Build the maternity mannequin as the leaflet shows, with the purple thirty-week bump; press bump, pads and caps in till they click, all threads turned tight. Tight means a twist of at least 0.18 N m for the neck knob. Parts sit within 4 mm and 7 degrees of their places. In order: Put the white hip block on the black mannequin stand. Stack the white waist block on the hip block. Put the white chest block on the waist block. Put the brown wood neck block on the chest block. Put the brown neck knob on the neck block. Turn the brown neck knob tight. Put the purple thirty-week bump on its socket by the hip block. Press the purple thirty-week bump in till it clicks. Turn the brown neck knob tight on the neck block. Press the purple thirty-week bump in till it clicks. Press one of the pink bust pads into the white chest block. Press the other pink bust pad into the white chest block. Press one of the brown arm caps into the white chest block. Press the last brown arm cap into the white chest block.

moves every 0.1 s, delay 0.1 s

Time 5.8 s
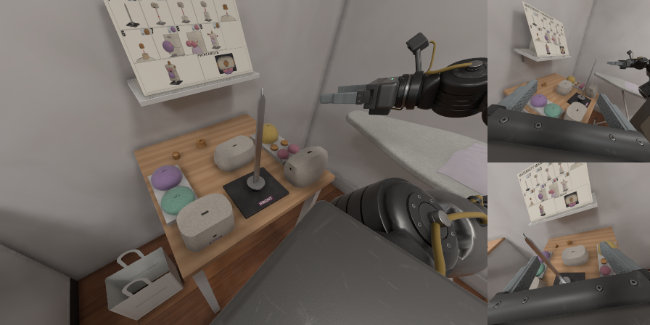C543 R555546362426529560566514574110e635574293 L418544278547507588588498453110e359576173 E456543

hold
R500498500 L500499500
R500495500e500495500 L500495500e500495500
R500490500e500490500 L500490500e500490500
R500485500e500485499 L500484500e500484499
R500480500e500480500 L500480500e500480500
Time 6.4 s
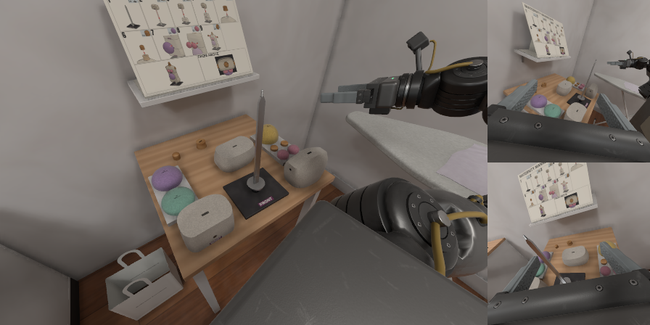C543 R555546362426529560566514574110e635574293 L418544278547507588588498453110e359576173 E456543

R500475500e500476501 L500475500e500476501
R500471500e500472502 L500472500e499473502
R500470500e501471502 L500470500e499472501
R500473500e500474500 L500473499e499474500
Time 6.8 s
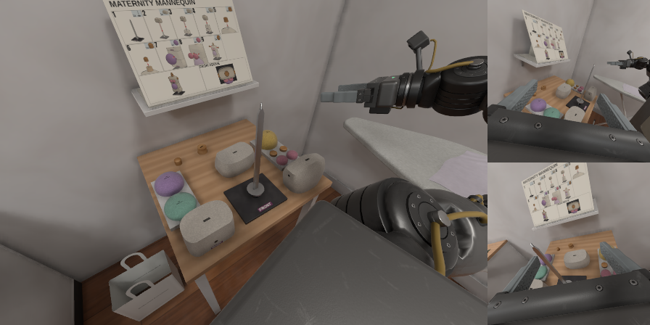C543 R555545362426529560566514574110e635573294 L418543278547507588588498453110e359575174 E456543

R500475499e500475500 L500475499e500475500
R500476500e500476500 L500475500e500476500
R500476500e500476500 L500475500e500475500
R500476500e500476500 L500476500e500476500
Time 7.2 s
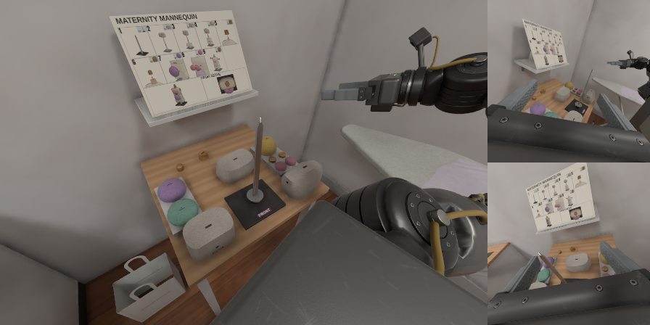C543 R555544362426529560566514574110e635573294 L418542278547507588588498453110e359575174 E456543

R500477500e500477500 L500478500e500477499
R500478500e500478500 L500479500e500478500
R500479500e500479500 L500479500e500479500
R500479500e500479499 L500479500e500479500
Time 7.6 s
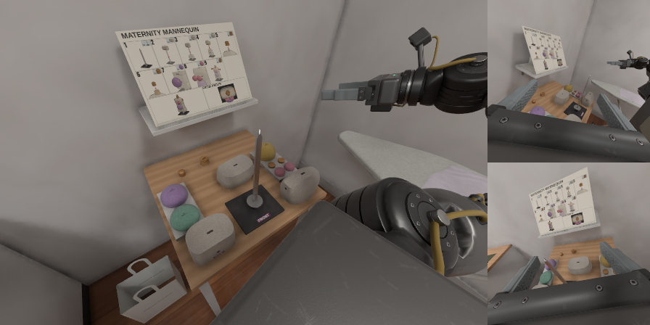C543 R555544362426529560566514574110e635572294 L418543278547507588588498453110e359573174 E456543

R500478500e500478500 L500477500e500478500
R500478500e500478500 L500477500e500478500
R500478499e500478500 L500478500e500478500
R500479499e500479500 L500480500e500480500
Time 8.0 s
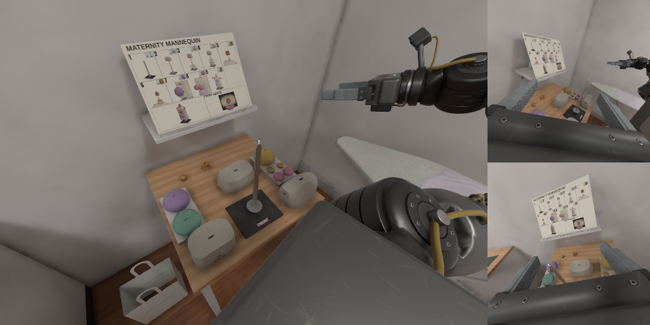C543 R555544362426529560566514574110e635571294 L418542278547507588588498453110e359573174 E456543

R500478500e500478500 L500478500e500479500
R500478500e500478500 L500477499e500478500
R500478500e500478500 L500478499e500478499
R500480500e500480500 L500480500e500480499
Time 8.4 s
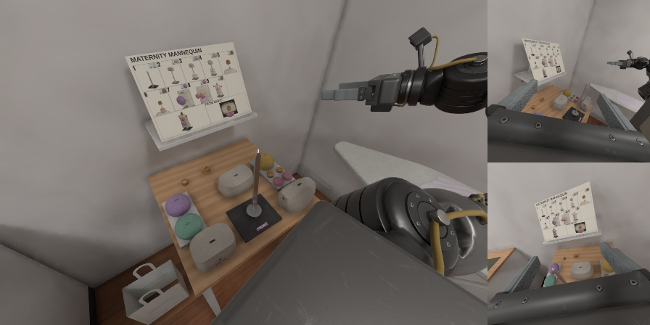C543 R555544362426529560566514574110e635573294 L418542278547507588588498453110e359575174 E456543

R500479500e500480500 L500480500e500480500
R500479500e500480500 L500479500e500479500
R500480500e500480500 L500480500e500480500
R500482500e500482499 L500482500e501482499
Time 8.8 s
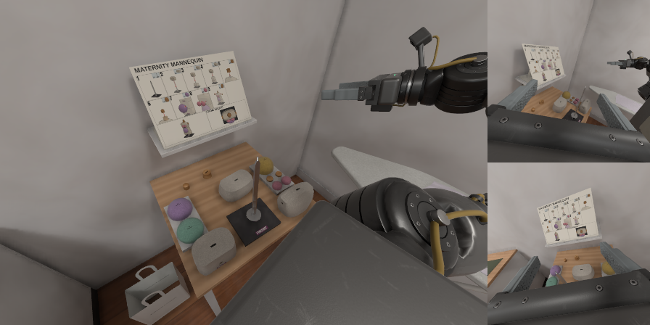C543 R555544362426529560566514574110e635572294 L418542278547507588588498453110e359574174 E456543

R500487500e499485497 L500487500e502485498
R500492500 L500492500e502490499
Le501496499
L500499500
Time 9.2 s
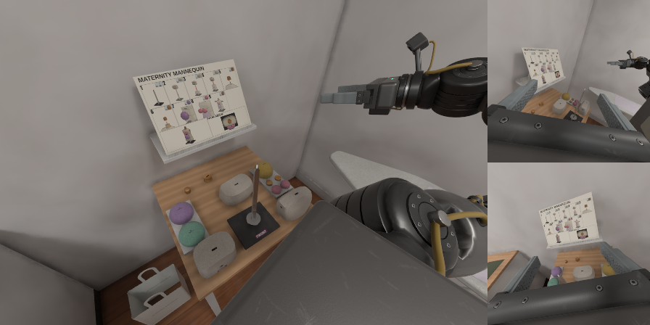C543 R555546362426529560566514574110e635574293 L418545278547507588588498453110e360576173 E456543

hold
hold
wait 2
B499500497
B498500489
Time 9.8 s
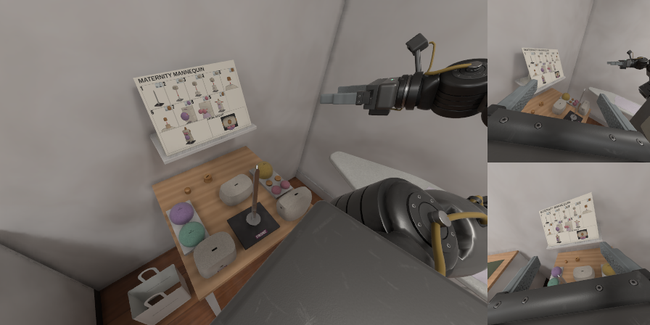C543 R555546362426529560566514574110e635574293 L418545278547507588588498453110e360576173 E456543

B497500479
B496500469
B494500460
R502499499 B492500452
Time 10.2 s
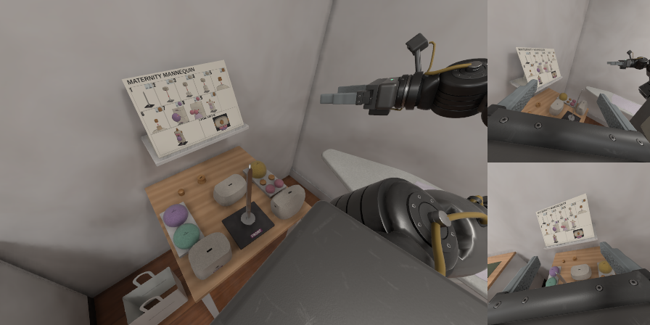C543 R555546362426529560566514574110e635574293 L418545278547507588588498453110e360576173 E456543

L501499500 B491500445
L501499500 B490501436
R501500499 B490501431
B489501426
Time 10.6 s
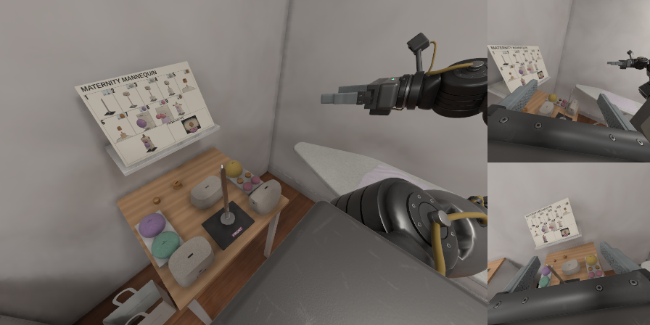C543 R555546362426529560566514574110e635574293 L418544278547507588588498453110e360576174 E456543

B488501423
L500500500 B487501418
B487501417
R501499499 B486501415
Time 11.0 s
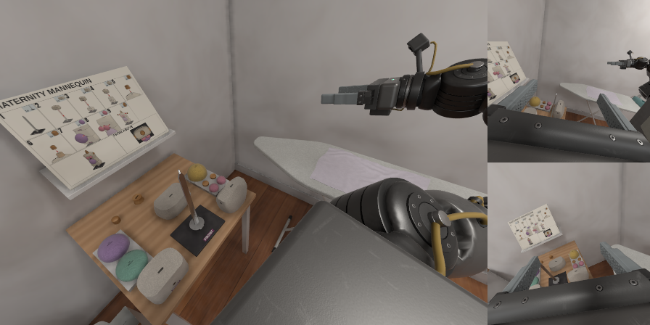C543 R555546361426529560566514574110e635574292 L418544278547507588588498453110e360576174 E456543

B487501417
B487501418
B488501420
B488501424
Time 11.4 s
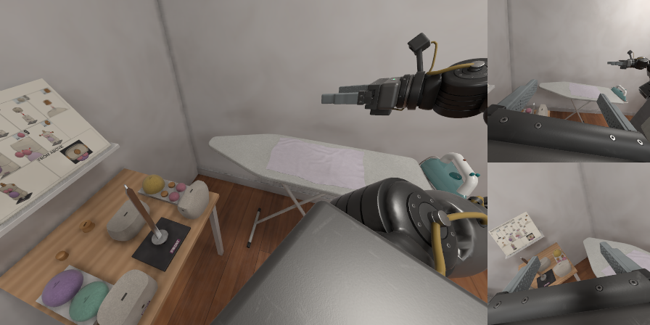C543 R555546361426529560566514574110e635574292 L418544278547507588588498453110e359576174 E456543

B489501427
B489501433
B490501440
R498500500 L499500499 B491501446
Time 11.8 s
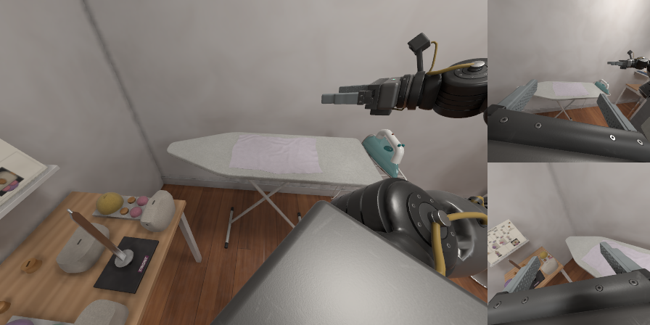C543 R555546361426529560566514574110e635574292 L418544278547507588588498453110e359576174 E456543

B493501455
B495500465
B496500473
B497500482
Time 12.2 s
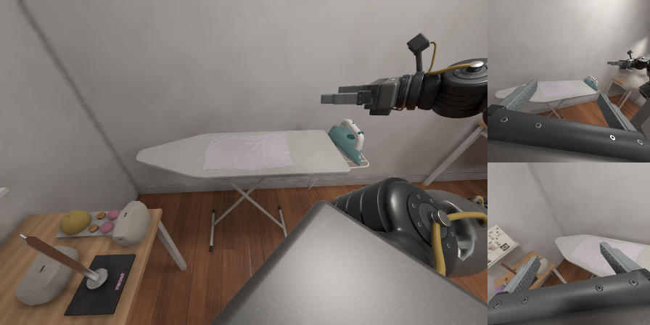C543 R555546361426529560566514574110e635574293 L418544278547507588588498453110e359576174 E456543

R499500501 L499500499 B499500491
R499500500 B503500494
B510500488
B519500477
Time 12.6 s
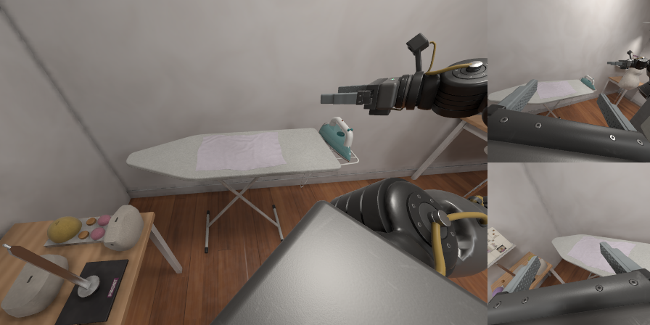C543 R555546362426529560566514574110e634574293 L418544278547507588588498453110e359576174 E456543

B529499466
R498501504 B537499455
R499501503 L499501504 B544498446
B550497440
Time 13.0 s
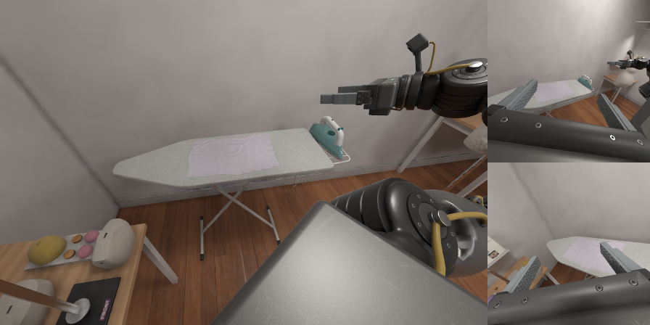C543 R555546362426529560566514574110e635574293 L418544278547507588588498453110e359576174 E456543

B556497433
R501500501 B562496428
L499501503 B566495422
R500501503 L499501504 B568495419
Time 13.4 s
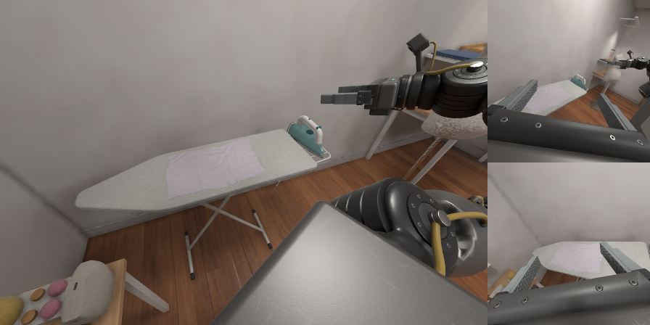C543 R555546362426529560566514574110e635574294 L418544278547507588588498453110e359576174 E456543

B570495418
B571495417
B568495419
B567495421
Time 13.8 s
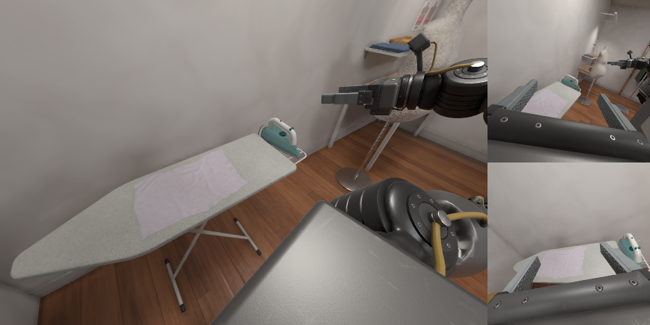C543 R555546361426529560566514574110e635574292 L418545278547507588588498453110e360576174 E456543

B564495425
B560496430
B554496438
B547497446
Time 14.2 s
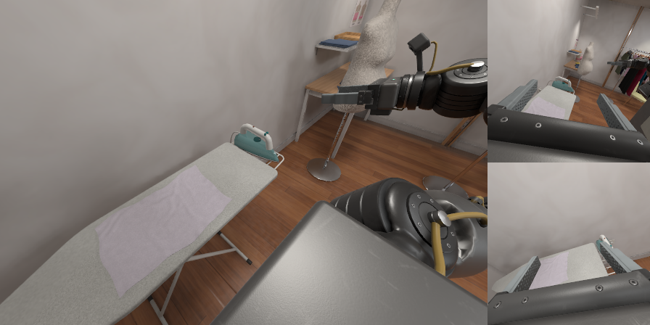C543 R555546361426529560566514574110e635574292 L418545278547507588588498453110e360576174 E456543

B541497452
R501500499 B532498464
R501499498 L501499497 B524498474
R500499498 B515499484
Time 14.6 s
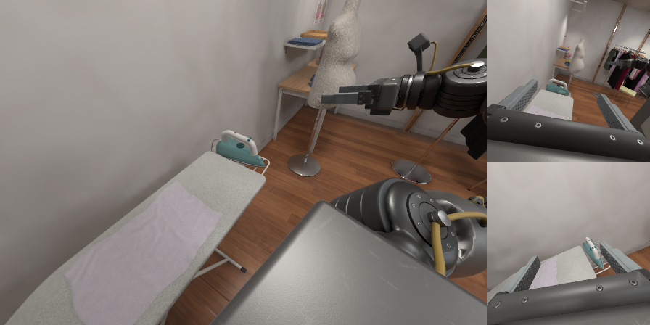C543 R555546361426529560566514574110e635574292 L418545278547507588588498453110e360576173 E456543

R499499498 L500499497
B501499502
B500499509
B500499516
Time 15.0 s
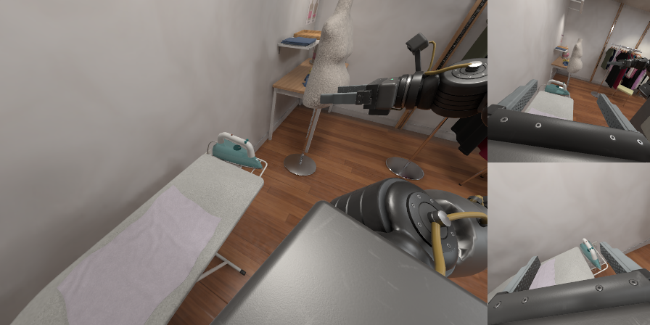C543 R554546362426529560566514574110e635574293 L418544278547507588588498453110e360576173 E456543

L499501501 B499499523
B500499530
B500499538
R500499499 L500499498 B500499546
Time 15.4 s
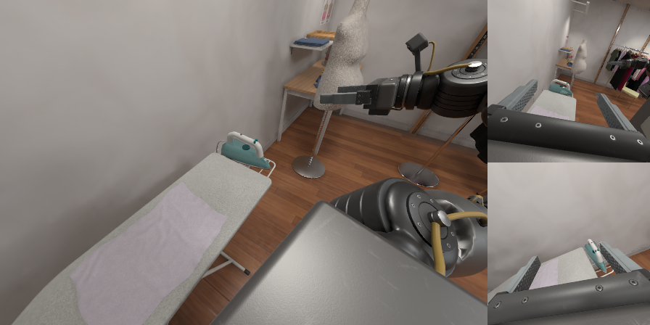C543 R554546362426529560566514574110e635574293 L418545278547507588588498453110e360576173 E456543

B500499552
R499500500 L499500499 B500499557
B500499563
B500499568
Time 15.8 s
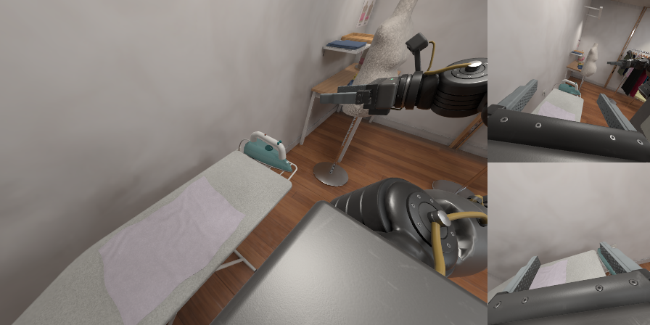C543 R554546362426529560566514574110e633574296 L418544278547507588588498453110e361576170 E456543

B501499572
R499499499 L500500499 B501499576
B500499579
R499500500 B500499583
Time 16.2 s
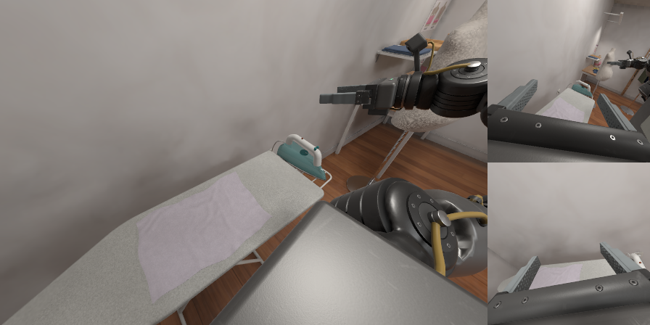C543 R554546362426529560566514574110e635574293 L418544278547507588588498453110e360576173 E456543

B501499584
B501499586
B501499588
B501499589
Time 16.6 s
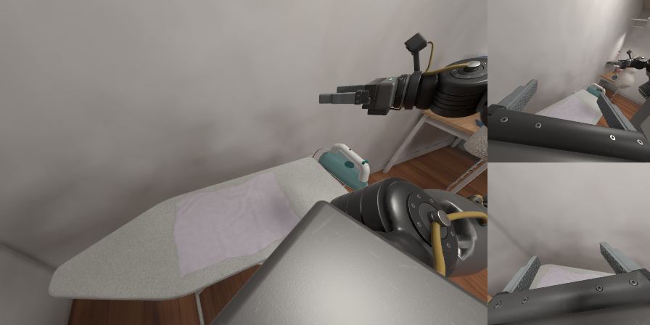C543 R554546362426529560566514574110e635574293 L418544278547507588588498453110e360576173 E456543

B501499586
B501499586
B501499585
B501499582
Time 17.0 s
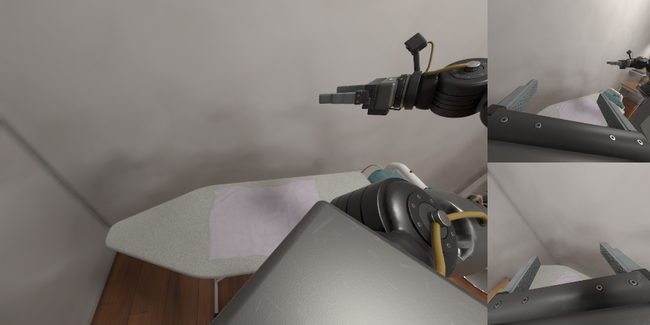C543 R554546362426529560566514574110e635574293 L418545278547507588588498453110e360576173 E456543

B501498579
B501498577
B501498573
B501498569
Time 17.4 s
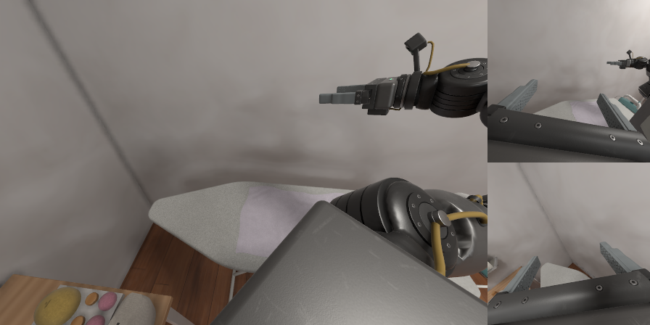C543 R554546362426529560566514574110e635574293 L418545278547507588588498453110e360576173 E456543

B501498564
R501500500 B501498558
B501498551
B502498546
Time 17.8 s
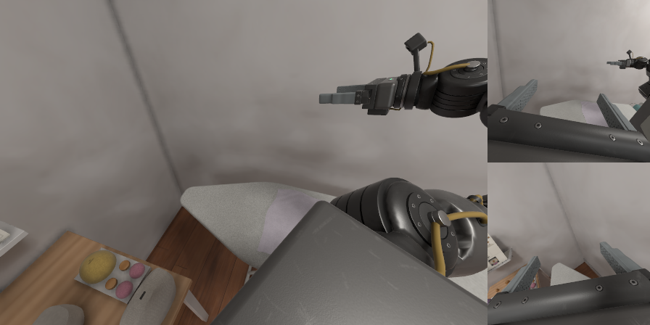C543 R554546362426529560566514574110e635574293 L418545278547507588588498453110e360576173 E456543

B502498539
R501500500 B502498533
L501500501 B501498526
B501498518
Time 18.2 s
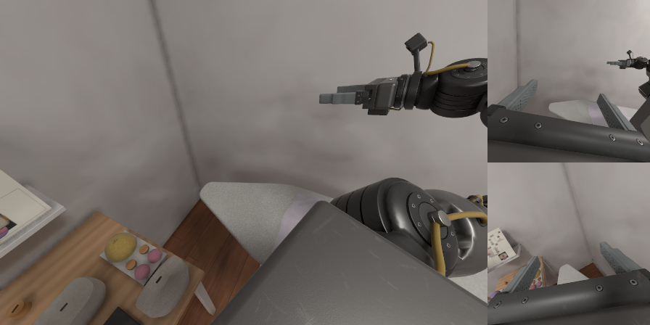C543 R554546362426529560566514574110e635574293 L418545278547507588588498453110e360576173 E456543

R502500499 B502498510
hold
hold
hold
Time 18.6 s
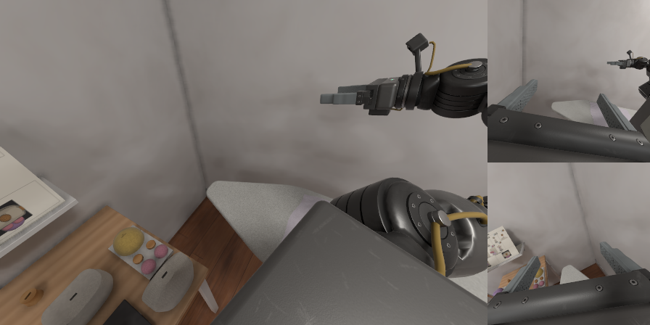C543 R555546362426529560566514574110e635574293 L418544278547507588588498453110e359576173 E456543

hold
hold
R500499500
hold
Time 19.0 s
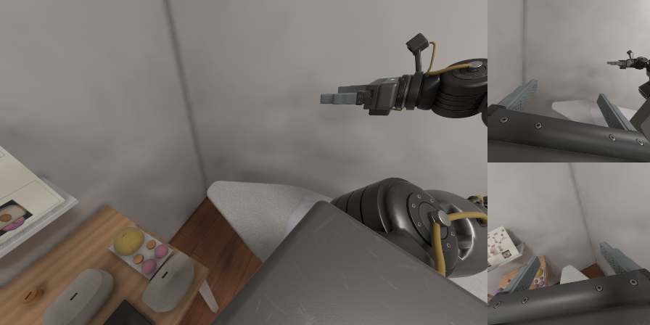C543 R555546362426529560566514574110e635574293 L418544278547507588588498453110e360576173 E456543

L500500501
hold
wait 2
B500500500 E503500
E520502
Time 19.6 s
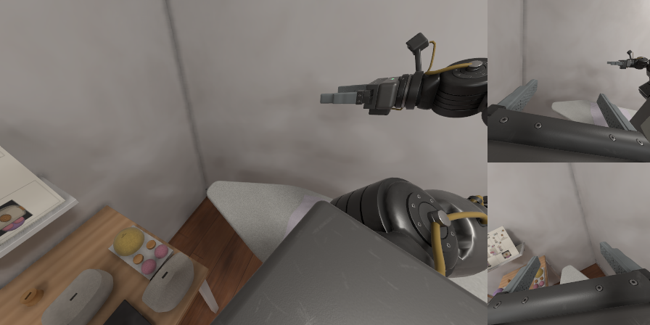C543 R555546362426529560566514574110e635574293 L418544278547507588588498453110e360576174 E456543

E547505
E581509
E612512
E636515
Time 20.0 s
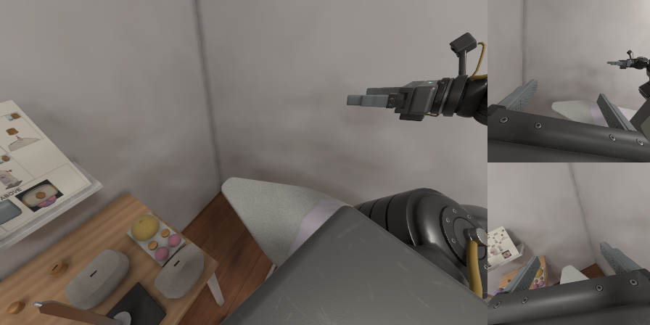C544 R575546352436529571576514563110e643574271 L427544290560507580580498440110e353576196 E464544

E649516
E651516
E641515
E620513
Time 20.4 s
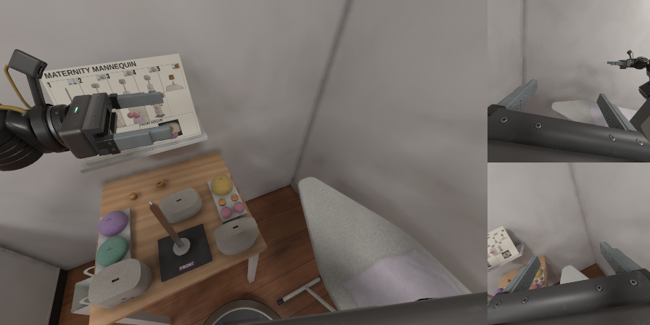C547 R626544300480529593598514517110e646572196 L467543320592507540540498408110e356575274 E494547

E590510
E554506
hold
hold
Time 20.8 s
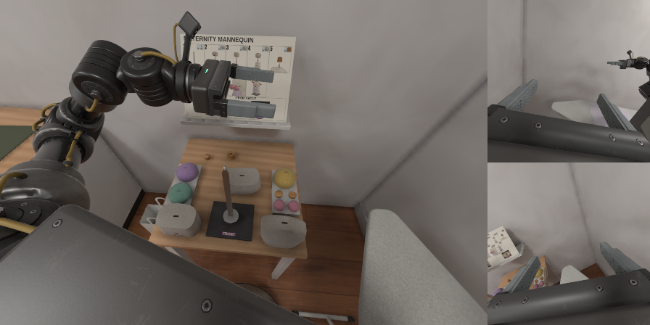C550 R645543229529529591593514466110e611571129 L516542325599507489489498401110e398573341 E524550

hold
hold
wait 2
R502508507497496500500 L497510506500500503500
R505518514493492500500 L495522512500501506500
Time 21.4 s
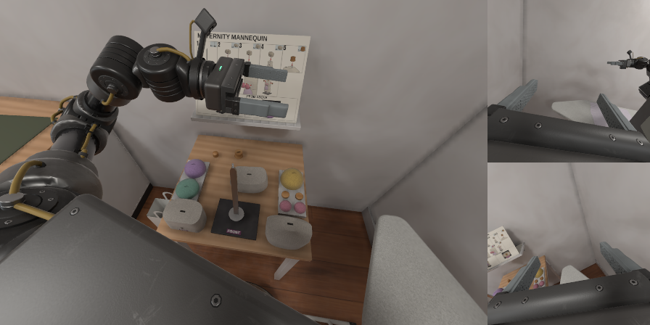C551 R645543224532529590592514463110e607571125 L520542325599507486486498401110e402573344 E526550

R508529523489487499500 L492537519500501509500
R509536529486485499500 L490546524500502511500
R509542534484483498500 L488553527501501512500
R507545536483483497500 L487557528501501513500
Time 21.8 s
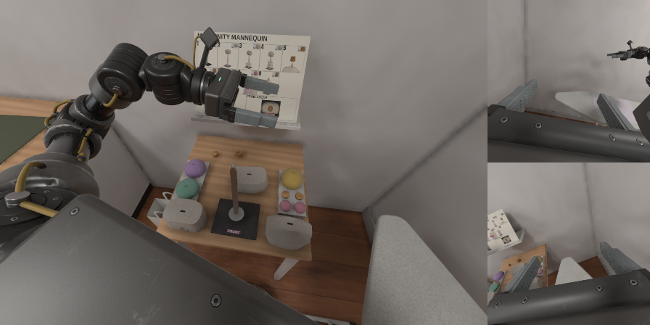C550 R647553232519540590597509476110e614567129 L517554331597517484485497401110e397575341 E526550

R505546535484484497500e536480527 L487558527502500514500
R503547535485485496500e535483530 L486558526502500514500
R502548535486486496500 L486559525502500514500
R501547535486487496500 L486559524502500514500
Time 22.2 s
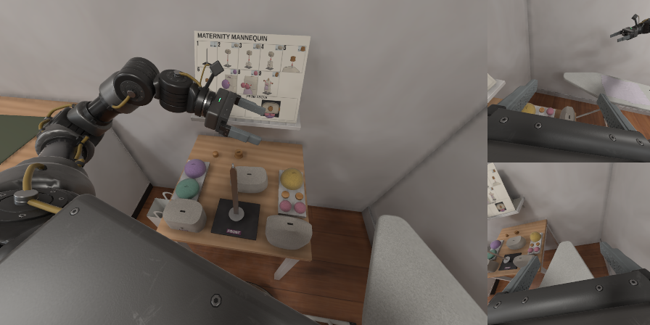C550 R650571246501559581600502497110e628559139 L512576342592535484484496401110e393578337 E526550

R500547535486488496500 L486560523502499514500
R499546536487489496500 L486560523502498514500
R499546536488489496500 L485561523503498514500
R499546535488490496500 L485560522503498514500
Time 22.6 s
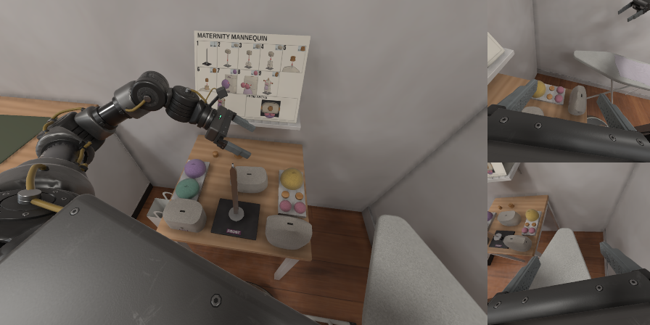C550 R650589260491573568599498515110e641552154 L506600351585551485486496401110e393580337 E526550

R499546535489490496500 L485560521503498514500
R499545536489490497500 L484561522502498513500
R500542534490490498500 L484560522503498513500
R501538532491491499500e514499554 L484560521503498513500
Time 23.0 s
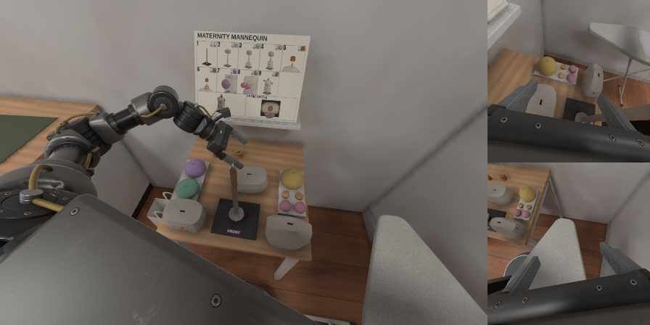C550 R649608274486583554596497529110e651550175 L500623359575566489488497401110e395584337 E526550

R501532526493492499500 L484559521503497513500
R501522519495494499500 L484557521502497513500
R500513510 L483556521502497513500
R500504504499499500500 L485551519502498512500
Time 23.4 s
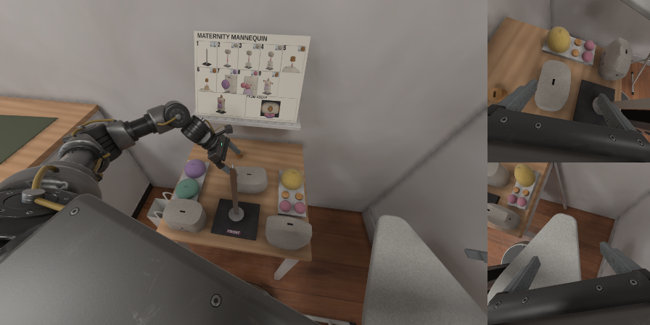C551 R650621284481588544592500540110e655550193 L494647368562578493492498400110e401589337 E526550

L487542516502499510500
L490532512502499508500
L494518508
L498507503
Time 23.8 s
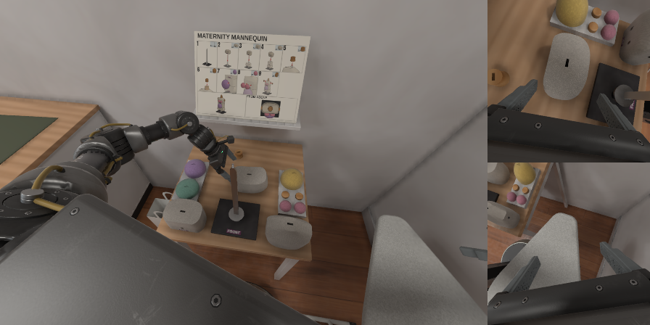C551 R650622286481588542591500541110e656550196 L489664374551586496493499400110e407592339 E526550

R500500499
hold
hold
hold
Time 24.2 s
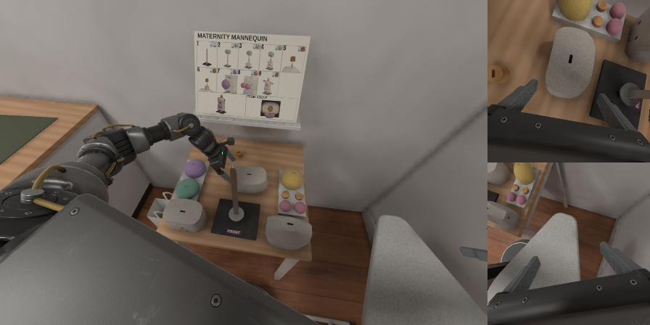C551 R650622285481588543591500541110e656550195 L489666375550586497494500400110e408593339 E526550

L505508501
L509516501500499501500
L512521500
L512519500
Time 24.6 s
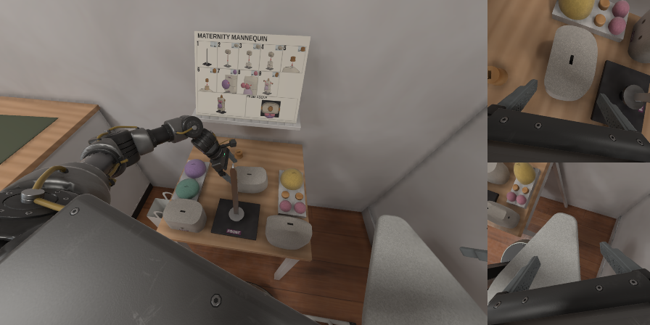C550 R650622285481588543591500541110e656550196 L490669375550587497494500400110e410594339 E526550

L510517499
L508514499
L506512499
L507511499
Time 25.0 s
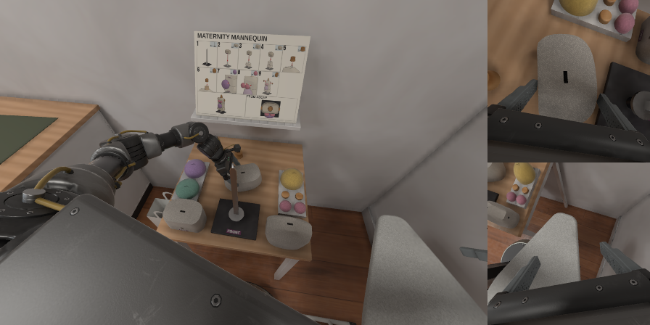C551 R650622285481588543591500541110e656550195 L494676376549587498495500400110e415598339 E526550

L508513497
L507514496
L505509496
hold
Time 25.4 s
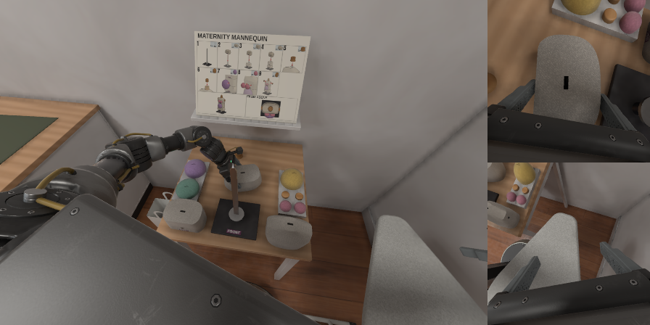C550 R650622285481588543591500541110e656550195 L497680376550587499496501400110e418600339 E526550

hold
hold
L498501498499493500500
L494499500499486500500
L489499501499485500500
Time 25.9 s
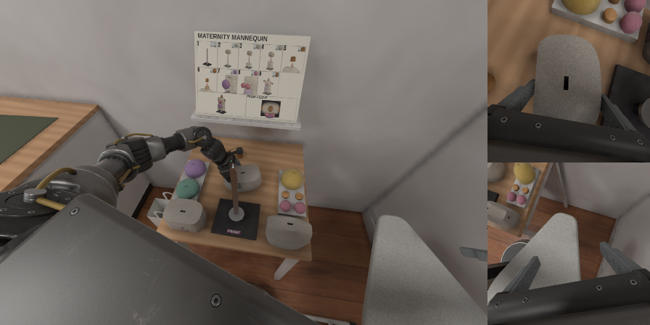C551 R650622285481588543591500541110e656550195 L497680376550587500498501400110e417601338 E526550

L487499500500490500500
L485502499
L487503499
L491503500
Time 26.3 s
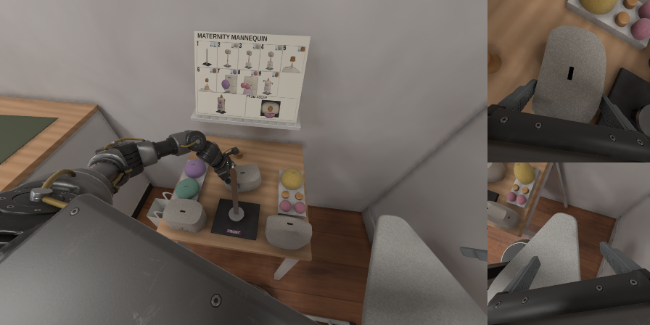C550 R650622285481588543591500541110e656550196 L492680376549587507514500401110e411602335 E526550

hold
R500500500
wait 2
L500500500500500500460
L500500500500500500460
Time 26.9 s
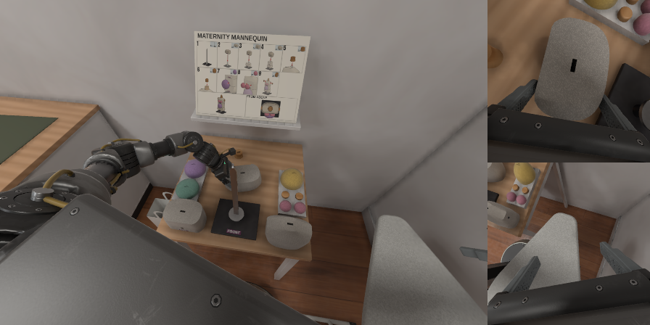C551 R650622285481588543591500541110e656550196 L490681376549587507513500401110e410601335 E526550

L500500500500500500460
L500500500500500500490
L500500500500500500490
L500500500500500500490
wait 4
L500491500
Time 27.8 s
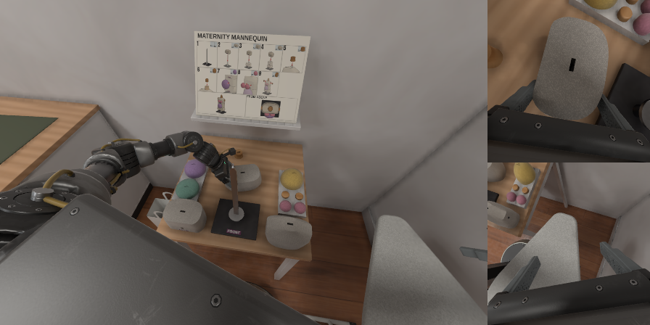C551 R650622285481588543591500541110e656550195 L490681376549587507513500401104e410601335 E526550

L500481500499498500500
L500469499499491499500
L498463497497483499500
L498455494496472500500
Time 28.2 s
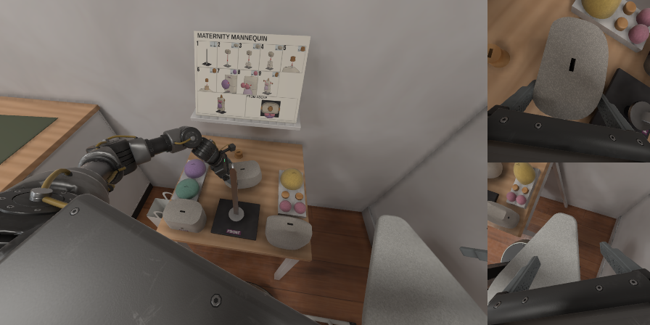C551 R650622285481588542591500541110e656550195 L490673375548587510521499402104e407599335 E526550

L499451492494464501500
L502450490494461501500
L504452489495461502500
L506456490496465502500e526480524
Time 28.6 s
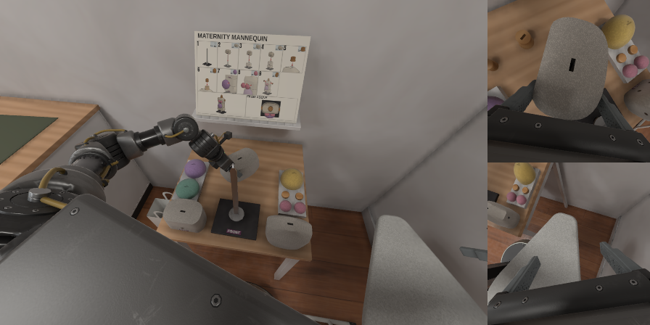C551 R650622285481588543591500541110e656550196 L489655372539589524564493423104e404595336 E526550

L506463492497471503500e531470529
L507467493497475503500e532448535
L507468492498476503500e537430536
L506468491498476504500e542418533
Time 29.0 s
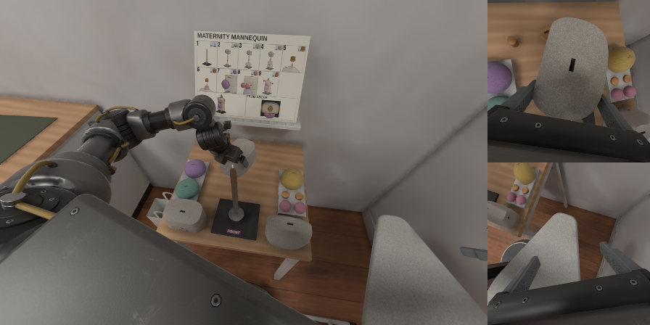C551 R650622285481588543591500541110e656550195 L492640368524591533589493454104e414583346 E526550

L505468491498475504500e549417524
Re500499499 L506465491498472505500e557414516
L508458489499467505500e569410505
L510452488500462507500e576409493
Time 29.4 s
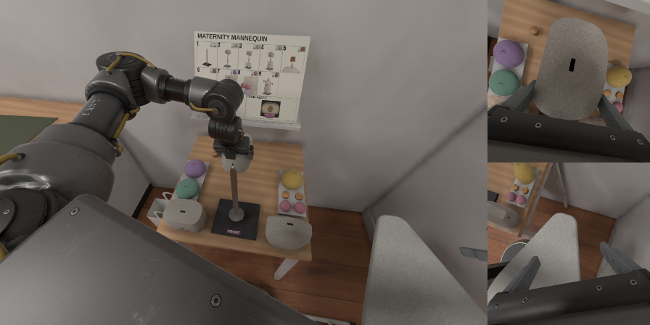C551 R650622285481588543591500541110e656550195 L494630365510593536599496483104e432552356 E526550

L512449488502459507500e576414480
L513449488502458507500e571421469
L513451489503458506500e563428460
L513451490504458506500e558436454
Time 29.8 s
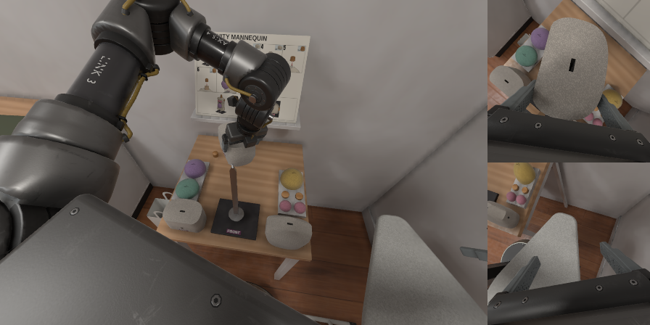C551 R650622285481588543591500541110e655550196 L499610360480592534591505542104e460520351 E526550

L512452491505457505500e553446450
L513453492505458504500e547456450
L513456493506459503500e540469456
L512460495506463502500e533480463
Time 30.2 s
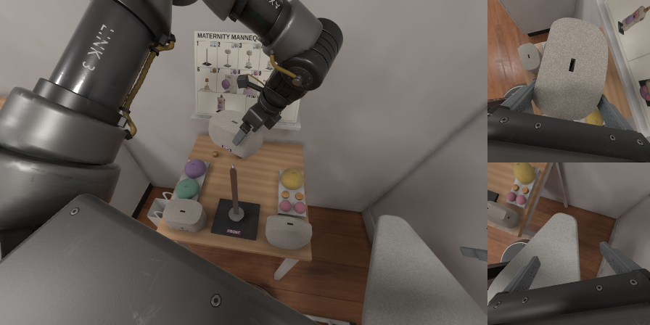C551 R650622285481588543591500541110e656550196 L503592356458588520553506585104e480498333 E526550

L509469496505470501500e524490475
L506478498504479501500e517494482
L502488499502488501500e510497490
Le505499495
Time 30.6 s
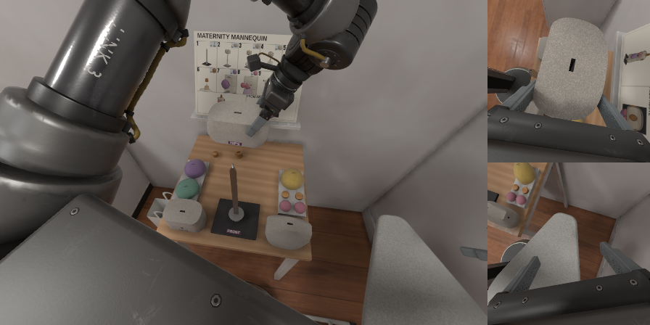C551 R650622285481588543591500541110e656550195 L507581355451587508518500598104e490492322 E526550

hold
hold
L498499488
L496499475
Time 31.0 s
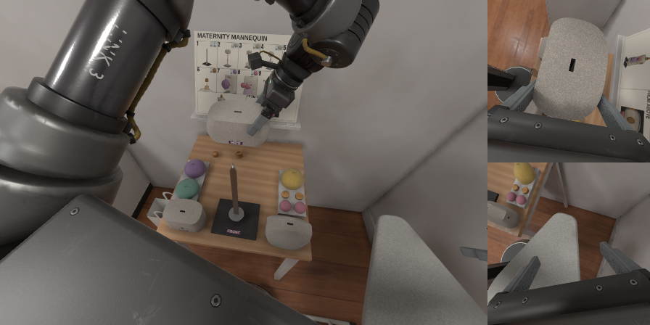C551 R650622285481588543591500541110e656550195 L507580355451587508516500599104e491492321 E526550

L493499460e488482490
L491499453e487480488
L492499452500500500500e488484491
L493501459e490491497
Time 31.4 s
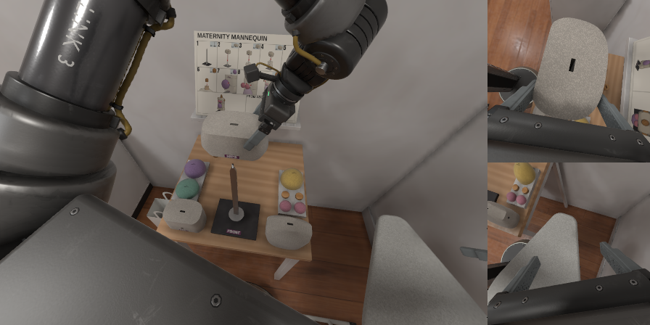C551 R650622285481588543591500541110e656550196 L504581339451587508516500599104e487487319 E526550

L496505474e495498501
L498510487e500503504
L500512496e503506505
L500512499e504507505
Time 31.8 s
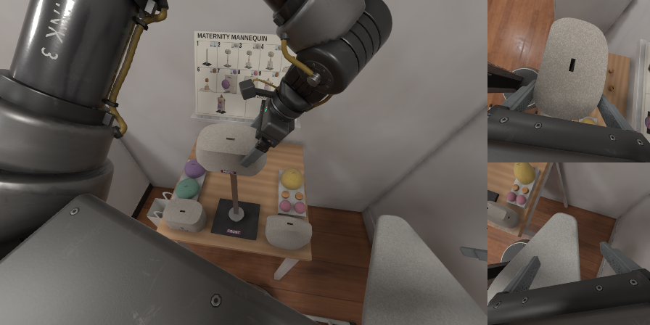C551 R650622285481588543591500541110e656550195 L503583330451587508516500599104e484485319 E526550

L500510499e503507505
L500509499e503506504
L500506499e502503502
hold
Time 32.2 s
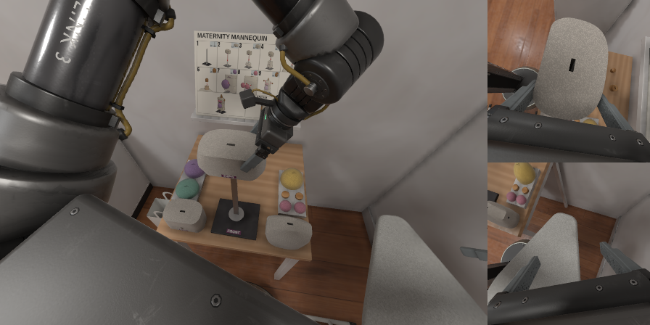C551 R650622285481588543591500541110e656550196 L503587330451587508516500599104e486488321 E526550

hold
L499499500
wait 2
L500505500
L500511500
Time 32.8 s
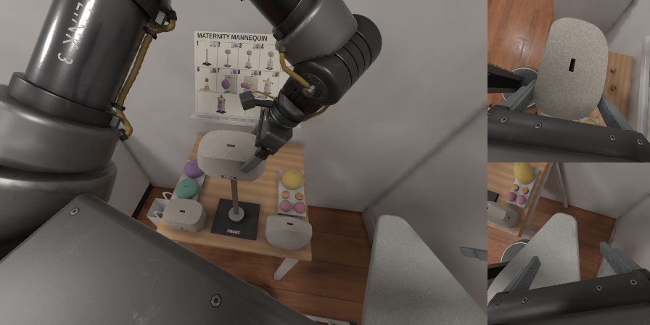C551 R650622285481588543591500541110e656550195 L503588330451587508516500599104e486488321 E526550

L500515500
L500515500
L500518500
L499523499
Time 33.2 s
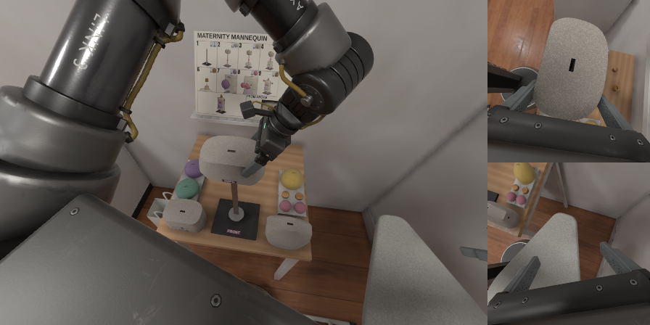C551 R650622285481588543591500541110e656550195 L503593330451587508516500599104e487492323 E526550

L499532499
L500541500e514528513
L500550500e516538516
L500554500e514549522
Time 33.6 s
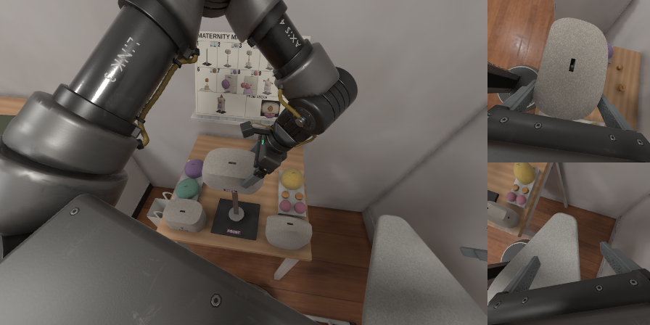C551 R650622285481588543591500541110e656550195 L503607330451587508516500599104e491500328 E526550

L500556499
L500556500
L500556500
L500557499e508557512
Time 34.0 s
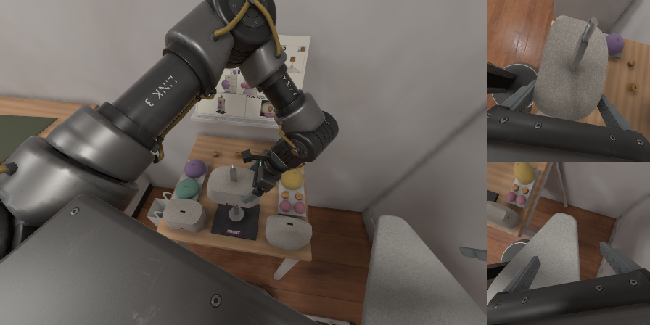C551 R650622285481588543591500541110e656550195 L503630330451587508516500599104e497520335 E526550

L500556499
L500557499
L500553500
L499547500e501549501
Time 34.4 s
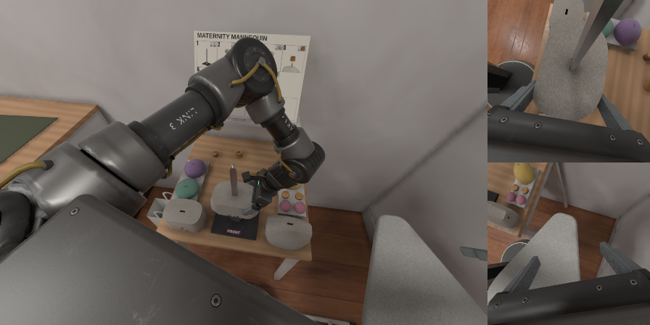C551 R650622285481588543591500541110e656550195 L503652330451587508516500599104e501541338 E526550

L500537499
L499528500
L500519500
L500513500
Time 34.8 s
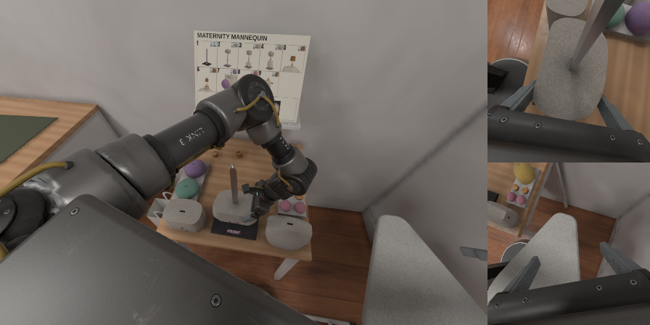C551 R650622285481588543591500541110e656550195 L503666330451587508516500599104e501557338 E526550

L500506499
hold
hold
L500501500500500500510
L500500500
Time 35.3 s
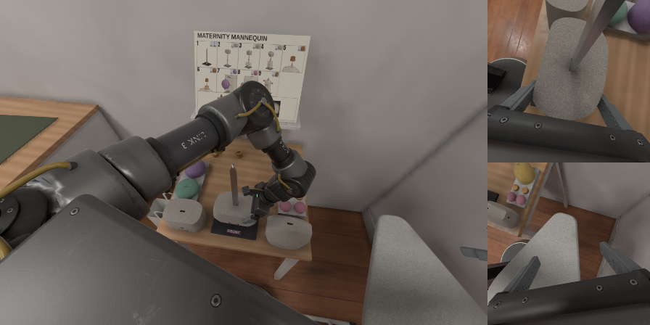C551 R650622285481588543591500541110e656550196 L503668330451587508516500599104e502560337 E526550

hold
hold
hold
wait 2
L505489499
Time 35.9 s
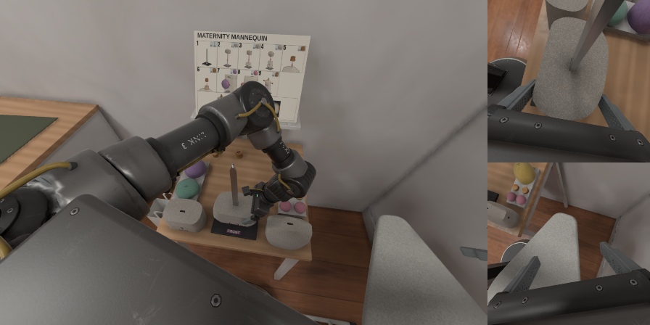C551 R650622285481588543591500541110e656550195 L503668330450586508516500599110e502560337 E526550

L511478499
L516468502499500499500
L515465509498498498500
L509465525495495494500
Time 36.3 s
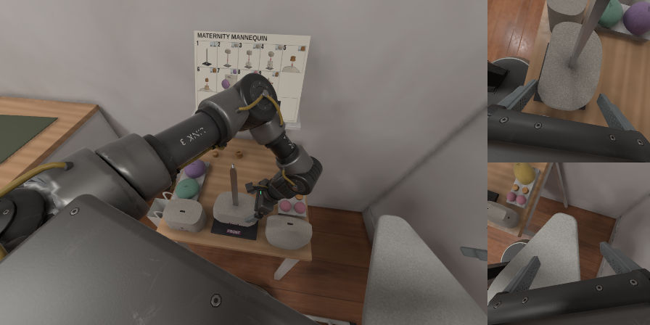C551 R650622285481588543591500541110e656550195 L506663330451587508516500599110e503555337 E526550

L499468539493493491500
L485474547491491487500
L474481544491489484500
L461491535492489482500e408493535
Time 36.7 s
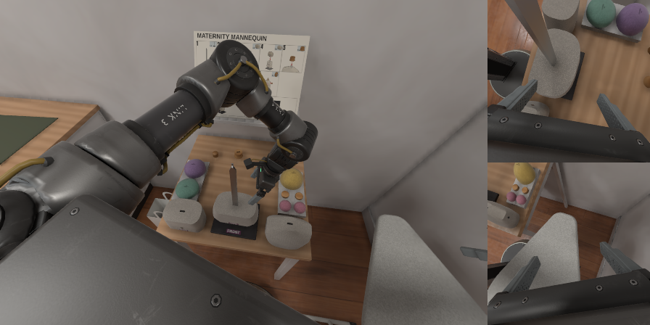C550 R650622285481588543591500541110e655550196 L507649343460592497509507599110e489543346 E526550

L452501522494490482500e397508529
L446510509497492483500e395516519
L445515501499493484500e402514507
L444519494500495486500
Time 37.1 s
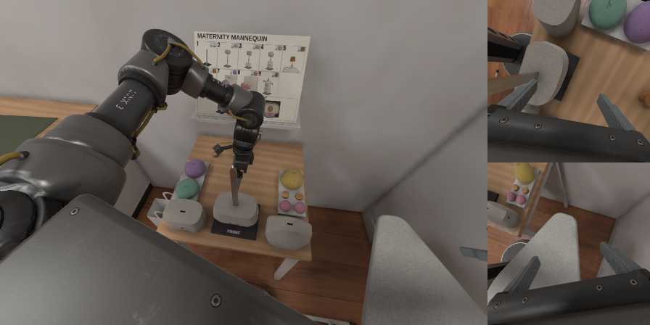C551 R650622285481588543591500541110e656550195 L490648353484598485498515599110e452544357 E526550

L446519489501497486500e411519488
Re500500500 L446520485502499487500e410525479
L447519484502500487500e413522471
L447518482503501487500e416522462
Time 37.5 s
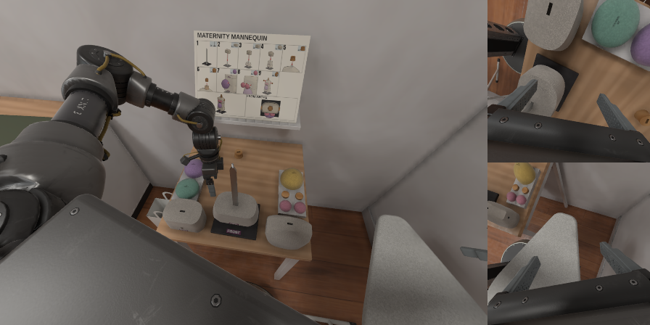C551 R650622285481588543591500541110e656550195 L469655349504599486496514599110e417551353 E526550

L447517480504502486500e419519453
L447515479504503486500
L448512478504505486500
L451508478505506485500
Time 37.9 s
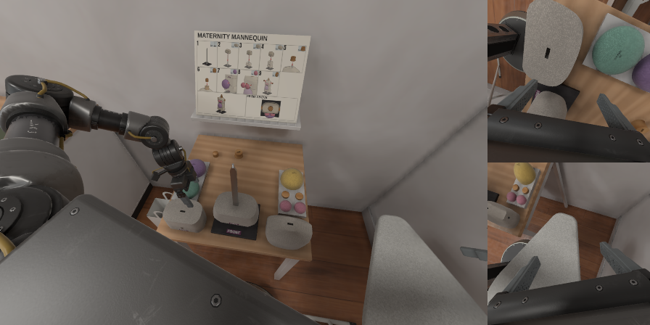C551 R650622285481588543591500541110e656550195 L448662342522597490501510599110e385558336 E526550

L454505478505507485500
L461501482505507487500
L470498486504507490500
L484497493502504494500
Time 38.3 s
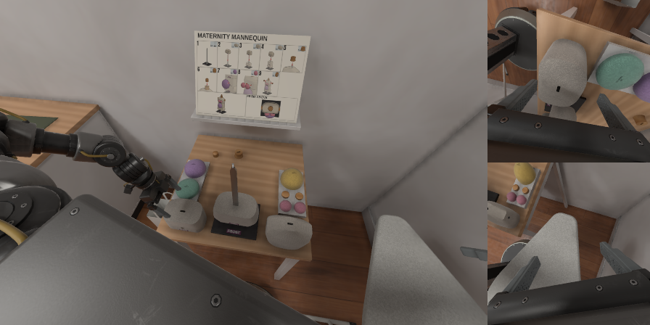C550 R650622285481588543591500541110e656550196 L430664334539592493511503599110e365557314 E526550

L494499497
hold
L500501500500500500500
L500500500
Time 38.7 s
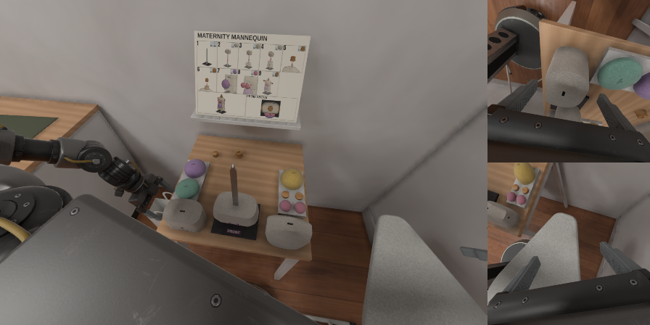C550 R650622285481588543591500541110e656550196 L426664332544590494515500599110e362556309 E526550

hold
L502504499500501500500
L507514498
L510521498
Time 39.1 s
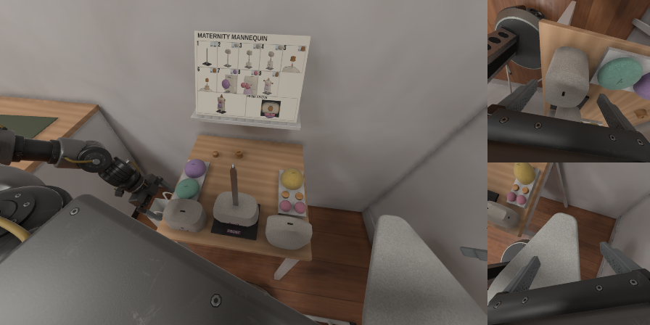C550 R650622285481588543591500541110e656550196 L426664332544590494515500599110e362556309 E526550

L511523498500501500500
L511521499
L509520498e511513513
L508517498e509512510
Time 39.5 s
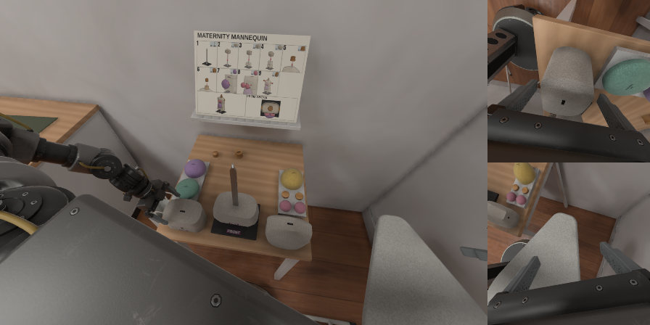C551 R650622285481588543591500541110e656550195 L430673331544590493517500599110e367560317 E526550

L507516498e508512508
L507512499
hold
hold
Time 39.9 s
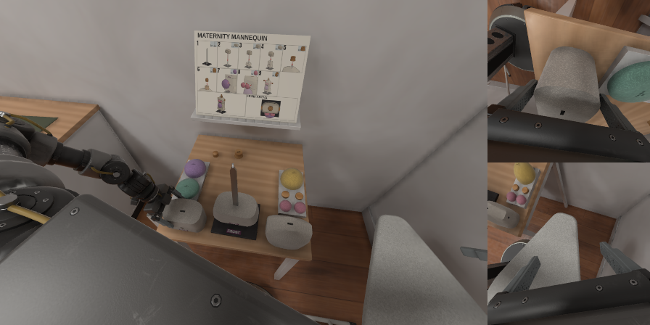C551 R650622285481588543591500541110e656550195 L433679330544590493517500599110e370565320 E526550

hold
hold
hold
L500500500500500500460
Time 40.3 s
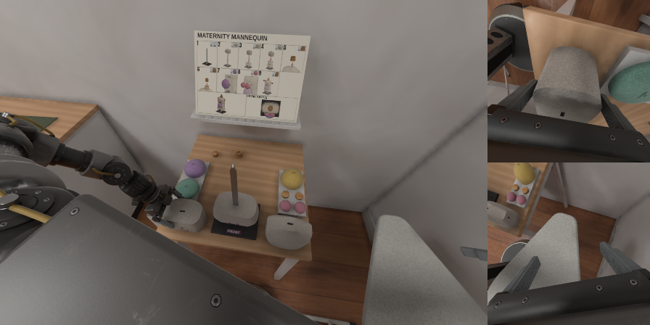C550 R650622285481588543591500541110e656550196 L434679330544590493517500599110e371565321 E526550

L500500500500500500460
L500500500500500500460
L500500500500500500460
L500500500500500500490
L500500500500500500490
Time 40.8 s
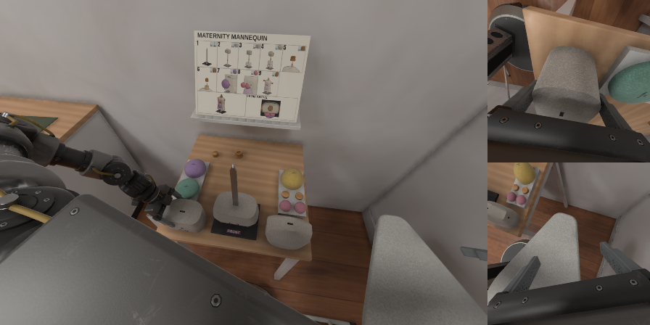C551 R650622285481588543591500541110e656550196 L434679330544590493517500599101e371565321 E526550

L500500500500500500490
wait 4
L500491500
L500481501
L502468503500501500500
L504461506
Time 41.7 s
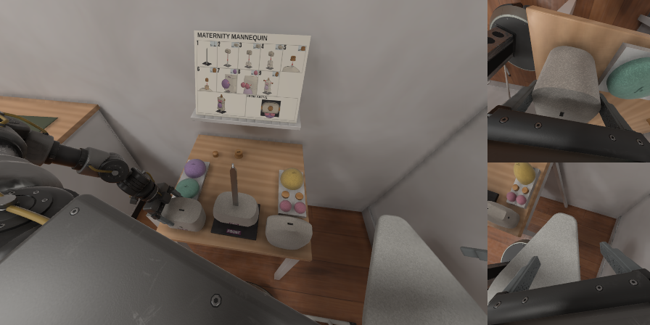C551 R650622285481588543591500541110e656550195 L433675330543590493517500599101e369563319 E526550

L509453510500501500500
L514448515499501500500
L520446518500502499500
L523447519
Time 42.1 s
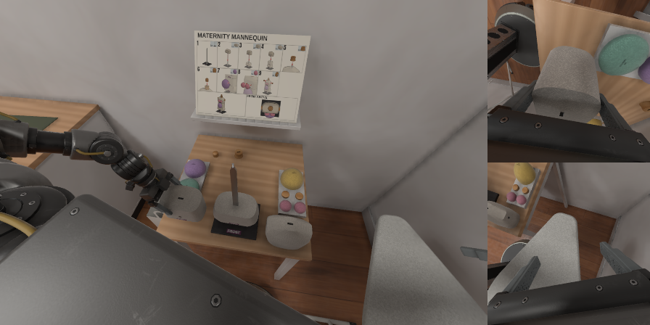C550 R650622285481588543591500541110e656550196 L437657335543590492518500598101e365557314 E526550

L528448519
L530450519500500498500
L534451520
L536452520500500498500
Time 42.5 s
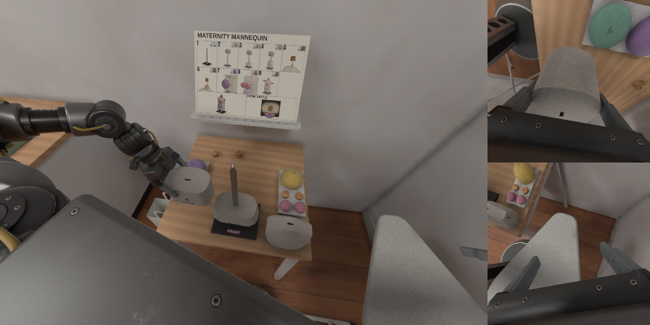C551 R650622285481588543591500541110e656550195 L448637342544589492519499598101e367554317 E526550

L538453519e522486527
L539454517501500498500e523483526
L540454516501499498500
L540455513
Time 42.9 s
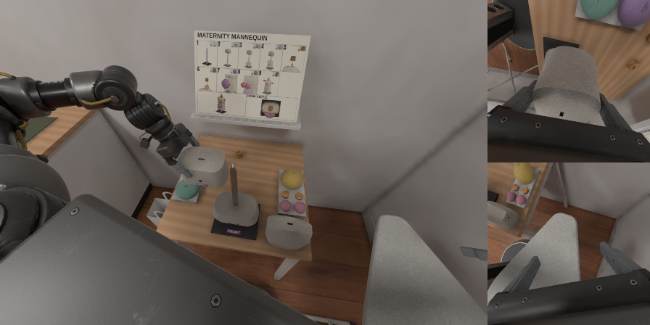C551 R650622285481588543591500541110e656550195 L462619349545589493519498598101e374549327 E526550

L540455511500499499500
L541455510
L540455507500499500500
L539454504
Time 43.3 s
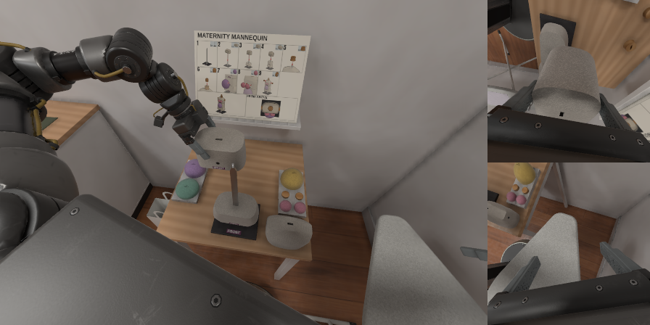C551 R650622285481588543591500541110e656550195 L478601354546589493518498598101e386542337 E526550

L536455499499499501500
L533458496499500502500e533470514
L526464495499500502500e529474510
L519473495e521479505
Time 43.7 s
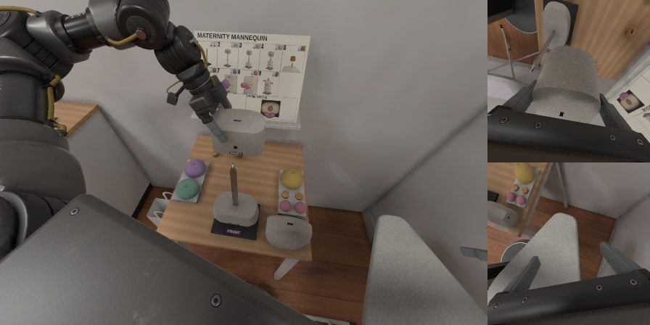C551 R650622285481588543591500541110e656550195 L492585353544590493517500599101e400532344 E526550

L510484496499500500500
hold
hold
hold
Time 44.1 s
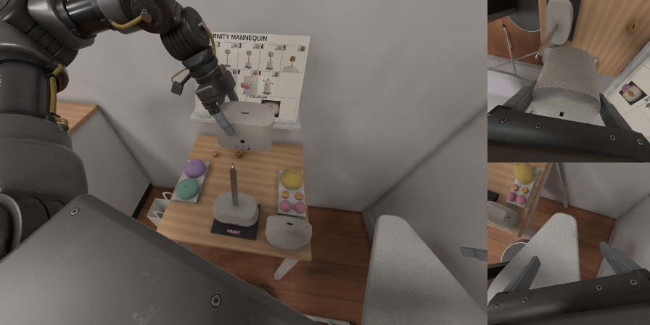C551 R650622285481588543591500541110e656550196 L495579352543590492517501599101e405526346 E526550

hold
L497499490
L492499479
L486499468
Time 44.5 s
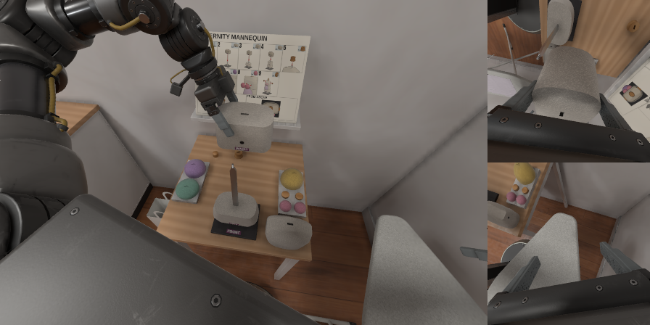C551 R650622285481588542591500541110e656550195 L494579350543590492517501599101e405526345 E526550

L483499462501501499500
L483500463
L486501468
L491505479
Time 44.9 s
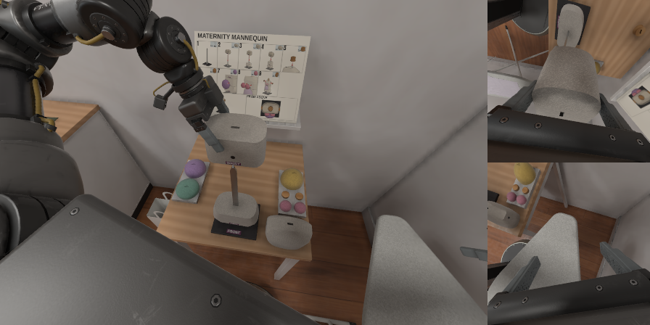C550 R650622285481588543591500541110e656550196 L489579337544590493517499599101e398527342 E526550

L496509489
L499511496
L500511499
L499510500
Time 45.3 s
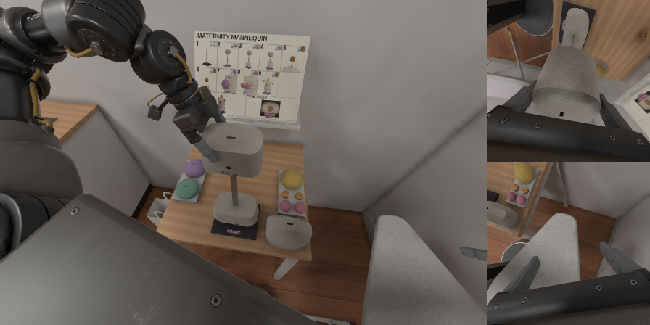C551 R650622285481588543591500541110e656550195 L487583332544590493517500599101e395529341 E526550

L499510499500500499500
hold
hold
hold
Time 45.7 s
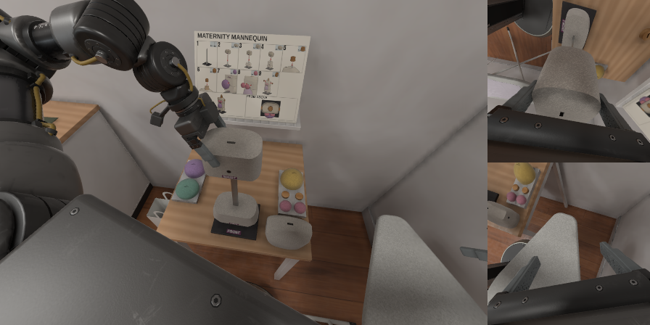C551 R650622285481588543591500541110e656550195 L487586332544589493517499598101e395531341 E526550

L500505500e500500499
L500512500e500504500
L500516500e500507501
L500516500
L500519500
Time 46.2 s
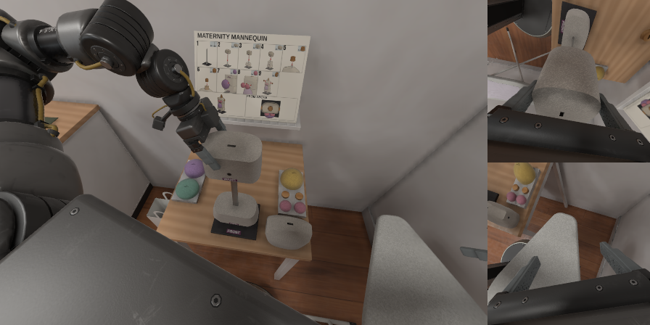C551 R650622285481588543591500541110e656550196 L487589332544590493517499599101e395532342 E526550

L500524500
L500534500
L500542500
L500551500
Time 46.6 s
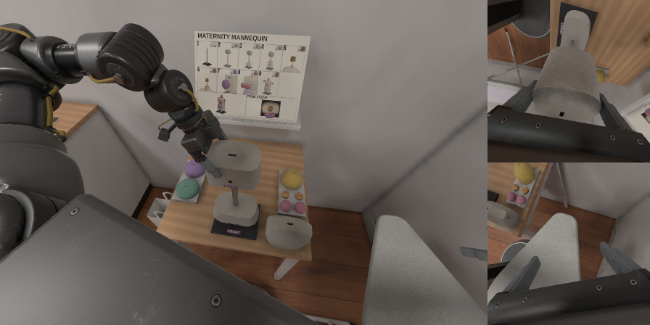C550 R650622285481588543591500541110e656550196 L487600333544589493517500598101e395538343 E526550

L501556500e502531504
L501557500
L501558500
L500554500
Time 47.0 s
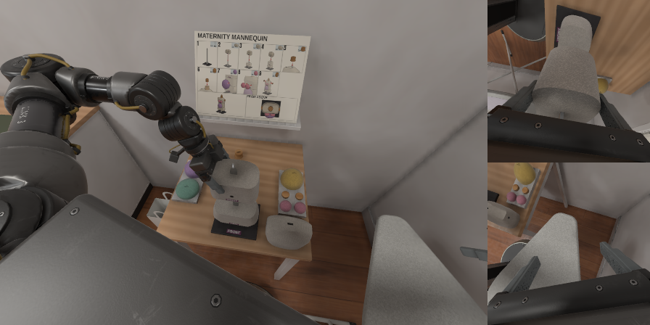C551 R650622285481588543591500541110e656550195 L487618333544589493517500598101e397550344 E526550

L500549499
L500539499
L500530499
L501519500
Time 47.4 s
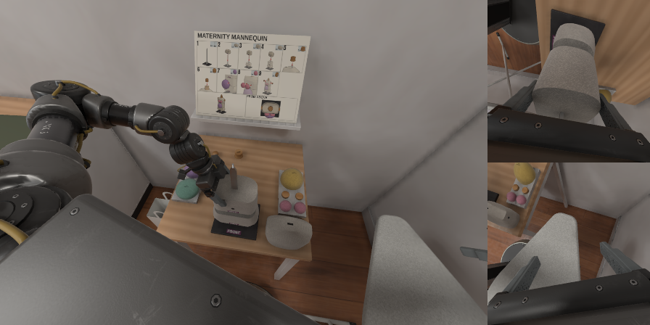C551 R650622285481588543591500541110e656550195 L487641332544589493517500598101e397563344 E526550

L500514500
L501507500
hold
hold
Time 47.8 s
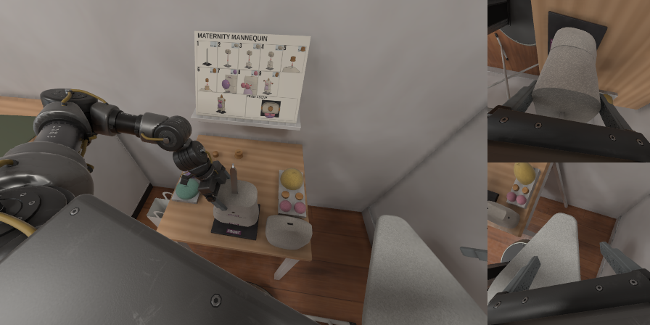C550 R650622285481588543591500541110e656550196 L487647333544589493517500599101e398567344 E526550

L501501500500500500510
L501500500
hold
L501500500
hold
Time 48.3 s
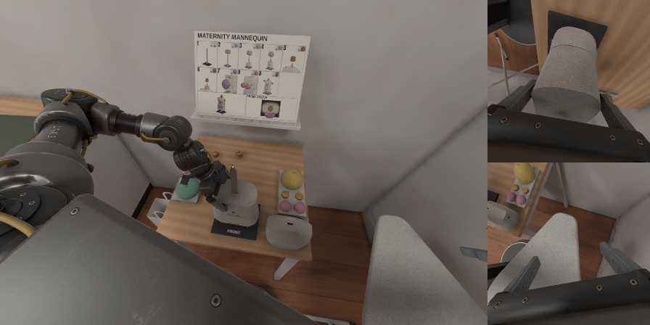C551 R650622285481588543591500541110e656550196 L487647333544589493517500599110e398567344 E526550

hold
hold
hold
hold
L494490500e493491498
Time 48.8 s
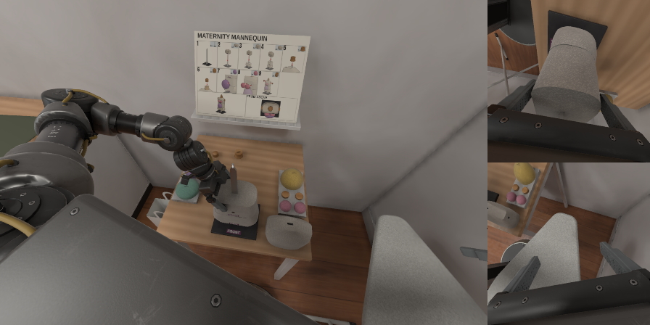C551 R650622285481588543591500541110e656550196 L487647333544589493517500599110e398567344 E526550

L488479501e487484495
L484469503e482476493
L486466506500503500500
L499469518500513500500
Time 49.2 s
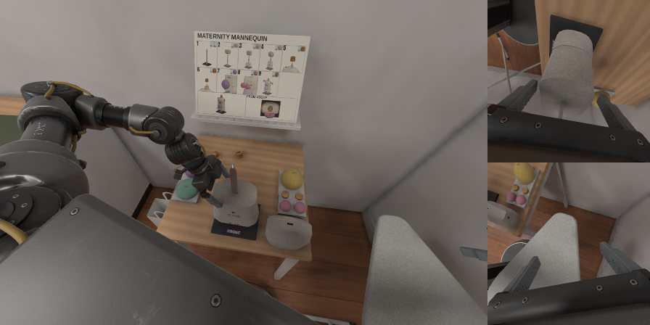C551 R650622285481588543591500541110e656550196 L483639333544589493517499598110e394561342 E526550

L515472530500524501500
L530479536500534500500
L540484535502539499500
L547492529504543497500
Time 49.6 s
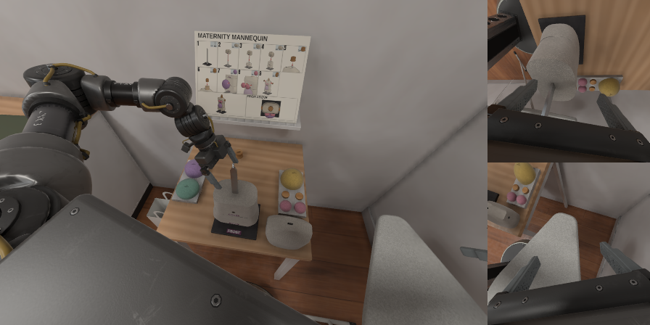C551 R650622285481588543591500541110e656550195 L489629344539589478550499587110e400554346 E526550

L550498521506544496500e578486525
L551507510508545495500
L551513503510545495500
L550519494511546494500
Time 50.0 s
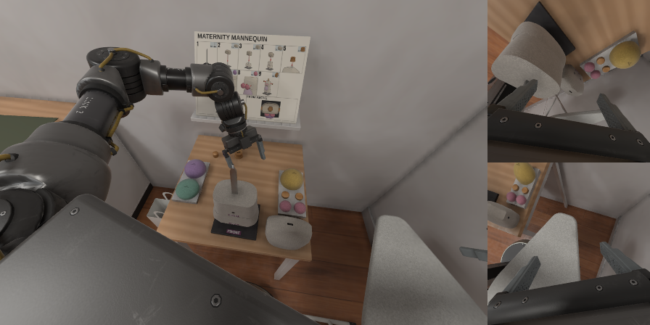C551 R650622285481588543591500541110e656550196 L508629352527590465590490543110e429550356 E526550

L547522488512545493500
L542526481512546493500
L537528476513545493500
L532529472513545493500e554501489
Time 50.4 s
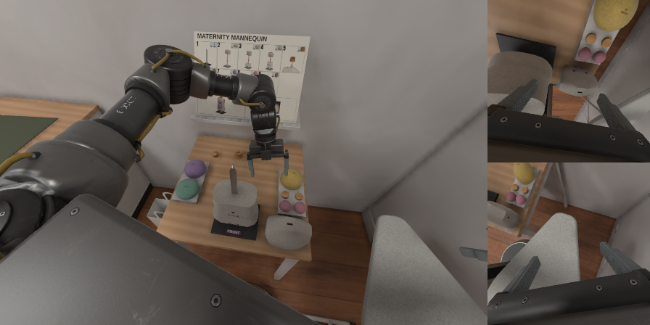C551 R650622285481588542591500541110e656550195 L526638347513593466596480481110e457550356 E526550

L527529469513545493500
L520528467513545494500
L514526466513544494500
L506525465513544494500
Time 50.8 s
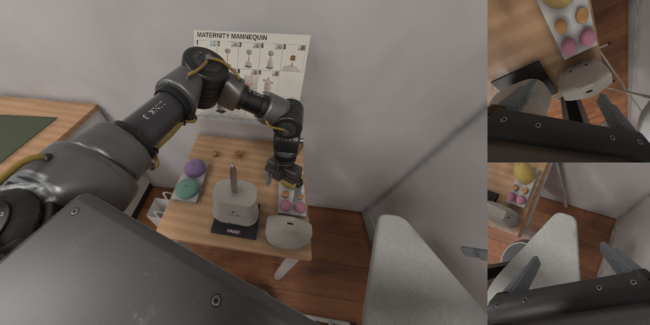C551 R650621285481588543591500541110e655550195 L536648334504597478565481426110e477550351 E526550

L500523465512544494500
L494520465511542494500
L489517468511539495500
L487512473509533496500e514498492
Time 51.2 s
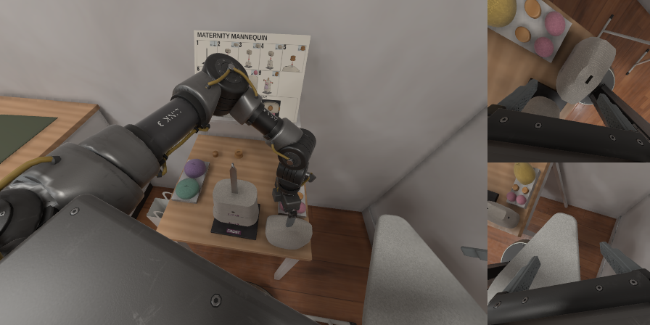C551 R650621285481588543591500541110e656550196 L536657321503600492511492401110e488551347 E526550

L488508480506525497500
L492504489503514498500
hold
L499500500500501500500
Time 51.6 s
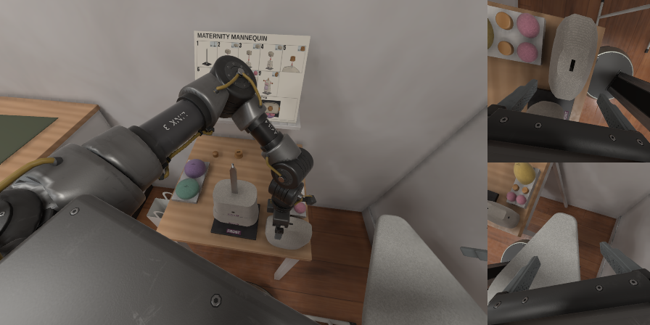C550 R650622286481588543591500541110e656550196 L532661314506600499481500402110e492551345 E526550

L500500500
hold
L501505499500499500500
L501514500e495521502
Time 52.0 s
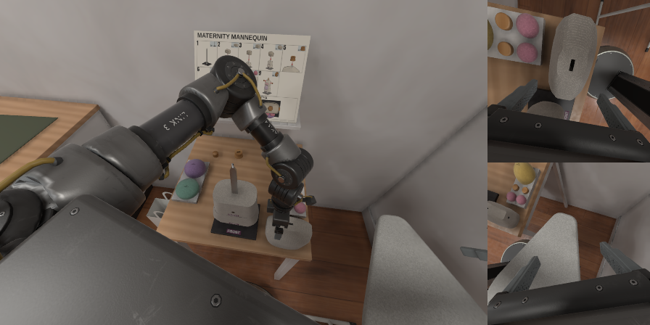C551 R650622285481588543591500541110e656550196 L532661314505600499481500402110e492551345 E526550

L501523500500499500500e495530501
L500527501500499500500
L501526500500499500500
L501522500
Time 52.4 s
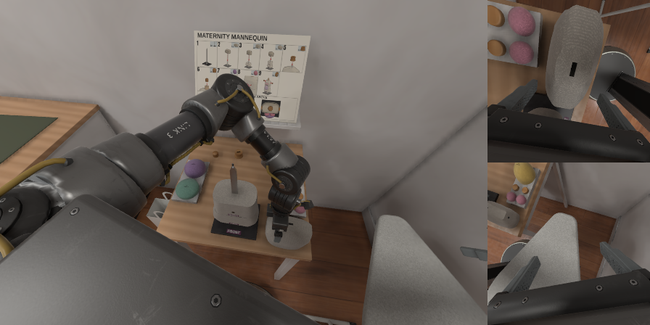C551 R650622285481588543591500541110e656550195 L532668314505600499482500402110e491561344 E526550

L501519500
L501518500
L501518500e496522497
L501517500e494525497
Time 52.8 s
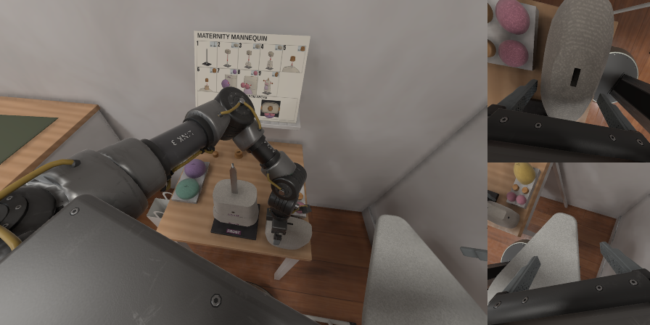C550 R650622285481588543591500541110e656550196 L533677314505600499483500402110e492567343 E526550

L500513500e495517498
hold
hold
hold
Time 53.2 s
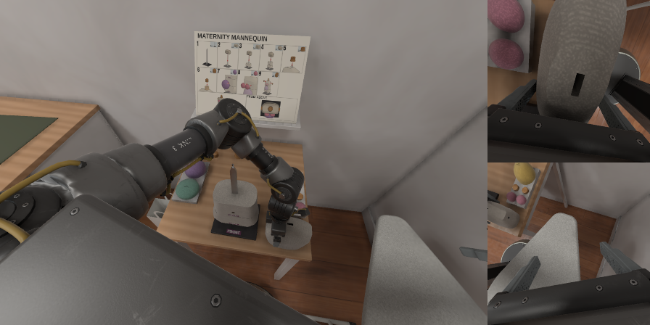C551 R650622285481588543591500541110e656550195 L533682314505600499483500402110e490574342 E526550

hold
L500500500500500500460
L500500500500500500460
L500500500500500500460
L499500500500500500460
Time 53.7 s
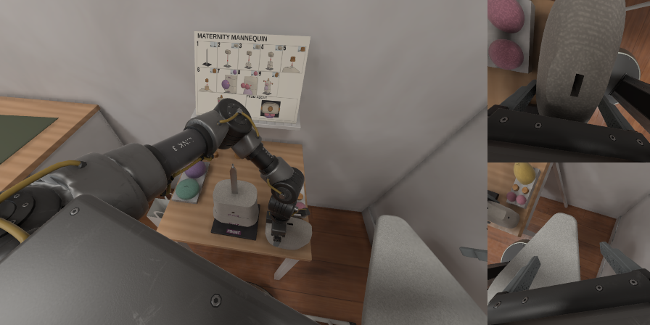C551 R650622285481588543591500541110e656550195 L533682314505600499483500402099e490574342 E526550

L499500500500500500490
L499500500500500500490
L500500500500500500490
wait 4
L500491500
L500481501500498500500
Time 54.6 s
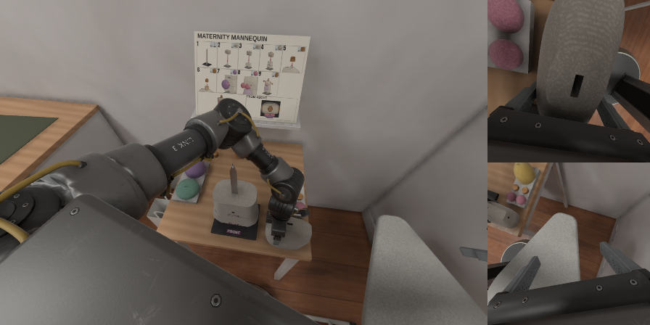C551 R650622285481588543591500541110e656550196 L533682314505600499482500402097e490574342 E526550

L500469504500491499500
L500462508500481497500
L500455514499469495500
L500451519497460494500
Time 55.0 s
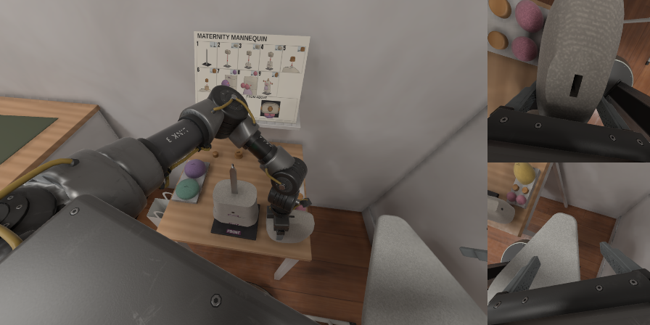C550 R650622285481588543591500541110e655550196 L533670316508600500499500400096e488568345 E526550

L499448523496455494500
L499447524495453494500
L498449524494454494500e472467512
Re500503500 L497448524494453495500e472467510
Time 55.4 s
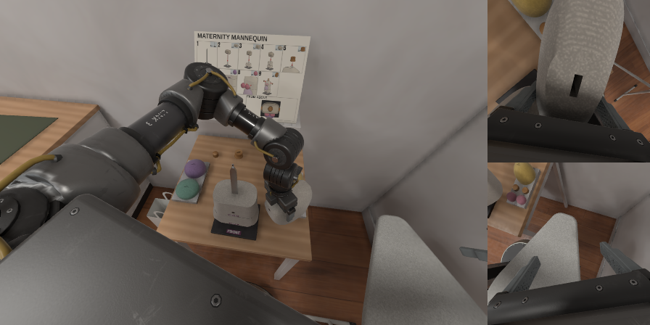C551 R650622285481588543591500541110e656550195 L533653323514599501549494413096e477557351 E526550

L494449524493453496500e472468508
L492448524492452497500
L490450524491453498500
L488451523491453499500e476467501
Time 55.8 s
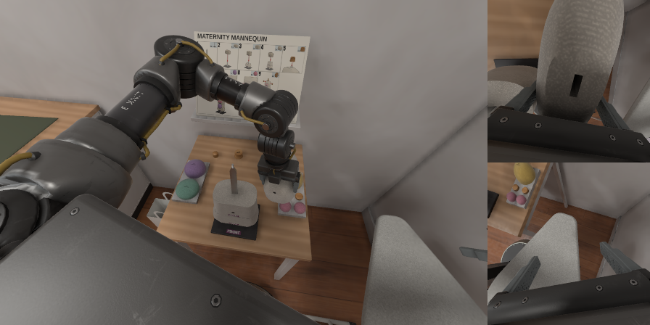C551 R650622285481588543591500541110e656551195 L531630334519598503593483469096e466545355 E526550

L486451522491453500500e479459497
L483451521492453502500e482451493
L481451520493453504500e484450490
L478454519493454505500e487450486
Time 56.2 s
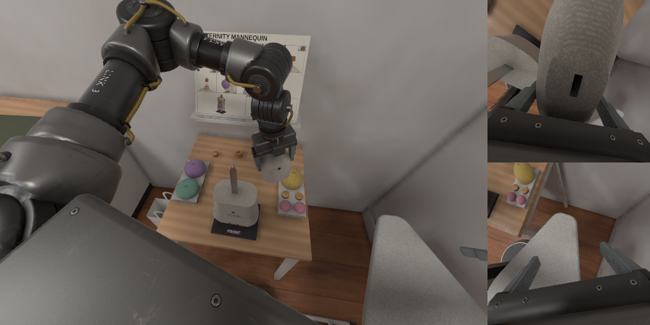C551 R650622285481588543591500541110e656551195 L525611343516599503593484533096e457529354 E526550

L476454519494453507500e488452484
L474454519495453508500e491452481
L473458516497457509500e495455479
L474462513498461509500e498457477
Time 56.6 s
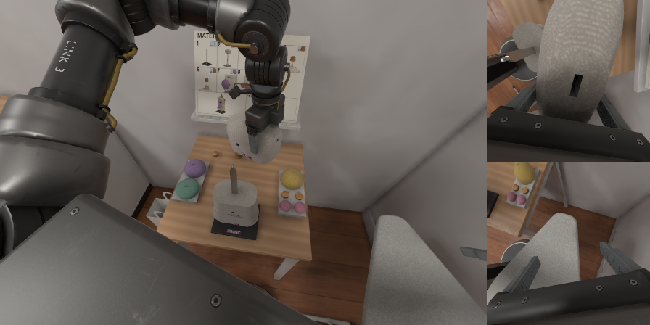C551 R650622285481588543591500541110e656551195 L515593350506600502556495583096e452511348 E526550

L478468510499467508500e501464479
L483475508500475507500e502476485
L490486505501486504500e502488492
hold
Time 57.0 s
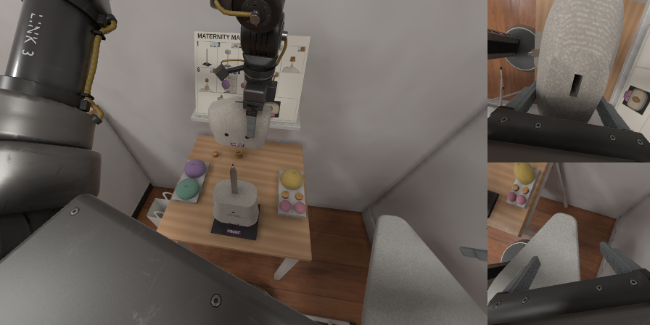C550 R650622286481588543591500541110e656551196 L507582354496600501518500598096e451497341 E526550

L499499501500499501500
hold
hold
hold
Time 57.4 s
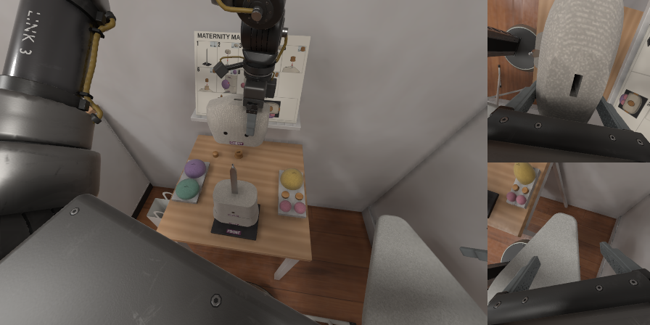C551 R650622285481588543591500541110e656551195 L507581354495600501516500599096e451496340 E526550

hold
L497500488
L495500475500501500500
L493500460
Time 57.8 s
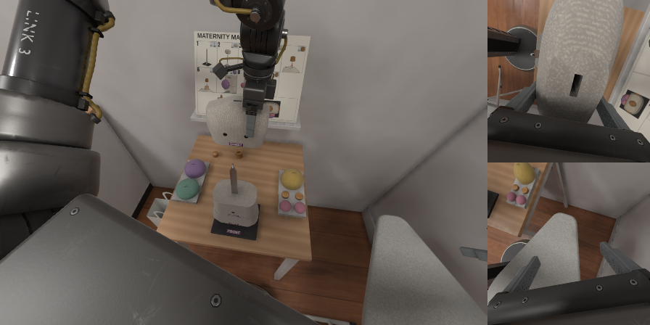C551 R650622285481588542591500541110e656551195 L506582351495600501516500599096e451496340 E526550

L492499453500502500500
L492500454e494494496
L493502460e497494496
L496506474e500499499
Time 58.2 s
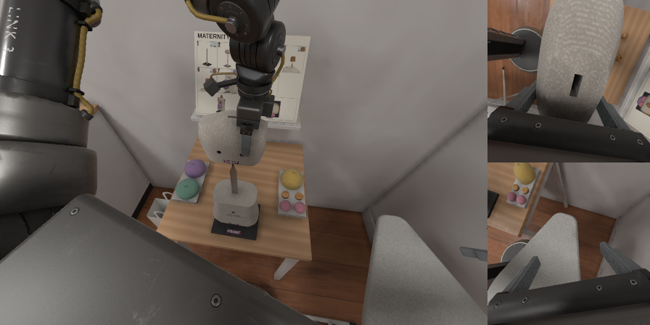C550 R650622285481588543591500541110e656551196 L504582337496600502518499598096e447495339 E526550

L499510487e503504503
L500512496e503506505
L499511499e503506504
L499510499e502505504
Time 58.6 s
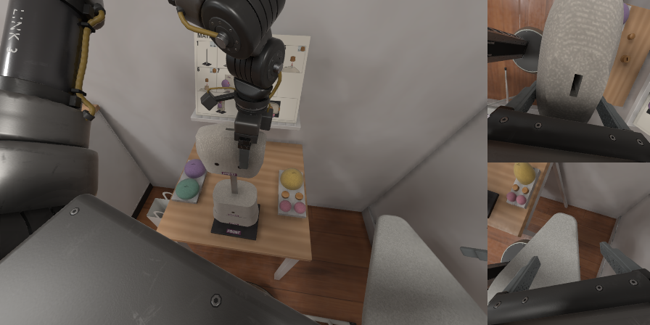C551 R650622285481588543591500541110e656551195 L503586329495600501518500598096e448495340 E526550

L500509499e503504503
L500506499
hold
hold
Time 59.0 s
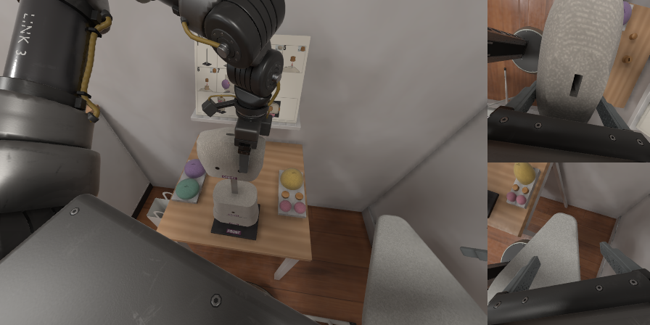C551 R650622285481588543591500541110e656551195 L503589329495600501518500598096e449497341 E526550

hold
L500505500
L500511500
L500516500
L500516500
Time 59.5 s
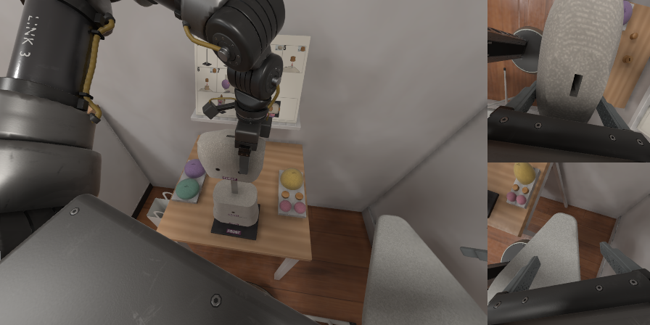C550 R650622285481588543591500541110e656551196 L503591329495600501518500598096e450499342 E526550

L499519500
L500524500
L500535500
L500544500e514530514
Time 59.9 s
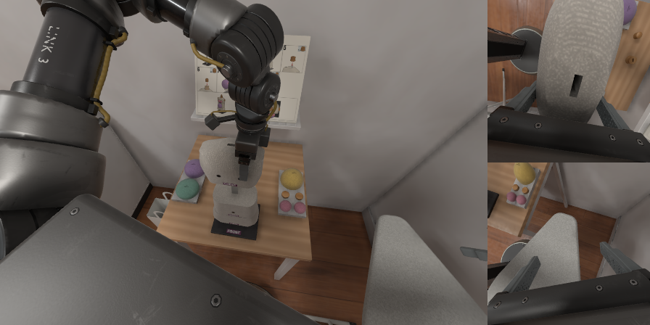C550 R650622285481588543591500541110e656551196 L503599329495600501518500598096e452504345 E526550

L500549500e515534514
L500547500e515534512
L500540499e512531510
L500530499e509524507
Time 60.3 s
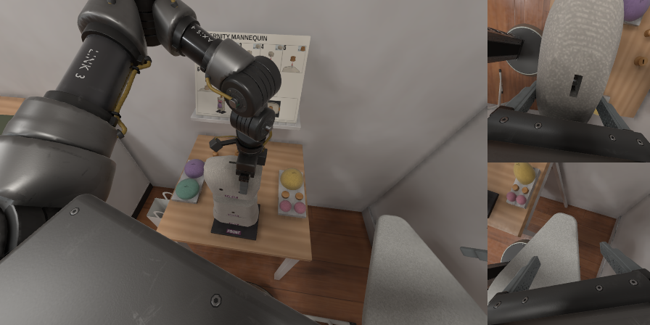C551 R650622285481588543591500541110e656551195 L503617329495600501518500598096e458517350 E526550

L500520499e506516504
L500514500e505509502
L500507500e503505501
hold
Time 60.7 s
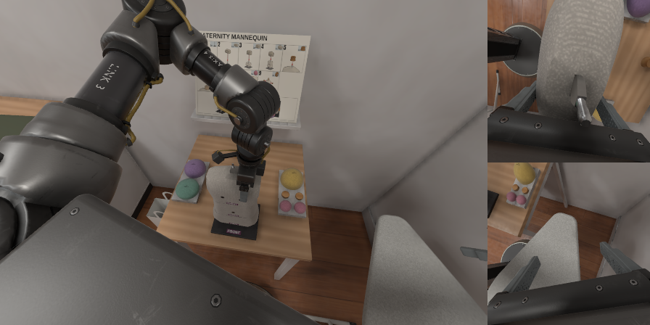C551 R650622285481588543591500541110e656551195 L503627329495600501518500598096e461525352 E526550

hold
hold
L500502500500500500514
L499501500
hold
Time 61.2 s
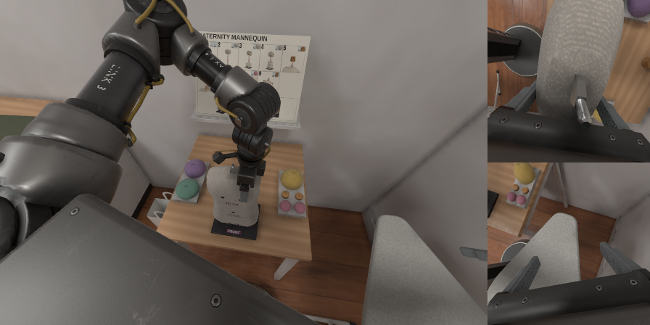C550 R650622285481588543591500541110e656551196 L503627330495600501518500598096e461525353 E526550

L499500500
hold
hold
hold
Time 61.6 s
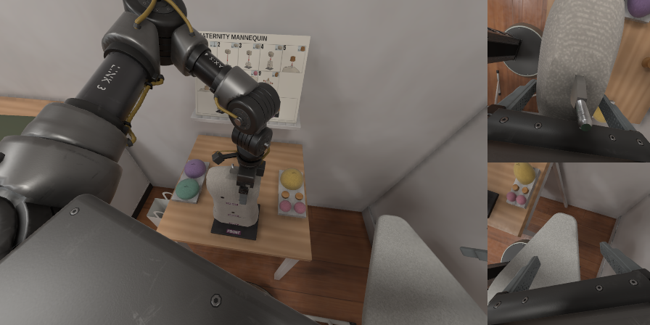C551 R650622285481588543591500541110e656551195 L503627329495600501518500598110e460525352 E526550

hold
hold
L501488500
L502476501
L502463501
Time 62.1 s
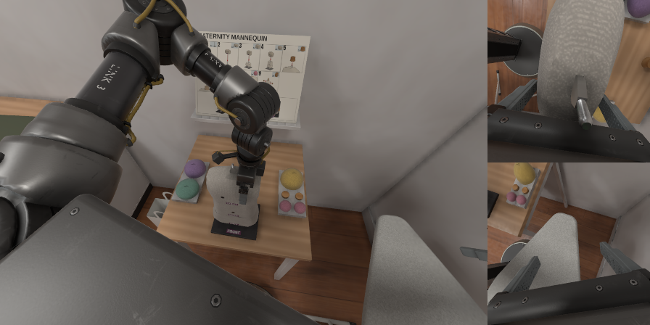C551 R650622285481588543591500541110e656551195 L503626329495600501518500598110e460524352 E526550

L501458502501501500500
L499451509502505500500e485461486
L496448518504509500500e480459483
L489447529506514500500e472461482
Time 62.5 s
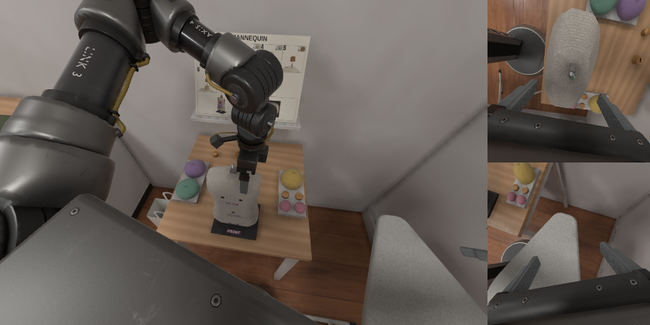C550 R650622285481588543591500541110e656551196 L503610331495600502520499598110e456512349 E526550

L481454535508519501500e468469484
L470473541510526503500e467482490
L461495544512530506500
L459518542512531507500
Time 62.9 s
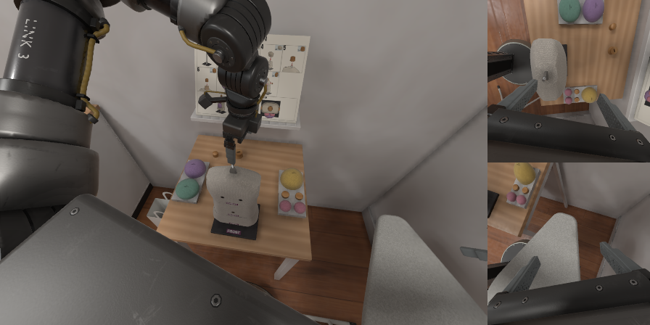C550 R650622286481588543591500541110e656551196 L497592344496599513544490589110e444499343 E526550

L461534539511530507500
L466545534510527507500
L470549531509525507500
L474552528509523506500e483541515
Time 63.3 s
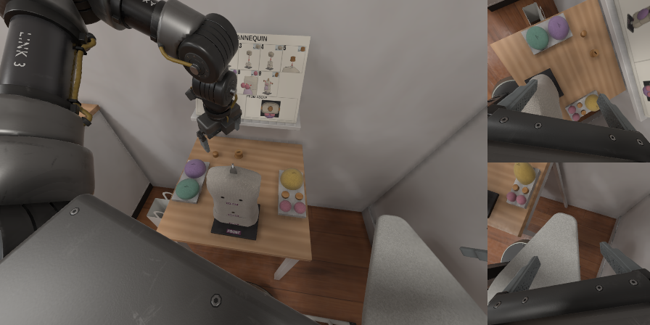C551 R650622285481588543591500541110e656551195 L482603359496596529576484563110e432508346 E526550

L478554527509523506500e483543513
L482556527509522505500e478553512
L486557528508521505500e472565510
L489557529508519504500e470566505
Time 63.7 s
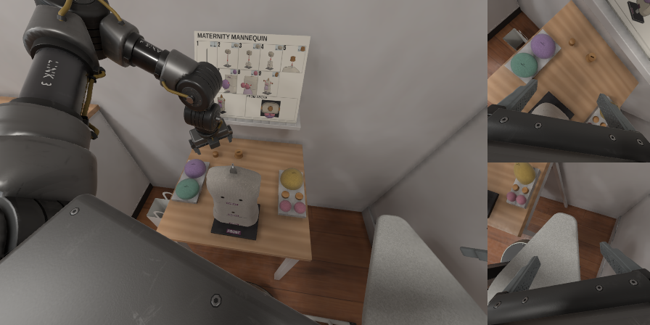C550 R650622285481588543591500541110e656551196 L473623370499591540593486534110e425525352 E526550

L492557529508519504500
L496557530508519504500e478555497
L502556532508518504500e485552496
L508554534508517503500
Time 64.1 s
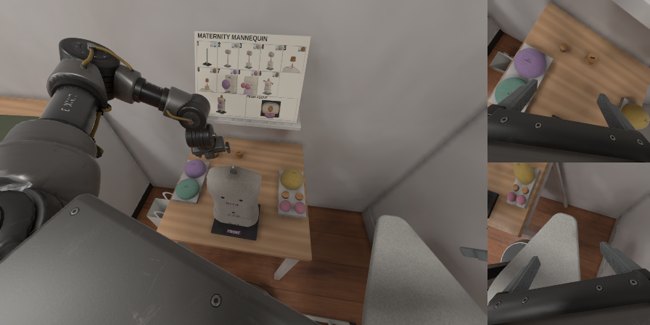C551 R650622285481588543591500541110e656551195 L470642380504588547599489511110e416548353 E526550

L514552535509516503500
L521548537509515502500e515542499
L527544538509514502500
L532536537508512501500
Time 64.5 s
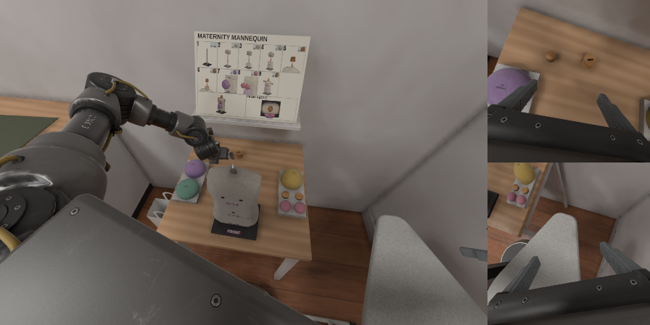C551 R650622285481588543591500541110e656551195 L475665395512582555599496485110e418565352 E526550

L536529535508510500500
L533521529506507500500
L528514521505505500500
L517507512
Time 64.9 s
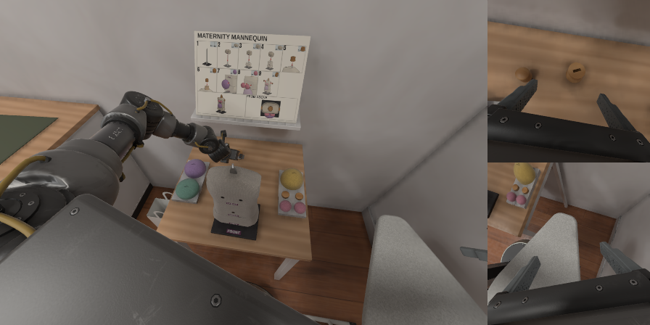C551 R650622285481588543591500541110e656551195 L487677409518577561596500471110e431576353 E526550

hold
hold
hold
hold
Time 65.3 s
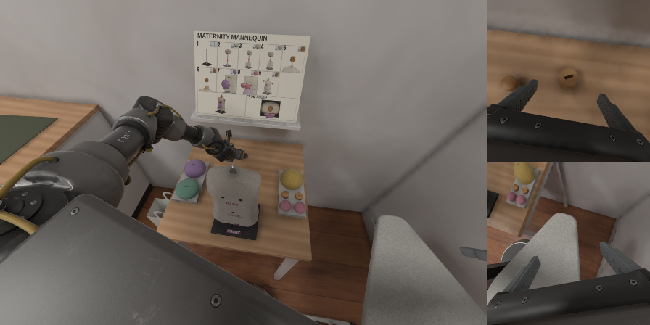C551 R650622285481588543591500541110e656551195 L491679413520576562595500469110e436579353 E526550

hold
L501501499
hold
hold
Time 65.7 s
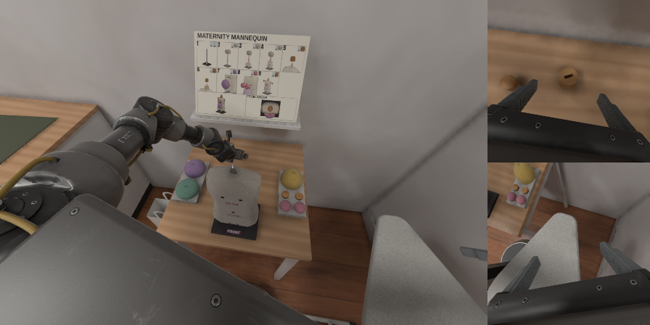C551 R650622285481588543591500541110e656551195 L491679412520576562595500470110e436579353 E526550

hold
L501507507500499499462
L502515514500498499500
L504520517
L505518517500498500500
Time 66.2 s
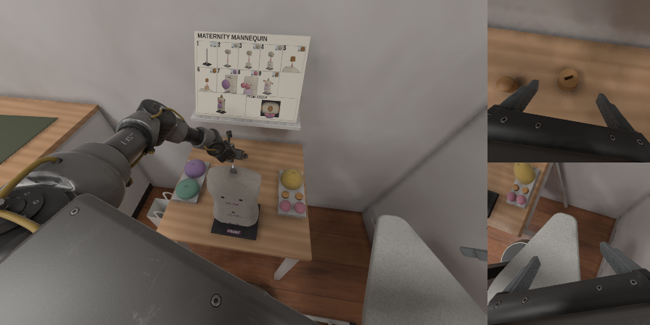C550 R650622286481588543591500541110e656551196 L491680414520576562596499470106e439582352 E526550

L504516515
L503515513
L503514511
L503513509
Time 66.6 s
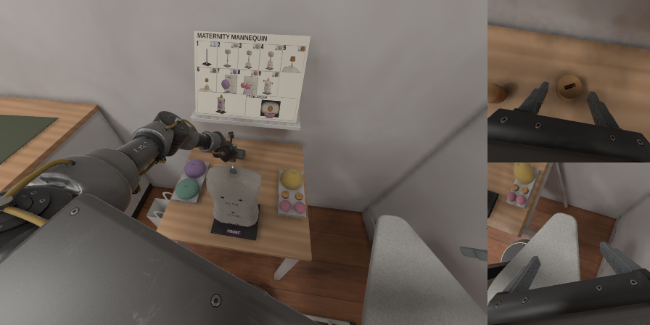C551 R650622285481588543591500541110e656551195 L493688421518576563596499472072e447589349 E526550

L502508506
hold
L500499501
hold
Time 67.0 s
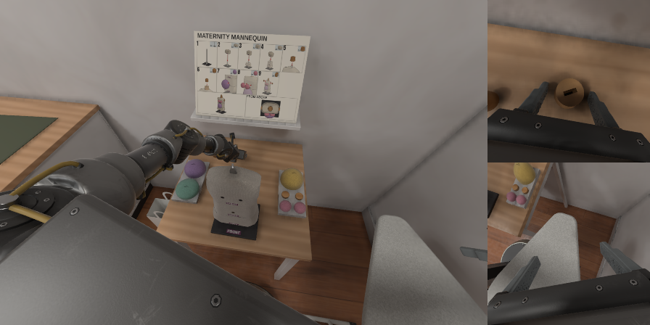C551 R650622285481588543591500541110e656551195 L494692424518576563596499472072e452594346 E526550

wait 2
L500500500500500500460
L500500500500500500460
L500500500500500500460
L500500500500500500460
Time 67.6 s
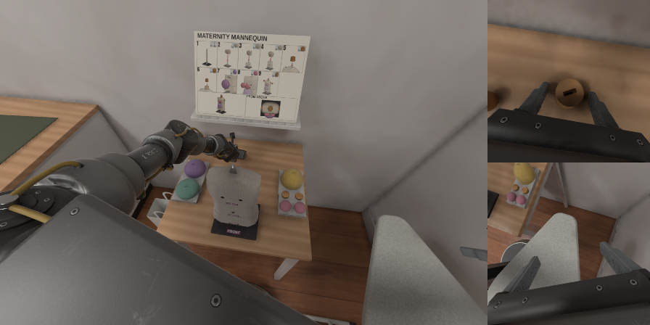C551 R650622285481588543591500541110e656551195 L494692424518576563596499472072e452594347 E526550

L500500500500500500460
L500500500500500500490
L500500500500500500490
L500500500500500500490
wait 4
L499491499
L499481497500498499500
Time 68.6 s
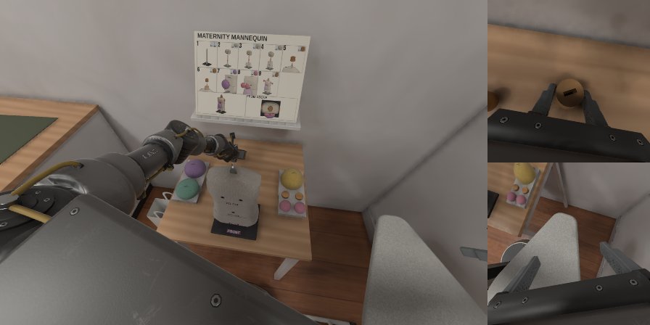C551 R650622285481588543591500541110e656551195 L494692424518576563596500472047e452594347 E526550

L495474489499490497500
L491474476498481494500e476476512
L487472463496470492500e473480508
L485468454495463491500e476487504
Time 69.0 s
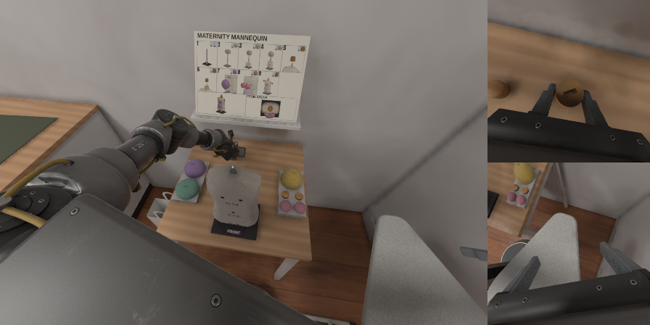C551 R650622285481588543591500541110e656551195 L492684419514576564599495484047e444586350 E526550

L485463450493461492500e484495501
L486461453493463493500e497499500
L488461459493467495500e509499501
L491461463493470496500e521486506
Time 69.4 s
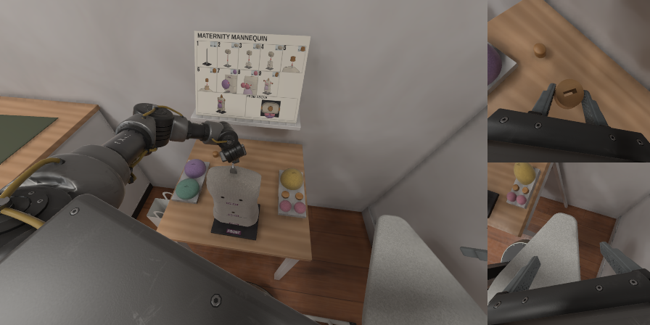C550 R650622285481588543591500541110e656551196 L488672403495579561595485527047e437582352 E526550

L494461467493473497500e534455514
L494461468494474498500e539430517
L492458468494474500500e540424512
L491454465492473500500e534427505
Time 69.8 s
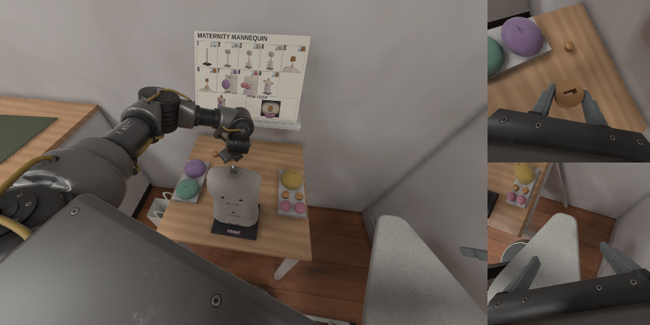C551 R650622285481588542591500541110e656551195 L485657389481585549577482561047e446568356 E526550

L492449464492472500500e527429499
L493446463492472501500e523431494
L496446463492472501500e519437490
L499445463492473502500e517440486
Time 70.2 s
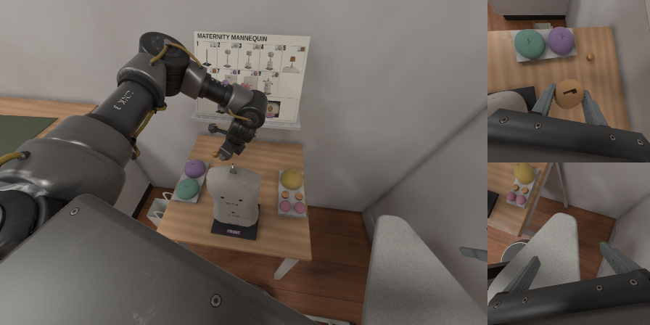C551 R650622285481588542591500541110e656551195 L482636374466589530547489587047e457541356 E526550

L501445462492473503500e516440482
L502445461492473504500e517441478
L503447461492472504500e516444475
L505449459493471505500e517449472
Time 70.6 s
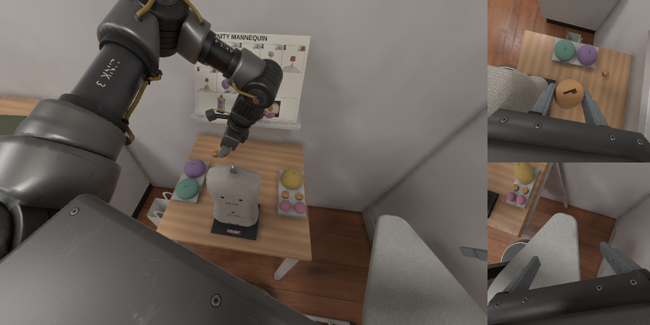C551 R650622285481588543591500541110e656551195 L482615359457590508514498599047e463518350 E526550

L508450456493469507500e516455471
L511454450494466509500e514467476
L514460447494463510500e509476482
L516472445495462511500e503491493
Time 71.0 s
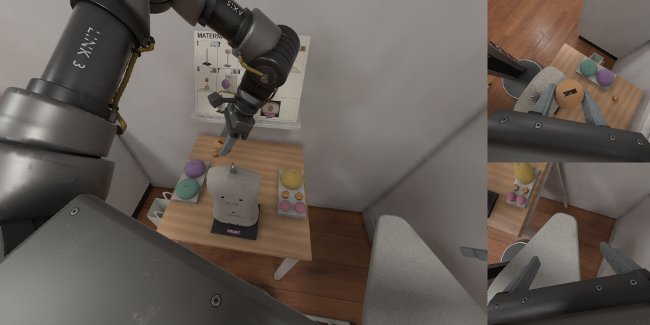C550 R650622285481588543591500541110e656551196 L484596343452586482474505596047e468500340 E526550

L517484447496463511500e494505505
L515496455497469510500
L512502464498475508500
L507503480498485504500
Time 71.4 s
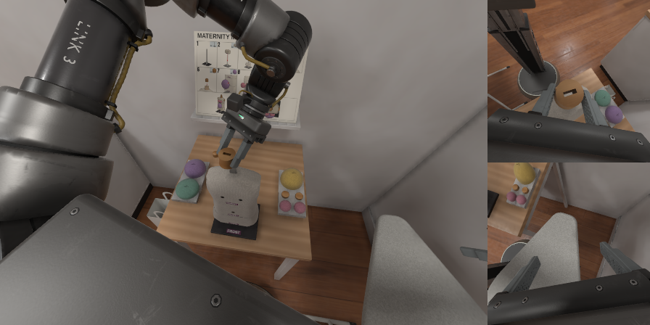C550 R650622286481588543591500541110e656551196 L490589323455578456432502573047e467500340 E526550

hold
hold
L501500499500500500500
L501500499
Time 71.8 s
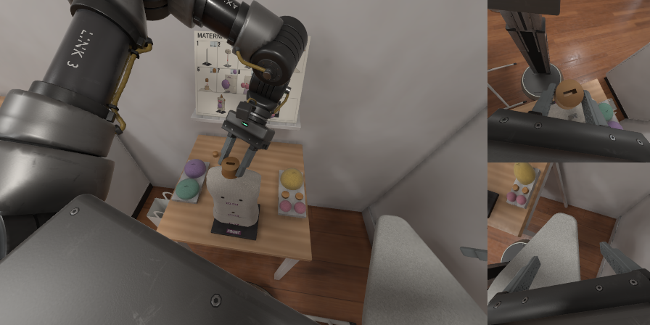C551 R650622285481588543591500541110e656551195 L492589318459576449423500564047e464504343 E526550

hold
L500501506
L500502516500499500500
L500504524
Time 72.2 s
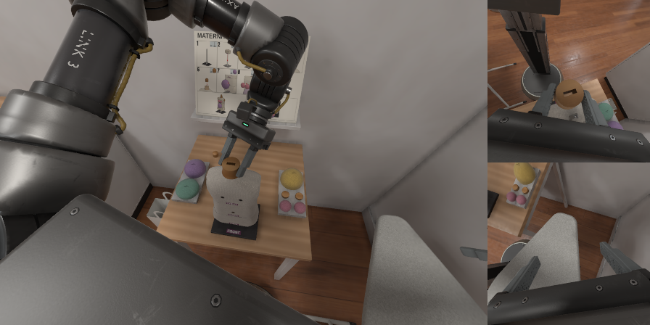C551 R650622285481588543591500541110e656551195 L492590318458576450423500564047e465504343 E526550

L500505529500498500500
L500508524
L500511515
L500512505501500500500
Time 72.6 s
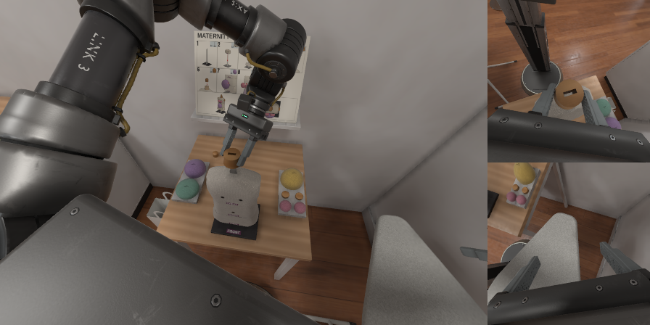C551 R650622285481588543591500541110e656551195 L492592328460575448422501562047e468505342 E526550

L499511501
L499510500
L500511500
L500509500
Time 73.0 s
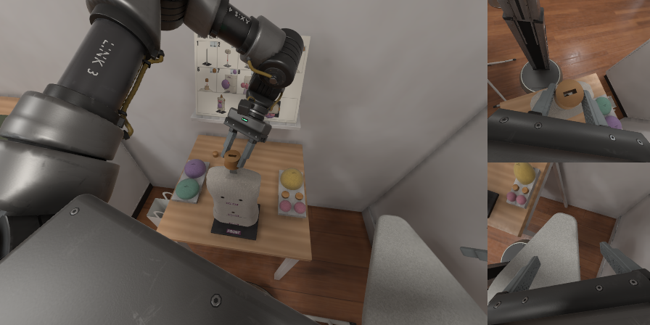C550 R650622285481588543591500541110e656551196 L492596329460576449422500562047e469508344 E526550

hold
hold
hold
hold
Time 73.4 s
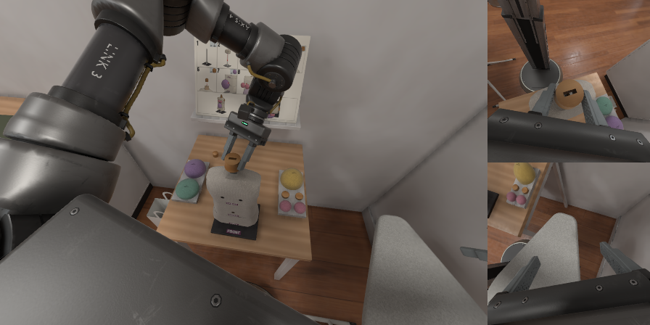C551 R650622285481588543591500541110e656551195 L492598329460576449422500562047e469510344 E526550

hold
hold
L500499501
hold
hold
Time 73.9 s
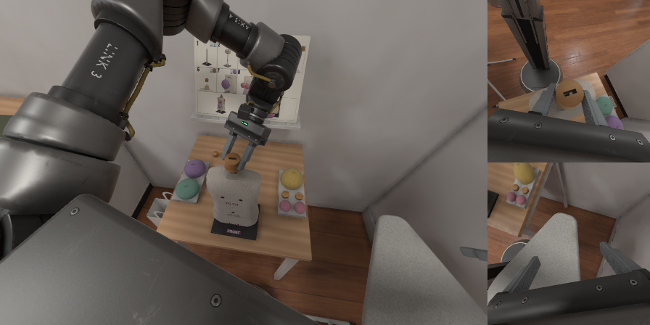C551 R650622285481588543591500541110e656551195 L492598329460576449422500562047e469510345 E526550

hold
L500505500
L500510500e503504501
L499513500e503506502
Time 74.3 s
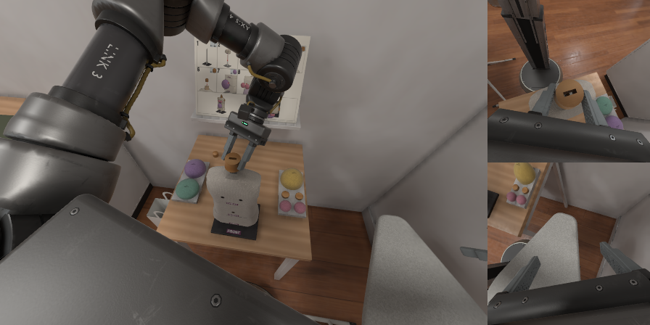C550 R650622285481588543591500541110e656551196 L492599329460576449422500562047e469510345 E526550

L500512500e502508503
L500512500
L500512500
L500511500
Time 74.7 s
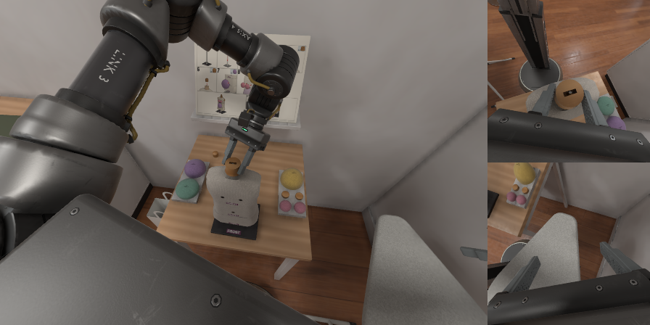C551 R650622285481588543591500541110e656551196 L492604329459576449422500562047e470513346 E526550

L500510500
L500506500
hold
hold
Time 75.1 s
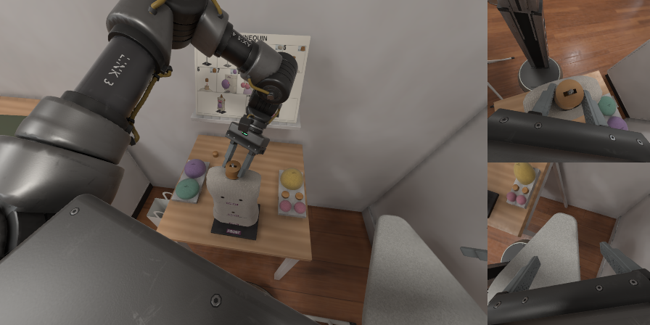C550 R650622285481588543591500541110e656551196 L492607329459576449422500562047e471516347 E526550

hold
L500500500500500500515
hold
L500499500
hold
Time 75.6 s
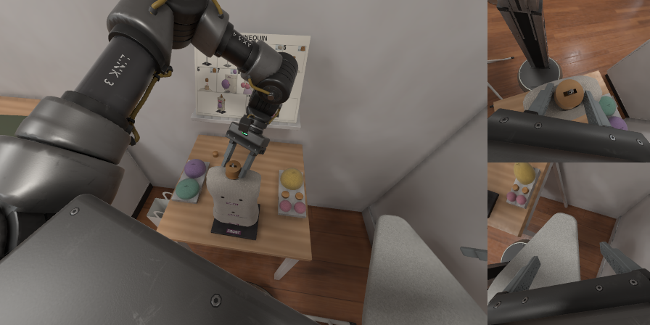C551 R650622285481588543591500541110e656551195 L492607329459576449421500562062e471516347 E526550

L500499500
hold
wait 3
L504491506
L508482513500502499500
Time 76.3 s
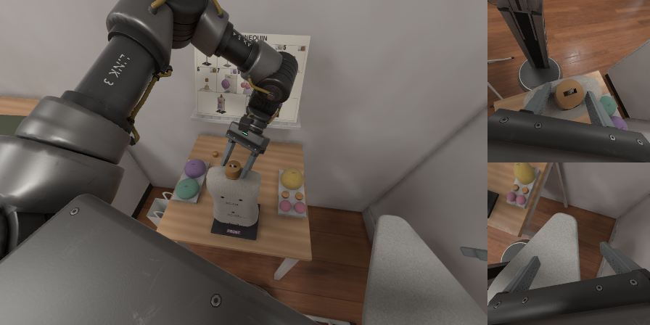C551 R650622285481588543591500541110e656551195 L492607329459576449422500562062e471516347 E526550

L507476523500508494500
L501477530500517488500
L492487538502527483500
L483500542504534481500
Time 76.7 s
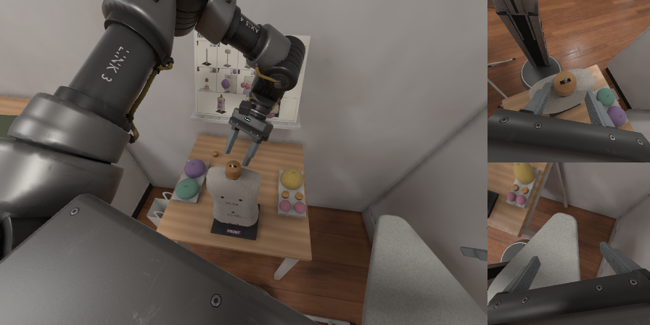C551 R650622285481588543591500541110e656551195 L495600336460578451426504567062e474508342 E526550

L477516544506538484500e480493503
L477527544508539487500e478506511
L478537543510539492500e479518516
L478543543511538495500e481526518
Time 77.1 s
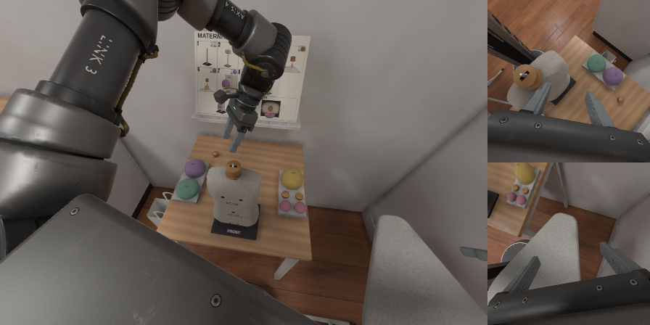C550 R650622286481588543591500541110e656551196 L488603354462590478472512595062e468505343 E526550

L478548540512536499500e483533519
L479550538512536500500e483540520
L480551535511534502500e486542518
L481552535510534503500e483547517
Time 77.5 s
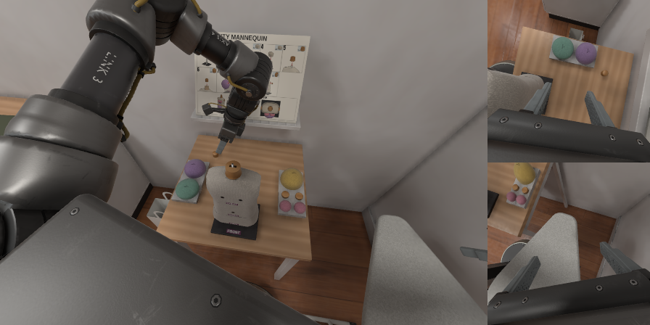C551 R650622285481588543591500541110e656551195 L479621370462592510521498598062e460517350 E526550

L481552534509534505500e478553516
L482552533508534505500e471556514
L483552532508535506500e466557510
L483552532507536506500e459556506
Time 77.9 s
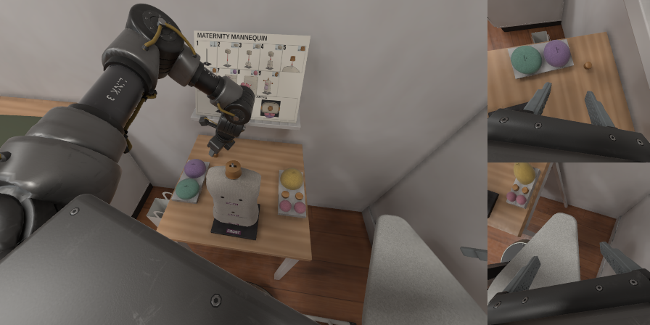C551 R650622285481588543591500541110e656551195 L472641383468587536563491577062e452536356 E526550

L483551532506537506500e448554501
L482551533505539506500e444545496
L482546533504540506500e451531493
L483542533503541505500e459522492
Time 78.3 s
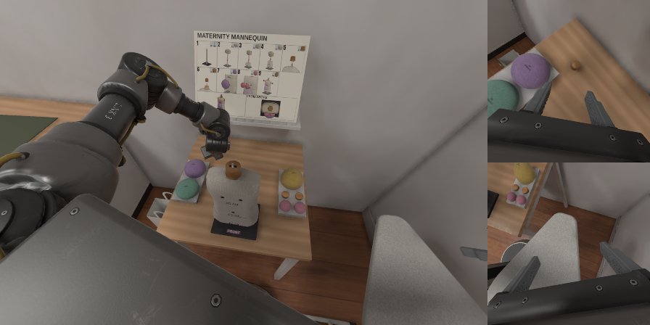C551 R650622285481588543591500541110e656551195 L466661396483582554592494538062e436556357 E526550

L486534532502541504500e458522489
L488526529501539502500e459524487
L491516524501533500500e467520488
L493509518500526499500e478515491
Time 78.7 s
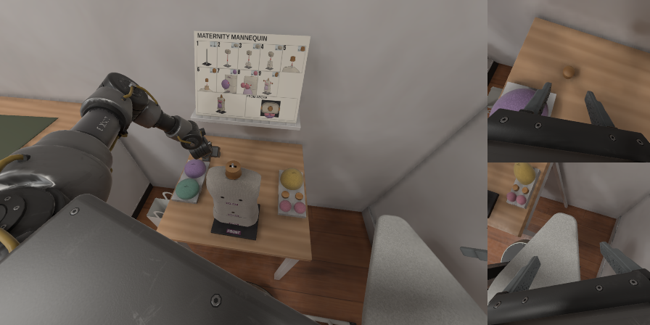C551 R650622285481588543591500541110e656551195 L461674407505581559600500491062e421565353 E526550

L496504510500516499500e487509494
hold
hold
hold
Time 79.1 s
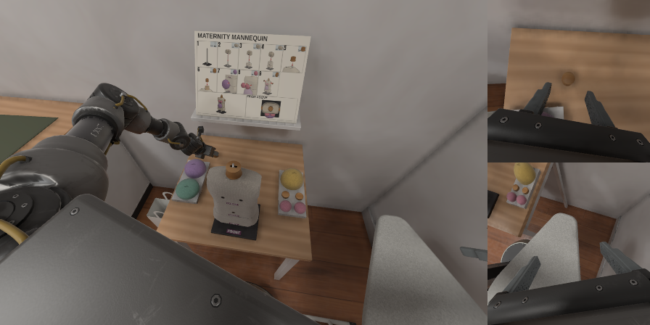C551 R650622285481588543591500541110e656551195 L458677413522581555592500462062e415569351 E526550

L500500500
L501504503500500500492
L503511509e507515499
L505518513499500500500e510525497
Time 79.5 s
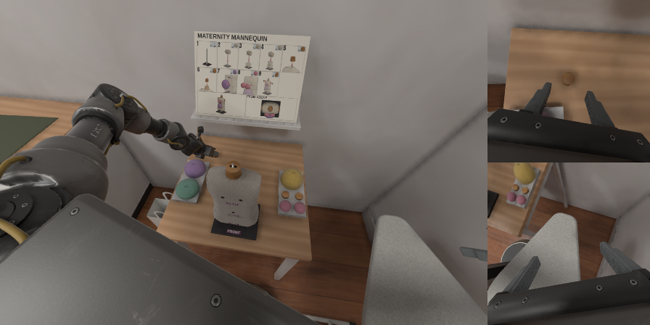C551 R650622285481588543591500541110e656551196 L458678414523581555592500462062e415570351 E526550

L505521514e513528496
L505520514e515527496
L504518512e514526495
L504516510e513524495
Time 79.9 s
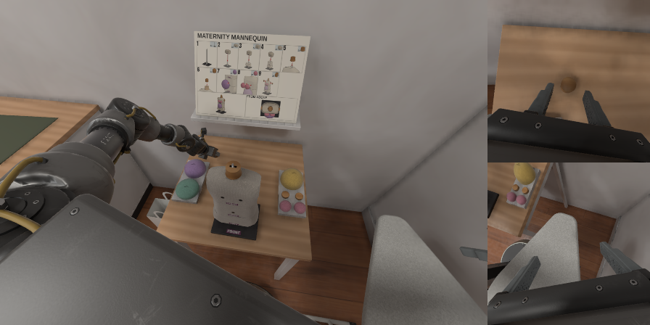C551 R650622285481588543591500541110e656551195 L460685419523581554592500462054e420580349 E526550

L504515510
L504512508
hold
hold
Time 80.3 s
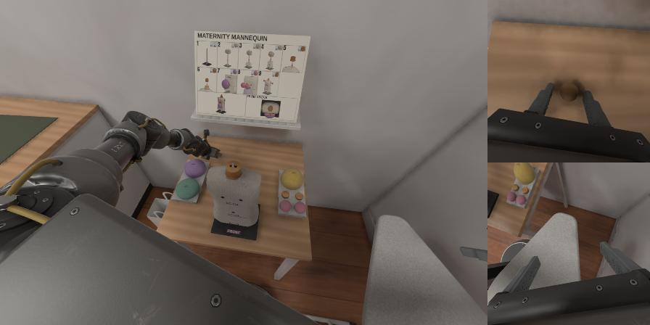C551 R650622285481588543591500541110e656551195 L462691423523581554592500462054e426588348 E526550

hold
L499500500500500500460
L500500500500500500460
L500500500500500500460
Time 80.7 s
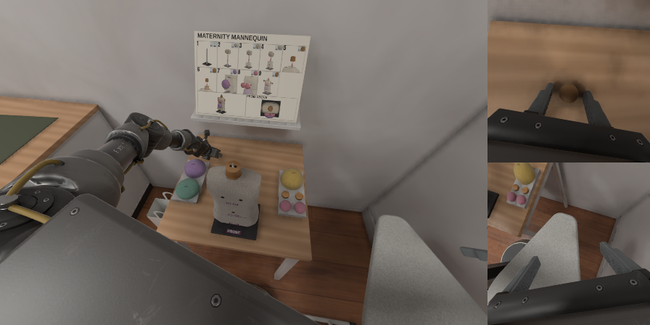C550 R650622285481588543591500541110e656551195 L462691423523581554592500462054e427588348 E526550

L500500500500500500465
hold
hold
hold
hold
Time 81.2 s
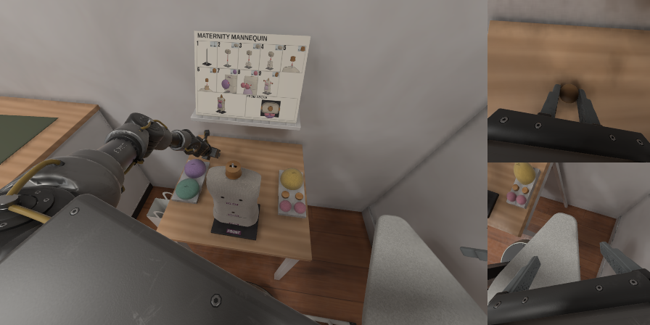C551 R650622285481588543591500541110e656551195 L462691424523581554592500462031e427589348 E526550

L500491500
L501482498
L502474490501501499500
L503473479502502499500
L504471466503504498500
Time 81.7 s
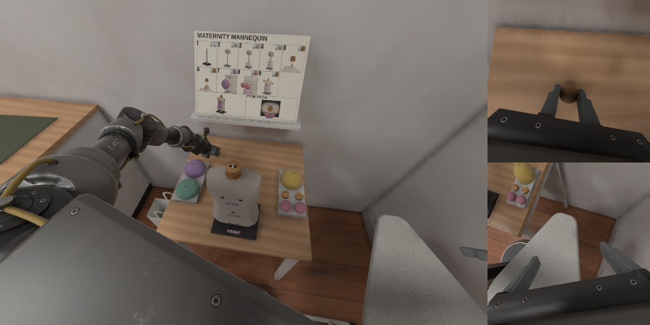C551 R650622285481588543591500541110e656551195 L462686422523581554592500461031e422583349 E526550

L507469457503507498500
L508467453502510498500
L510464453501513499500e459477487
L510461455500517500500
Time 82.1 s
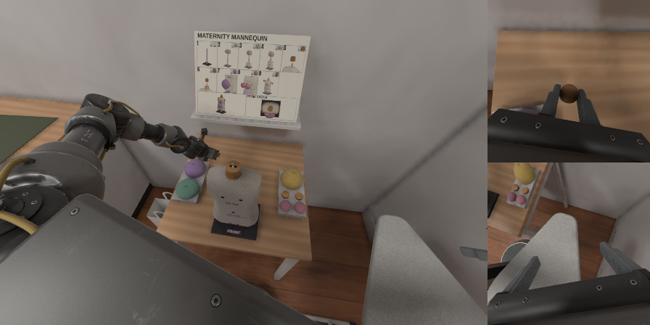C551 R650622285481588543591500541110e656551195 L465674407529578555589500454031e407573347 E526550

L510459457500519501500
L510457459499521501500
L511456460498522501500
L512454462497524501500
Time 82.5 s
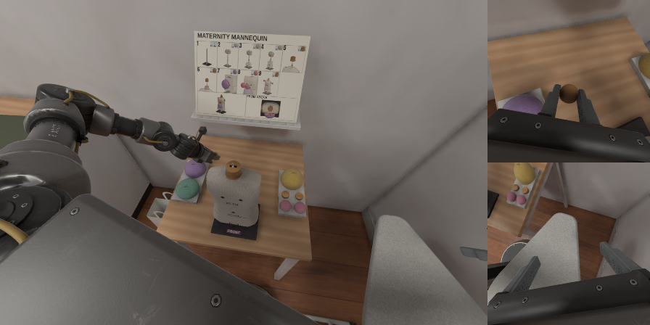C551 R650622285481588543591500541110e656551195 L468660392539578549578501437031e393563341 E526550

L512453463497526501500
L511452464497527502500e485472491
L511452464497528502500
L512451465497528501500
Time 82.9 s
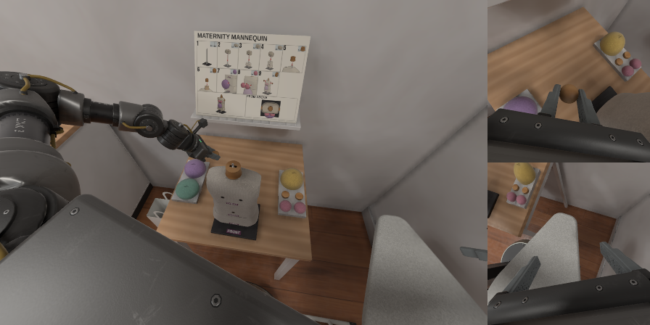C551 R650622285481588543591500541110e656551195 L473640375552580529550500413031e385553337 E526550

L513450465497529501500
L513451465497529501500
L514450465498529500500
L515450465498529500500e508475504
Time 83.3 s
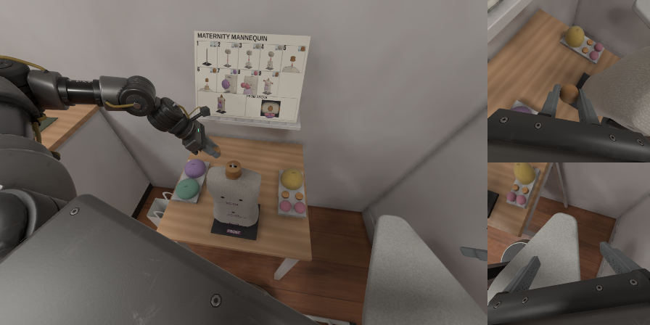C551 R650622285481588543591500541110e656551196 L477621362557582507515498401031e383545335 E526550

L515452466499528500500e511475506
L515454466500526499500e512474505
L515458468501523498500
L512466474502519498500
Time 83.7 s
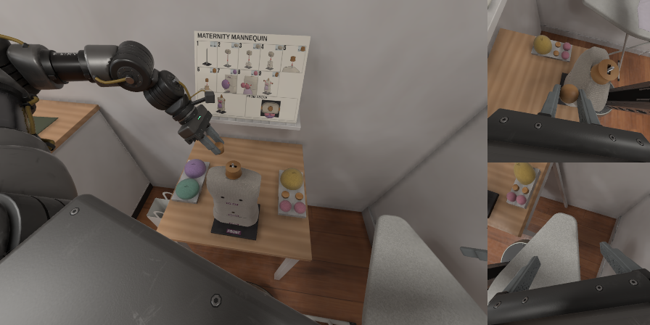C551 R650622285481588543591500541110e656551195 L483602348556581485478497402031e386536336 E526550

L509475480502514499500
L505486488501508500500
L503494495
hold
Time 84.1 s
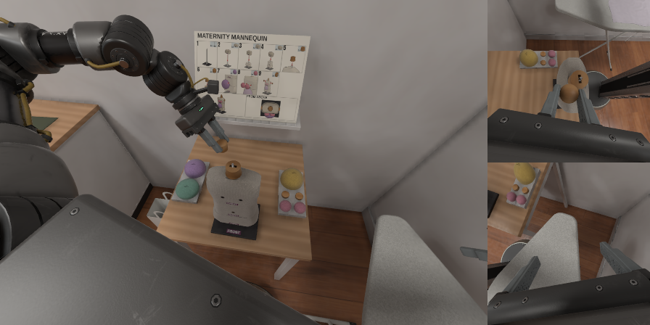C550 R650622285481588543591500541110e656551196 L487592340554581476459501409031e389530337 E526550

hold
hold
L507500490
L514501481499500500500
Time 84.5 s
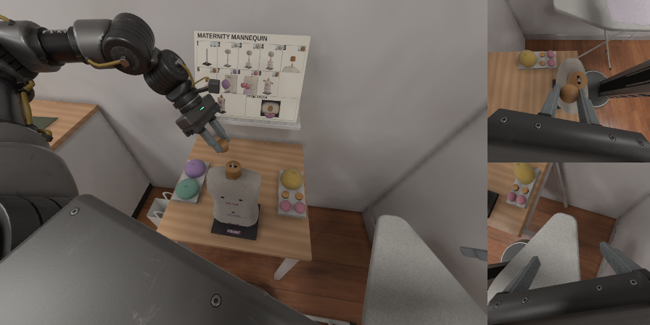C551 R650622285481588543591500541110e656551195 L487591340553581476458500409031e389529337 E526550

L519503476
L518504478
L511507485
L504509493
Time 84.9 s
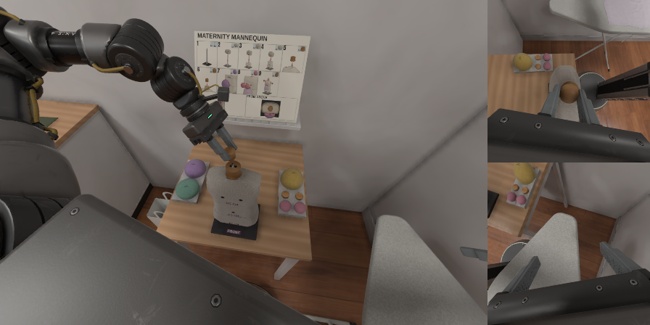C550 R650622285481588543591500541110e656551196 L493592332553581475459500409031e394529340 E526550

L500507499
hold
hold
hold
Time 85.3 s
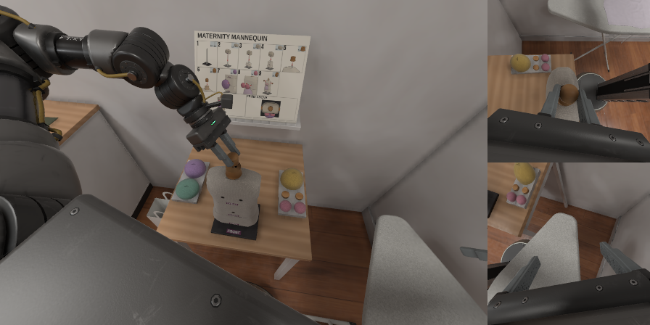C551 R650622285481588543591500541110e656551195 L494595330553581475458500409031e395530341 E526550

hold
hold
L499501500
L499503500
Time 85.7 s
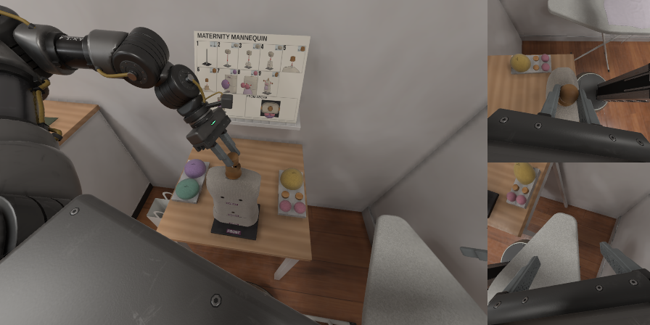C551 R650622285481588543591500541110e656551196 L494595330553581475458500409031e395530341 E526550

L499504499
L500504499
L500504500
L500504500
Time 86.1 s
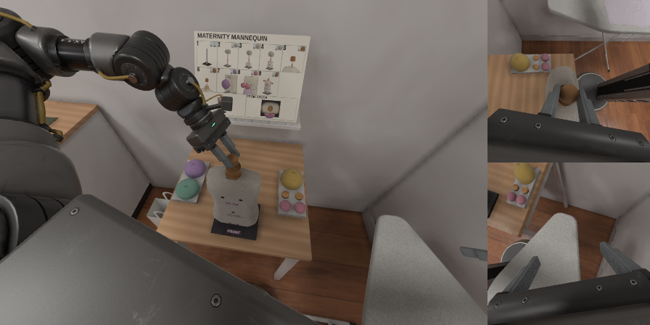C551 R650622285481588543591500541110e656551195 L494596330553581475459499409031e395531341 E526550

L500504500
L500505500
L500505500e502497500
L500504500e501498500
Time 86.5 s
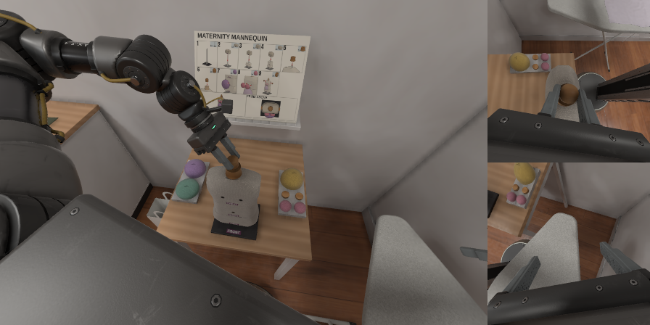C551 R650622285481588543591500541110e656551195 L494598330553581475458499409031e395531341 E526550

L500504501
L500506501
L500500501
hold
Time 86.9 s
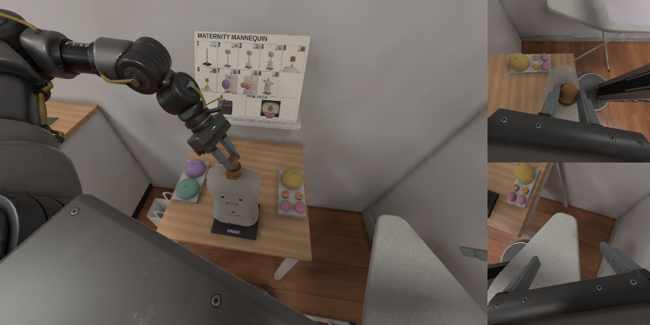C550 R650622286481588543591500541110e656551196 L494599330554580475458500409031e395531342 E526550

hold
hold
hold
hold
L500500501500500500515
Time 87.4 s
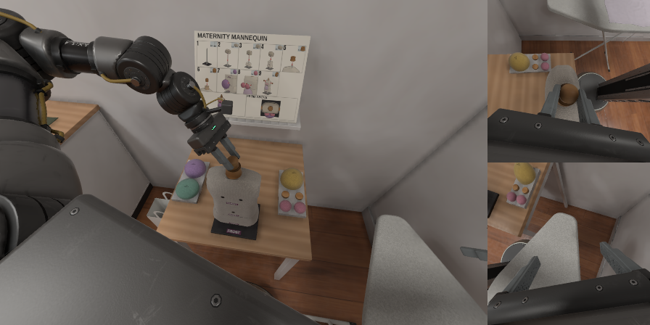C550 R650622286481588543591500541110e656551196 L494598330553581475458500409031e395531342 E526550

hold
hold
hold
L500500499501500501500
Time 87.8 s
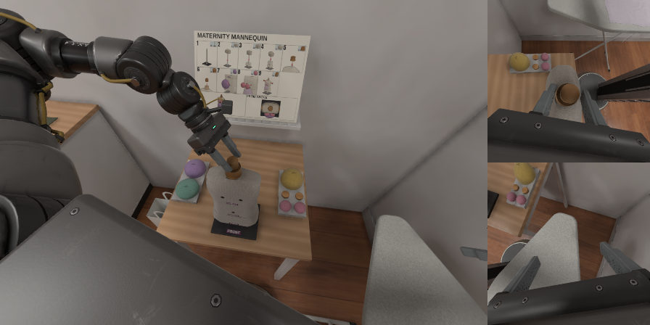C551 R650622285481588543591500541110e656551195 L494598330554581475458500409046e395531341 E526550

L500501500504500508500
L499501500507500515500
L500501500509500520500
L500502500510500521500
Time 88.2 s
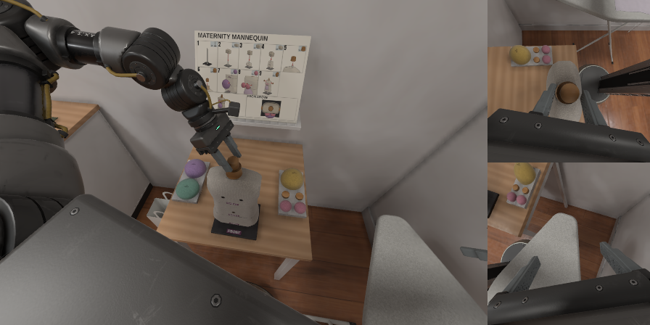C551 R650622285481588543591500541110e656551195 L494599330543588480458500409046e401526343 E526550

L500502500510500522500e558461508
L498502500510500522500
L498501501510500521500
L498501501509498520500
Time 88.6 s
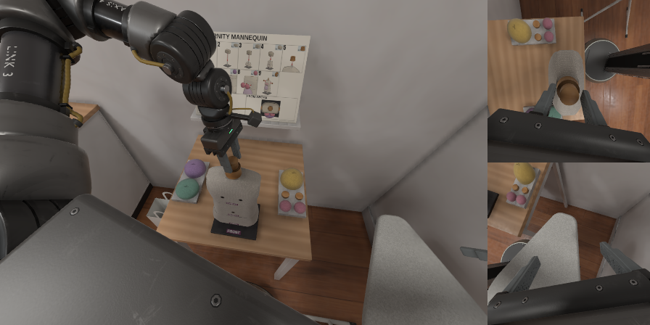C551 R650622285481588543591500541110e656551195 L494599330519598491459500409046e422512347 E526550

L499501500506483515500
L500501500502466507500
L500500500501454501500e507496498
L498500501500451500500
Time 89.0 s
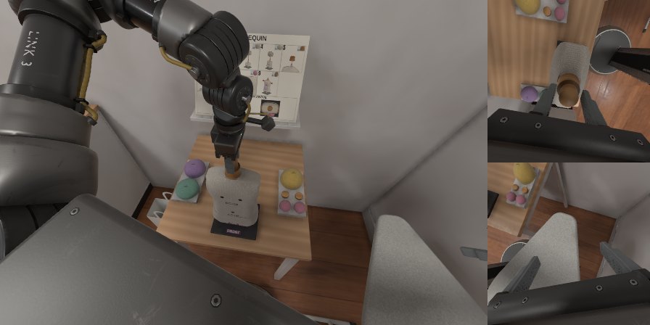C550 R650622285481588543591500541110e655551196 L493600331500600500479500402046e439506346 E526550

L498500500500451500500
L500500499500451500500
L501500500500450500500e500498499
L501500500500452500500
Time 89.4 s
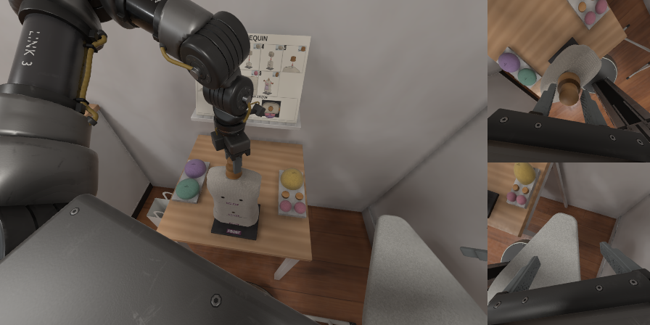C551 R650622285481588543591500541110e656551195 L493600330500600500551500414046e440506346 E526550

L500500500500467500500
hold
L499500500500497500500
hold
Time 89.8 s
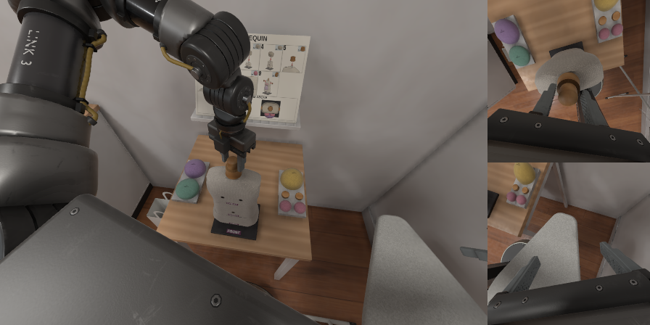C551 R650622285481588543591500541110e656551195 L493600331499600500579500439046e440505346 E526550

hold
L500499500500500500460
L499500500500500500460
L499500500500500500460
L499500500500500500463
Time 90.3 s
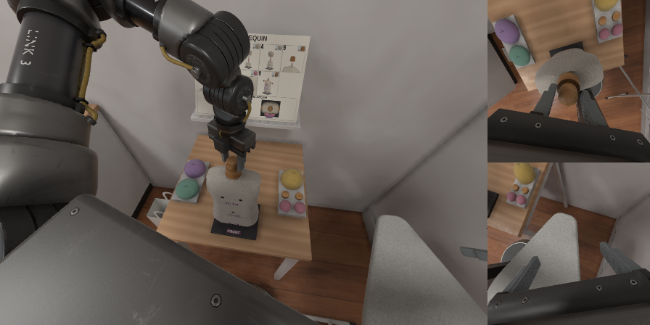C551 R650622285481588543591500541110e656551195 L493600331499600500579500439045e439505346 E526550

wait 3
L500500500
hold
hold
L500500500500510500500
L500500499500532500500
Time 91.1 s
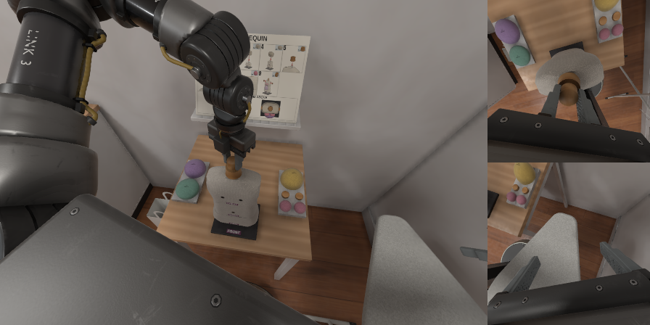C551 R650622285481588543591500541110e656551195 L493600331499600500579501439030e440505346 E526550

L501501499500551500500e501499500
L501501499500559500500
L501501499500560500500
L501501499499559500500e500501501
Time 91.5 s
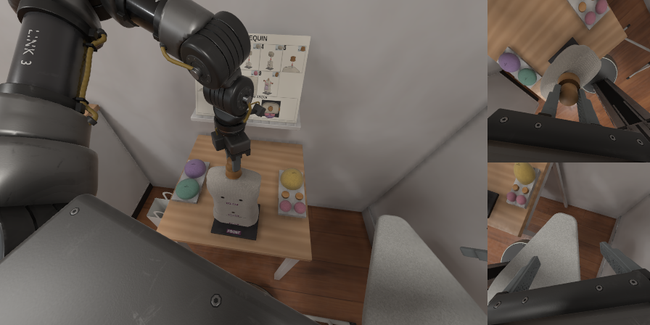C551 R650622285481588543591500541110e656551195 L493600330499600501534501406030e440505346 E526550

L501501499499560500500
L501501498499560500500
L500501498499560500500e500501500
L500501498499561500500
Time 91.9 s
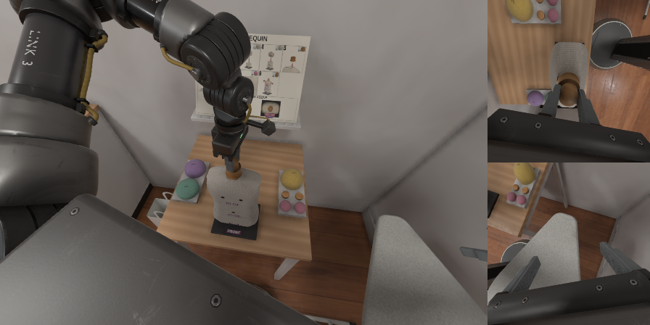C550 R650622285481588543591500541110e656551196 L493600330499600501456500410030e440506346 E526550

L500501498499561500500
L500501498499561500500e500501500
L500501498499560501500
L500501498500559501500
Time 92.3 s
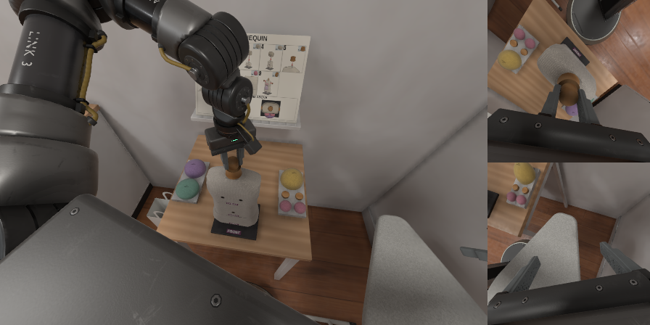C551 R650622285481588543591500541110e656551195 L493600330500600501404500471030e439506346 E526550

L500501498500550501500
L500501498499529500500
L500501498499510500500
hold
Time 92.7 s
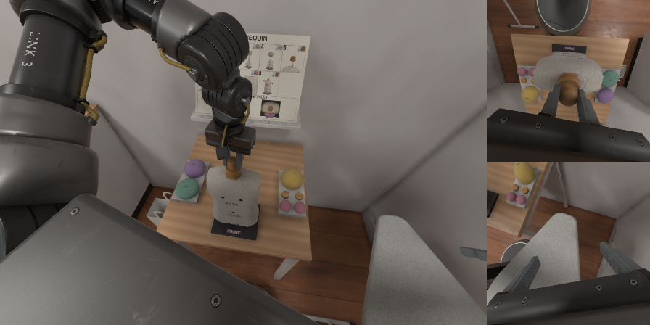C551 R650622285481588543591500541110e656551195 L493600330500600501406500535030e439506346 E526550

hold
L500500499500500500500
hold
hold
hold
L500500500500500500500
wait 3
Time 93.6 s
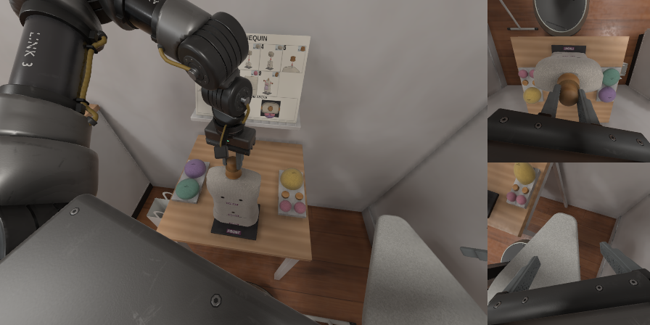C551 R650622285481588543591500541110e656551195 L493600330500600501407500536030e439506346 E526550

hold
L500500500500500500512
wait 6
L500501499500501500500
L500501499499502500500
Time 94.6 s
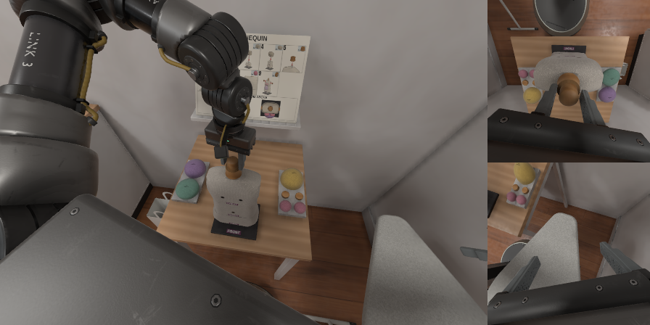C551 R650622285481588543591500541110e656551195 L493600330500600501407500536042e439506346 E526550

hold
hold
hold
L500500500500500500460
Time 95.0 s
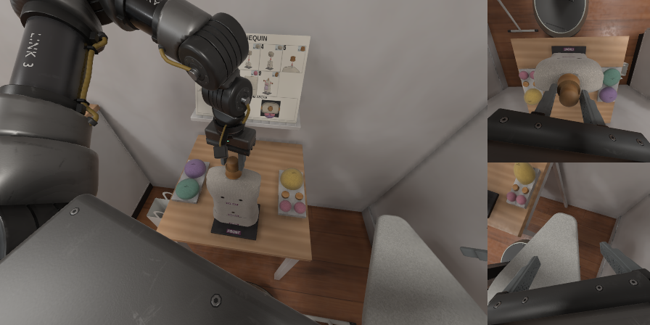C551 R650622285481588543591500541110e656551195 L493600330500600500408500538042e439507347 E526550

L500500500500500500460
L500500500500500500463
hold
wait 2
L500500499500510500500
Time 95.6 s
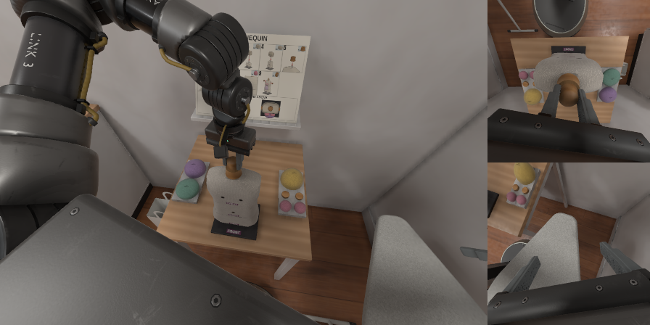C551 R650622285481588543591500541110e656551195 L493600330500600500407500538030e439507347 E526550

L500500499500515500500e500506503
hold
hold
hold
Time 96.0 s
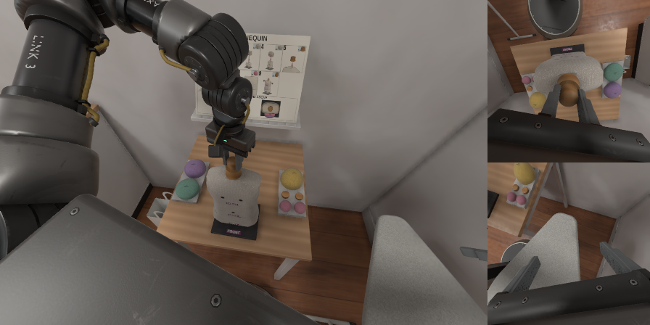C551 R650622285481588543591500541110e656551195 L493600330500600500413500549030e439508347 E526550

L501500499500500500512
hold
hold
hold
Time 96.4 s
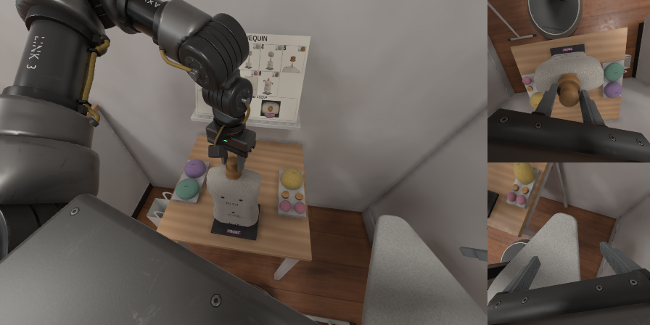C551 R650622285481588543591500541110e656551195 L493601330500600500413500550042e439508347 E526550

L500500500500501500500e499507503
L499500500e497528512
Le497531513
hold
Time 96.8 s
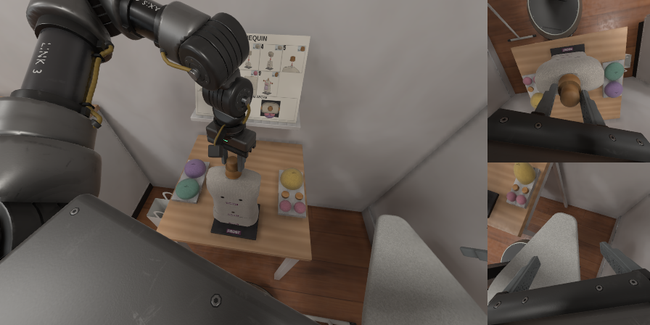C550 R650622286481588543591500541110e656551196 L493600330500600500414500551042e439512349 E526550

hold
hold
L500499499
hold
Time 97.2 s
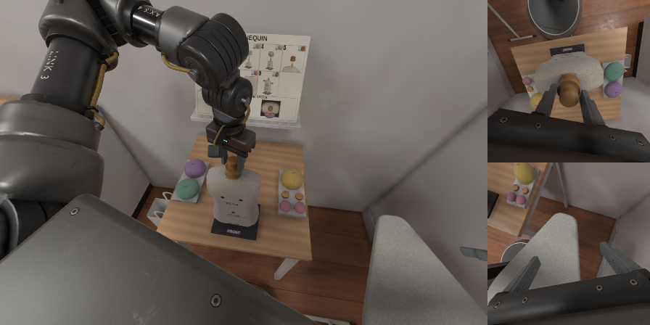C550 R650622285481588543591500541110e656551196 L493600330500600500414500550042e438517351 E526550

L499500500500500500460
L499500500500500500460
L500500500500500500460
hold
hold
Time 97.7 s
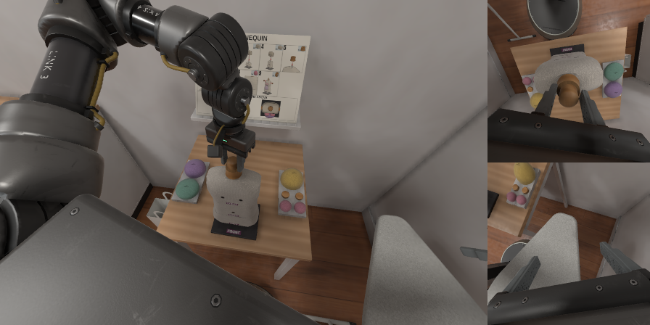C551 R650622285481588543591500541110e656551195 L493600330500600500414500550042e438516351 E526550

hold
hold
L501500500500500500468
hold
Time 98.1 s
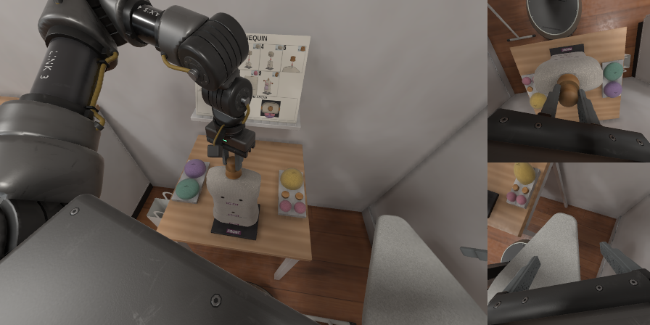C551 R650622285481588543591500541110e656551195 L493600330500600500414500550030e438516351 E526550

hold
L501500499e499509504
L501500499500501499500e500524508
Le500521507
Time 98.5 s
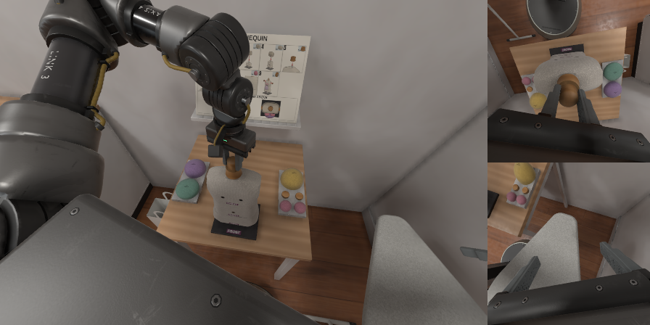C551 R650622285481588543591500541110e656551195 L493600330499600500414499550030e439517351 E526550

hold
hold
hold
L501500499500500500500
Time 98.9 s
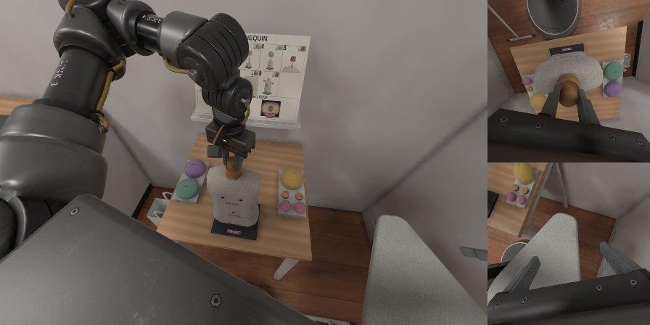C551 R650622285481588543591500541110e656551195 L493600330500600501414499551030e439522353 E526550

hold
hold
L500500499
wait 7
L500500500500500500512
hold
hold
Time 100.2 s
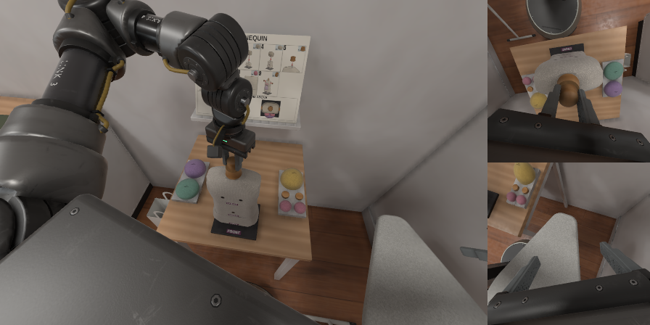C551 R650622285481588543591500541110e656551195 L493600330500600501414499551030e439522353 E526550

hold
hold
L500500499
hold
hold
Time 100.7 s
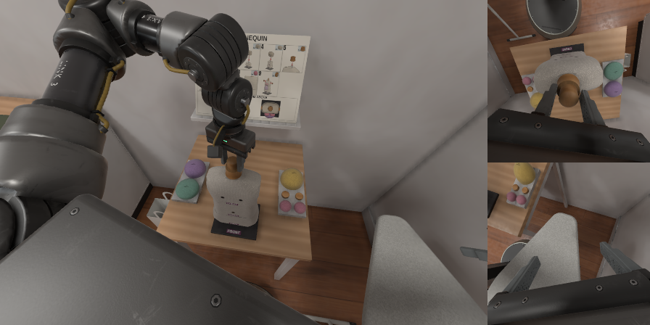C551 R650622285481588543591500541110e656551195 L493600330500600501414499551042e439522353 E526550

hold
L499500499500501500460
L499500500500501500460
L499500500500500500460
hold
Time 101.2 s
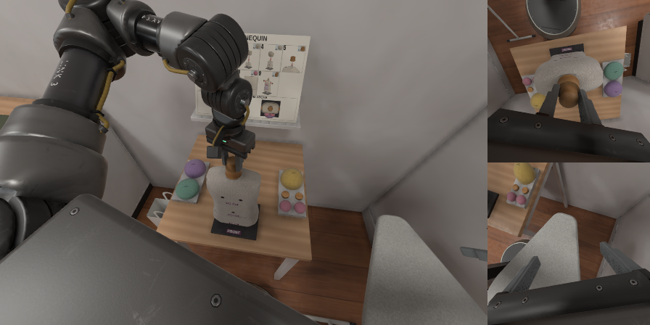C551 R650622285481588543591500541110e656551195 L493600330499600501414499552031e439522353 E526550

hold
hold
L501500499
L501500499500501500500
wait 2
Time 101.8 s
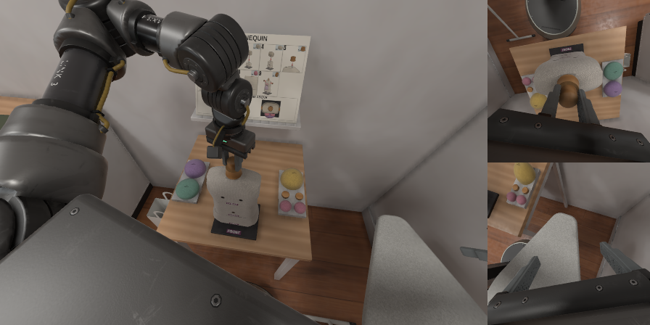C551 R650622285481588543591500541110e656551195 L493600329499600501414499551030e439522353 E526550

L501500499500500500512
hold
hold
hold
hold
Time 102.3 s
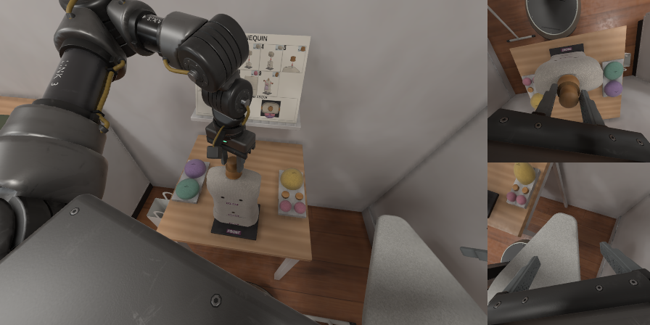C551 R650622285481588543591500541110e656551195 L493600329499600501414499552042e439522353 E526550

L499500499
L499500499500501500500
hold
hold
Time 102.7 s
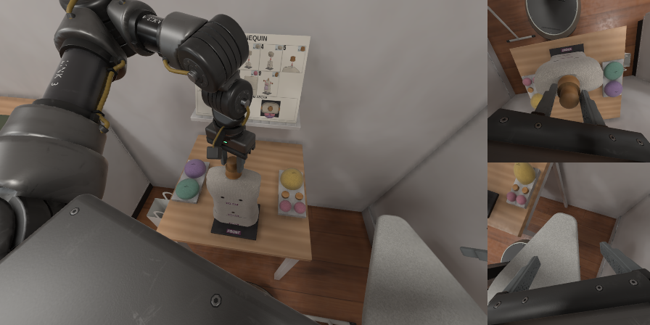C551 R650622285481588543591500541110e656551195 L493601329499600501415499552042e439522353 E526550

L500499500501500500460
L500500500500500500460
L500500500500500499460
L500500500500500499466
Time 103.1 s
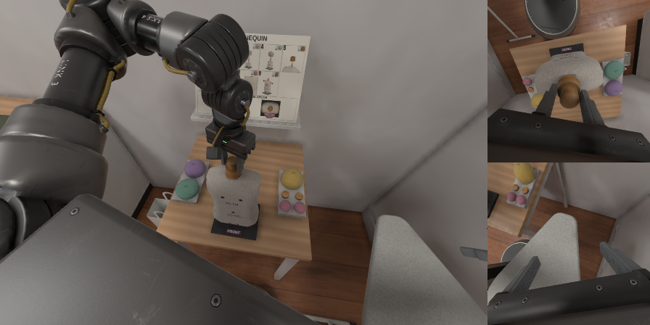C551 R650622285481588543591500541110e656551195 L493600329499600502415498553035e439522353 E526550

hold
hold
hold
L501500498
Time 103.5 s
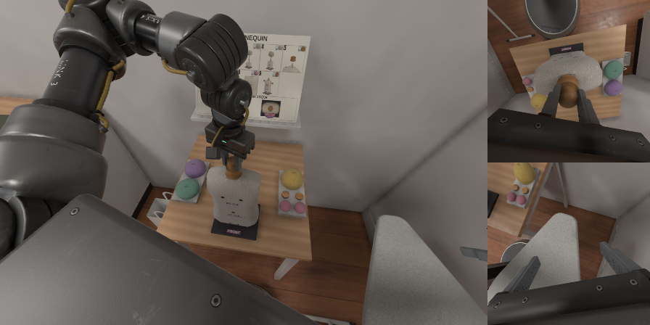C551 R650622285481588543591500541110e656551195 L493600329500600502415499552030e439522353 E526550

hold
hold
hold
L500500499500500500500
hold
hold
hold
L500500500
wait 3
L500500500500500500512
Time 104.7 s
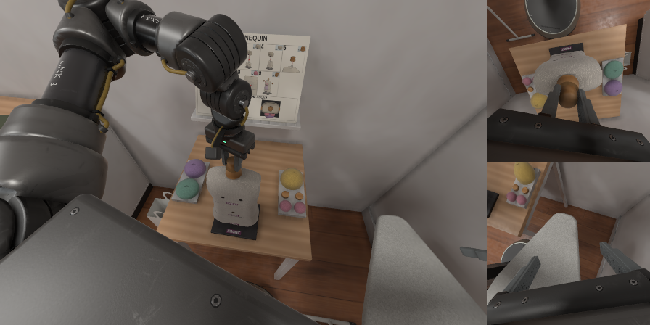C551 R650622285481588543591500541110e656551195 L492600329500600502415499552030e439522353 E526550

hold
hold
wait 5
L500500499500500500460
L500500500500500500460
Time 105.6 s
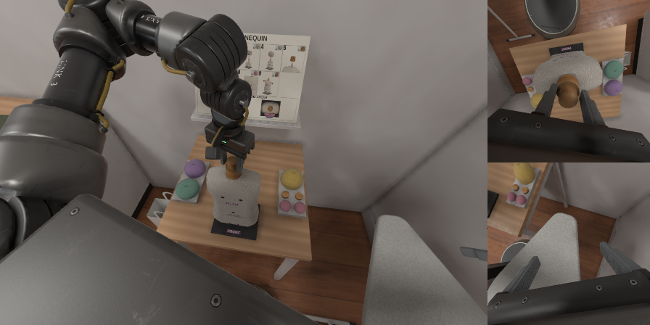C551 R650622285481588543591500541110e656551195 L492600329500600502415499552042e439522353 E526550

L500500500500500500460
L500500500500500500490
L500500500500500500490
L500500500500500500490
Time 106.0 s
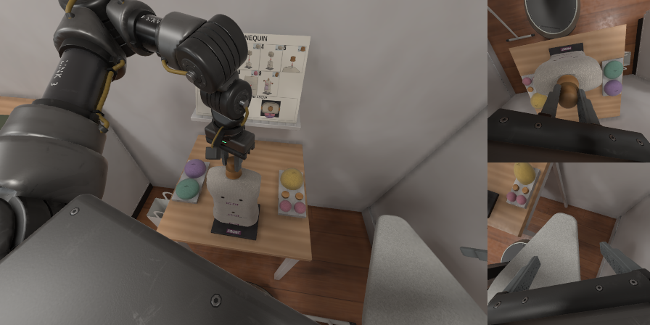C551 R650622285481588543591500541110e656551195 L492600329500600502415499552030e439522353 E526550

L500500499500501500490
hold
L500500498500501500500
hold
hold
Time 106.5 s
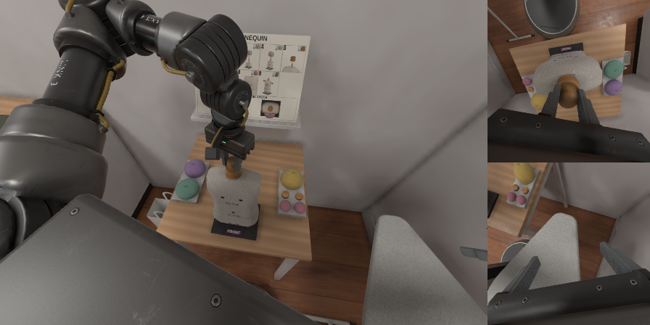C551 R650622285481588543591500541110e656551195 L492600329500600502415499553030e439522353 E526550

L500500499
hold
hold
hold
L500500500
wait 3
L500500500500500500512
hold
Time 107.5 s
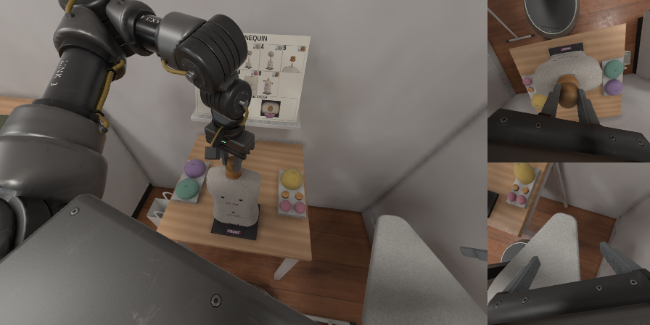C551 R650622285481588543591500541110e656551195 L492600329500600502415499553030e439522353 E526550

hold
hold
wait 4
L500500499500500500460
L500500499500500500460
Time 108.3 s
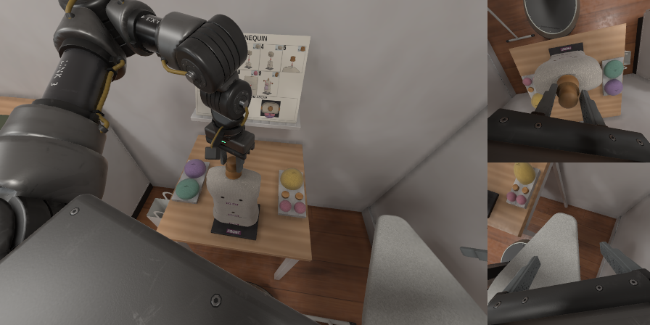C551 R650622285481588543591500541110e656551195 L492600329500600502415499553042e439522353 E526550

L500500500500500500460
L500500500500500500490
L500500500500500500490
L500500500500500500490
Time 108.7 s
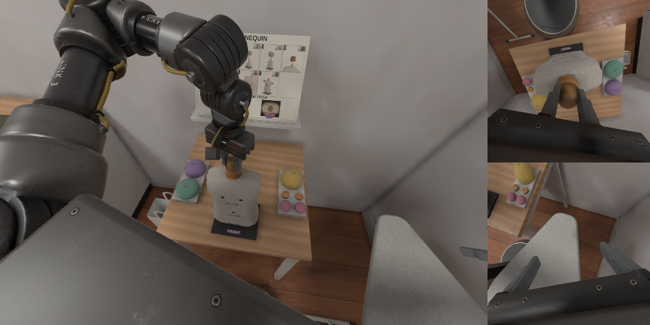C550 R650622285481588543591500541110e656551196 L492600329499600502415498553030e439522353 E526550

L500500499500500500490
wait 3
L500500499500501500512
hold
hold
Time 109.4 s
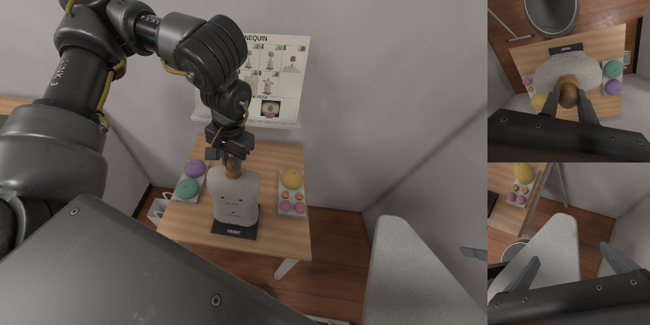C551 R650622285481588543591500541110e656551195 L492600329499600502415498553030e439522353 E526550

hold
L500500499
hold
hold
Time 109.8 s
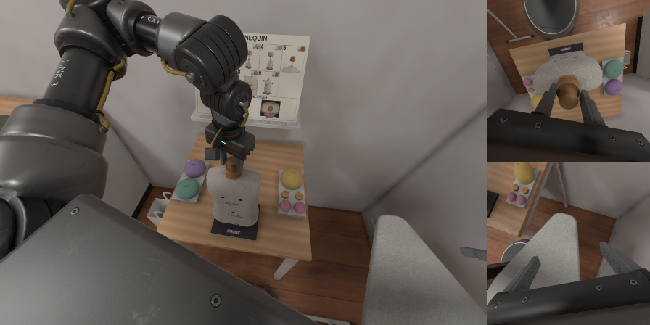C551 R650622285481588543591500541110e656551195 L492600329499600502416498554042e439522353 E526550

hold
L500499500500500500460
L500499500500500500460
L500500500501500500460
L500500500501500500461
L501500499
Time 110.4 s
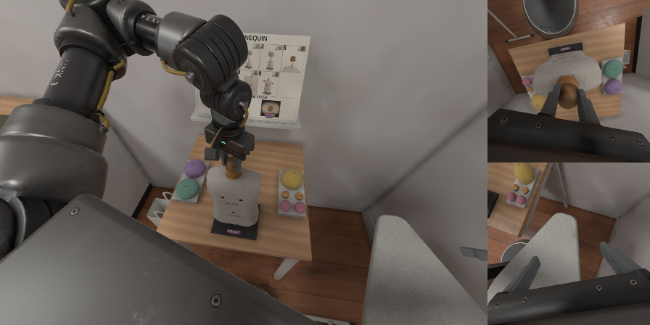C551 R650622285481588543591500541110e656551195 L492600329499600503416498554030e440522353 E526550

hold
hold
hold
L501500498500501500500
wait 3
L500500499500500500500
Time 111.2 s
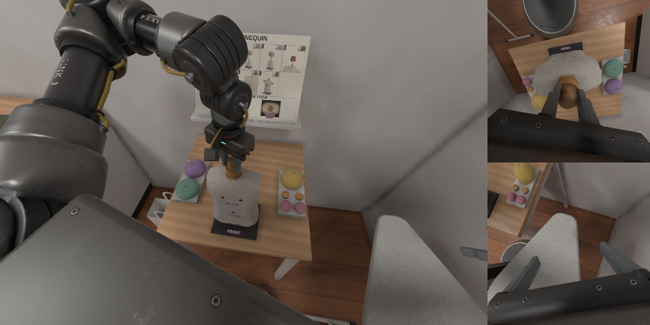C551 R650622285481588542591500541110e656551195 L492600329499600503416498554030e440522353 E526550

hold
hold
hold
L500500500
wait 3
L500500500500500500512
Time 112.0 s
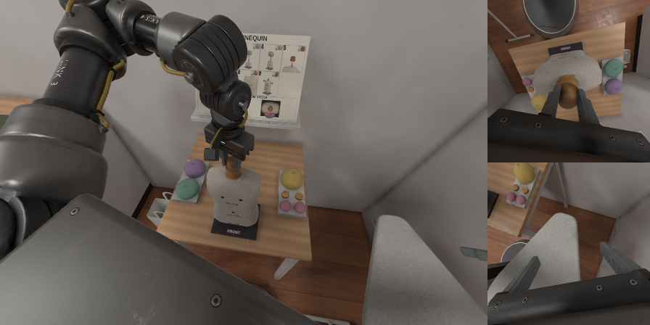C551 R650622285481588543591500541110e656551196 L492600329499600503416498554030e439522353 E526550

hold
hold
hold
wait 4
L500500499500500500460
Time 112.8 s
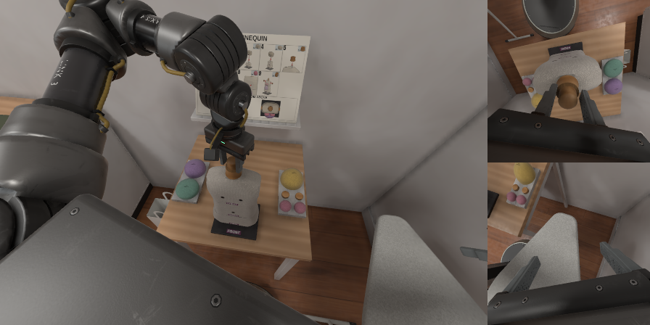C551 R650622285481588543591500541110e656551195 L492600329499600503416498554042e439522353 E526550

L500500499500500500460
L500500500500500500464
hold
hold
hold
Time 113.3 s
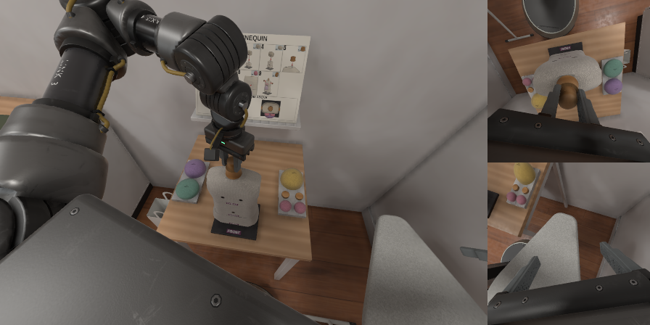C551 R650622285481588543591500541110e656551195 L492600329499600503416498554030e439522353 E526550

L500500499
L500500499500501500500
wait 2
L500500499500500500512
hold
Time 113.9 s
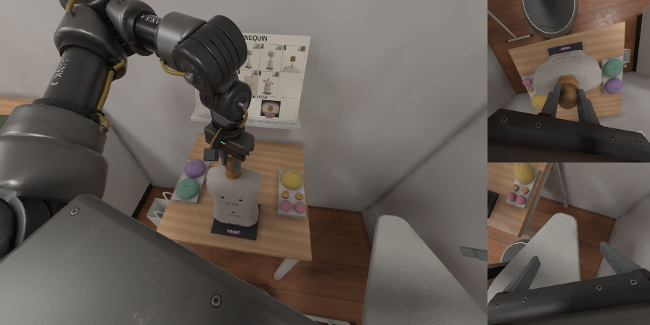C551 R650622285481588543591500541110e656551195 L492600329499600503416498555030e439522353 E526550

hold
hold
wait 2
L500500499500501500500
hold
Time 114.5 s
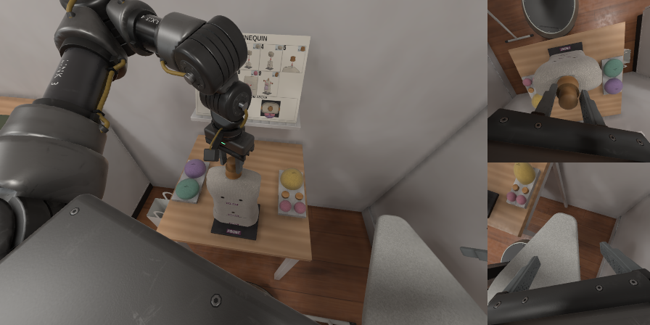C551 R650622285481588543591500541110e656551195 L492600329499600503416498555042e440522353 E526550

hold
hold
L501499504499493499500e495494498
L502498507497484499500e492487495
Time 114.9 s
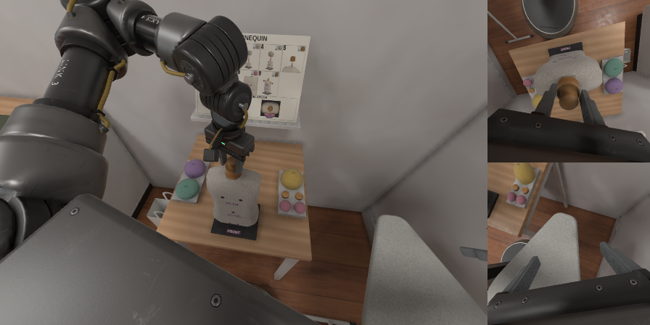C551 R650622285481588543591500541110e656551196 L492600328499600503417498555042e440522353 E526550

L502498507497467499500e493473490
L501499503498451499500e498464485
L501499500500441499500e500470488
L500499499500440500500
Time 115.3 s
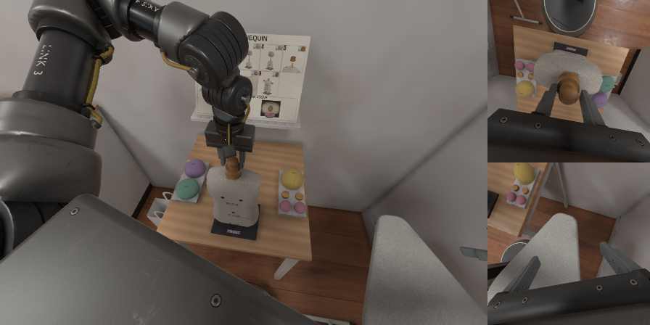C551 R650622285481588543591500541110e656551195 L493600330500600500402500519042e438513349 E526550

L500499500500440500500
L499500501500440499500e499499499
L499501501500439499500
L499500500500440500500
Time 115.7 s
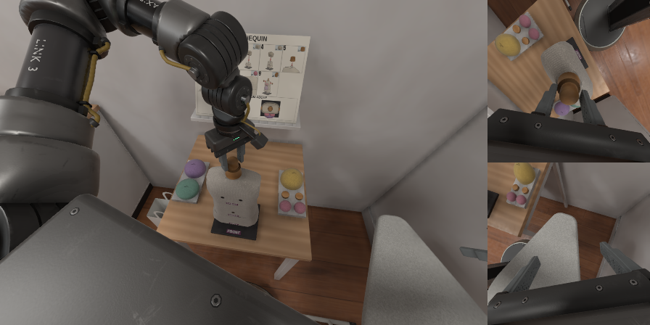C551 R650622285481588543591500541110e656551195 L493600331500600500425501433042e438510348 E526550

L500500499500439500500e501499499
L501499499500439500500
L500500500500440499500
L500500500500439500500e499499501
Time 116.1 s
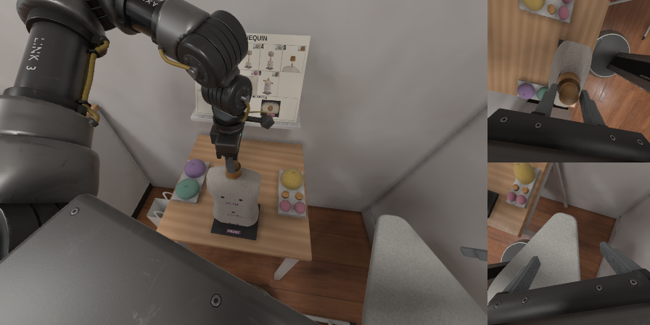C550 R650622285481588543591500541110e656551196 L493600331500600500498500400042e438509348 E526550

L499500500500440500500
L500500500500440500500
L500500500500439500500e499499500
L500500500500439499500
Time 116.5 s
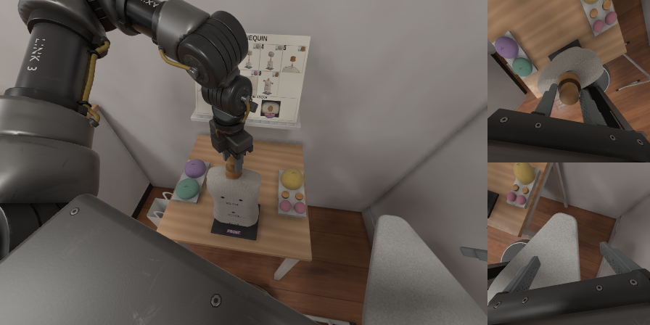C551 R650622285481588543591500541110e656551195 L493600330500600500571500430042e438509348 E526550

L500499500500439499500
L499500500500439500500e500499500
L499500500499440500500
L500500500500440500500e501497499
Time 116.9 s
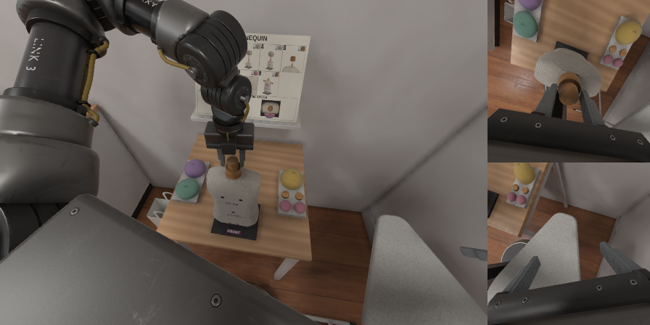C551 R650622285481588543591500541110e656551195 L493600331500600501600500494042e438509348 E526550

L500500499500439500500
L500500500500440500500
L500500500499440500500e500499500
L500500500500439500500
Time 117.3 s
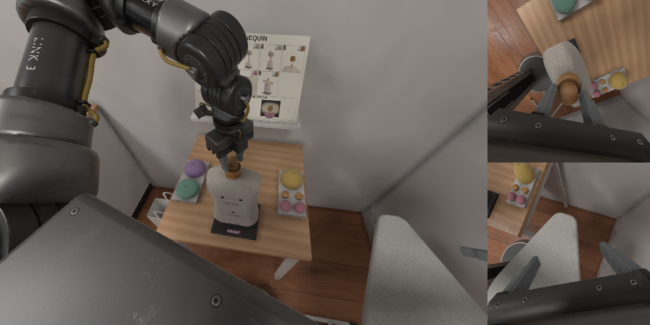C550 R650622285481588543591500541110e656551196 L493600331500600501566499575042e438509348 E526550

L500500500500439500500
L500500500500442500500e499500500
L500500500500450499500
L500500500500461500500
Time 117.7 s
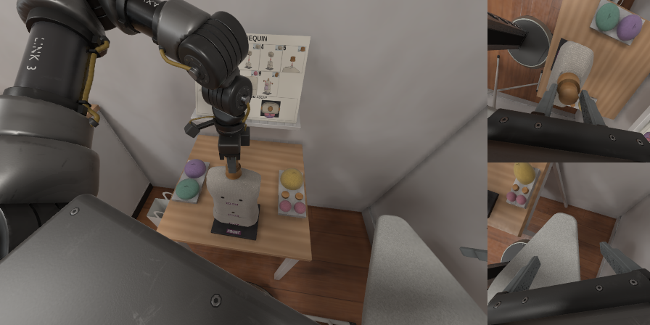C551 R650622285481588543591500541110e656551196 L493600331500600500492500600042e438509348 E526550

L499500500500468500500
L499500500500472500500
L500500500500482499500e499498499
L500500499500492500500
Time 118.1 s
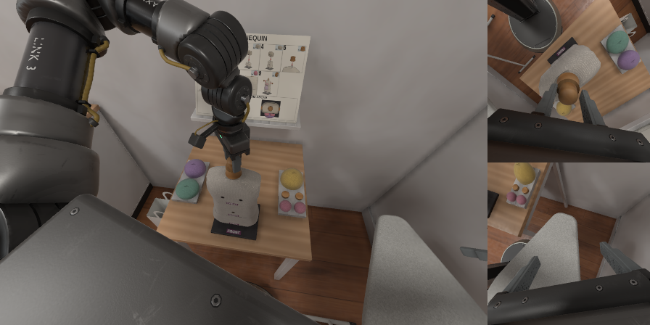C551 R650622285481588543591500541110e656551195 L493600331500600501451499587042e438509348 E526550

hold
hold
hold
L500500501500501500460
L500500501500501500460
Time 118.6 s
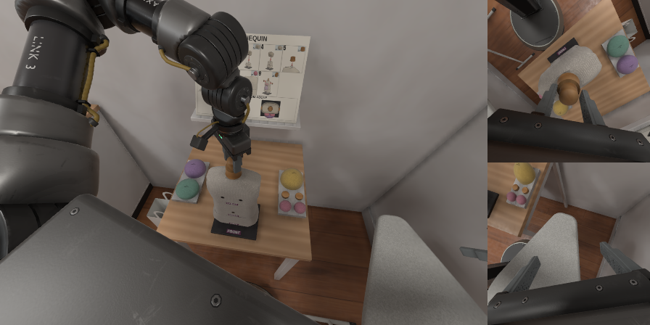C550 R650622285481588543591500541110e656551196 L493600330500600501448499585042e438508347 E526550

L500500500500500500460
L500500499500500500462
hold
hold
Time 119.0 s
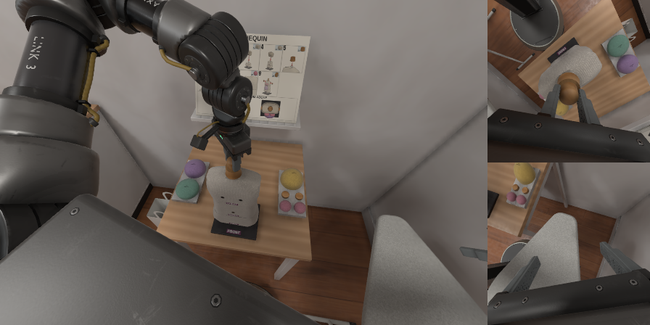C550 R650622285481588543591500541110e656551196 L493600330500600501448500586031e438508348 E526550

hold
hold
L499500500500512500500
L499500500500533500500
L499500500500551500500
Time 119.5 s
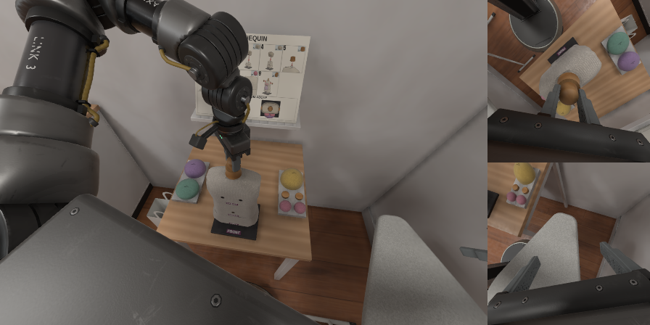C551 R650622285481588543591500541110e656551196 L493600330500600501457500590031e438508348 E526550

L499500500500559500500e499499499
L499500500500561500500
L499500500500560500500
L499500501500560500500
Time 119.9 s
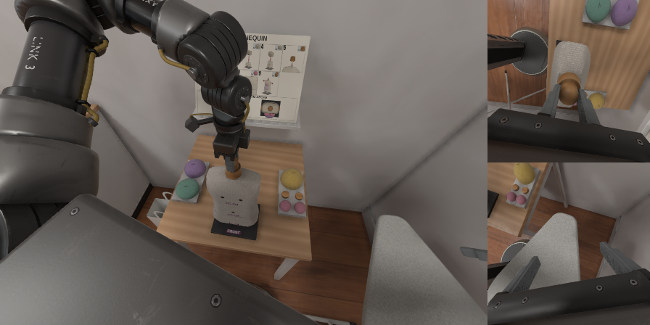C550 R650622285481588543591500541110e656551196 L493600330500600500533500594031e438508348 E526550

L499500501500561500500e501499499
L499500501501561500500
L499500501501560500500
L499500501501560500500
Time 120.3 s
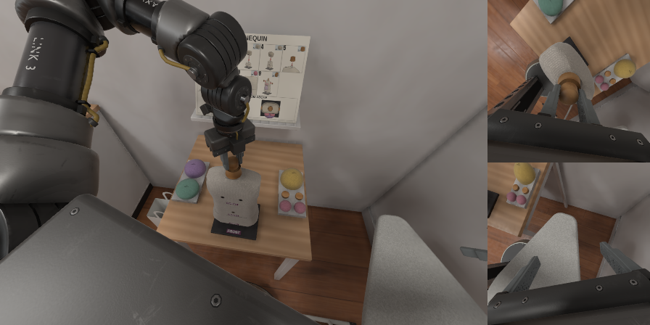C550 R650622286481588543591500541110e656551196 L493600331501600500591499541031e438509348 E526550

L499500501501560500500e501499499
L500500501501560500500
L500500501501560500500
L500500501500561500500
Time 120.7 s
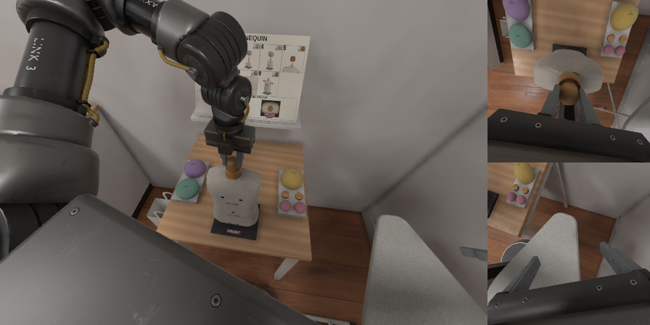C550 R650622286481588543591500541110e656551196 L493600330500600500593500462031e438509348 E526550

L500500501500560500500e501498499
L500500501501560500500
L500500501501560500500
L500500501501560500500
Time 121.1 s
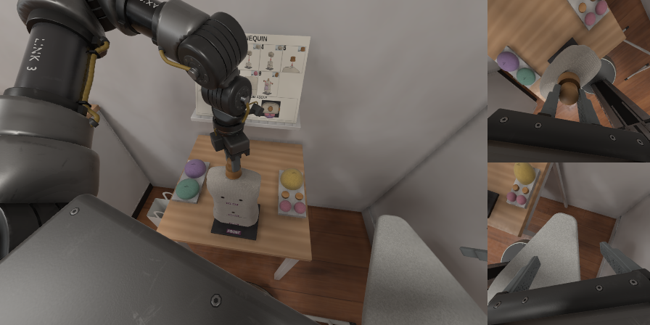C550 R650622286481588543591500541110e656551196 L493600331500600500536500407031e438509348 E526550

L500500501501560500500e501499499
L500500500501560500500
L500500500501561500500
L500500500501561500500
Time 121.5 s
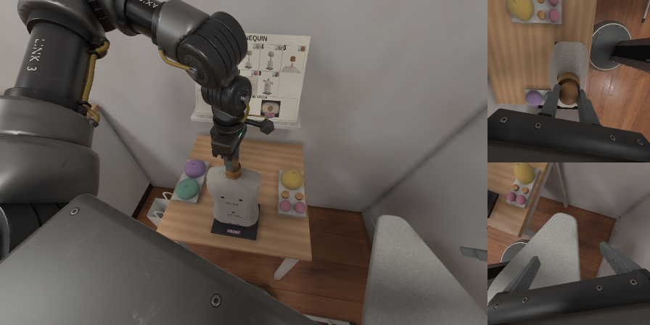C550 R650622285481588543591500541110e656551196 L493600330500600500458500409031e438510348 E526550

L500500500501560500500e500499500
L500500500501560500500
L500500500500560500500
L500500500500561500500e501499499
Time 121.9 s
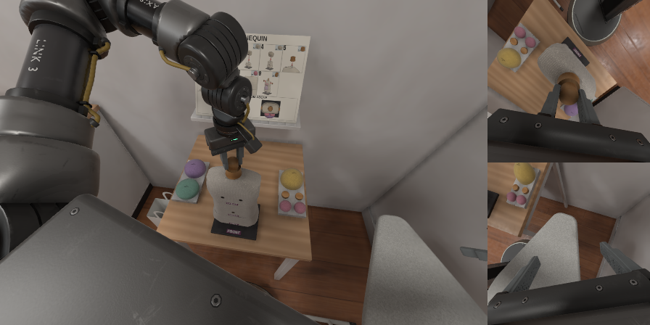C551 R650622285481588543591500541110e656551195 L493600330500600500409500459031e438510348 E526550

L500500500500560500500
L500500500500548500500
L500500500500527500500
hold
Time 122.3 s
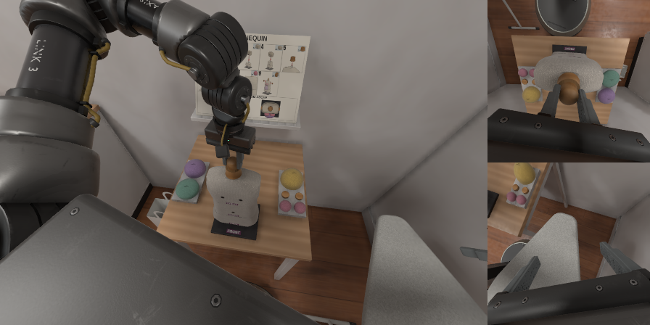C550 R650622285481588543591500541110e656551196 L493600331500600500408500538031e438510348 E526550

hold
hold
L499500500500500500511
hold
hold
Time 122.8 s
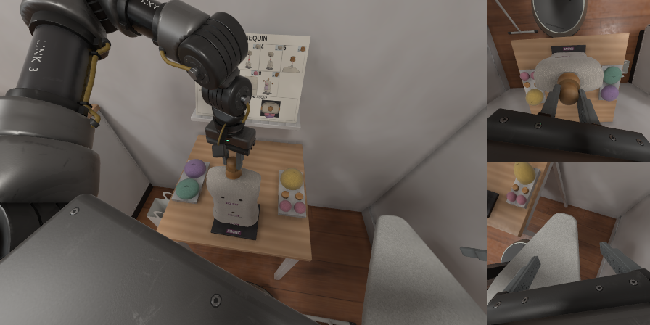C551 R650622285481588543591500541110e656551195 L493600330500600500409500541036e438510348 E526550

L500499500
L500499500500488500500
L500500500500467500500
L500500500500451500500e501498499
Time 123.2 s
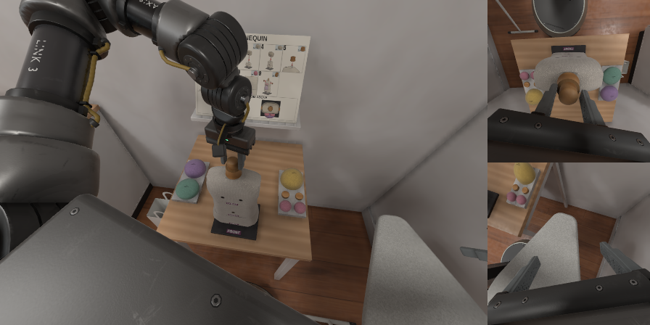C551 R650622285481588543591500541110e656551195 L493600330500600500409500541042e438510348 E526550

L500500500500443500500
L500500500500442500500
L500500499500442500500e500499500
L500500500500442499500
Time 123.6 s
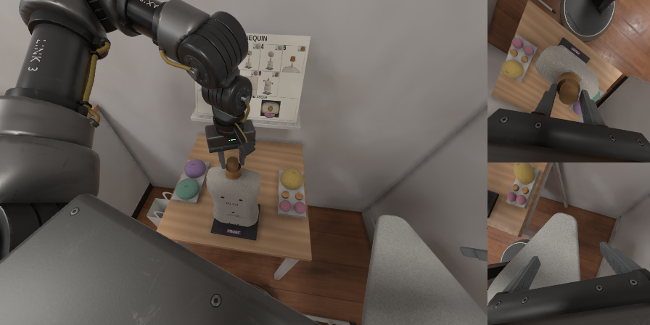C551 R650622285481588543591500541110e656551196 L493600331500600500405500468042e438510348 E526550

L500500500500443499500
L500500500500443500500e500499500
L499500500500443500500
L500500500500443500500
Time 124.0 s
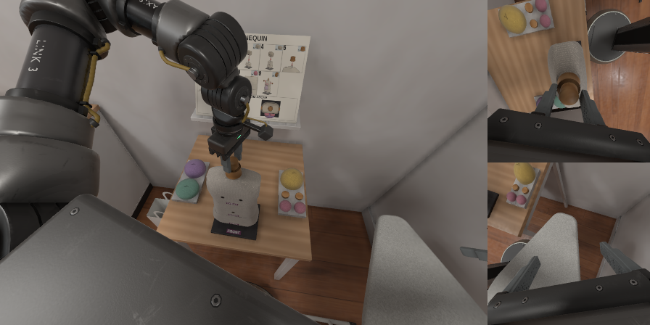C551 R650622285481588543591500541110e656551195 L493600330500600500455500410042e438510348 E526550

L500500500500442500500e500499500
L500500500500442500500
L500499500500442500500
L500500499500442499500e499498499
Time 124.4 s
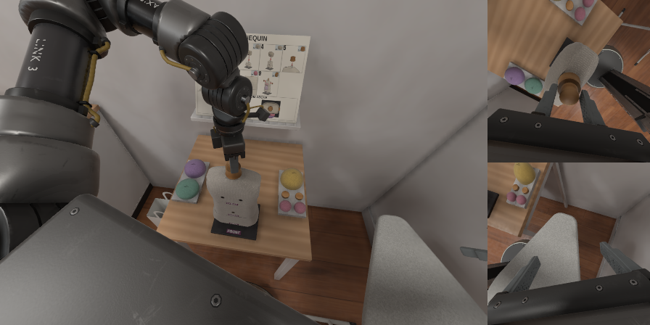C551 R650622285481588543591500541110e656551195 L493600331500600500521500402042e438510348 E526550

L500500500500443499500
L499500500500443500500
L499500500499442500500
L500500500500442500500e501497499
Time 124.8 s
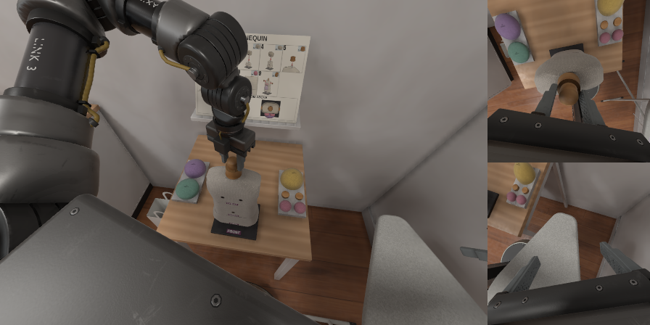C550 R650622285481588543591500541110e656551196 L493600331500600500589500454042e438509348 E526550

L500500500500443500500
L500500500500443500500
L500500499500442500500
L500500500500442500500e500499500
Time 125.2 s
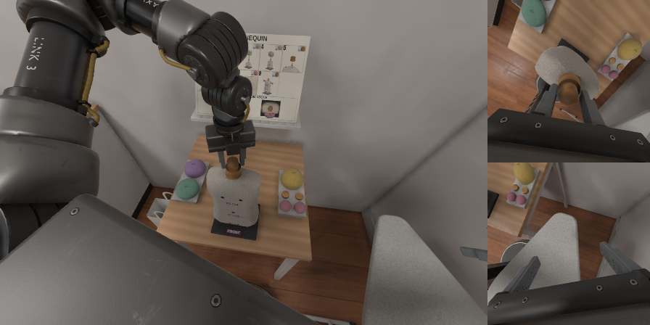C551 R650622285481588543591500541110e656551196 L493600331500600500596500529042e438509348 E526550

L499500500500443500500
L499500500500442500500
L500500500500443500500e499498500
L500500500500443499500
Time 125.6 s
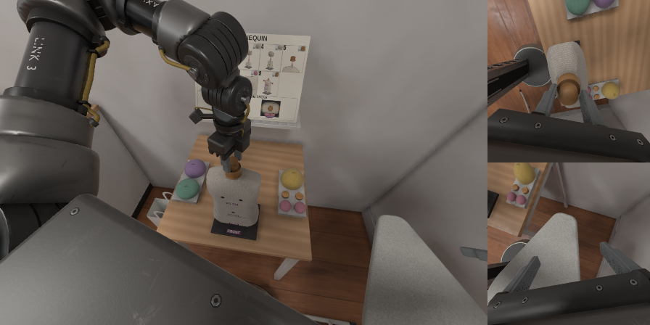C551 R650622285481588543591500541110e656551195 L493600330500600501547499588042e438509348 E526550

L500500500500442499500
L500500500499442499500e499499499
L500500500499442500500
L500499500500454500500
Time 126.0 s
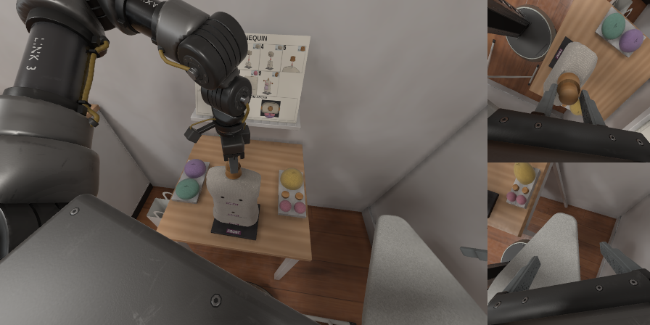C551 R650622285481588543591500541110e656551195 L493600331501600501472500596042e438509348 E526550

L500499499500476500500
L500500500500492500500
hold
hold
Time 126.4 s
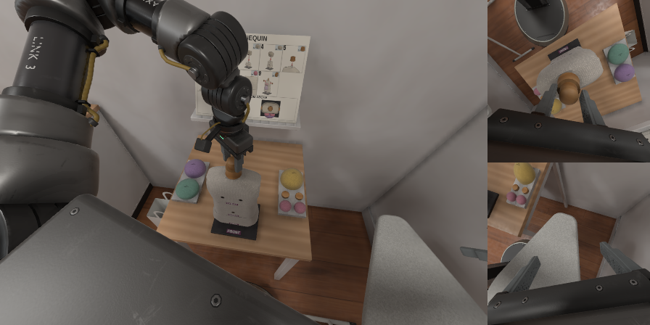C550 R650622285481588543591500541110e656551196 L493600331500600500435500576042e438508348 E526550

L499500500500501500460
L500500499500500500460
L500500499500500500460
L500500500500500500467
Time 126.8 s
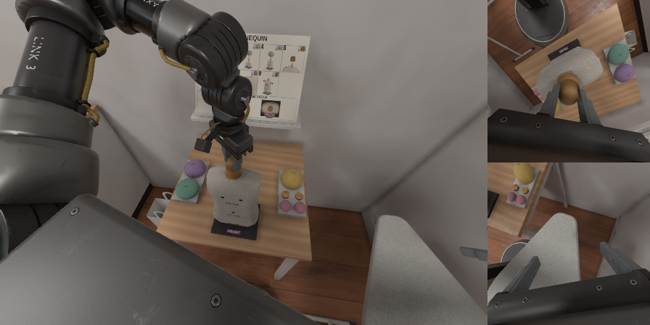C551 R650622285481588543591500541110e656551196 L493600330500600500435500576031e438509348 E526550

hold
hold
L500500500500504500500
L500500500500522500500
L500500500500542500500
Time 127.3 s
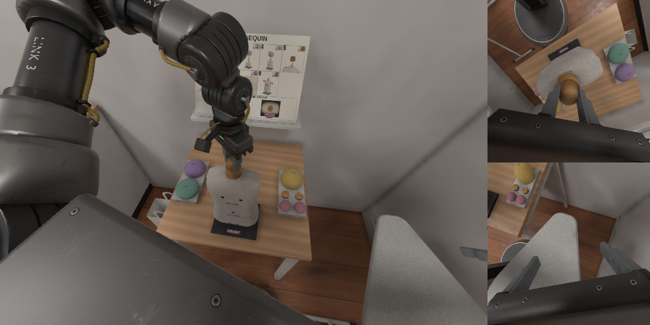C550 R650622285481588543591500541110e656551196 L493600330500600500439500579030e438509348 E526550

L499500500500554500500e499499499
L499500500500557500500
L499500500500557500500
L499500500500557500500
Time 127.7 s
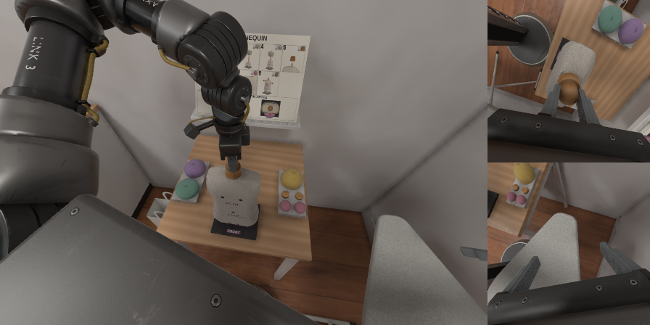C550 R650622285481588543591500541110e656551196 L493600330500600500504500600030e438509348 E526550

L499500500501558500500e501498500
L500500501501558500500
L500500501501558500500
L500500501501558500500
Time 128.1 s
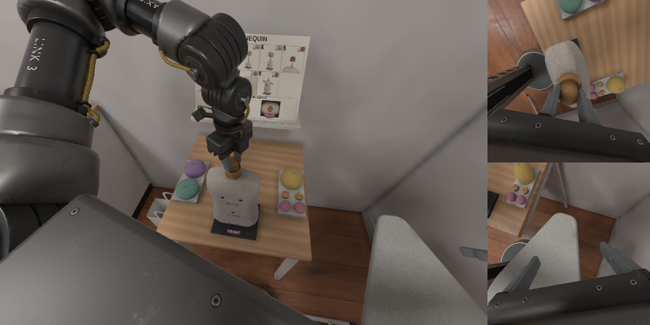C550 R650622286481588543591500541110e656551196 L493601330500600500573500568030e438509348 E526550

L500500501500558500500e500498499
L500500501500557500500
L500500501501558500500
L500500501501557500500
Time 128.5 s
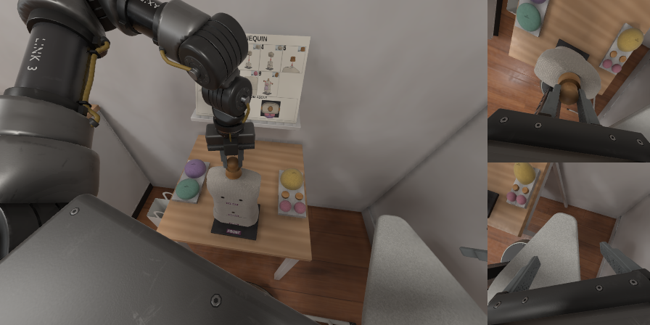C550 R650622286481588543591500541110e656551196 L493601331500600500600500497030e438509348 E526550

L500500501501558500500e500499499
L500500501500557500500
L500500501500557500500
L500500501500557500500
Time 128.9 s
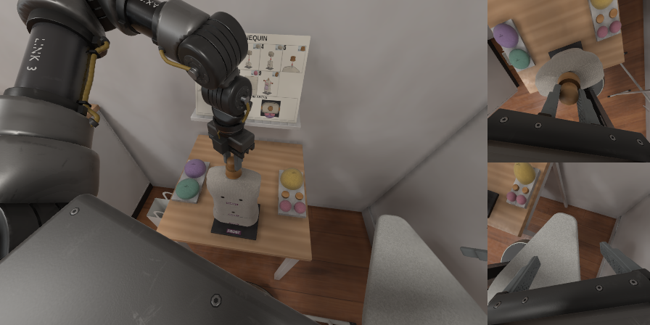C550 R650622285481588543591500541110e656551196 L493600331500600500575500434030e438509348 E526550

L500500500501557500500e501498499
L500500500501558500500
L500500500501558500500
L500500500500558500500e501500500
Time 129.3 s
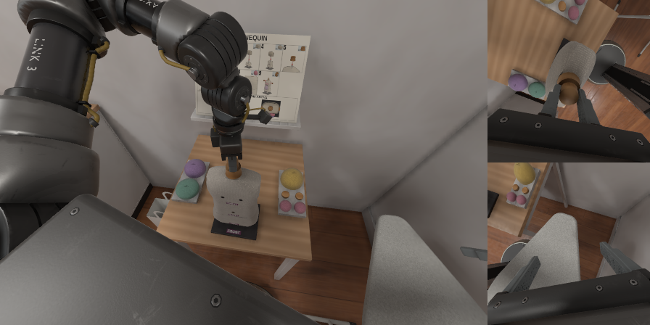C551 R650622285481588543591500541110e656551195 L493600330500600500499500400030e438509348 E526550

L500500500501557500500
L500500500501558500500
L500500500501558500500
L500500500500558500500e500499499
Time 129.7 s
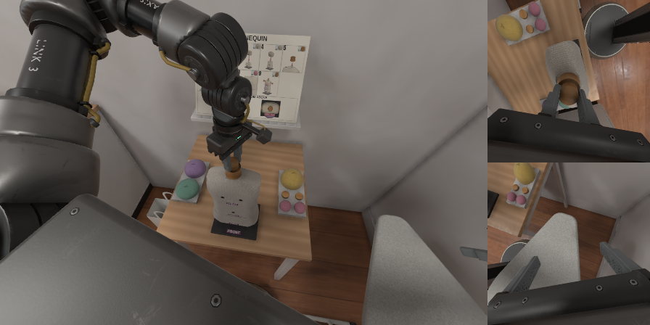C551 R650622285481588543591500541110e656551195 L493600330500600500429500430030e438510348 E526550

L500500500500557500500
L500500500500557500500
L500500500500557500500
L500500500500554500500e500499500
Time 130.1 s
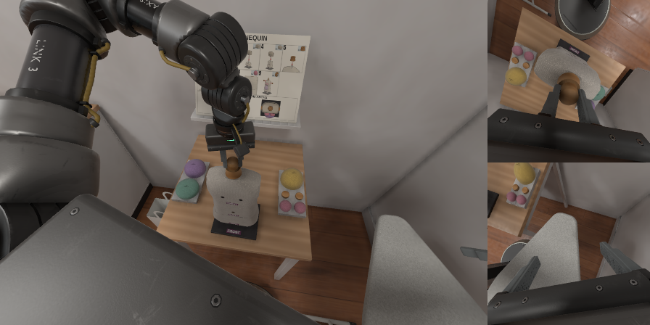C551 R650622285481588543591500541110e656551196 L493600330500600500400500500030e438510348 E526550

L500499500500536500500
L500499500501516500500
hold
hold
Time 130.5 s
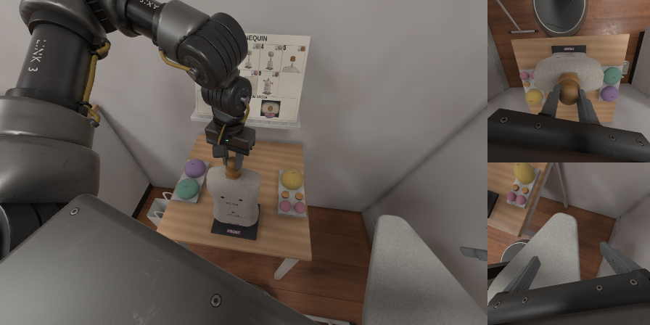C551 R650622285481588543591500541110e656551195 L493600330501600500409500540030e438510348 E526550

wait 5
L500499500500500500512
hold
hold
hold
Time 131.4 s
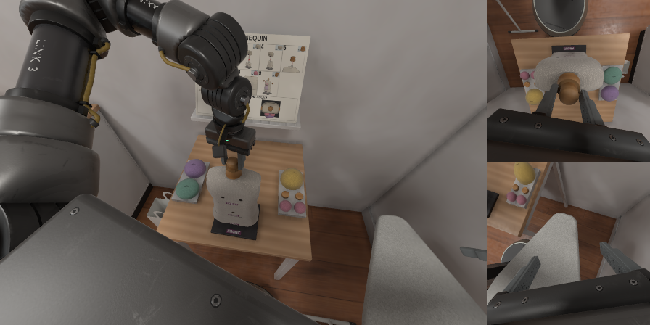C551 R650622285481588543591500541110e656551195 L493600330501600500409500540042e438510348 E526550

L500500500500488500500
L500500500500468500500
L499500500500451500500
L499500500499444500500e500498499
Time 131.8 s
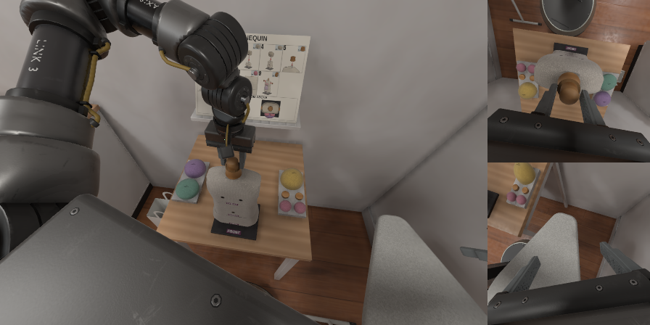C551 R650622285481588543591500541110e656551195 L493600331501600501401500515042e438510348 E526550

L499500500499443500500
L500499500500442500500
L500500500500442500500
L500500500500442500500e500499499
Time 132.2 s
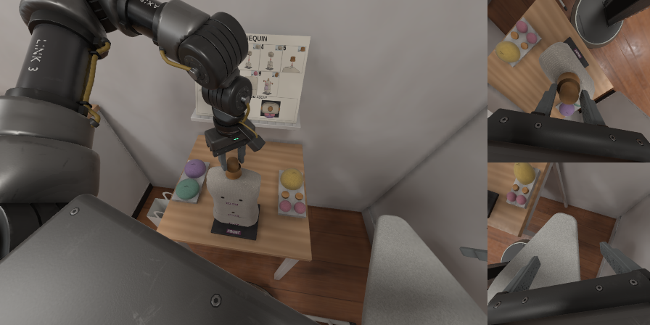C551 R650622285481588543591500541110e656551196 L493600331500600500419500442042e438510348 E526550

L500500500500442499500
L500500500500443500500
L500500499500443500500e500499500
L500500500500443500500
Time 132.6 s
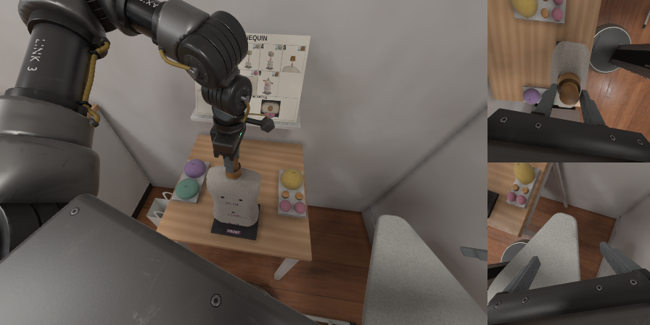C550 R650622285481588543591500541110e656551196 L493600331500600500483500401042e438510348 E526550

L500500500500443500500
L500500500500442500500e500499500
L500500500500443500500
L500499500500442499500
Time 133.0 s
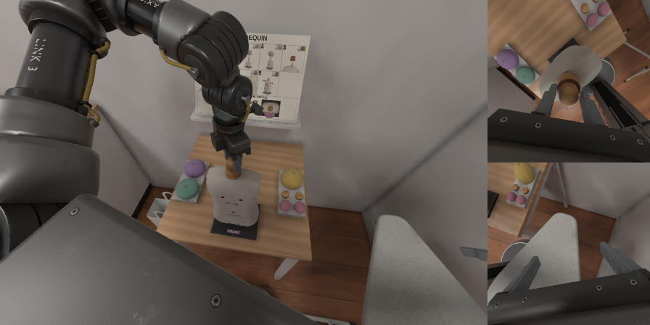C551 R650622285481588543591500541110e656551195 L493600330500600500548500413042e438510348 E526550

L499500500500442500500e499499500
L499500500500443500500
L500500500500442500500
L500500499500442500500e501497499
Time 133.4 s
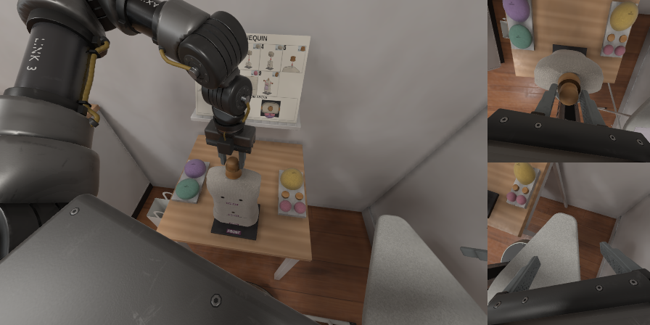C551 R650622285481588543591500541110e656551195 L493600331500600500598500481042e438509348 E526550

L500500500500443500500
L500500500500443500500
L500500500500443500500
L499500500500442500500e499499500
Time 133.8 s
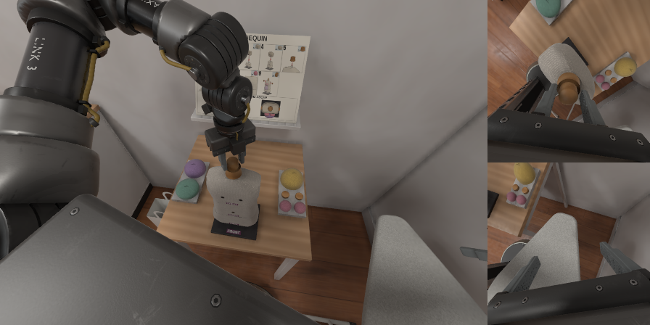C550 R650622285481588543591500541110e656551196 L493600331500600501583500555042e438509348 E526550

L499500500500443500500
L500500500500443499500
L500500499500443499500e499499499
L500500500499442500500
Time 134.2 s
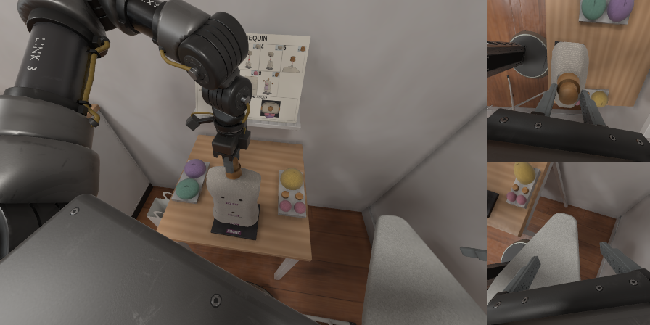C551 R650622285481588543591500541110e656551195 L493600331500600501531499595042e438509348 E526550

L500500500499442500500
L500499500500442500500e500499500
L499500500500455500500
L500500500500475500500
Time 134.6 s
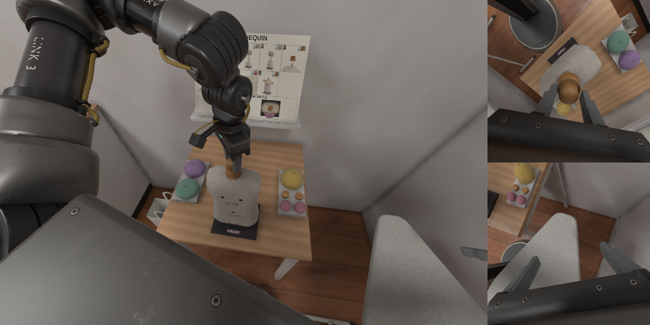C551 R650622285481588543591500541110e656551195 L493600330500600501447500585042e438509348 E526550

L500500500
hold
hold
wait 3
L499501500
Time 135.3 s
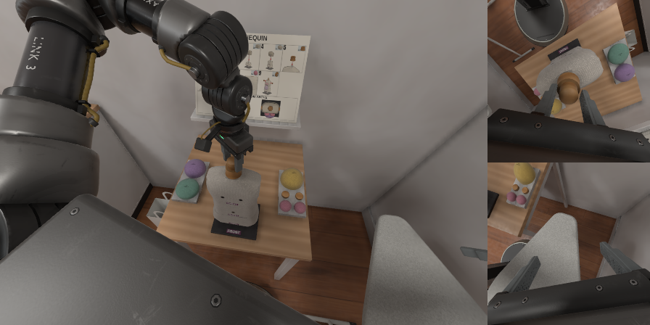C551 R650622285481588543591500541110e656551195 L493600331500600500436500577042e438509348 E526550

hold
hold
hold
L500500499500500500460
L500500499500500500460
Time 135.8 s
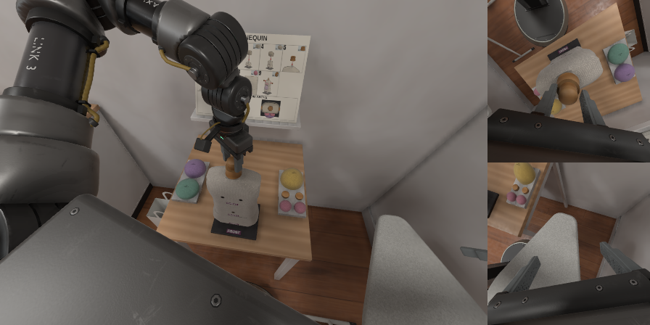C551 R650622285481588543591500541110e656551195 L493600331500600500436500577042e438509348 E526550

L500500500500500500460
hold
hold
hold
L500500500500503500500
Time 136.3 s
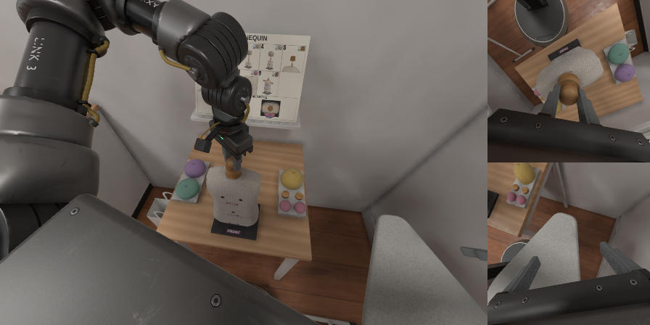C550 R650622286481588543591500541110e656551196 L493600331500600500436500577031e438509348 E526550

L500500500500521500500
L500500500500542500500e501497499
L500500500500554500500
L500500500500557500500
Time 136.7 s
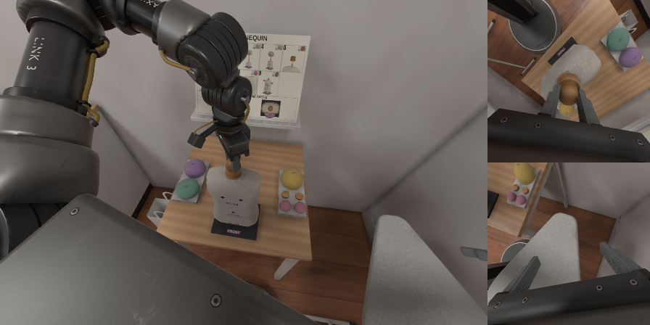C551 R650622285481588543591500541110e656551195 L493600330500600500467500595031e438509348 E526550

L500500500500557500500
L500500500501557500500
L500500500501557500500e500498499
L500500500501557500500
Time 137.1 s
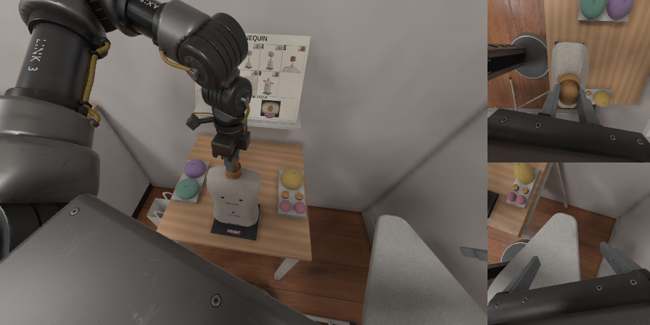C551 R650622285481588543591500541110e656551195 L493601330500600500543500590031e438510348 E526550

L500500500501557500500
L500500500501557500500
L500500500500558500500e500499500
L500500500500558500500
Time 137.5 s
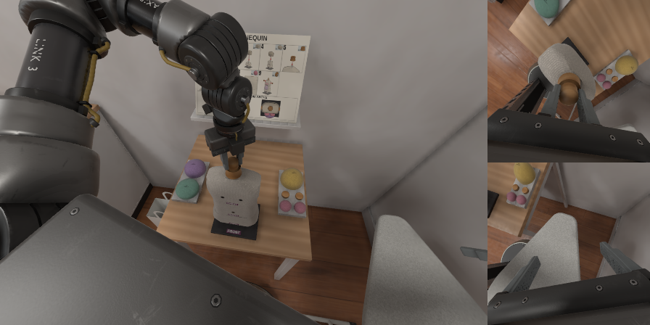C551 R650622285481588543591500541110e656551195 L493600330500600500594500535031e438510348 E526550

L500500500500558500500
L500500500500557500500
L500500500500557500500e499499500
L500500500501557500500
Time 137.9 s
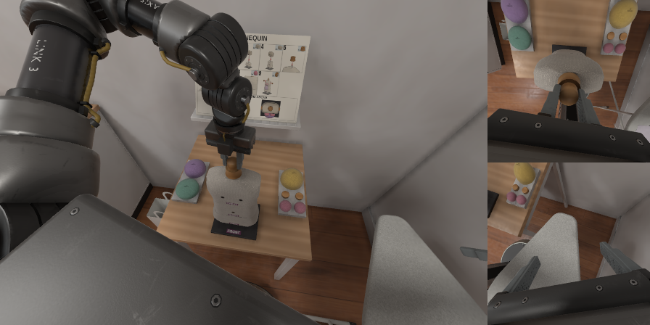C551 R650622285481588543591500541110e656551195 L493600330500600500591500459031e438510348 E526550

L500500500501558500500
L500500500500558500500e500500500
L500500500500558500500
L500500500500558500500
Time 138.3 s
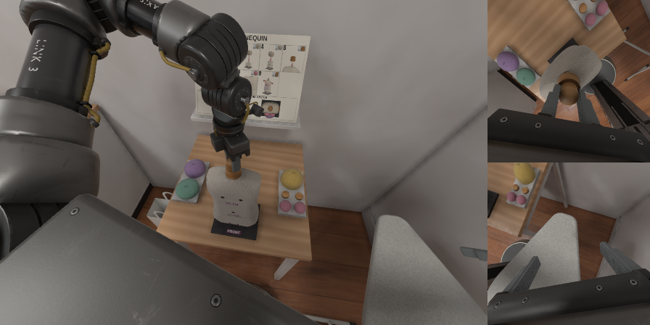C551 R650622285481588543591500541110e656551195 L493601330501600500546500411031e438510348 E526550

L500500500500557500500e500500500
L500500500501557500500
L500500500501558500500
L500500500501558500500
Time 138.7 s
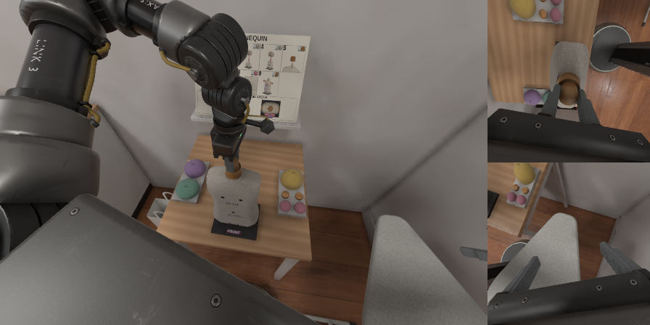C551 R650622285481588543591500541110e656551195 L493601330500600500462500408031e438510348 E526550

L500500500500558500500e500499499
L500500500500558500500
L500500500501558500500
L500500500501557500500
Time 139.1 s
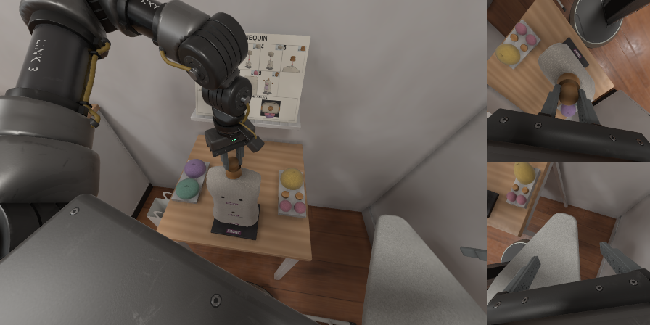C550 R650622285481588543591500541110e656551196 L493600330500600500408500462031e438510348 E526550

L500500500500557500500e500499500
L500500500500554500500
L500500500500536500500
hold
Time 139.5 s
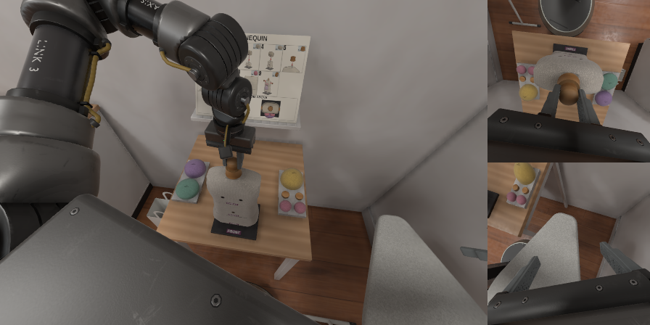C550 R650622285481588543591500541110e656551196 L493601330500600500406500534031e438510348 E526550

L500500500500503500500
hold
hold
L500500500500500500512
hold
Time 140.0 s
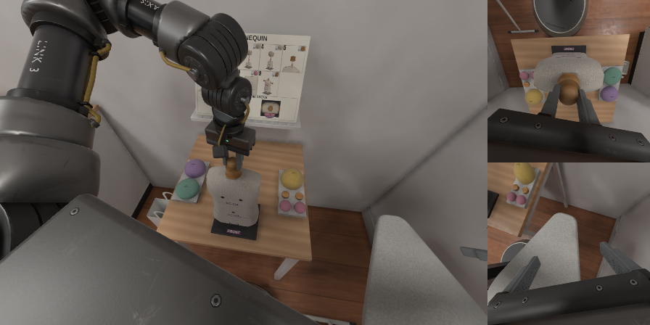C551 R650622285481588543591500541110e656551195 L493601330500600500408500540031e438511348 E526550

hold
hold
hold
hold
L499499500500488500500
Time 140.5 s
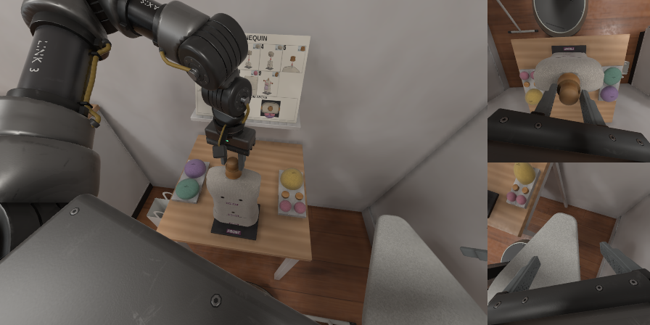C551 R650622285481588543591500541110e656551195 L493601330500600500408500540043e438511348 E526550

L499499500500468500500
L500500500500451500500e501498499
L500500500500444500500
L500500500500443500500
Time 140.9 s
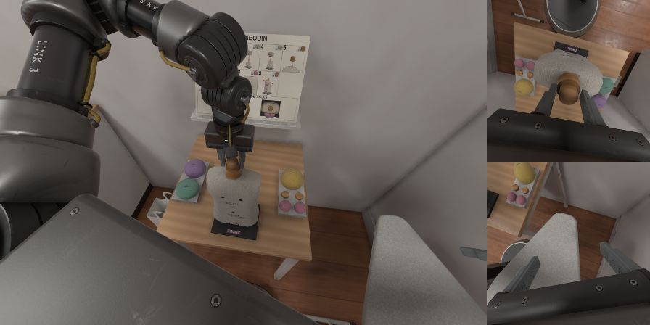C551 R650622285481588543591500541110e656551195 L493600330500600500401500514043e438510348 E526550

L500500500500442500500
L500500500500442500500e500498500
L500500500500442500500
L499500500500443499500
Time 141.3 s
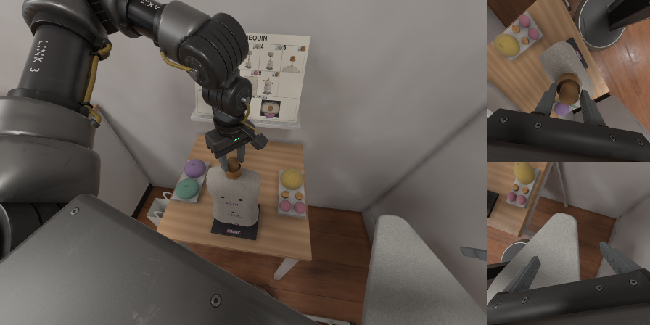C551 R650622285481588543591500541110e656551195 L493601330500600500425500433043e438510348 E526550

L500500500500443499500e499499499
L500500500500443500500
L500500500500443500500
L499500500500443500500
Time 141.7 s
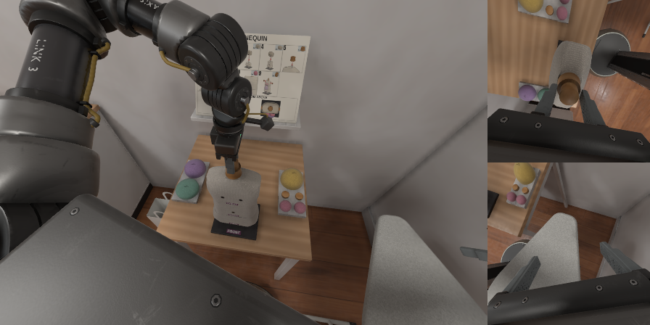C551 R650622285481588543591500541110e656551195 L493601331501600500484500401043e438510348 E526550

L500500500500442500500e499498500
L500500500500443500500
L500499500500443500500
L500500500500443500500e499499500
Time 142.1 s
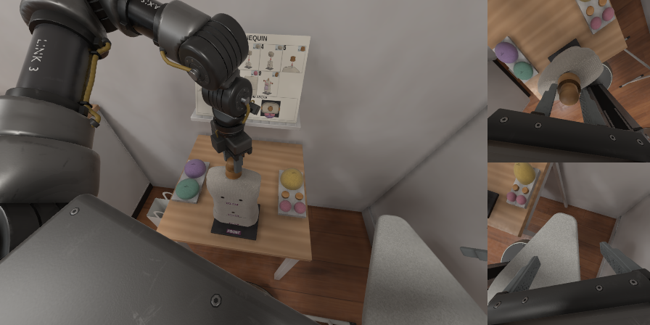C551 R650622285481588543591500541110e656551195 L493601331500600500565500424043e439510348 E526550

L500500500500443499500
L500500500500443499500
L499500500500443500500e500498499
L499500500500443500500
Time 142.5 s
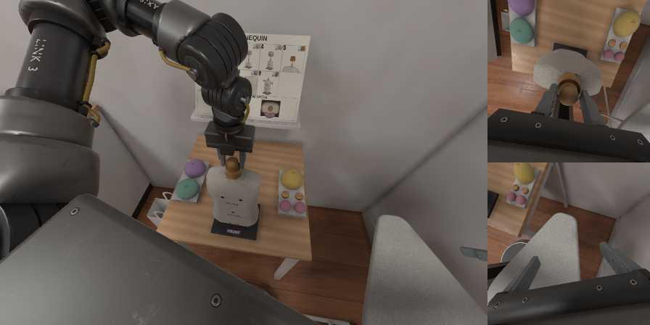C551 R650622285481588543591500541110e656551195 L493600331501600500600499491043e438510348 E526550

L500500500500442500500
L500500499500443500500
L500500500499443500500e500498499
L500500500499443500500
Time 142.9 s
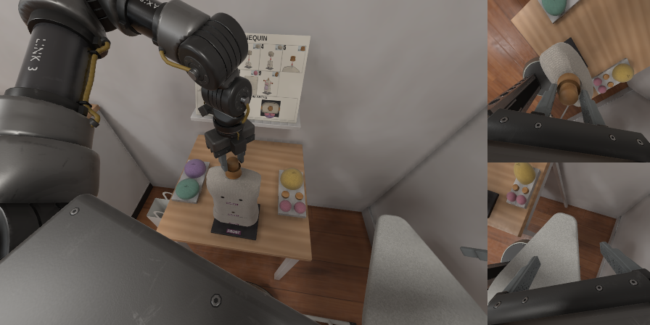C550 R650622285481588543591500541110e656551196 L493600331500600501577499564043e438510348 E526550

L500499500500443500500
L500500499500442500500
L500500500500443500500e500498500
L499500500500442499500
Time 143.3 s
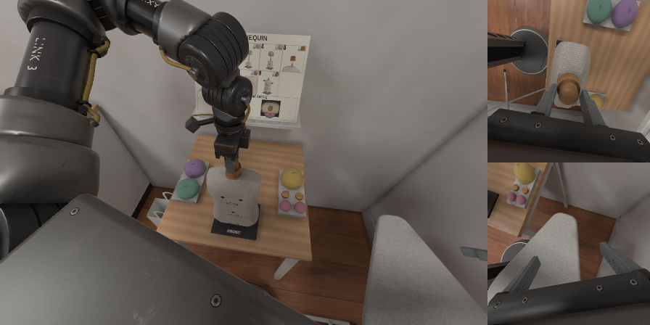C551 R650622285481588543591500541110e656551195 L493600330500600500511500599043e439509348 E526550

L499500500500442500500
L499500499500455500500
L500500500500476500500
L500500500500492500500
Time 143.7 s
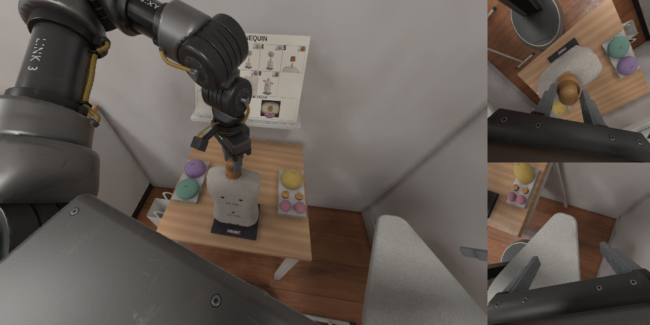C551 R650622285481588543591500541110e656551195 L493601330500600500442500581043e439509348 E526550

L500500500
hold
L500500500500500500460
L500500500500500500460
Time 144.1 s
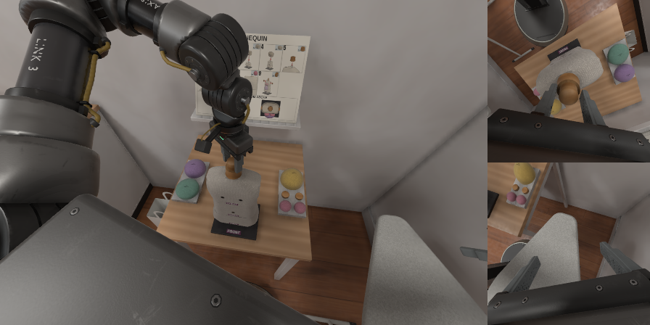C551 R650622285481588543591500541110e656551195 L493601330500600500436500577043e438509348 E526550

L500500500500500500460
hold
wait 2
L500500500500504500500
L500500500500522500500e499497499
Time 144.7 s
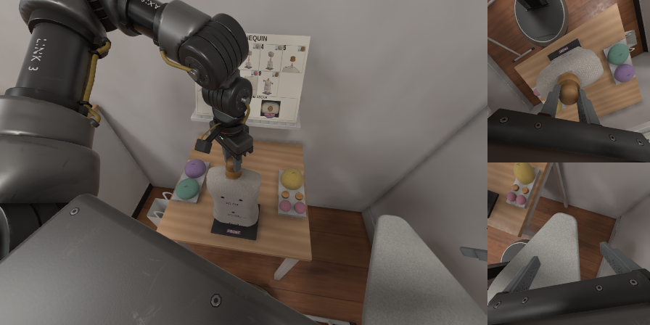C550 R650622285481588543591500541110e656551196 L493601330500600500436500577031e439510348 E526550

L500500500500542500500
L500500500500555500500
L500500500500557500500e499500500
L500500500500557500500
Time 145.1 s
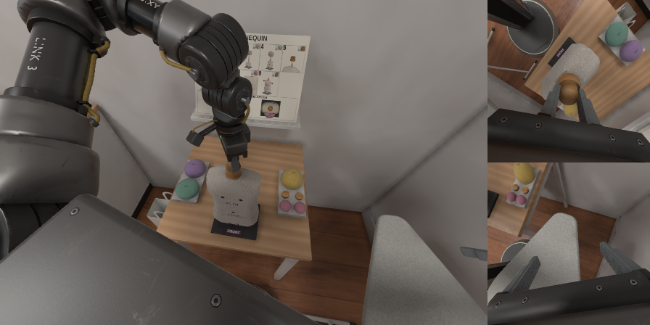C550 R650622285481588543591500541110e656551196 L493601330500600500468500595031e438509348 E526550

L500500500500558500500
L500500500500557500500
L500500500500558500500e500499500
L500500500500557500500
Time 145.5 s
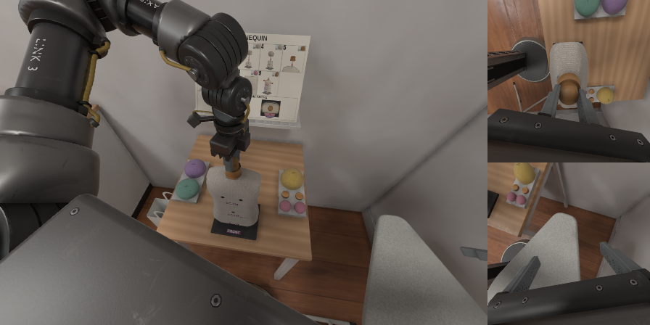C551 R650622285481588543591500541110e656551195 L493600330500600500551500586031e438510348 E526550

L500500500501558500500
L500500500501558500500e500500500
L500500500500558500500
L500500500500557500500
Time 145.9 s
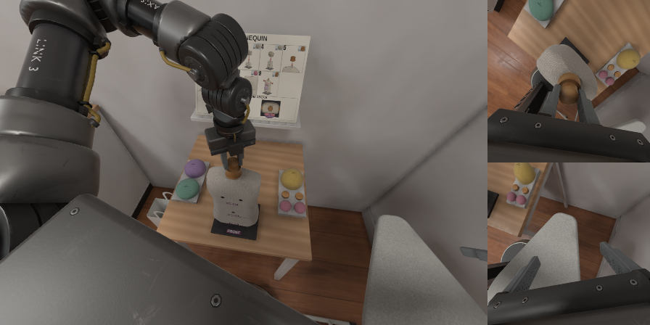C551 R650622285481588543591500541110e656551195 L493601330500600500597500525031e438510348 E526550

L500500500500557500500e500499500
L500500500500557500500
L500500500501558500500
L500500500501558500500
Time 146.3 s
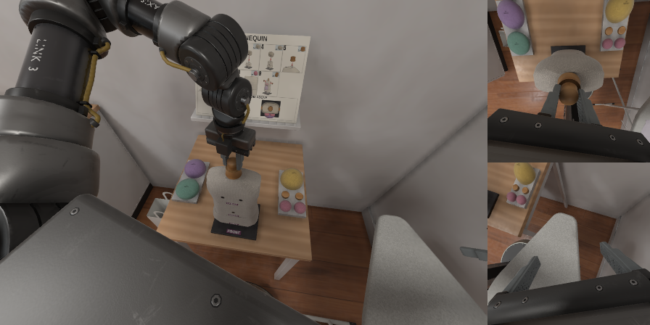C551 R650622285481588543591500541110e656551195 L493601330500600500591500459031e438510348 E526550

L500500500501558500500e500499499
L500500500500557500500
L500500500501557500500
L500500500501558500500e501500500
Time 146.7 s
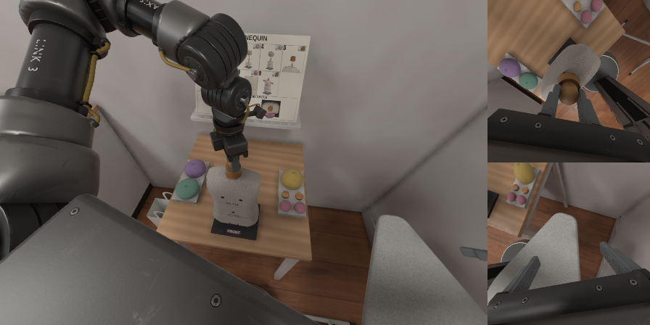C551 R650622285481588543591500541110e656551195 L493601330501600500527500404031e438510348 E526550

L500500500501558500500
L500500500501557500500
L500500500501557500500e501499500
L500500500501558500500
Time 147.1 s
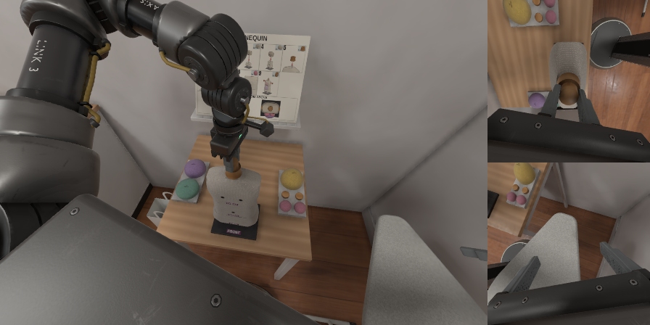C551 R650622285481588543591500541110e656551195 L493601330501600500452500412031e438510348 E526550

L500500500501558500500
L500500500500558500500
L500500500500556500500e500499499
L500500500500498500500
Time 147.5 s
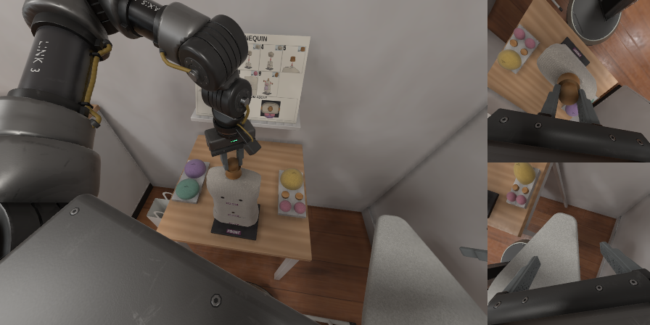C551 R650622285481588543591500541110e656551196 L493601330500600500405500470031e438511349 E526550

hold
hold
hold
hold
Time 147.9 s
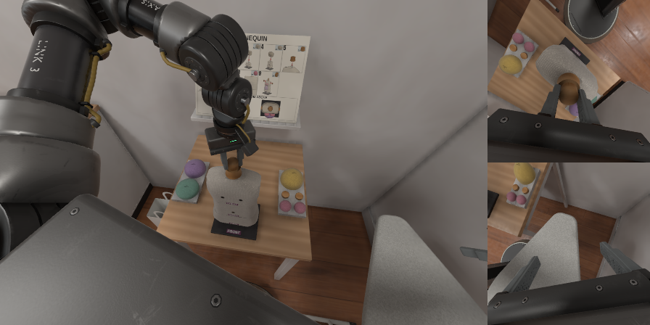C550 R650622285481588543591500541110e656551196 L493601330500600500405500469031e438510348 E526550

L500500500500502500500
L500500500500504500500
L500500500500506500500
L500500500500499500500
hold
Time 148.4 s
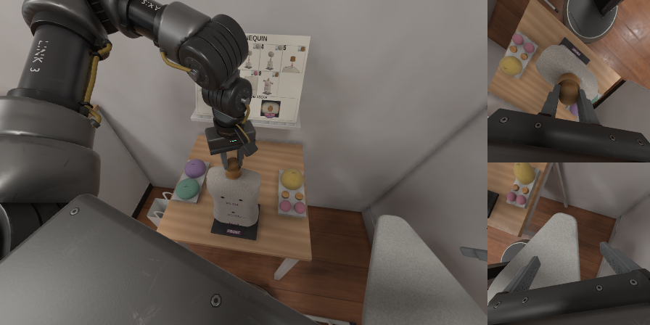C550 R650622285481588543591500541110e656551196 L493601330500600500404500472030e438511349 E526550

hold
hold
hold
L500500500500500500524
hold
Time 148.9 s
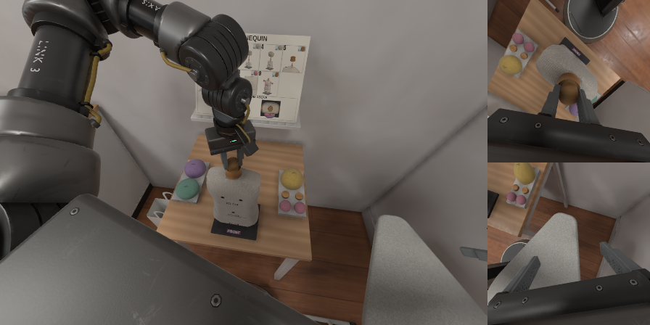C551 R650622285481588543591500541110e656551195 L493601330500600500405500469030e438511349 E526550

hold
hold
hold
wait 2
R501500502 L501500502 B498500500
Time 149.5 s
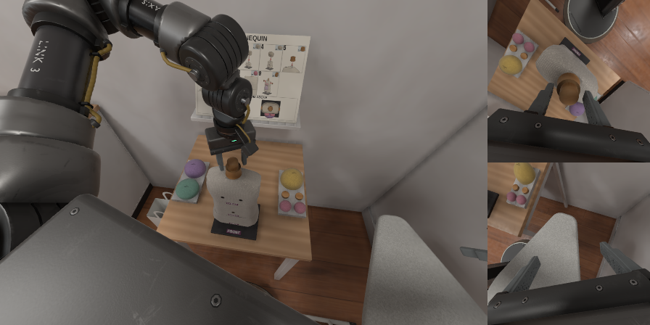C551 R650622285481588543591500541110e656551195 L493601330500600500405500469054e438511349 E526550

R502500504 L502500504 B496500501
R503499505 L503500506 B493500501
R504499507 L504499507 B491500501
R505499509 L505499509 B489500501
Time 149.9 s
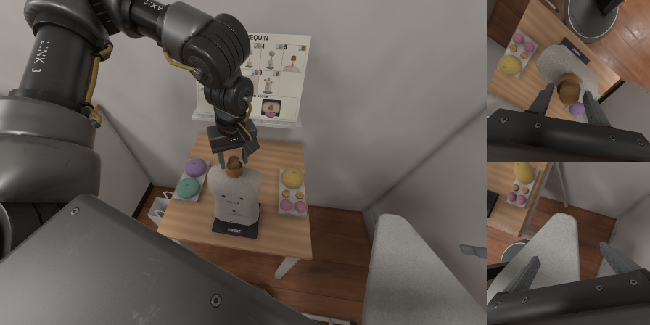C551 R651622287481588542591500541110e656551197 L494601332500600500405500469054e439511349 E526550

R505500510 L506500511 B488500502
R506500511 L507500513 B487500502
R507500513 L507500515 B485500502
R508500514500501500500 L508500515 B484500502
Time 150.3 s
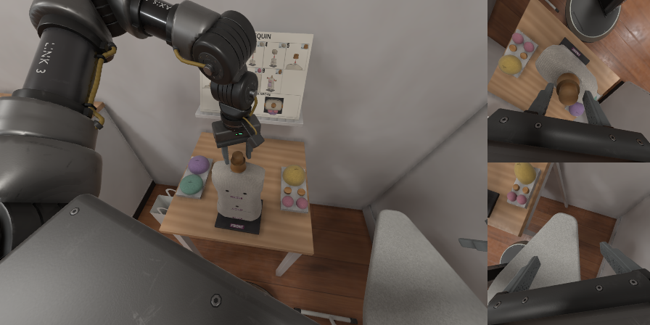C551 R653622291481588542591500541110e656551202 L497601337500600500405500469054e440512350 E526550

R508499513 L508500515 B484500502
R508499512 L509500515 B484500502
R509500513 L509500515 B484500502
R508500512 L509500514500501500500 B485500502
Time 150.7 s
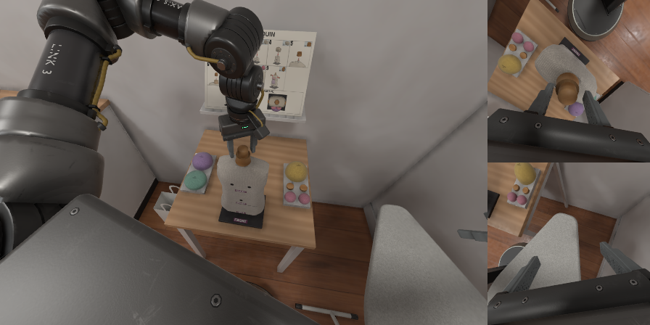C550 R657622296481588543592501540110e657551207 L500601343500600500405500469054e442513351 E526550

R508500512 L509500514 B486500502
R507500510 L508500513 B487500502
R506500509500501500500 L507500511 B488500502
R505500507 L506500510e505497499 B490500501
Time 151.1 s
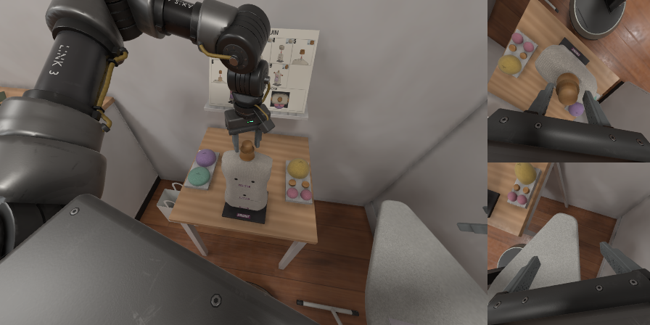C550 R659622300481588543592501540110e656551212 L503601348500600500405500470054e445513350 E526550

R505500506 L505500508 B492500501
R504500503 L504499505501501500500 B494500500
L503500503
R501500500
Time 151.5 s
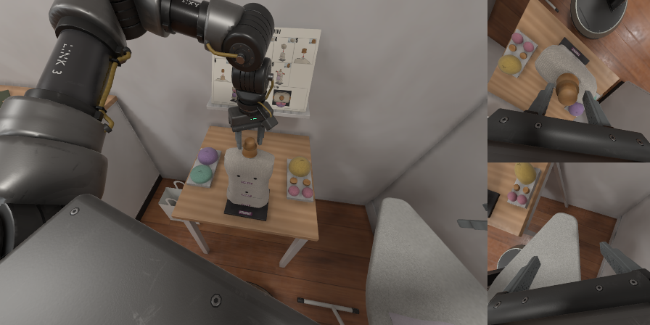C550 R661622303481588543592501539110e656551215 L505601351500600500404500471054e447513350 E526550

L501500501
hold
hold
hold
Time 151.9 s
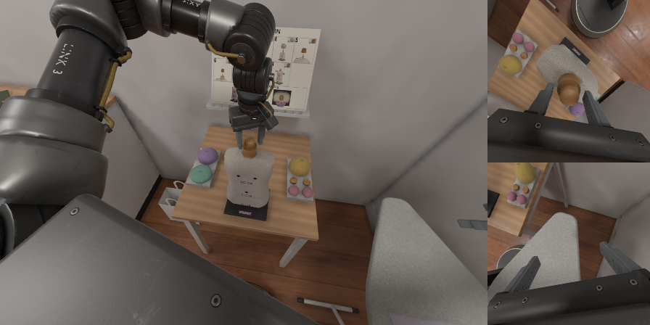C551 R661622303481588543592501539110e656550215 L506601351500600501404500471054e447513349 E526550

R489497503500498500462 L500488499500500500540e499487494
R476495508501496501500 L498477501500498500540e496477489
R461492513501493501500 L492472506501488498540e484477489
R452491514501491502500 L484477512501476495539e471489494
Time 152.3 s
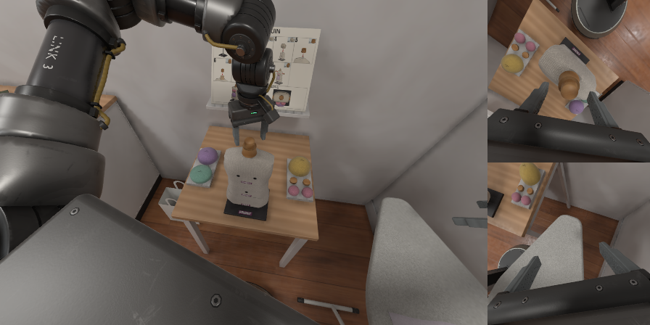C551 R655621305479588543591501542100e656550215 L505595351500600501405500469079e447508347 E526550

R444489517501489502500 L477488518501465492500
R441489519502489502500 L472498523500458490500
R440489520502489502500 L472507524499454490500
R440489519502489502500 L474510523498453490500
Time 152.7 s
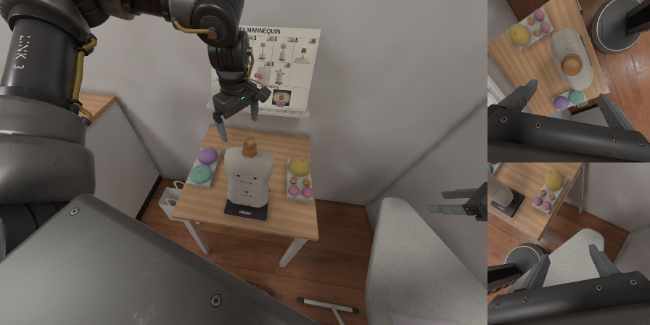C551 R634617311471587541584502555072e655550221 L497591358510599504431510428110e433508347 E526550

R440488519502488502500 L477514520496453490500
R440489519502488502500 L478516520495453489500e460522498
R440489519501488503500 L478520520493453489500
R440489519501489503500e487495536 L478522520492454489500
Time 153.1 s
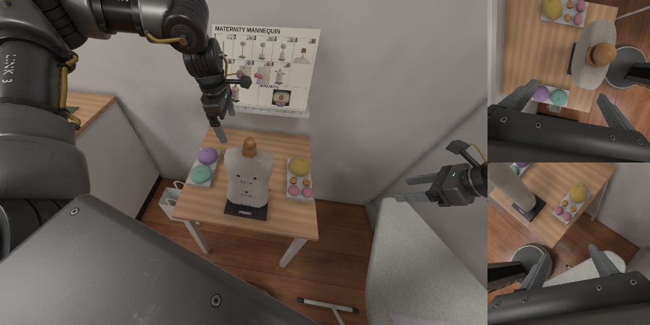C550 R611613319463585538574502567072e653550232 L487597367520598508490510401110e416517347 E526550

R440489518501489502500e487494537 L479524519491454489500
R441488518502489502500e485495537 L480525518490454489500
R441488518502489502500e482497539 L481527518489453490500
R441488518502489502500e478495540 L482529517488454490500
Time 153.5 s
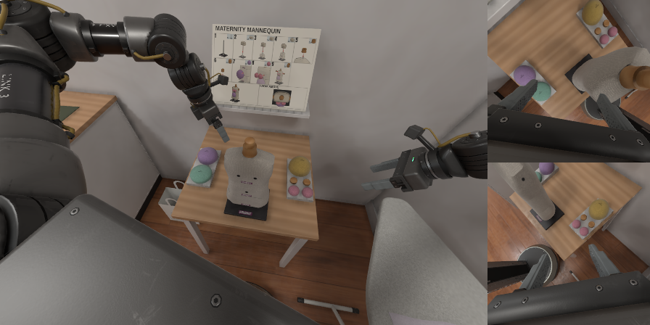C551 R588608326455583533563503578072e647548246 L479606374529595511551494414110e405527345 E526550

R441489518502489502500 L483531517487455489500
R441489518502488503500 L483532517486455489500
R440488519502488503500 L483533517486454489500
R440488519502489502500 L483533517486454490500
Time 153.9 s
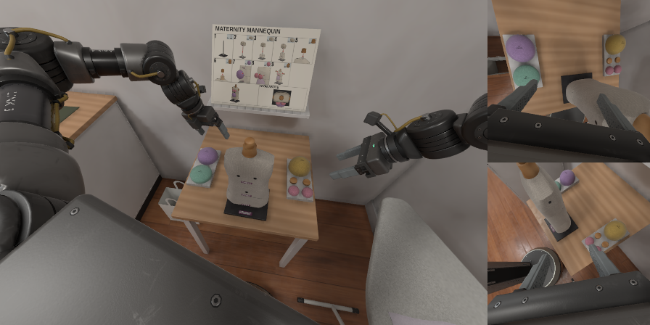C551 R564604333448581527550503586072e638546262 L473619381535593513588472462110e397538344 E526550

R441489518502489502500 L484533516485455490500
R442489517502489502500 L484533516485455489500
R442488518502489502500 L484534516485455489500
R441488518502489502500 L484535516485455489500
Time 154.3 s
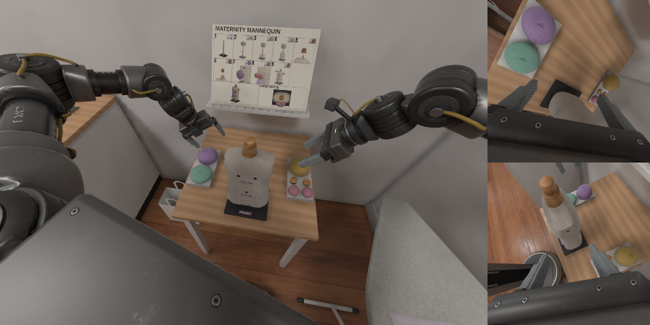C551 R544600340443579522538502592072e624545277 L467630387538591516590459518110e393548342 E526550

R443489517501489502500 L484534516485455489500
R447490516501490502500 L484535516484454489500
R457491513502492501500 L485533516485455489500e501518499
R468493509502494501500 L485533515485455489500
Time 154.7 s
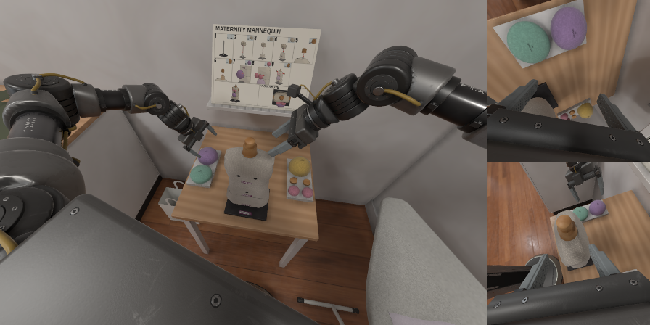C551 R522596346439578514524502597072e606542289 L461644393540589521554458573110e391557340 E526550

R483496505 L485531515486455489500
L484531515486455489500
R500500500 L484529516487455489500
L484527516488456489500
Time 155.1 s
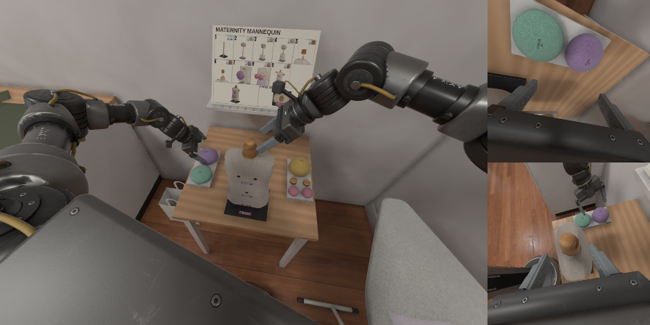C551 R513595349437577512519500598072e598541293 L454659400538588528487475596110e392565340 E526550

L487522513490464491500
L490515509493473493500e502509499
L492511507495479494500e501506499
L492510507496480495500e501507499
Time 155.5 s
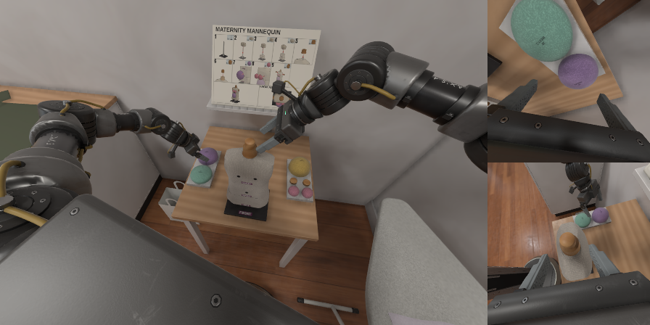C551 R513595349437577512519500598072e598540293 L449667405534588534443491582110e393572339 E526550

L492510507496480495500e502508499
L492510508496480495500
L494507505497486496500
hold
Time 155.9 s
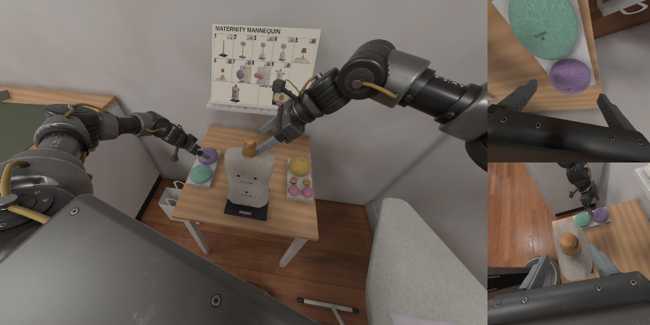C551 R513594349437577512519500598072e598540293 L446670408531588537423500564110e394574339 E526550

hold
hold
hold
hold
R495510501 L503508504
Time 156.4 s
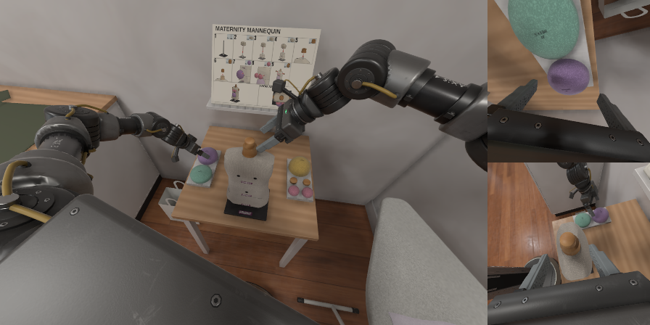C551 R513594349437577512519500598072e598540293 L445671408531587538422500562110e394575339 E526550

R489520503 L507516508
R484526504 L510521510501500500500
R484524505500499501500 L509520510
R485520503 L507517508
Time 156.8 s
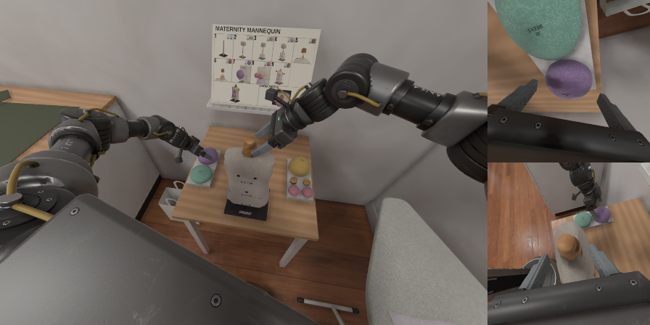C550 R510600350437577512519500598072e595544295 L448675411531587538422500562110e399579341 E526550

R488516501500500500500 L505514506
R492509500 L505511505
L504511504
L504512505
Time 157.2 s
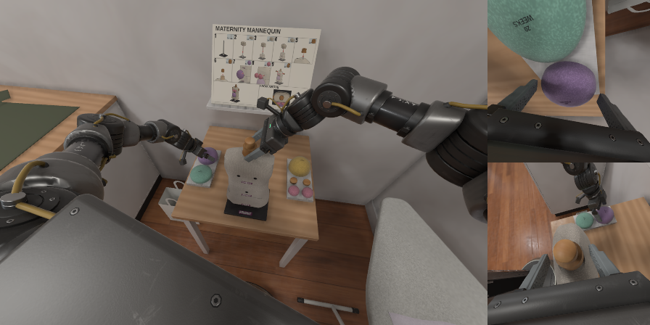C551 R505607351437577511518500598072e591548296 L450682414531587538422500562110e405583342 E526550

L504511505
L503507503
hold
hold
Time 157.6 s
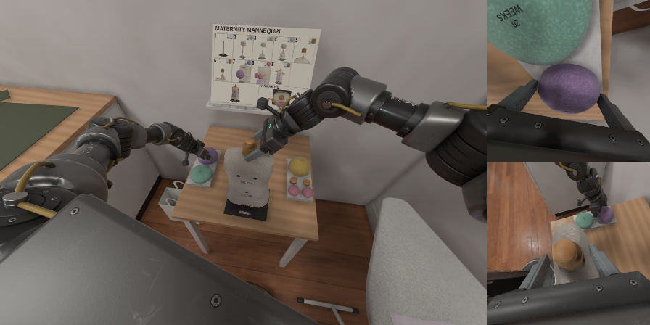C551 R505607351437577512518500598072e590548296 L451686415531587538422500562110e409587343 E526550

hold
hold
R500500500500500500460 L500500500500500500460
R500500500500500500460 L500500500500500500460
R500500500500500500460 L500500500500500500460
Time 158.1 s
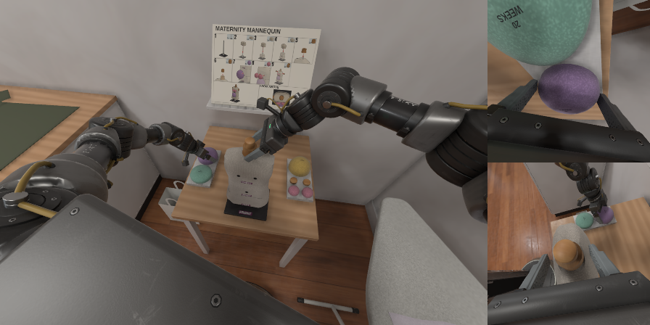C551 R505607351437577512518500598072e590548296 L451686415531587538422500562110e409587343 E526550

R500499500500500500460 L500500500500500501460
R500499499500500500460 L500500500500500500490
R500499499500500500490 L500500500500500500490
R500499499500500500490 L500500500500500500490
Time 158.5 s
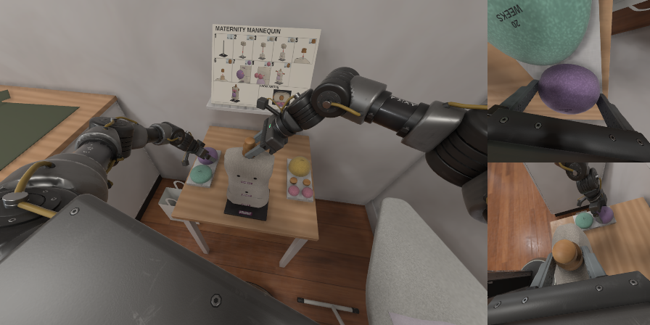C551 R505607351437577512519500598047e590548296 L451686415530587538422500562106e410587343 E526550

R500499499500500500490
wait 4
R500500499 L500491499
R500501499 L500482499
R500502499 L500473497501500500500
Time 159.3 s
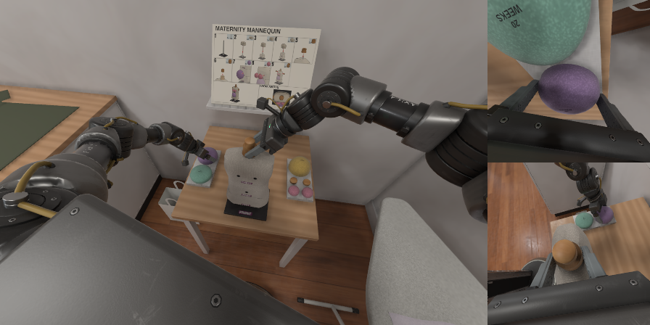C551 R505607351437577512519500598047e590548296 L451685415530587538422500562106e409586343 E526550

R500503499 L499469492503499501500e476478497
R500504499 L497465482507498501500e464475490
R500505499 L496463471511498501500
L495462462514498501500
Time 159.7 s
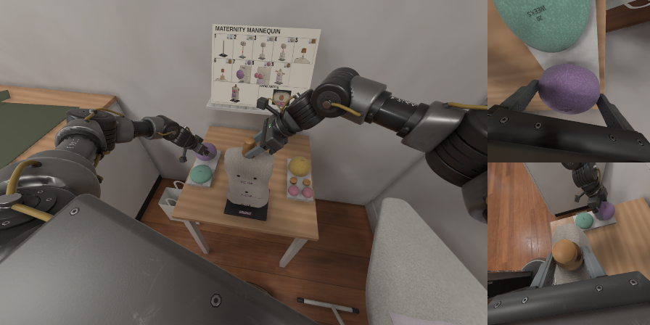C551 R505607351437577512518500598047e590549296 L451674412528586543421496561106e400578342 E526550

L496463458516498501500
L497465455518499500500
L498468452518499500500
L499473453518500499500
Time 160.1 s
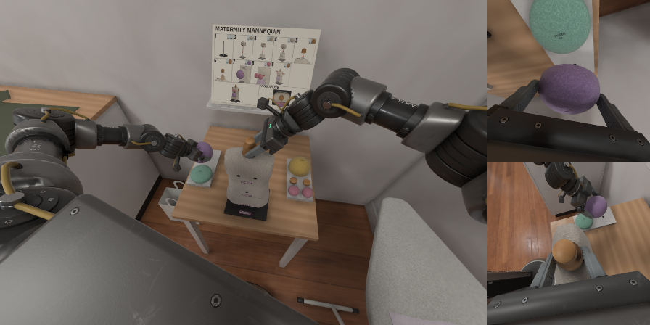C550 R505607351436576512518500598047e591549296 L449661399526577558420484557106e382572331 E526550

L501476454517500498500
L502481457517500498500e488521478
L503484461516500498500e496535479
L503487463516500499500e502547479
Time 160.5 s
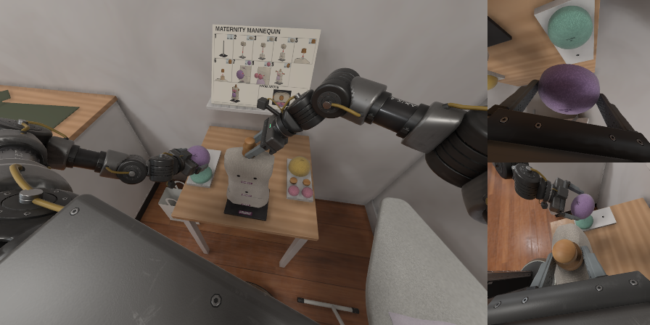C550 R505607351436576512518500598047e590549296 L450649378527560575419472552106e373573321 E526550

L505488460517500498500e507560472
L507488455520500498500e511571460
L510490452523500497500e513574445
L514491449525500497500e513570431
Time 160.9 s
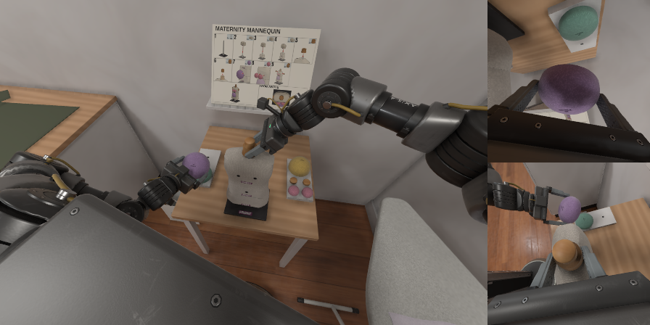C551 R505607351436576512518500598047e591549296 L452644362530542586419464546106e375593311 E526550

L521493447527501497500e517564423
L528494449527501496500e522555422
L537497454527502495500e529548427
L544500461526503495500e537542434
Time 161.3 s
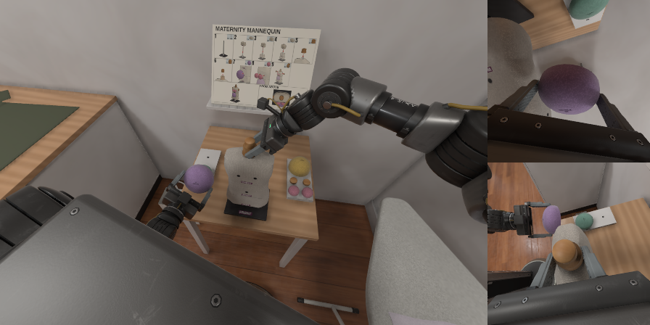C550 R505607351436576512518500598047e591549296 L460641342533511594418454534106e381618284 E526550

L551502468525504496500e544538442
L556504477522504496500e550534458
L556504486519505497500
L555505493516505497500
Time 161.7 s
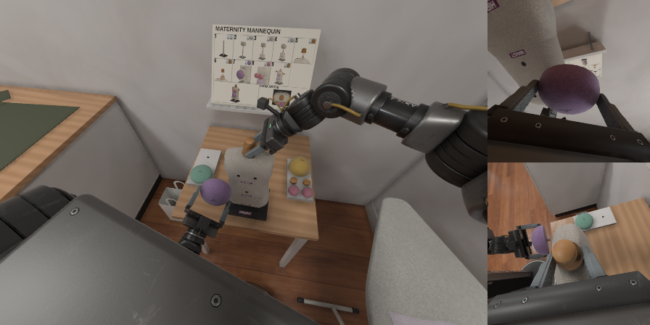C550 R505607352436576512518500598047e590549297 L479641330536478591416451521106e397633262 E526550

L549504499513504498500
L540503502509503498500
L526501503506502499500
hold
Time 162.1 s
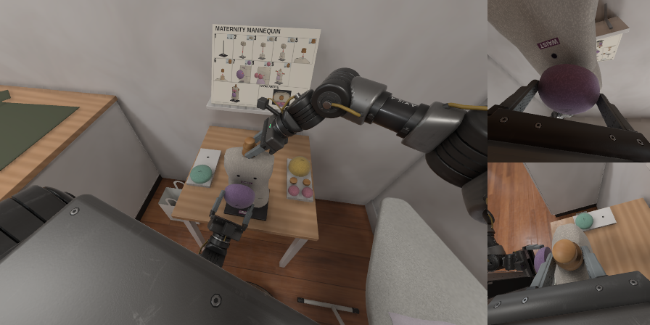C550 R505607351436576512518500598047e590549296 L498642328539460583415450516106e416641261 E526550

L503501500
L500500500
hold
L500501501
L500511501
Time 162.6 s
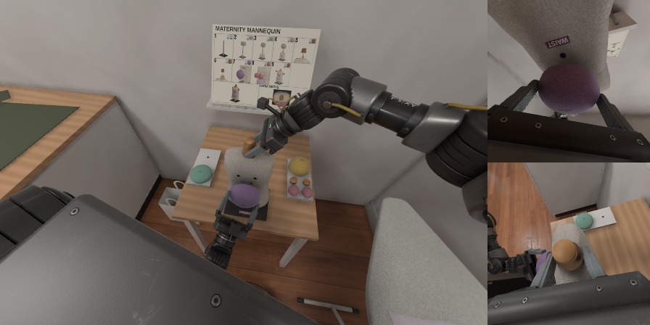C550 R505607351436576512518500598047e590549296 L501642328540458581415450516106e419642262 E526550

L500522501
L500529502
L500529504
L501520507
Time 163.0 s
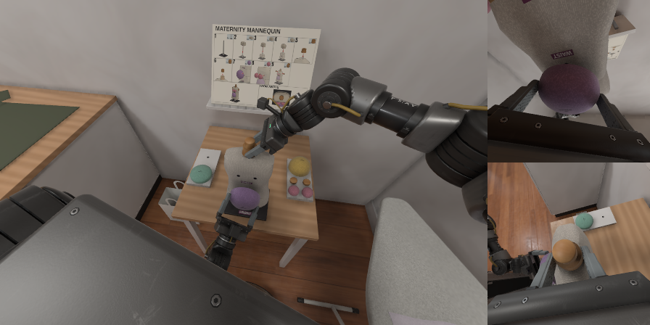C550 R505607351436576512518500598047e590549296 L501649329540458581415450516106e423643260 E526550

L502509509
L501502508
hold
hold
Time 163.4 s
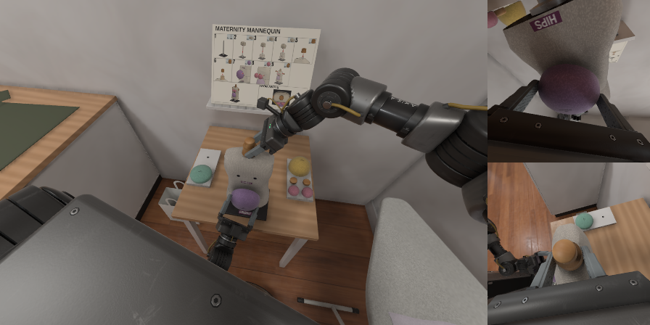C550 R505607351436576512518500598047e590549296 L501654332540458581415450516106e427644260 E526550

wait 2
L501500501
L501501503
L501501505
L501500505
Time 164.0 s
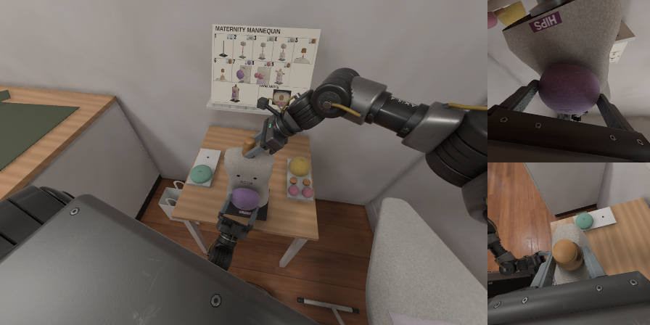C550 R505607351436576512518500598047e590549296 L502654332540458581415450516106e427644260 E526550

L501500505
L501500504
L501500505500500500500
L501500505
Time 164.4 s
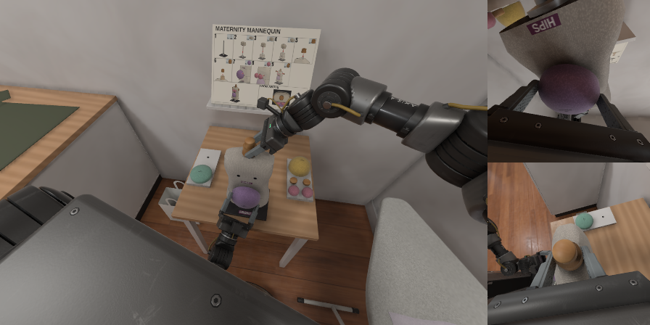C550 R505607351436576512518500598047e591549297 L502654334540458581415450516106e427644261 E526550

L501500505
L501500505
L501500505
L501500505
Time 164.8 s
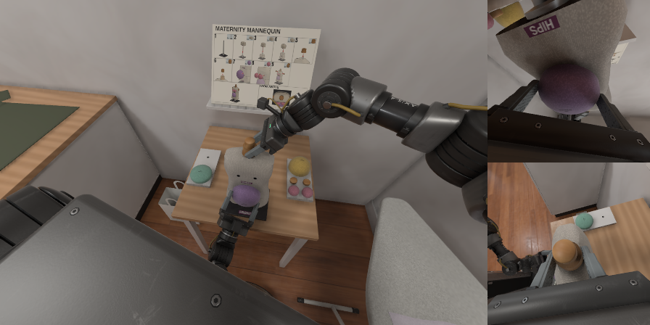C550 R505607351436576512518500598047e590549296 L502654336540458581415450516106e428644262 E526550

L501500506
L502500507
L502500509
L502500511
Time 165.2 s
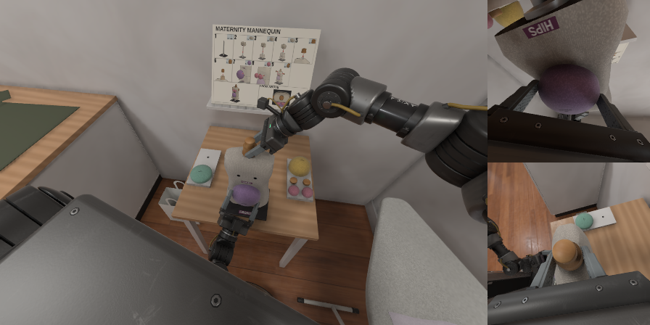C550 R505607352436576512519500598047e590549297 L502655336540457581415450516106e428644263 E526550

L502500512
R501501502500500500500 L501501501500500500500
L501500501
L501500501499500500500
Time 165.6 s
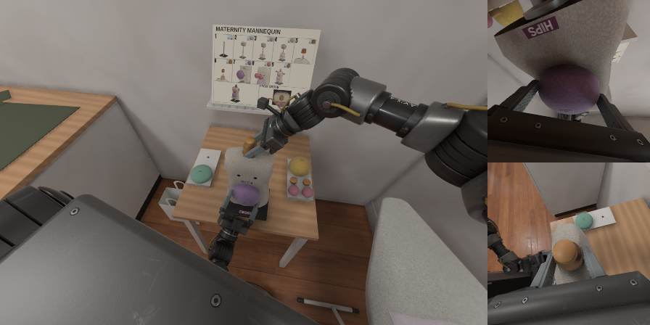C550 R505607352437576512519500598047e590549297 L503655337540457581415450516106e429644263 E526550

hold
hold
R501501502
L500500501500500500500
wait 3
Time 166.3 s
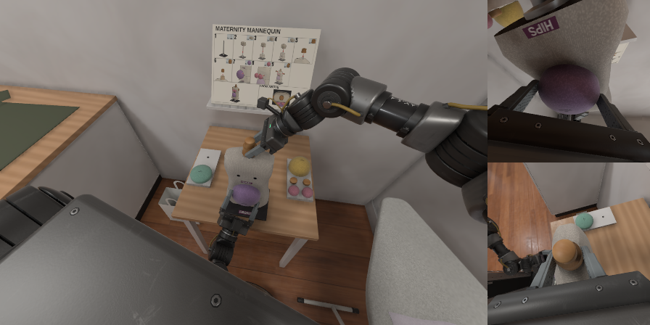C550 R505607352436576512518500598047e590549297 L502654336540457581415450516106e428644263 E526550

hold
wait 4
R501501501500500500520 L500500500500500500510
hold
hold
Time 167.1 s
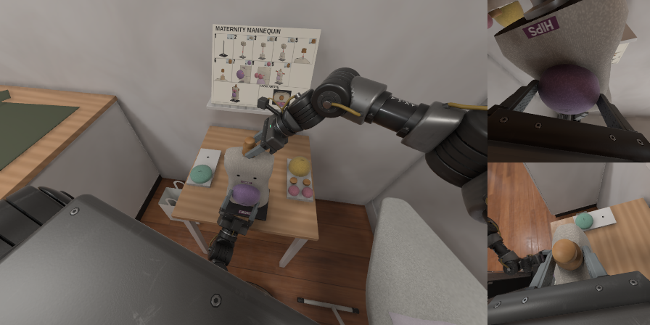C550 R505607352436576512518500598057e590549296 L502654336540457581415450516106e428644263 E526550

hold
hold
hold
hold
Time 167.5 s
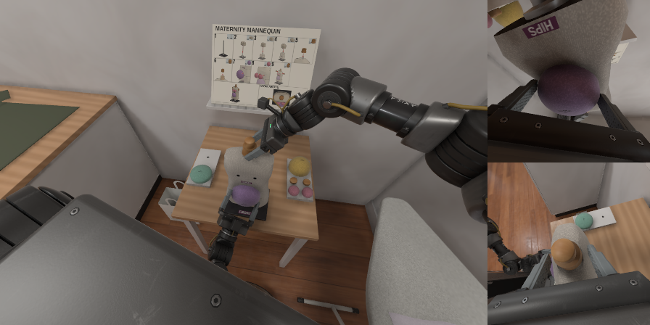C551 R505607352436576512518500598067e590549296 L502654336540457581415450516110e428644263 E526550

hold
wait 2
R506492498 L496505490500499500500
R514484496 L492509481501500501500
R527482496499502500500 L488508472506503506500
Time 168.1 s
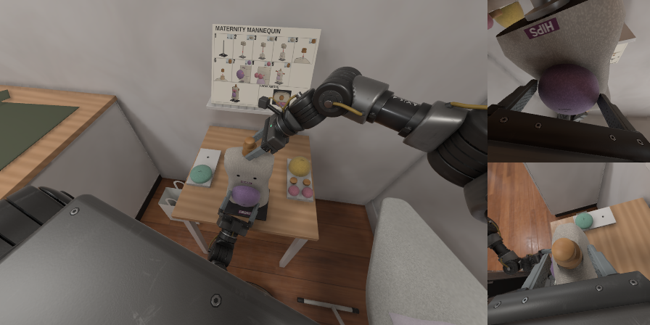C551 R505607351436576512518500598067e591548296 L502655335540457581415450516110e428644262 E526550

R536490497498504499500 L486501470513506513500
R544508500497507498500 L486494474519509518500
R547524503495509498500 L487489479523512521500
R546537505494511497500 L487485484526513522500
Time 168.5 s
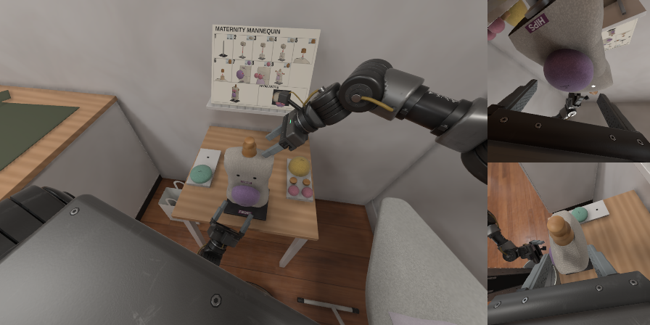C550 R521604351439578514525502597067e600546293 L496655324555452569426433512110e419642261 E526550

R542542506494512496500 L486483486526514523500
R537547504495513495500 L484481488527514522500
R534550503495514495500 L482480490527514522500
R530552504496514495500 L482478494527514521500
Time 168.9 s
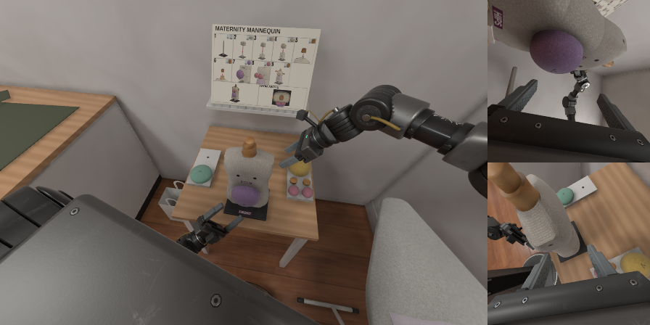C551 R535619352444581517539508592067e607553289 L491650318577453544448415499110e398631280 E526550

R529553505497514494500 L481476499527514521500
R527555504497515494500 L479472504528515521500
R526554504498515494500 L479470508529515521500
R526555503498515494500 L479466514530514521500
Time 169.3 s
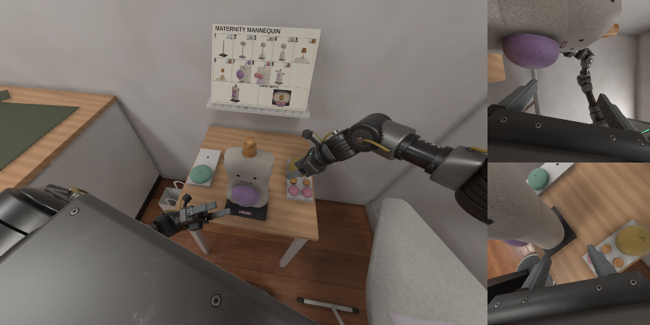C551 R546639354454586522556509582067e609564287 L484641317593467513471408474110e381609302 E526550

R526553503499515493500 L481464519530514520500
R525550503500515493500 L484461525530514520500
R524545503501514494500 L488459529530513520500
R521537502502512495500 L494458532530513520500
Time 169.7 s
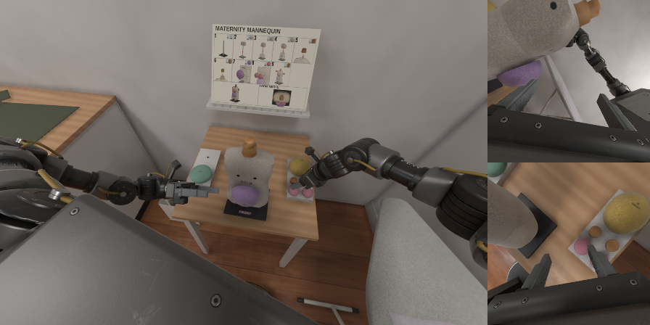C551 R556660355466590528572505569067e608575285 L477627324599494487488419443110e370578314 E526550

R517528501502509496500 L501458534530513520500
R510516500 L509459535530513520500
R504506500501502499500 L517462534530512520500
L525465531530512521500
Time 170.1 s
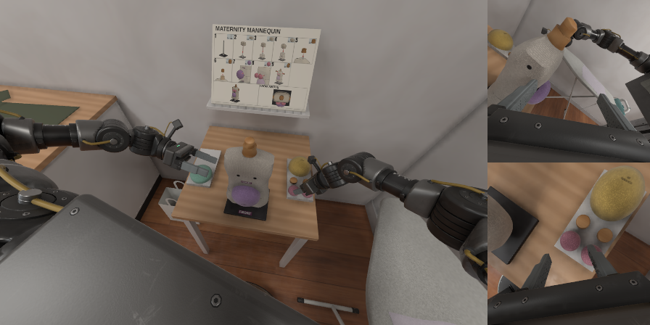C550 R563672356475591534580500560067e607582283 L477610339592531475494450414110e366561316 E526550

L530469529529512521500e536493544
L534473524527511521500
L535477519525510520500
L532483513520509516500
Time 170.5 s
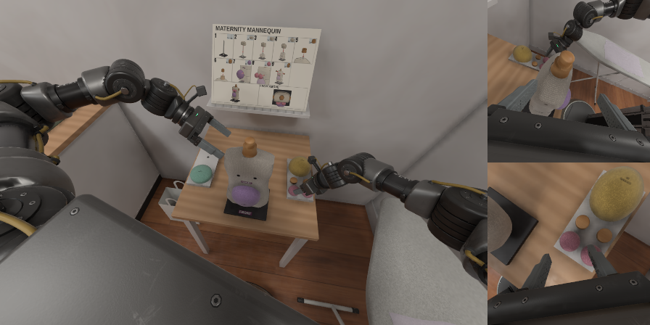C551 R563672356476591534581499559067e607582283 L489598350575563481489483402110e379557331 E526550

L526488509516507513500
L515495504509504508500
hold
hold
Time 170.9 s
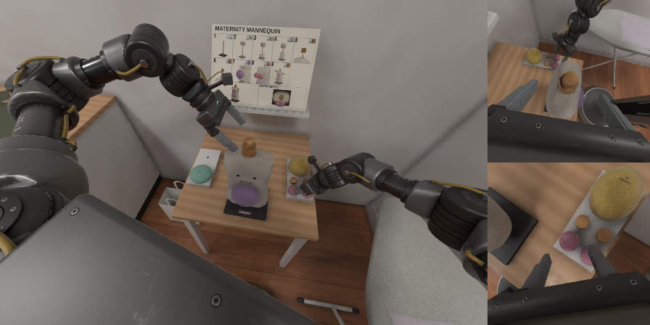C551 R563672356475591534581500559067e607582283 L498593353564576488482500402110e395552344 E526550

hold
hold
hold
hold
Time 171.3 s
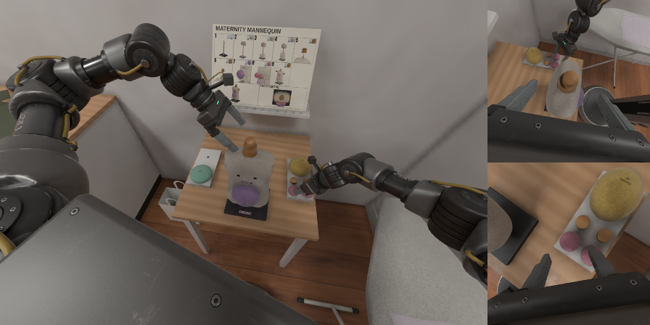C551 R563672356476591534581499559067e607582283 L498594353563577488482500402110e396552344 E526550

L501500500
hold
hold
hold
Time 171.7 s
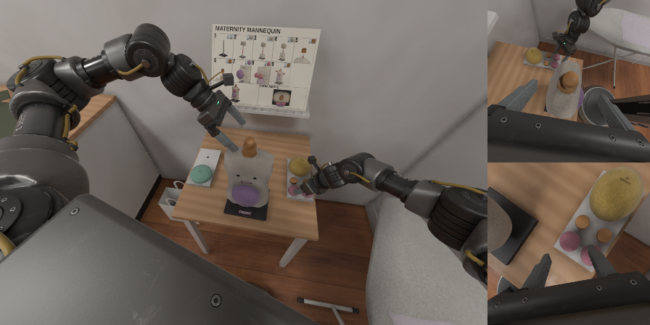C551 R563672356475591534581499559067e607582283 L498594353563577488482500402110e396552344 E526550

R497501489499504501460 L505510498500500500462
R493503476499508502460 L510520496
R487506461499513503460 L515526495
R483508452499518505460 L516525496
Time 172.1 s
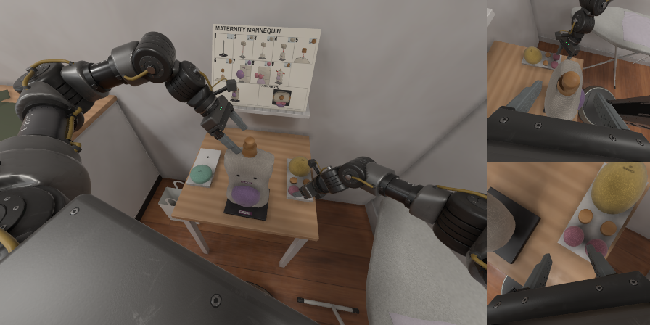C551 R562673350477591535584501554057e610583281 L500599352563577488482499402087e397554345 E526550

R478508447498524507460 L515521496
R474508446498529510465 L512516497
R467508449498535513500 L508509498
R464508454499541516500
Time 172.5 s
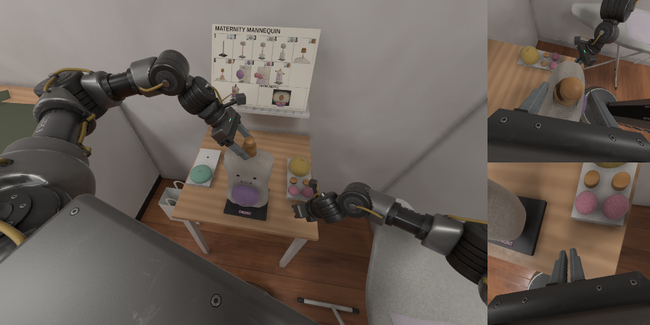C551 R552676330480589541597512522000e617593270 L506606351563577488482499402072e402558347 E526550

R462506463499544518500
R462504471500545521500
R464501482501545523500
R465501487502545524500
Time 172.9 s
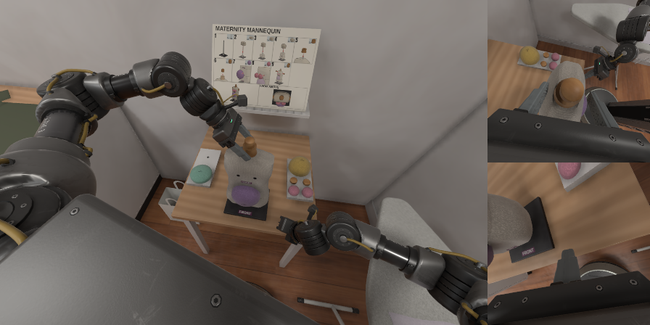C551 R538678317484585551587536466000e613610260 L506607351563577488482500402072e403559347 E526550

R467498494503543525500e477528483
R468497497503542527500e480516496
R469495501504541529500e480505509
R471494503505539530500
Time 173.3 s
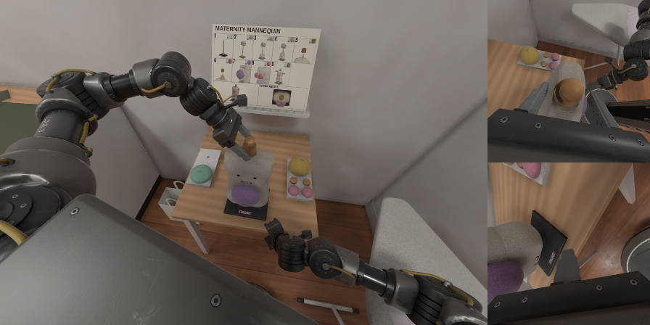C550 R525677314489578561537560429000e603622252 L506606351563577488482500402072e402559347 E526550

R473492505506538531500
R475491507506538532500
R476489508506536534500
R477488508506535535500
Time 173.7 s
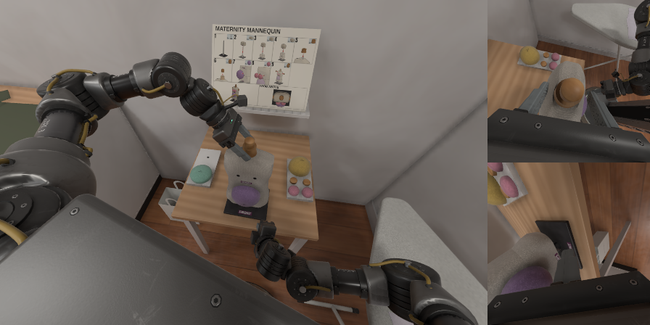C551 R514674316492570571471567431000e593622260 L506607351563577488482500402072e402559347 E526550

R479487507507533536500
R480486507507532537500
R481484507508531539500e460524478
R482482505508530540500e462536455
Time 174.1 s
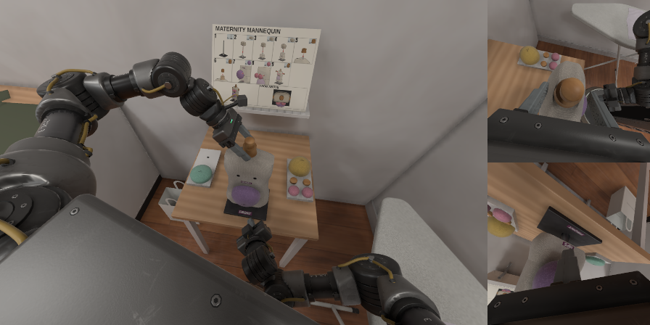C551 R506669319493560580418543461000e578624263 L506607351563577488482500402072e403559347 E526550

R485481503508529541500e464539439
R489481501508526541500e465534435
R491481500509524540500e466527434
R494481499509521538500e470519443
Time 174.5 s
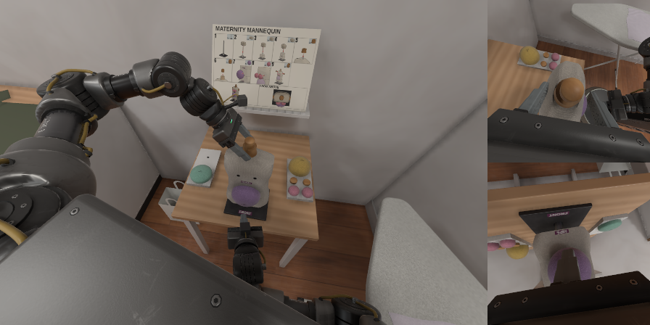C550 R500662320494548588400492498000e563638243 L506607351563577488482500402072e403559347 E526550

R496483498507517533500
R498487497506512525500
R499492498504506514500
R500496500502503506500
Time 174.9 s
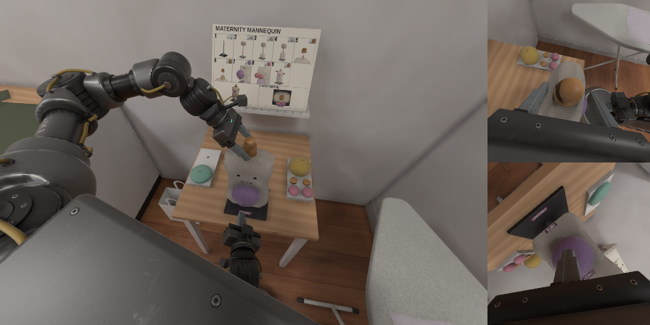C551 R498656319496538592414452516000e554643227 L506607351563577488482500402072e403559347 E526550

R501499500
hold
hold
hold
R500500503501499499500 L500500500500500500460
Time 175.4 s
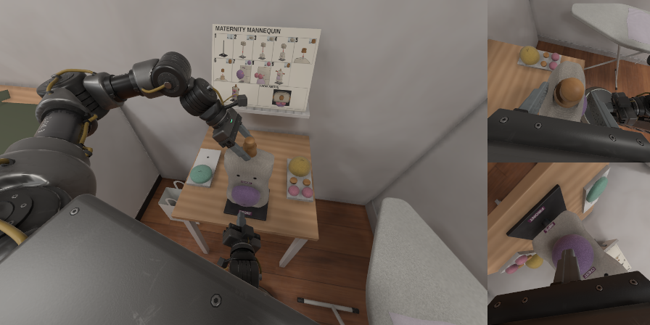C551 R498655319496537593415450517000e554643226 L506607351563577488482500402072e403559347 E526550

R500500505 L500500500500500500460
R501500506 L500500500500500500460
R501500506
R501500506 L500500500500500500460
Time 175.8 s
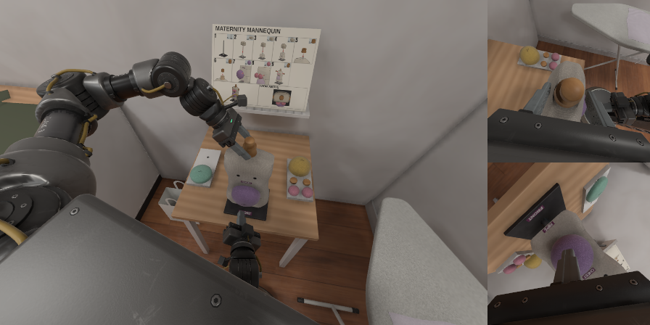C551 R498656320496537593415451516000e554643227 L506607351563577488482500402056e402559347 E526550

R501499506 L500500499500500500490
R501499506 L500500499500500500490
R501500505 L500500499500500500490
R501500504 L500501499
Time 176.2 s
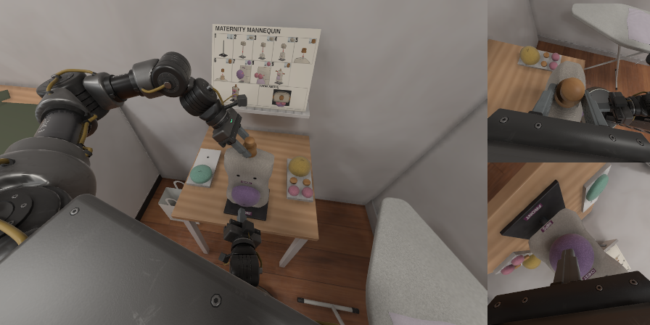C551 R499655323496536593415450516000e554642229 L506607351563577488482500402047e402559347 E526550

R501500504 L500502499
L500503499
R500500503 L500504499
L500505499
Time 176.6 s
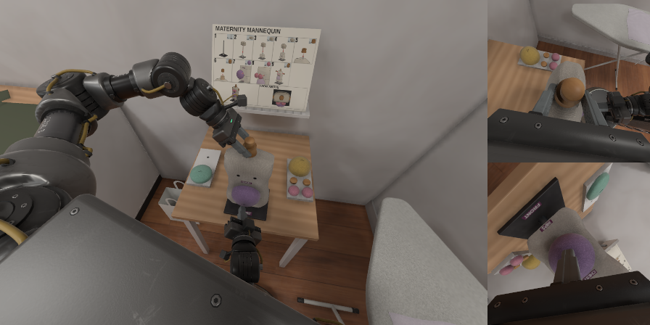C551 R499656324496536593415451516000e555642230 L506607351563576488482500402047e402559347 E526550

R501499502
R501500501 L500506499
hold
hold
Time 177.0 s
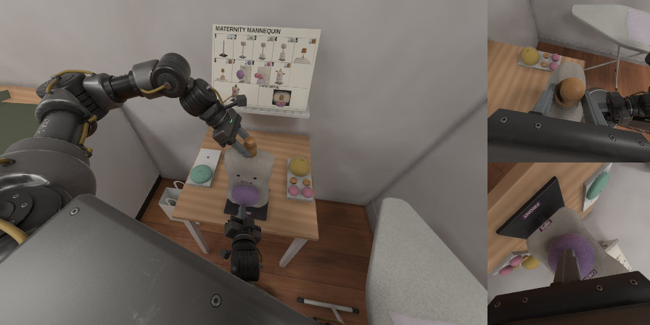C550 R499656325496536593415450516000e555642230 L506607351564576488482500402047e402559347 E526550

hold
R500500501
R501499503
R501499505
R502499505
R501500505
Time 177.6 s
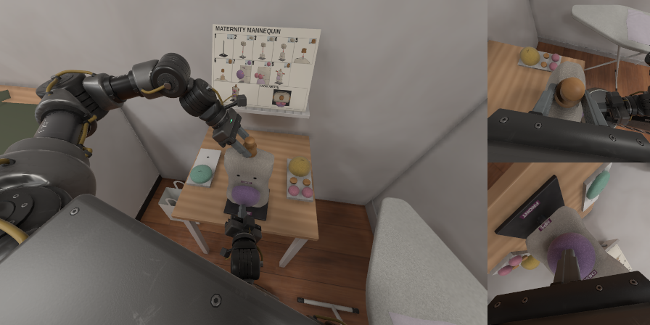C550 R499655326496536593415450516000e555642231 L506607351564576488482500402047e402560347 E526550

R501500505
R501500505
R502500505
R502500506
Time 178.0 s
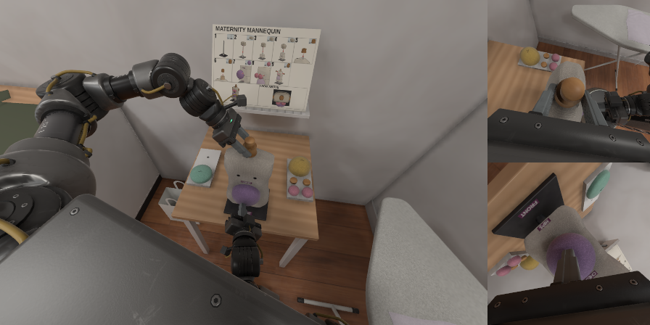C550 R500655327496537593414451516000e555642232 L506607351564576488482500402047e402560347 E526550

R503500508
R503500509
R504500511e503497509
R504500512
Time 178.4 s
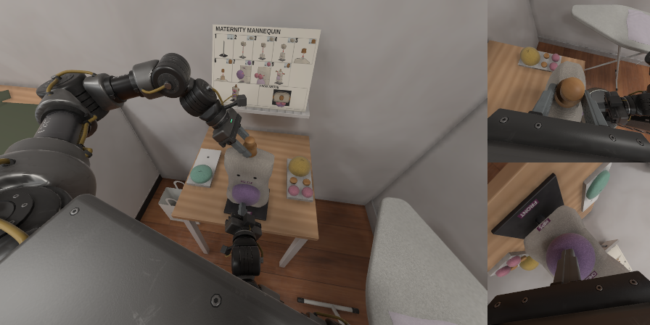C550 R500655328495537593414450515000e555642233 L506607352564576488482500402047e402560348 E526550

R504500514
R501501502500500500500 L501501502500500500500
hold
R501501502
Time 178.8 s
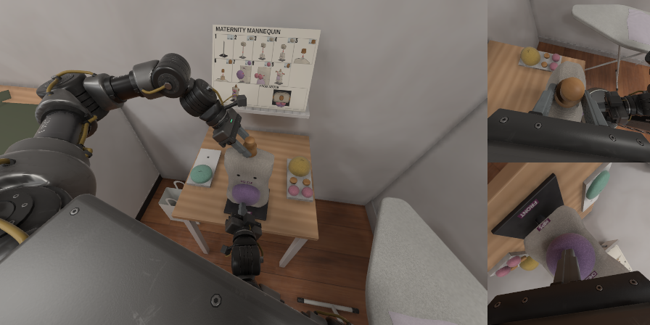C550 R499656328495537593415450515000e556641233 L506607352564576488482500402047e402560347 E526550

R502500502500501500500
hold
hold
R502501503 L501503502
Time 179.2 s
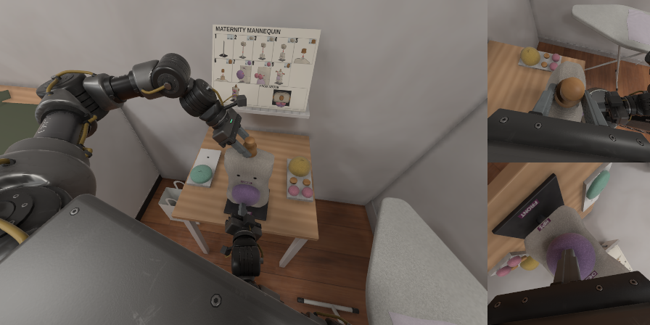C550 R500655328496537593415451516000e555641233 L506607352564576488482500402047e402560347 E526550

L501505502
L501507502
L501509502
hold
hold
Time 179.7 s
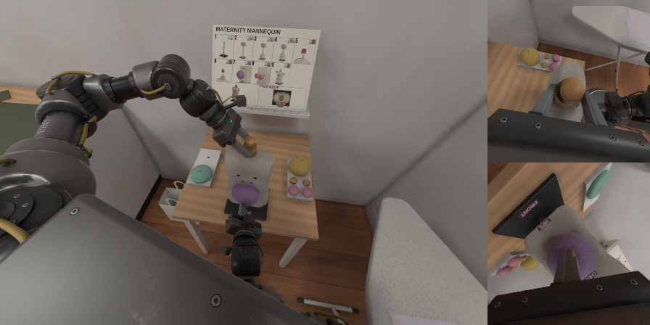C550 R500656328496537593415450516000e555641233 L507607352565575488482500402047e402560348 E526550

hold
R502501504
R502501506
R502501507
R503500508
R503500510
R504501511
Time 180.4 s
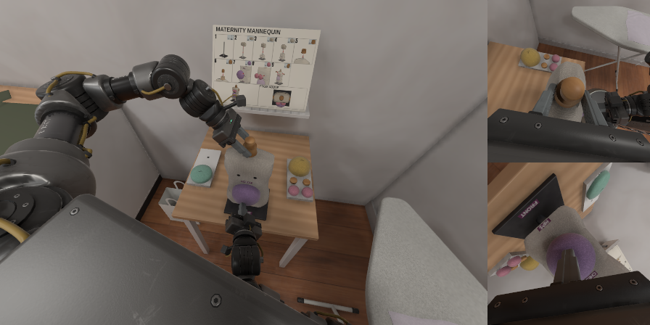C550 R500656328496537593415451516000e556641233 L506607352565575488482501402047e402560348 E526550

R504501512501501500500
R504501513
R504501515
R505501516
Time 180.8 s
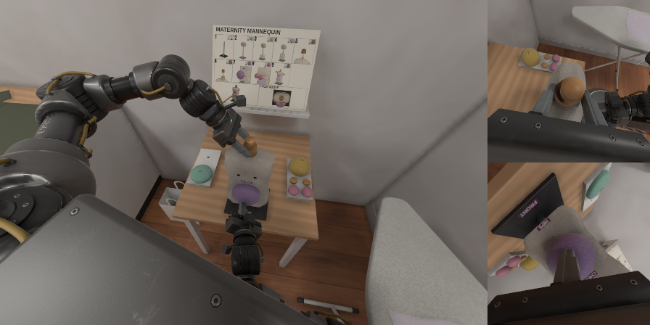C550 R500656329496537593415450515000e555641234 L507607353565575489482501402047e402560348 E526550

R505501517
R505501519
R501502504500500500500 L501502505499500500500
hold
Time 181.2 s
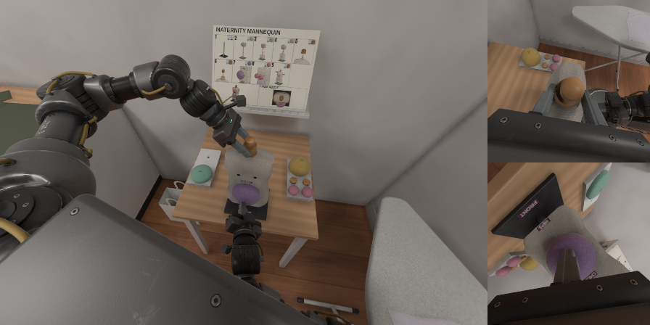C550 R500656329495537593414451516000e555641235 L507607353565575489482501402047e402560349 E526550

hold
R502501504 L501503503
hold
hold
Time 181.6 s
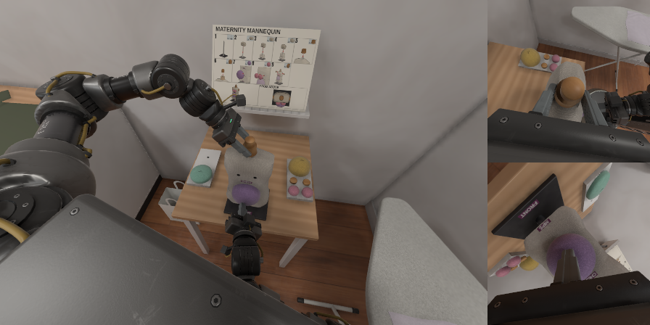C550 R500656328495537593414451515000e555642233 L506607352565575488481501402047e402560348 E526550

hold
R502501502500501500540
R502500500500501500540
R501500500500501501540
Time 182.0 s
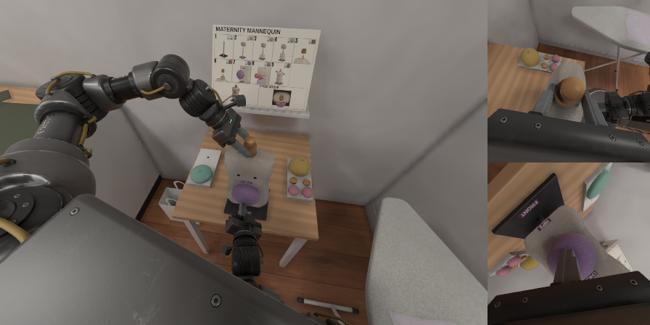C550 R500656328496537593415451516000e555642232 L506607352565575488481501402047e402560347 E526550

R500501500500500501540
R500502501500500500540
R501501501500500500540
R501501501500500500540
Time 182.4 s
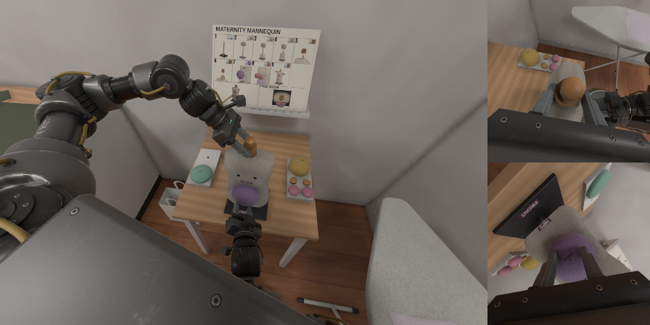C550 R500656328496536593415450516050e555642232 L506607352565575488481500402047e402560347 E526550

R501501501500500500540
R500501501500500500539
hold
hold
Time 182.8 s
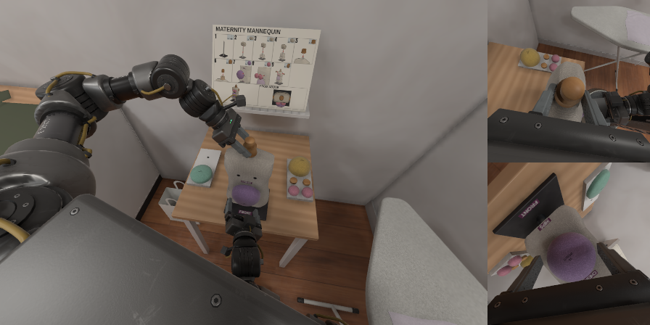C550 R500656327496536593415450516107e555642232 L506607352565575488481500402047e402560347 E526550

hold
hold
hold
R501501502
R501501503
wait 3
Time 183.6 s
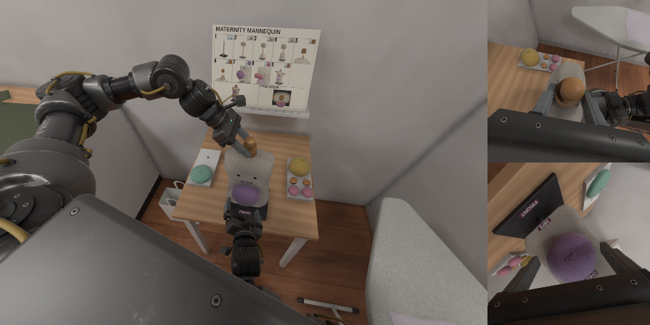C550 R500656328496536593415450516110e555642232 L506607352565575488481500402047e402560347 E526550

R506493506
R511487512499500500500
R511489517
R506497518e504496514
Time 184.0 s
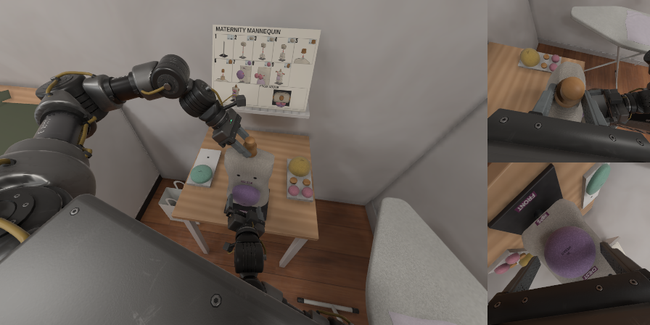C550 R502652330496537593415450516110e556641233 L506607352565575488481500402047e402560347 E526550

R502503517e502496513
R501505514
R501503509
hold
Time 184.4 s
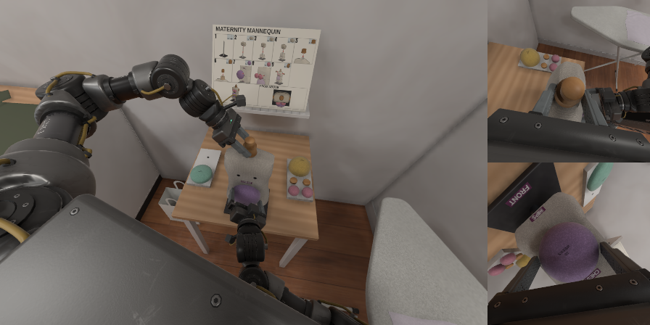C550 R503653335496537593415450516110e557640238 L506607352565575488481500402047e402560347 E526550

R500501502
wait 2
R501501501500500500460
R501501501500500500460
R501501501500500500460
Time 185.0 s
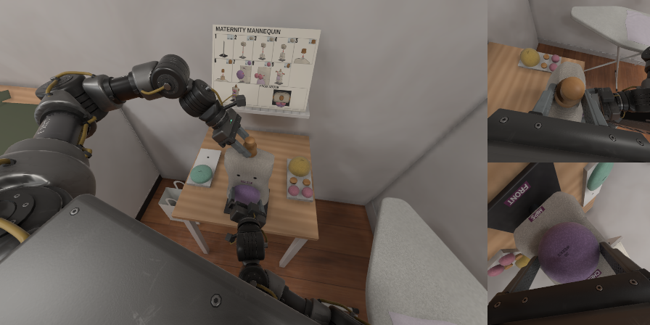C550 R503653336496537593415450516107e557640238 L506607352565575488481500402047e402560347 E526550

R500501501500500500490
R500501501500500500490
R500501501499500500490
hold
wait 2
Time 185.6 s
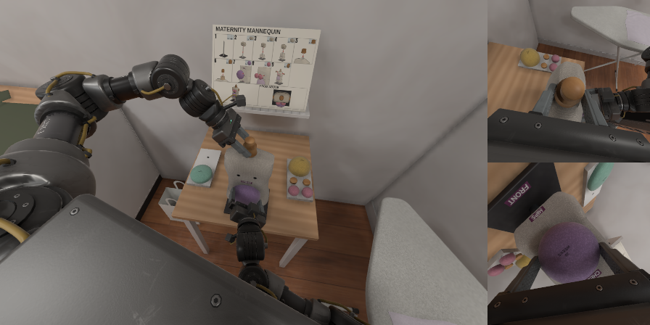C550 R503653336496537593415450516106e557640238 L506607352565575488481500402047e402560347 E526550

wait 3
R500501500
hold
R500501500
R500501500500500500500
hold
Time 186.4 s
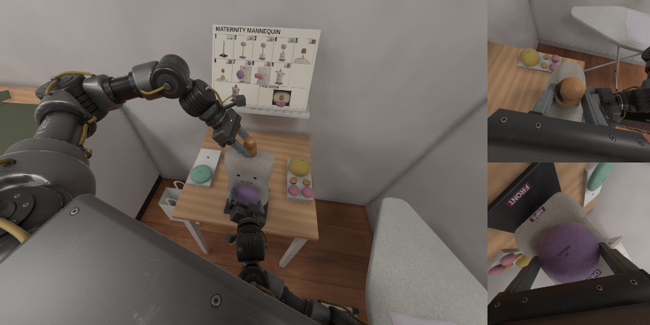C550 R503653336496537593415450516106e557640238 L506607352565575488481500402047e402560347 E526550

R500500499
R500500499
R500500498
R500501497
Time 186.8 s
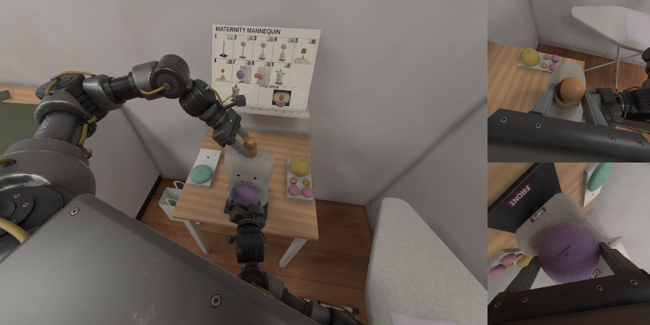C550 R503653335496537593415450516106e557640237 L506607352565575488481500402047e402560347 E526550

R500501496
R500501496
R499500497
R499501497
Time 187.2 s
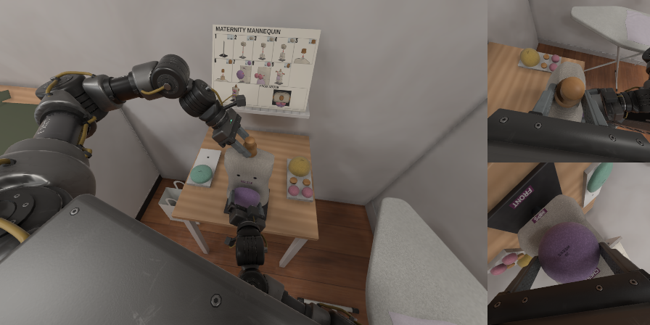C550 R503653333496537593415450516106e557641236 L506607352565575488481500402047e402560347 E526550

R499501497
R500501498
hold
hold
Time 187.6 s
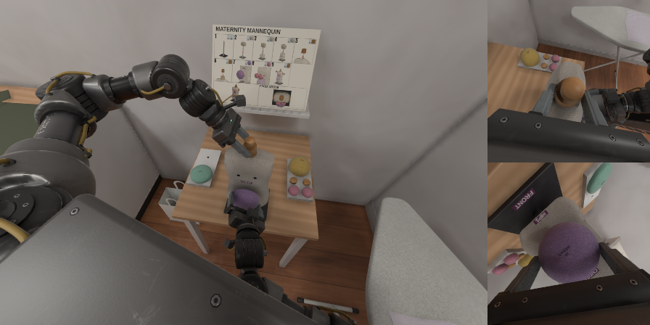C550 R502653332496537593415450516106e556641235 L506607352565575488481500402047e402560347 E526550

L501504504
L501506504
L501507504
L501508504
hold
L501509504
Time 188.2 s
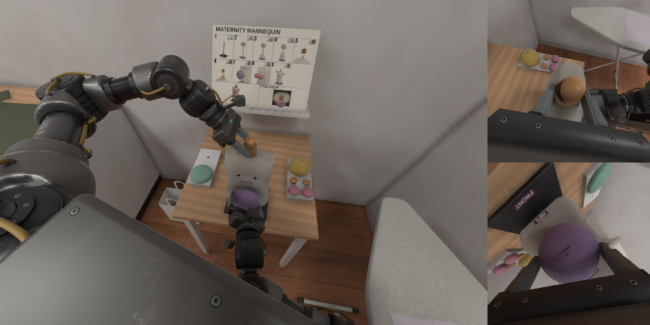C550 R502653332496537593415450516106e557641235 L506607352566574488481500402047e402561347 E526550

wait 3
R502501504
R502501506
R502501507
R501501506
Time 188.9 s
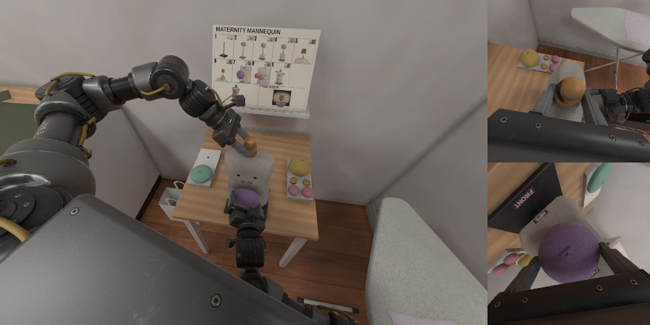C550 R503653333496537593415450516106e557641236 L506607352566574488481500402047e401561347 E526550

R501501506
R501501506
R502501507
R502501506
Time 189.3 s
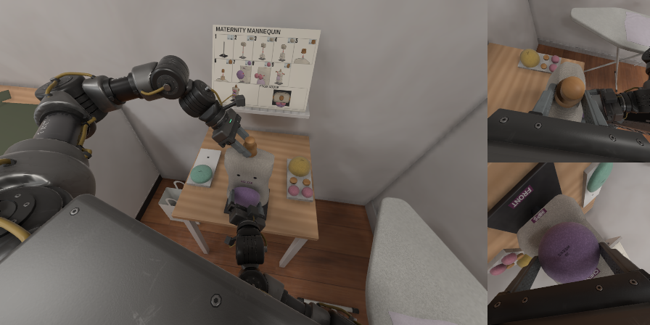C550 R503653334496537593415450516106e557640237 L506607352566574488481500402047e401561347 E526550

R502500507
R502500506
R502501507
R502501507
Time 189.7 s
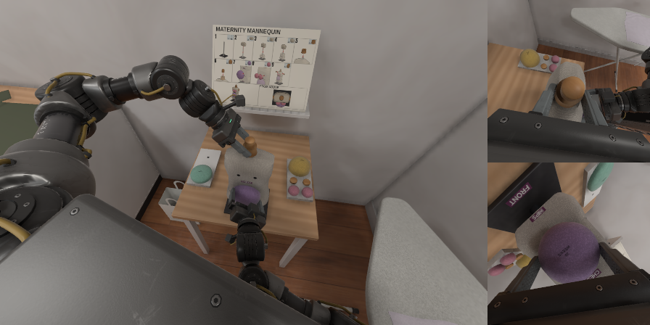C550 R503653336496537593415450516106e557640238 L506607352566574488481500402047e401561347 E526550

R502501507e502498506
R502501507e503498507
R502501508e504497509
R502501509e505497509
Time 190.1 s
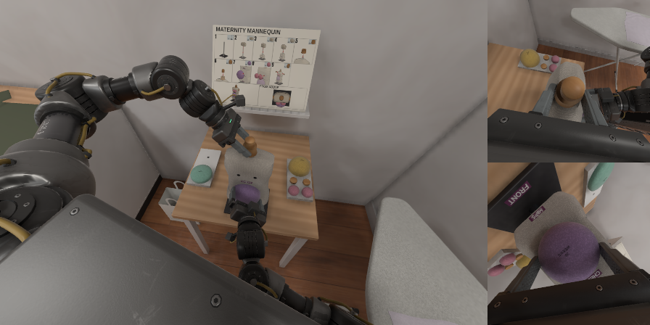C550 R503653337496538592415451517106e558640240 L506607352566574488481500402047e401561348 E526550

R503501511
R503501512
R503501514e504496510
R503501516e505495512
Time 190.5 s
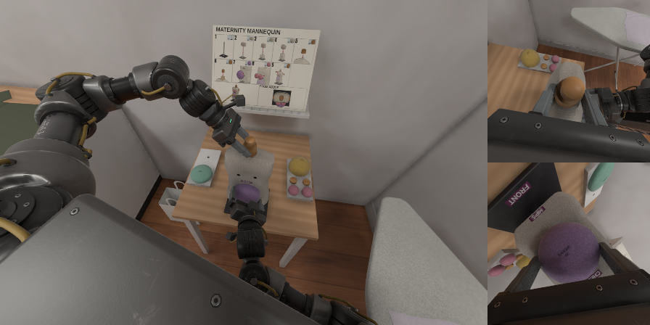C550 R503653338496539592415451517106e559639242 L506607353566574488481500402047e401561348 E526550

R501502503500500500500e499501498 L501502504499500500500
R501502503501500500500
hold
hold
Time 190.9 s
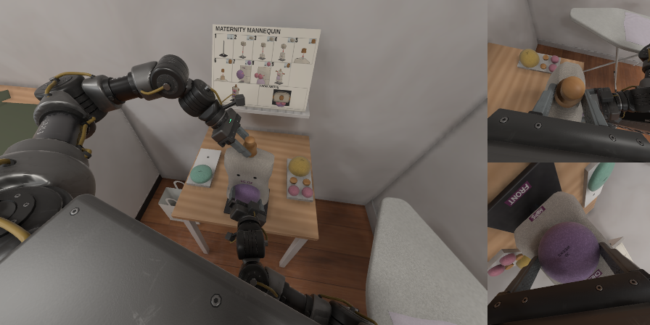C550 R503653337496539592415451517106e558639241 L506607352566574487481500402047e401560347 E526550

hold
hold
R501501502500500500500 L501501502500500500500
R501501502501500500500
hold
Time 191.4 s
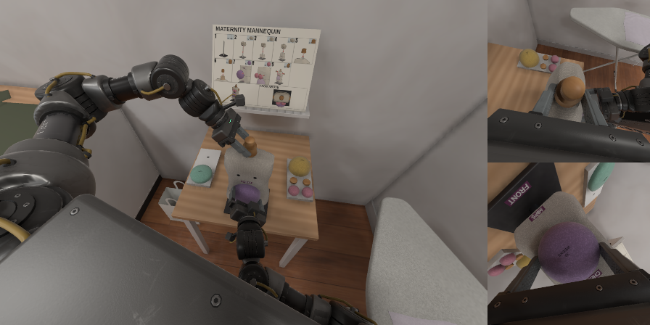C550 R503653337496539592415451517106e558639240 L506607352566574487481500402047e401560347 E526550

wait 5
R501501502501500500500
hold
hold
R501500501500500500500 L501501502
hold
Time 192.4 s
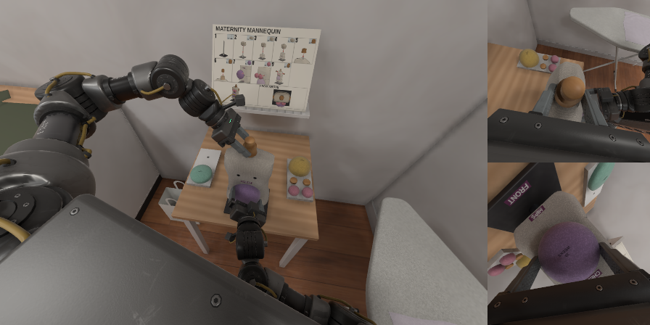C550 R503653337497538592415451517106e558639240 L506607352566574486480500402047e401560347 E526550

hold
hold
R501500501500500500510
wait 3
R500501500
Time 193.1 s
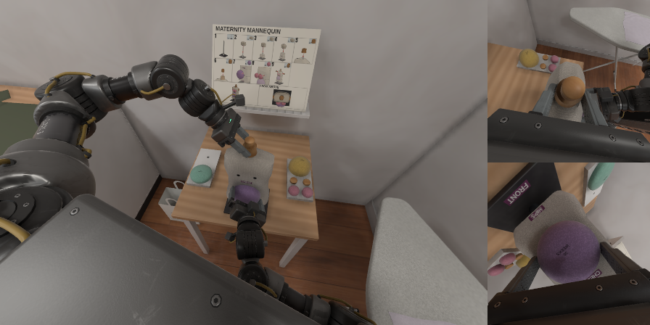C550 R503653337497538592415451517110e558639240 L506607352566574486480500402047e401560347 E526550

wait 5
R501500500501500500500
hold
hold
hold
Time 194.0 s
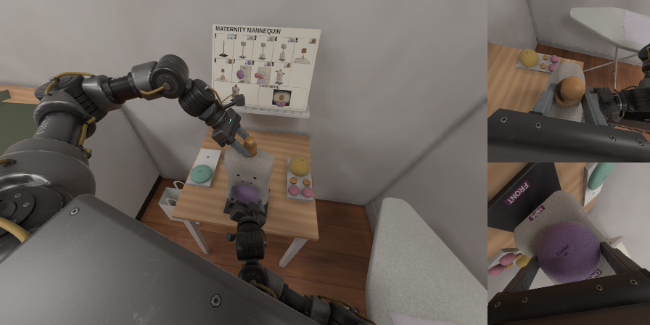C550 R503653337497537593415451517110e558639240 L506607352566574486480500402047e401560347 E526550

R500501500500500501460
R500501500500500501460
R500500501500500500460
R501500501500500500490
R501500501500500500490
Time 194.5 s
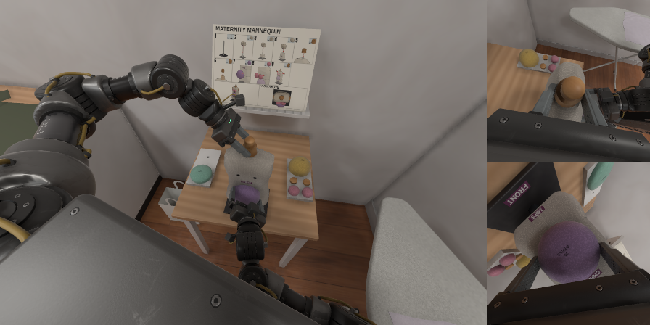C550 R503653337497537593415450517106e558639240 L506607352566574486480500402047e401560347 E526550

R501500501500500500490
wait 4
R500500500
R500501499
R500501498
R500501496
R500501495
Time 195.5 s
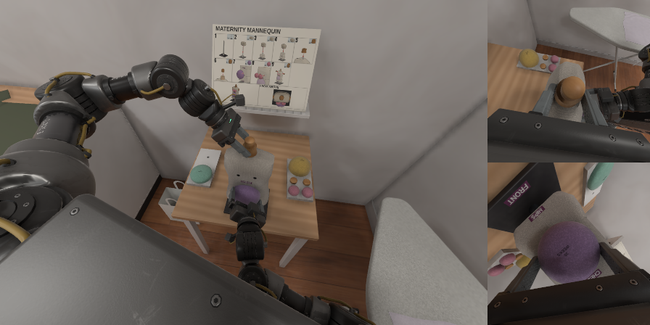C550 R503653336497537593415450517106e558639239 L506607352566574486480500402047e401560347 E526550

R500501494
R500500494
R500500494
R499500495
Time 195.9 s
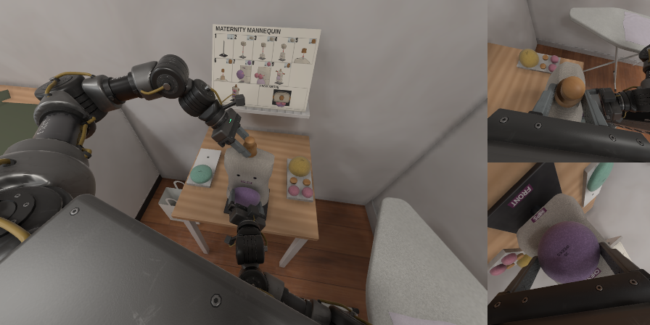C550 R503653334496537593415450517106e558640238 L506607352566574486480500402047e401560347 E526550

R499501497
R499500498
R500500501
R501500503
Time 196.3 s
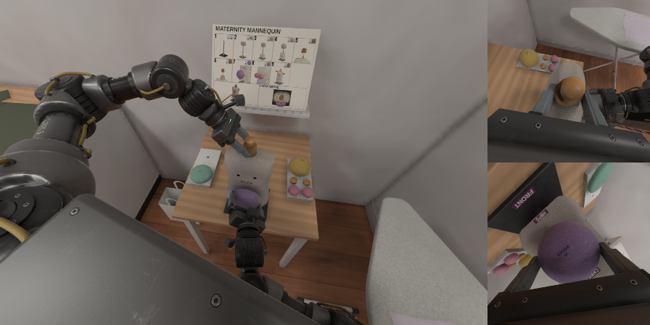C550 R503653332497537593415450517106e557640237 L506607352566574486480500402047e401560347 E526550

R502500505
R501500505
R501500506
R501500506
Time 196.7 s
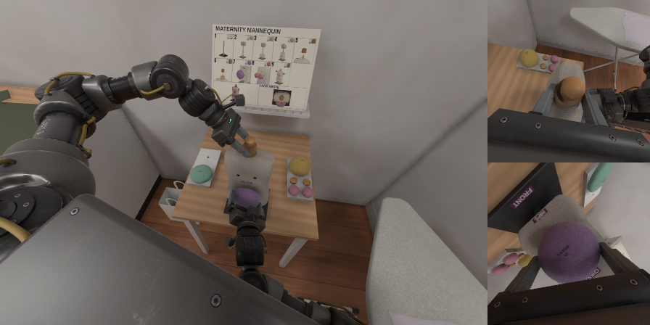C550 R503653333497537593415450517106e557640237 L506607352566574486480500402047e401560347 E526550

R502500506
R502500505
R502500505
R502501504
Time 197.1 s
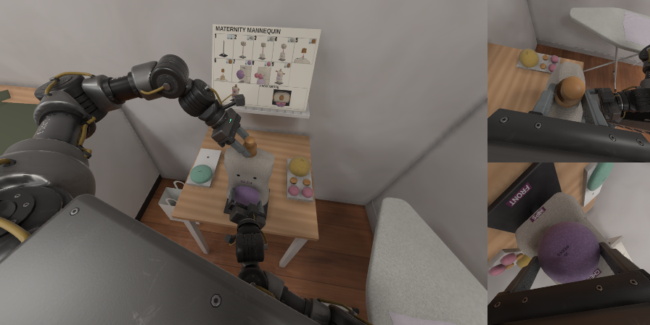C550 R503653335497537593415450517106e558640239 L506607352566574486480500402047e401560347 E526550

hold
R501501501
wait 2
R501501501500500500510
hold
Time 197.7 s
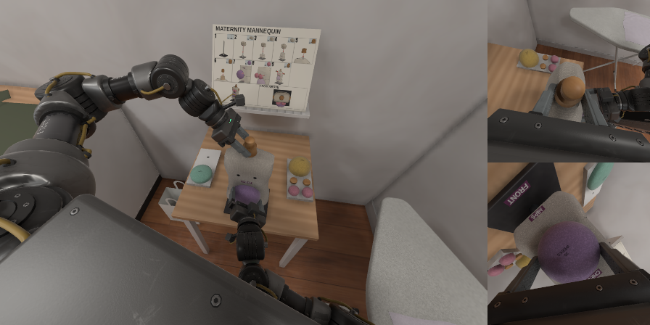C550 R503653336496537593415450517106e558639239 L506607352566574486480500402047e401560347 E526550

hold
hold
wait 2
R500498495
R501495489e502501497
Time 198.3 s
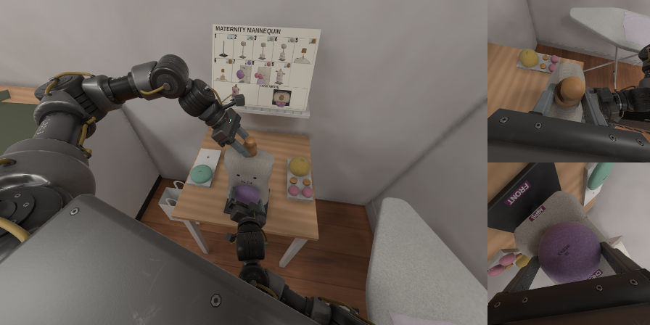C550 R503653336496537593415450516110e558639239 L506607352566574486480500402047e401560347 E526550

R501494484
R501492481
R501491477
R501490475
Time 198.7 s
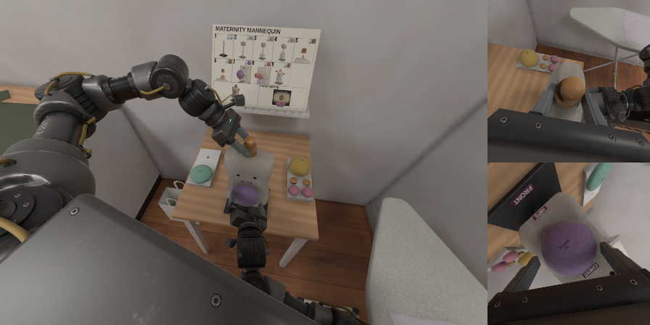C550 R504651331496537593415450516110e559640237 L506607352566574486480500402047e401560347 E526550

R502494483e495505484
R501498493
hold
hold
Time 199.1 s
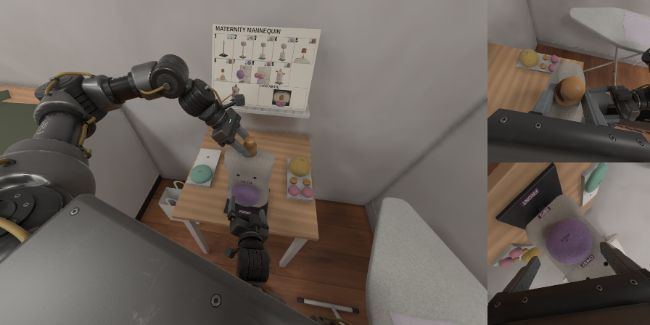C550 R504648324496537593415450516110e557642231 L506607352566574486480500402047e401560347 E526550

hold
R504509500501501498460
R508518499502501495460
R511524498503502493460
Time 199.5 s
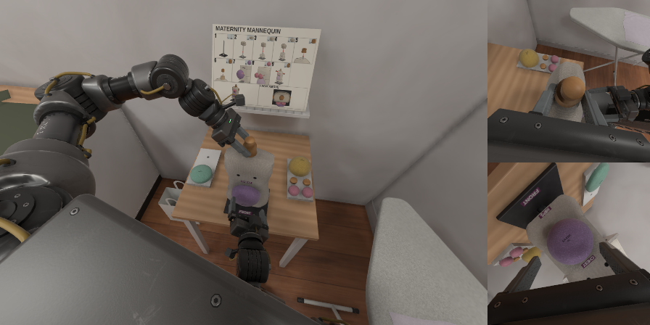C550 R505650324498536593414451517100e557642231 L506607352566574486480500402047e401560347 E526550

R511524498503502493460
R512525498503502493460
R512525498503502492460
R512525497504502492460e503500497
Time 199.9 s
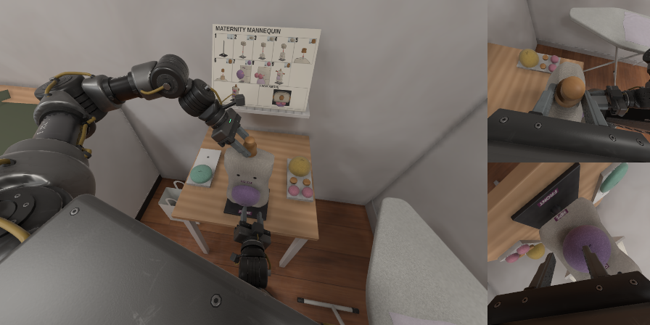C550 R509659323503532595410459517044e559643227 L506607352566574486480500402047e401560347 E526550

R511524498503502493464
R511522501503502494500
R511521505502501494500
R510516509502501495500
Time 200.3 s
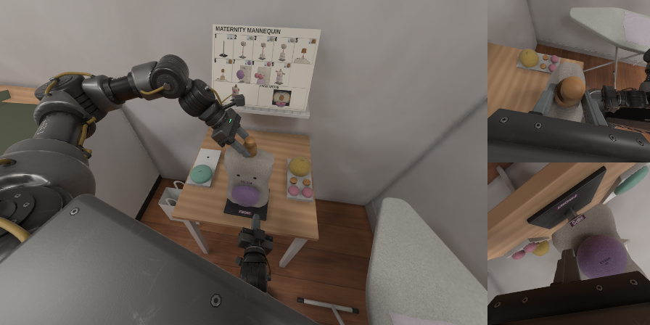C550 R513668322509527596407467518000e560643226 L506607352566574486480500402047e401560347 E526550

R508510514501501497500
R505506516
R504503517500500499500
R504501516
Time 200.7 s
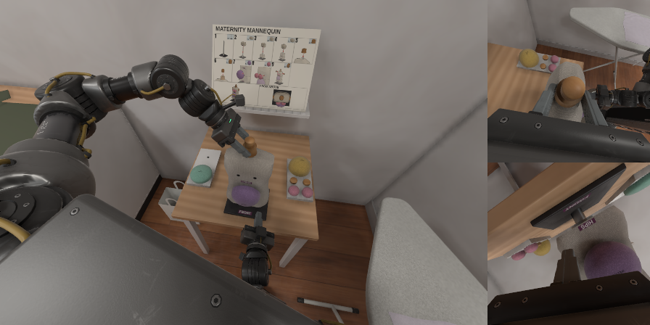C550 R516672328511525596406471518000e559643228 L506607352566574486480500402047e401560347 E526550

R504500516
R504500516
R503500514
R502500510
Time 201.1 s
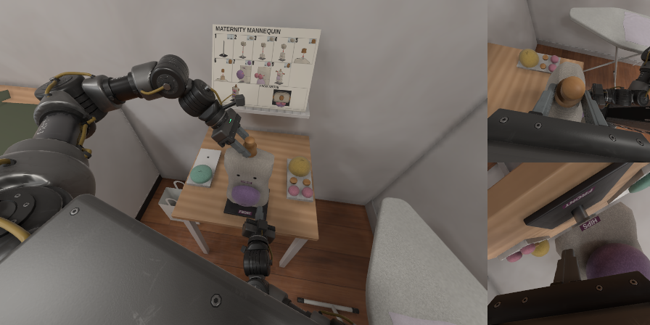C550 R517672333511525596406471518000e559642232 L506607352566574486480500402047e401560347 E526550

hold
hold
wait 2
R501500502500500501500
R501500504e502499505
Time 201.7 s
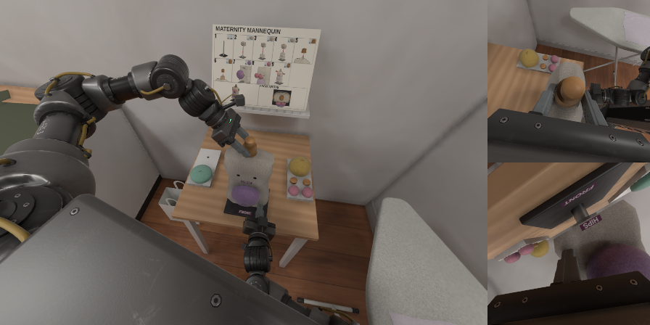C550 R518672335511525596406471518000e558641234 L506607352566574486480500402047e401560347 E526550

R501500505
R501501504
R501501504
R502500505
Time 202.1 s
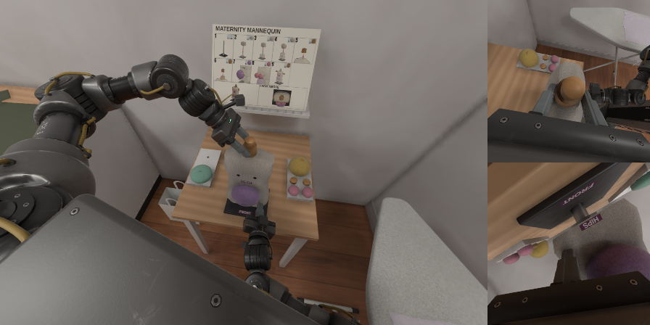C550 R518672337510525596406470518000e559641235 L506607352566574486480500402047e401560347 E526550

R502500506
R502500507
R503500509
R503500510
R503500512
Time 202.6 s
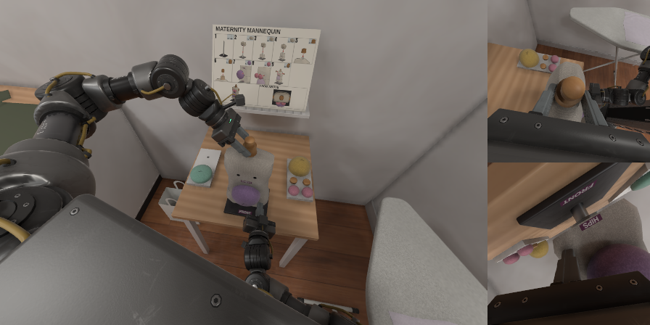C550 R518672337510525596406470518000e559641236 L506607352566574487480500402047e401560347 E526550

R501501501 L501501502
hold
hold
hold
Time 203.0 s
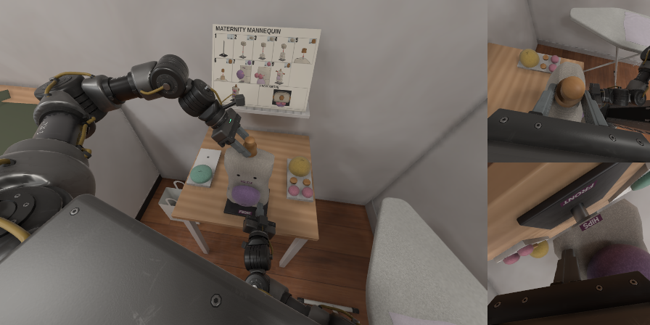C550 R518672337511525596406470518000e559641235 L506607352566574487480500402046e401560347 E526550

hold
hold
L501501501
hold
hold
hold
L501501501500500500516
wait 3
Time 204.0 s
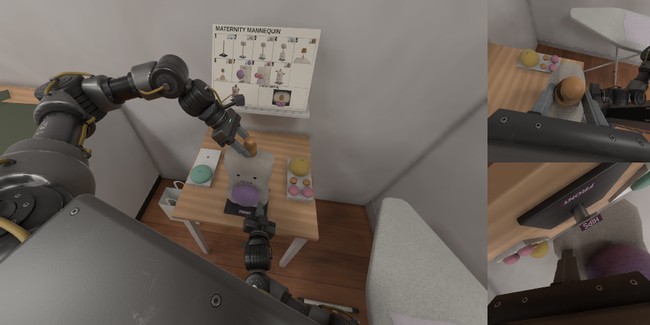C550 R518672337510525596406470518000e559641235 L506607352566574487481500402056e401560347 E526550

hold
hold
L500499500500500502500
L499497501501500506500
L500495501502500512500
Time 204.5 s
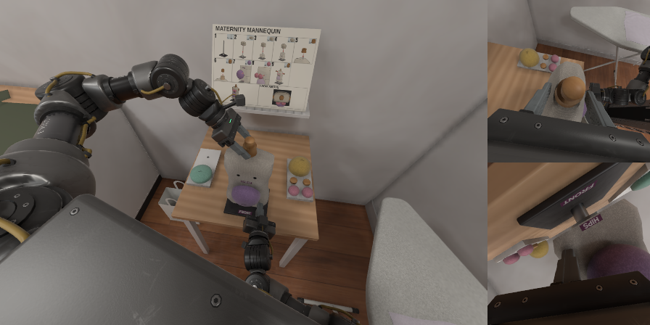C550 R518672337511525596406470518000e559641235 L506607352565575487480499402062e401560347 E526550

L500492501504501519500
L501491500505501525500e551458520
L500491500506500528500e558445517
L500491501506500529500e563439511
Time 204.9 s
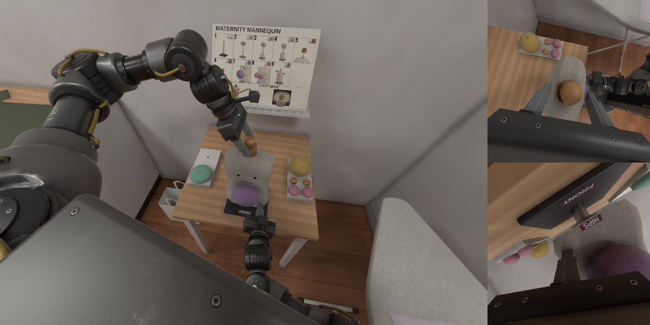C550 R518672336511525596406470518000e559641235 L506604352543590490480499402062e414551352 E526550

L499492501506500528500e564441504
L499494501505500525500e559449498
L499497501504500520500e550459494
L499499501503500514500
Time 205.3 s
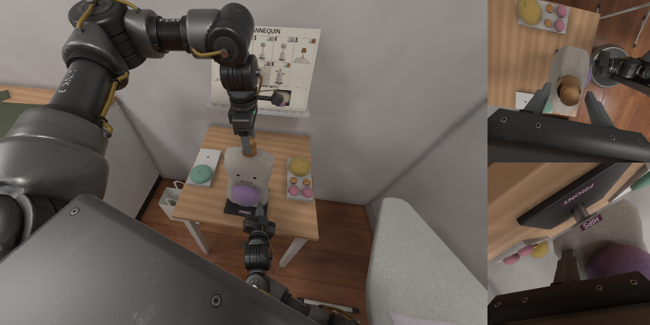C550 R518672337510525596406470518000e558641235 L506601352513599497480499402062e437529355 E526550

L499500501502500508500
Le508494498
hold
hold
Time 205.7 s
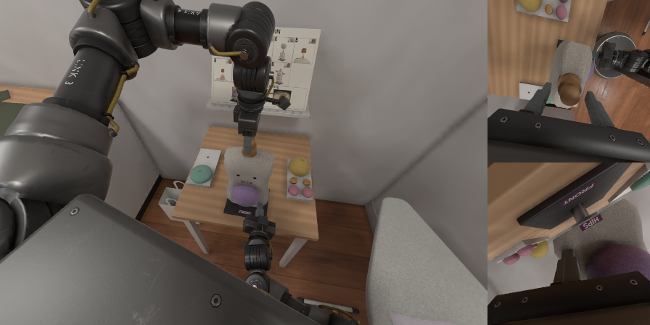C550 R518672336510525596406470518000e558641235 L505601352500600500480500402062e446522353 E526550

L500501498500500500460
L501501497500500500460e501494498
L501500498500500500460
L500500500500500500460
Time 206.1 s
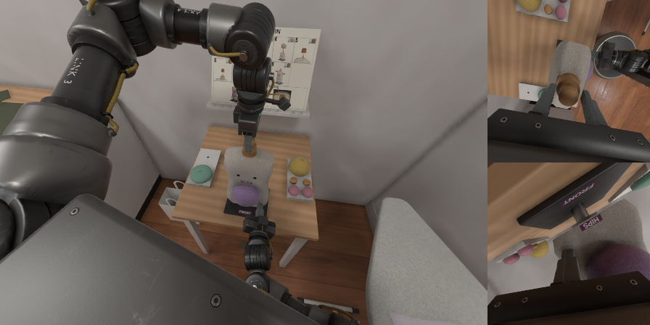C550 R518672336510525596406470518000e559641235 L505601351500600500480500402040e446521353 E526550

L500500500500500500467
hold
hold
L500500499500496500500
L500500499500478500500e501486495
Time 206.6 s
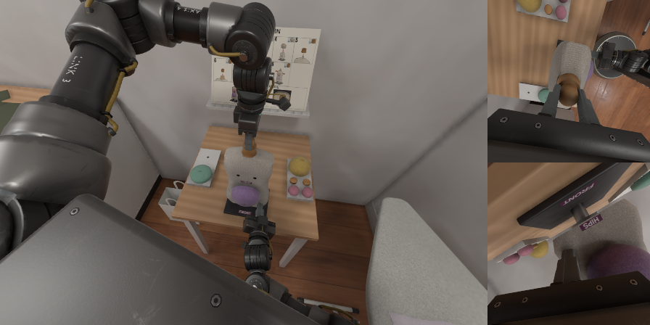C551 R518672336510525596406470518000e558641234 L505601351500600500480500402030e447520352 E526550

L500500499500457500500e503472489
L500500499500443500500e503475490
L500500499500439500500
L500500499500439500500e502492496
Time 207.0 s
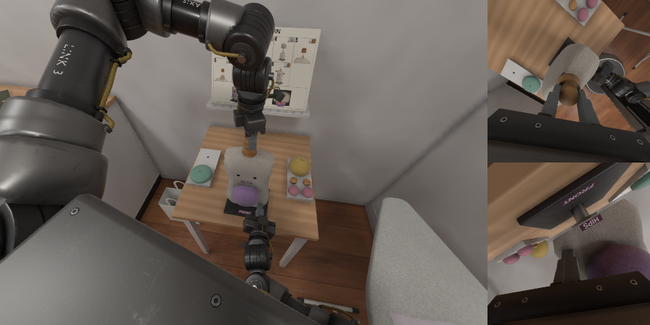C550 R518672337510525596406470518000e559641235 L506601352500600500525500403030e447513350 E526550

L500500499499439500500
L500500498499440500500e501497499
L500500498499440500500
R500500501 L500500498500441500500e501499500
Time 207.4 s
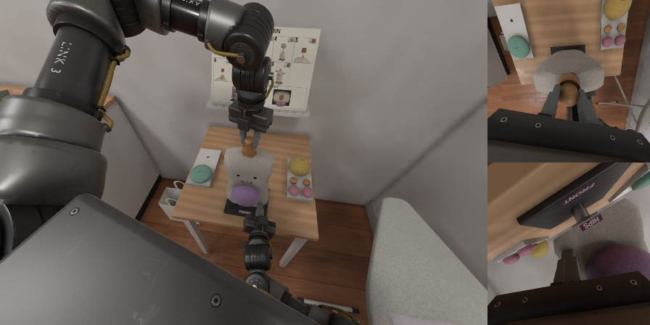C551 R518672336511525596406470518000e558641234 L505601351500600500592500461030e447512349 E526550

L501500498500441500500e502497498
L501500498499440500500
L501500498499444500500
L501500498499462500500
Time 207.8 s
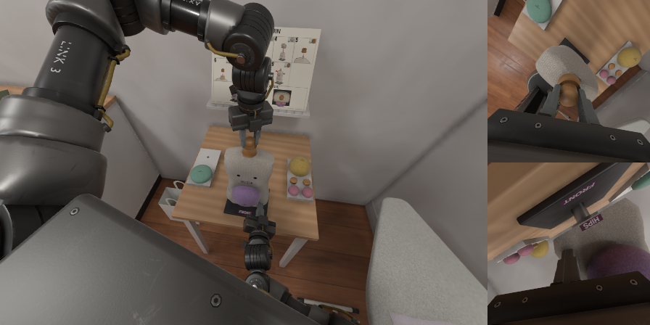C551 R518672337511525596406470518000e559641235 L505601352500600500596500529030e447511349 E526550

L501500498499483500500
hold
hold
hold
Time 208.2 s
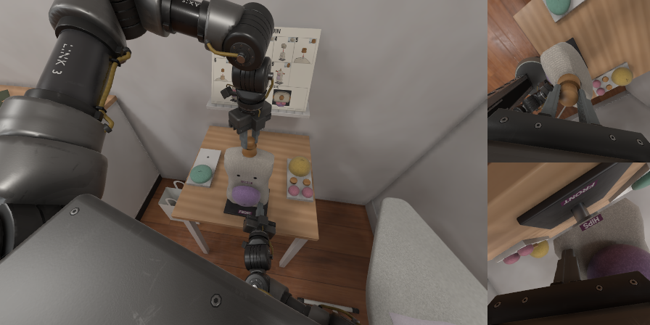C551 R518672337511525596406470518000e559641234 L505601351500600500581500559030e447513350 E526550

R500499501
R500499502501500499500
R501499503
hold
R500499504
R500499504
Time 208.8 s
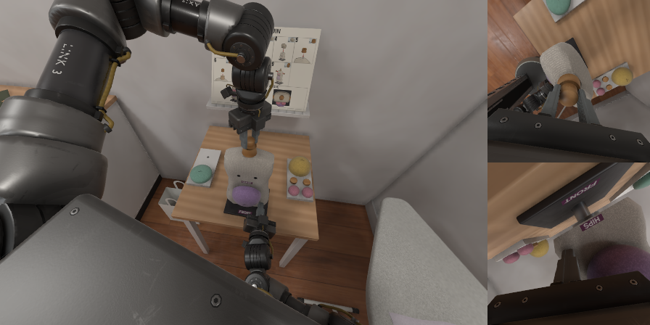C551 R518672337511524596406471518000e558641235 L505601351500600500581500559030e447513350 E526550

R500499505
hold
R499499506
hold
R500500500 L500500500500500500500
R499499500
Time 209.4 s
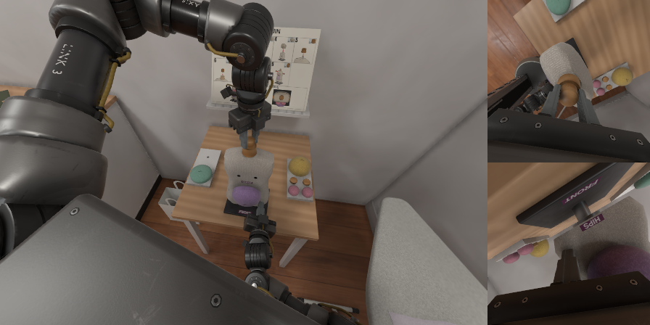C550 R519672338512524596406471519000e558641235 L505601352500600500581500559030e447513350 E526550

hold
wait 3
R499499501
R498499501e506497511
R498499501500499500500e511493520
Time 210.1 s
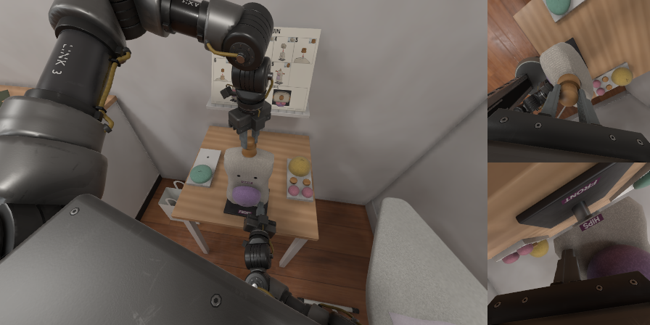C551 R518672337511524596406471518000e558641235 L505601352500600500581500559030e447513350 E526550

Re513490525
Re511489525
Re509489526
Re507488525
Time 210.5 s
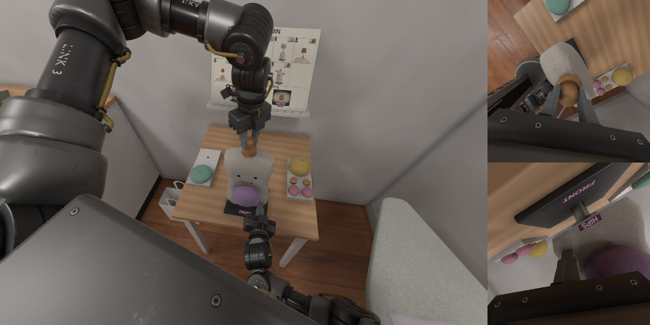C550 R518672337510524596406471517000e562638243 L505601352500600500581500559030e447513350 E526550

R500501499500500501500e506490521
R498506494500499505500e505497506 L500500501
R495512489499498509500
R491514486498497513500
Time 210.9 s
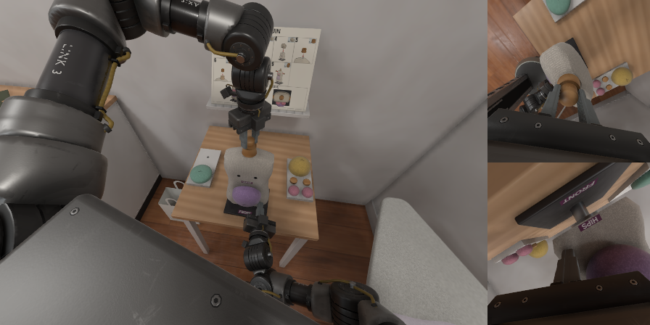C551 R518672337510524597407469517000e565634250 L505601352500600500581500559030e447513350 E526550

R486513488498496516500
R476509494498494522500
R467504501498493528500
R460499505498492532500e500499501
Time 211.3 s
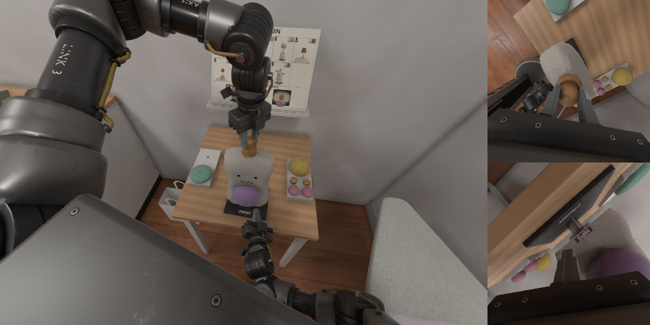C550 R512678333499528596415450513000e567636246 L505601352500600500581500559030e447513350 E526550

R457498506498491534500e496499503
R458497507498491533500e492499503
R462497506498492531500e489500501
R469497507498494525500
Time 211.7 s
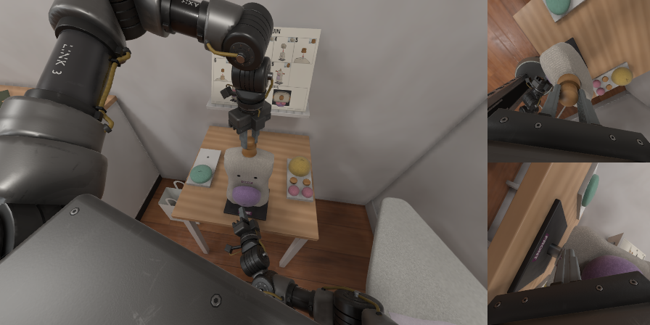C550 R497677335477524594443418507000e565636247 L505601352500600500581500559030e447513350 E526550

R478498509498495519500
R489498511499497510500
R498500510e498495510
R501500508e500494511
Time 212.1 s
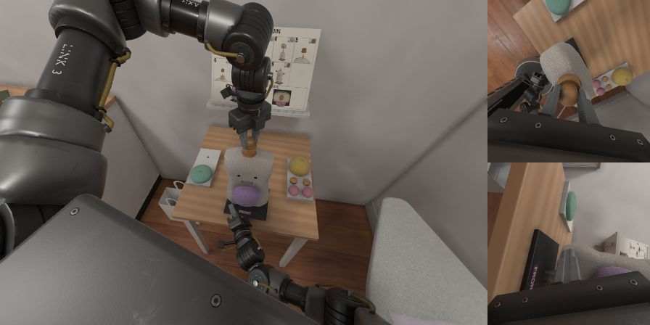C550 R487676338465519592466406506000e560636247 L505601352500600500581500559030e447513350 E526550

R501500507e501495510
R501500506e500497506
R502500505
R501500503
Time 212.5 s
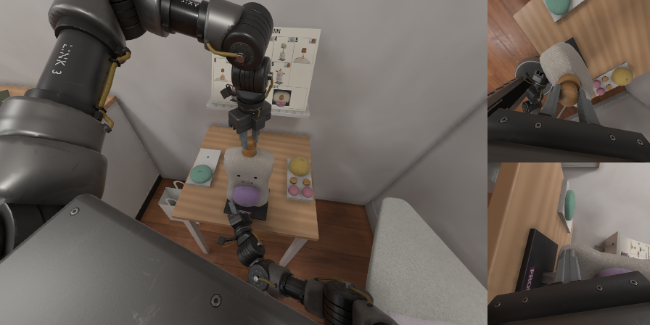C550 R488676341465519592466406506000e560634251 L505601352500600500581500559030e447513350 E526550

hold
hold
L500500501500504500500
L500500501500523500500
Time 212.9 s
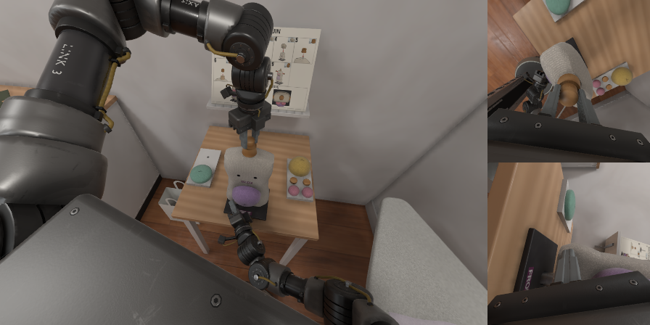C550 R488676341465519592466406506000e560634251 L505601352500600500581500559030e447513350 E526550

R501500502e500498504 L500500501500544500500
Re500497505 L500500501500557500500
L500500501500561500500
L500500501500561500500e503491496
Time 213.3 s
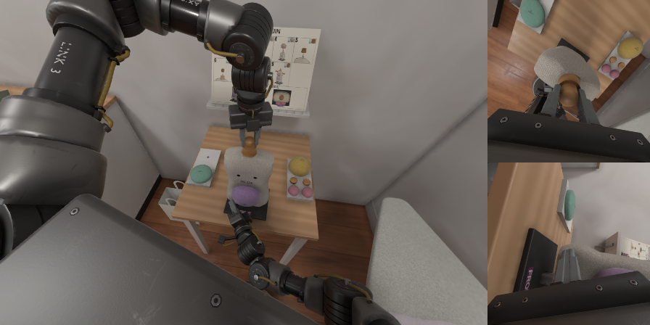C550 R487676342464519592466406506000e560633252 L505601352500600500600500505030e447512349 E526550

L499500501500561500500
L499500501500561500500
L499500501500562500500
L499500502501561500500e503491495
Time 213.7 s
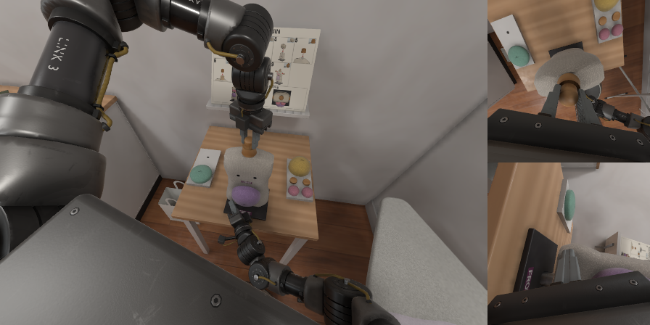C550 R487676342464519592466406506000e560633253 L505601352500600500571500430030e448509348 E526550

R502500502 L499500502501561500500
L499500502500561500500
L498500502500559500500
L499500502500547500500e503493496
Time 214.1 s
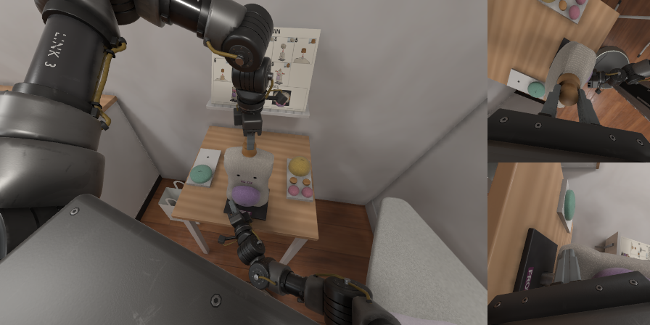C550 R487676342464519592466406506000e560633253 L505601352500600499498499400030e449506347 E526550

L499500502501533500500
R500500501500500500500 L500500501500493500500
hold
hold
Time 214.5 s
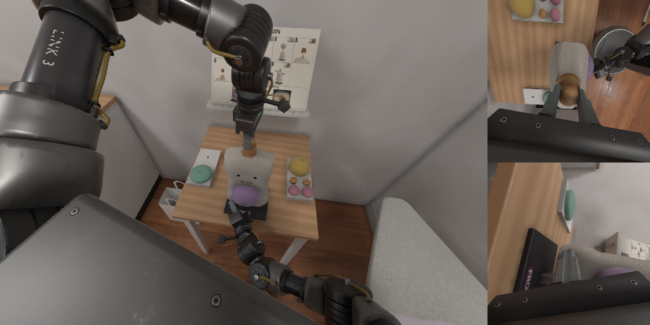C550 R487676342464519591467406506000e560633253 L505601352500600500475500403030e449505346 E526550

hold
hold
R496495494499500496500
R492489487498500491500
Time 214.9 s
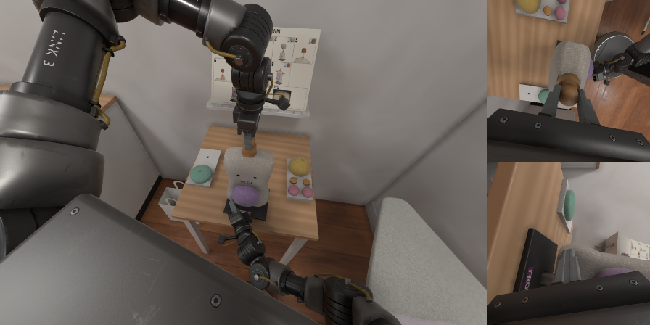C550 R487676342464519592466406506000e560633253 L505601352500600500479500402030e449505346 E526550

R489482477496500485500
R491477472495500480500e511496507
R499471469493499474500e514492513
R512468470492498469500e515488518 L500501501
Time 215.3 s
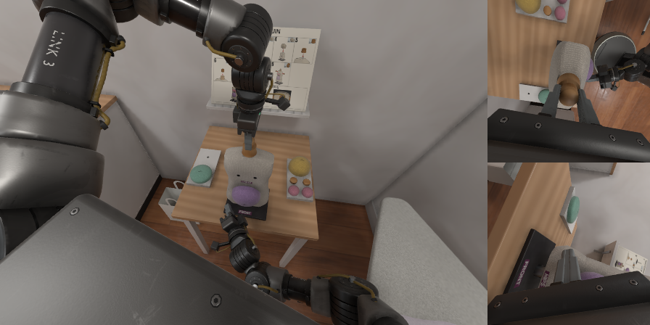C550 R484668332470531590447416511000e564633254 L505601352500600499479500402030e449505346 E526550

R525471478492497471500e517485520 L500502501
R532476486492497475500e518483522 L500503501
R533483495494498481500e517483520 L500505501
R526488499495498487500e513486516 L500506501
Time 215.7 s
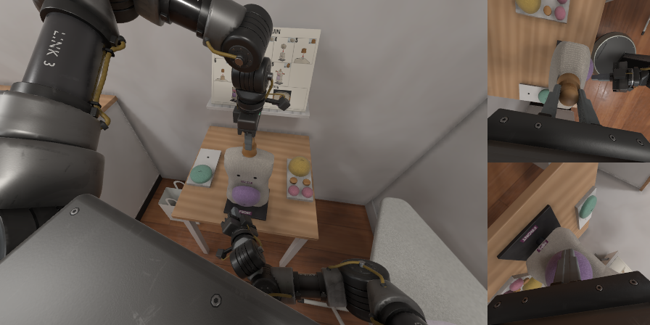C550 R494658324481549585420442516000e571627261 L505601352501600499479500402030e449506346 E526550

R516494502497499493500
R507498502499500497500
hold
hold
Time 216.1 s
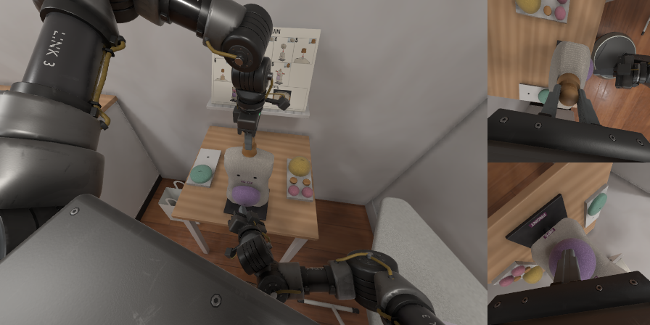C550 R499655324484554583415450516000e575623265 L505601352501600499479500402030e449506347 E526550

hold
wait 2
R500500502
hold
hold
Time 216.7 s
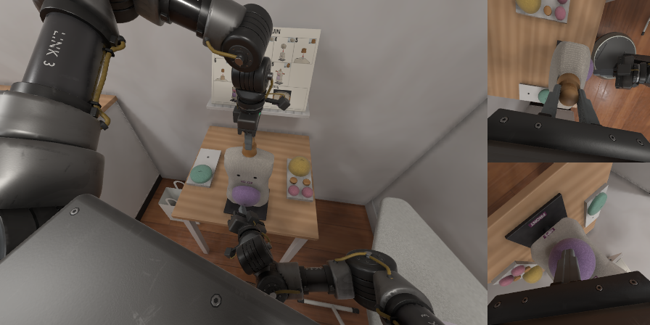C550 R499655325484553583415450516000e575623266 L505601352501600499479500402030e449506347 E526550

hold
R501501502
R501501504
R502501505
R502501505
R502501506
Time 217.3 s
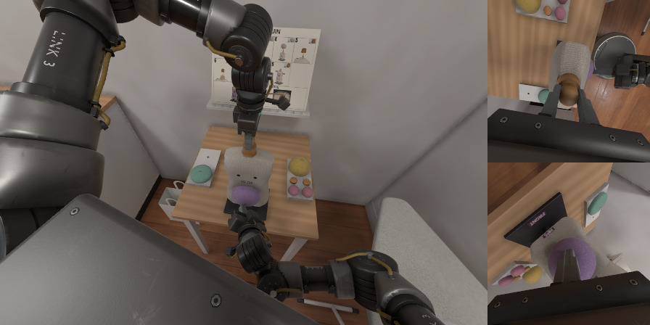C550 R499655325485553583415450516000e575624265 L505601352501600499479500402030e449506347 E526550

R501500506
R501500506
R501500505
R501501506
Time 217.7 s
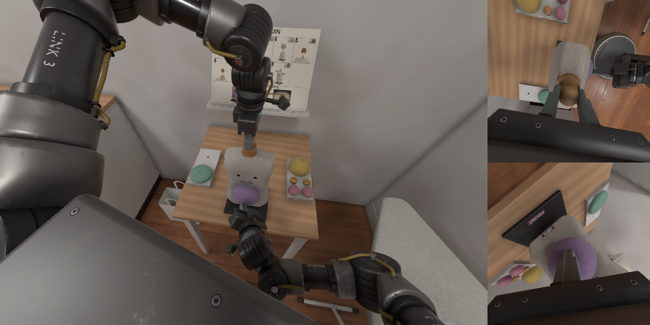C550 R500655327485553583415450516000e576624265 L505601352501600499479500402030e449506347 E526550

R502500507
R502500509
R503500510
R503501512
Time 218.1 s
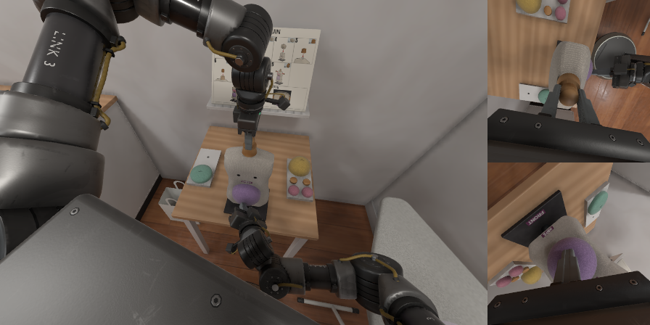C550 R500655328484554583415450516000e577624265 L505601352501600500480500402030e449506347 E526550

R504501512
R504500514
R500501502500500500500 L500502503
R501501502501501500500
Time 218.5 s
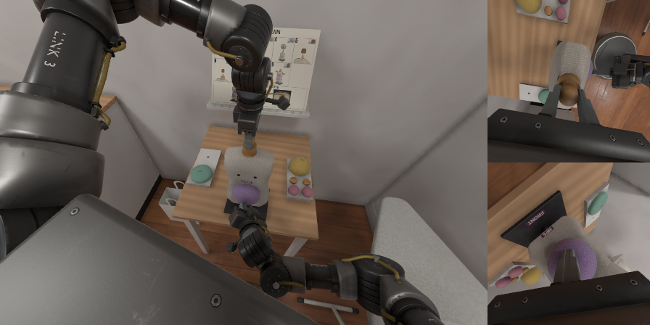C550 R500655328483554582415450516000e578625264 L506601353501600500480500402030e449506347 E526550

hold
hold
hold
hold
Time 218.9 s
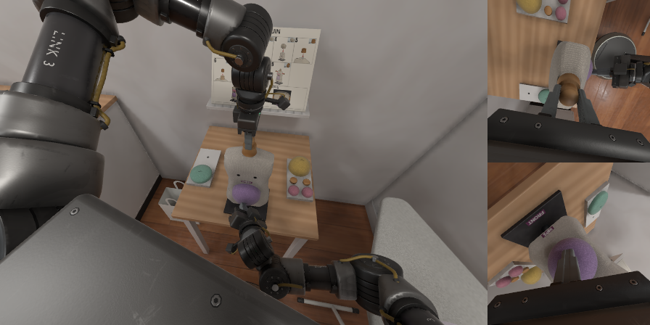C550 R500655328484554583415450516000e577624264 L505601352501600500480500402030e449506347 E526550

hold
R500500498500501500500
R499500493
R497500486
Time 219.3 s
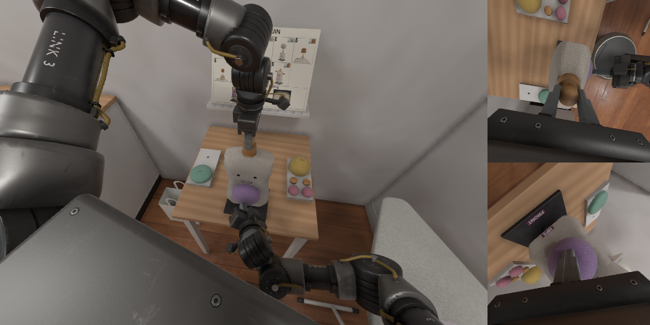C550 R500655327484554583415450516000e576624264 L505601352501600500480500402030e449506347 E526550

R496501482
R495501481e485507494
R497502484e486510490
R498501491
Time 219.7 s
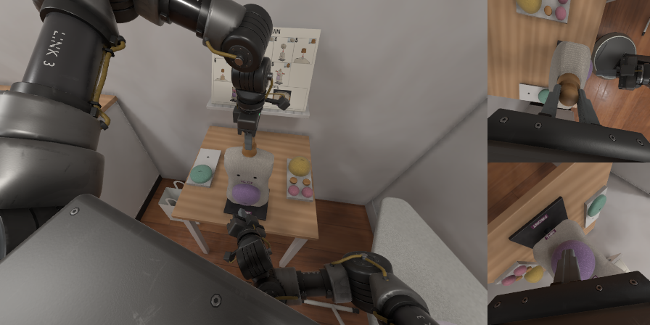C550 R499655321484553583415450516000e572625264 L505601352501600500480500402030e449506347 E526550

hold
hold
hold
hold
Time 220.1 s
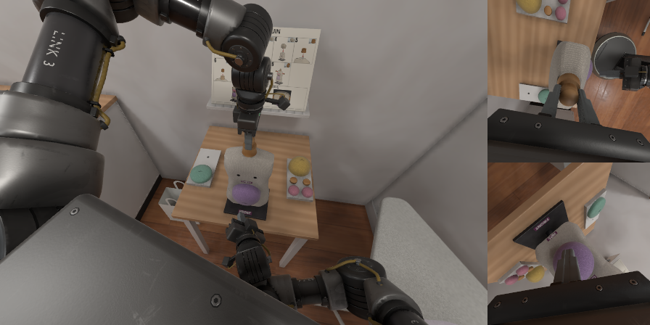C550 R498655318485554583415450516000e570627263 L505601352501600500480500402030e449506347 E526550

R505502502500495493540e509502495
R510503504500488485540e519504490
R516505506500481476540e532499493
R519505508500477472540
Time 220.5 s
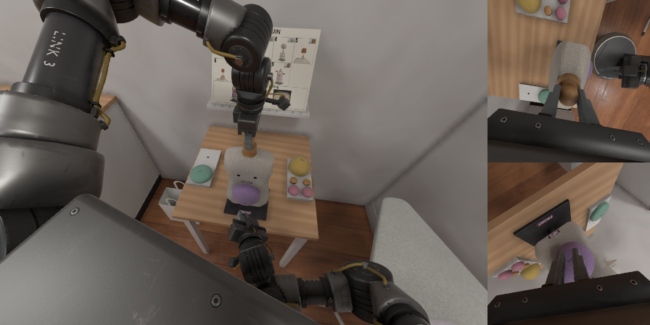C550 R500656319484556582408462508022e573627261 L505601352501600500480500402030e449506347 E526550

R523505509500473468535
R524505510500470466500e545496485
R525505510500468466500e533513464
R526505510500467467500e517524453
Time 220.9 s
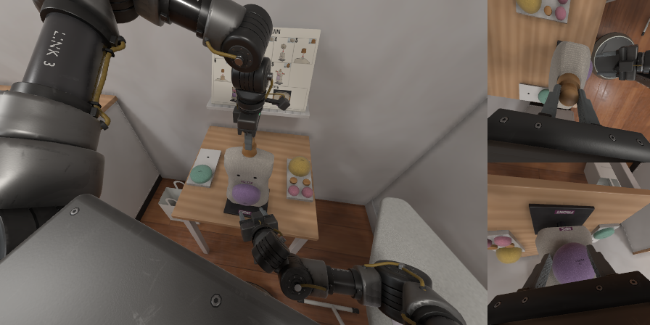C550 R509658322481563575404504472064e589624260 L505601352501600500480500402030e449506347 E526550

R527506511500467467500e500526453
R529506513501465467500e491520467
R528507514501464468500
R529507515502463469500
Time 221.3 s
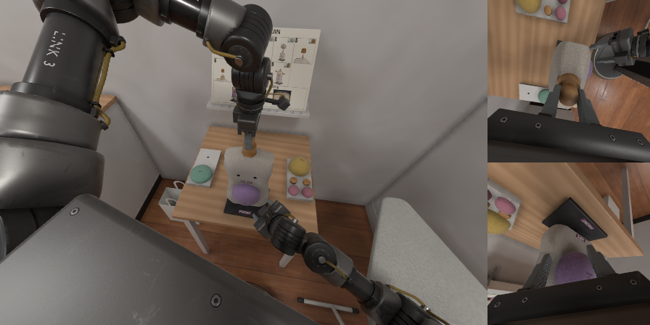C550 R519659327479571567436542435064e591632244 L505601352501600500480500402030e449506347 E526550

R529507516502462470500
R529507517501462471500
R529507518501462472500
R529507519502461472500
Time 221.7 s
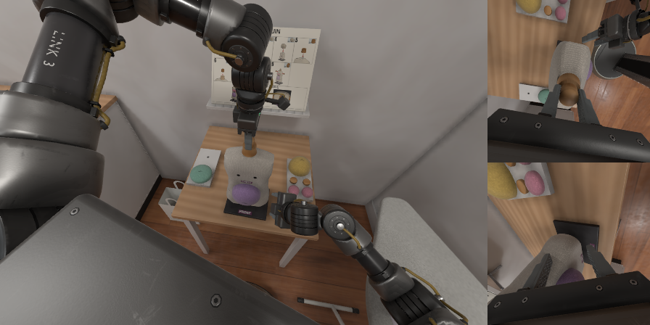C550 R530662333477578558496558419064e595627251 L505601352501600500480500402030e449506347 E526550

R529508519503459473500
R528507519503459475500
R528508520504458476500
R527507521504458477500
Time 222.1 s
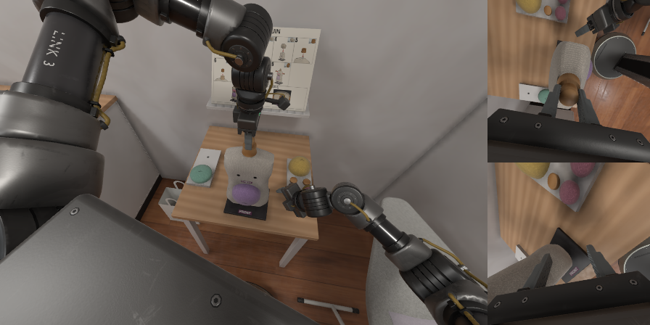C550 R541664340477584549558552437064e604614263 L505601352501600500480500402030e449506347 E526550

R527508521505457478500
R526508521505457479500
R526509521506456480500
R524508521507456481500
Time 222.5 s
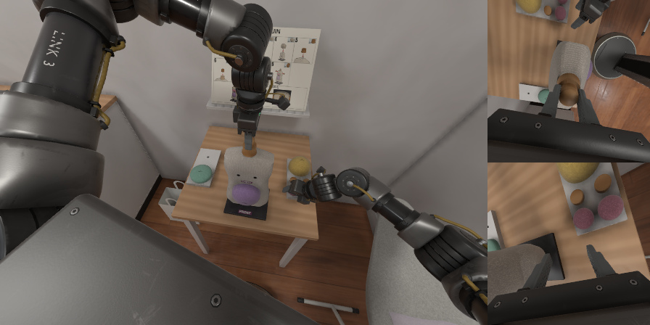C550 R552667347477588541594531485064e608601271 L505601352501600500480500402030e449506347 E526550

R523509520507457482500
R521508518507459484500
R518507515506466487500
R514506512505472490500
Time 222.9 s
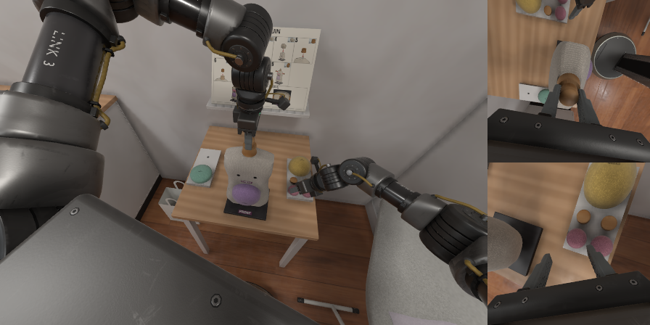C550 R561670355476590536591508542064e608591278 L505601352501600500480500402030e449506347 E526550

R507504508503483494500
R504502504
hold
R500501501
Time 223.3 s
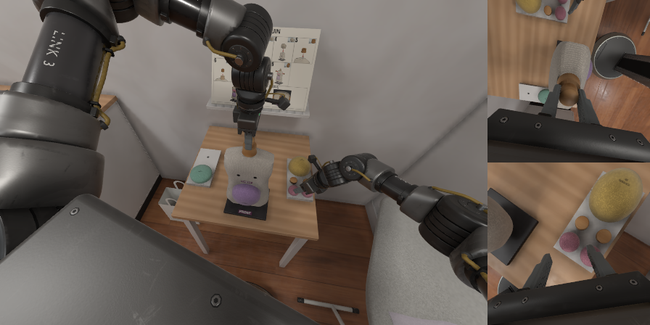C550 R564672357475591534581500559064e606588281 L505601352501600500480500402030e449506347 E526550

R499501501500500500500
R499504503
R497513506
R494521509
R493525511
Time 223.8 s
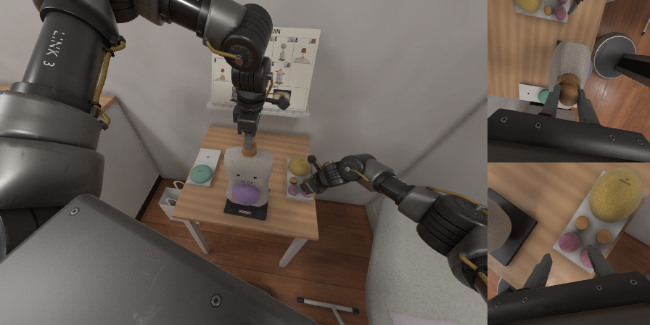C550 R563673358475591534581500559064e605588282 L505601352501600499480500402030e449506347 E526550

R494524511
R495522509
R495520507
R495517507
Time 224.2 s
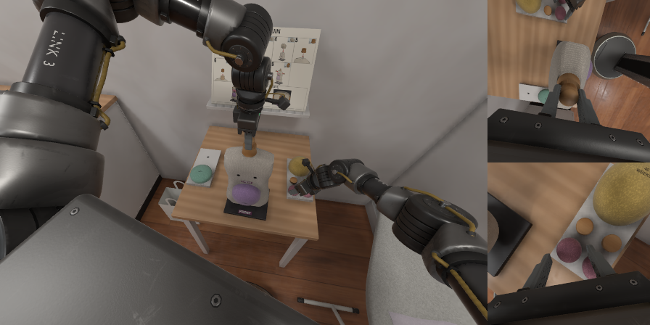C550 R561681361475591534581500559064e595593285 L505601352501600499480500402030e449506347 E526550

R496515507
hold
hold
hold
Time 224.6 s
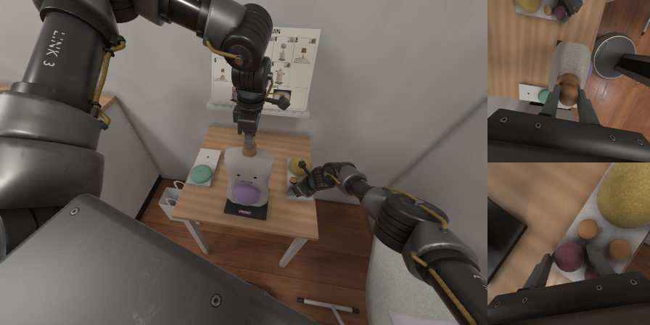C550 R559688363475591534581500559064e587595287 L505601352501600499480500402030e449506347 E526550

R500501501
R500501501499500499460
R500501501499500499460
R500500501500500500460
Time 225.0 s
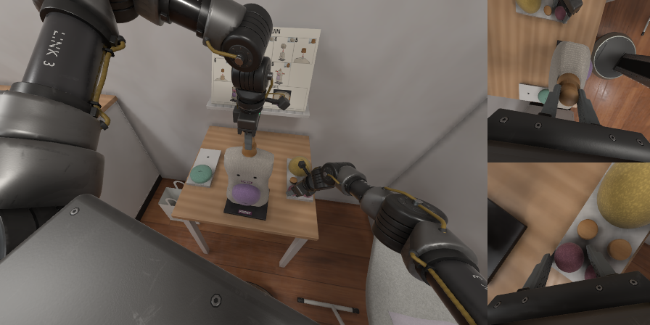C550 R559688363475591534581500559064e586595287 L505601352501600499480499402030e449506347 E526550

R500501501500500500460
R500501501500500500490
R500501501500500500490
R500501501500500500490
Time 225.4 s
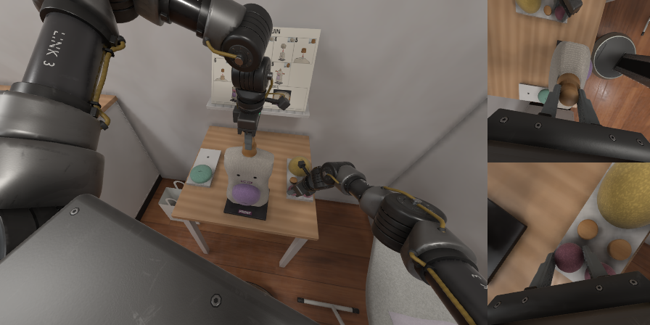C550 R559688364476591534581500559050e586595287 L505601352501600499480499402030e449506347 E526550

hold
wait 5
R500502501
hold
hold
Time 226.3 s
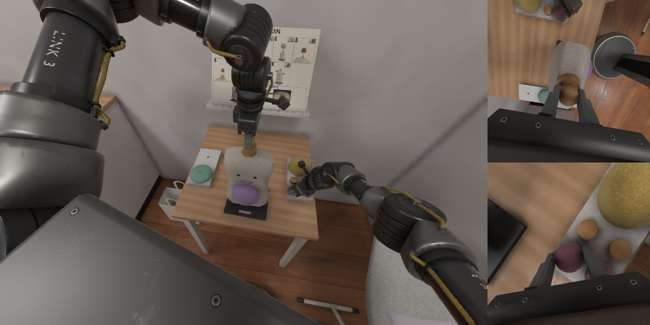C550 R559688364476591534581500559050e586595287 L505601352501600499480499402030e449506347 E526550

R500493501
R500484500500501501500 L501504503
R499474500499506502500
R496472499499512503500 L501506503
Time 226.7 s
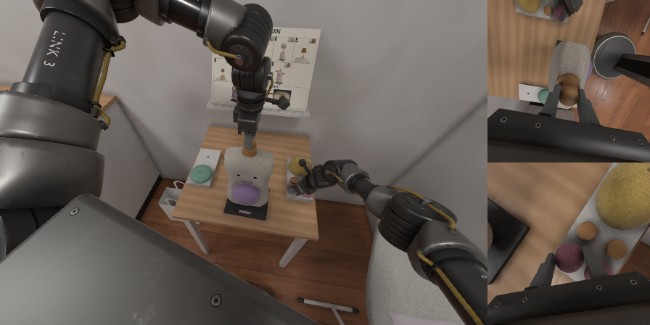C550 R559684363476591534581500558050e589593287 L506601352501600499480499402030e449506347 E526550

R492469498499524506500
R490469495499535510500 L500507503
R489468492499542514500
R488468490500544516500
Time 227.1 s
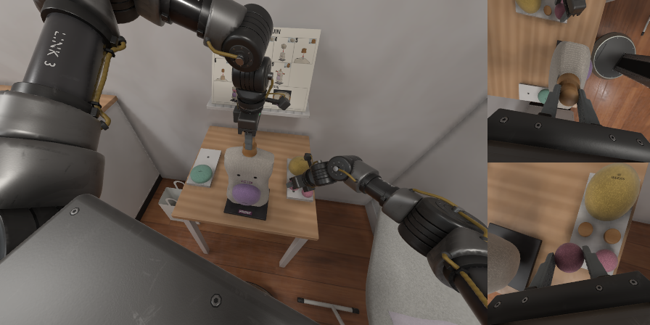C550 R556671362481589541596509526050e599593283 L506601352501600499480499402030e449506347 E526550

R488470488501545517500
R487473487502544519500
R487475486502543522500
R487476485503542524500
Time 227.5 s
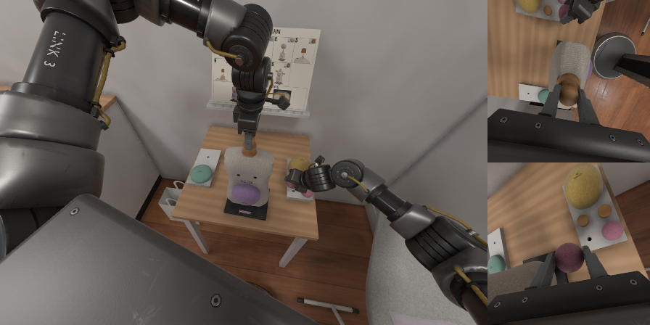C550 R551659356488584553589532469050e604600276 L505601352501600499480499402030e449506347 E526550

R487478484504541525500
R486480482505540527500
R486482482505538529500
R485483482505536531500
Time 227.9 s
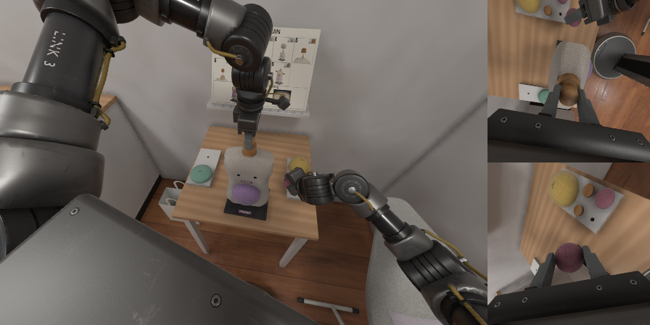C550 R546650349492577564545560434050e603611267 L505601352501600499480499402030e449506347 E526550

R484485482505535533500
R484486481506534534500
R484488482506531534500
R484488483506528535500e521498484
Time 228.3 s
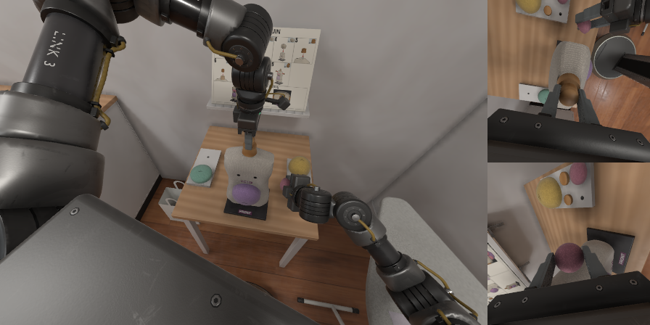C550 R541643341492568573483571432050e598624255 L506601352501600499480499402030e449506347 E526550

R485491486505524533500e527486498
R487493489504520529500e526479509
R487495490503517527500e519475518
R487495491503517528500e511476523
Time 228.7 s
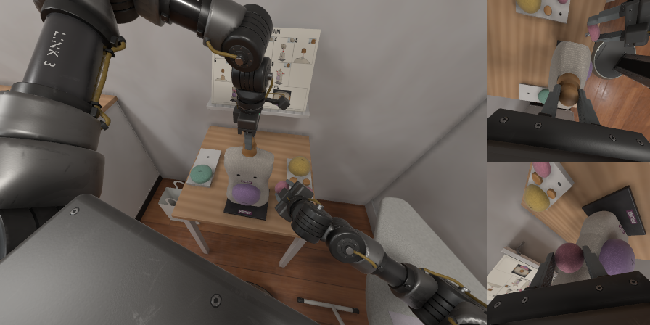C550 R535639336490559580439560448050e606621252 L505601352501600499480500402030e449506347 E526550

R487495491503517530500
R486494492503517532500e482502513
R484493492503518536500
R480494492503520540500
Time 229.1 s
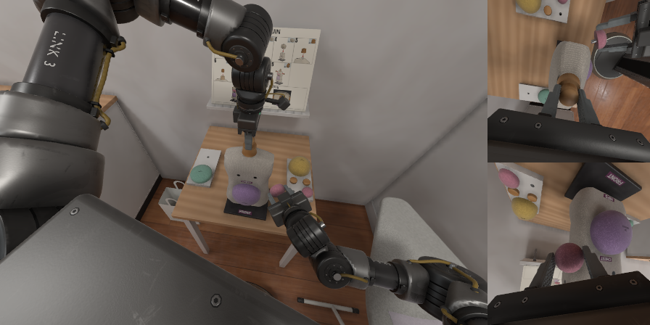C550 R529636331485550585409526469050e606615260 L505601352501600499480499402030e449506347 E526550

R478493495503520543500e462533481
R477494497502518543500e466528481
R480494500502514536500e475519485
R483496501501510528500
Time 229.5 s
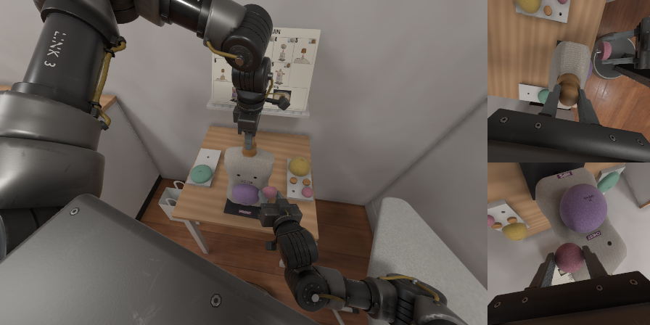C550 R521633328482538591404472493050e593627253 L506601352501600499480500402030e449506347 E526550

R485496502501508523500
R486498502500507523500
R485497503501506522500
R486497505501506520500e487505498
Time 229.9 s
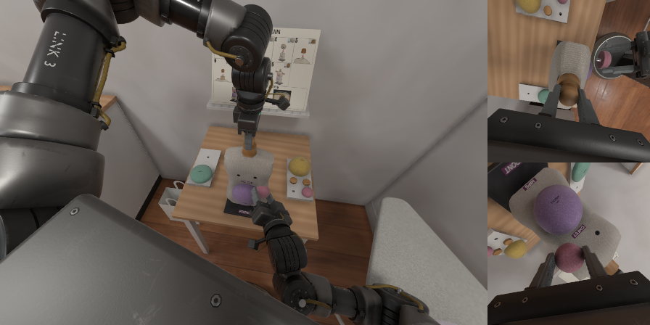C550 R514632328481531593419442503050e585632249 L505601352501600499480500402030e449506347 E526550

R486497505500506520500
R485497505500506520500
R484497507500505521500
R484497507501505520500
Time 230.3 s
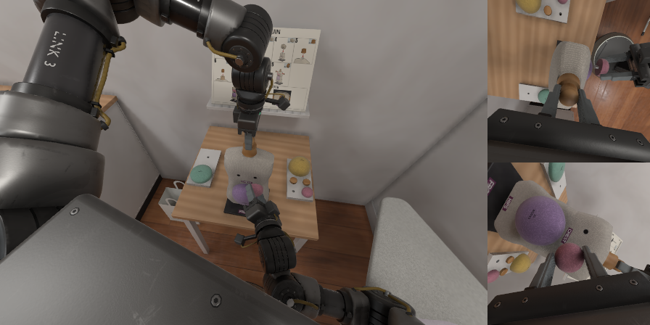C550 R509631329481526595435424507050e579634248 L505601352501600499480500402030e449506347 E526550

R490498506500503513500
R496500503500501506500
R501500502500500501500
hold
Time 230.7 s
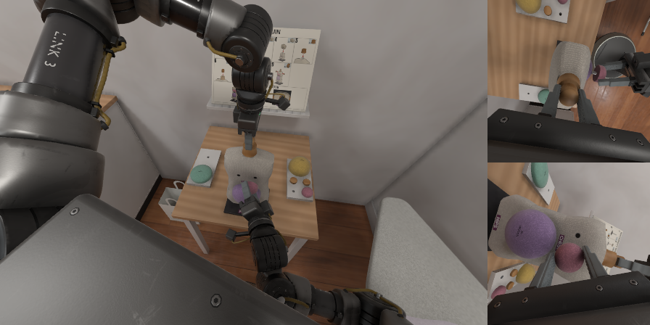C550 R505630330481521596451413509050e575635247 L506601352501600499480500402030e449506347 E526550

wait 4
R500501503
hold
hold
R501501502
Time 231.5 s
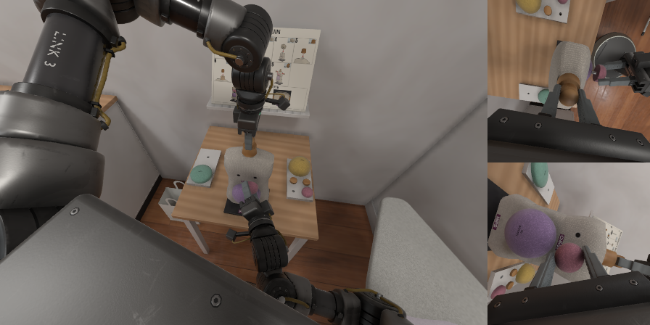C550 R505630330481521596451413509050e575635247 L505601352501600499480500402030e449506347 E526550

hold
hold
R493501504e493499505
R483500506e482499507
R474500509e473499509
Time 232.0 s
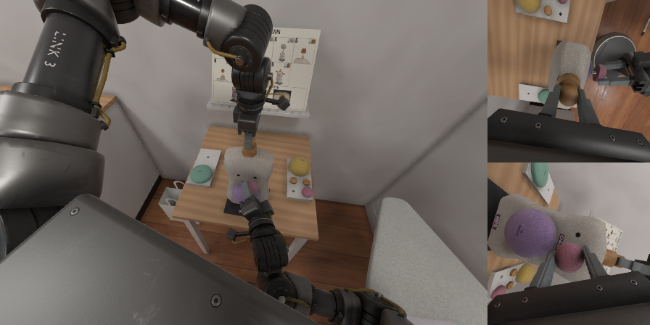C550 R505630331481521596451413509050e574635247 L505601352501600499480500402030e449506347 E526550

R472501510e471499507
R478501512500500500500e478497508
R489500513
R498501511
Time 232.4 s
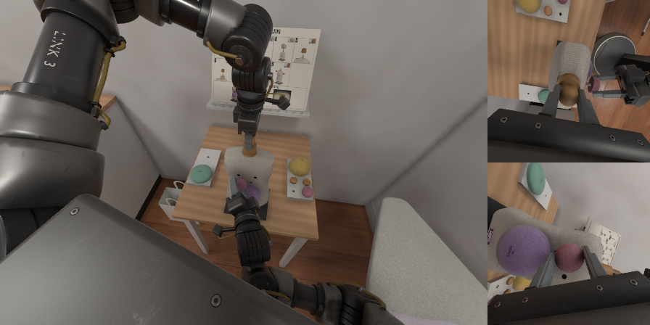C550 R495629334481521596451413509050e565635251 L506601352501600499480500402030e449506347 E526550

hold
hold
hold
hold
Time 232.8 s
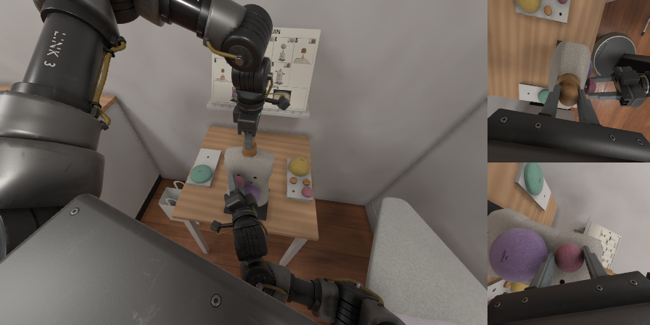C550 R494629336481521596451413509050e564634252 L505601352501600499480500402030e449506347 E526550

R501500504
R501500505
R501500506
R501501506
R501501507
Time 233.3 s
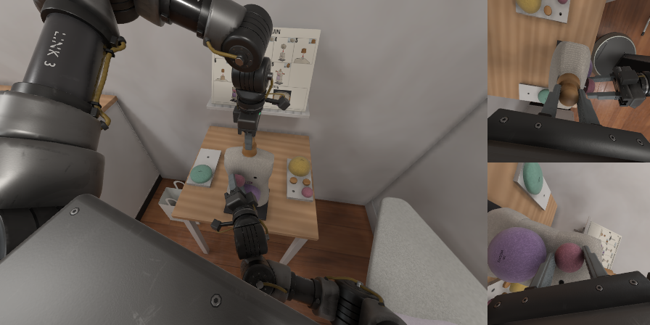C550 R494629337481521596451413509050e564634253 L505601352501600499480500402030e449506347 E526550

R501501507
R501501506
R501501506
R501501506
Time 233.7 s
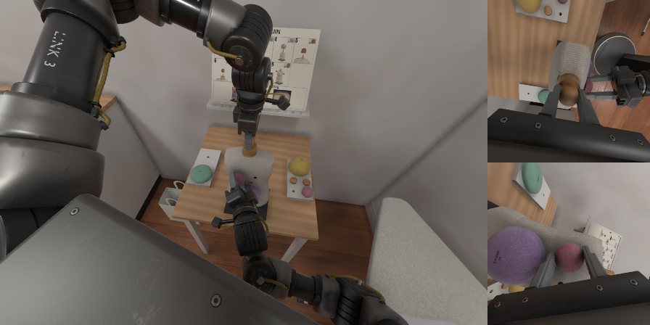C550 R495629339481521596451413509050e565633253 L505601352501600499480500402030e449506347 E526550

R502501507
R502501507
R502501507
R501501507
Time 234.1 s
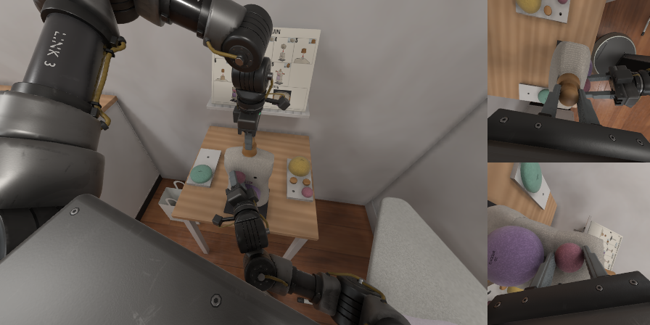C550 R495629341481521596451413509050e565633254 L506601352501600499480500402030e449506347 E526550

R502501508
R502501510
R502501512
R503501513
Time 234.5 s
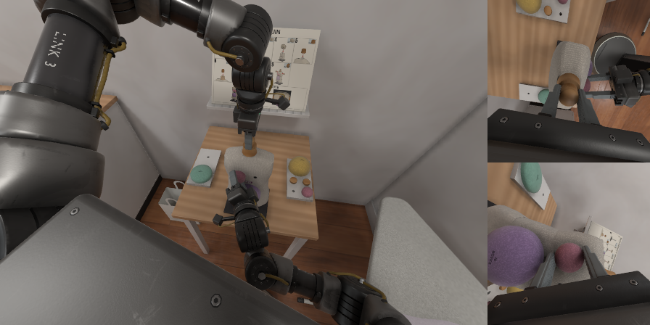C550 R495629341480521596451413509050e566633255 L506601353501600500480500402030e449506348 E526550

R500501502 L500502503
hold
hold
hold
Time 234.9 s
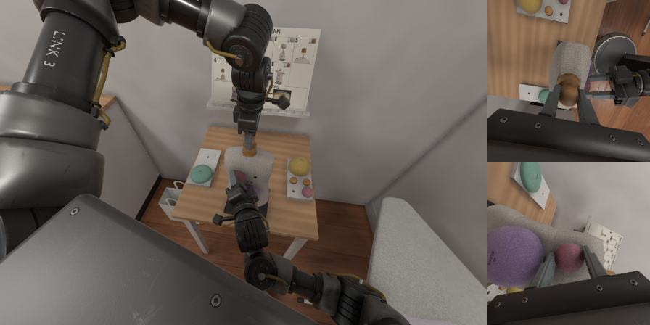C550 R495629341481521596451413509050e565633254 L505601352501600500480500402030e449506346 E526550

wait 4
R500501501
hold
R500501500
hold
hold
R500501499
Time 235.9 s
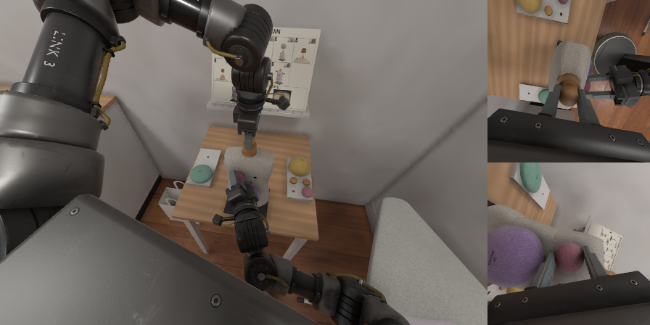C550 R495629341481521596451413509050e565633254 L505601352501600500480500402030e449506347 E526550

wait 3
R500501499
hold
hold
R499500494
R498500490
R497500486
R498500486
hold
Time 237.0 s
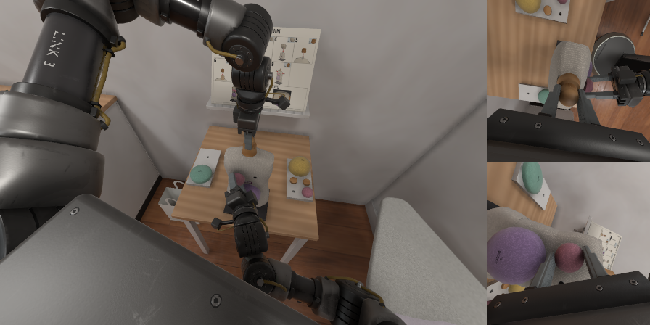C550 R494629338481521596451413509050e564634251 L505601352500600499480499402030e449506346 E526550

R500501499
hold
hold
hold
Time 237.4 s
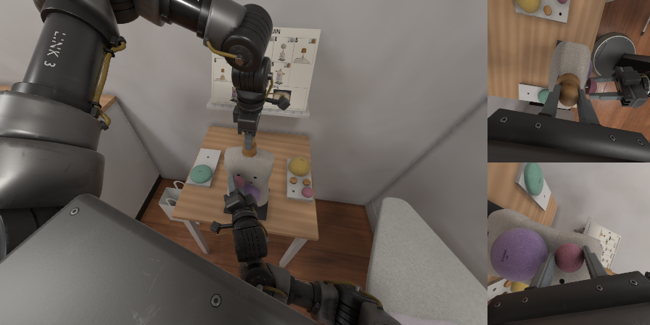C550 R494629335481521596451413509050e563635250 L505601352500600499480499402030e449506347 E526550

hold
R500501502 L500503503
L500504503
L500506504
L501507504
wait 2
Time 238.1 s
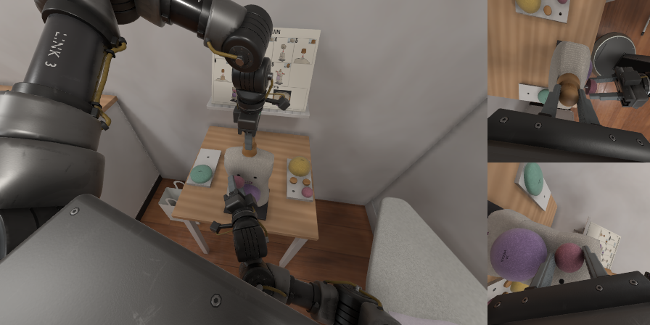C550 R494629336481521596451413509050e563635251 L506601352501600499480499402030e449506347 E526550

hold
R501502504
R501502506
R501501507
R501501507
R501501506
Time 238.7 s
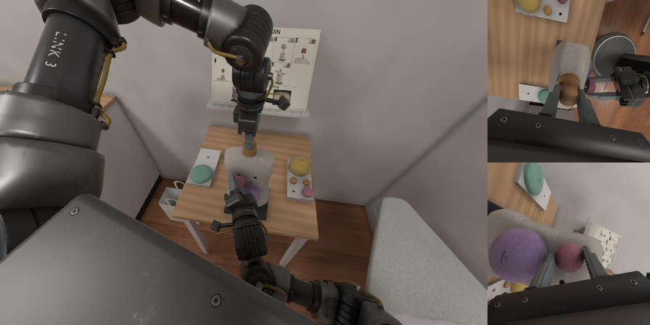C550 R494629337481521596451413509050e564634251 L506601352501600499480499402030e449506347 E526550

R502501506e502497505
R502501507
R502501507
R501501507
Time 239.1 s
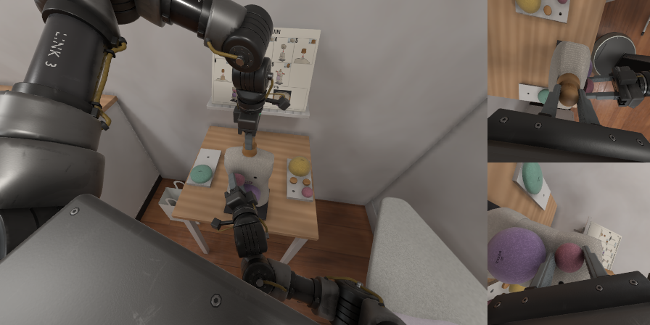C550 R494629338481521596451413509050e564634253 L506601352500600499480499402030e449506347 E526550

R501501507
R501501507
R501501507
R501501507
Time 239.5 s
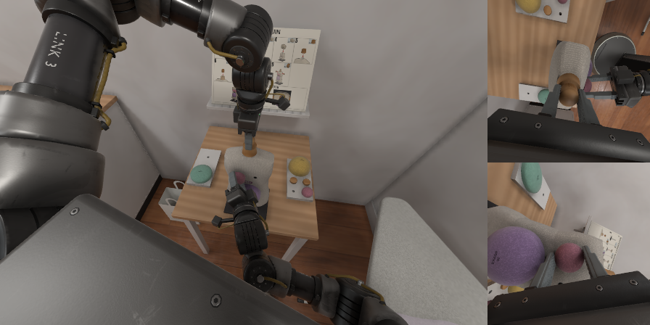C550 R495629340481521596451413509050e565633254 L506601352500600499480499402030e449506347 E526550

R501501507
R502501508
R502501509
R502501511
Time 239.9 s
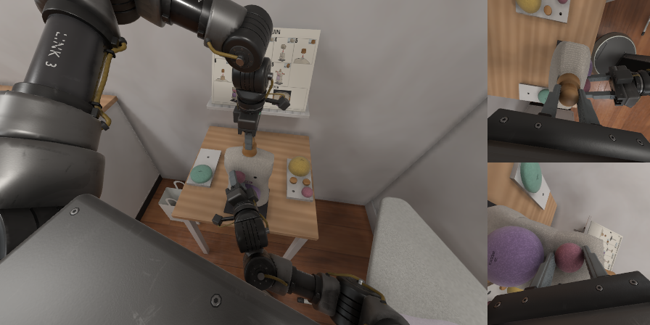C550 R495629341481521596451413509050e565633254 L506601353500600499480499402030e449506348 E526550

R502501512
R500502503 L500502503
L500502503
hold
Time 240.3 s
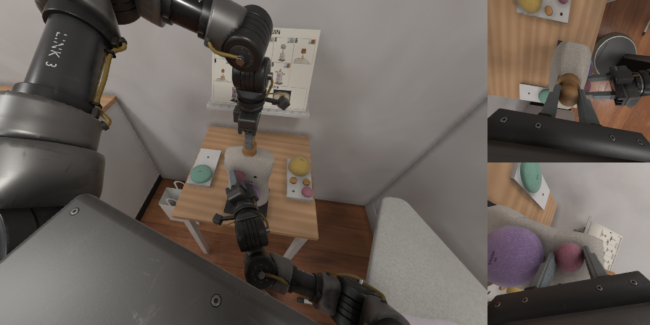C550 R495629341481521596451413509050e565633254 L506601353501600500480500402030e449506347 E526550

hold
hold
hold
R501501503
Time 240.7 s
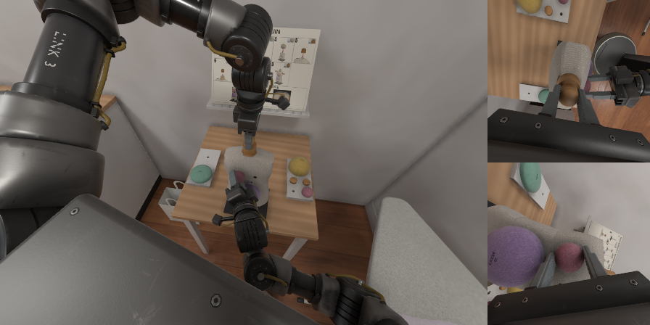C550 R495629341481521596451413509050e565633254 L505601353501600500480500402030e449506347 E526550

R501501505
R501501506
R502502507
R502502509
R502502511
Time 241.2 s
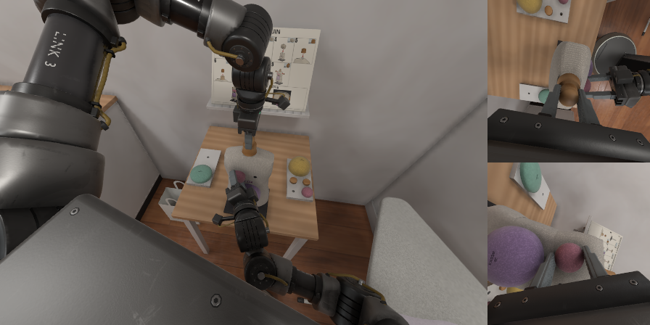C550 R495629341480521596451413509050e565633254 L505601353501600500480500402030e449506347 E526550

R503502512
R503502513
R503502514
R503502516
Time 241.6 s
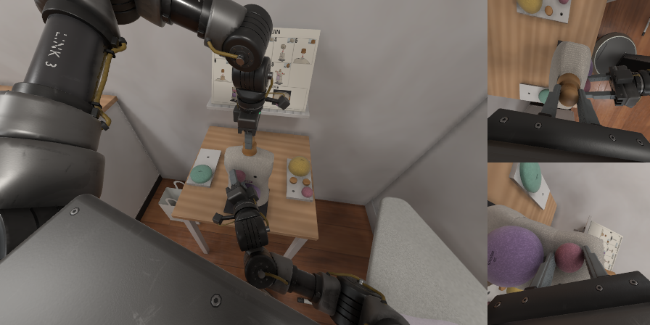C550 R495629342480521596451413509050e565633254 L506601353501600500480500402030e449506348 E526550

R500502503500500500500 L500502503
hold
hold
hold
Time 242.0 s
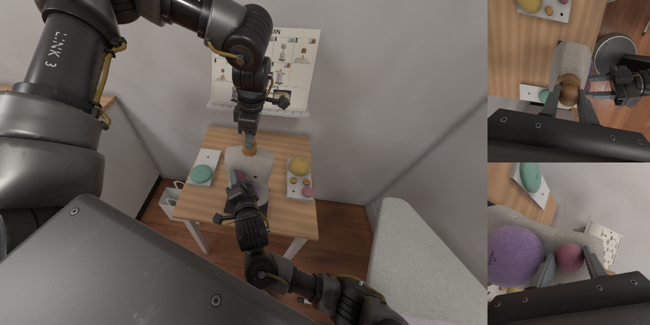C550 R495629341481521596451413509050e565633253 L506601353501600500480500402030e449506347 E526550

hold
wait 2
R501502503500501499500
R500502502
hold
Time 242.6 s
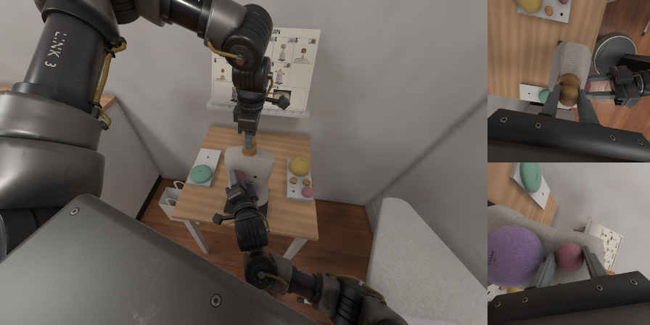C550 R495629341481521596451413509050e565633253 L506601353501600500480500402030e449506347 E526550

R500502501
hold
R500502500
hold
R500502499
hold
R500502499
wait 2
R499502494500500500500
R498501490
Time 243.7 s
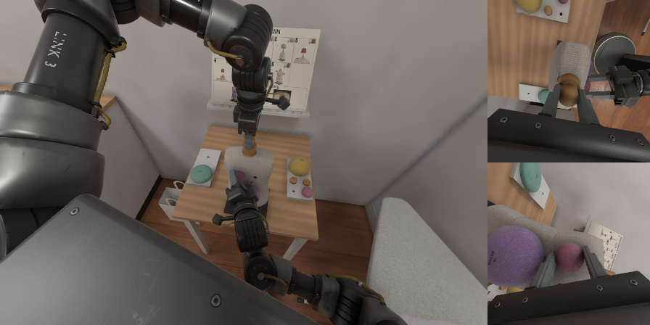C550 R495629341481521596451413509050e564633253 L506601353501600499480499402030e449506347 E526550

R497501486
R497501485499500500500
R499501493
R500501499
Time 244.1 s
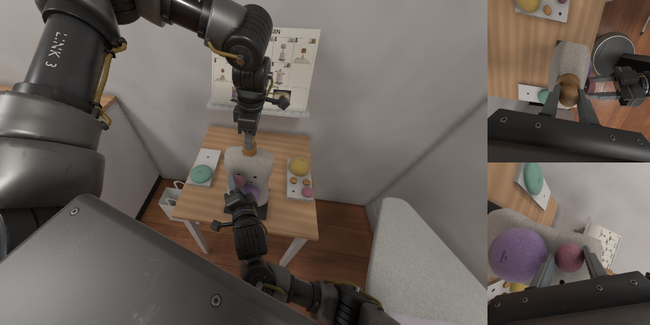C550 R494629336481521596451413509050e563635250 L505601353500600498480498402030e449506347 E526550

hold
hold
hold
L500502504
L500504505
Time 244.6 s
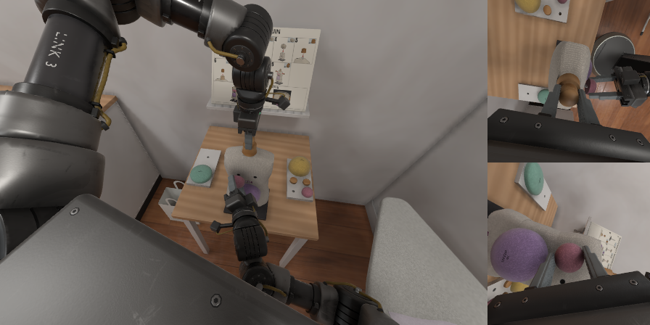C550 R494629336481521596451413509050e563635250 L505601353500600498480498402030e449506347 E526550

L500505505
L500507505
R500501502
hold
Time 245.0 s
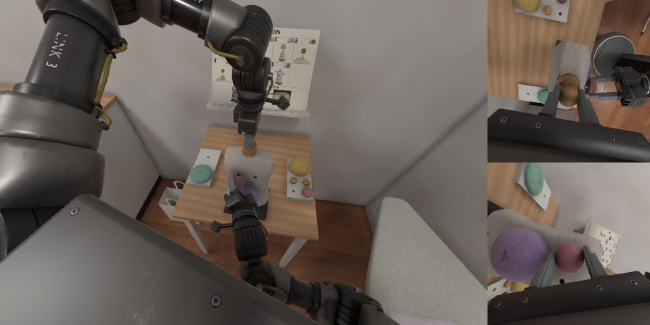C550 R494629336481521596451413509050e563635250 L506602353500600499480499402030e449507348 E526550

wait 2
R500501504
R500501505
R501501507500500500500
R501501507e504497506
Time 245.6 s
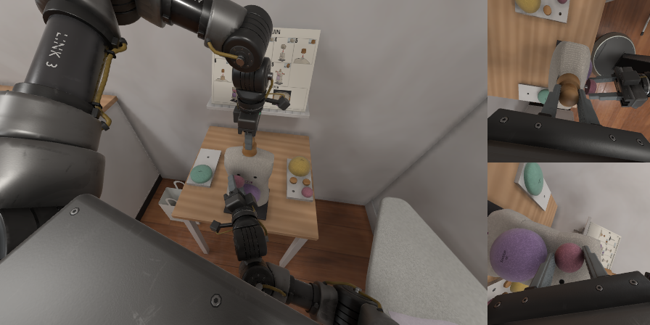C550 R494629337481521596451413509050e563635250 L506602353500600499480499402030e449506348 E526550

R502501507
R501501507
R502502508
R501501507
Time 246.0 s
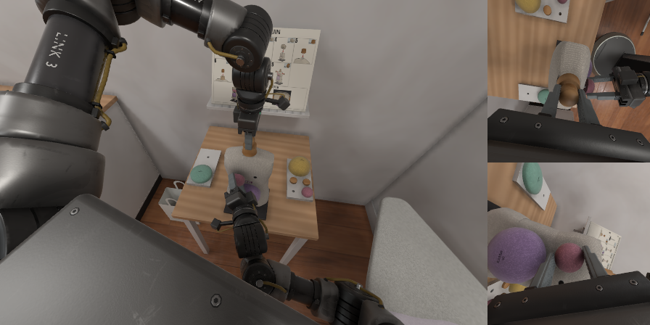C550 R494629338481521596451413509050e564634252 L506602353500600499480499402030e449506348 E526550

R501501507
R501501507
R501501508
R501501507
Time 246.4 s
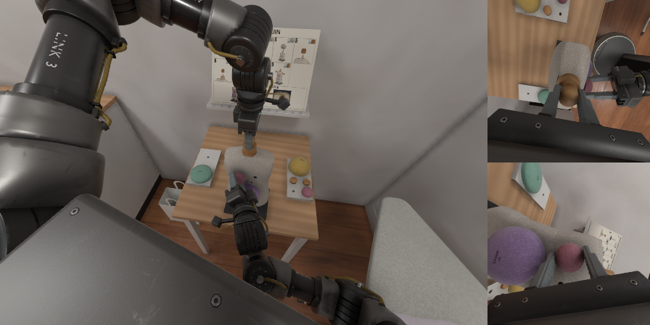C550 R495629340481521596451413509050e564634253 L506602353500600499480499402030e449506348 E526550

R501501507
R501501507
R501501508
R501501509
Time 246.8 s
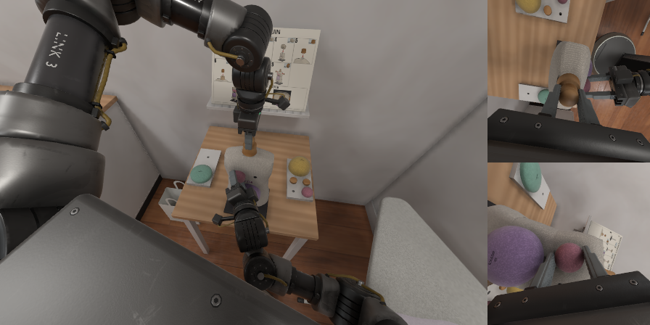C550 R495629341481521596451413509050e565633254 L506602353501600499480499402030e449506348 E526550

R502502510
R502502511
R502502513
R503502514
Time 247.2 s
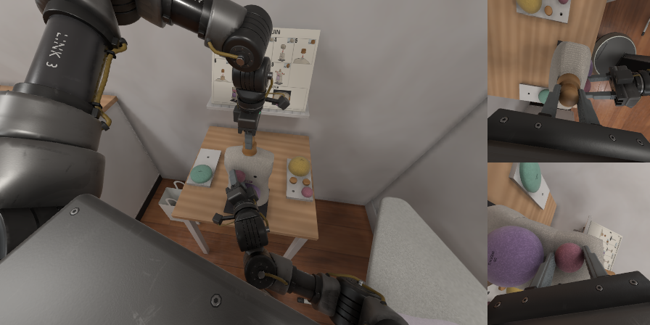C550 R495629342481521596451413509050e565633254 L506602354501600499480499402030e449507348 E526550

R502502515
R500502504500500500500 L500502504
hold
hold
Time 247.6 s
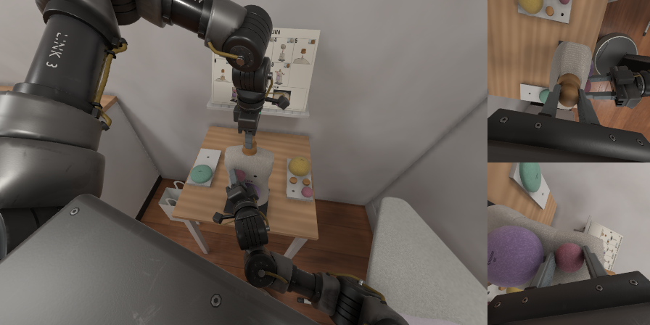C550 R495629342481521596451413509050e565633254 L506601354501600500480500402030e449506348 E526550

hold
hold
hold
hold
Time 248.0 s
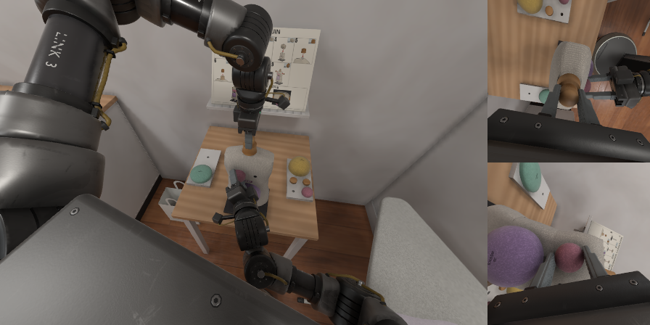C550 R495629342481521596451413510050e564633253 L506601353501600500480500402030e449506347 E526550

R501502503
hold
R500502502
hold
R500502501 L500502504
hold
R500502500
hold
R500502499
hold
R500502499
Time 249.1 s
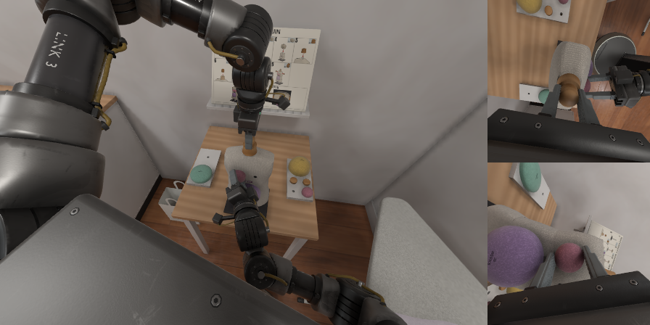C550 R495629341481521596451413509050e564633253 L506602353501600499480499402030e449506347 E526550

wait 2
R499501494
R498501490
R497501486
R497501485
R498501493
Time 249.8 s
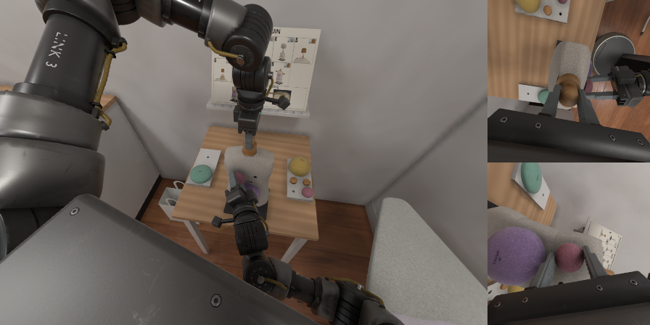C550 R494629338480521596451413509050e564634251 L505602353500600498480498402030e449506347 E526550

R499501499
hold
hold
hold
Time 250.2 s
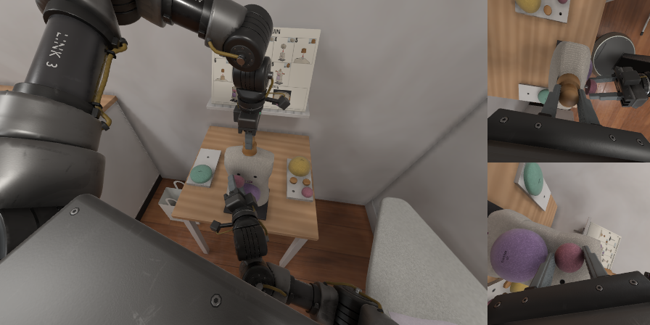C550 R494629336481521596451413509050e563635249 L506602353500600498480498402030e449506347 E526550

L500503504
L500505505
L500506505
L500507505
hold
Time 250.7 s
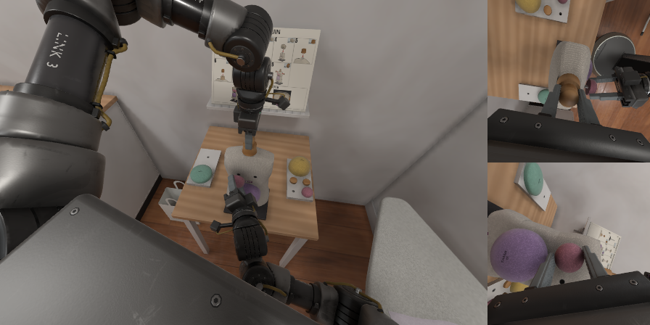C550 R494629336481521596451413509050e563635250 L506602353500600499480499402030e449507348 E526550

hold
L500507507
hold
hold
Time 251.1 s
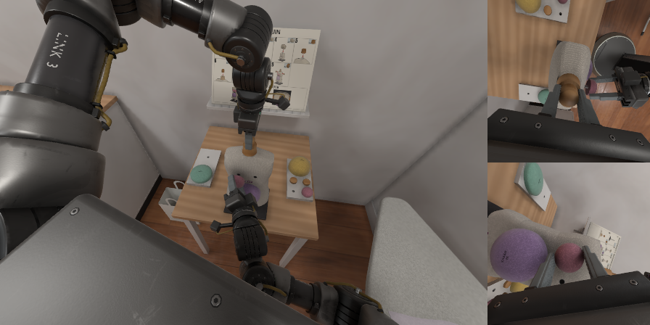C550 R494629336481521596451413509050e563635250 L506602353500600499480499402030e449507348 E526550

hold
R501501504
R501501506
R502502507
R501502507500500499500
R501501507
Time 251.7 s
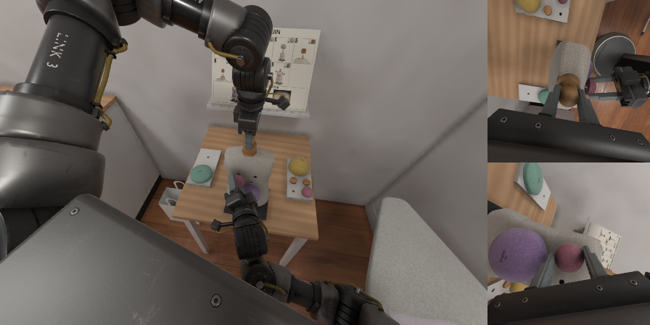C550 R494629337481521596451413509050e563635250 L506602353501600499480499402030e449507348 E526550

R501501507e501497506
R502501507
R502502508
R501502508
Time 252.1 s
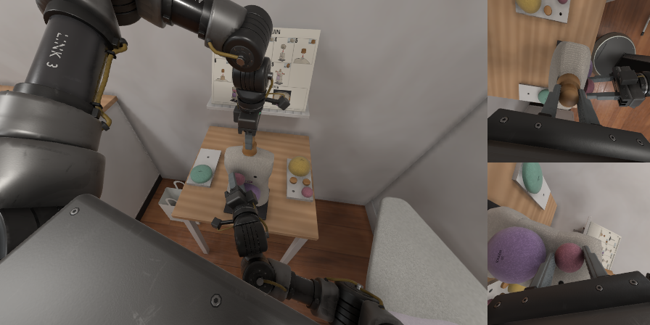C550 R494629339481521596450414509050e564634252 L506602353501600499480499402030e449507348 E526550

R501501508
R501501507
R501501507
R502502507
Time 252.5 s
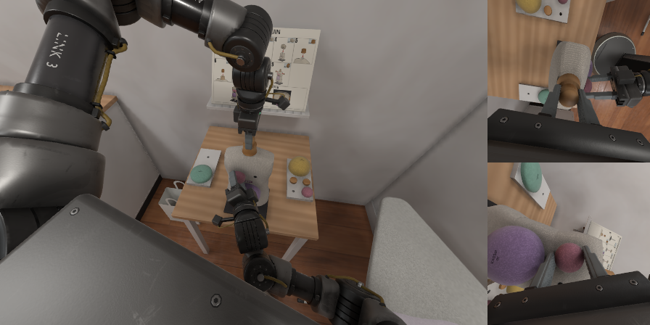C550 R495629341481521596450414509050e564634253 L506602353501600499480499402030e449507348 E526550

R501502507
R502502507
R502501509
R502501510
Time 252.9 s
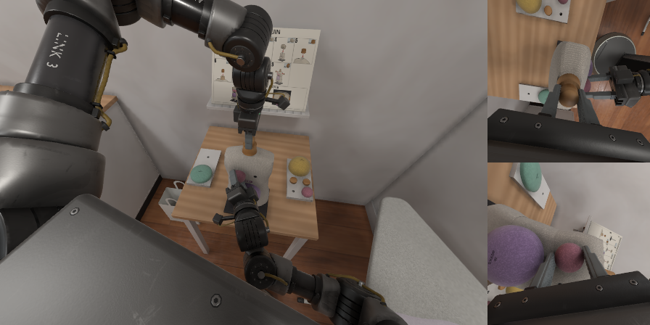C550 R495629342481521596450414509050e565633254 L506602354501600499480499402030e449507348 E526550

R502502512
R502502513 L500508504
R503502513
R503502515500501500500
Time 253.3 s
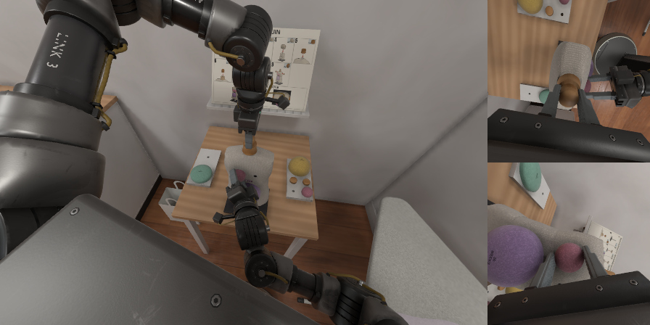C550 R495629343480521596450414509050e565633254 L506602354501600500480500402030e449507348 E526550

R503502516
R500502504500500500500 L500503504
L500503504
R501502504
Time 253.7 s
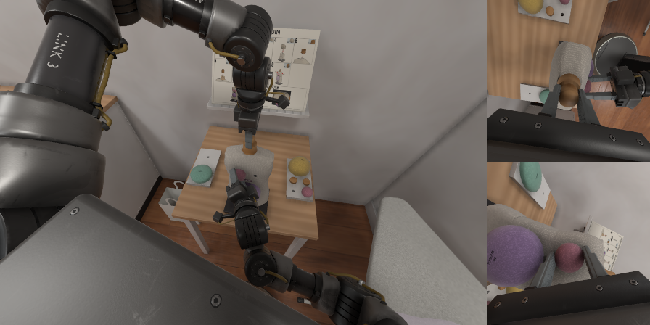C550 R495629343481522596450414510050e564633254 L506602354501600500480500402030e449507348 E526550

hold
hold
hold
hold
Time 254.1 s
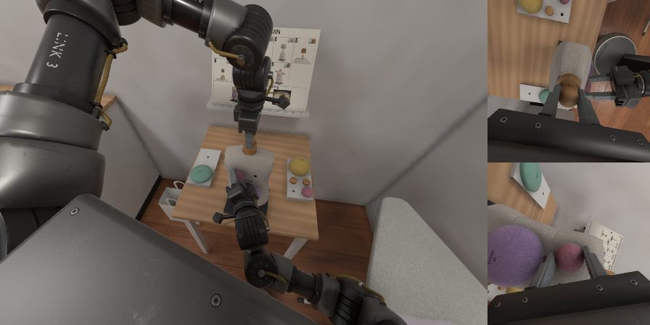C550 R495629342481522596450414510050e564633253 L506601354501600499480500402030e449507348 E526550

R501502504501500500500
R501502503
hold
R501502502
hold
R501502501
hold
R501502501
R501502500
hold
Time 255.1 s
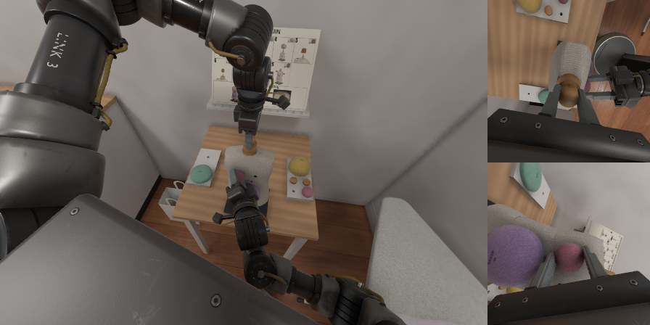C550 R495629342481521596450414510050e564633253 L506602353500600499480499402030e449507347 E526550

hold
R501501502500500500500 L501501502500500500500
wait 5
R500501498
R499501494
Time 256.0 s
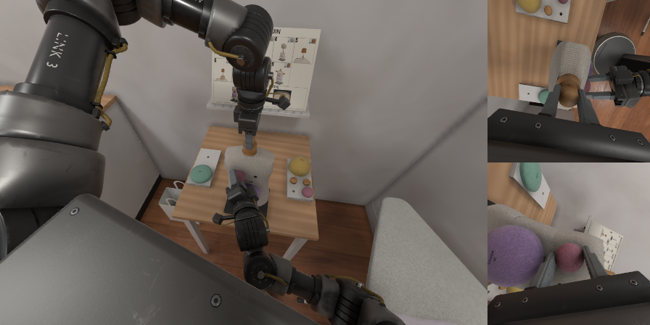C550 R495629341481521596450414509050e564634252 L506602353500600499480499402030e449507347 E526550

R499501490
R498500487
hold
R500501497
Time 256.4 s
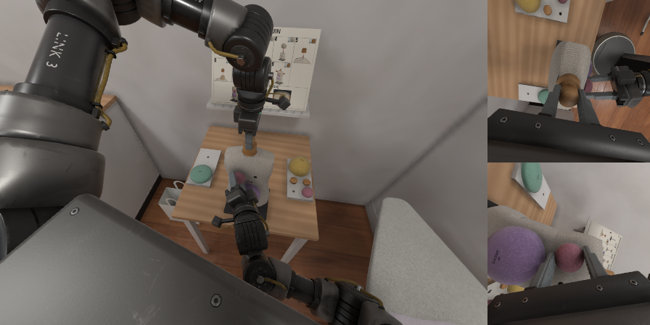C550 R495629339481521596450414509050e563635250 L506602352500600498480498402030e449506347 E526550

R500501501
hold
hold
hold
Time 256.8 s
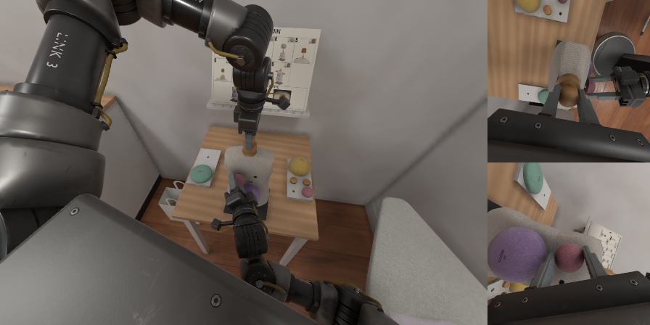C550 R494629337481521596450414509050e563635249 L506602353500600498480498402030e449507347 E526550

hold
R500500501
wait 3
L501502504
L501504504
L501505504
L501506504
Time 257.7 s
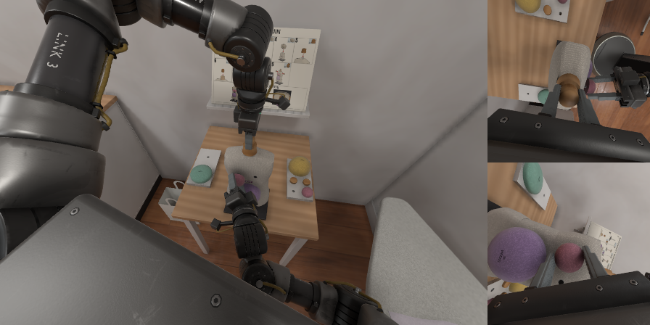C550 R494629337481521596450414509050e563635250 L506602353500600498480499402030e449507347 E526550

R501501502
L501507505
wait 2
R501502503 L501506504
R501503503
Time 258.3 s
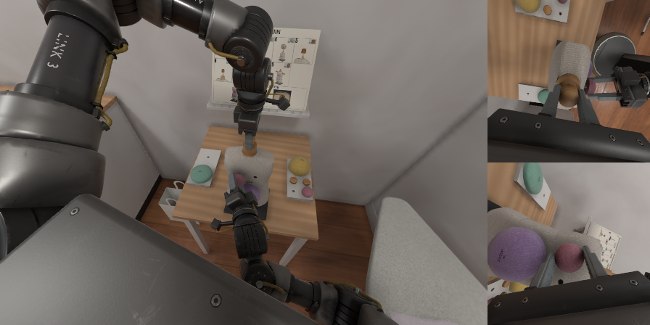C550 R494629337481521596450414509050e563635250 L506602353500600499480499402030e449507348 E526550

L501506504
hold
R501501503500499501500
hold
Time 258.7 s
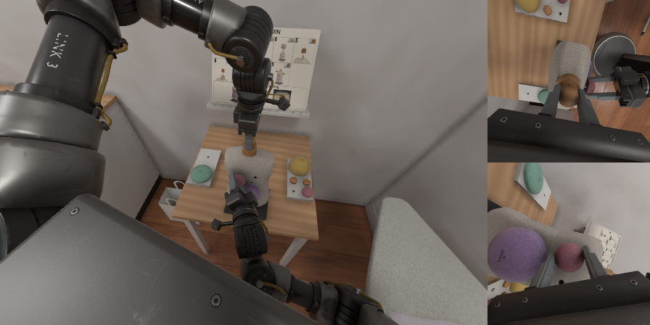C550 R494629337481521596450414509050e563635250 L506602353500600499480499402030e449507348 E526550

R501501503
R500501502500500500500
R500501503
R500501505500501500500
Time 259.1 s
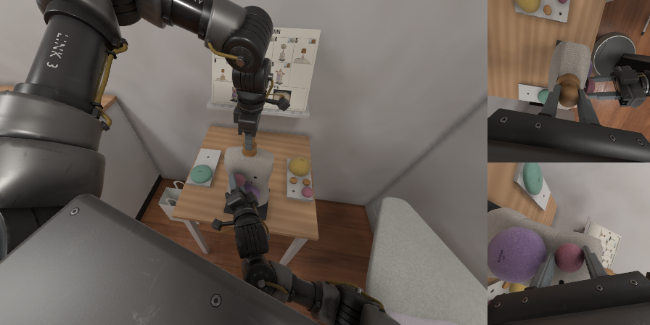C550 R495629338480521596451413509050e564635250 L506602353500600499480499402030e449507348 E526550

R500501507
R501501507
R502501507
R501501507 L501506504
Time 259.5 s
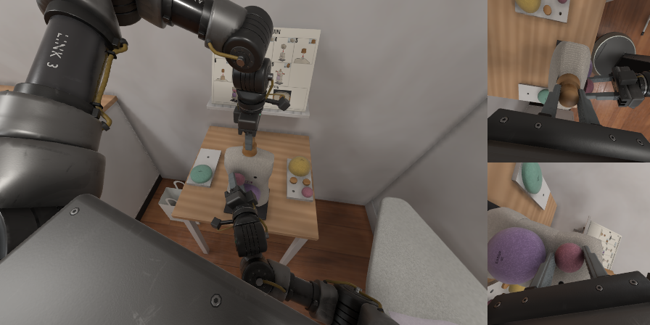C550 R494629339481521596451413509050e563635250 L506602353500600499480499402030e449507348 E526550

R501501507
R501501507
R502501507
R502501507
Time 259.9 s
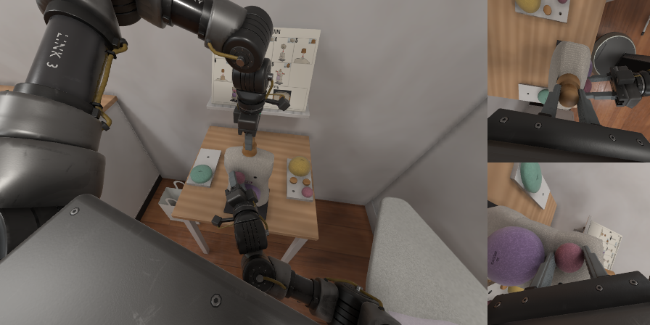C550 R495629340481521596451413509050e563634251 L506602353500600499480499402030e449507348 E526550

R502501507
R502501508
R502501510
R502501511
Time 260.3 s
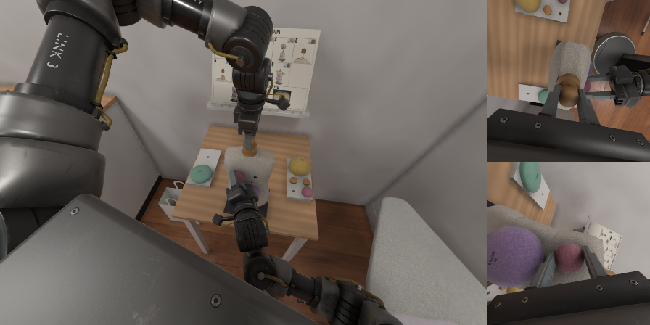C550 R495629341481521596451413509050e564634252 L506602353500600499480499402030e449507348 E526550

R502501512e502495508
R503501514
R503501515
R500502503 L500502503
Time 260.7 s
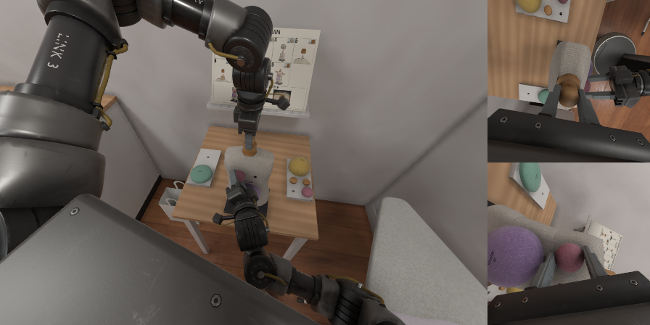C550 R495629342481521596451413509050e564634253 L506602353500600499480499402030e449507348 E526550

hold
hold
hold
hold
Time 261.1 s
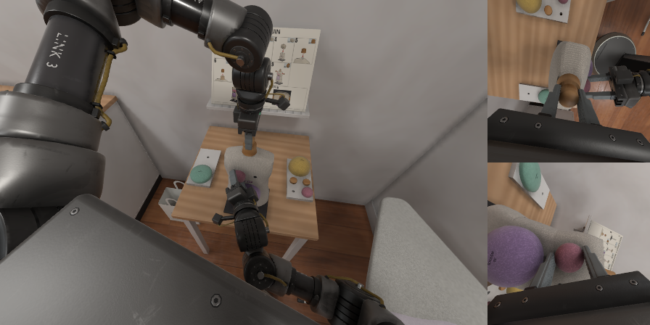C550 R495629341481521596451413509050e564634252 L505602353500600499480499402030e449507347 E526550

hold
R500501502
L500502502
R500501501
L500502501
R500501501
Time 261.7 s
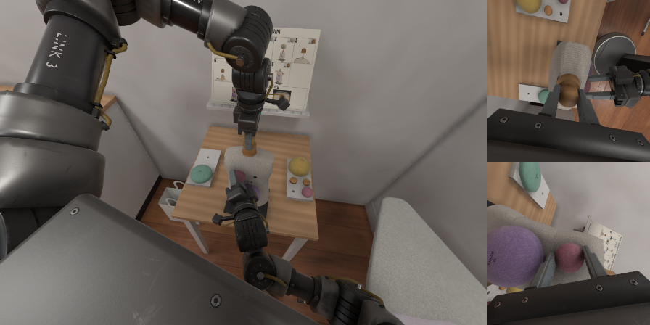C550 R495629341481521596451413509050e564634252 L506602353501600499480499402030e449507347 E526550

R500501500
L500502501
R500501500
hold
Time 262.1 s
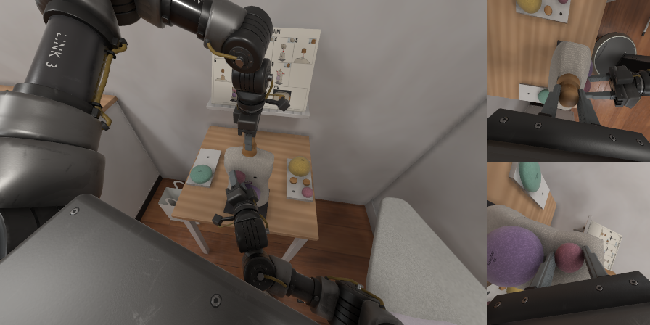C550 R495629341481520596451413509050e564634251 L506602352501600500480500402030e449507347 E526550

hold
R500501502500500500510
R500501503
hold
hold
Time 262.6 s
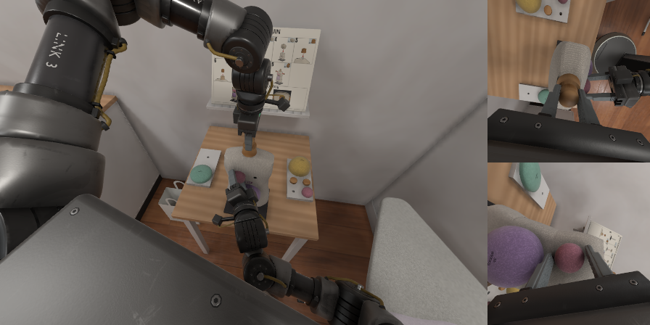C550 R495629341481520596451413508060e564634251 L505602352501600500480500402030e449507347 E526550

hold
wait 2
R503499490500500500504
R505496479499499499500
R507495472497494495500
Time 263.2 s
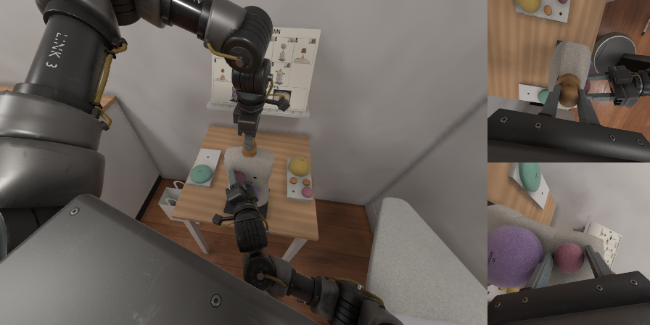C550 R495629340481520596451413508060e564634251 L506602352501600499480500402030e449507347 E526550

R507495475494488492500
R509498484493484489500e548488513
R509500493492482488500e560475526
R510502498492482488500e565465531
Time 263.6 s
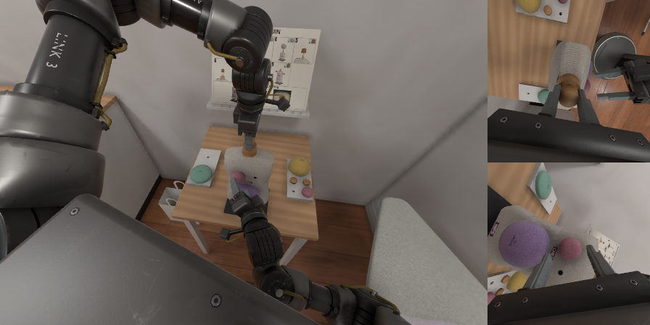C550 R498627330471528591442419507064e574634249 L506602352501600499480499402030e449507347 E526550

R512504499493483488500e562461527
R516507499494484488500
R517509499494485487500
R522512500493484486500
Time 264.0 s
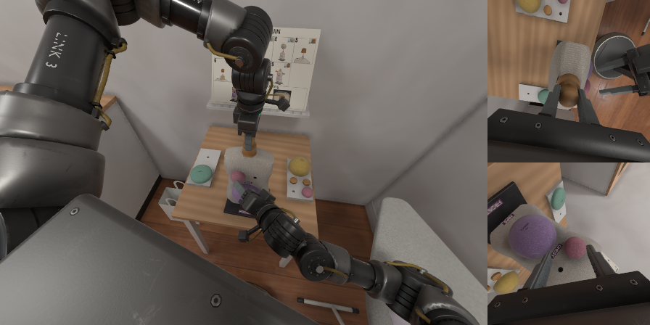C550 R501628329458540582431428500064e596621259 L505602352501600499480499402030e449507347 E526550

R533519503492482483500
R546527507491481480500
R555532511492484479500e534453514
R555533513493488481500
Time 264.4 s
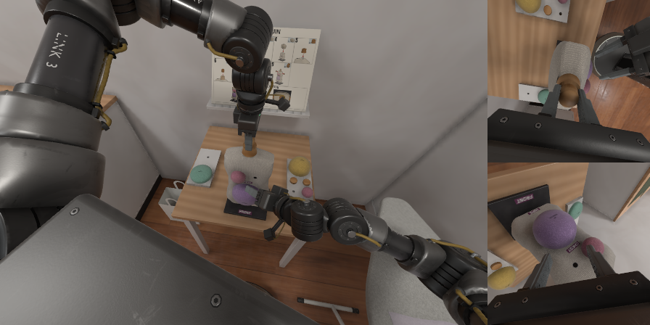C550 R513634330451557566417446486064e611606266 L506602352500600499480499402030e449507347 E526550

R553533515494491483500
R551532516495493485500
R551532518496495486500
R551531519497497487500
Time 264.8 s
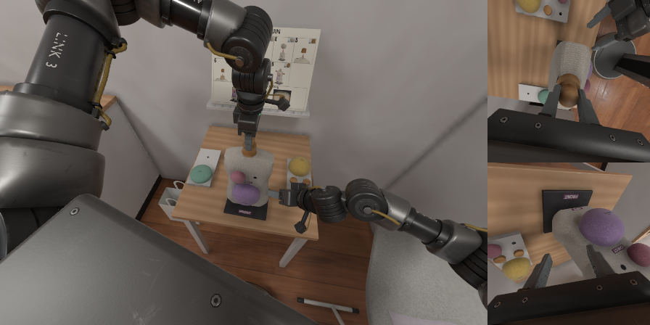C550 R534647335458572555409465478064e619595267 L505602352500600499480499402030e449507347 E526550

R551530520497497487500e506489502
R549530521497497487500e502489505
R549529523496496487500e498489509
R549528523495495487500e494490512
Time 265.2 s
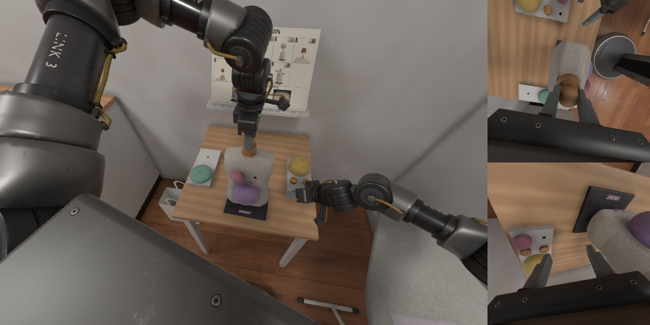C550 R553658342469581550406480474064e622591267 L505602352500600499480499402030e449507347 E526550

R547525523495494487500e491489515
R542521520495494488500
R534516517496495489500
R525511513497496491500
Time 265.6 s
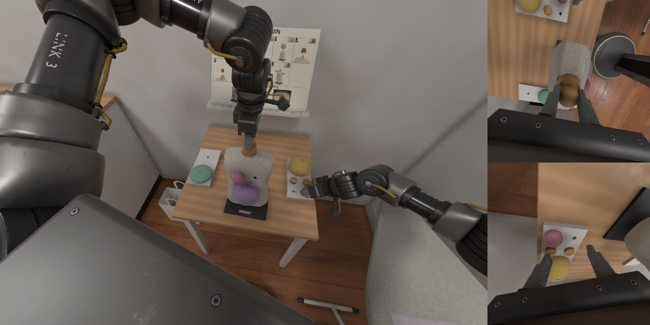C550 R572669351480588543406494467064e619587273 L505602352500600499480499402030e449507347 E526550

R513506508
R505503504499499498500
R500501501
hold
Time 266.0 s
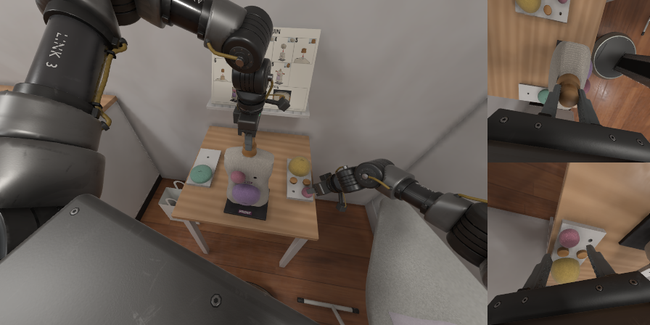C550 R578671354485591539407500464064e615586276 L505602352500600499480499402030e449507347 E526550

hold
R499508504
R496517508
R494524510
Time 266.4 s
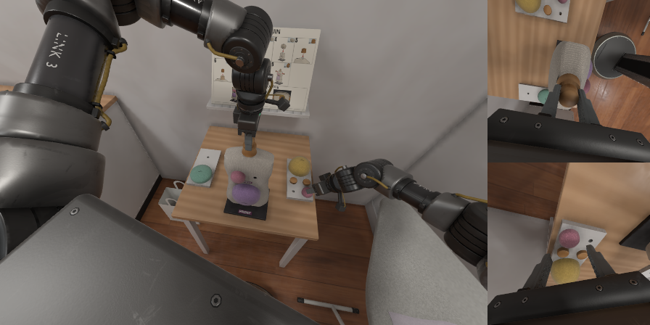C550 R578672355485591539407500464064e615586276 L505602352500600499480499402030e449507347 E526550

R494525511
R496524510
R497520509
R497518508
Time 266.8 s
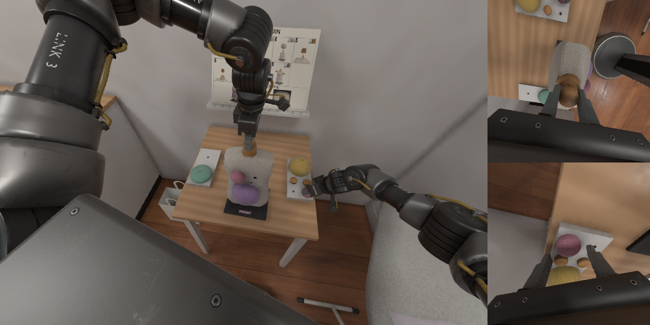C550 R576682359485591539407500464064e607591279 L505602352500600499480499402030e449507347 E526550

R497517508
R498512507
R499507503
hold
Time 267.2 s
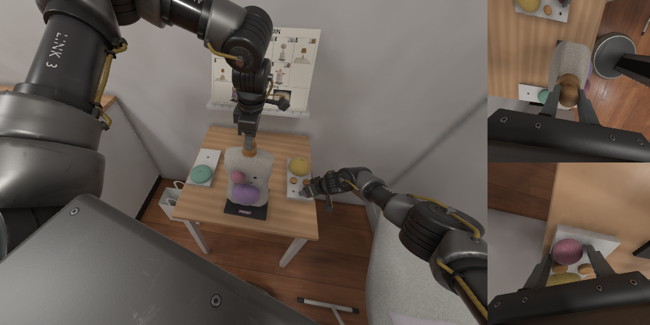C550 R575688361485591539407500464064e599594282 L505602352500600499480499402030e449507347 E526550

hold
R500500501
R500500501500500500460
R500500501500500500460
R500501501500500500460
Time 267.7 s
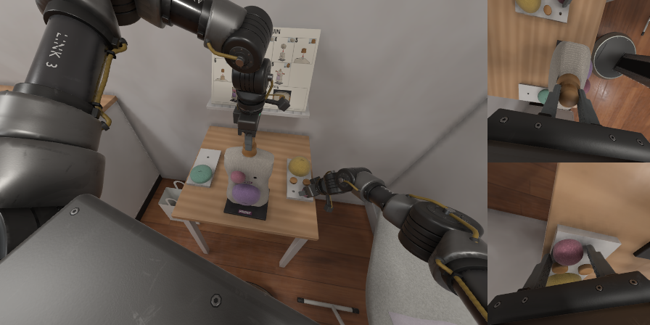C550 R575688361485591539407500464064e599595282 L505602352500600499480499402030e449507347 E526550

R500501501500500500460
R500501501500500500490
R500501501500500500490
R500501501500500500490
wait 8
R500492500
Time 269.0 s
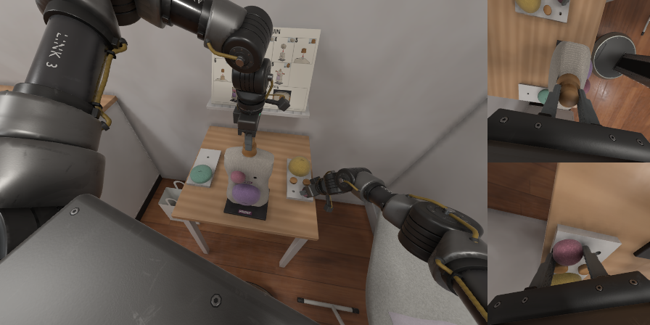C550 R575688361485591540407500464050e599595282 L505602352500600499480499402030e449507347 E526550

R499483500 L500503501
R497473499503497499500e523484496 L500504501
R492470496507494498500 L500505501
R482465490515488495500 L500506501
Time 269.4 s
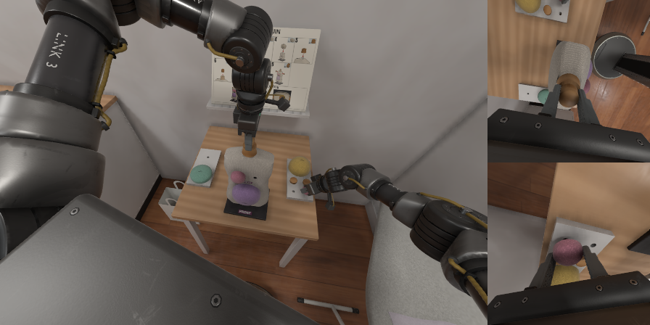C550 R574681361485590542408502462050e603592281 L505602352500600499480499402030e449507347 E526550

R473463484522484492500 L500507501
R466462478527481490500
R461461474530481489500e530502473
R458464471530483488500e520506478
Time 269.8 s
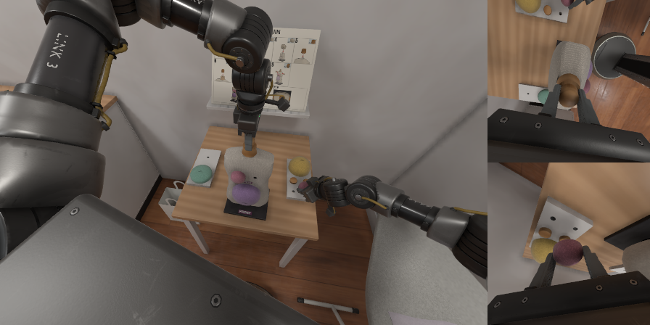C550 R563666354484576563419526447050e618589273 L505602352500600499480499402030e449507347 E526550

R457465470530485488500e509512484
R459469472528487488500
R461471474527489488500
R460472476527490488500
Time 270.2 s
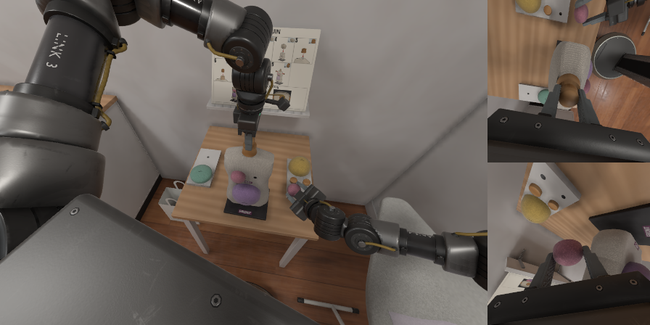C550 R547652342479551584437558449050e622592266 L506602352501600499480499402030e449507347 E526550

R456471476528491487500
R451469477529492486500e453558486
R449468481529495485500e447564474
R448468486529498485500e444562468
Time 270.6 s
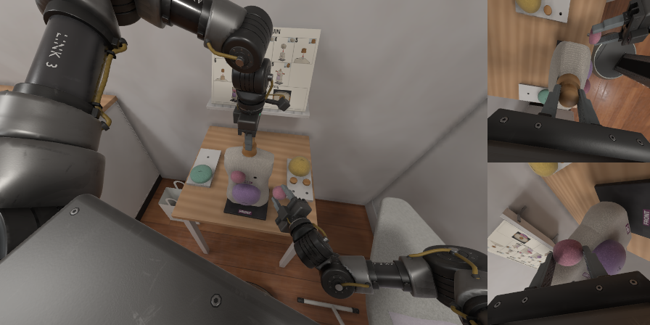C550 R529641333474523594455583467050e611608264 L506602352500600499480499402030e449507347 E526550

R450469493527500486500e442553469
R455472498523502488500e446540474
R463477502517503491500e454526484
R474484504512502494500e467513494
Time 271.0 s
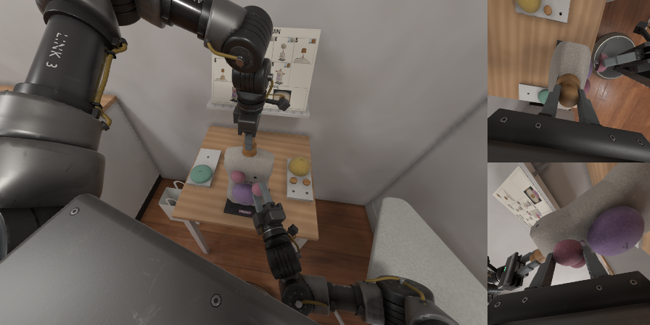C550 R511629330476496597471596497050e590628253 L506602352501600499480499402030e449507347 E526550

R487493503506501497500e484505500
hold
R500501501
hold
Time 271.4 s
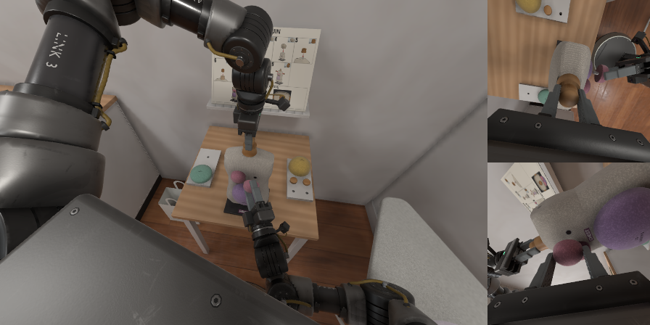C550 R506626330477489597475597505050e581632251 L506602352501600499480500402030e449507347 E526550

hold
hold
hold
R501501502
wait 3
R504505504
R508508506
R509508508500499500500
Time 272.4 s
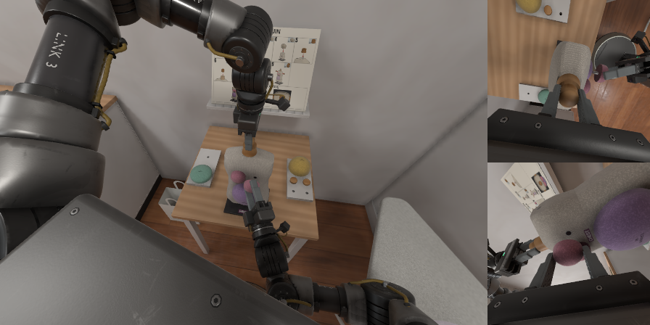C550 R506626330477489597475597505050e582632252 L506602352501600500480500402030e449507347 E526550

R505504509
hold
hold
hold
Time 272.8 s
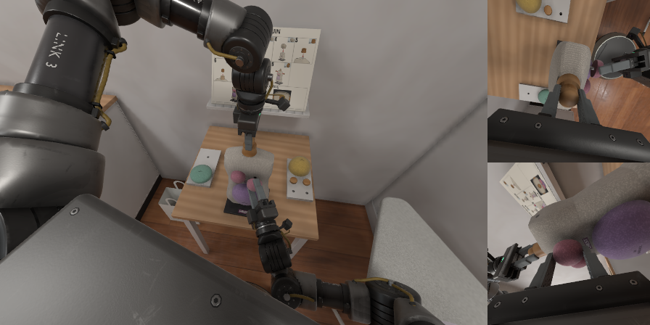C550 R508628333476489596475597505050e584631252 L505602352501600500480500402030e449507347 E526550

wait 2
R501501502
R502501504500500501500
R502501506
R502500506
R501500506
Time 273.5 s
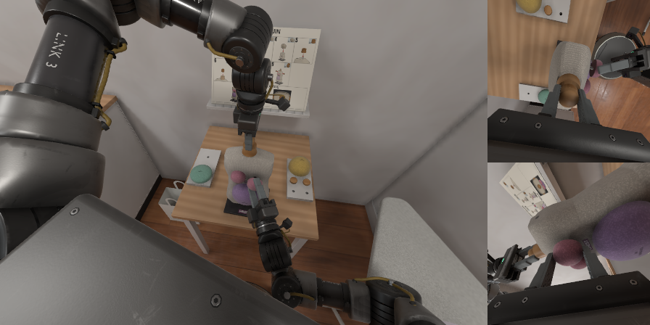C550 R509628334476489596474596505050e584630253 L506602352501600500480500402030e449507347 E526550

R501501506
R501501506
R501501507
R502501509
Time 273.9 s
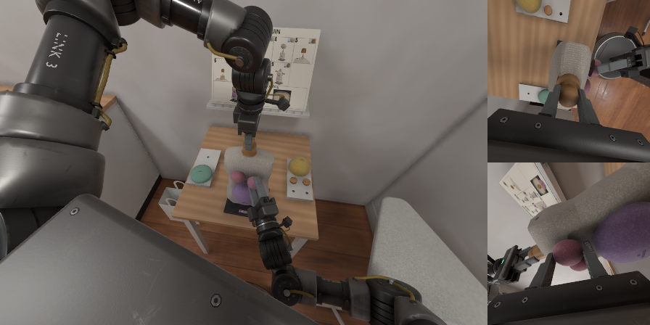C550 R509628335476488596474596505050e584630253 L505602352501600500480500402030e449507348 E526550

R502501511 L500507501
R504501510
R503501508
R503501507500501500500
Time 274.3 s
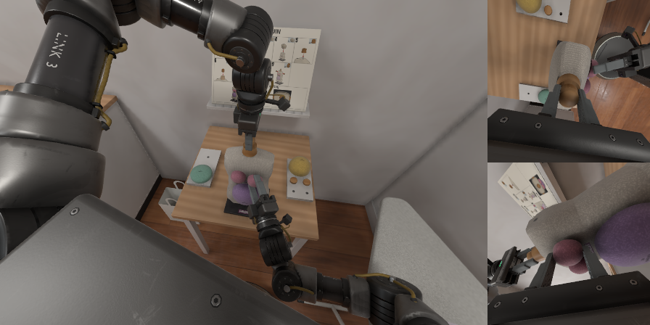C550 R509628337475488596474596505050e585629254 L506602352501600500480500402030e449507347 E526550

R503501507
R503501507
R504501509
R504501510
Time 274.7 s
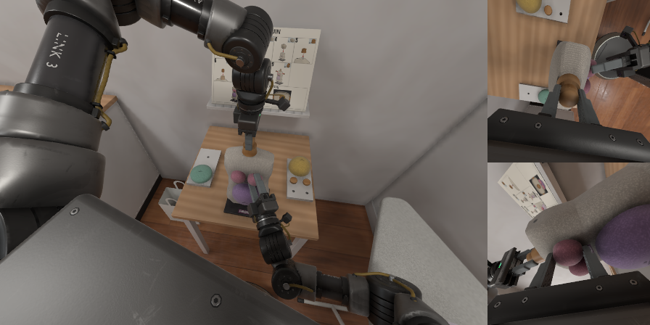C550 R509628338475488596474596505050e584629255 L506602352501600500480500402030e449507348 E526550

R504501512
R505501513
R501501502 L501502503500500500500
R502501502
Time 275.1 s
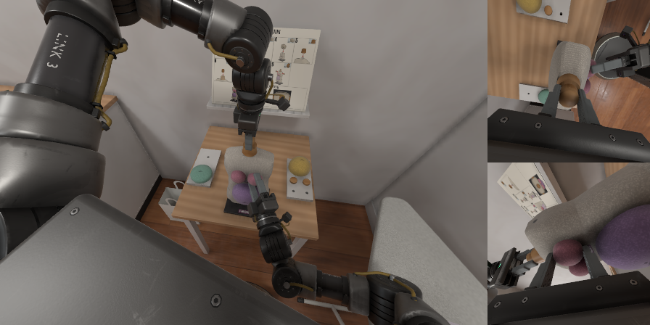C550 R509628339475488596474596505050e584629256 L506602353501600500480500402030e449507348 E526550

hold
hold
hold
hold
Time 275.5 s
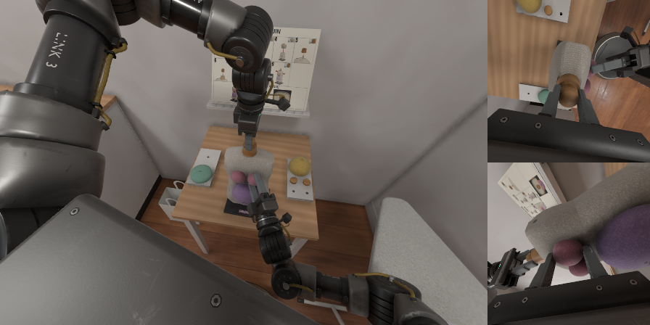C550 R509628338476489596474596505050e584629254 L506602352501600500480500402030e449507347 E526550

R503501502
hold
R503501501
hold
hold
R503501500
hold
R502501499
hold
R501501501500500500500 L501501501
R502501501
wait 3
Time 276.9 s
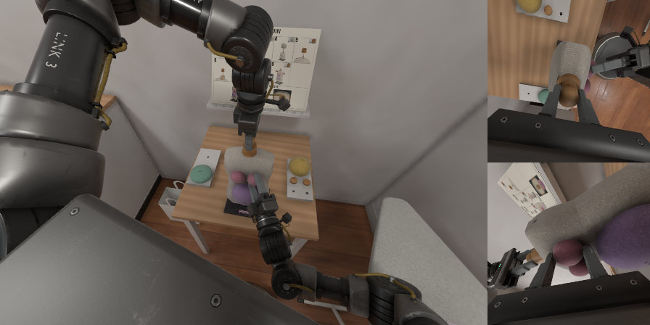C550 R509628338476489596474596505050e584629254 L506602352501600500480500402030e449506347 E526550

hold
R502501501500501500510
R503501501
hold
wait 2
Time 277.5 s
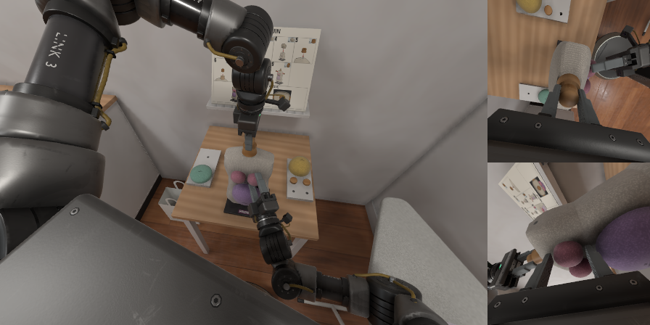C550 R510628338476489597474596505060e584629254 L506602352500600500480500402030e449506347 E526550

hold
R500501500
hold
R500500499
R500500499
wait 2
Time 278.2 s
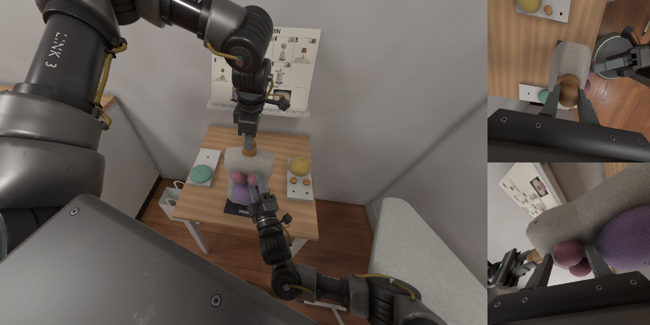C550 R510628338476489597474596505060e584630253 L506602352500600500480500402030e449506347 E526550

hold
R503501490
R506503479500499498500
R515510471498498492500
R525517473497497484500
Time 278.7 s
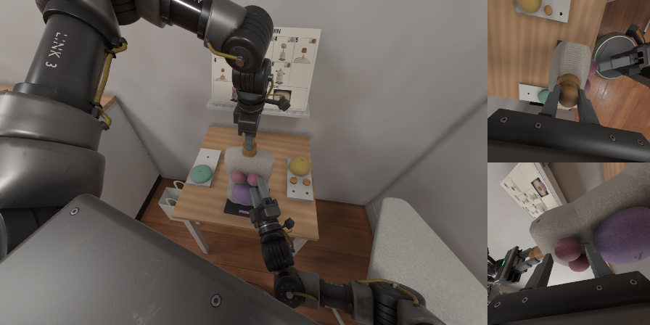C550 R511629332475489596476597505060e586631251 L506602352500600500480500402030e449506347 E526550

R535527486494497474500e547484494
R541534500492496465500e551473506
R541538516490495461500e546464517
R538539526489494460500e538461524
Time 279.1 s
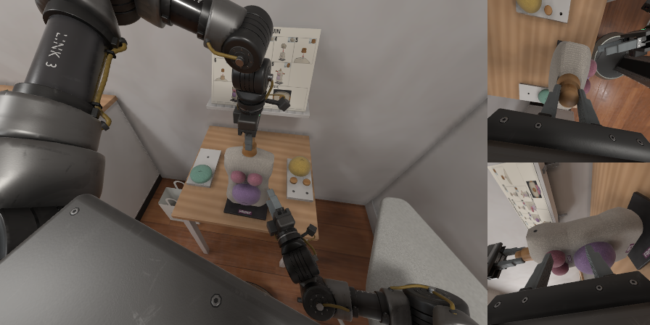C550 R524640328471508595513599496060e602626248 L506602352500600500480500402030e449506347 E526550

R534538535488494460500e527458531
R532537539487494461500e518456536
R532535542486494461500
R533534542486494462500
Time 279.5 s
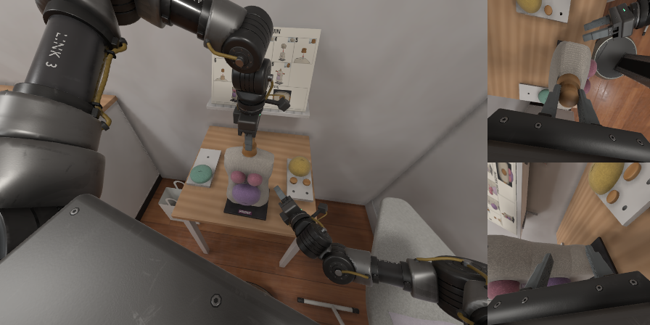C550 R537655341475538589562577485060e613610259 L506602352500600500480500402030e449507347 E526550

R533532542484493464500
R534530541483493465500
R533527537482493467500
R530524531482493470500
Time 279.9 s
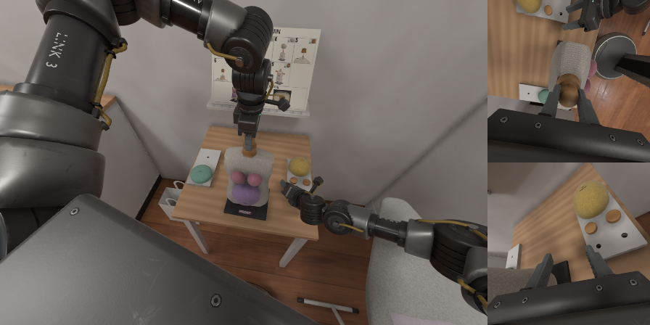C550 R551667358493562578592535481060e611597273 L506602352500600500480500402030e449507347 E526550

R526518524484494475500
R520513517487495481500
R512508508492497489500
hold
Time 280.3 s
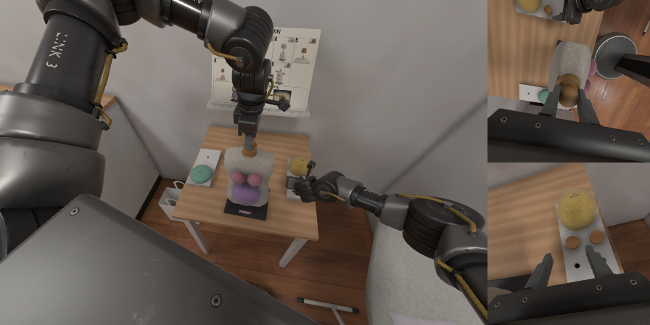C550 R560674367509576565599502485060e599592283 L506602352500600500480500402030e449507347 E526550

hold
hold
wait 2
R501509506500500501492
R503517512
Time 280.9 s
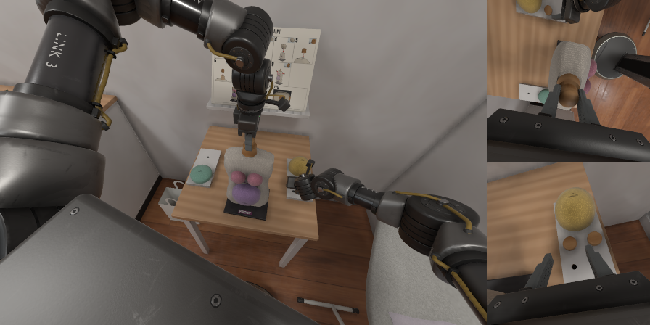C550 R561674367510576564599499485060e597591284 L506602352500600500480500402030e449507347 E526550

R503521515
R503520515
R502518514
R502516513
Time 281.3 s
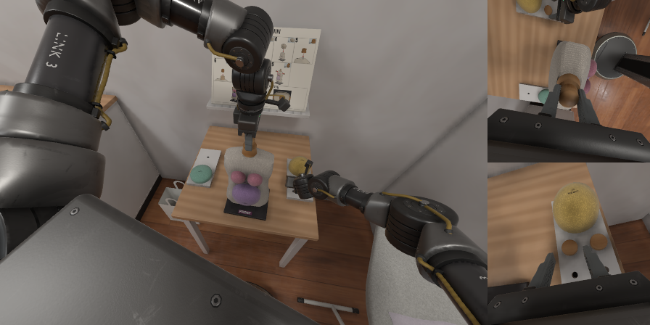C550 R561681372509577564599500485052e590595285 L506602352500600500480500402030e449507347 E526550

R502515512
R502513511
R501509507
hold
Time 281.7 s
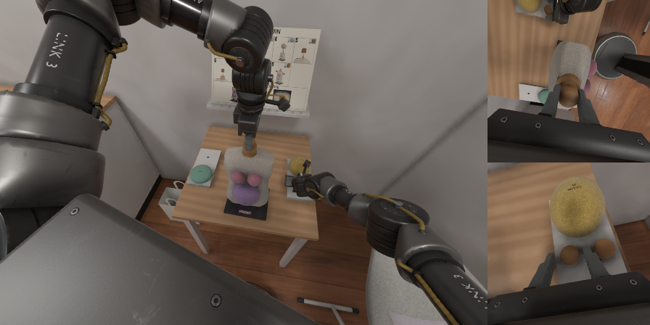C550 R562687377509577564599500485052e581598286 L506602352500600500480500402030e449507347 E526550

hold
hold
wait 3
R501500501499500500500
hold
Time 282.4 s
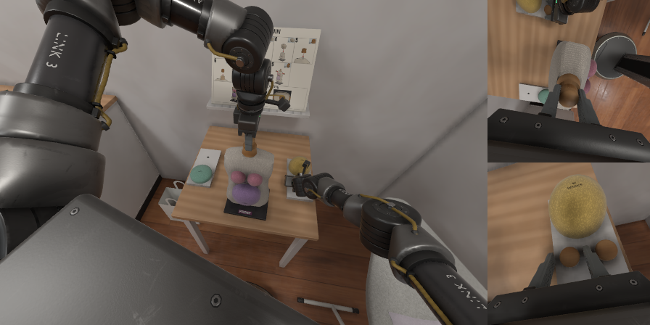C550 R562688378509576564599500485052e579599286 L506602352500600500480500402030e449507347 E526550

hold
hold
R500500500500500500460
R500500500500500500460
R500500500500500500460
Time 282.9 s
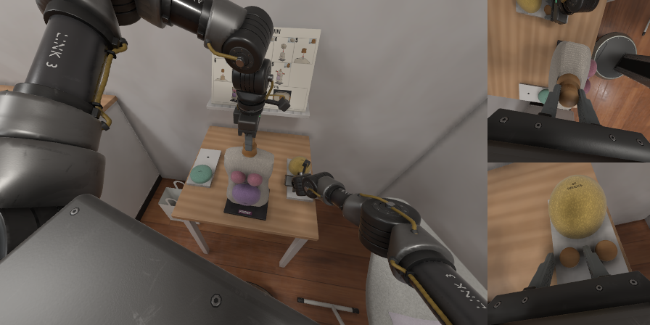C550 R562688378509577563599500485052e579599286 L506602352500600500480500402030e449507347 E526550

R500501501500500500460
R500501501500500500465
hold
hold
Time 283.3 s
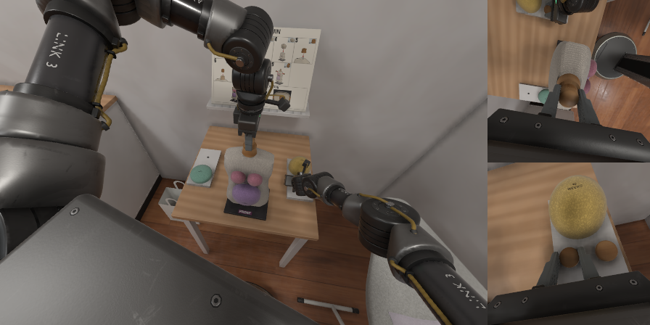C550 R562688378510577563599500485034e578599286 L506602352500600500480500402030e449507347 E526550

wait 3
R500492500
R500483500 L501502501
R500475500500501503500 L501503501
R498474498499502507500 L501504501
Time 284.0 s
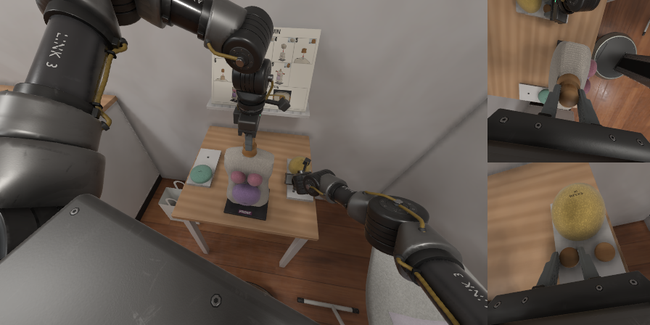C550 R562684378510577563599500485034e582597287 L506602352500600500480500402030e449507347 E526550

R494470494499505516500 L501505501
R488467490498507525500 L501506501
R485463487497509532500
R482460485497509536500
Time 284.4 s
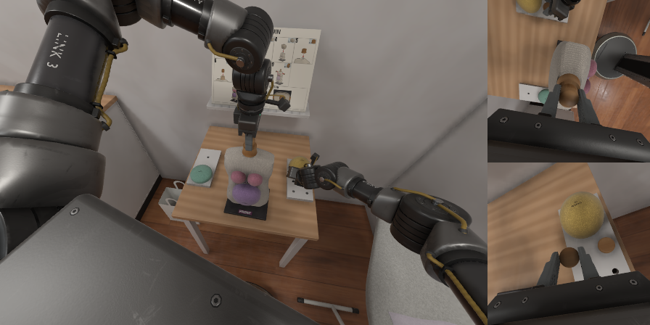C550 R559671375496578562595523478034e594592285 L506602352500600500480500402030e449507347 E526550

R480458483497510538500
R480457483497510538500e535506475
R480456483497510538500e530509474
R479457482497510537500
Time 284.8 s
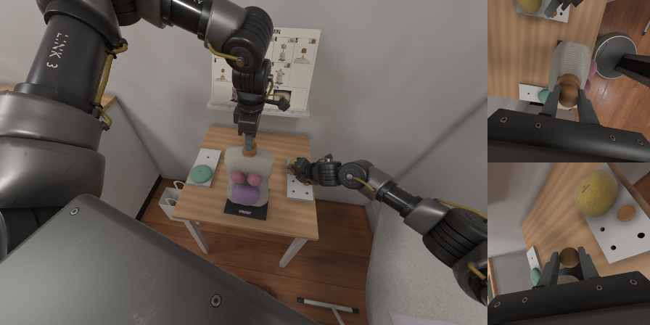C550 R551654368467571562569563465034e610593277 L506602352500600500480500402030e449507347 E526550

R479457481497510537500
R479458481497510537500
R481460482497509536500
R483464483497507533500
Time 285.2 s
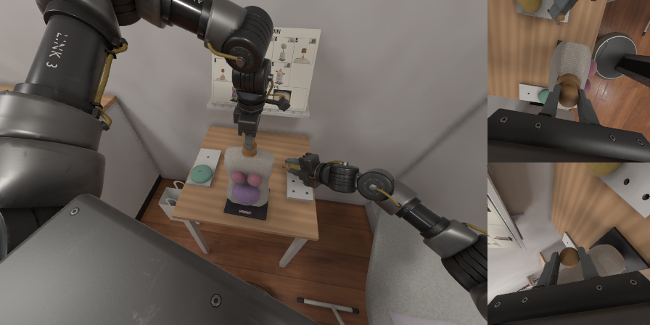C550 R543637360445551566526585455034e618599266 L506602352500600500480500402030e449507347 E526550

R486470486497506528500
R490477490497505521500
R494487495498503513500
R498495499
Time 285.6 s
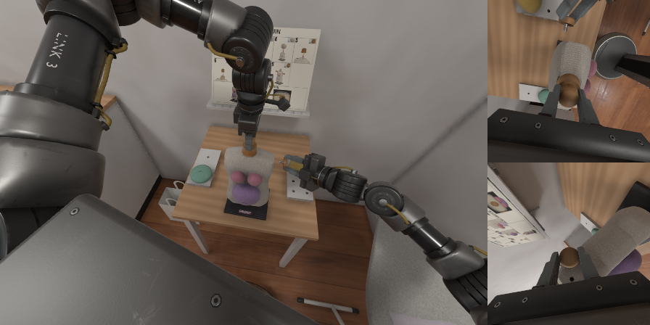C550 R538626355436534569493587451034e619607257 L506602352500600500480500402030e449507347 E526550

hold
hold
hold
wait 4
R498496494
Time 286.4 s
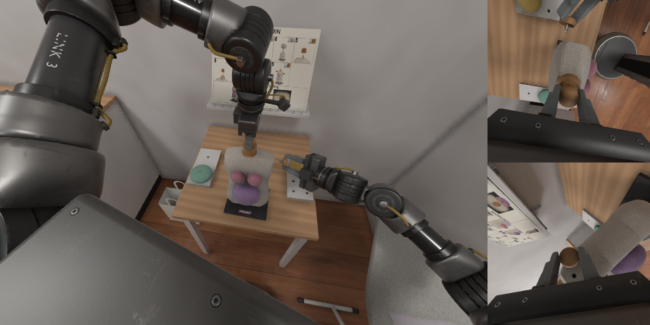C550 R538625355435532569490586451034e619608256 L506602352500600500480500402030e449507347 E526550

R496491487500499500500
R494489484
R492490486
R491495493
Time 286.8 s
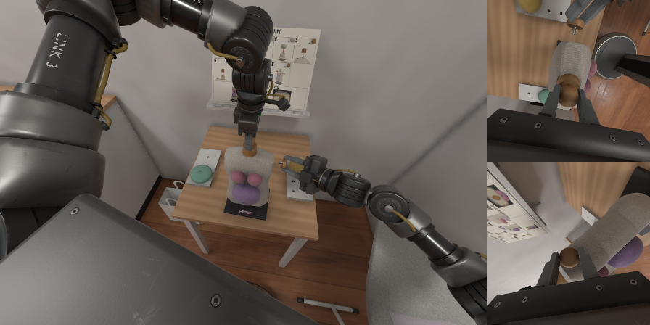C550 R536622350435532569491587451034e621608254 L506602352500600500480500402030e449507347 E526550

R492498499
R494500502
hold
hold
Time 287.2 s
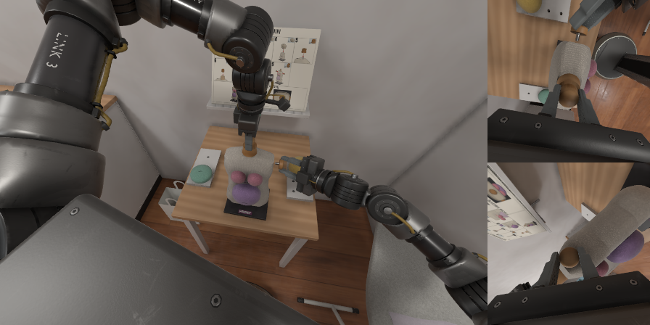C550 R533620348435532569491587451034e620608254 L506602352500600500480500402030e449507347 E526550

hold
R500501501
R498500501
R496500502501500500500
R496500502
R496501502
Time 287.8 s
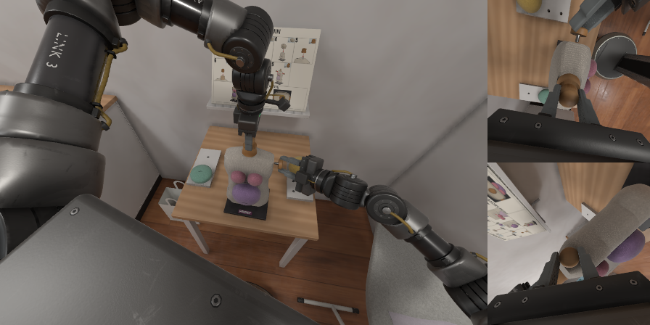C550 R532620349435532569491587451034e619608255 L506602352500600500480500402030e449507347 E526550

R496501502
R496501502
R496501502
R496501502
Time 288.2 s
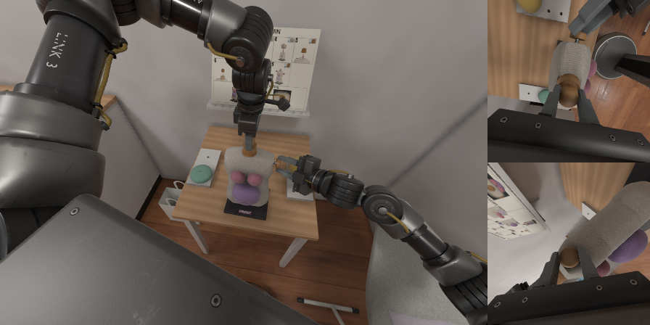C550 R530620349435532569491587452034e618609255 L506602352500600500480500402030e449507347 E526550

R496501502
R496500502
R497500502
R496500502
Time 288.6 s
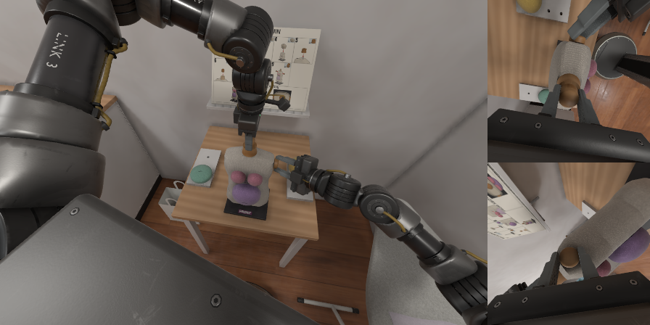C550 R529620349435532569491587452034e617610256 L506602352500600500480500402030e449507347 E526550

R495500502
R493500502
R491500503
R490500503
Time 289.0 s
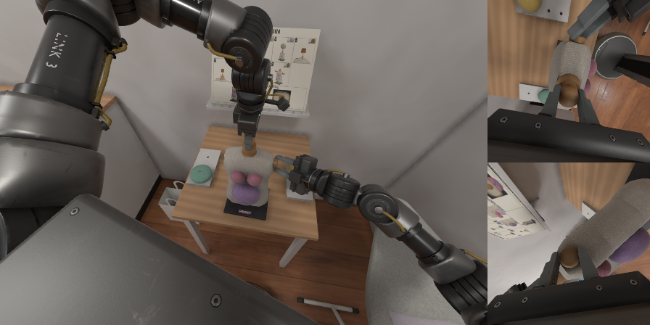C550 R528620349435532569491587452034e616610257 L505602352500600500480500402030e449507347 E526550

R488500503
R487501504
R499501502500499500500 L499501502
hold
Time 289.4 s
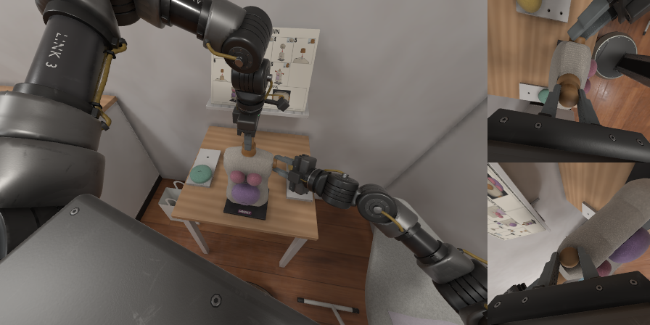C550 R527620350436532570491587452034e615610257 L505602352500600500480500402030e448507348 E526550

hold
L499501502500500500500
hold
hold
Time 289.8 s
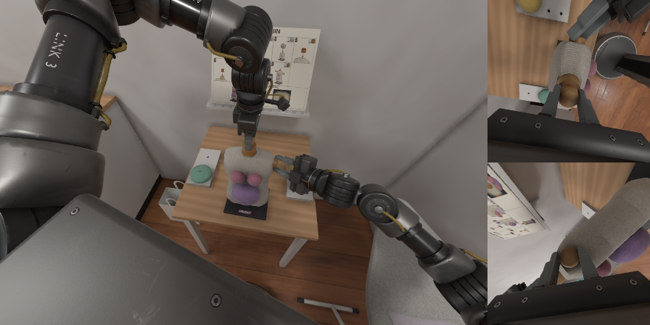C550 R528620349435532569491587452034e616610257 L505602352500600500480500402030e448507347 E526550

L498501502
R499501501 L499501502
R500501501
hold
R501501501
R502501501
hold
R503501500
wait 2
R503501501
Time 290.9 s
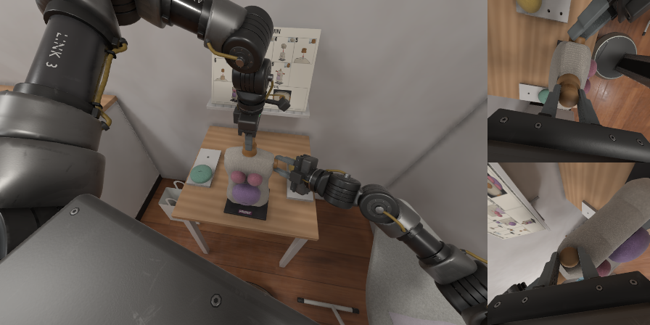C550 R528620349435532569491587452034e617609256 L506602352500600500480500402030e449507347 E526550

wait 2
R501501501500500500515
R499501501
hold
R498500501 L498501502
hold
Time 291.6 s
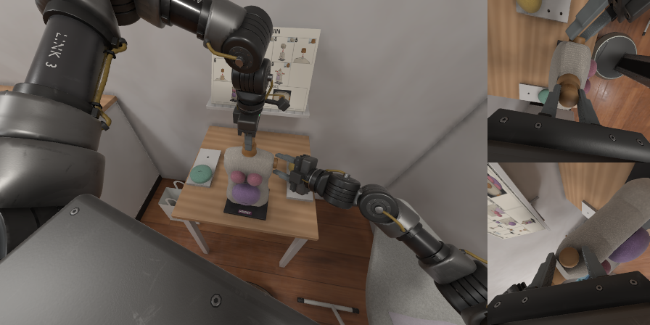C550 R528620349435532569491587452049e616610256 L505602352500600500480500402030e449507347 E526550

R499500501
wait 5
R499500500
hold
hold
R500500501
hold
hold
R506497494
R513494487
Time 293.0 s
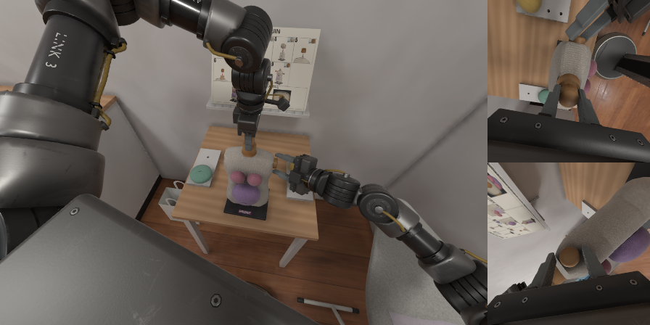C550 R528620349435532569491587452049e616609256 L505602352500600500480500402030e448507347 E526550

R517492483
R516493484
R510495490
hold
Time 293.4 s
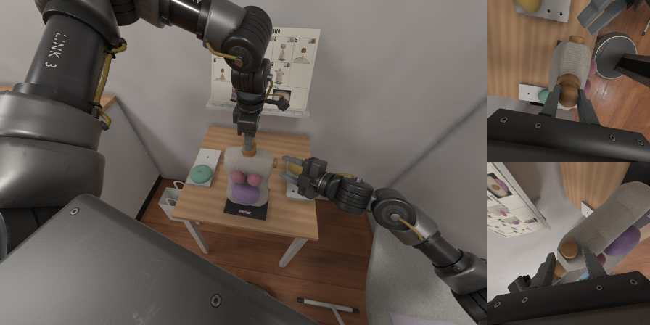C550 R533617343435532569491587452049e622608251 L505602352500600500480500402030e448507347 E526550

hold
hold
L499500501500500500500
hold
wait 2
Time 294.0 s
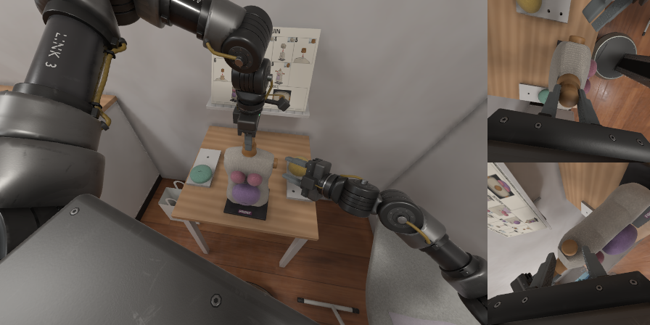C550 R535617342435532569491587452049e623608250 L505602352501600500480500402030e448507347 E526550

L499500501500500500520
hold
hold
hold
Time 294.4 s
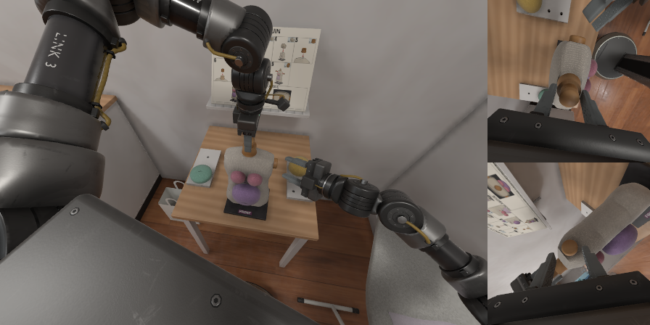C550 R535617342435532569491587452049e623608250 L505602352500600500480500402044e448507347 E526550

hold
hold
L500489500
L500477500
L502467500500498498500
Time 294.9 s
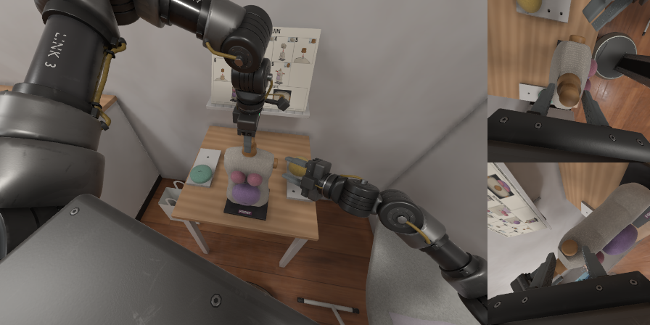C551 R535617342435532569491587452049e623608250 L505601352500600500480500402050e448506346 E526550

R500500499 L504464498500495495500
L508466499500487486500
L510472499500480478500
L511477501501477475500
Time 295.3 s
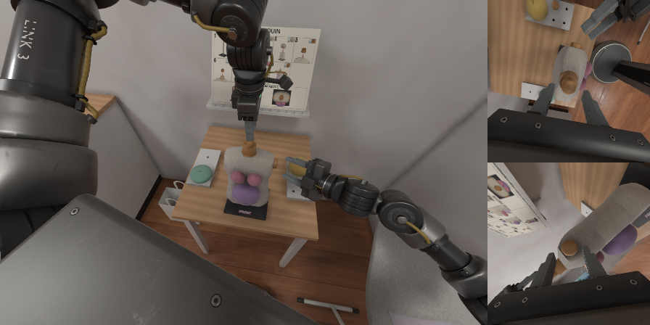C550 R535617342435532569491587452049e623608250 L507588352509600501487502401050e441500343 E526550

L510478502501478475500
L510480501500481479500e463509497
L508484500500485484500e472507497
L506491500500492491500e485503498
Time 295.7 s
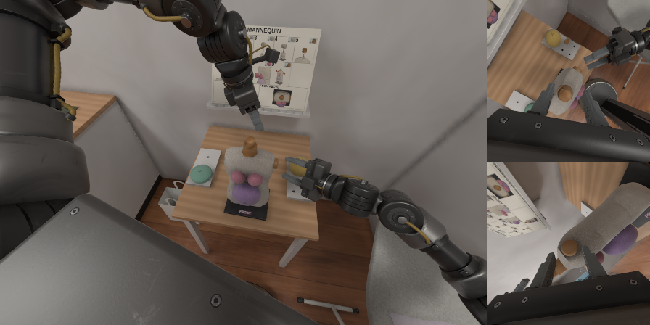C551 R535617342435532569492587451049e624608250 L511579352539592508517502402050e424505343 E526550

L503497500500497496500
hold
hold
hold
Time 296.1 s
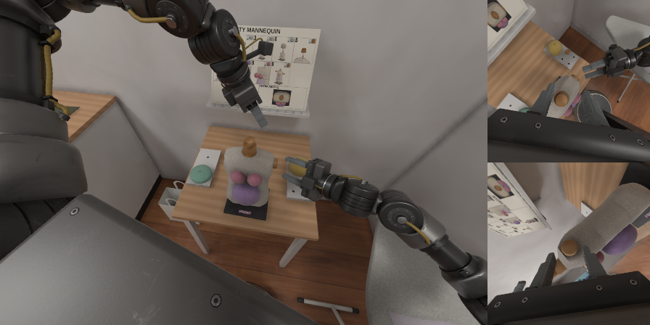C550 R535617342435532569491587452049e623608250 L512577352545588512525500403050e420506343 E526550

hold
B501500499
B507500490
B517500474
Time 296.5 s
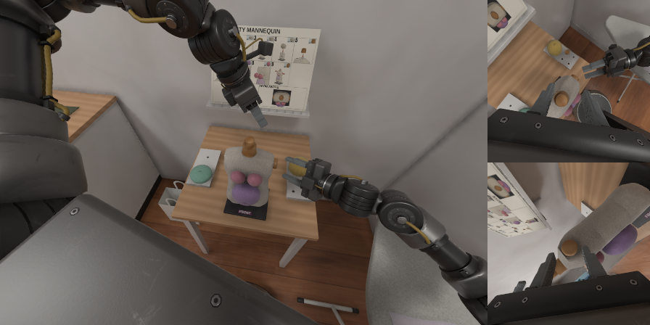C550 R535617342435532569491587452049e623608250 L512577352545588511525500403050e420506343 E526550

R502501502 B529499456
R505502503499500501500 L506502504 B538498442
R506502503 B544497433
L505501501 B545497434
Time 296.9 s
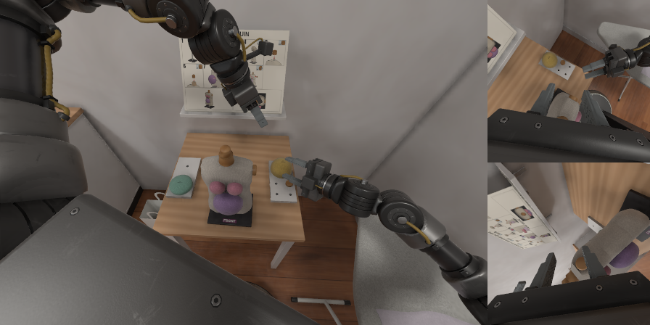C551 R535617342435532569491587451049e622608251 L513577352546588511525500403050e416506338 E526550

B541498441
B532498453
B521499469
R496498497 L496498497 B509500487
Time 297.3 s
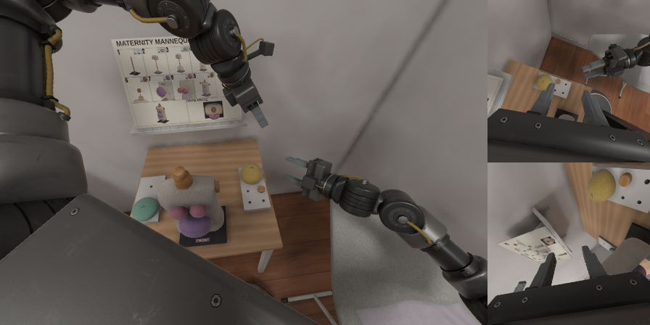C551 R535617342434532568491587451049e622607249 L513577352545589511525500403050e417505339 E526550

L495498497
R496499498
hold
hold
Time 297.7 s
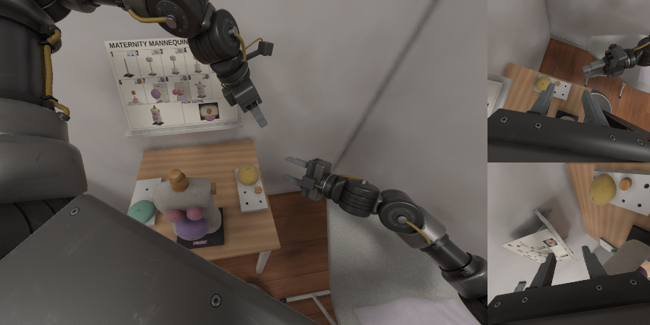C550 R535617342435532569491587451049e624608250 L512577352545588511525500403050e420506343 E526550

hold
hold
hold
hold
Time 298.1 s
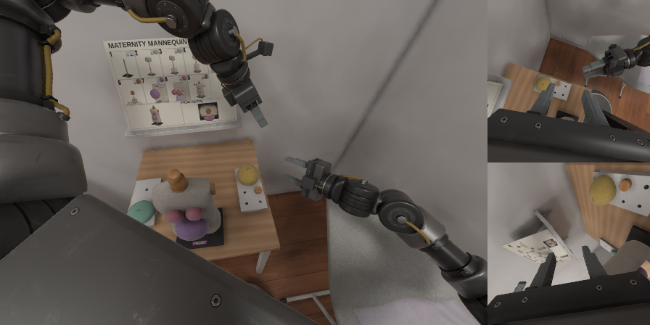C551 R535617342435532569491587451049e623608250 L512577352545589511525500403050e419506342 E526550

hold
hold
R491497497506496496524 L501500500500500500503
R480493492514492491500
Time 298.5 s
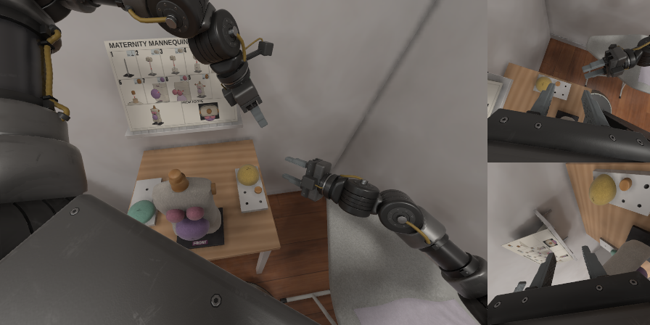C551 R535617342435532569491587451049e623608250 L512577352545588511525500403050e420506342 E526550

R466488487522487485500
R458486484527484481500
R452484482531482478500
R449484480533481476500
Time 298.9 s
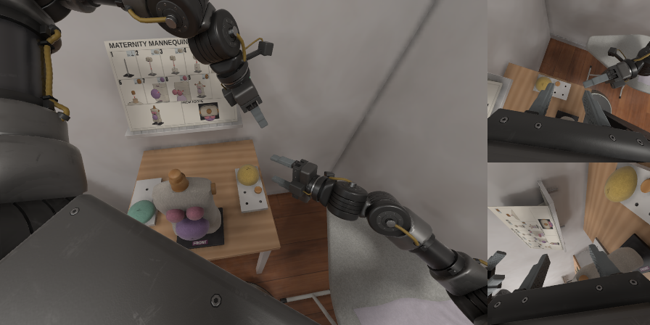C550 R521613337428526565517597480073e620609253 L512577352545588511525500403053e420506343 E526550

R448484479535480476500
R447483478535479476500 L500502500
R448484478535479475500 L501512501499497500500
R448484478535479475500 L502524502498493500500
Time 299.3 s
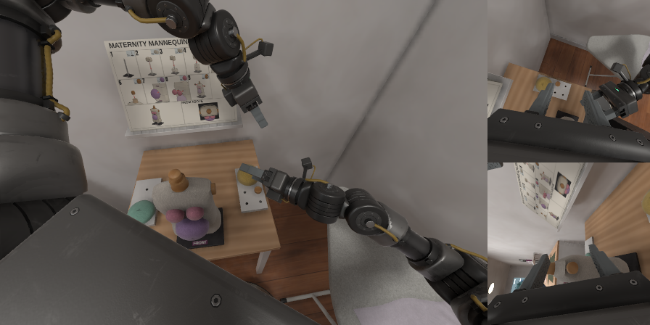C550 R501607329420523555546583532073e612608261 L512577352545588512525500403053e420506343 E526550

R449486479534479476500e475477538 L503539504497488500500
R450486480534480476500 L505549506497485500500
R452487481533481477500 L506557506496481500500
R456488482530482479500 L505560506496479501500e529529517
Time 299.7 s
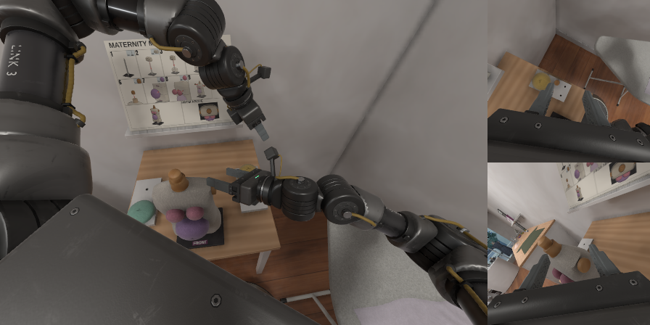C551 R481601321415527544552539576073e602600276 L514593354543589515541496409053e424512347 E526550

R464490485524485482500 L505561506496478501500e532531516
R472491487519488486500 L505562506496477502500e536531514
R484495492511493492500 L506563506496475502500
L505563506496473502500
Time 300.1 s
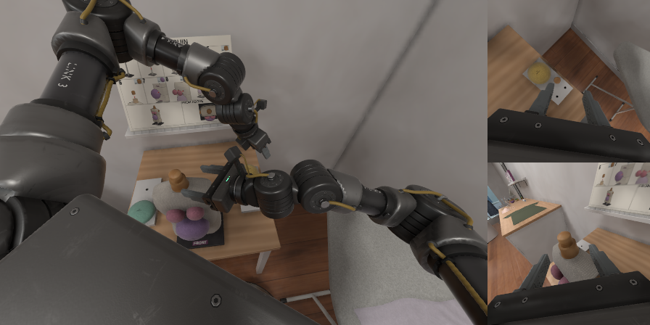C551 R467597315414534537540502592073e591589288 L516617356535591521566492425053e437524353 E526550

L505563505496472503500
L505562505496470504500
L504562504496469504500e547542500
L503562504496467505500
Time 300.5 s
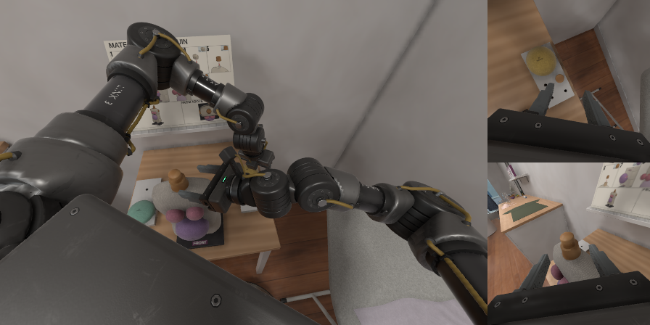C551 R467597315414534537539500592073e589587289 L518642358522594527590492456053e452540356 E526550

L502559503496467505500
L501555502496467505500
L501546501497471505500
L501535500498477504500
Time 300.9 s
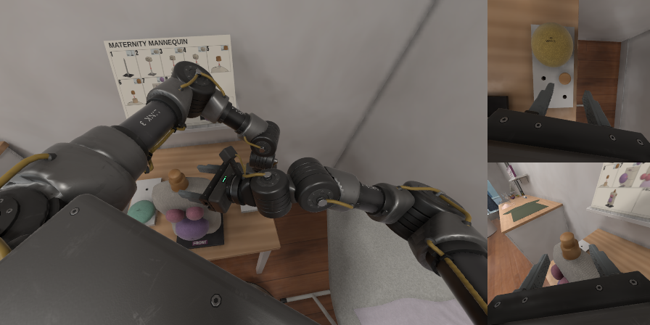C551 R467597315414534537539500592073e589587289 L518665359503596527600497500053e468558354 E526550

L501519500499487502500
L500507500500495501500
hold
hold
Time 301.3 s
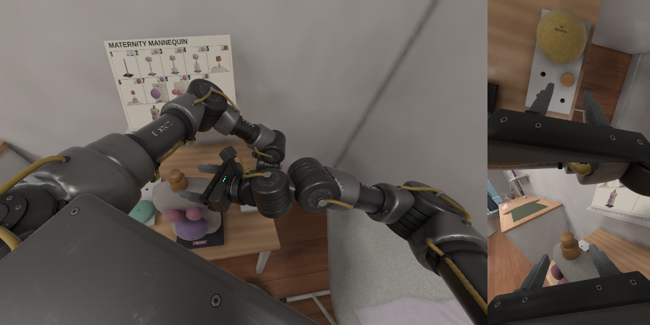C551 R467597315414534537539500592073e589587289 L519672360496597525599500516053e475567351 E526550

L500500500
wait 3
R500499499
hold
hold
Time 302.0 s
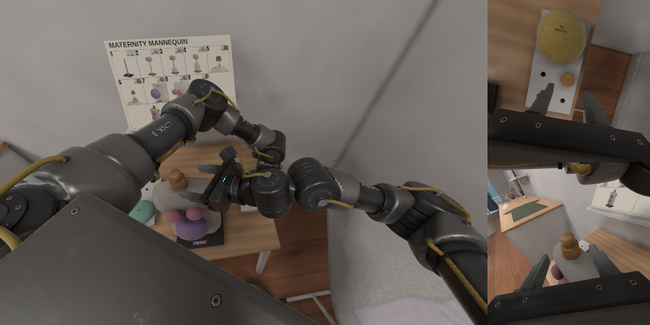C551 R467597315414534537539500592073e589587289 L519672360496597525599500515053e475567351 E526550

hold
R495506502 L498509502
R490513504 L497519504
R484518507 L496525506
R482518508501500500500 L498524507500500499500
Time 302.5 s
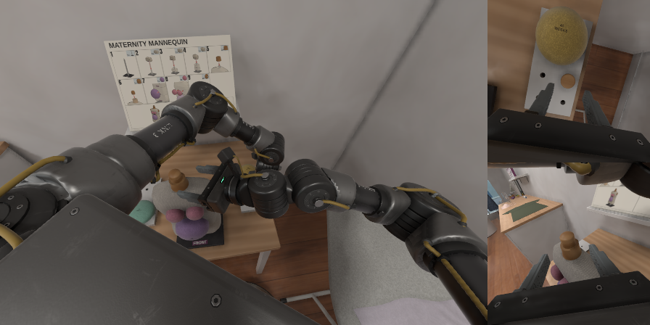C550 R465599316414534537539500592073e587589289 L518675361496597525599500515053e475569351 E526550

R482515507 L499521506e502513496
R484510506 L499520504
R486507506 L499517504
R488505505 L499516504
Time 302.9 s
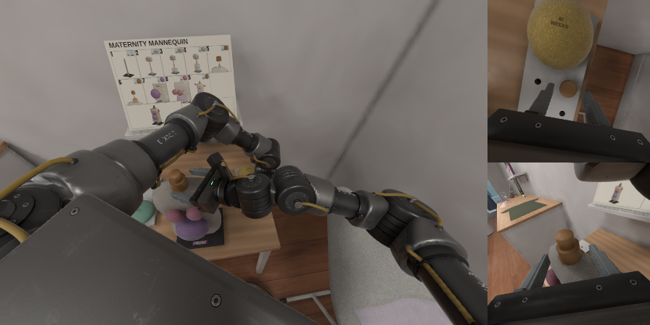C551 R458605318413534537539500592073e581594288 L518684363496597525599500516053e475575349 E526550

R492503503 L500510503
hold
hold
hold
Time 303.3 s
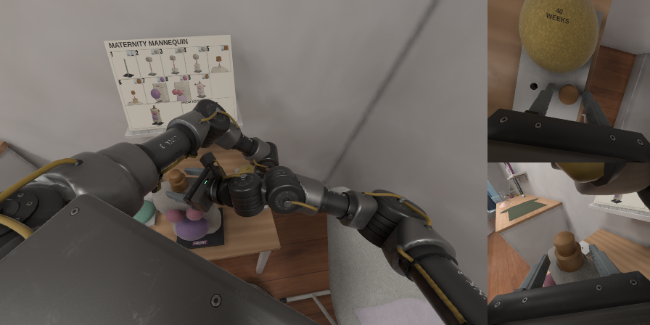C551 R455606320414534537539500592073e578595288 L517689364497597525599500516053e476578347 E526550

R501500500
R500500501500500500460 L500499500500500500460
R500500501500500500460 L500500500500500500460
R500500500500500500460 L500500500500500500460
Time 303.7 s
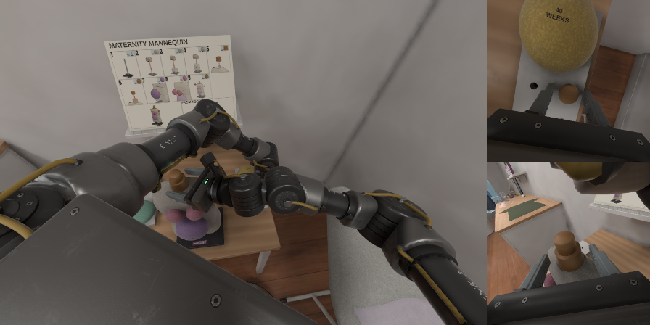C551 R455606320414534537539500592069e578595288 L517688364497597525599499515053e476578348 E526550

R500500499500500500460 L500500500500500500461
R500500499500500500490
R500500499500500500490
R500500499500500500490
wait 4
L500491499
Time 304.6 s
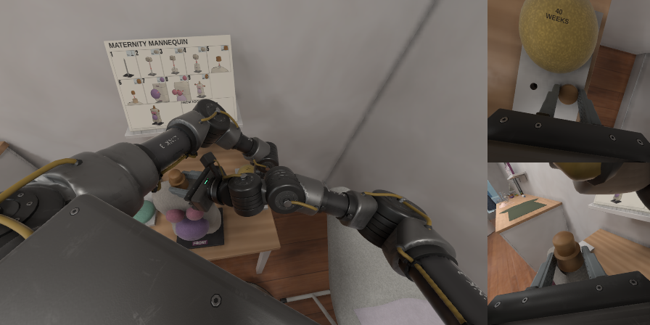C551 R455606320413534537539500592047e578595288 L517688364497597525599499515033e476578348 E526550

R500502499 L499481499500499500500
L496473498498497500500
R500504499 L490471495495493500500
L478469489488486499500
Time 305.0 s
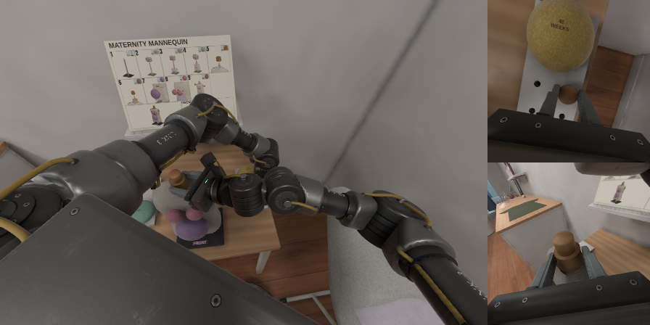C551 R455606320413533537539500592047e578595288 L517682364496597525599499517033e474574349 E526550

R500505499 L467467485483480497500e457476516
R500506499 L457466483480476496500
R500506499499500498500 L452465483479474496500
L451465485479474495500
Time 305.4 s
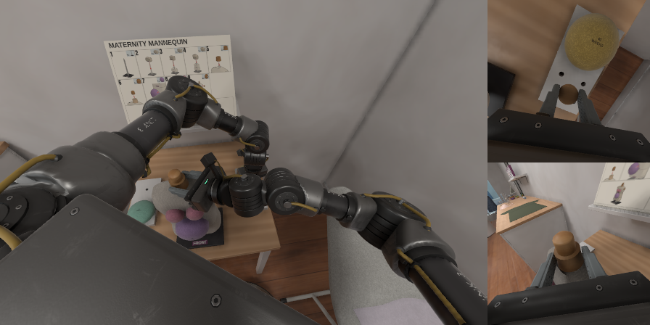C551 R455606320413532537539500592047e578596288 L506670359496600505592501539033e459565355 E526550

L450466487479474495500
L449468489480475494500
L448470489481476494500
L448471490481477494500
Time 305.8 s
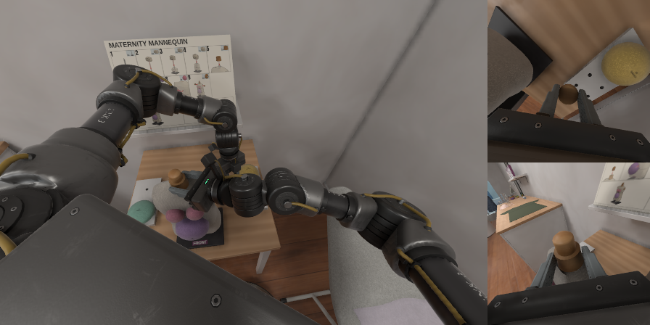C551 R455606320413533537539500592047e578595288 L487657353506598479574510567033e430559356 E526550

L449472491481477494500
L448473491481476493500e433492472
L448473491481476492500e436492468
L448474490481475491500
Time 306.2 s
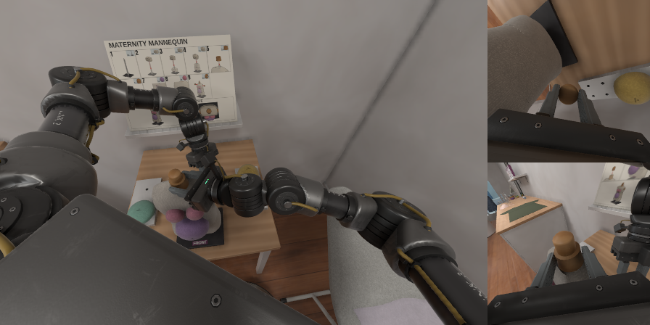C551 R455606320413533537539500592047e578595288 L469647350521590463554521581033e403557348 E526550

L448474489480475491500
L449476487478474490500
L453477486477474489500
L457479484476473488500
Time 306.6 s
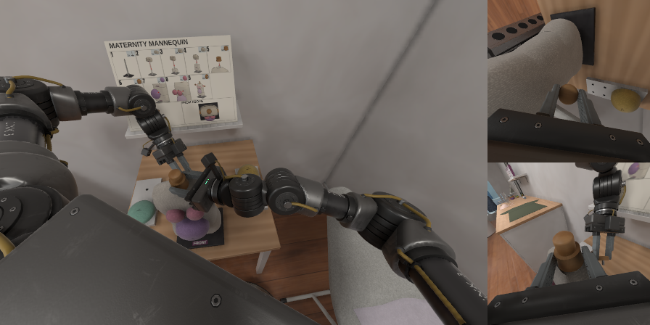C550 R455606320413533537539500592047e578596288 L447636346549573452526541588033e381555333 E526550

L462480481476474488500
L468483479475474488500
L474485477474475488500
L480488475474475488500
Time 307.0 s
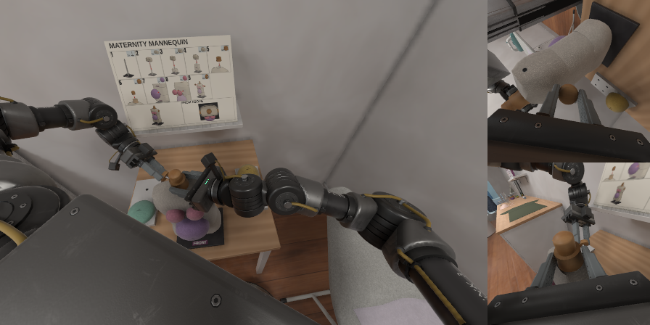C551 R455606320413533537539500592047e578596288 L432628339576547455504566575033e366556316 E526550

L485489472474475488500
L491489470475477489500e477496451
L496491470476478490500e481503450
L500494475479481491500e485509454
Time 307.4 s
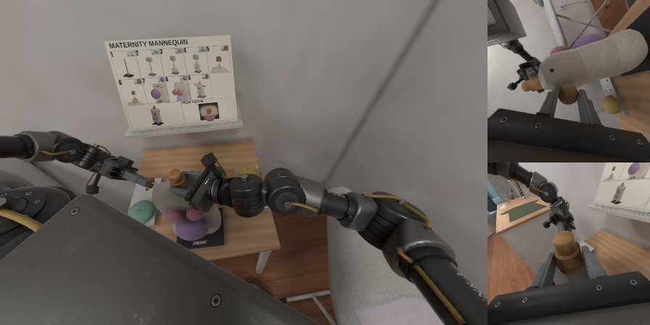C550 R455606320413533537539500592047e578596288 L425624328593521470495588548033e357553299 E526550

L502497481484486493500e490511464
L502498490491492496500
hold
hold
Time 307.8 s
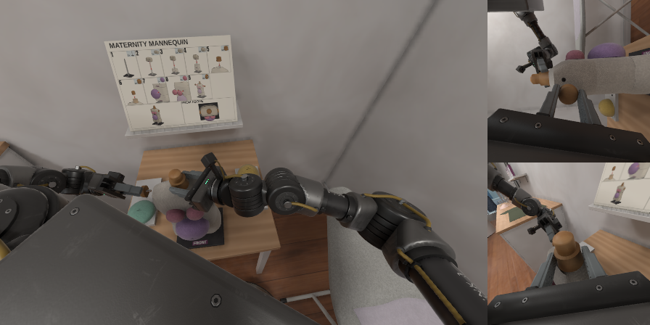C550 R455606320413533537539500592047e578596288 L426622320599507487497596526033e352556285 E526550

hold
L500500500
L501500498
L503498491
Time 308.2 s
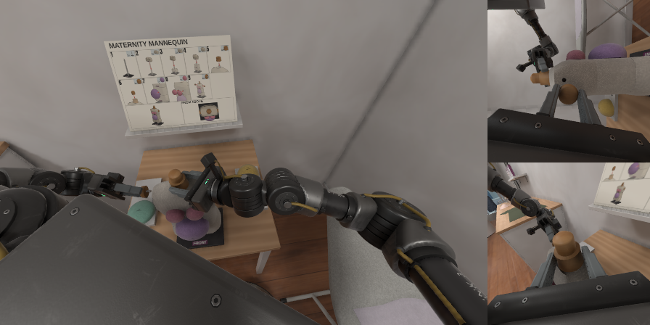C551 R455606320413533537539500592047e578596288 L426622320599507487497597526033e352556284 E526550

L506496485
L509495486
L510497493
L507499499
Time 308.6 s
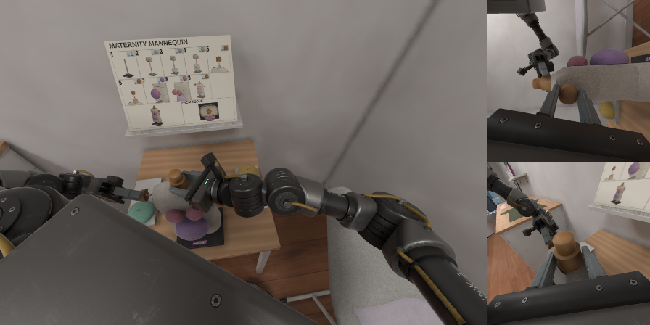C550 R455606320413533537539500592047e578596288 L428620316599507487497597526033e351555282 E526550

hold
hold
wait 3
L499500501
hold
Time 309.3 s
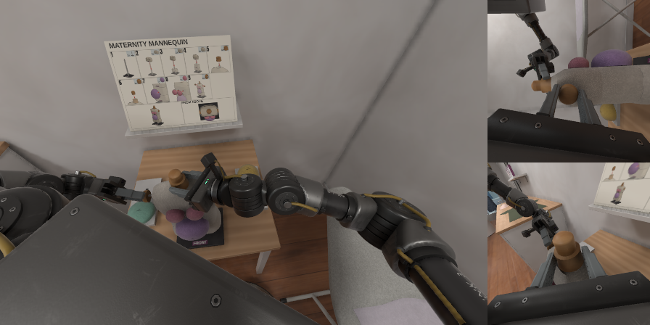C550 R455606320413533537539500592047e578596288 L430620316599507487497597526033e351555282 E526550

hold
hold
L501500500
L502500500
L504500500
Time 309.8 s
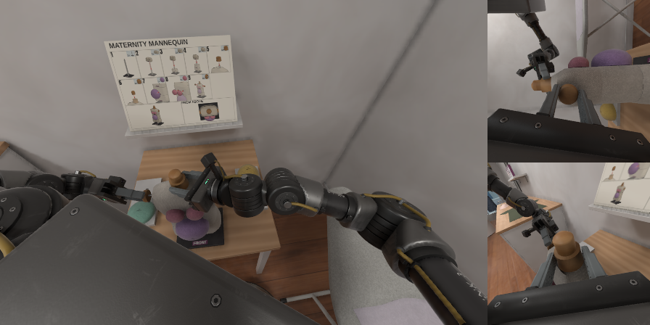C550 R455606320413533537539500592047e578596288 L430620316599507487497597526033e351555282 E526550

L504500500
L504500500
L504500500
L505500500
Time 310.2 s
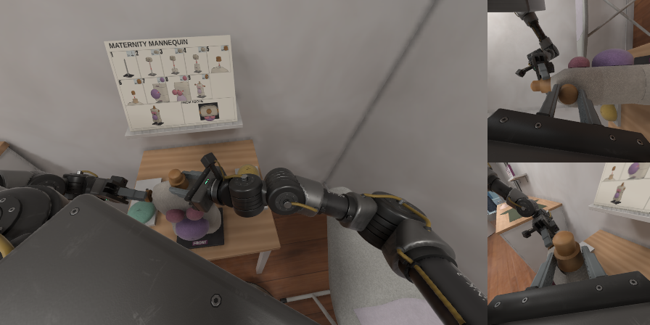C550 R455606320413533537539500592047e578596288 L431620316599507487497597526033e351555282 E526550

L505500501
L505500501
L504500501
L504500501
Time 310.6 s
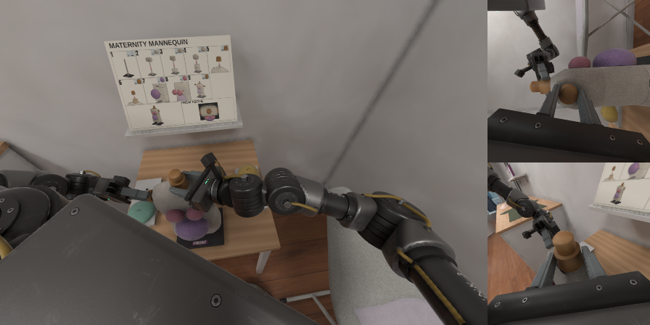C550 R455606320413533537539500592047e578596288 L433620316599507487497597526033e352555283 E526550

L504500501
L504500501
L505500501
L507500501
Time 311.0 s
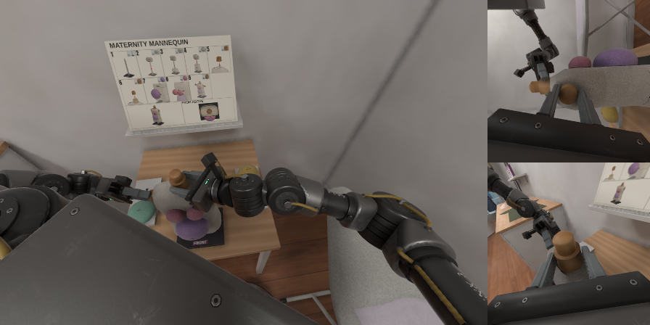C550 R455606320413533537539500592047e578596288 L434620316599507487497597526033e352556284 E526550

L509500501
L510500501
L511500502500500501500
R502500501500500500500 L501500501
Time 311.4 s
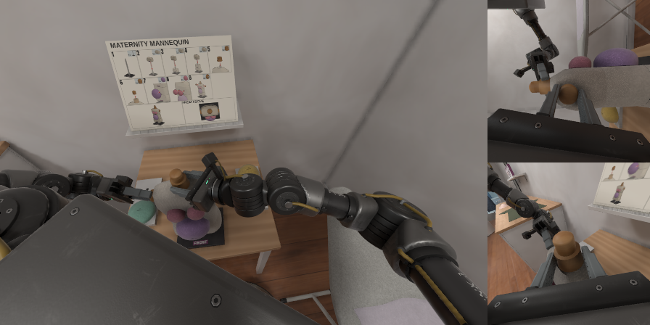C550 R456606321413533538540499592047e579595288 L435620316599507487497597526033e353556284 E526550

hold
hold
hold
R502500501
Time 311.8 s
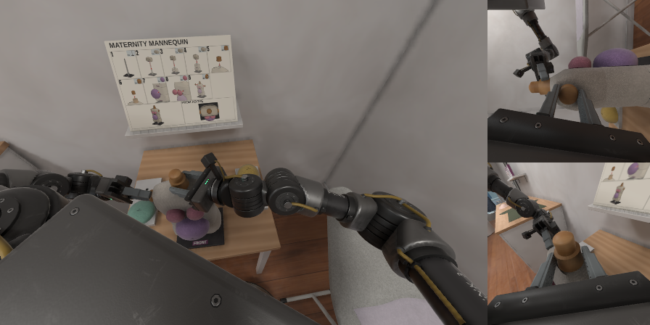C550 R455606320413533538540499592047e578596288 L435620316599507487497597526033e352555284 E526550

hold
hold
L501500501
L500500501
hold
hold
L499500501
hold
L498500501
hold
hold
R500500500
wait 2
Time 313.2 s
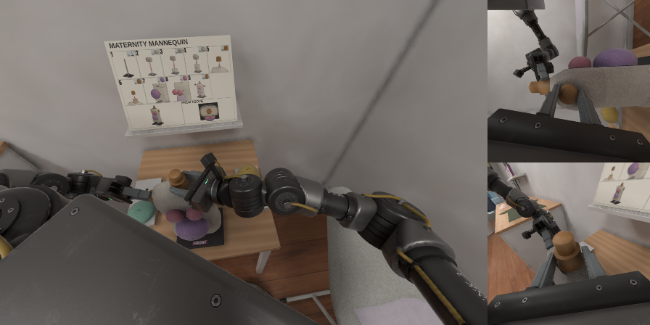C550 R455606320413533538540499592047e578596288 L434620316599507487496597526033e352555284 E526550

hold
R500500500500500500520 L499500501500499500515
L501500501
hold
L501500500
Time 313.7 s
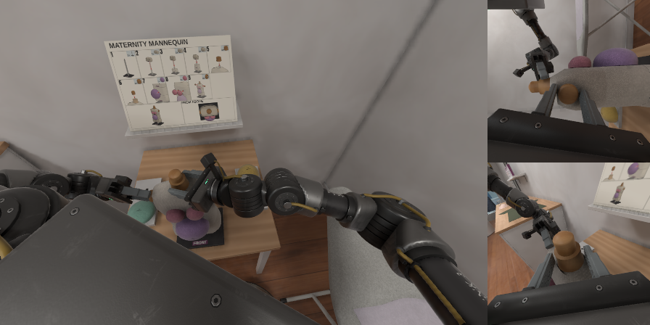C551 R455606320413533538540499592061e578596288 L434620316599507487496597526048e352555283 E526550

hold
hold
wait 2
R509497497 L489499501500501500500
R518493493 L477497505
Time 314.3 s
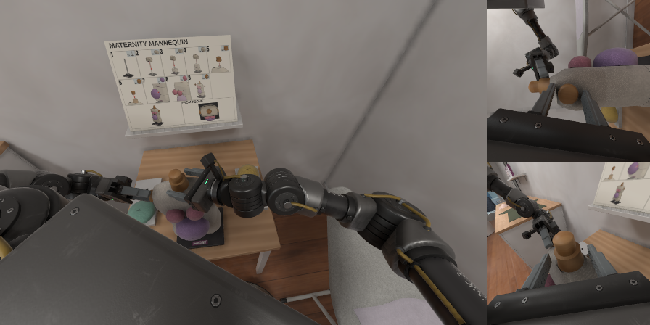C551 R455606320413533538540499592067e578596288 L434620316599507487496597526048e352555283 E526550

R527489489 L470492514
R531486484 L472487522
R535483480 L478485527
R535480477 L487487525
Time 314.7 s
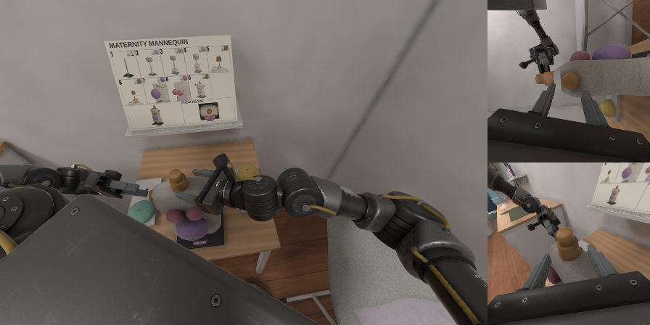C550 R464603316414533538540499592067e587594287 L424617321599507487496597526048e352554282 E526550

R534479477 L494491517
R531481478
R526484481
R519488485
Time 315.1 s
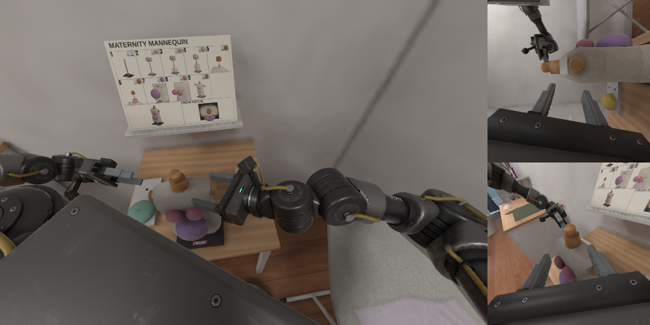C551 R477595308414533538540499592067e600588284 L421614328599507487496597525048e352554283 E526550

R511493491
R504497497
hold
hold
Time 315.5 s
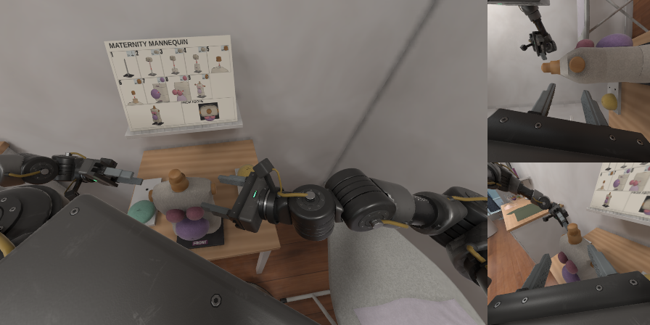C551 R482592304414533538540499592067e605584283 L421614328599507487496597526048e352554283 E526550

hold
hold
hold
L501500500
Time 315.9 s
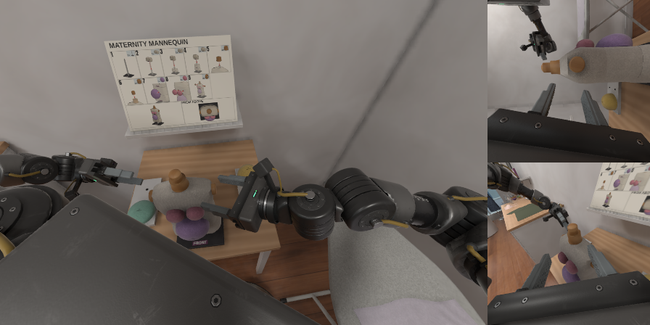C551 R482592304413533538540499592067e605584283 L421614328599507487496597526048e352554283 E526550

hold
hold
hold
hold
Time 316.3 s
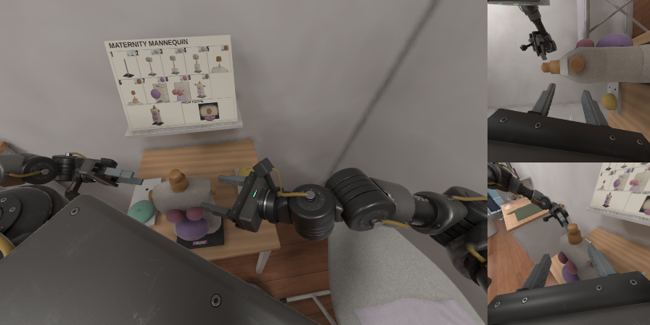C551 R482592304413533538540499592067e605584283 L421614328599507487496597526048e352554283 E526550

done
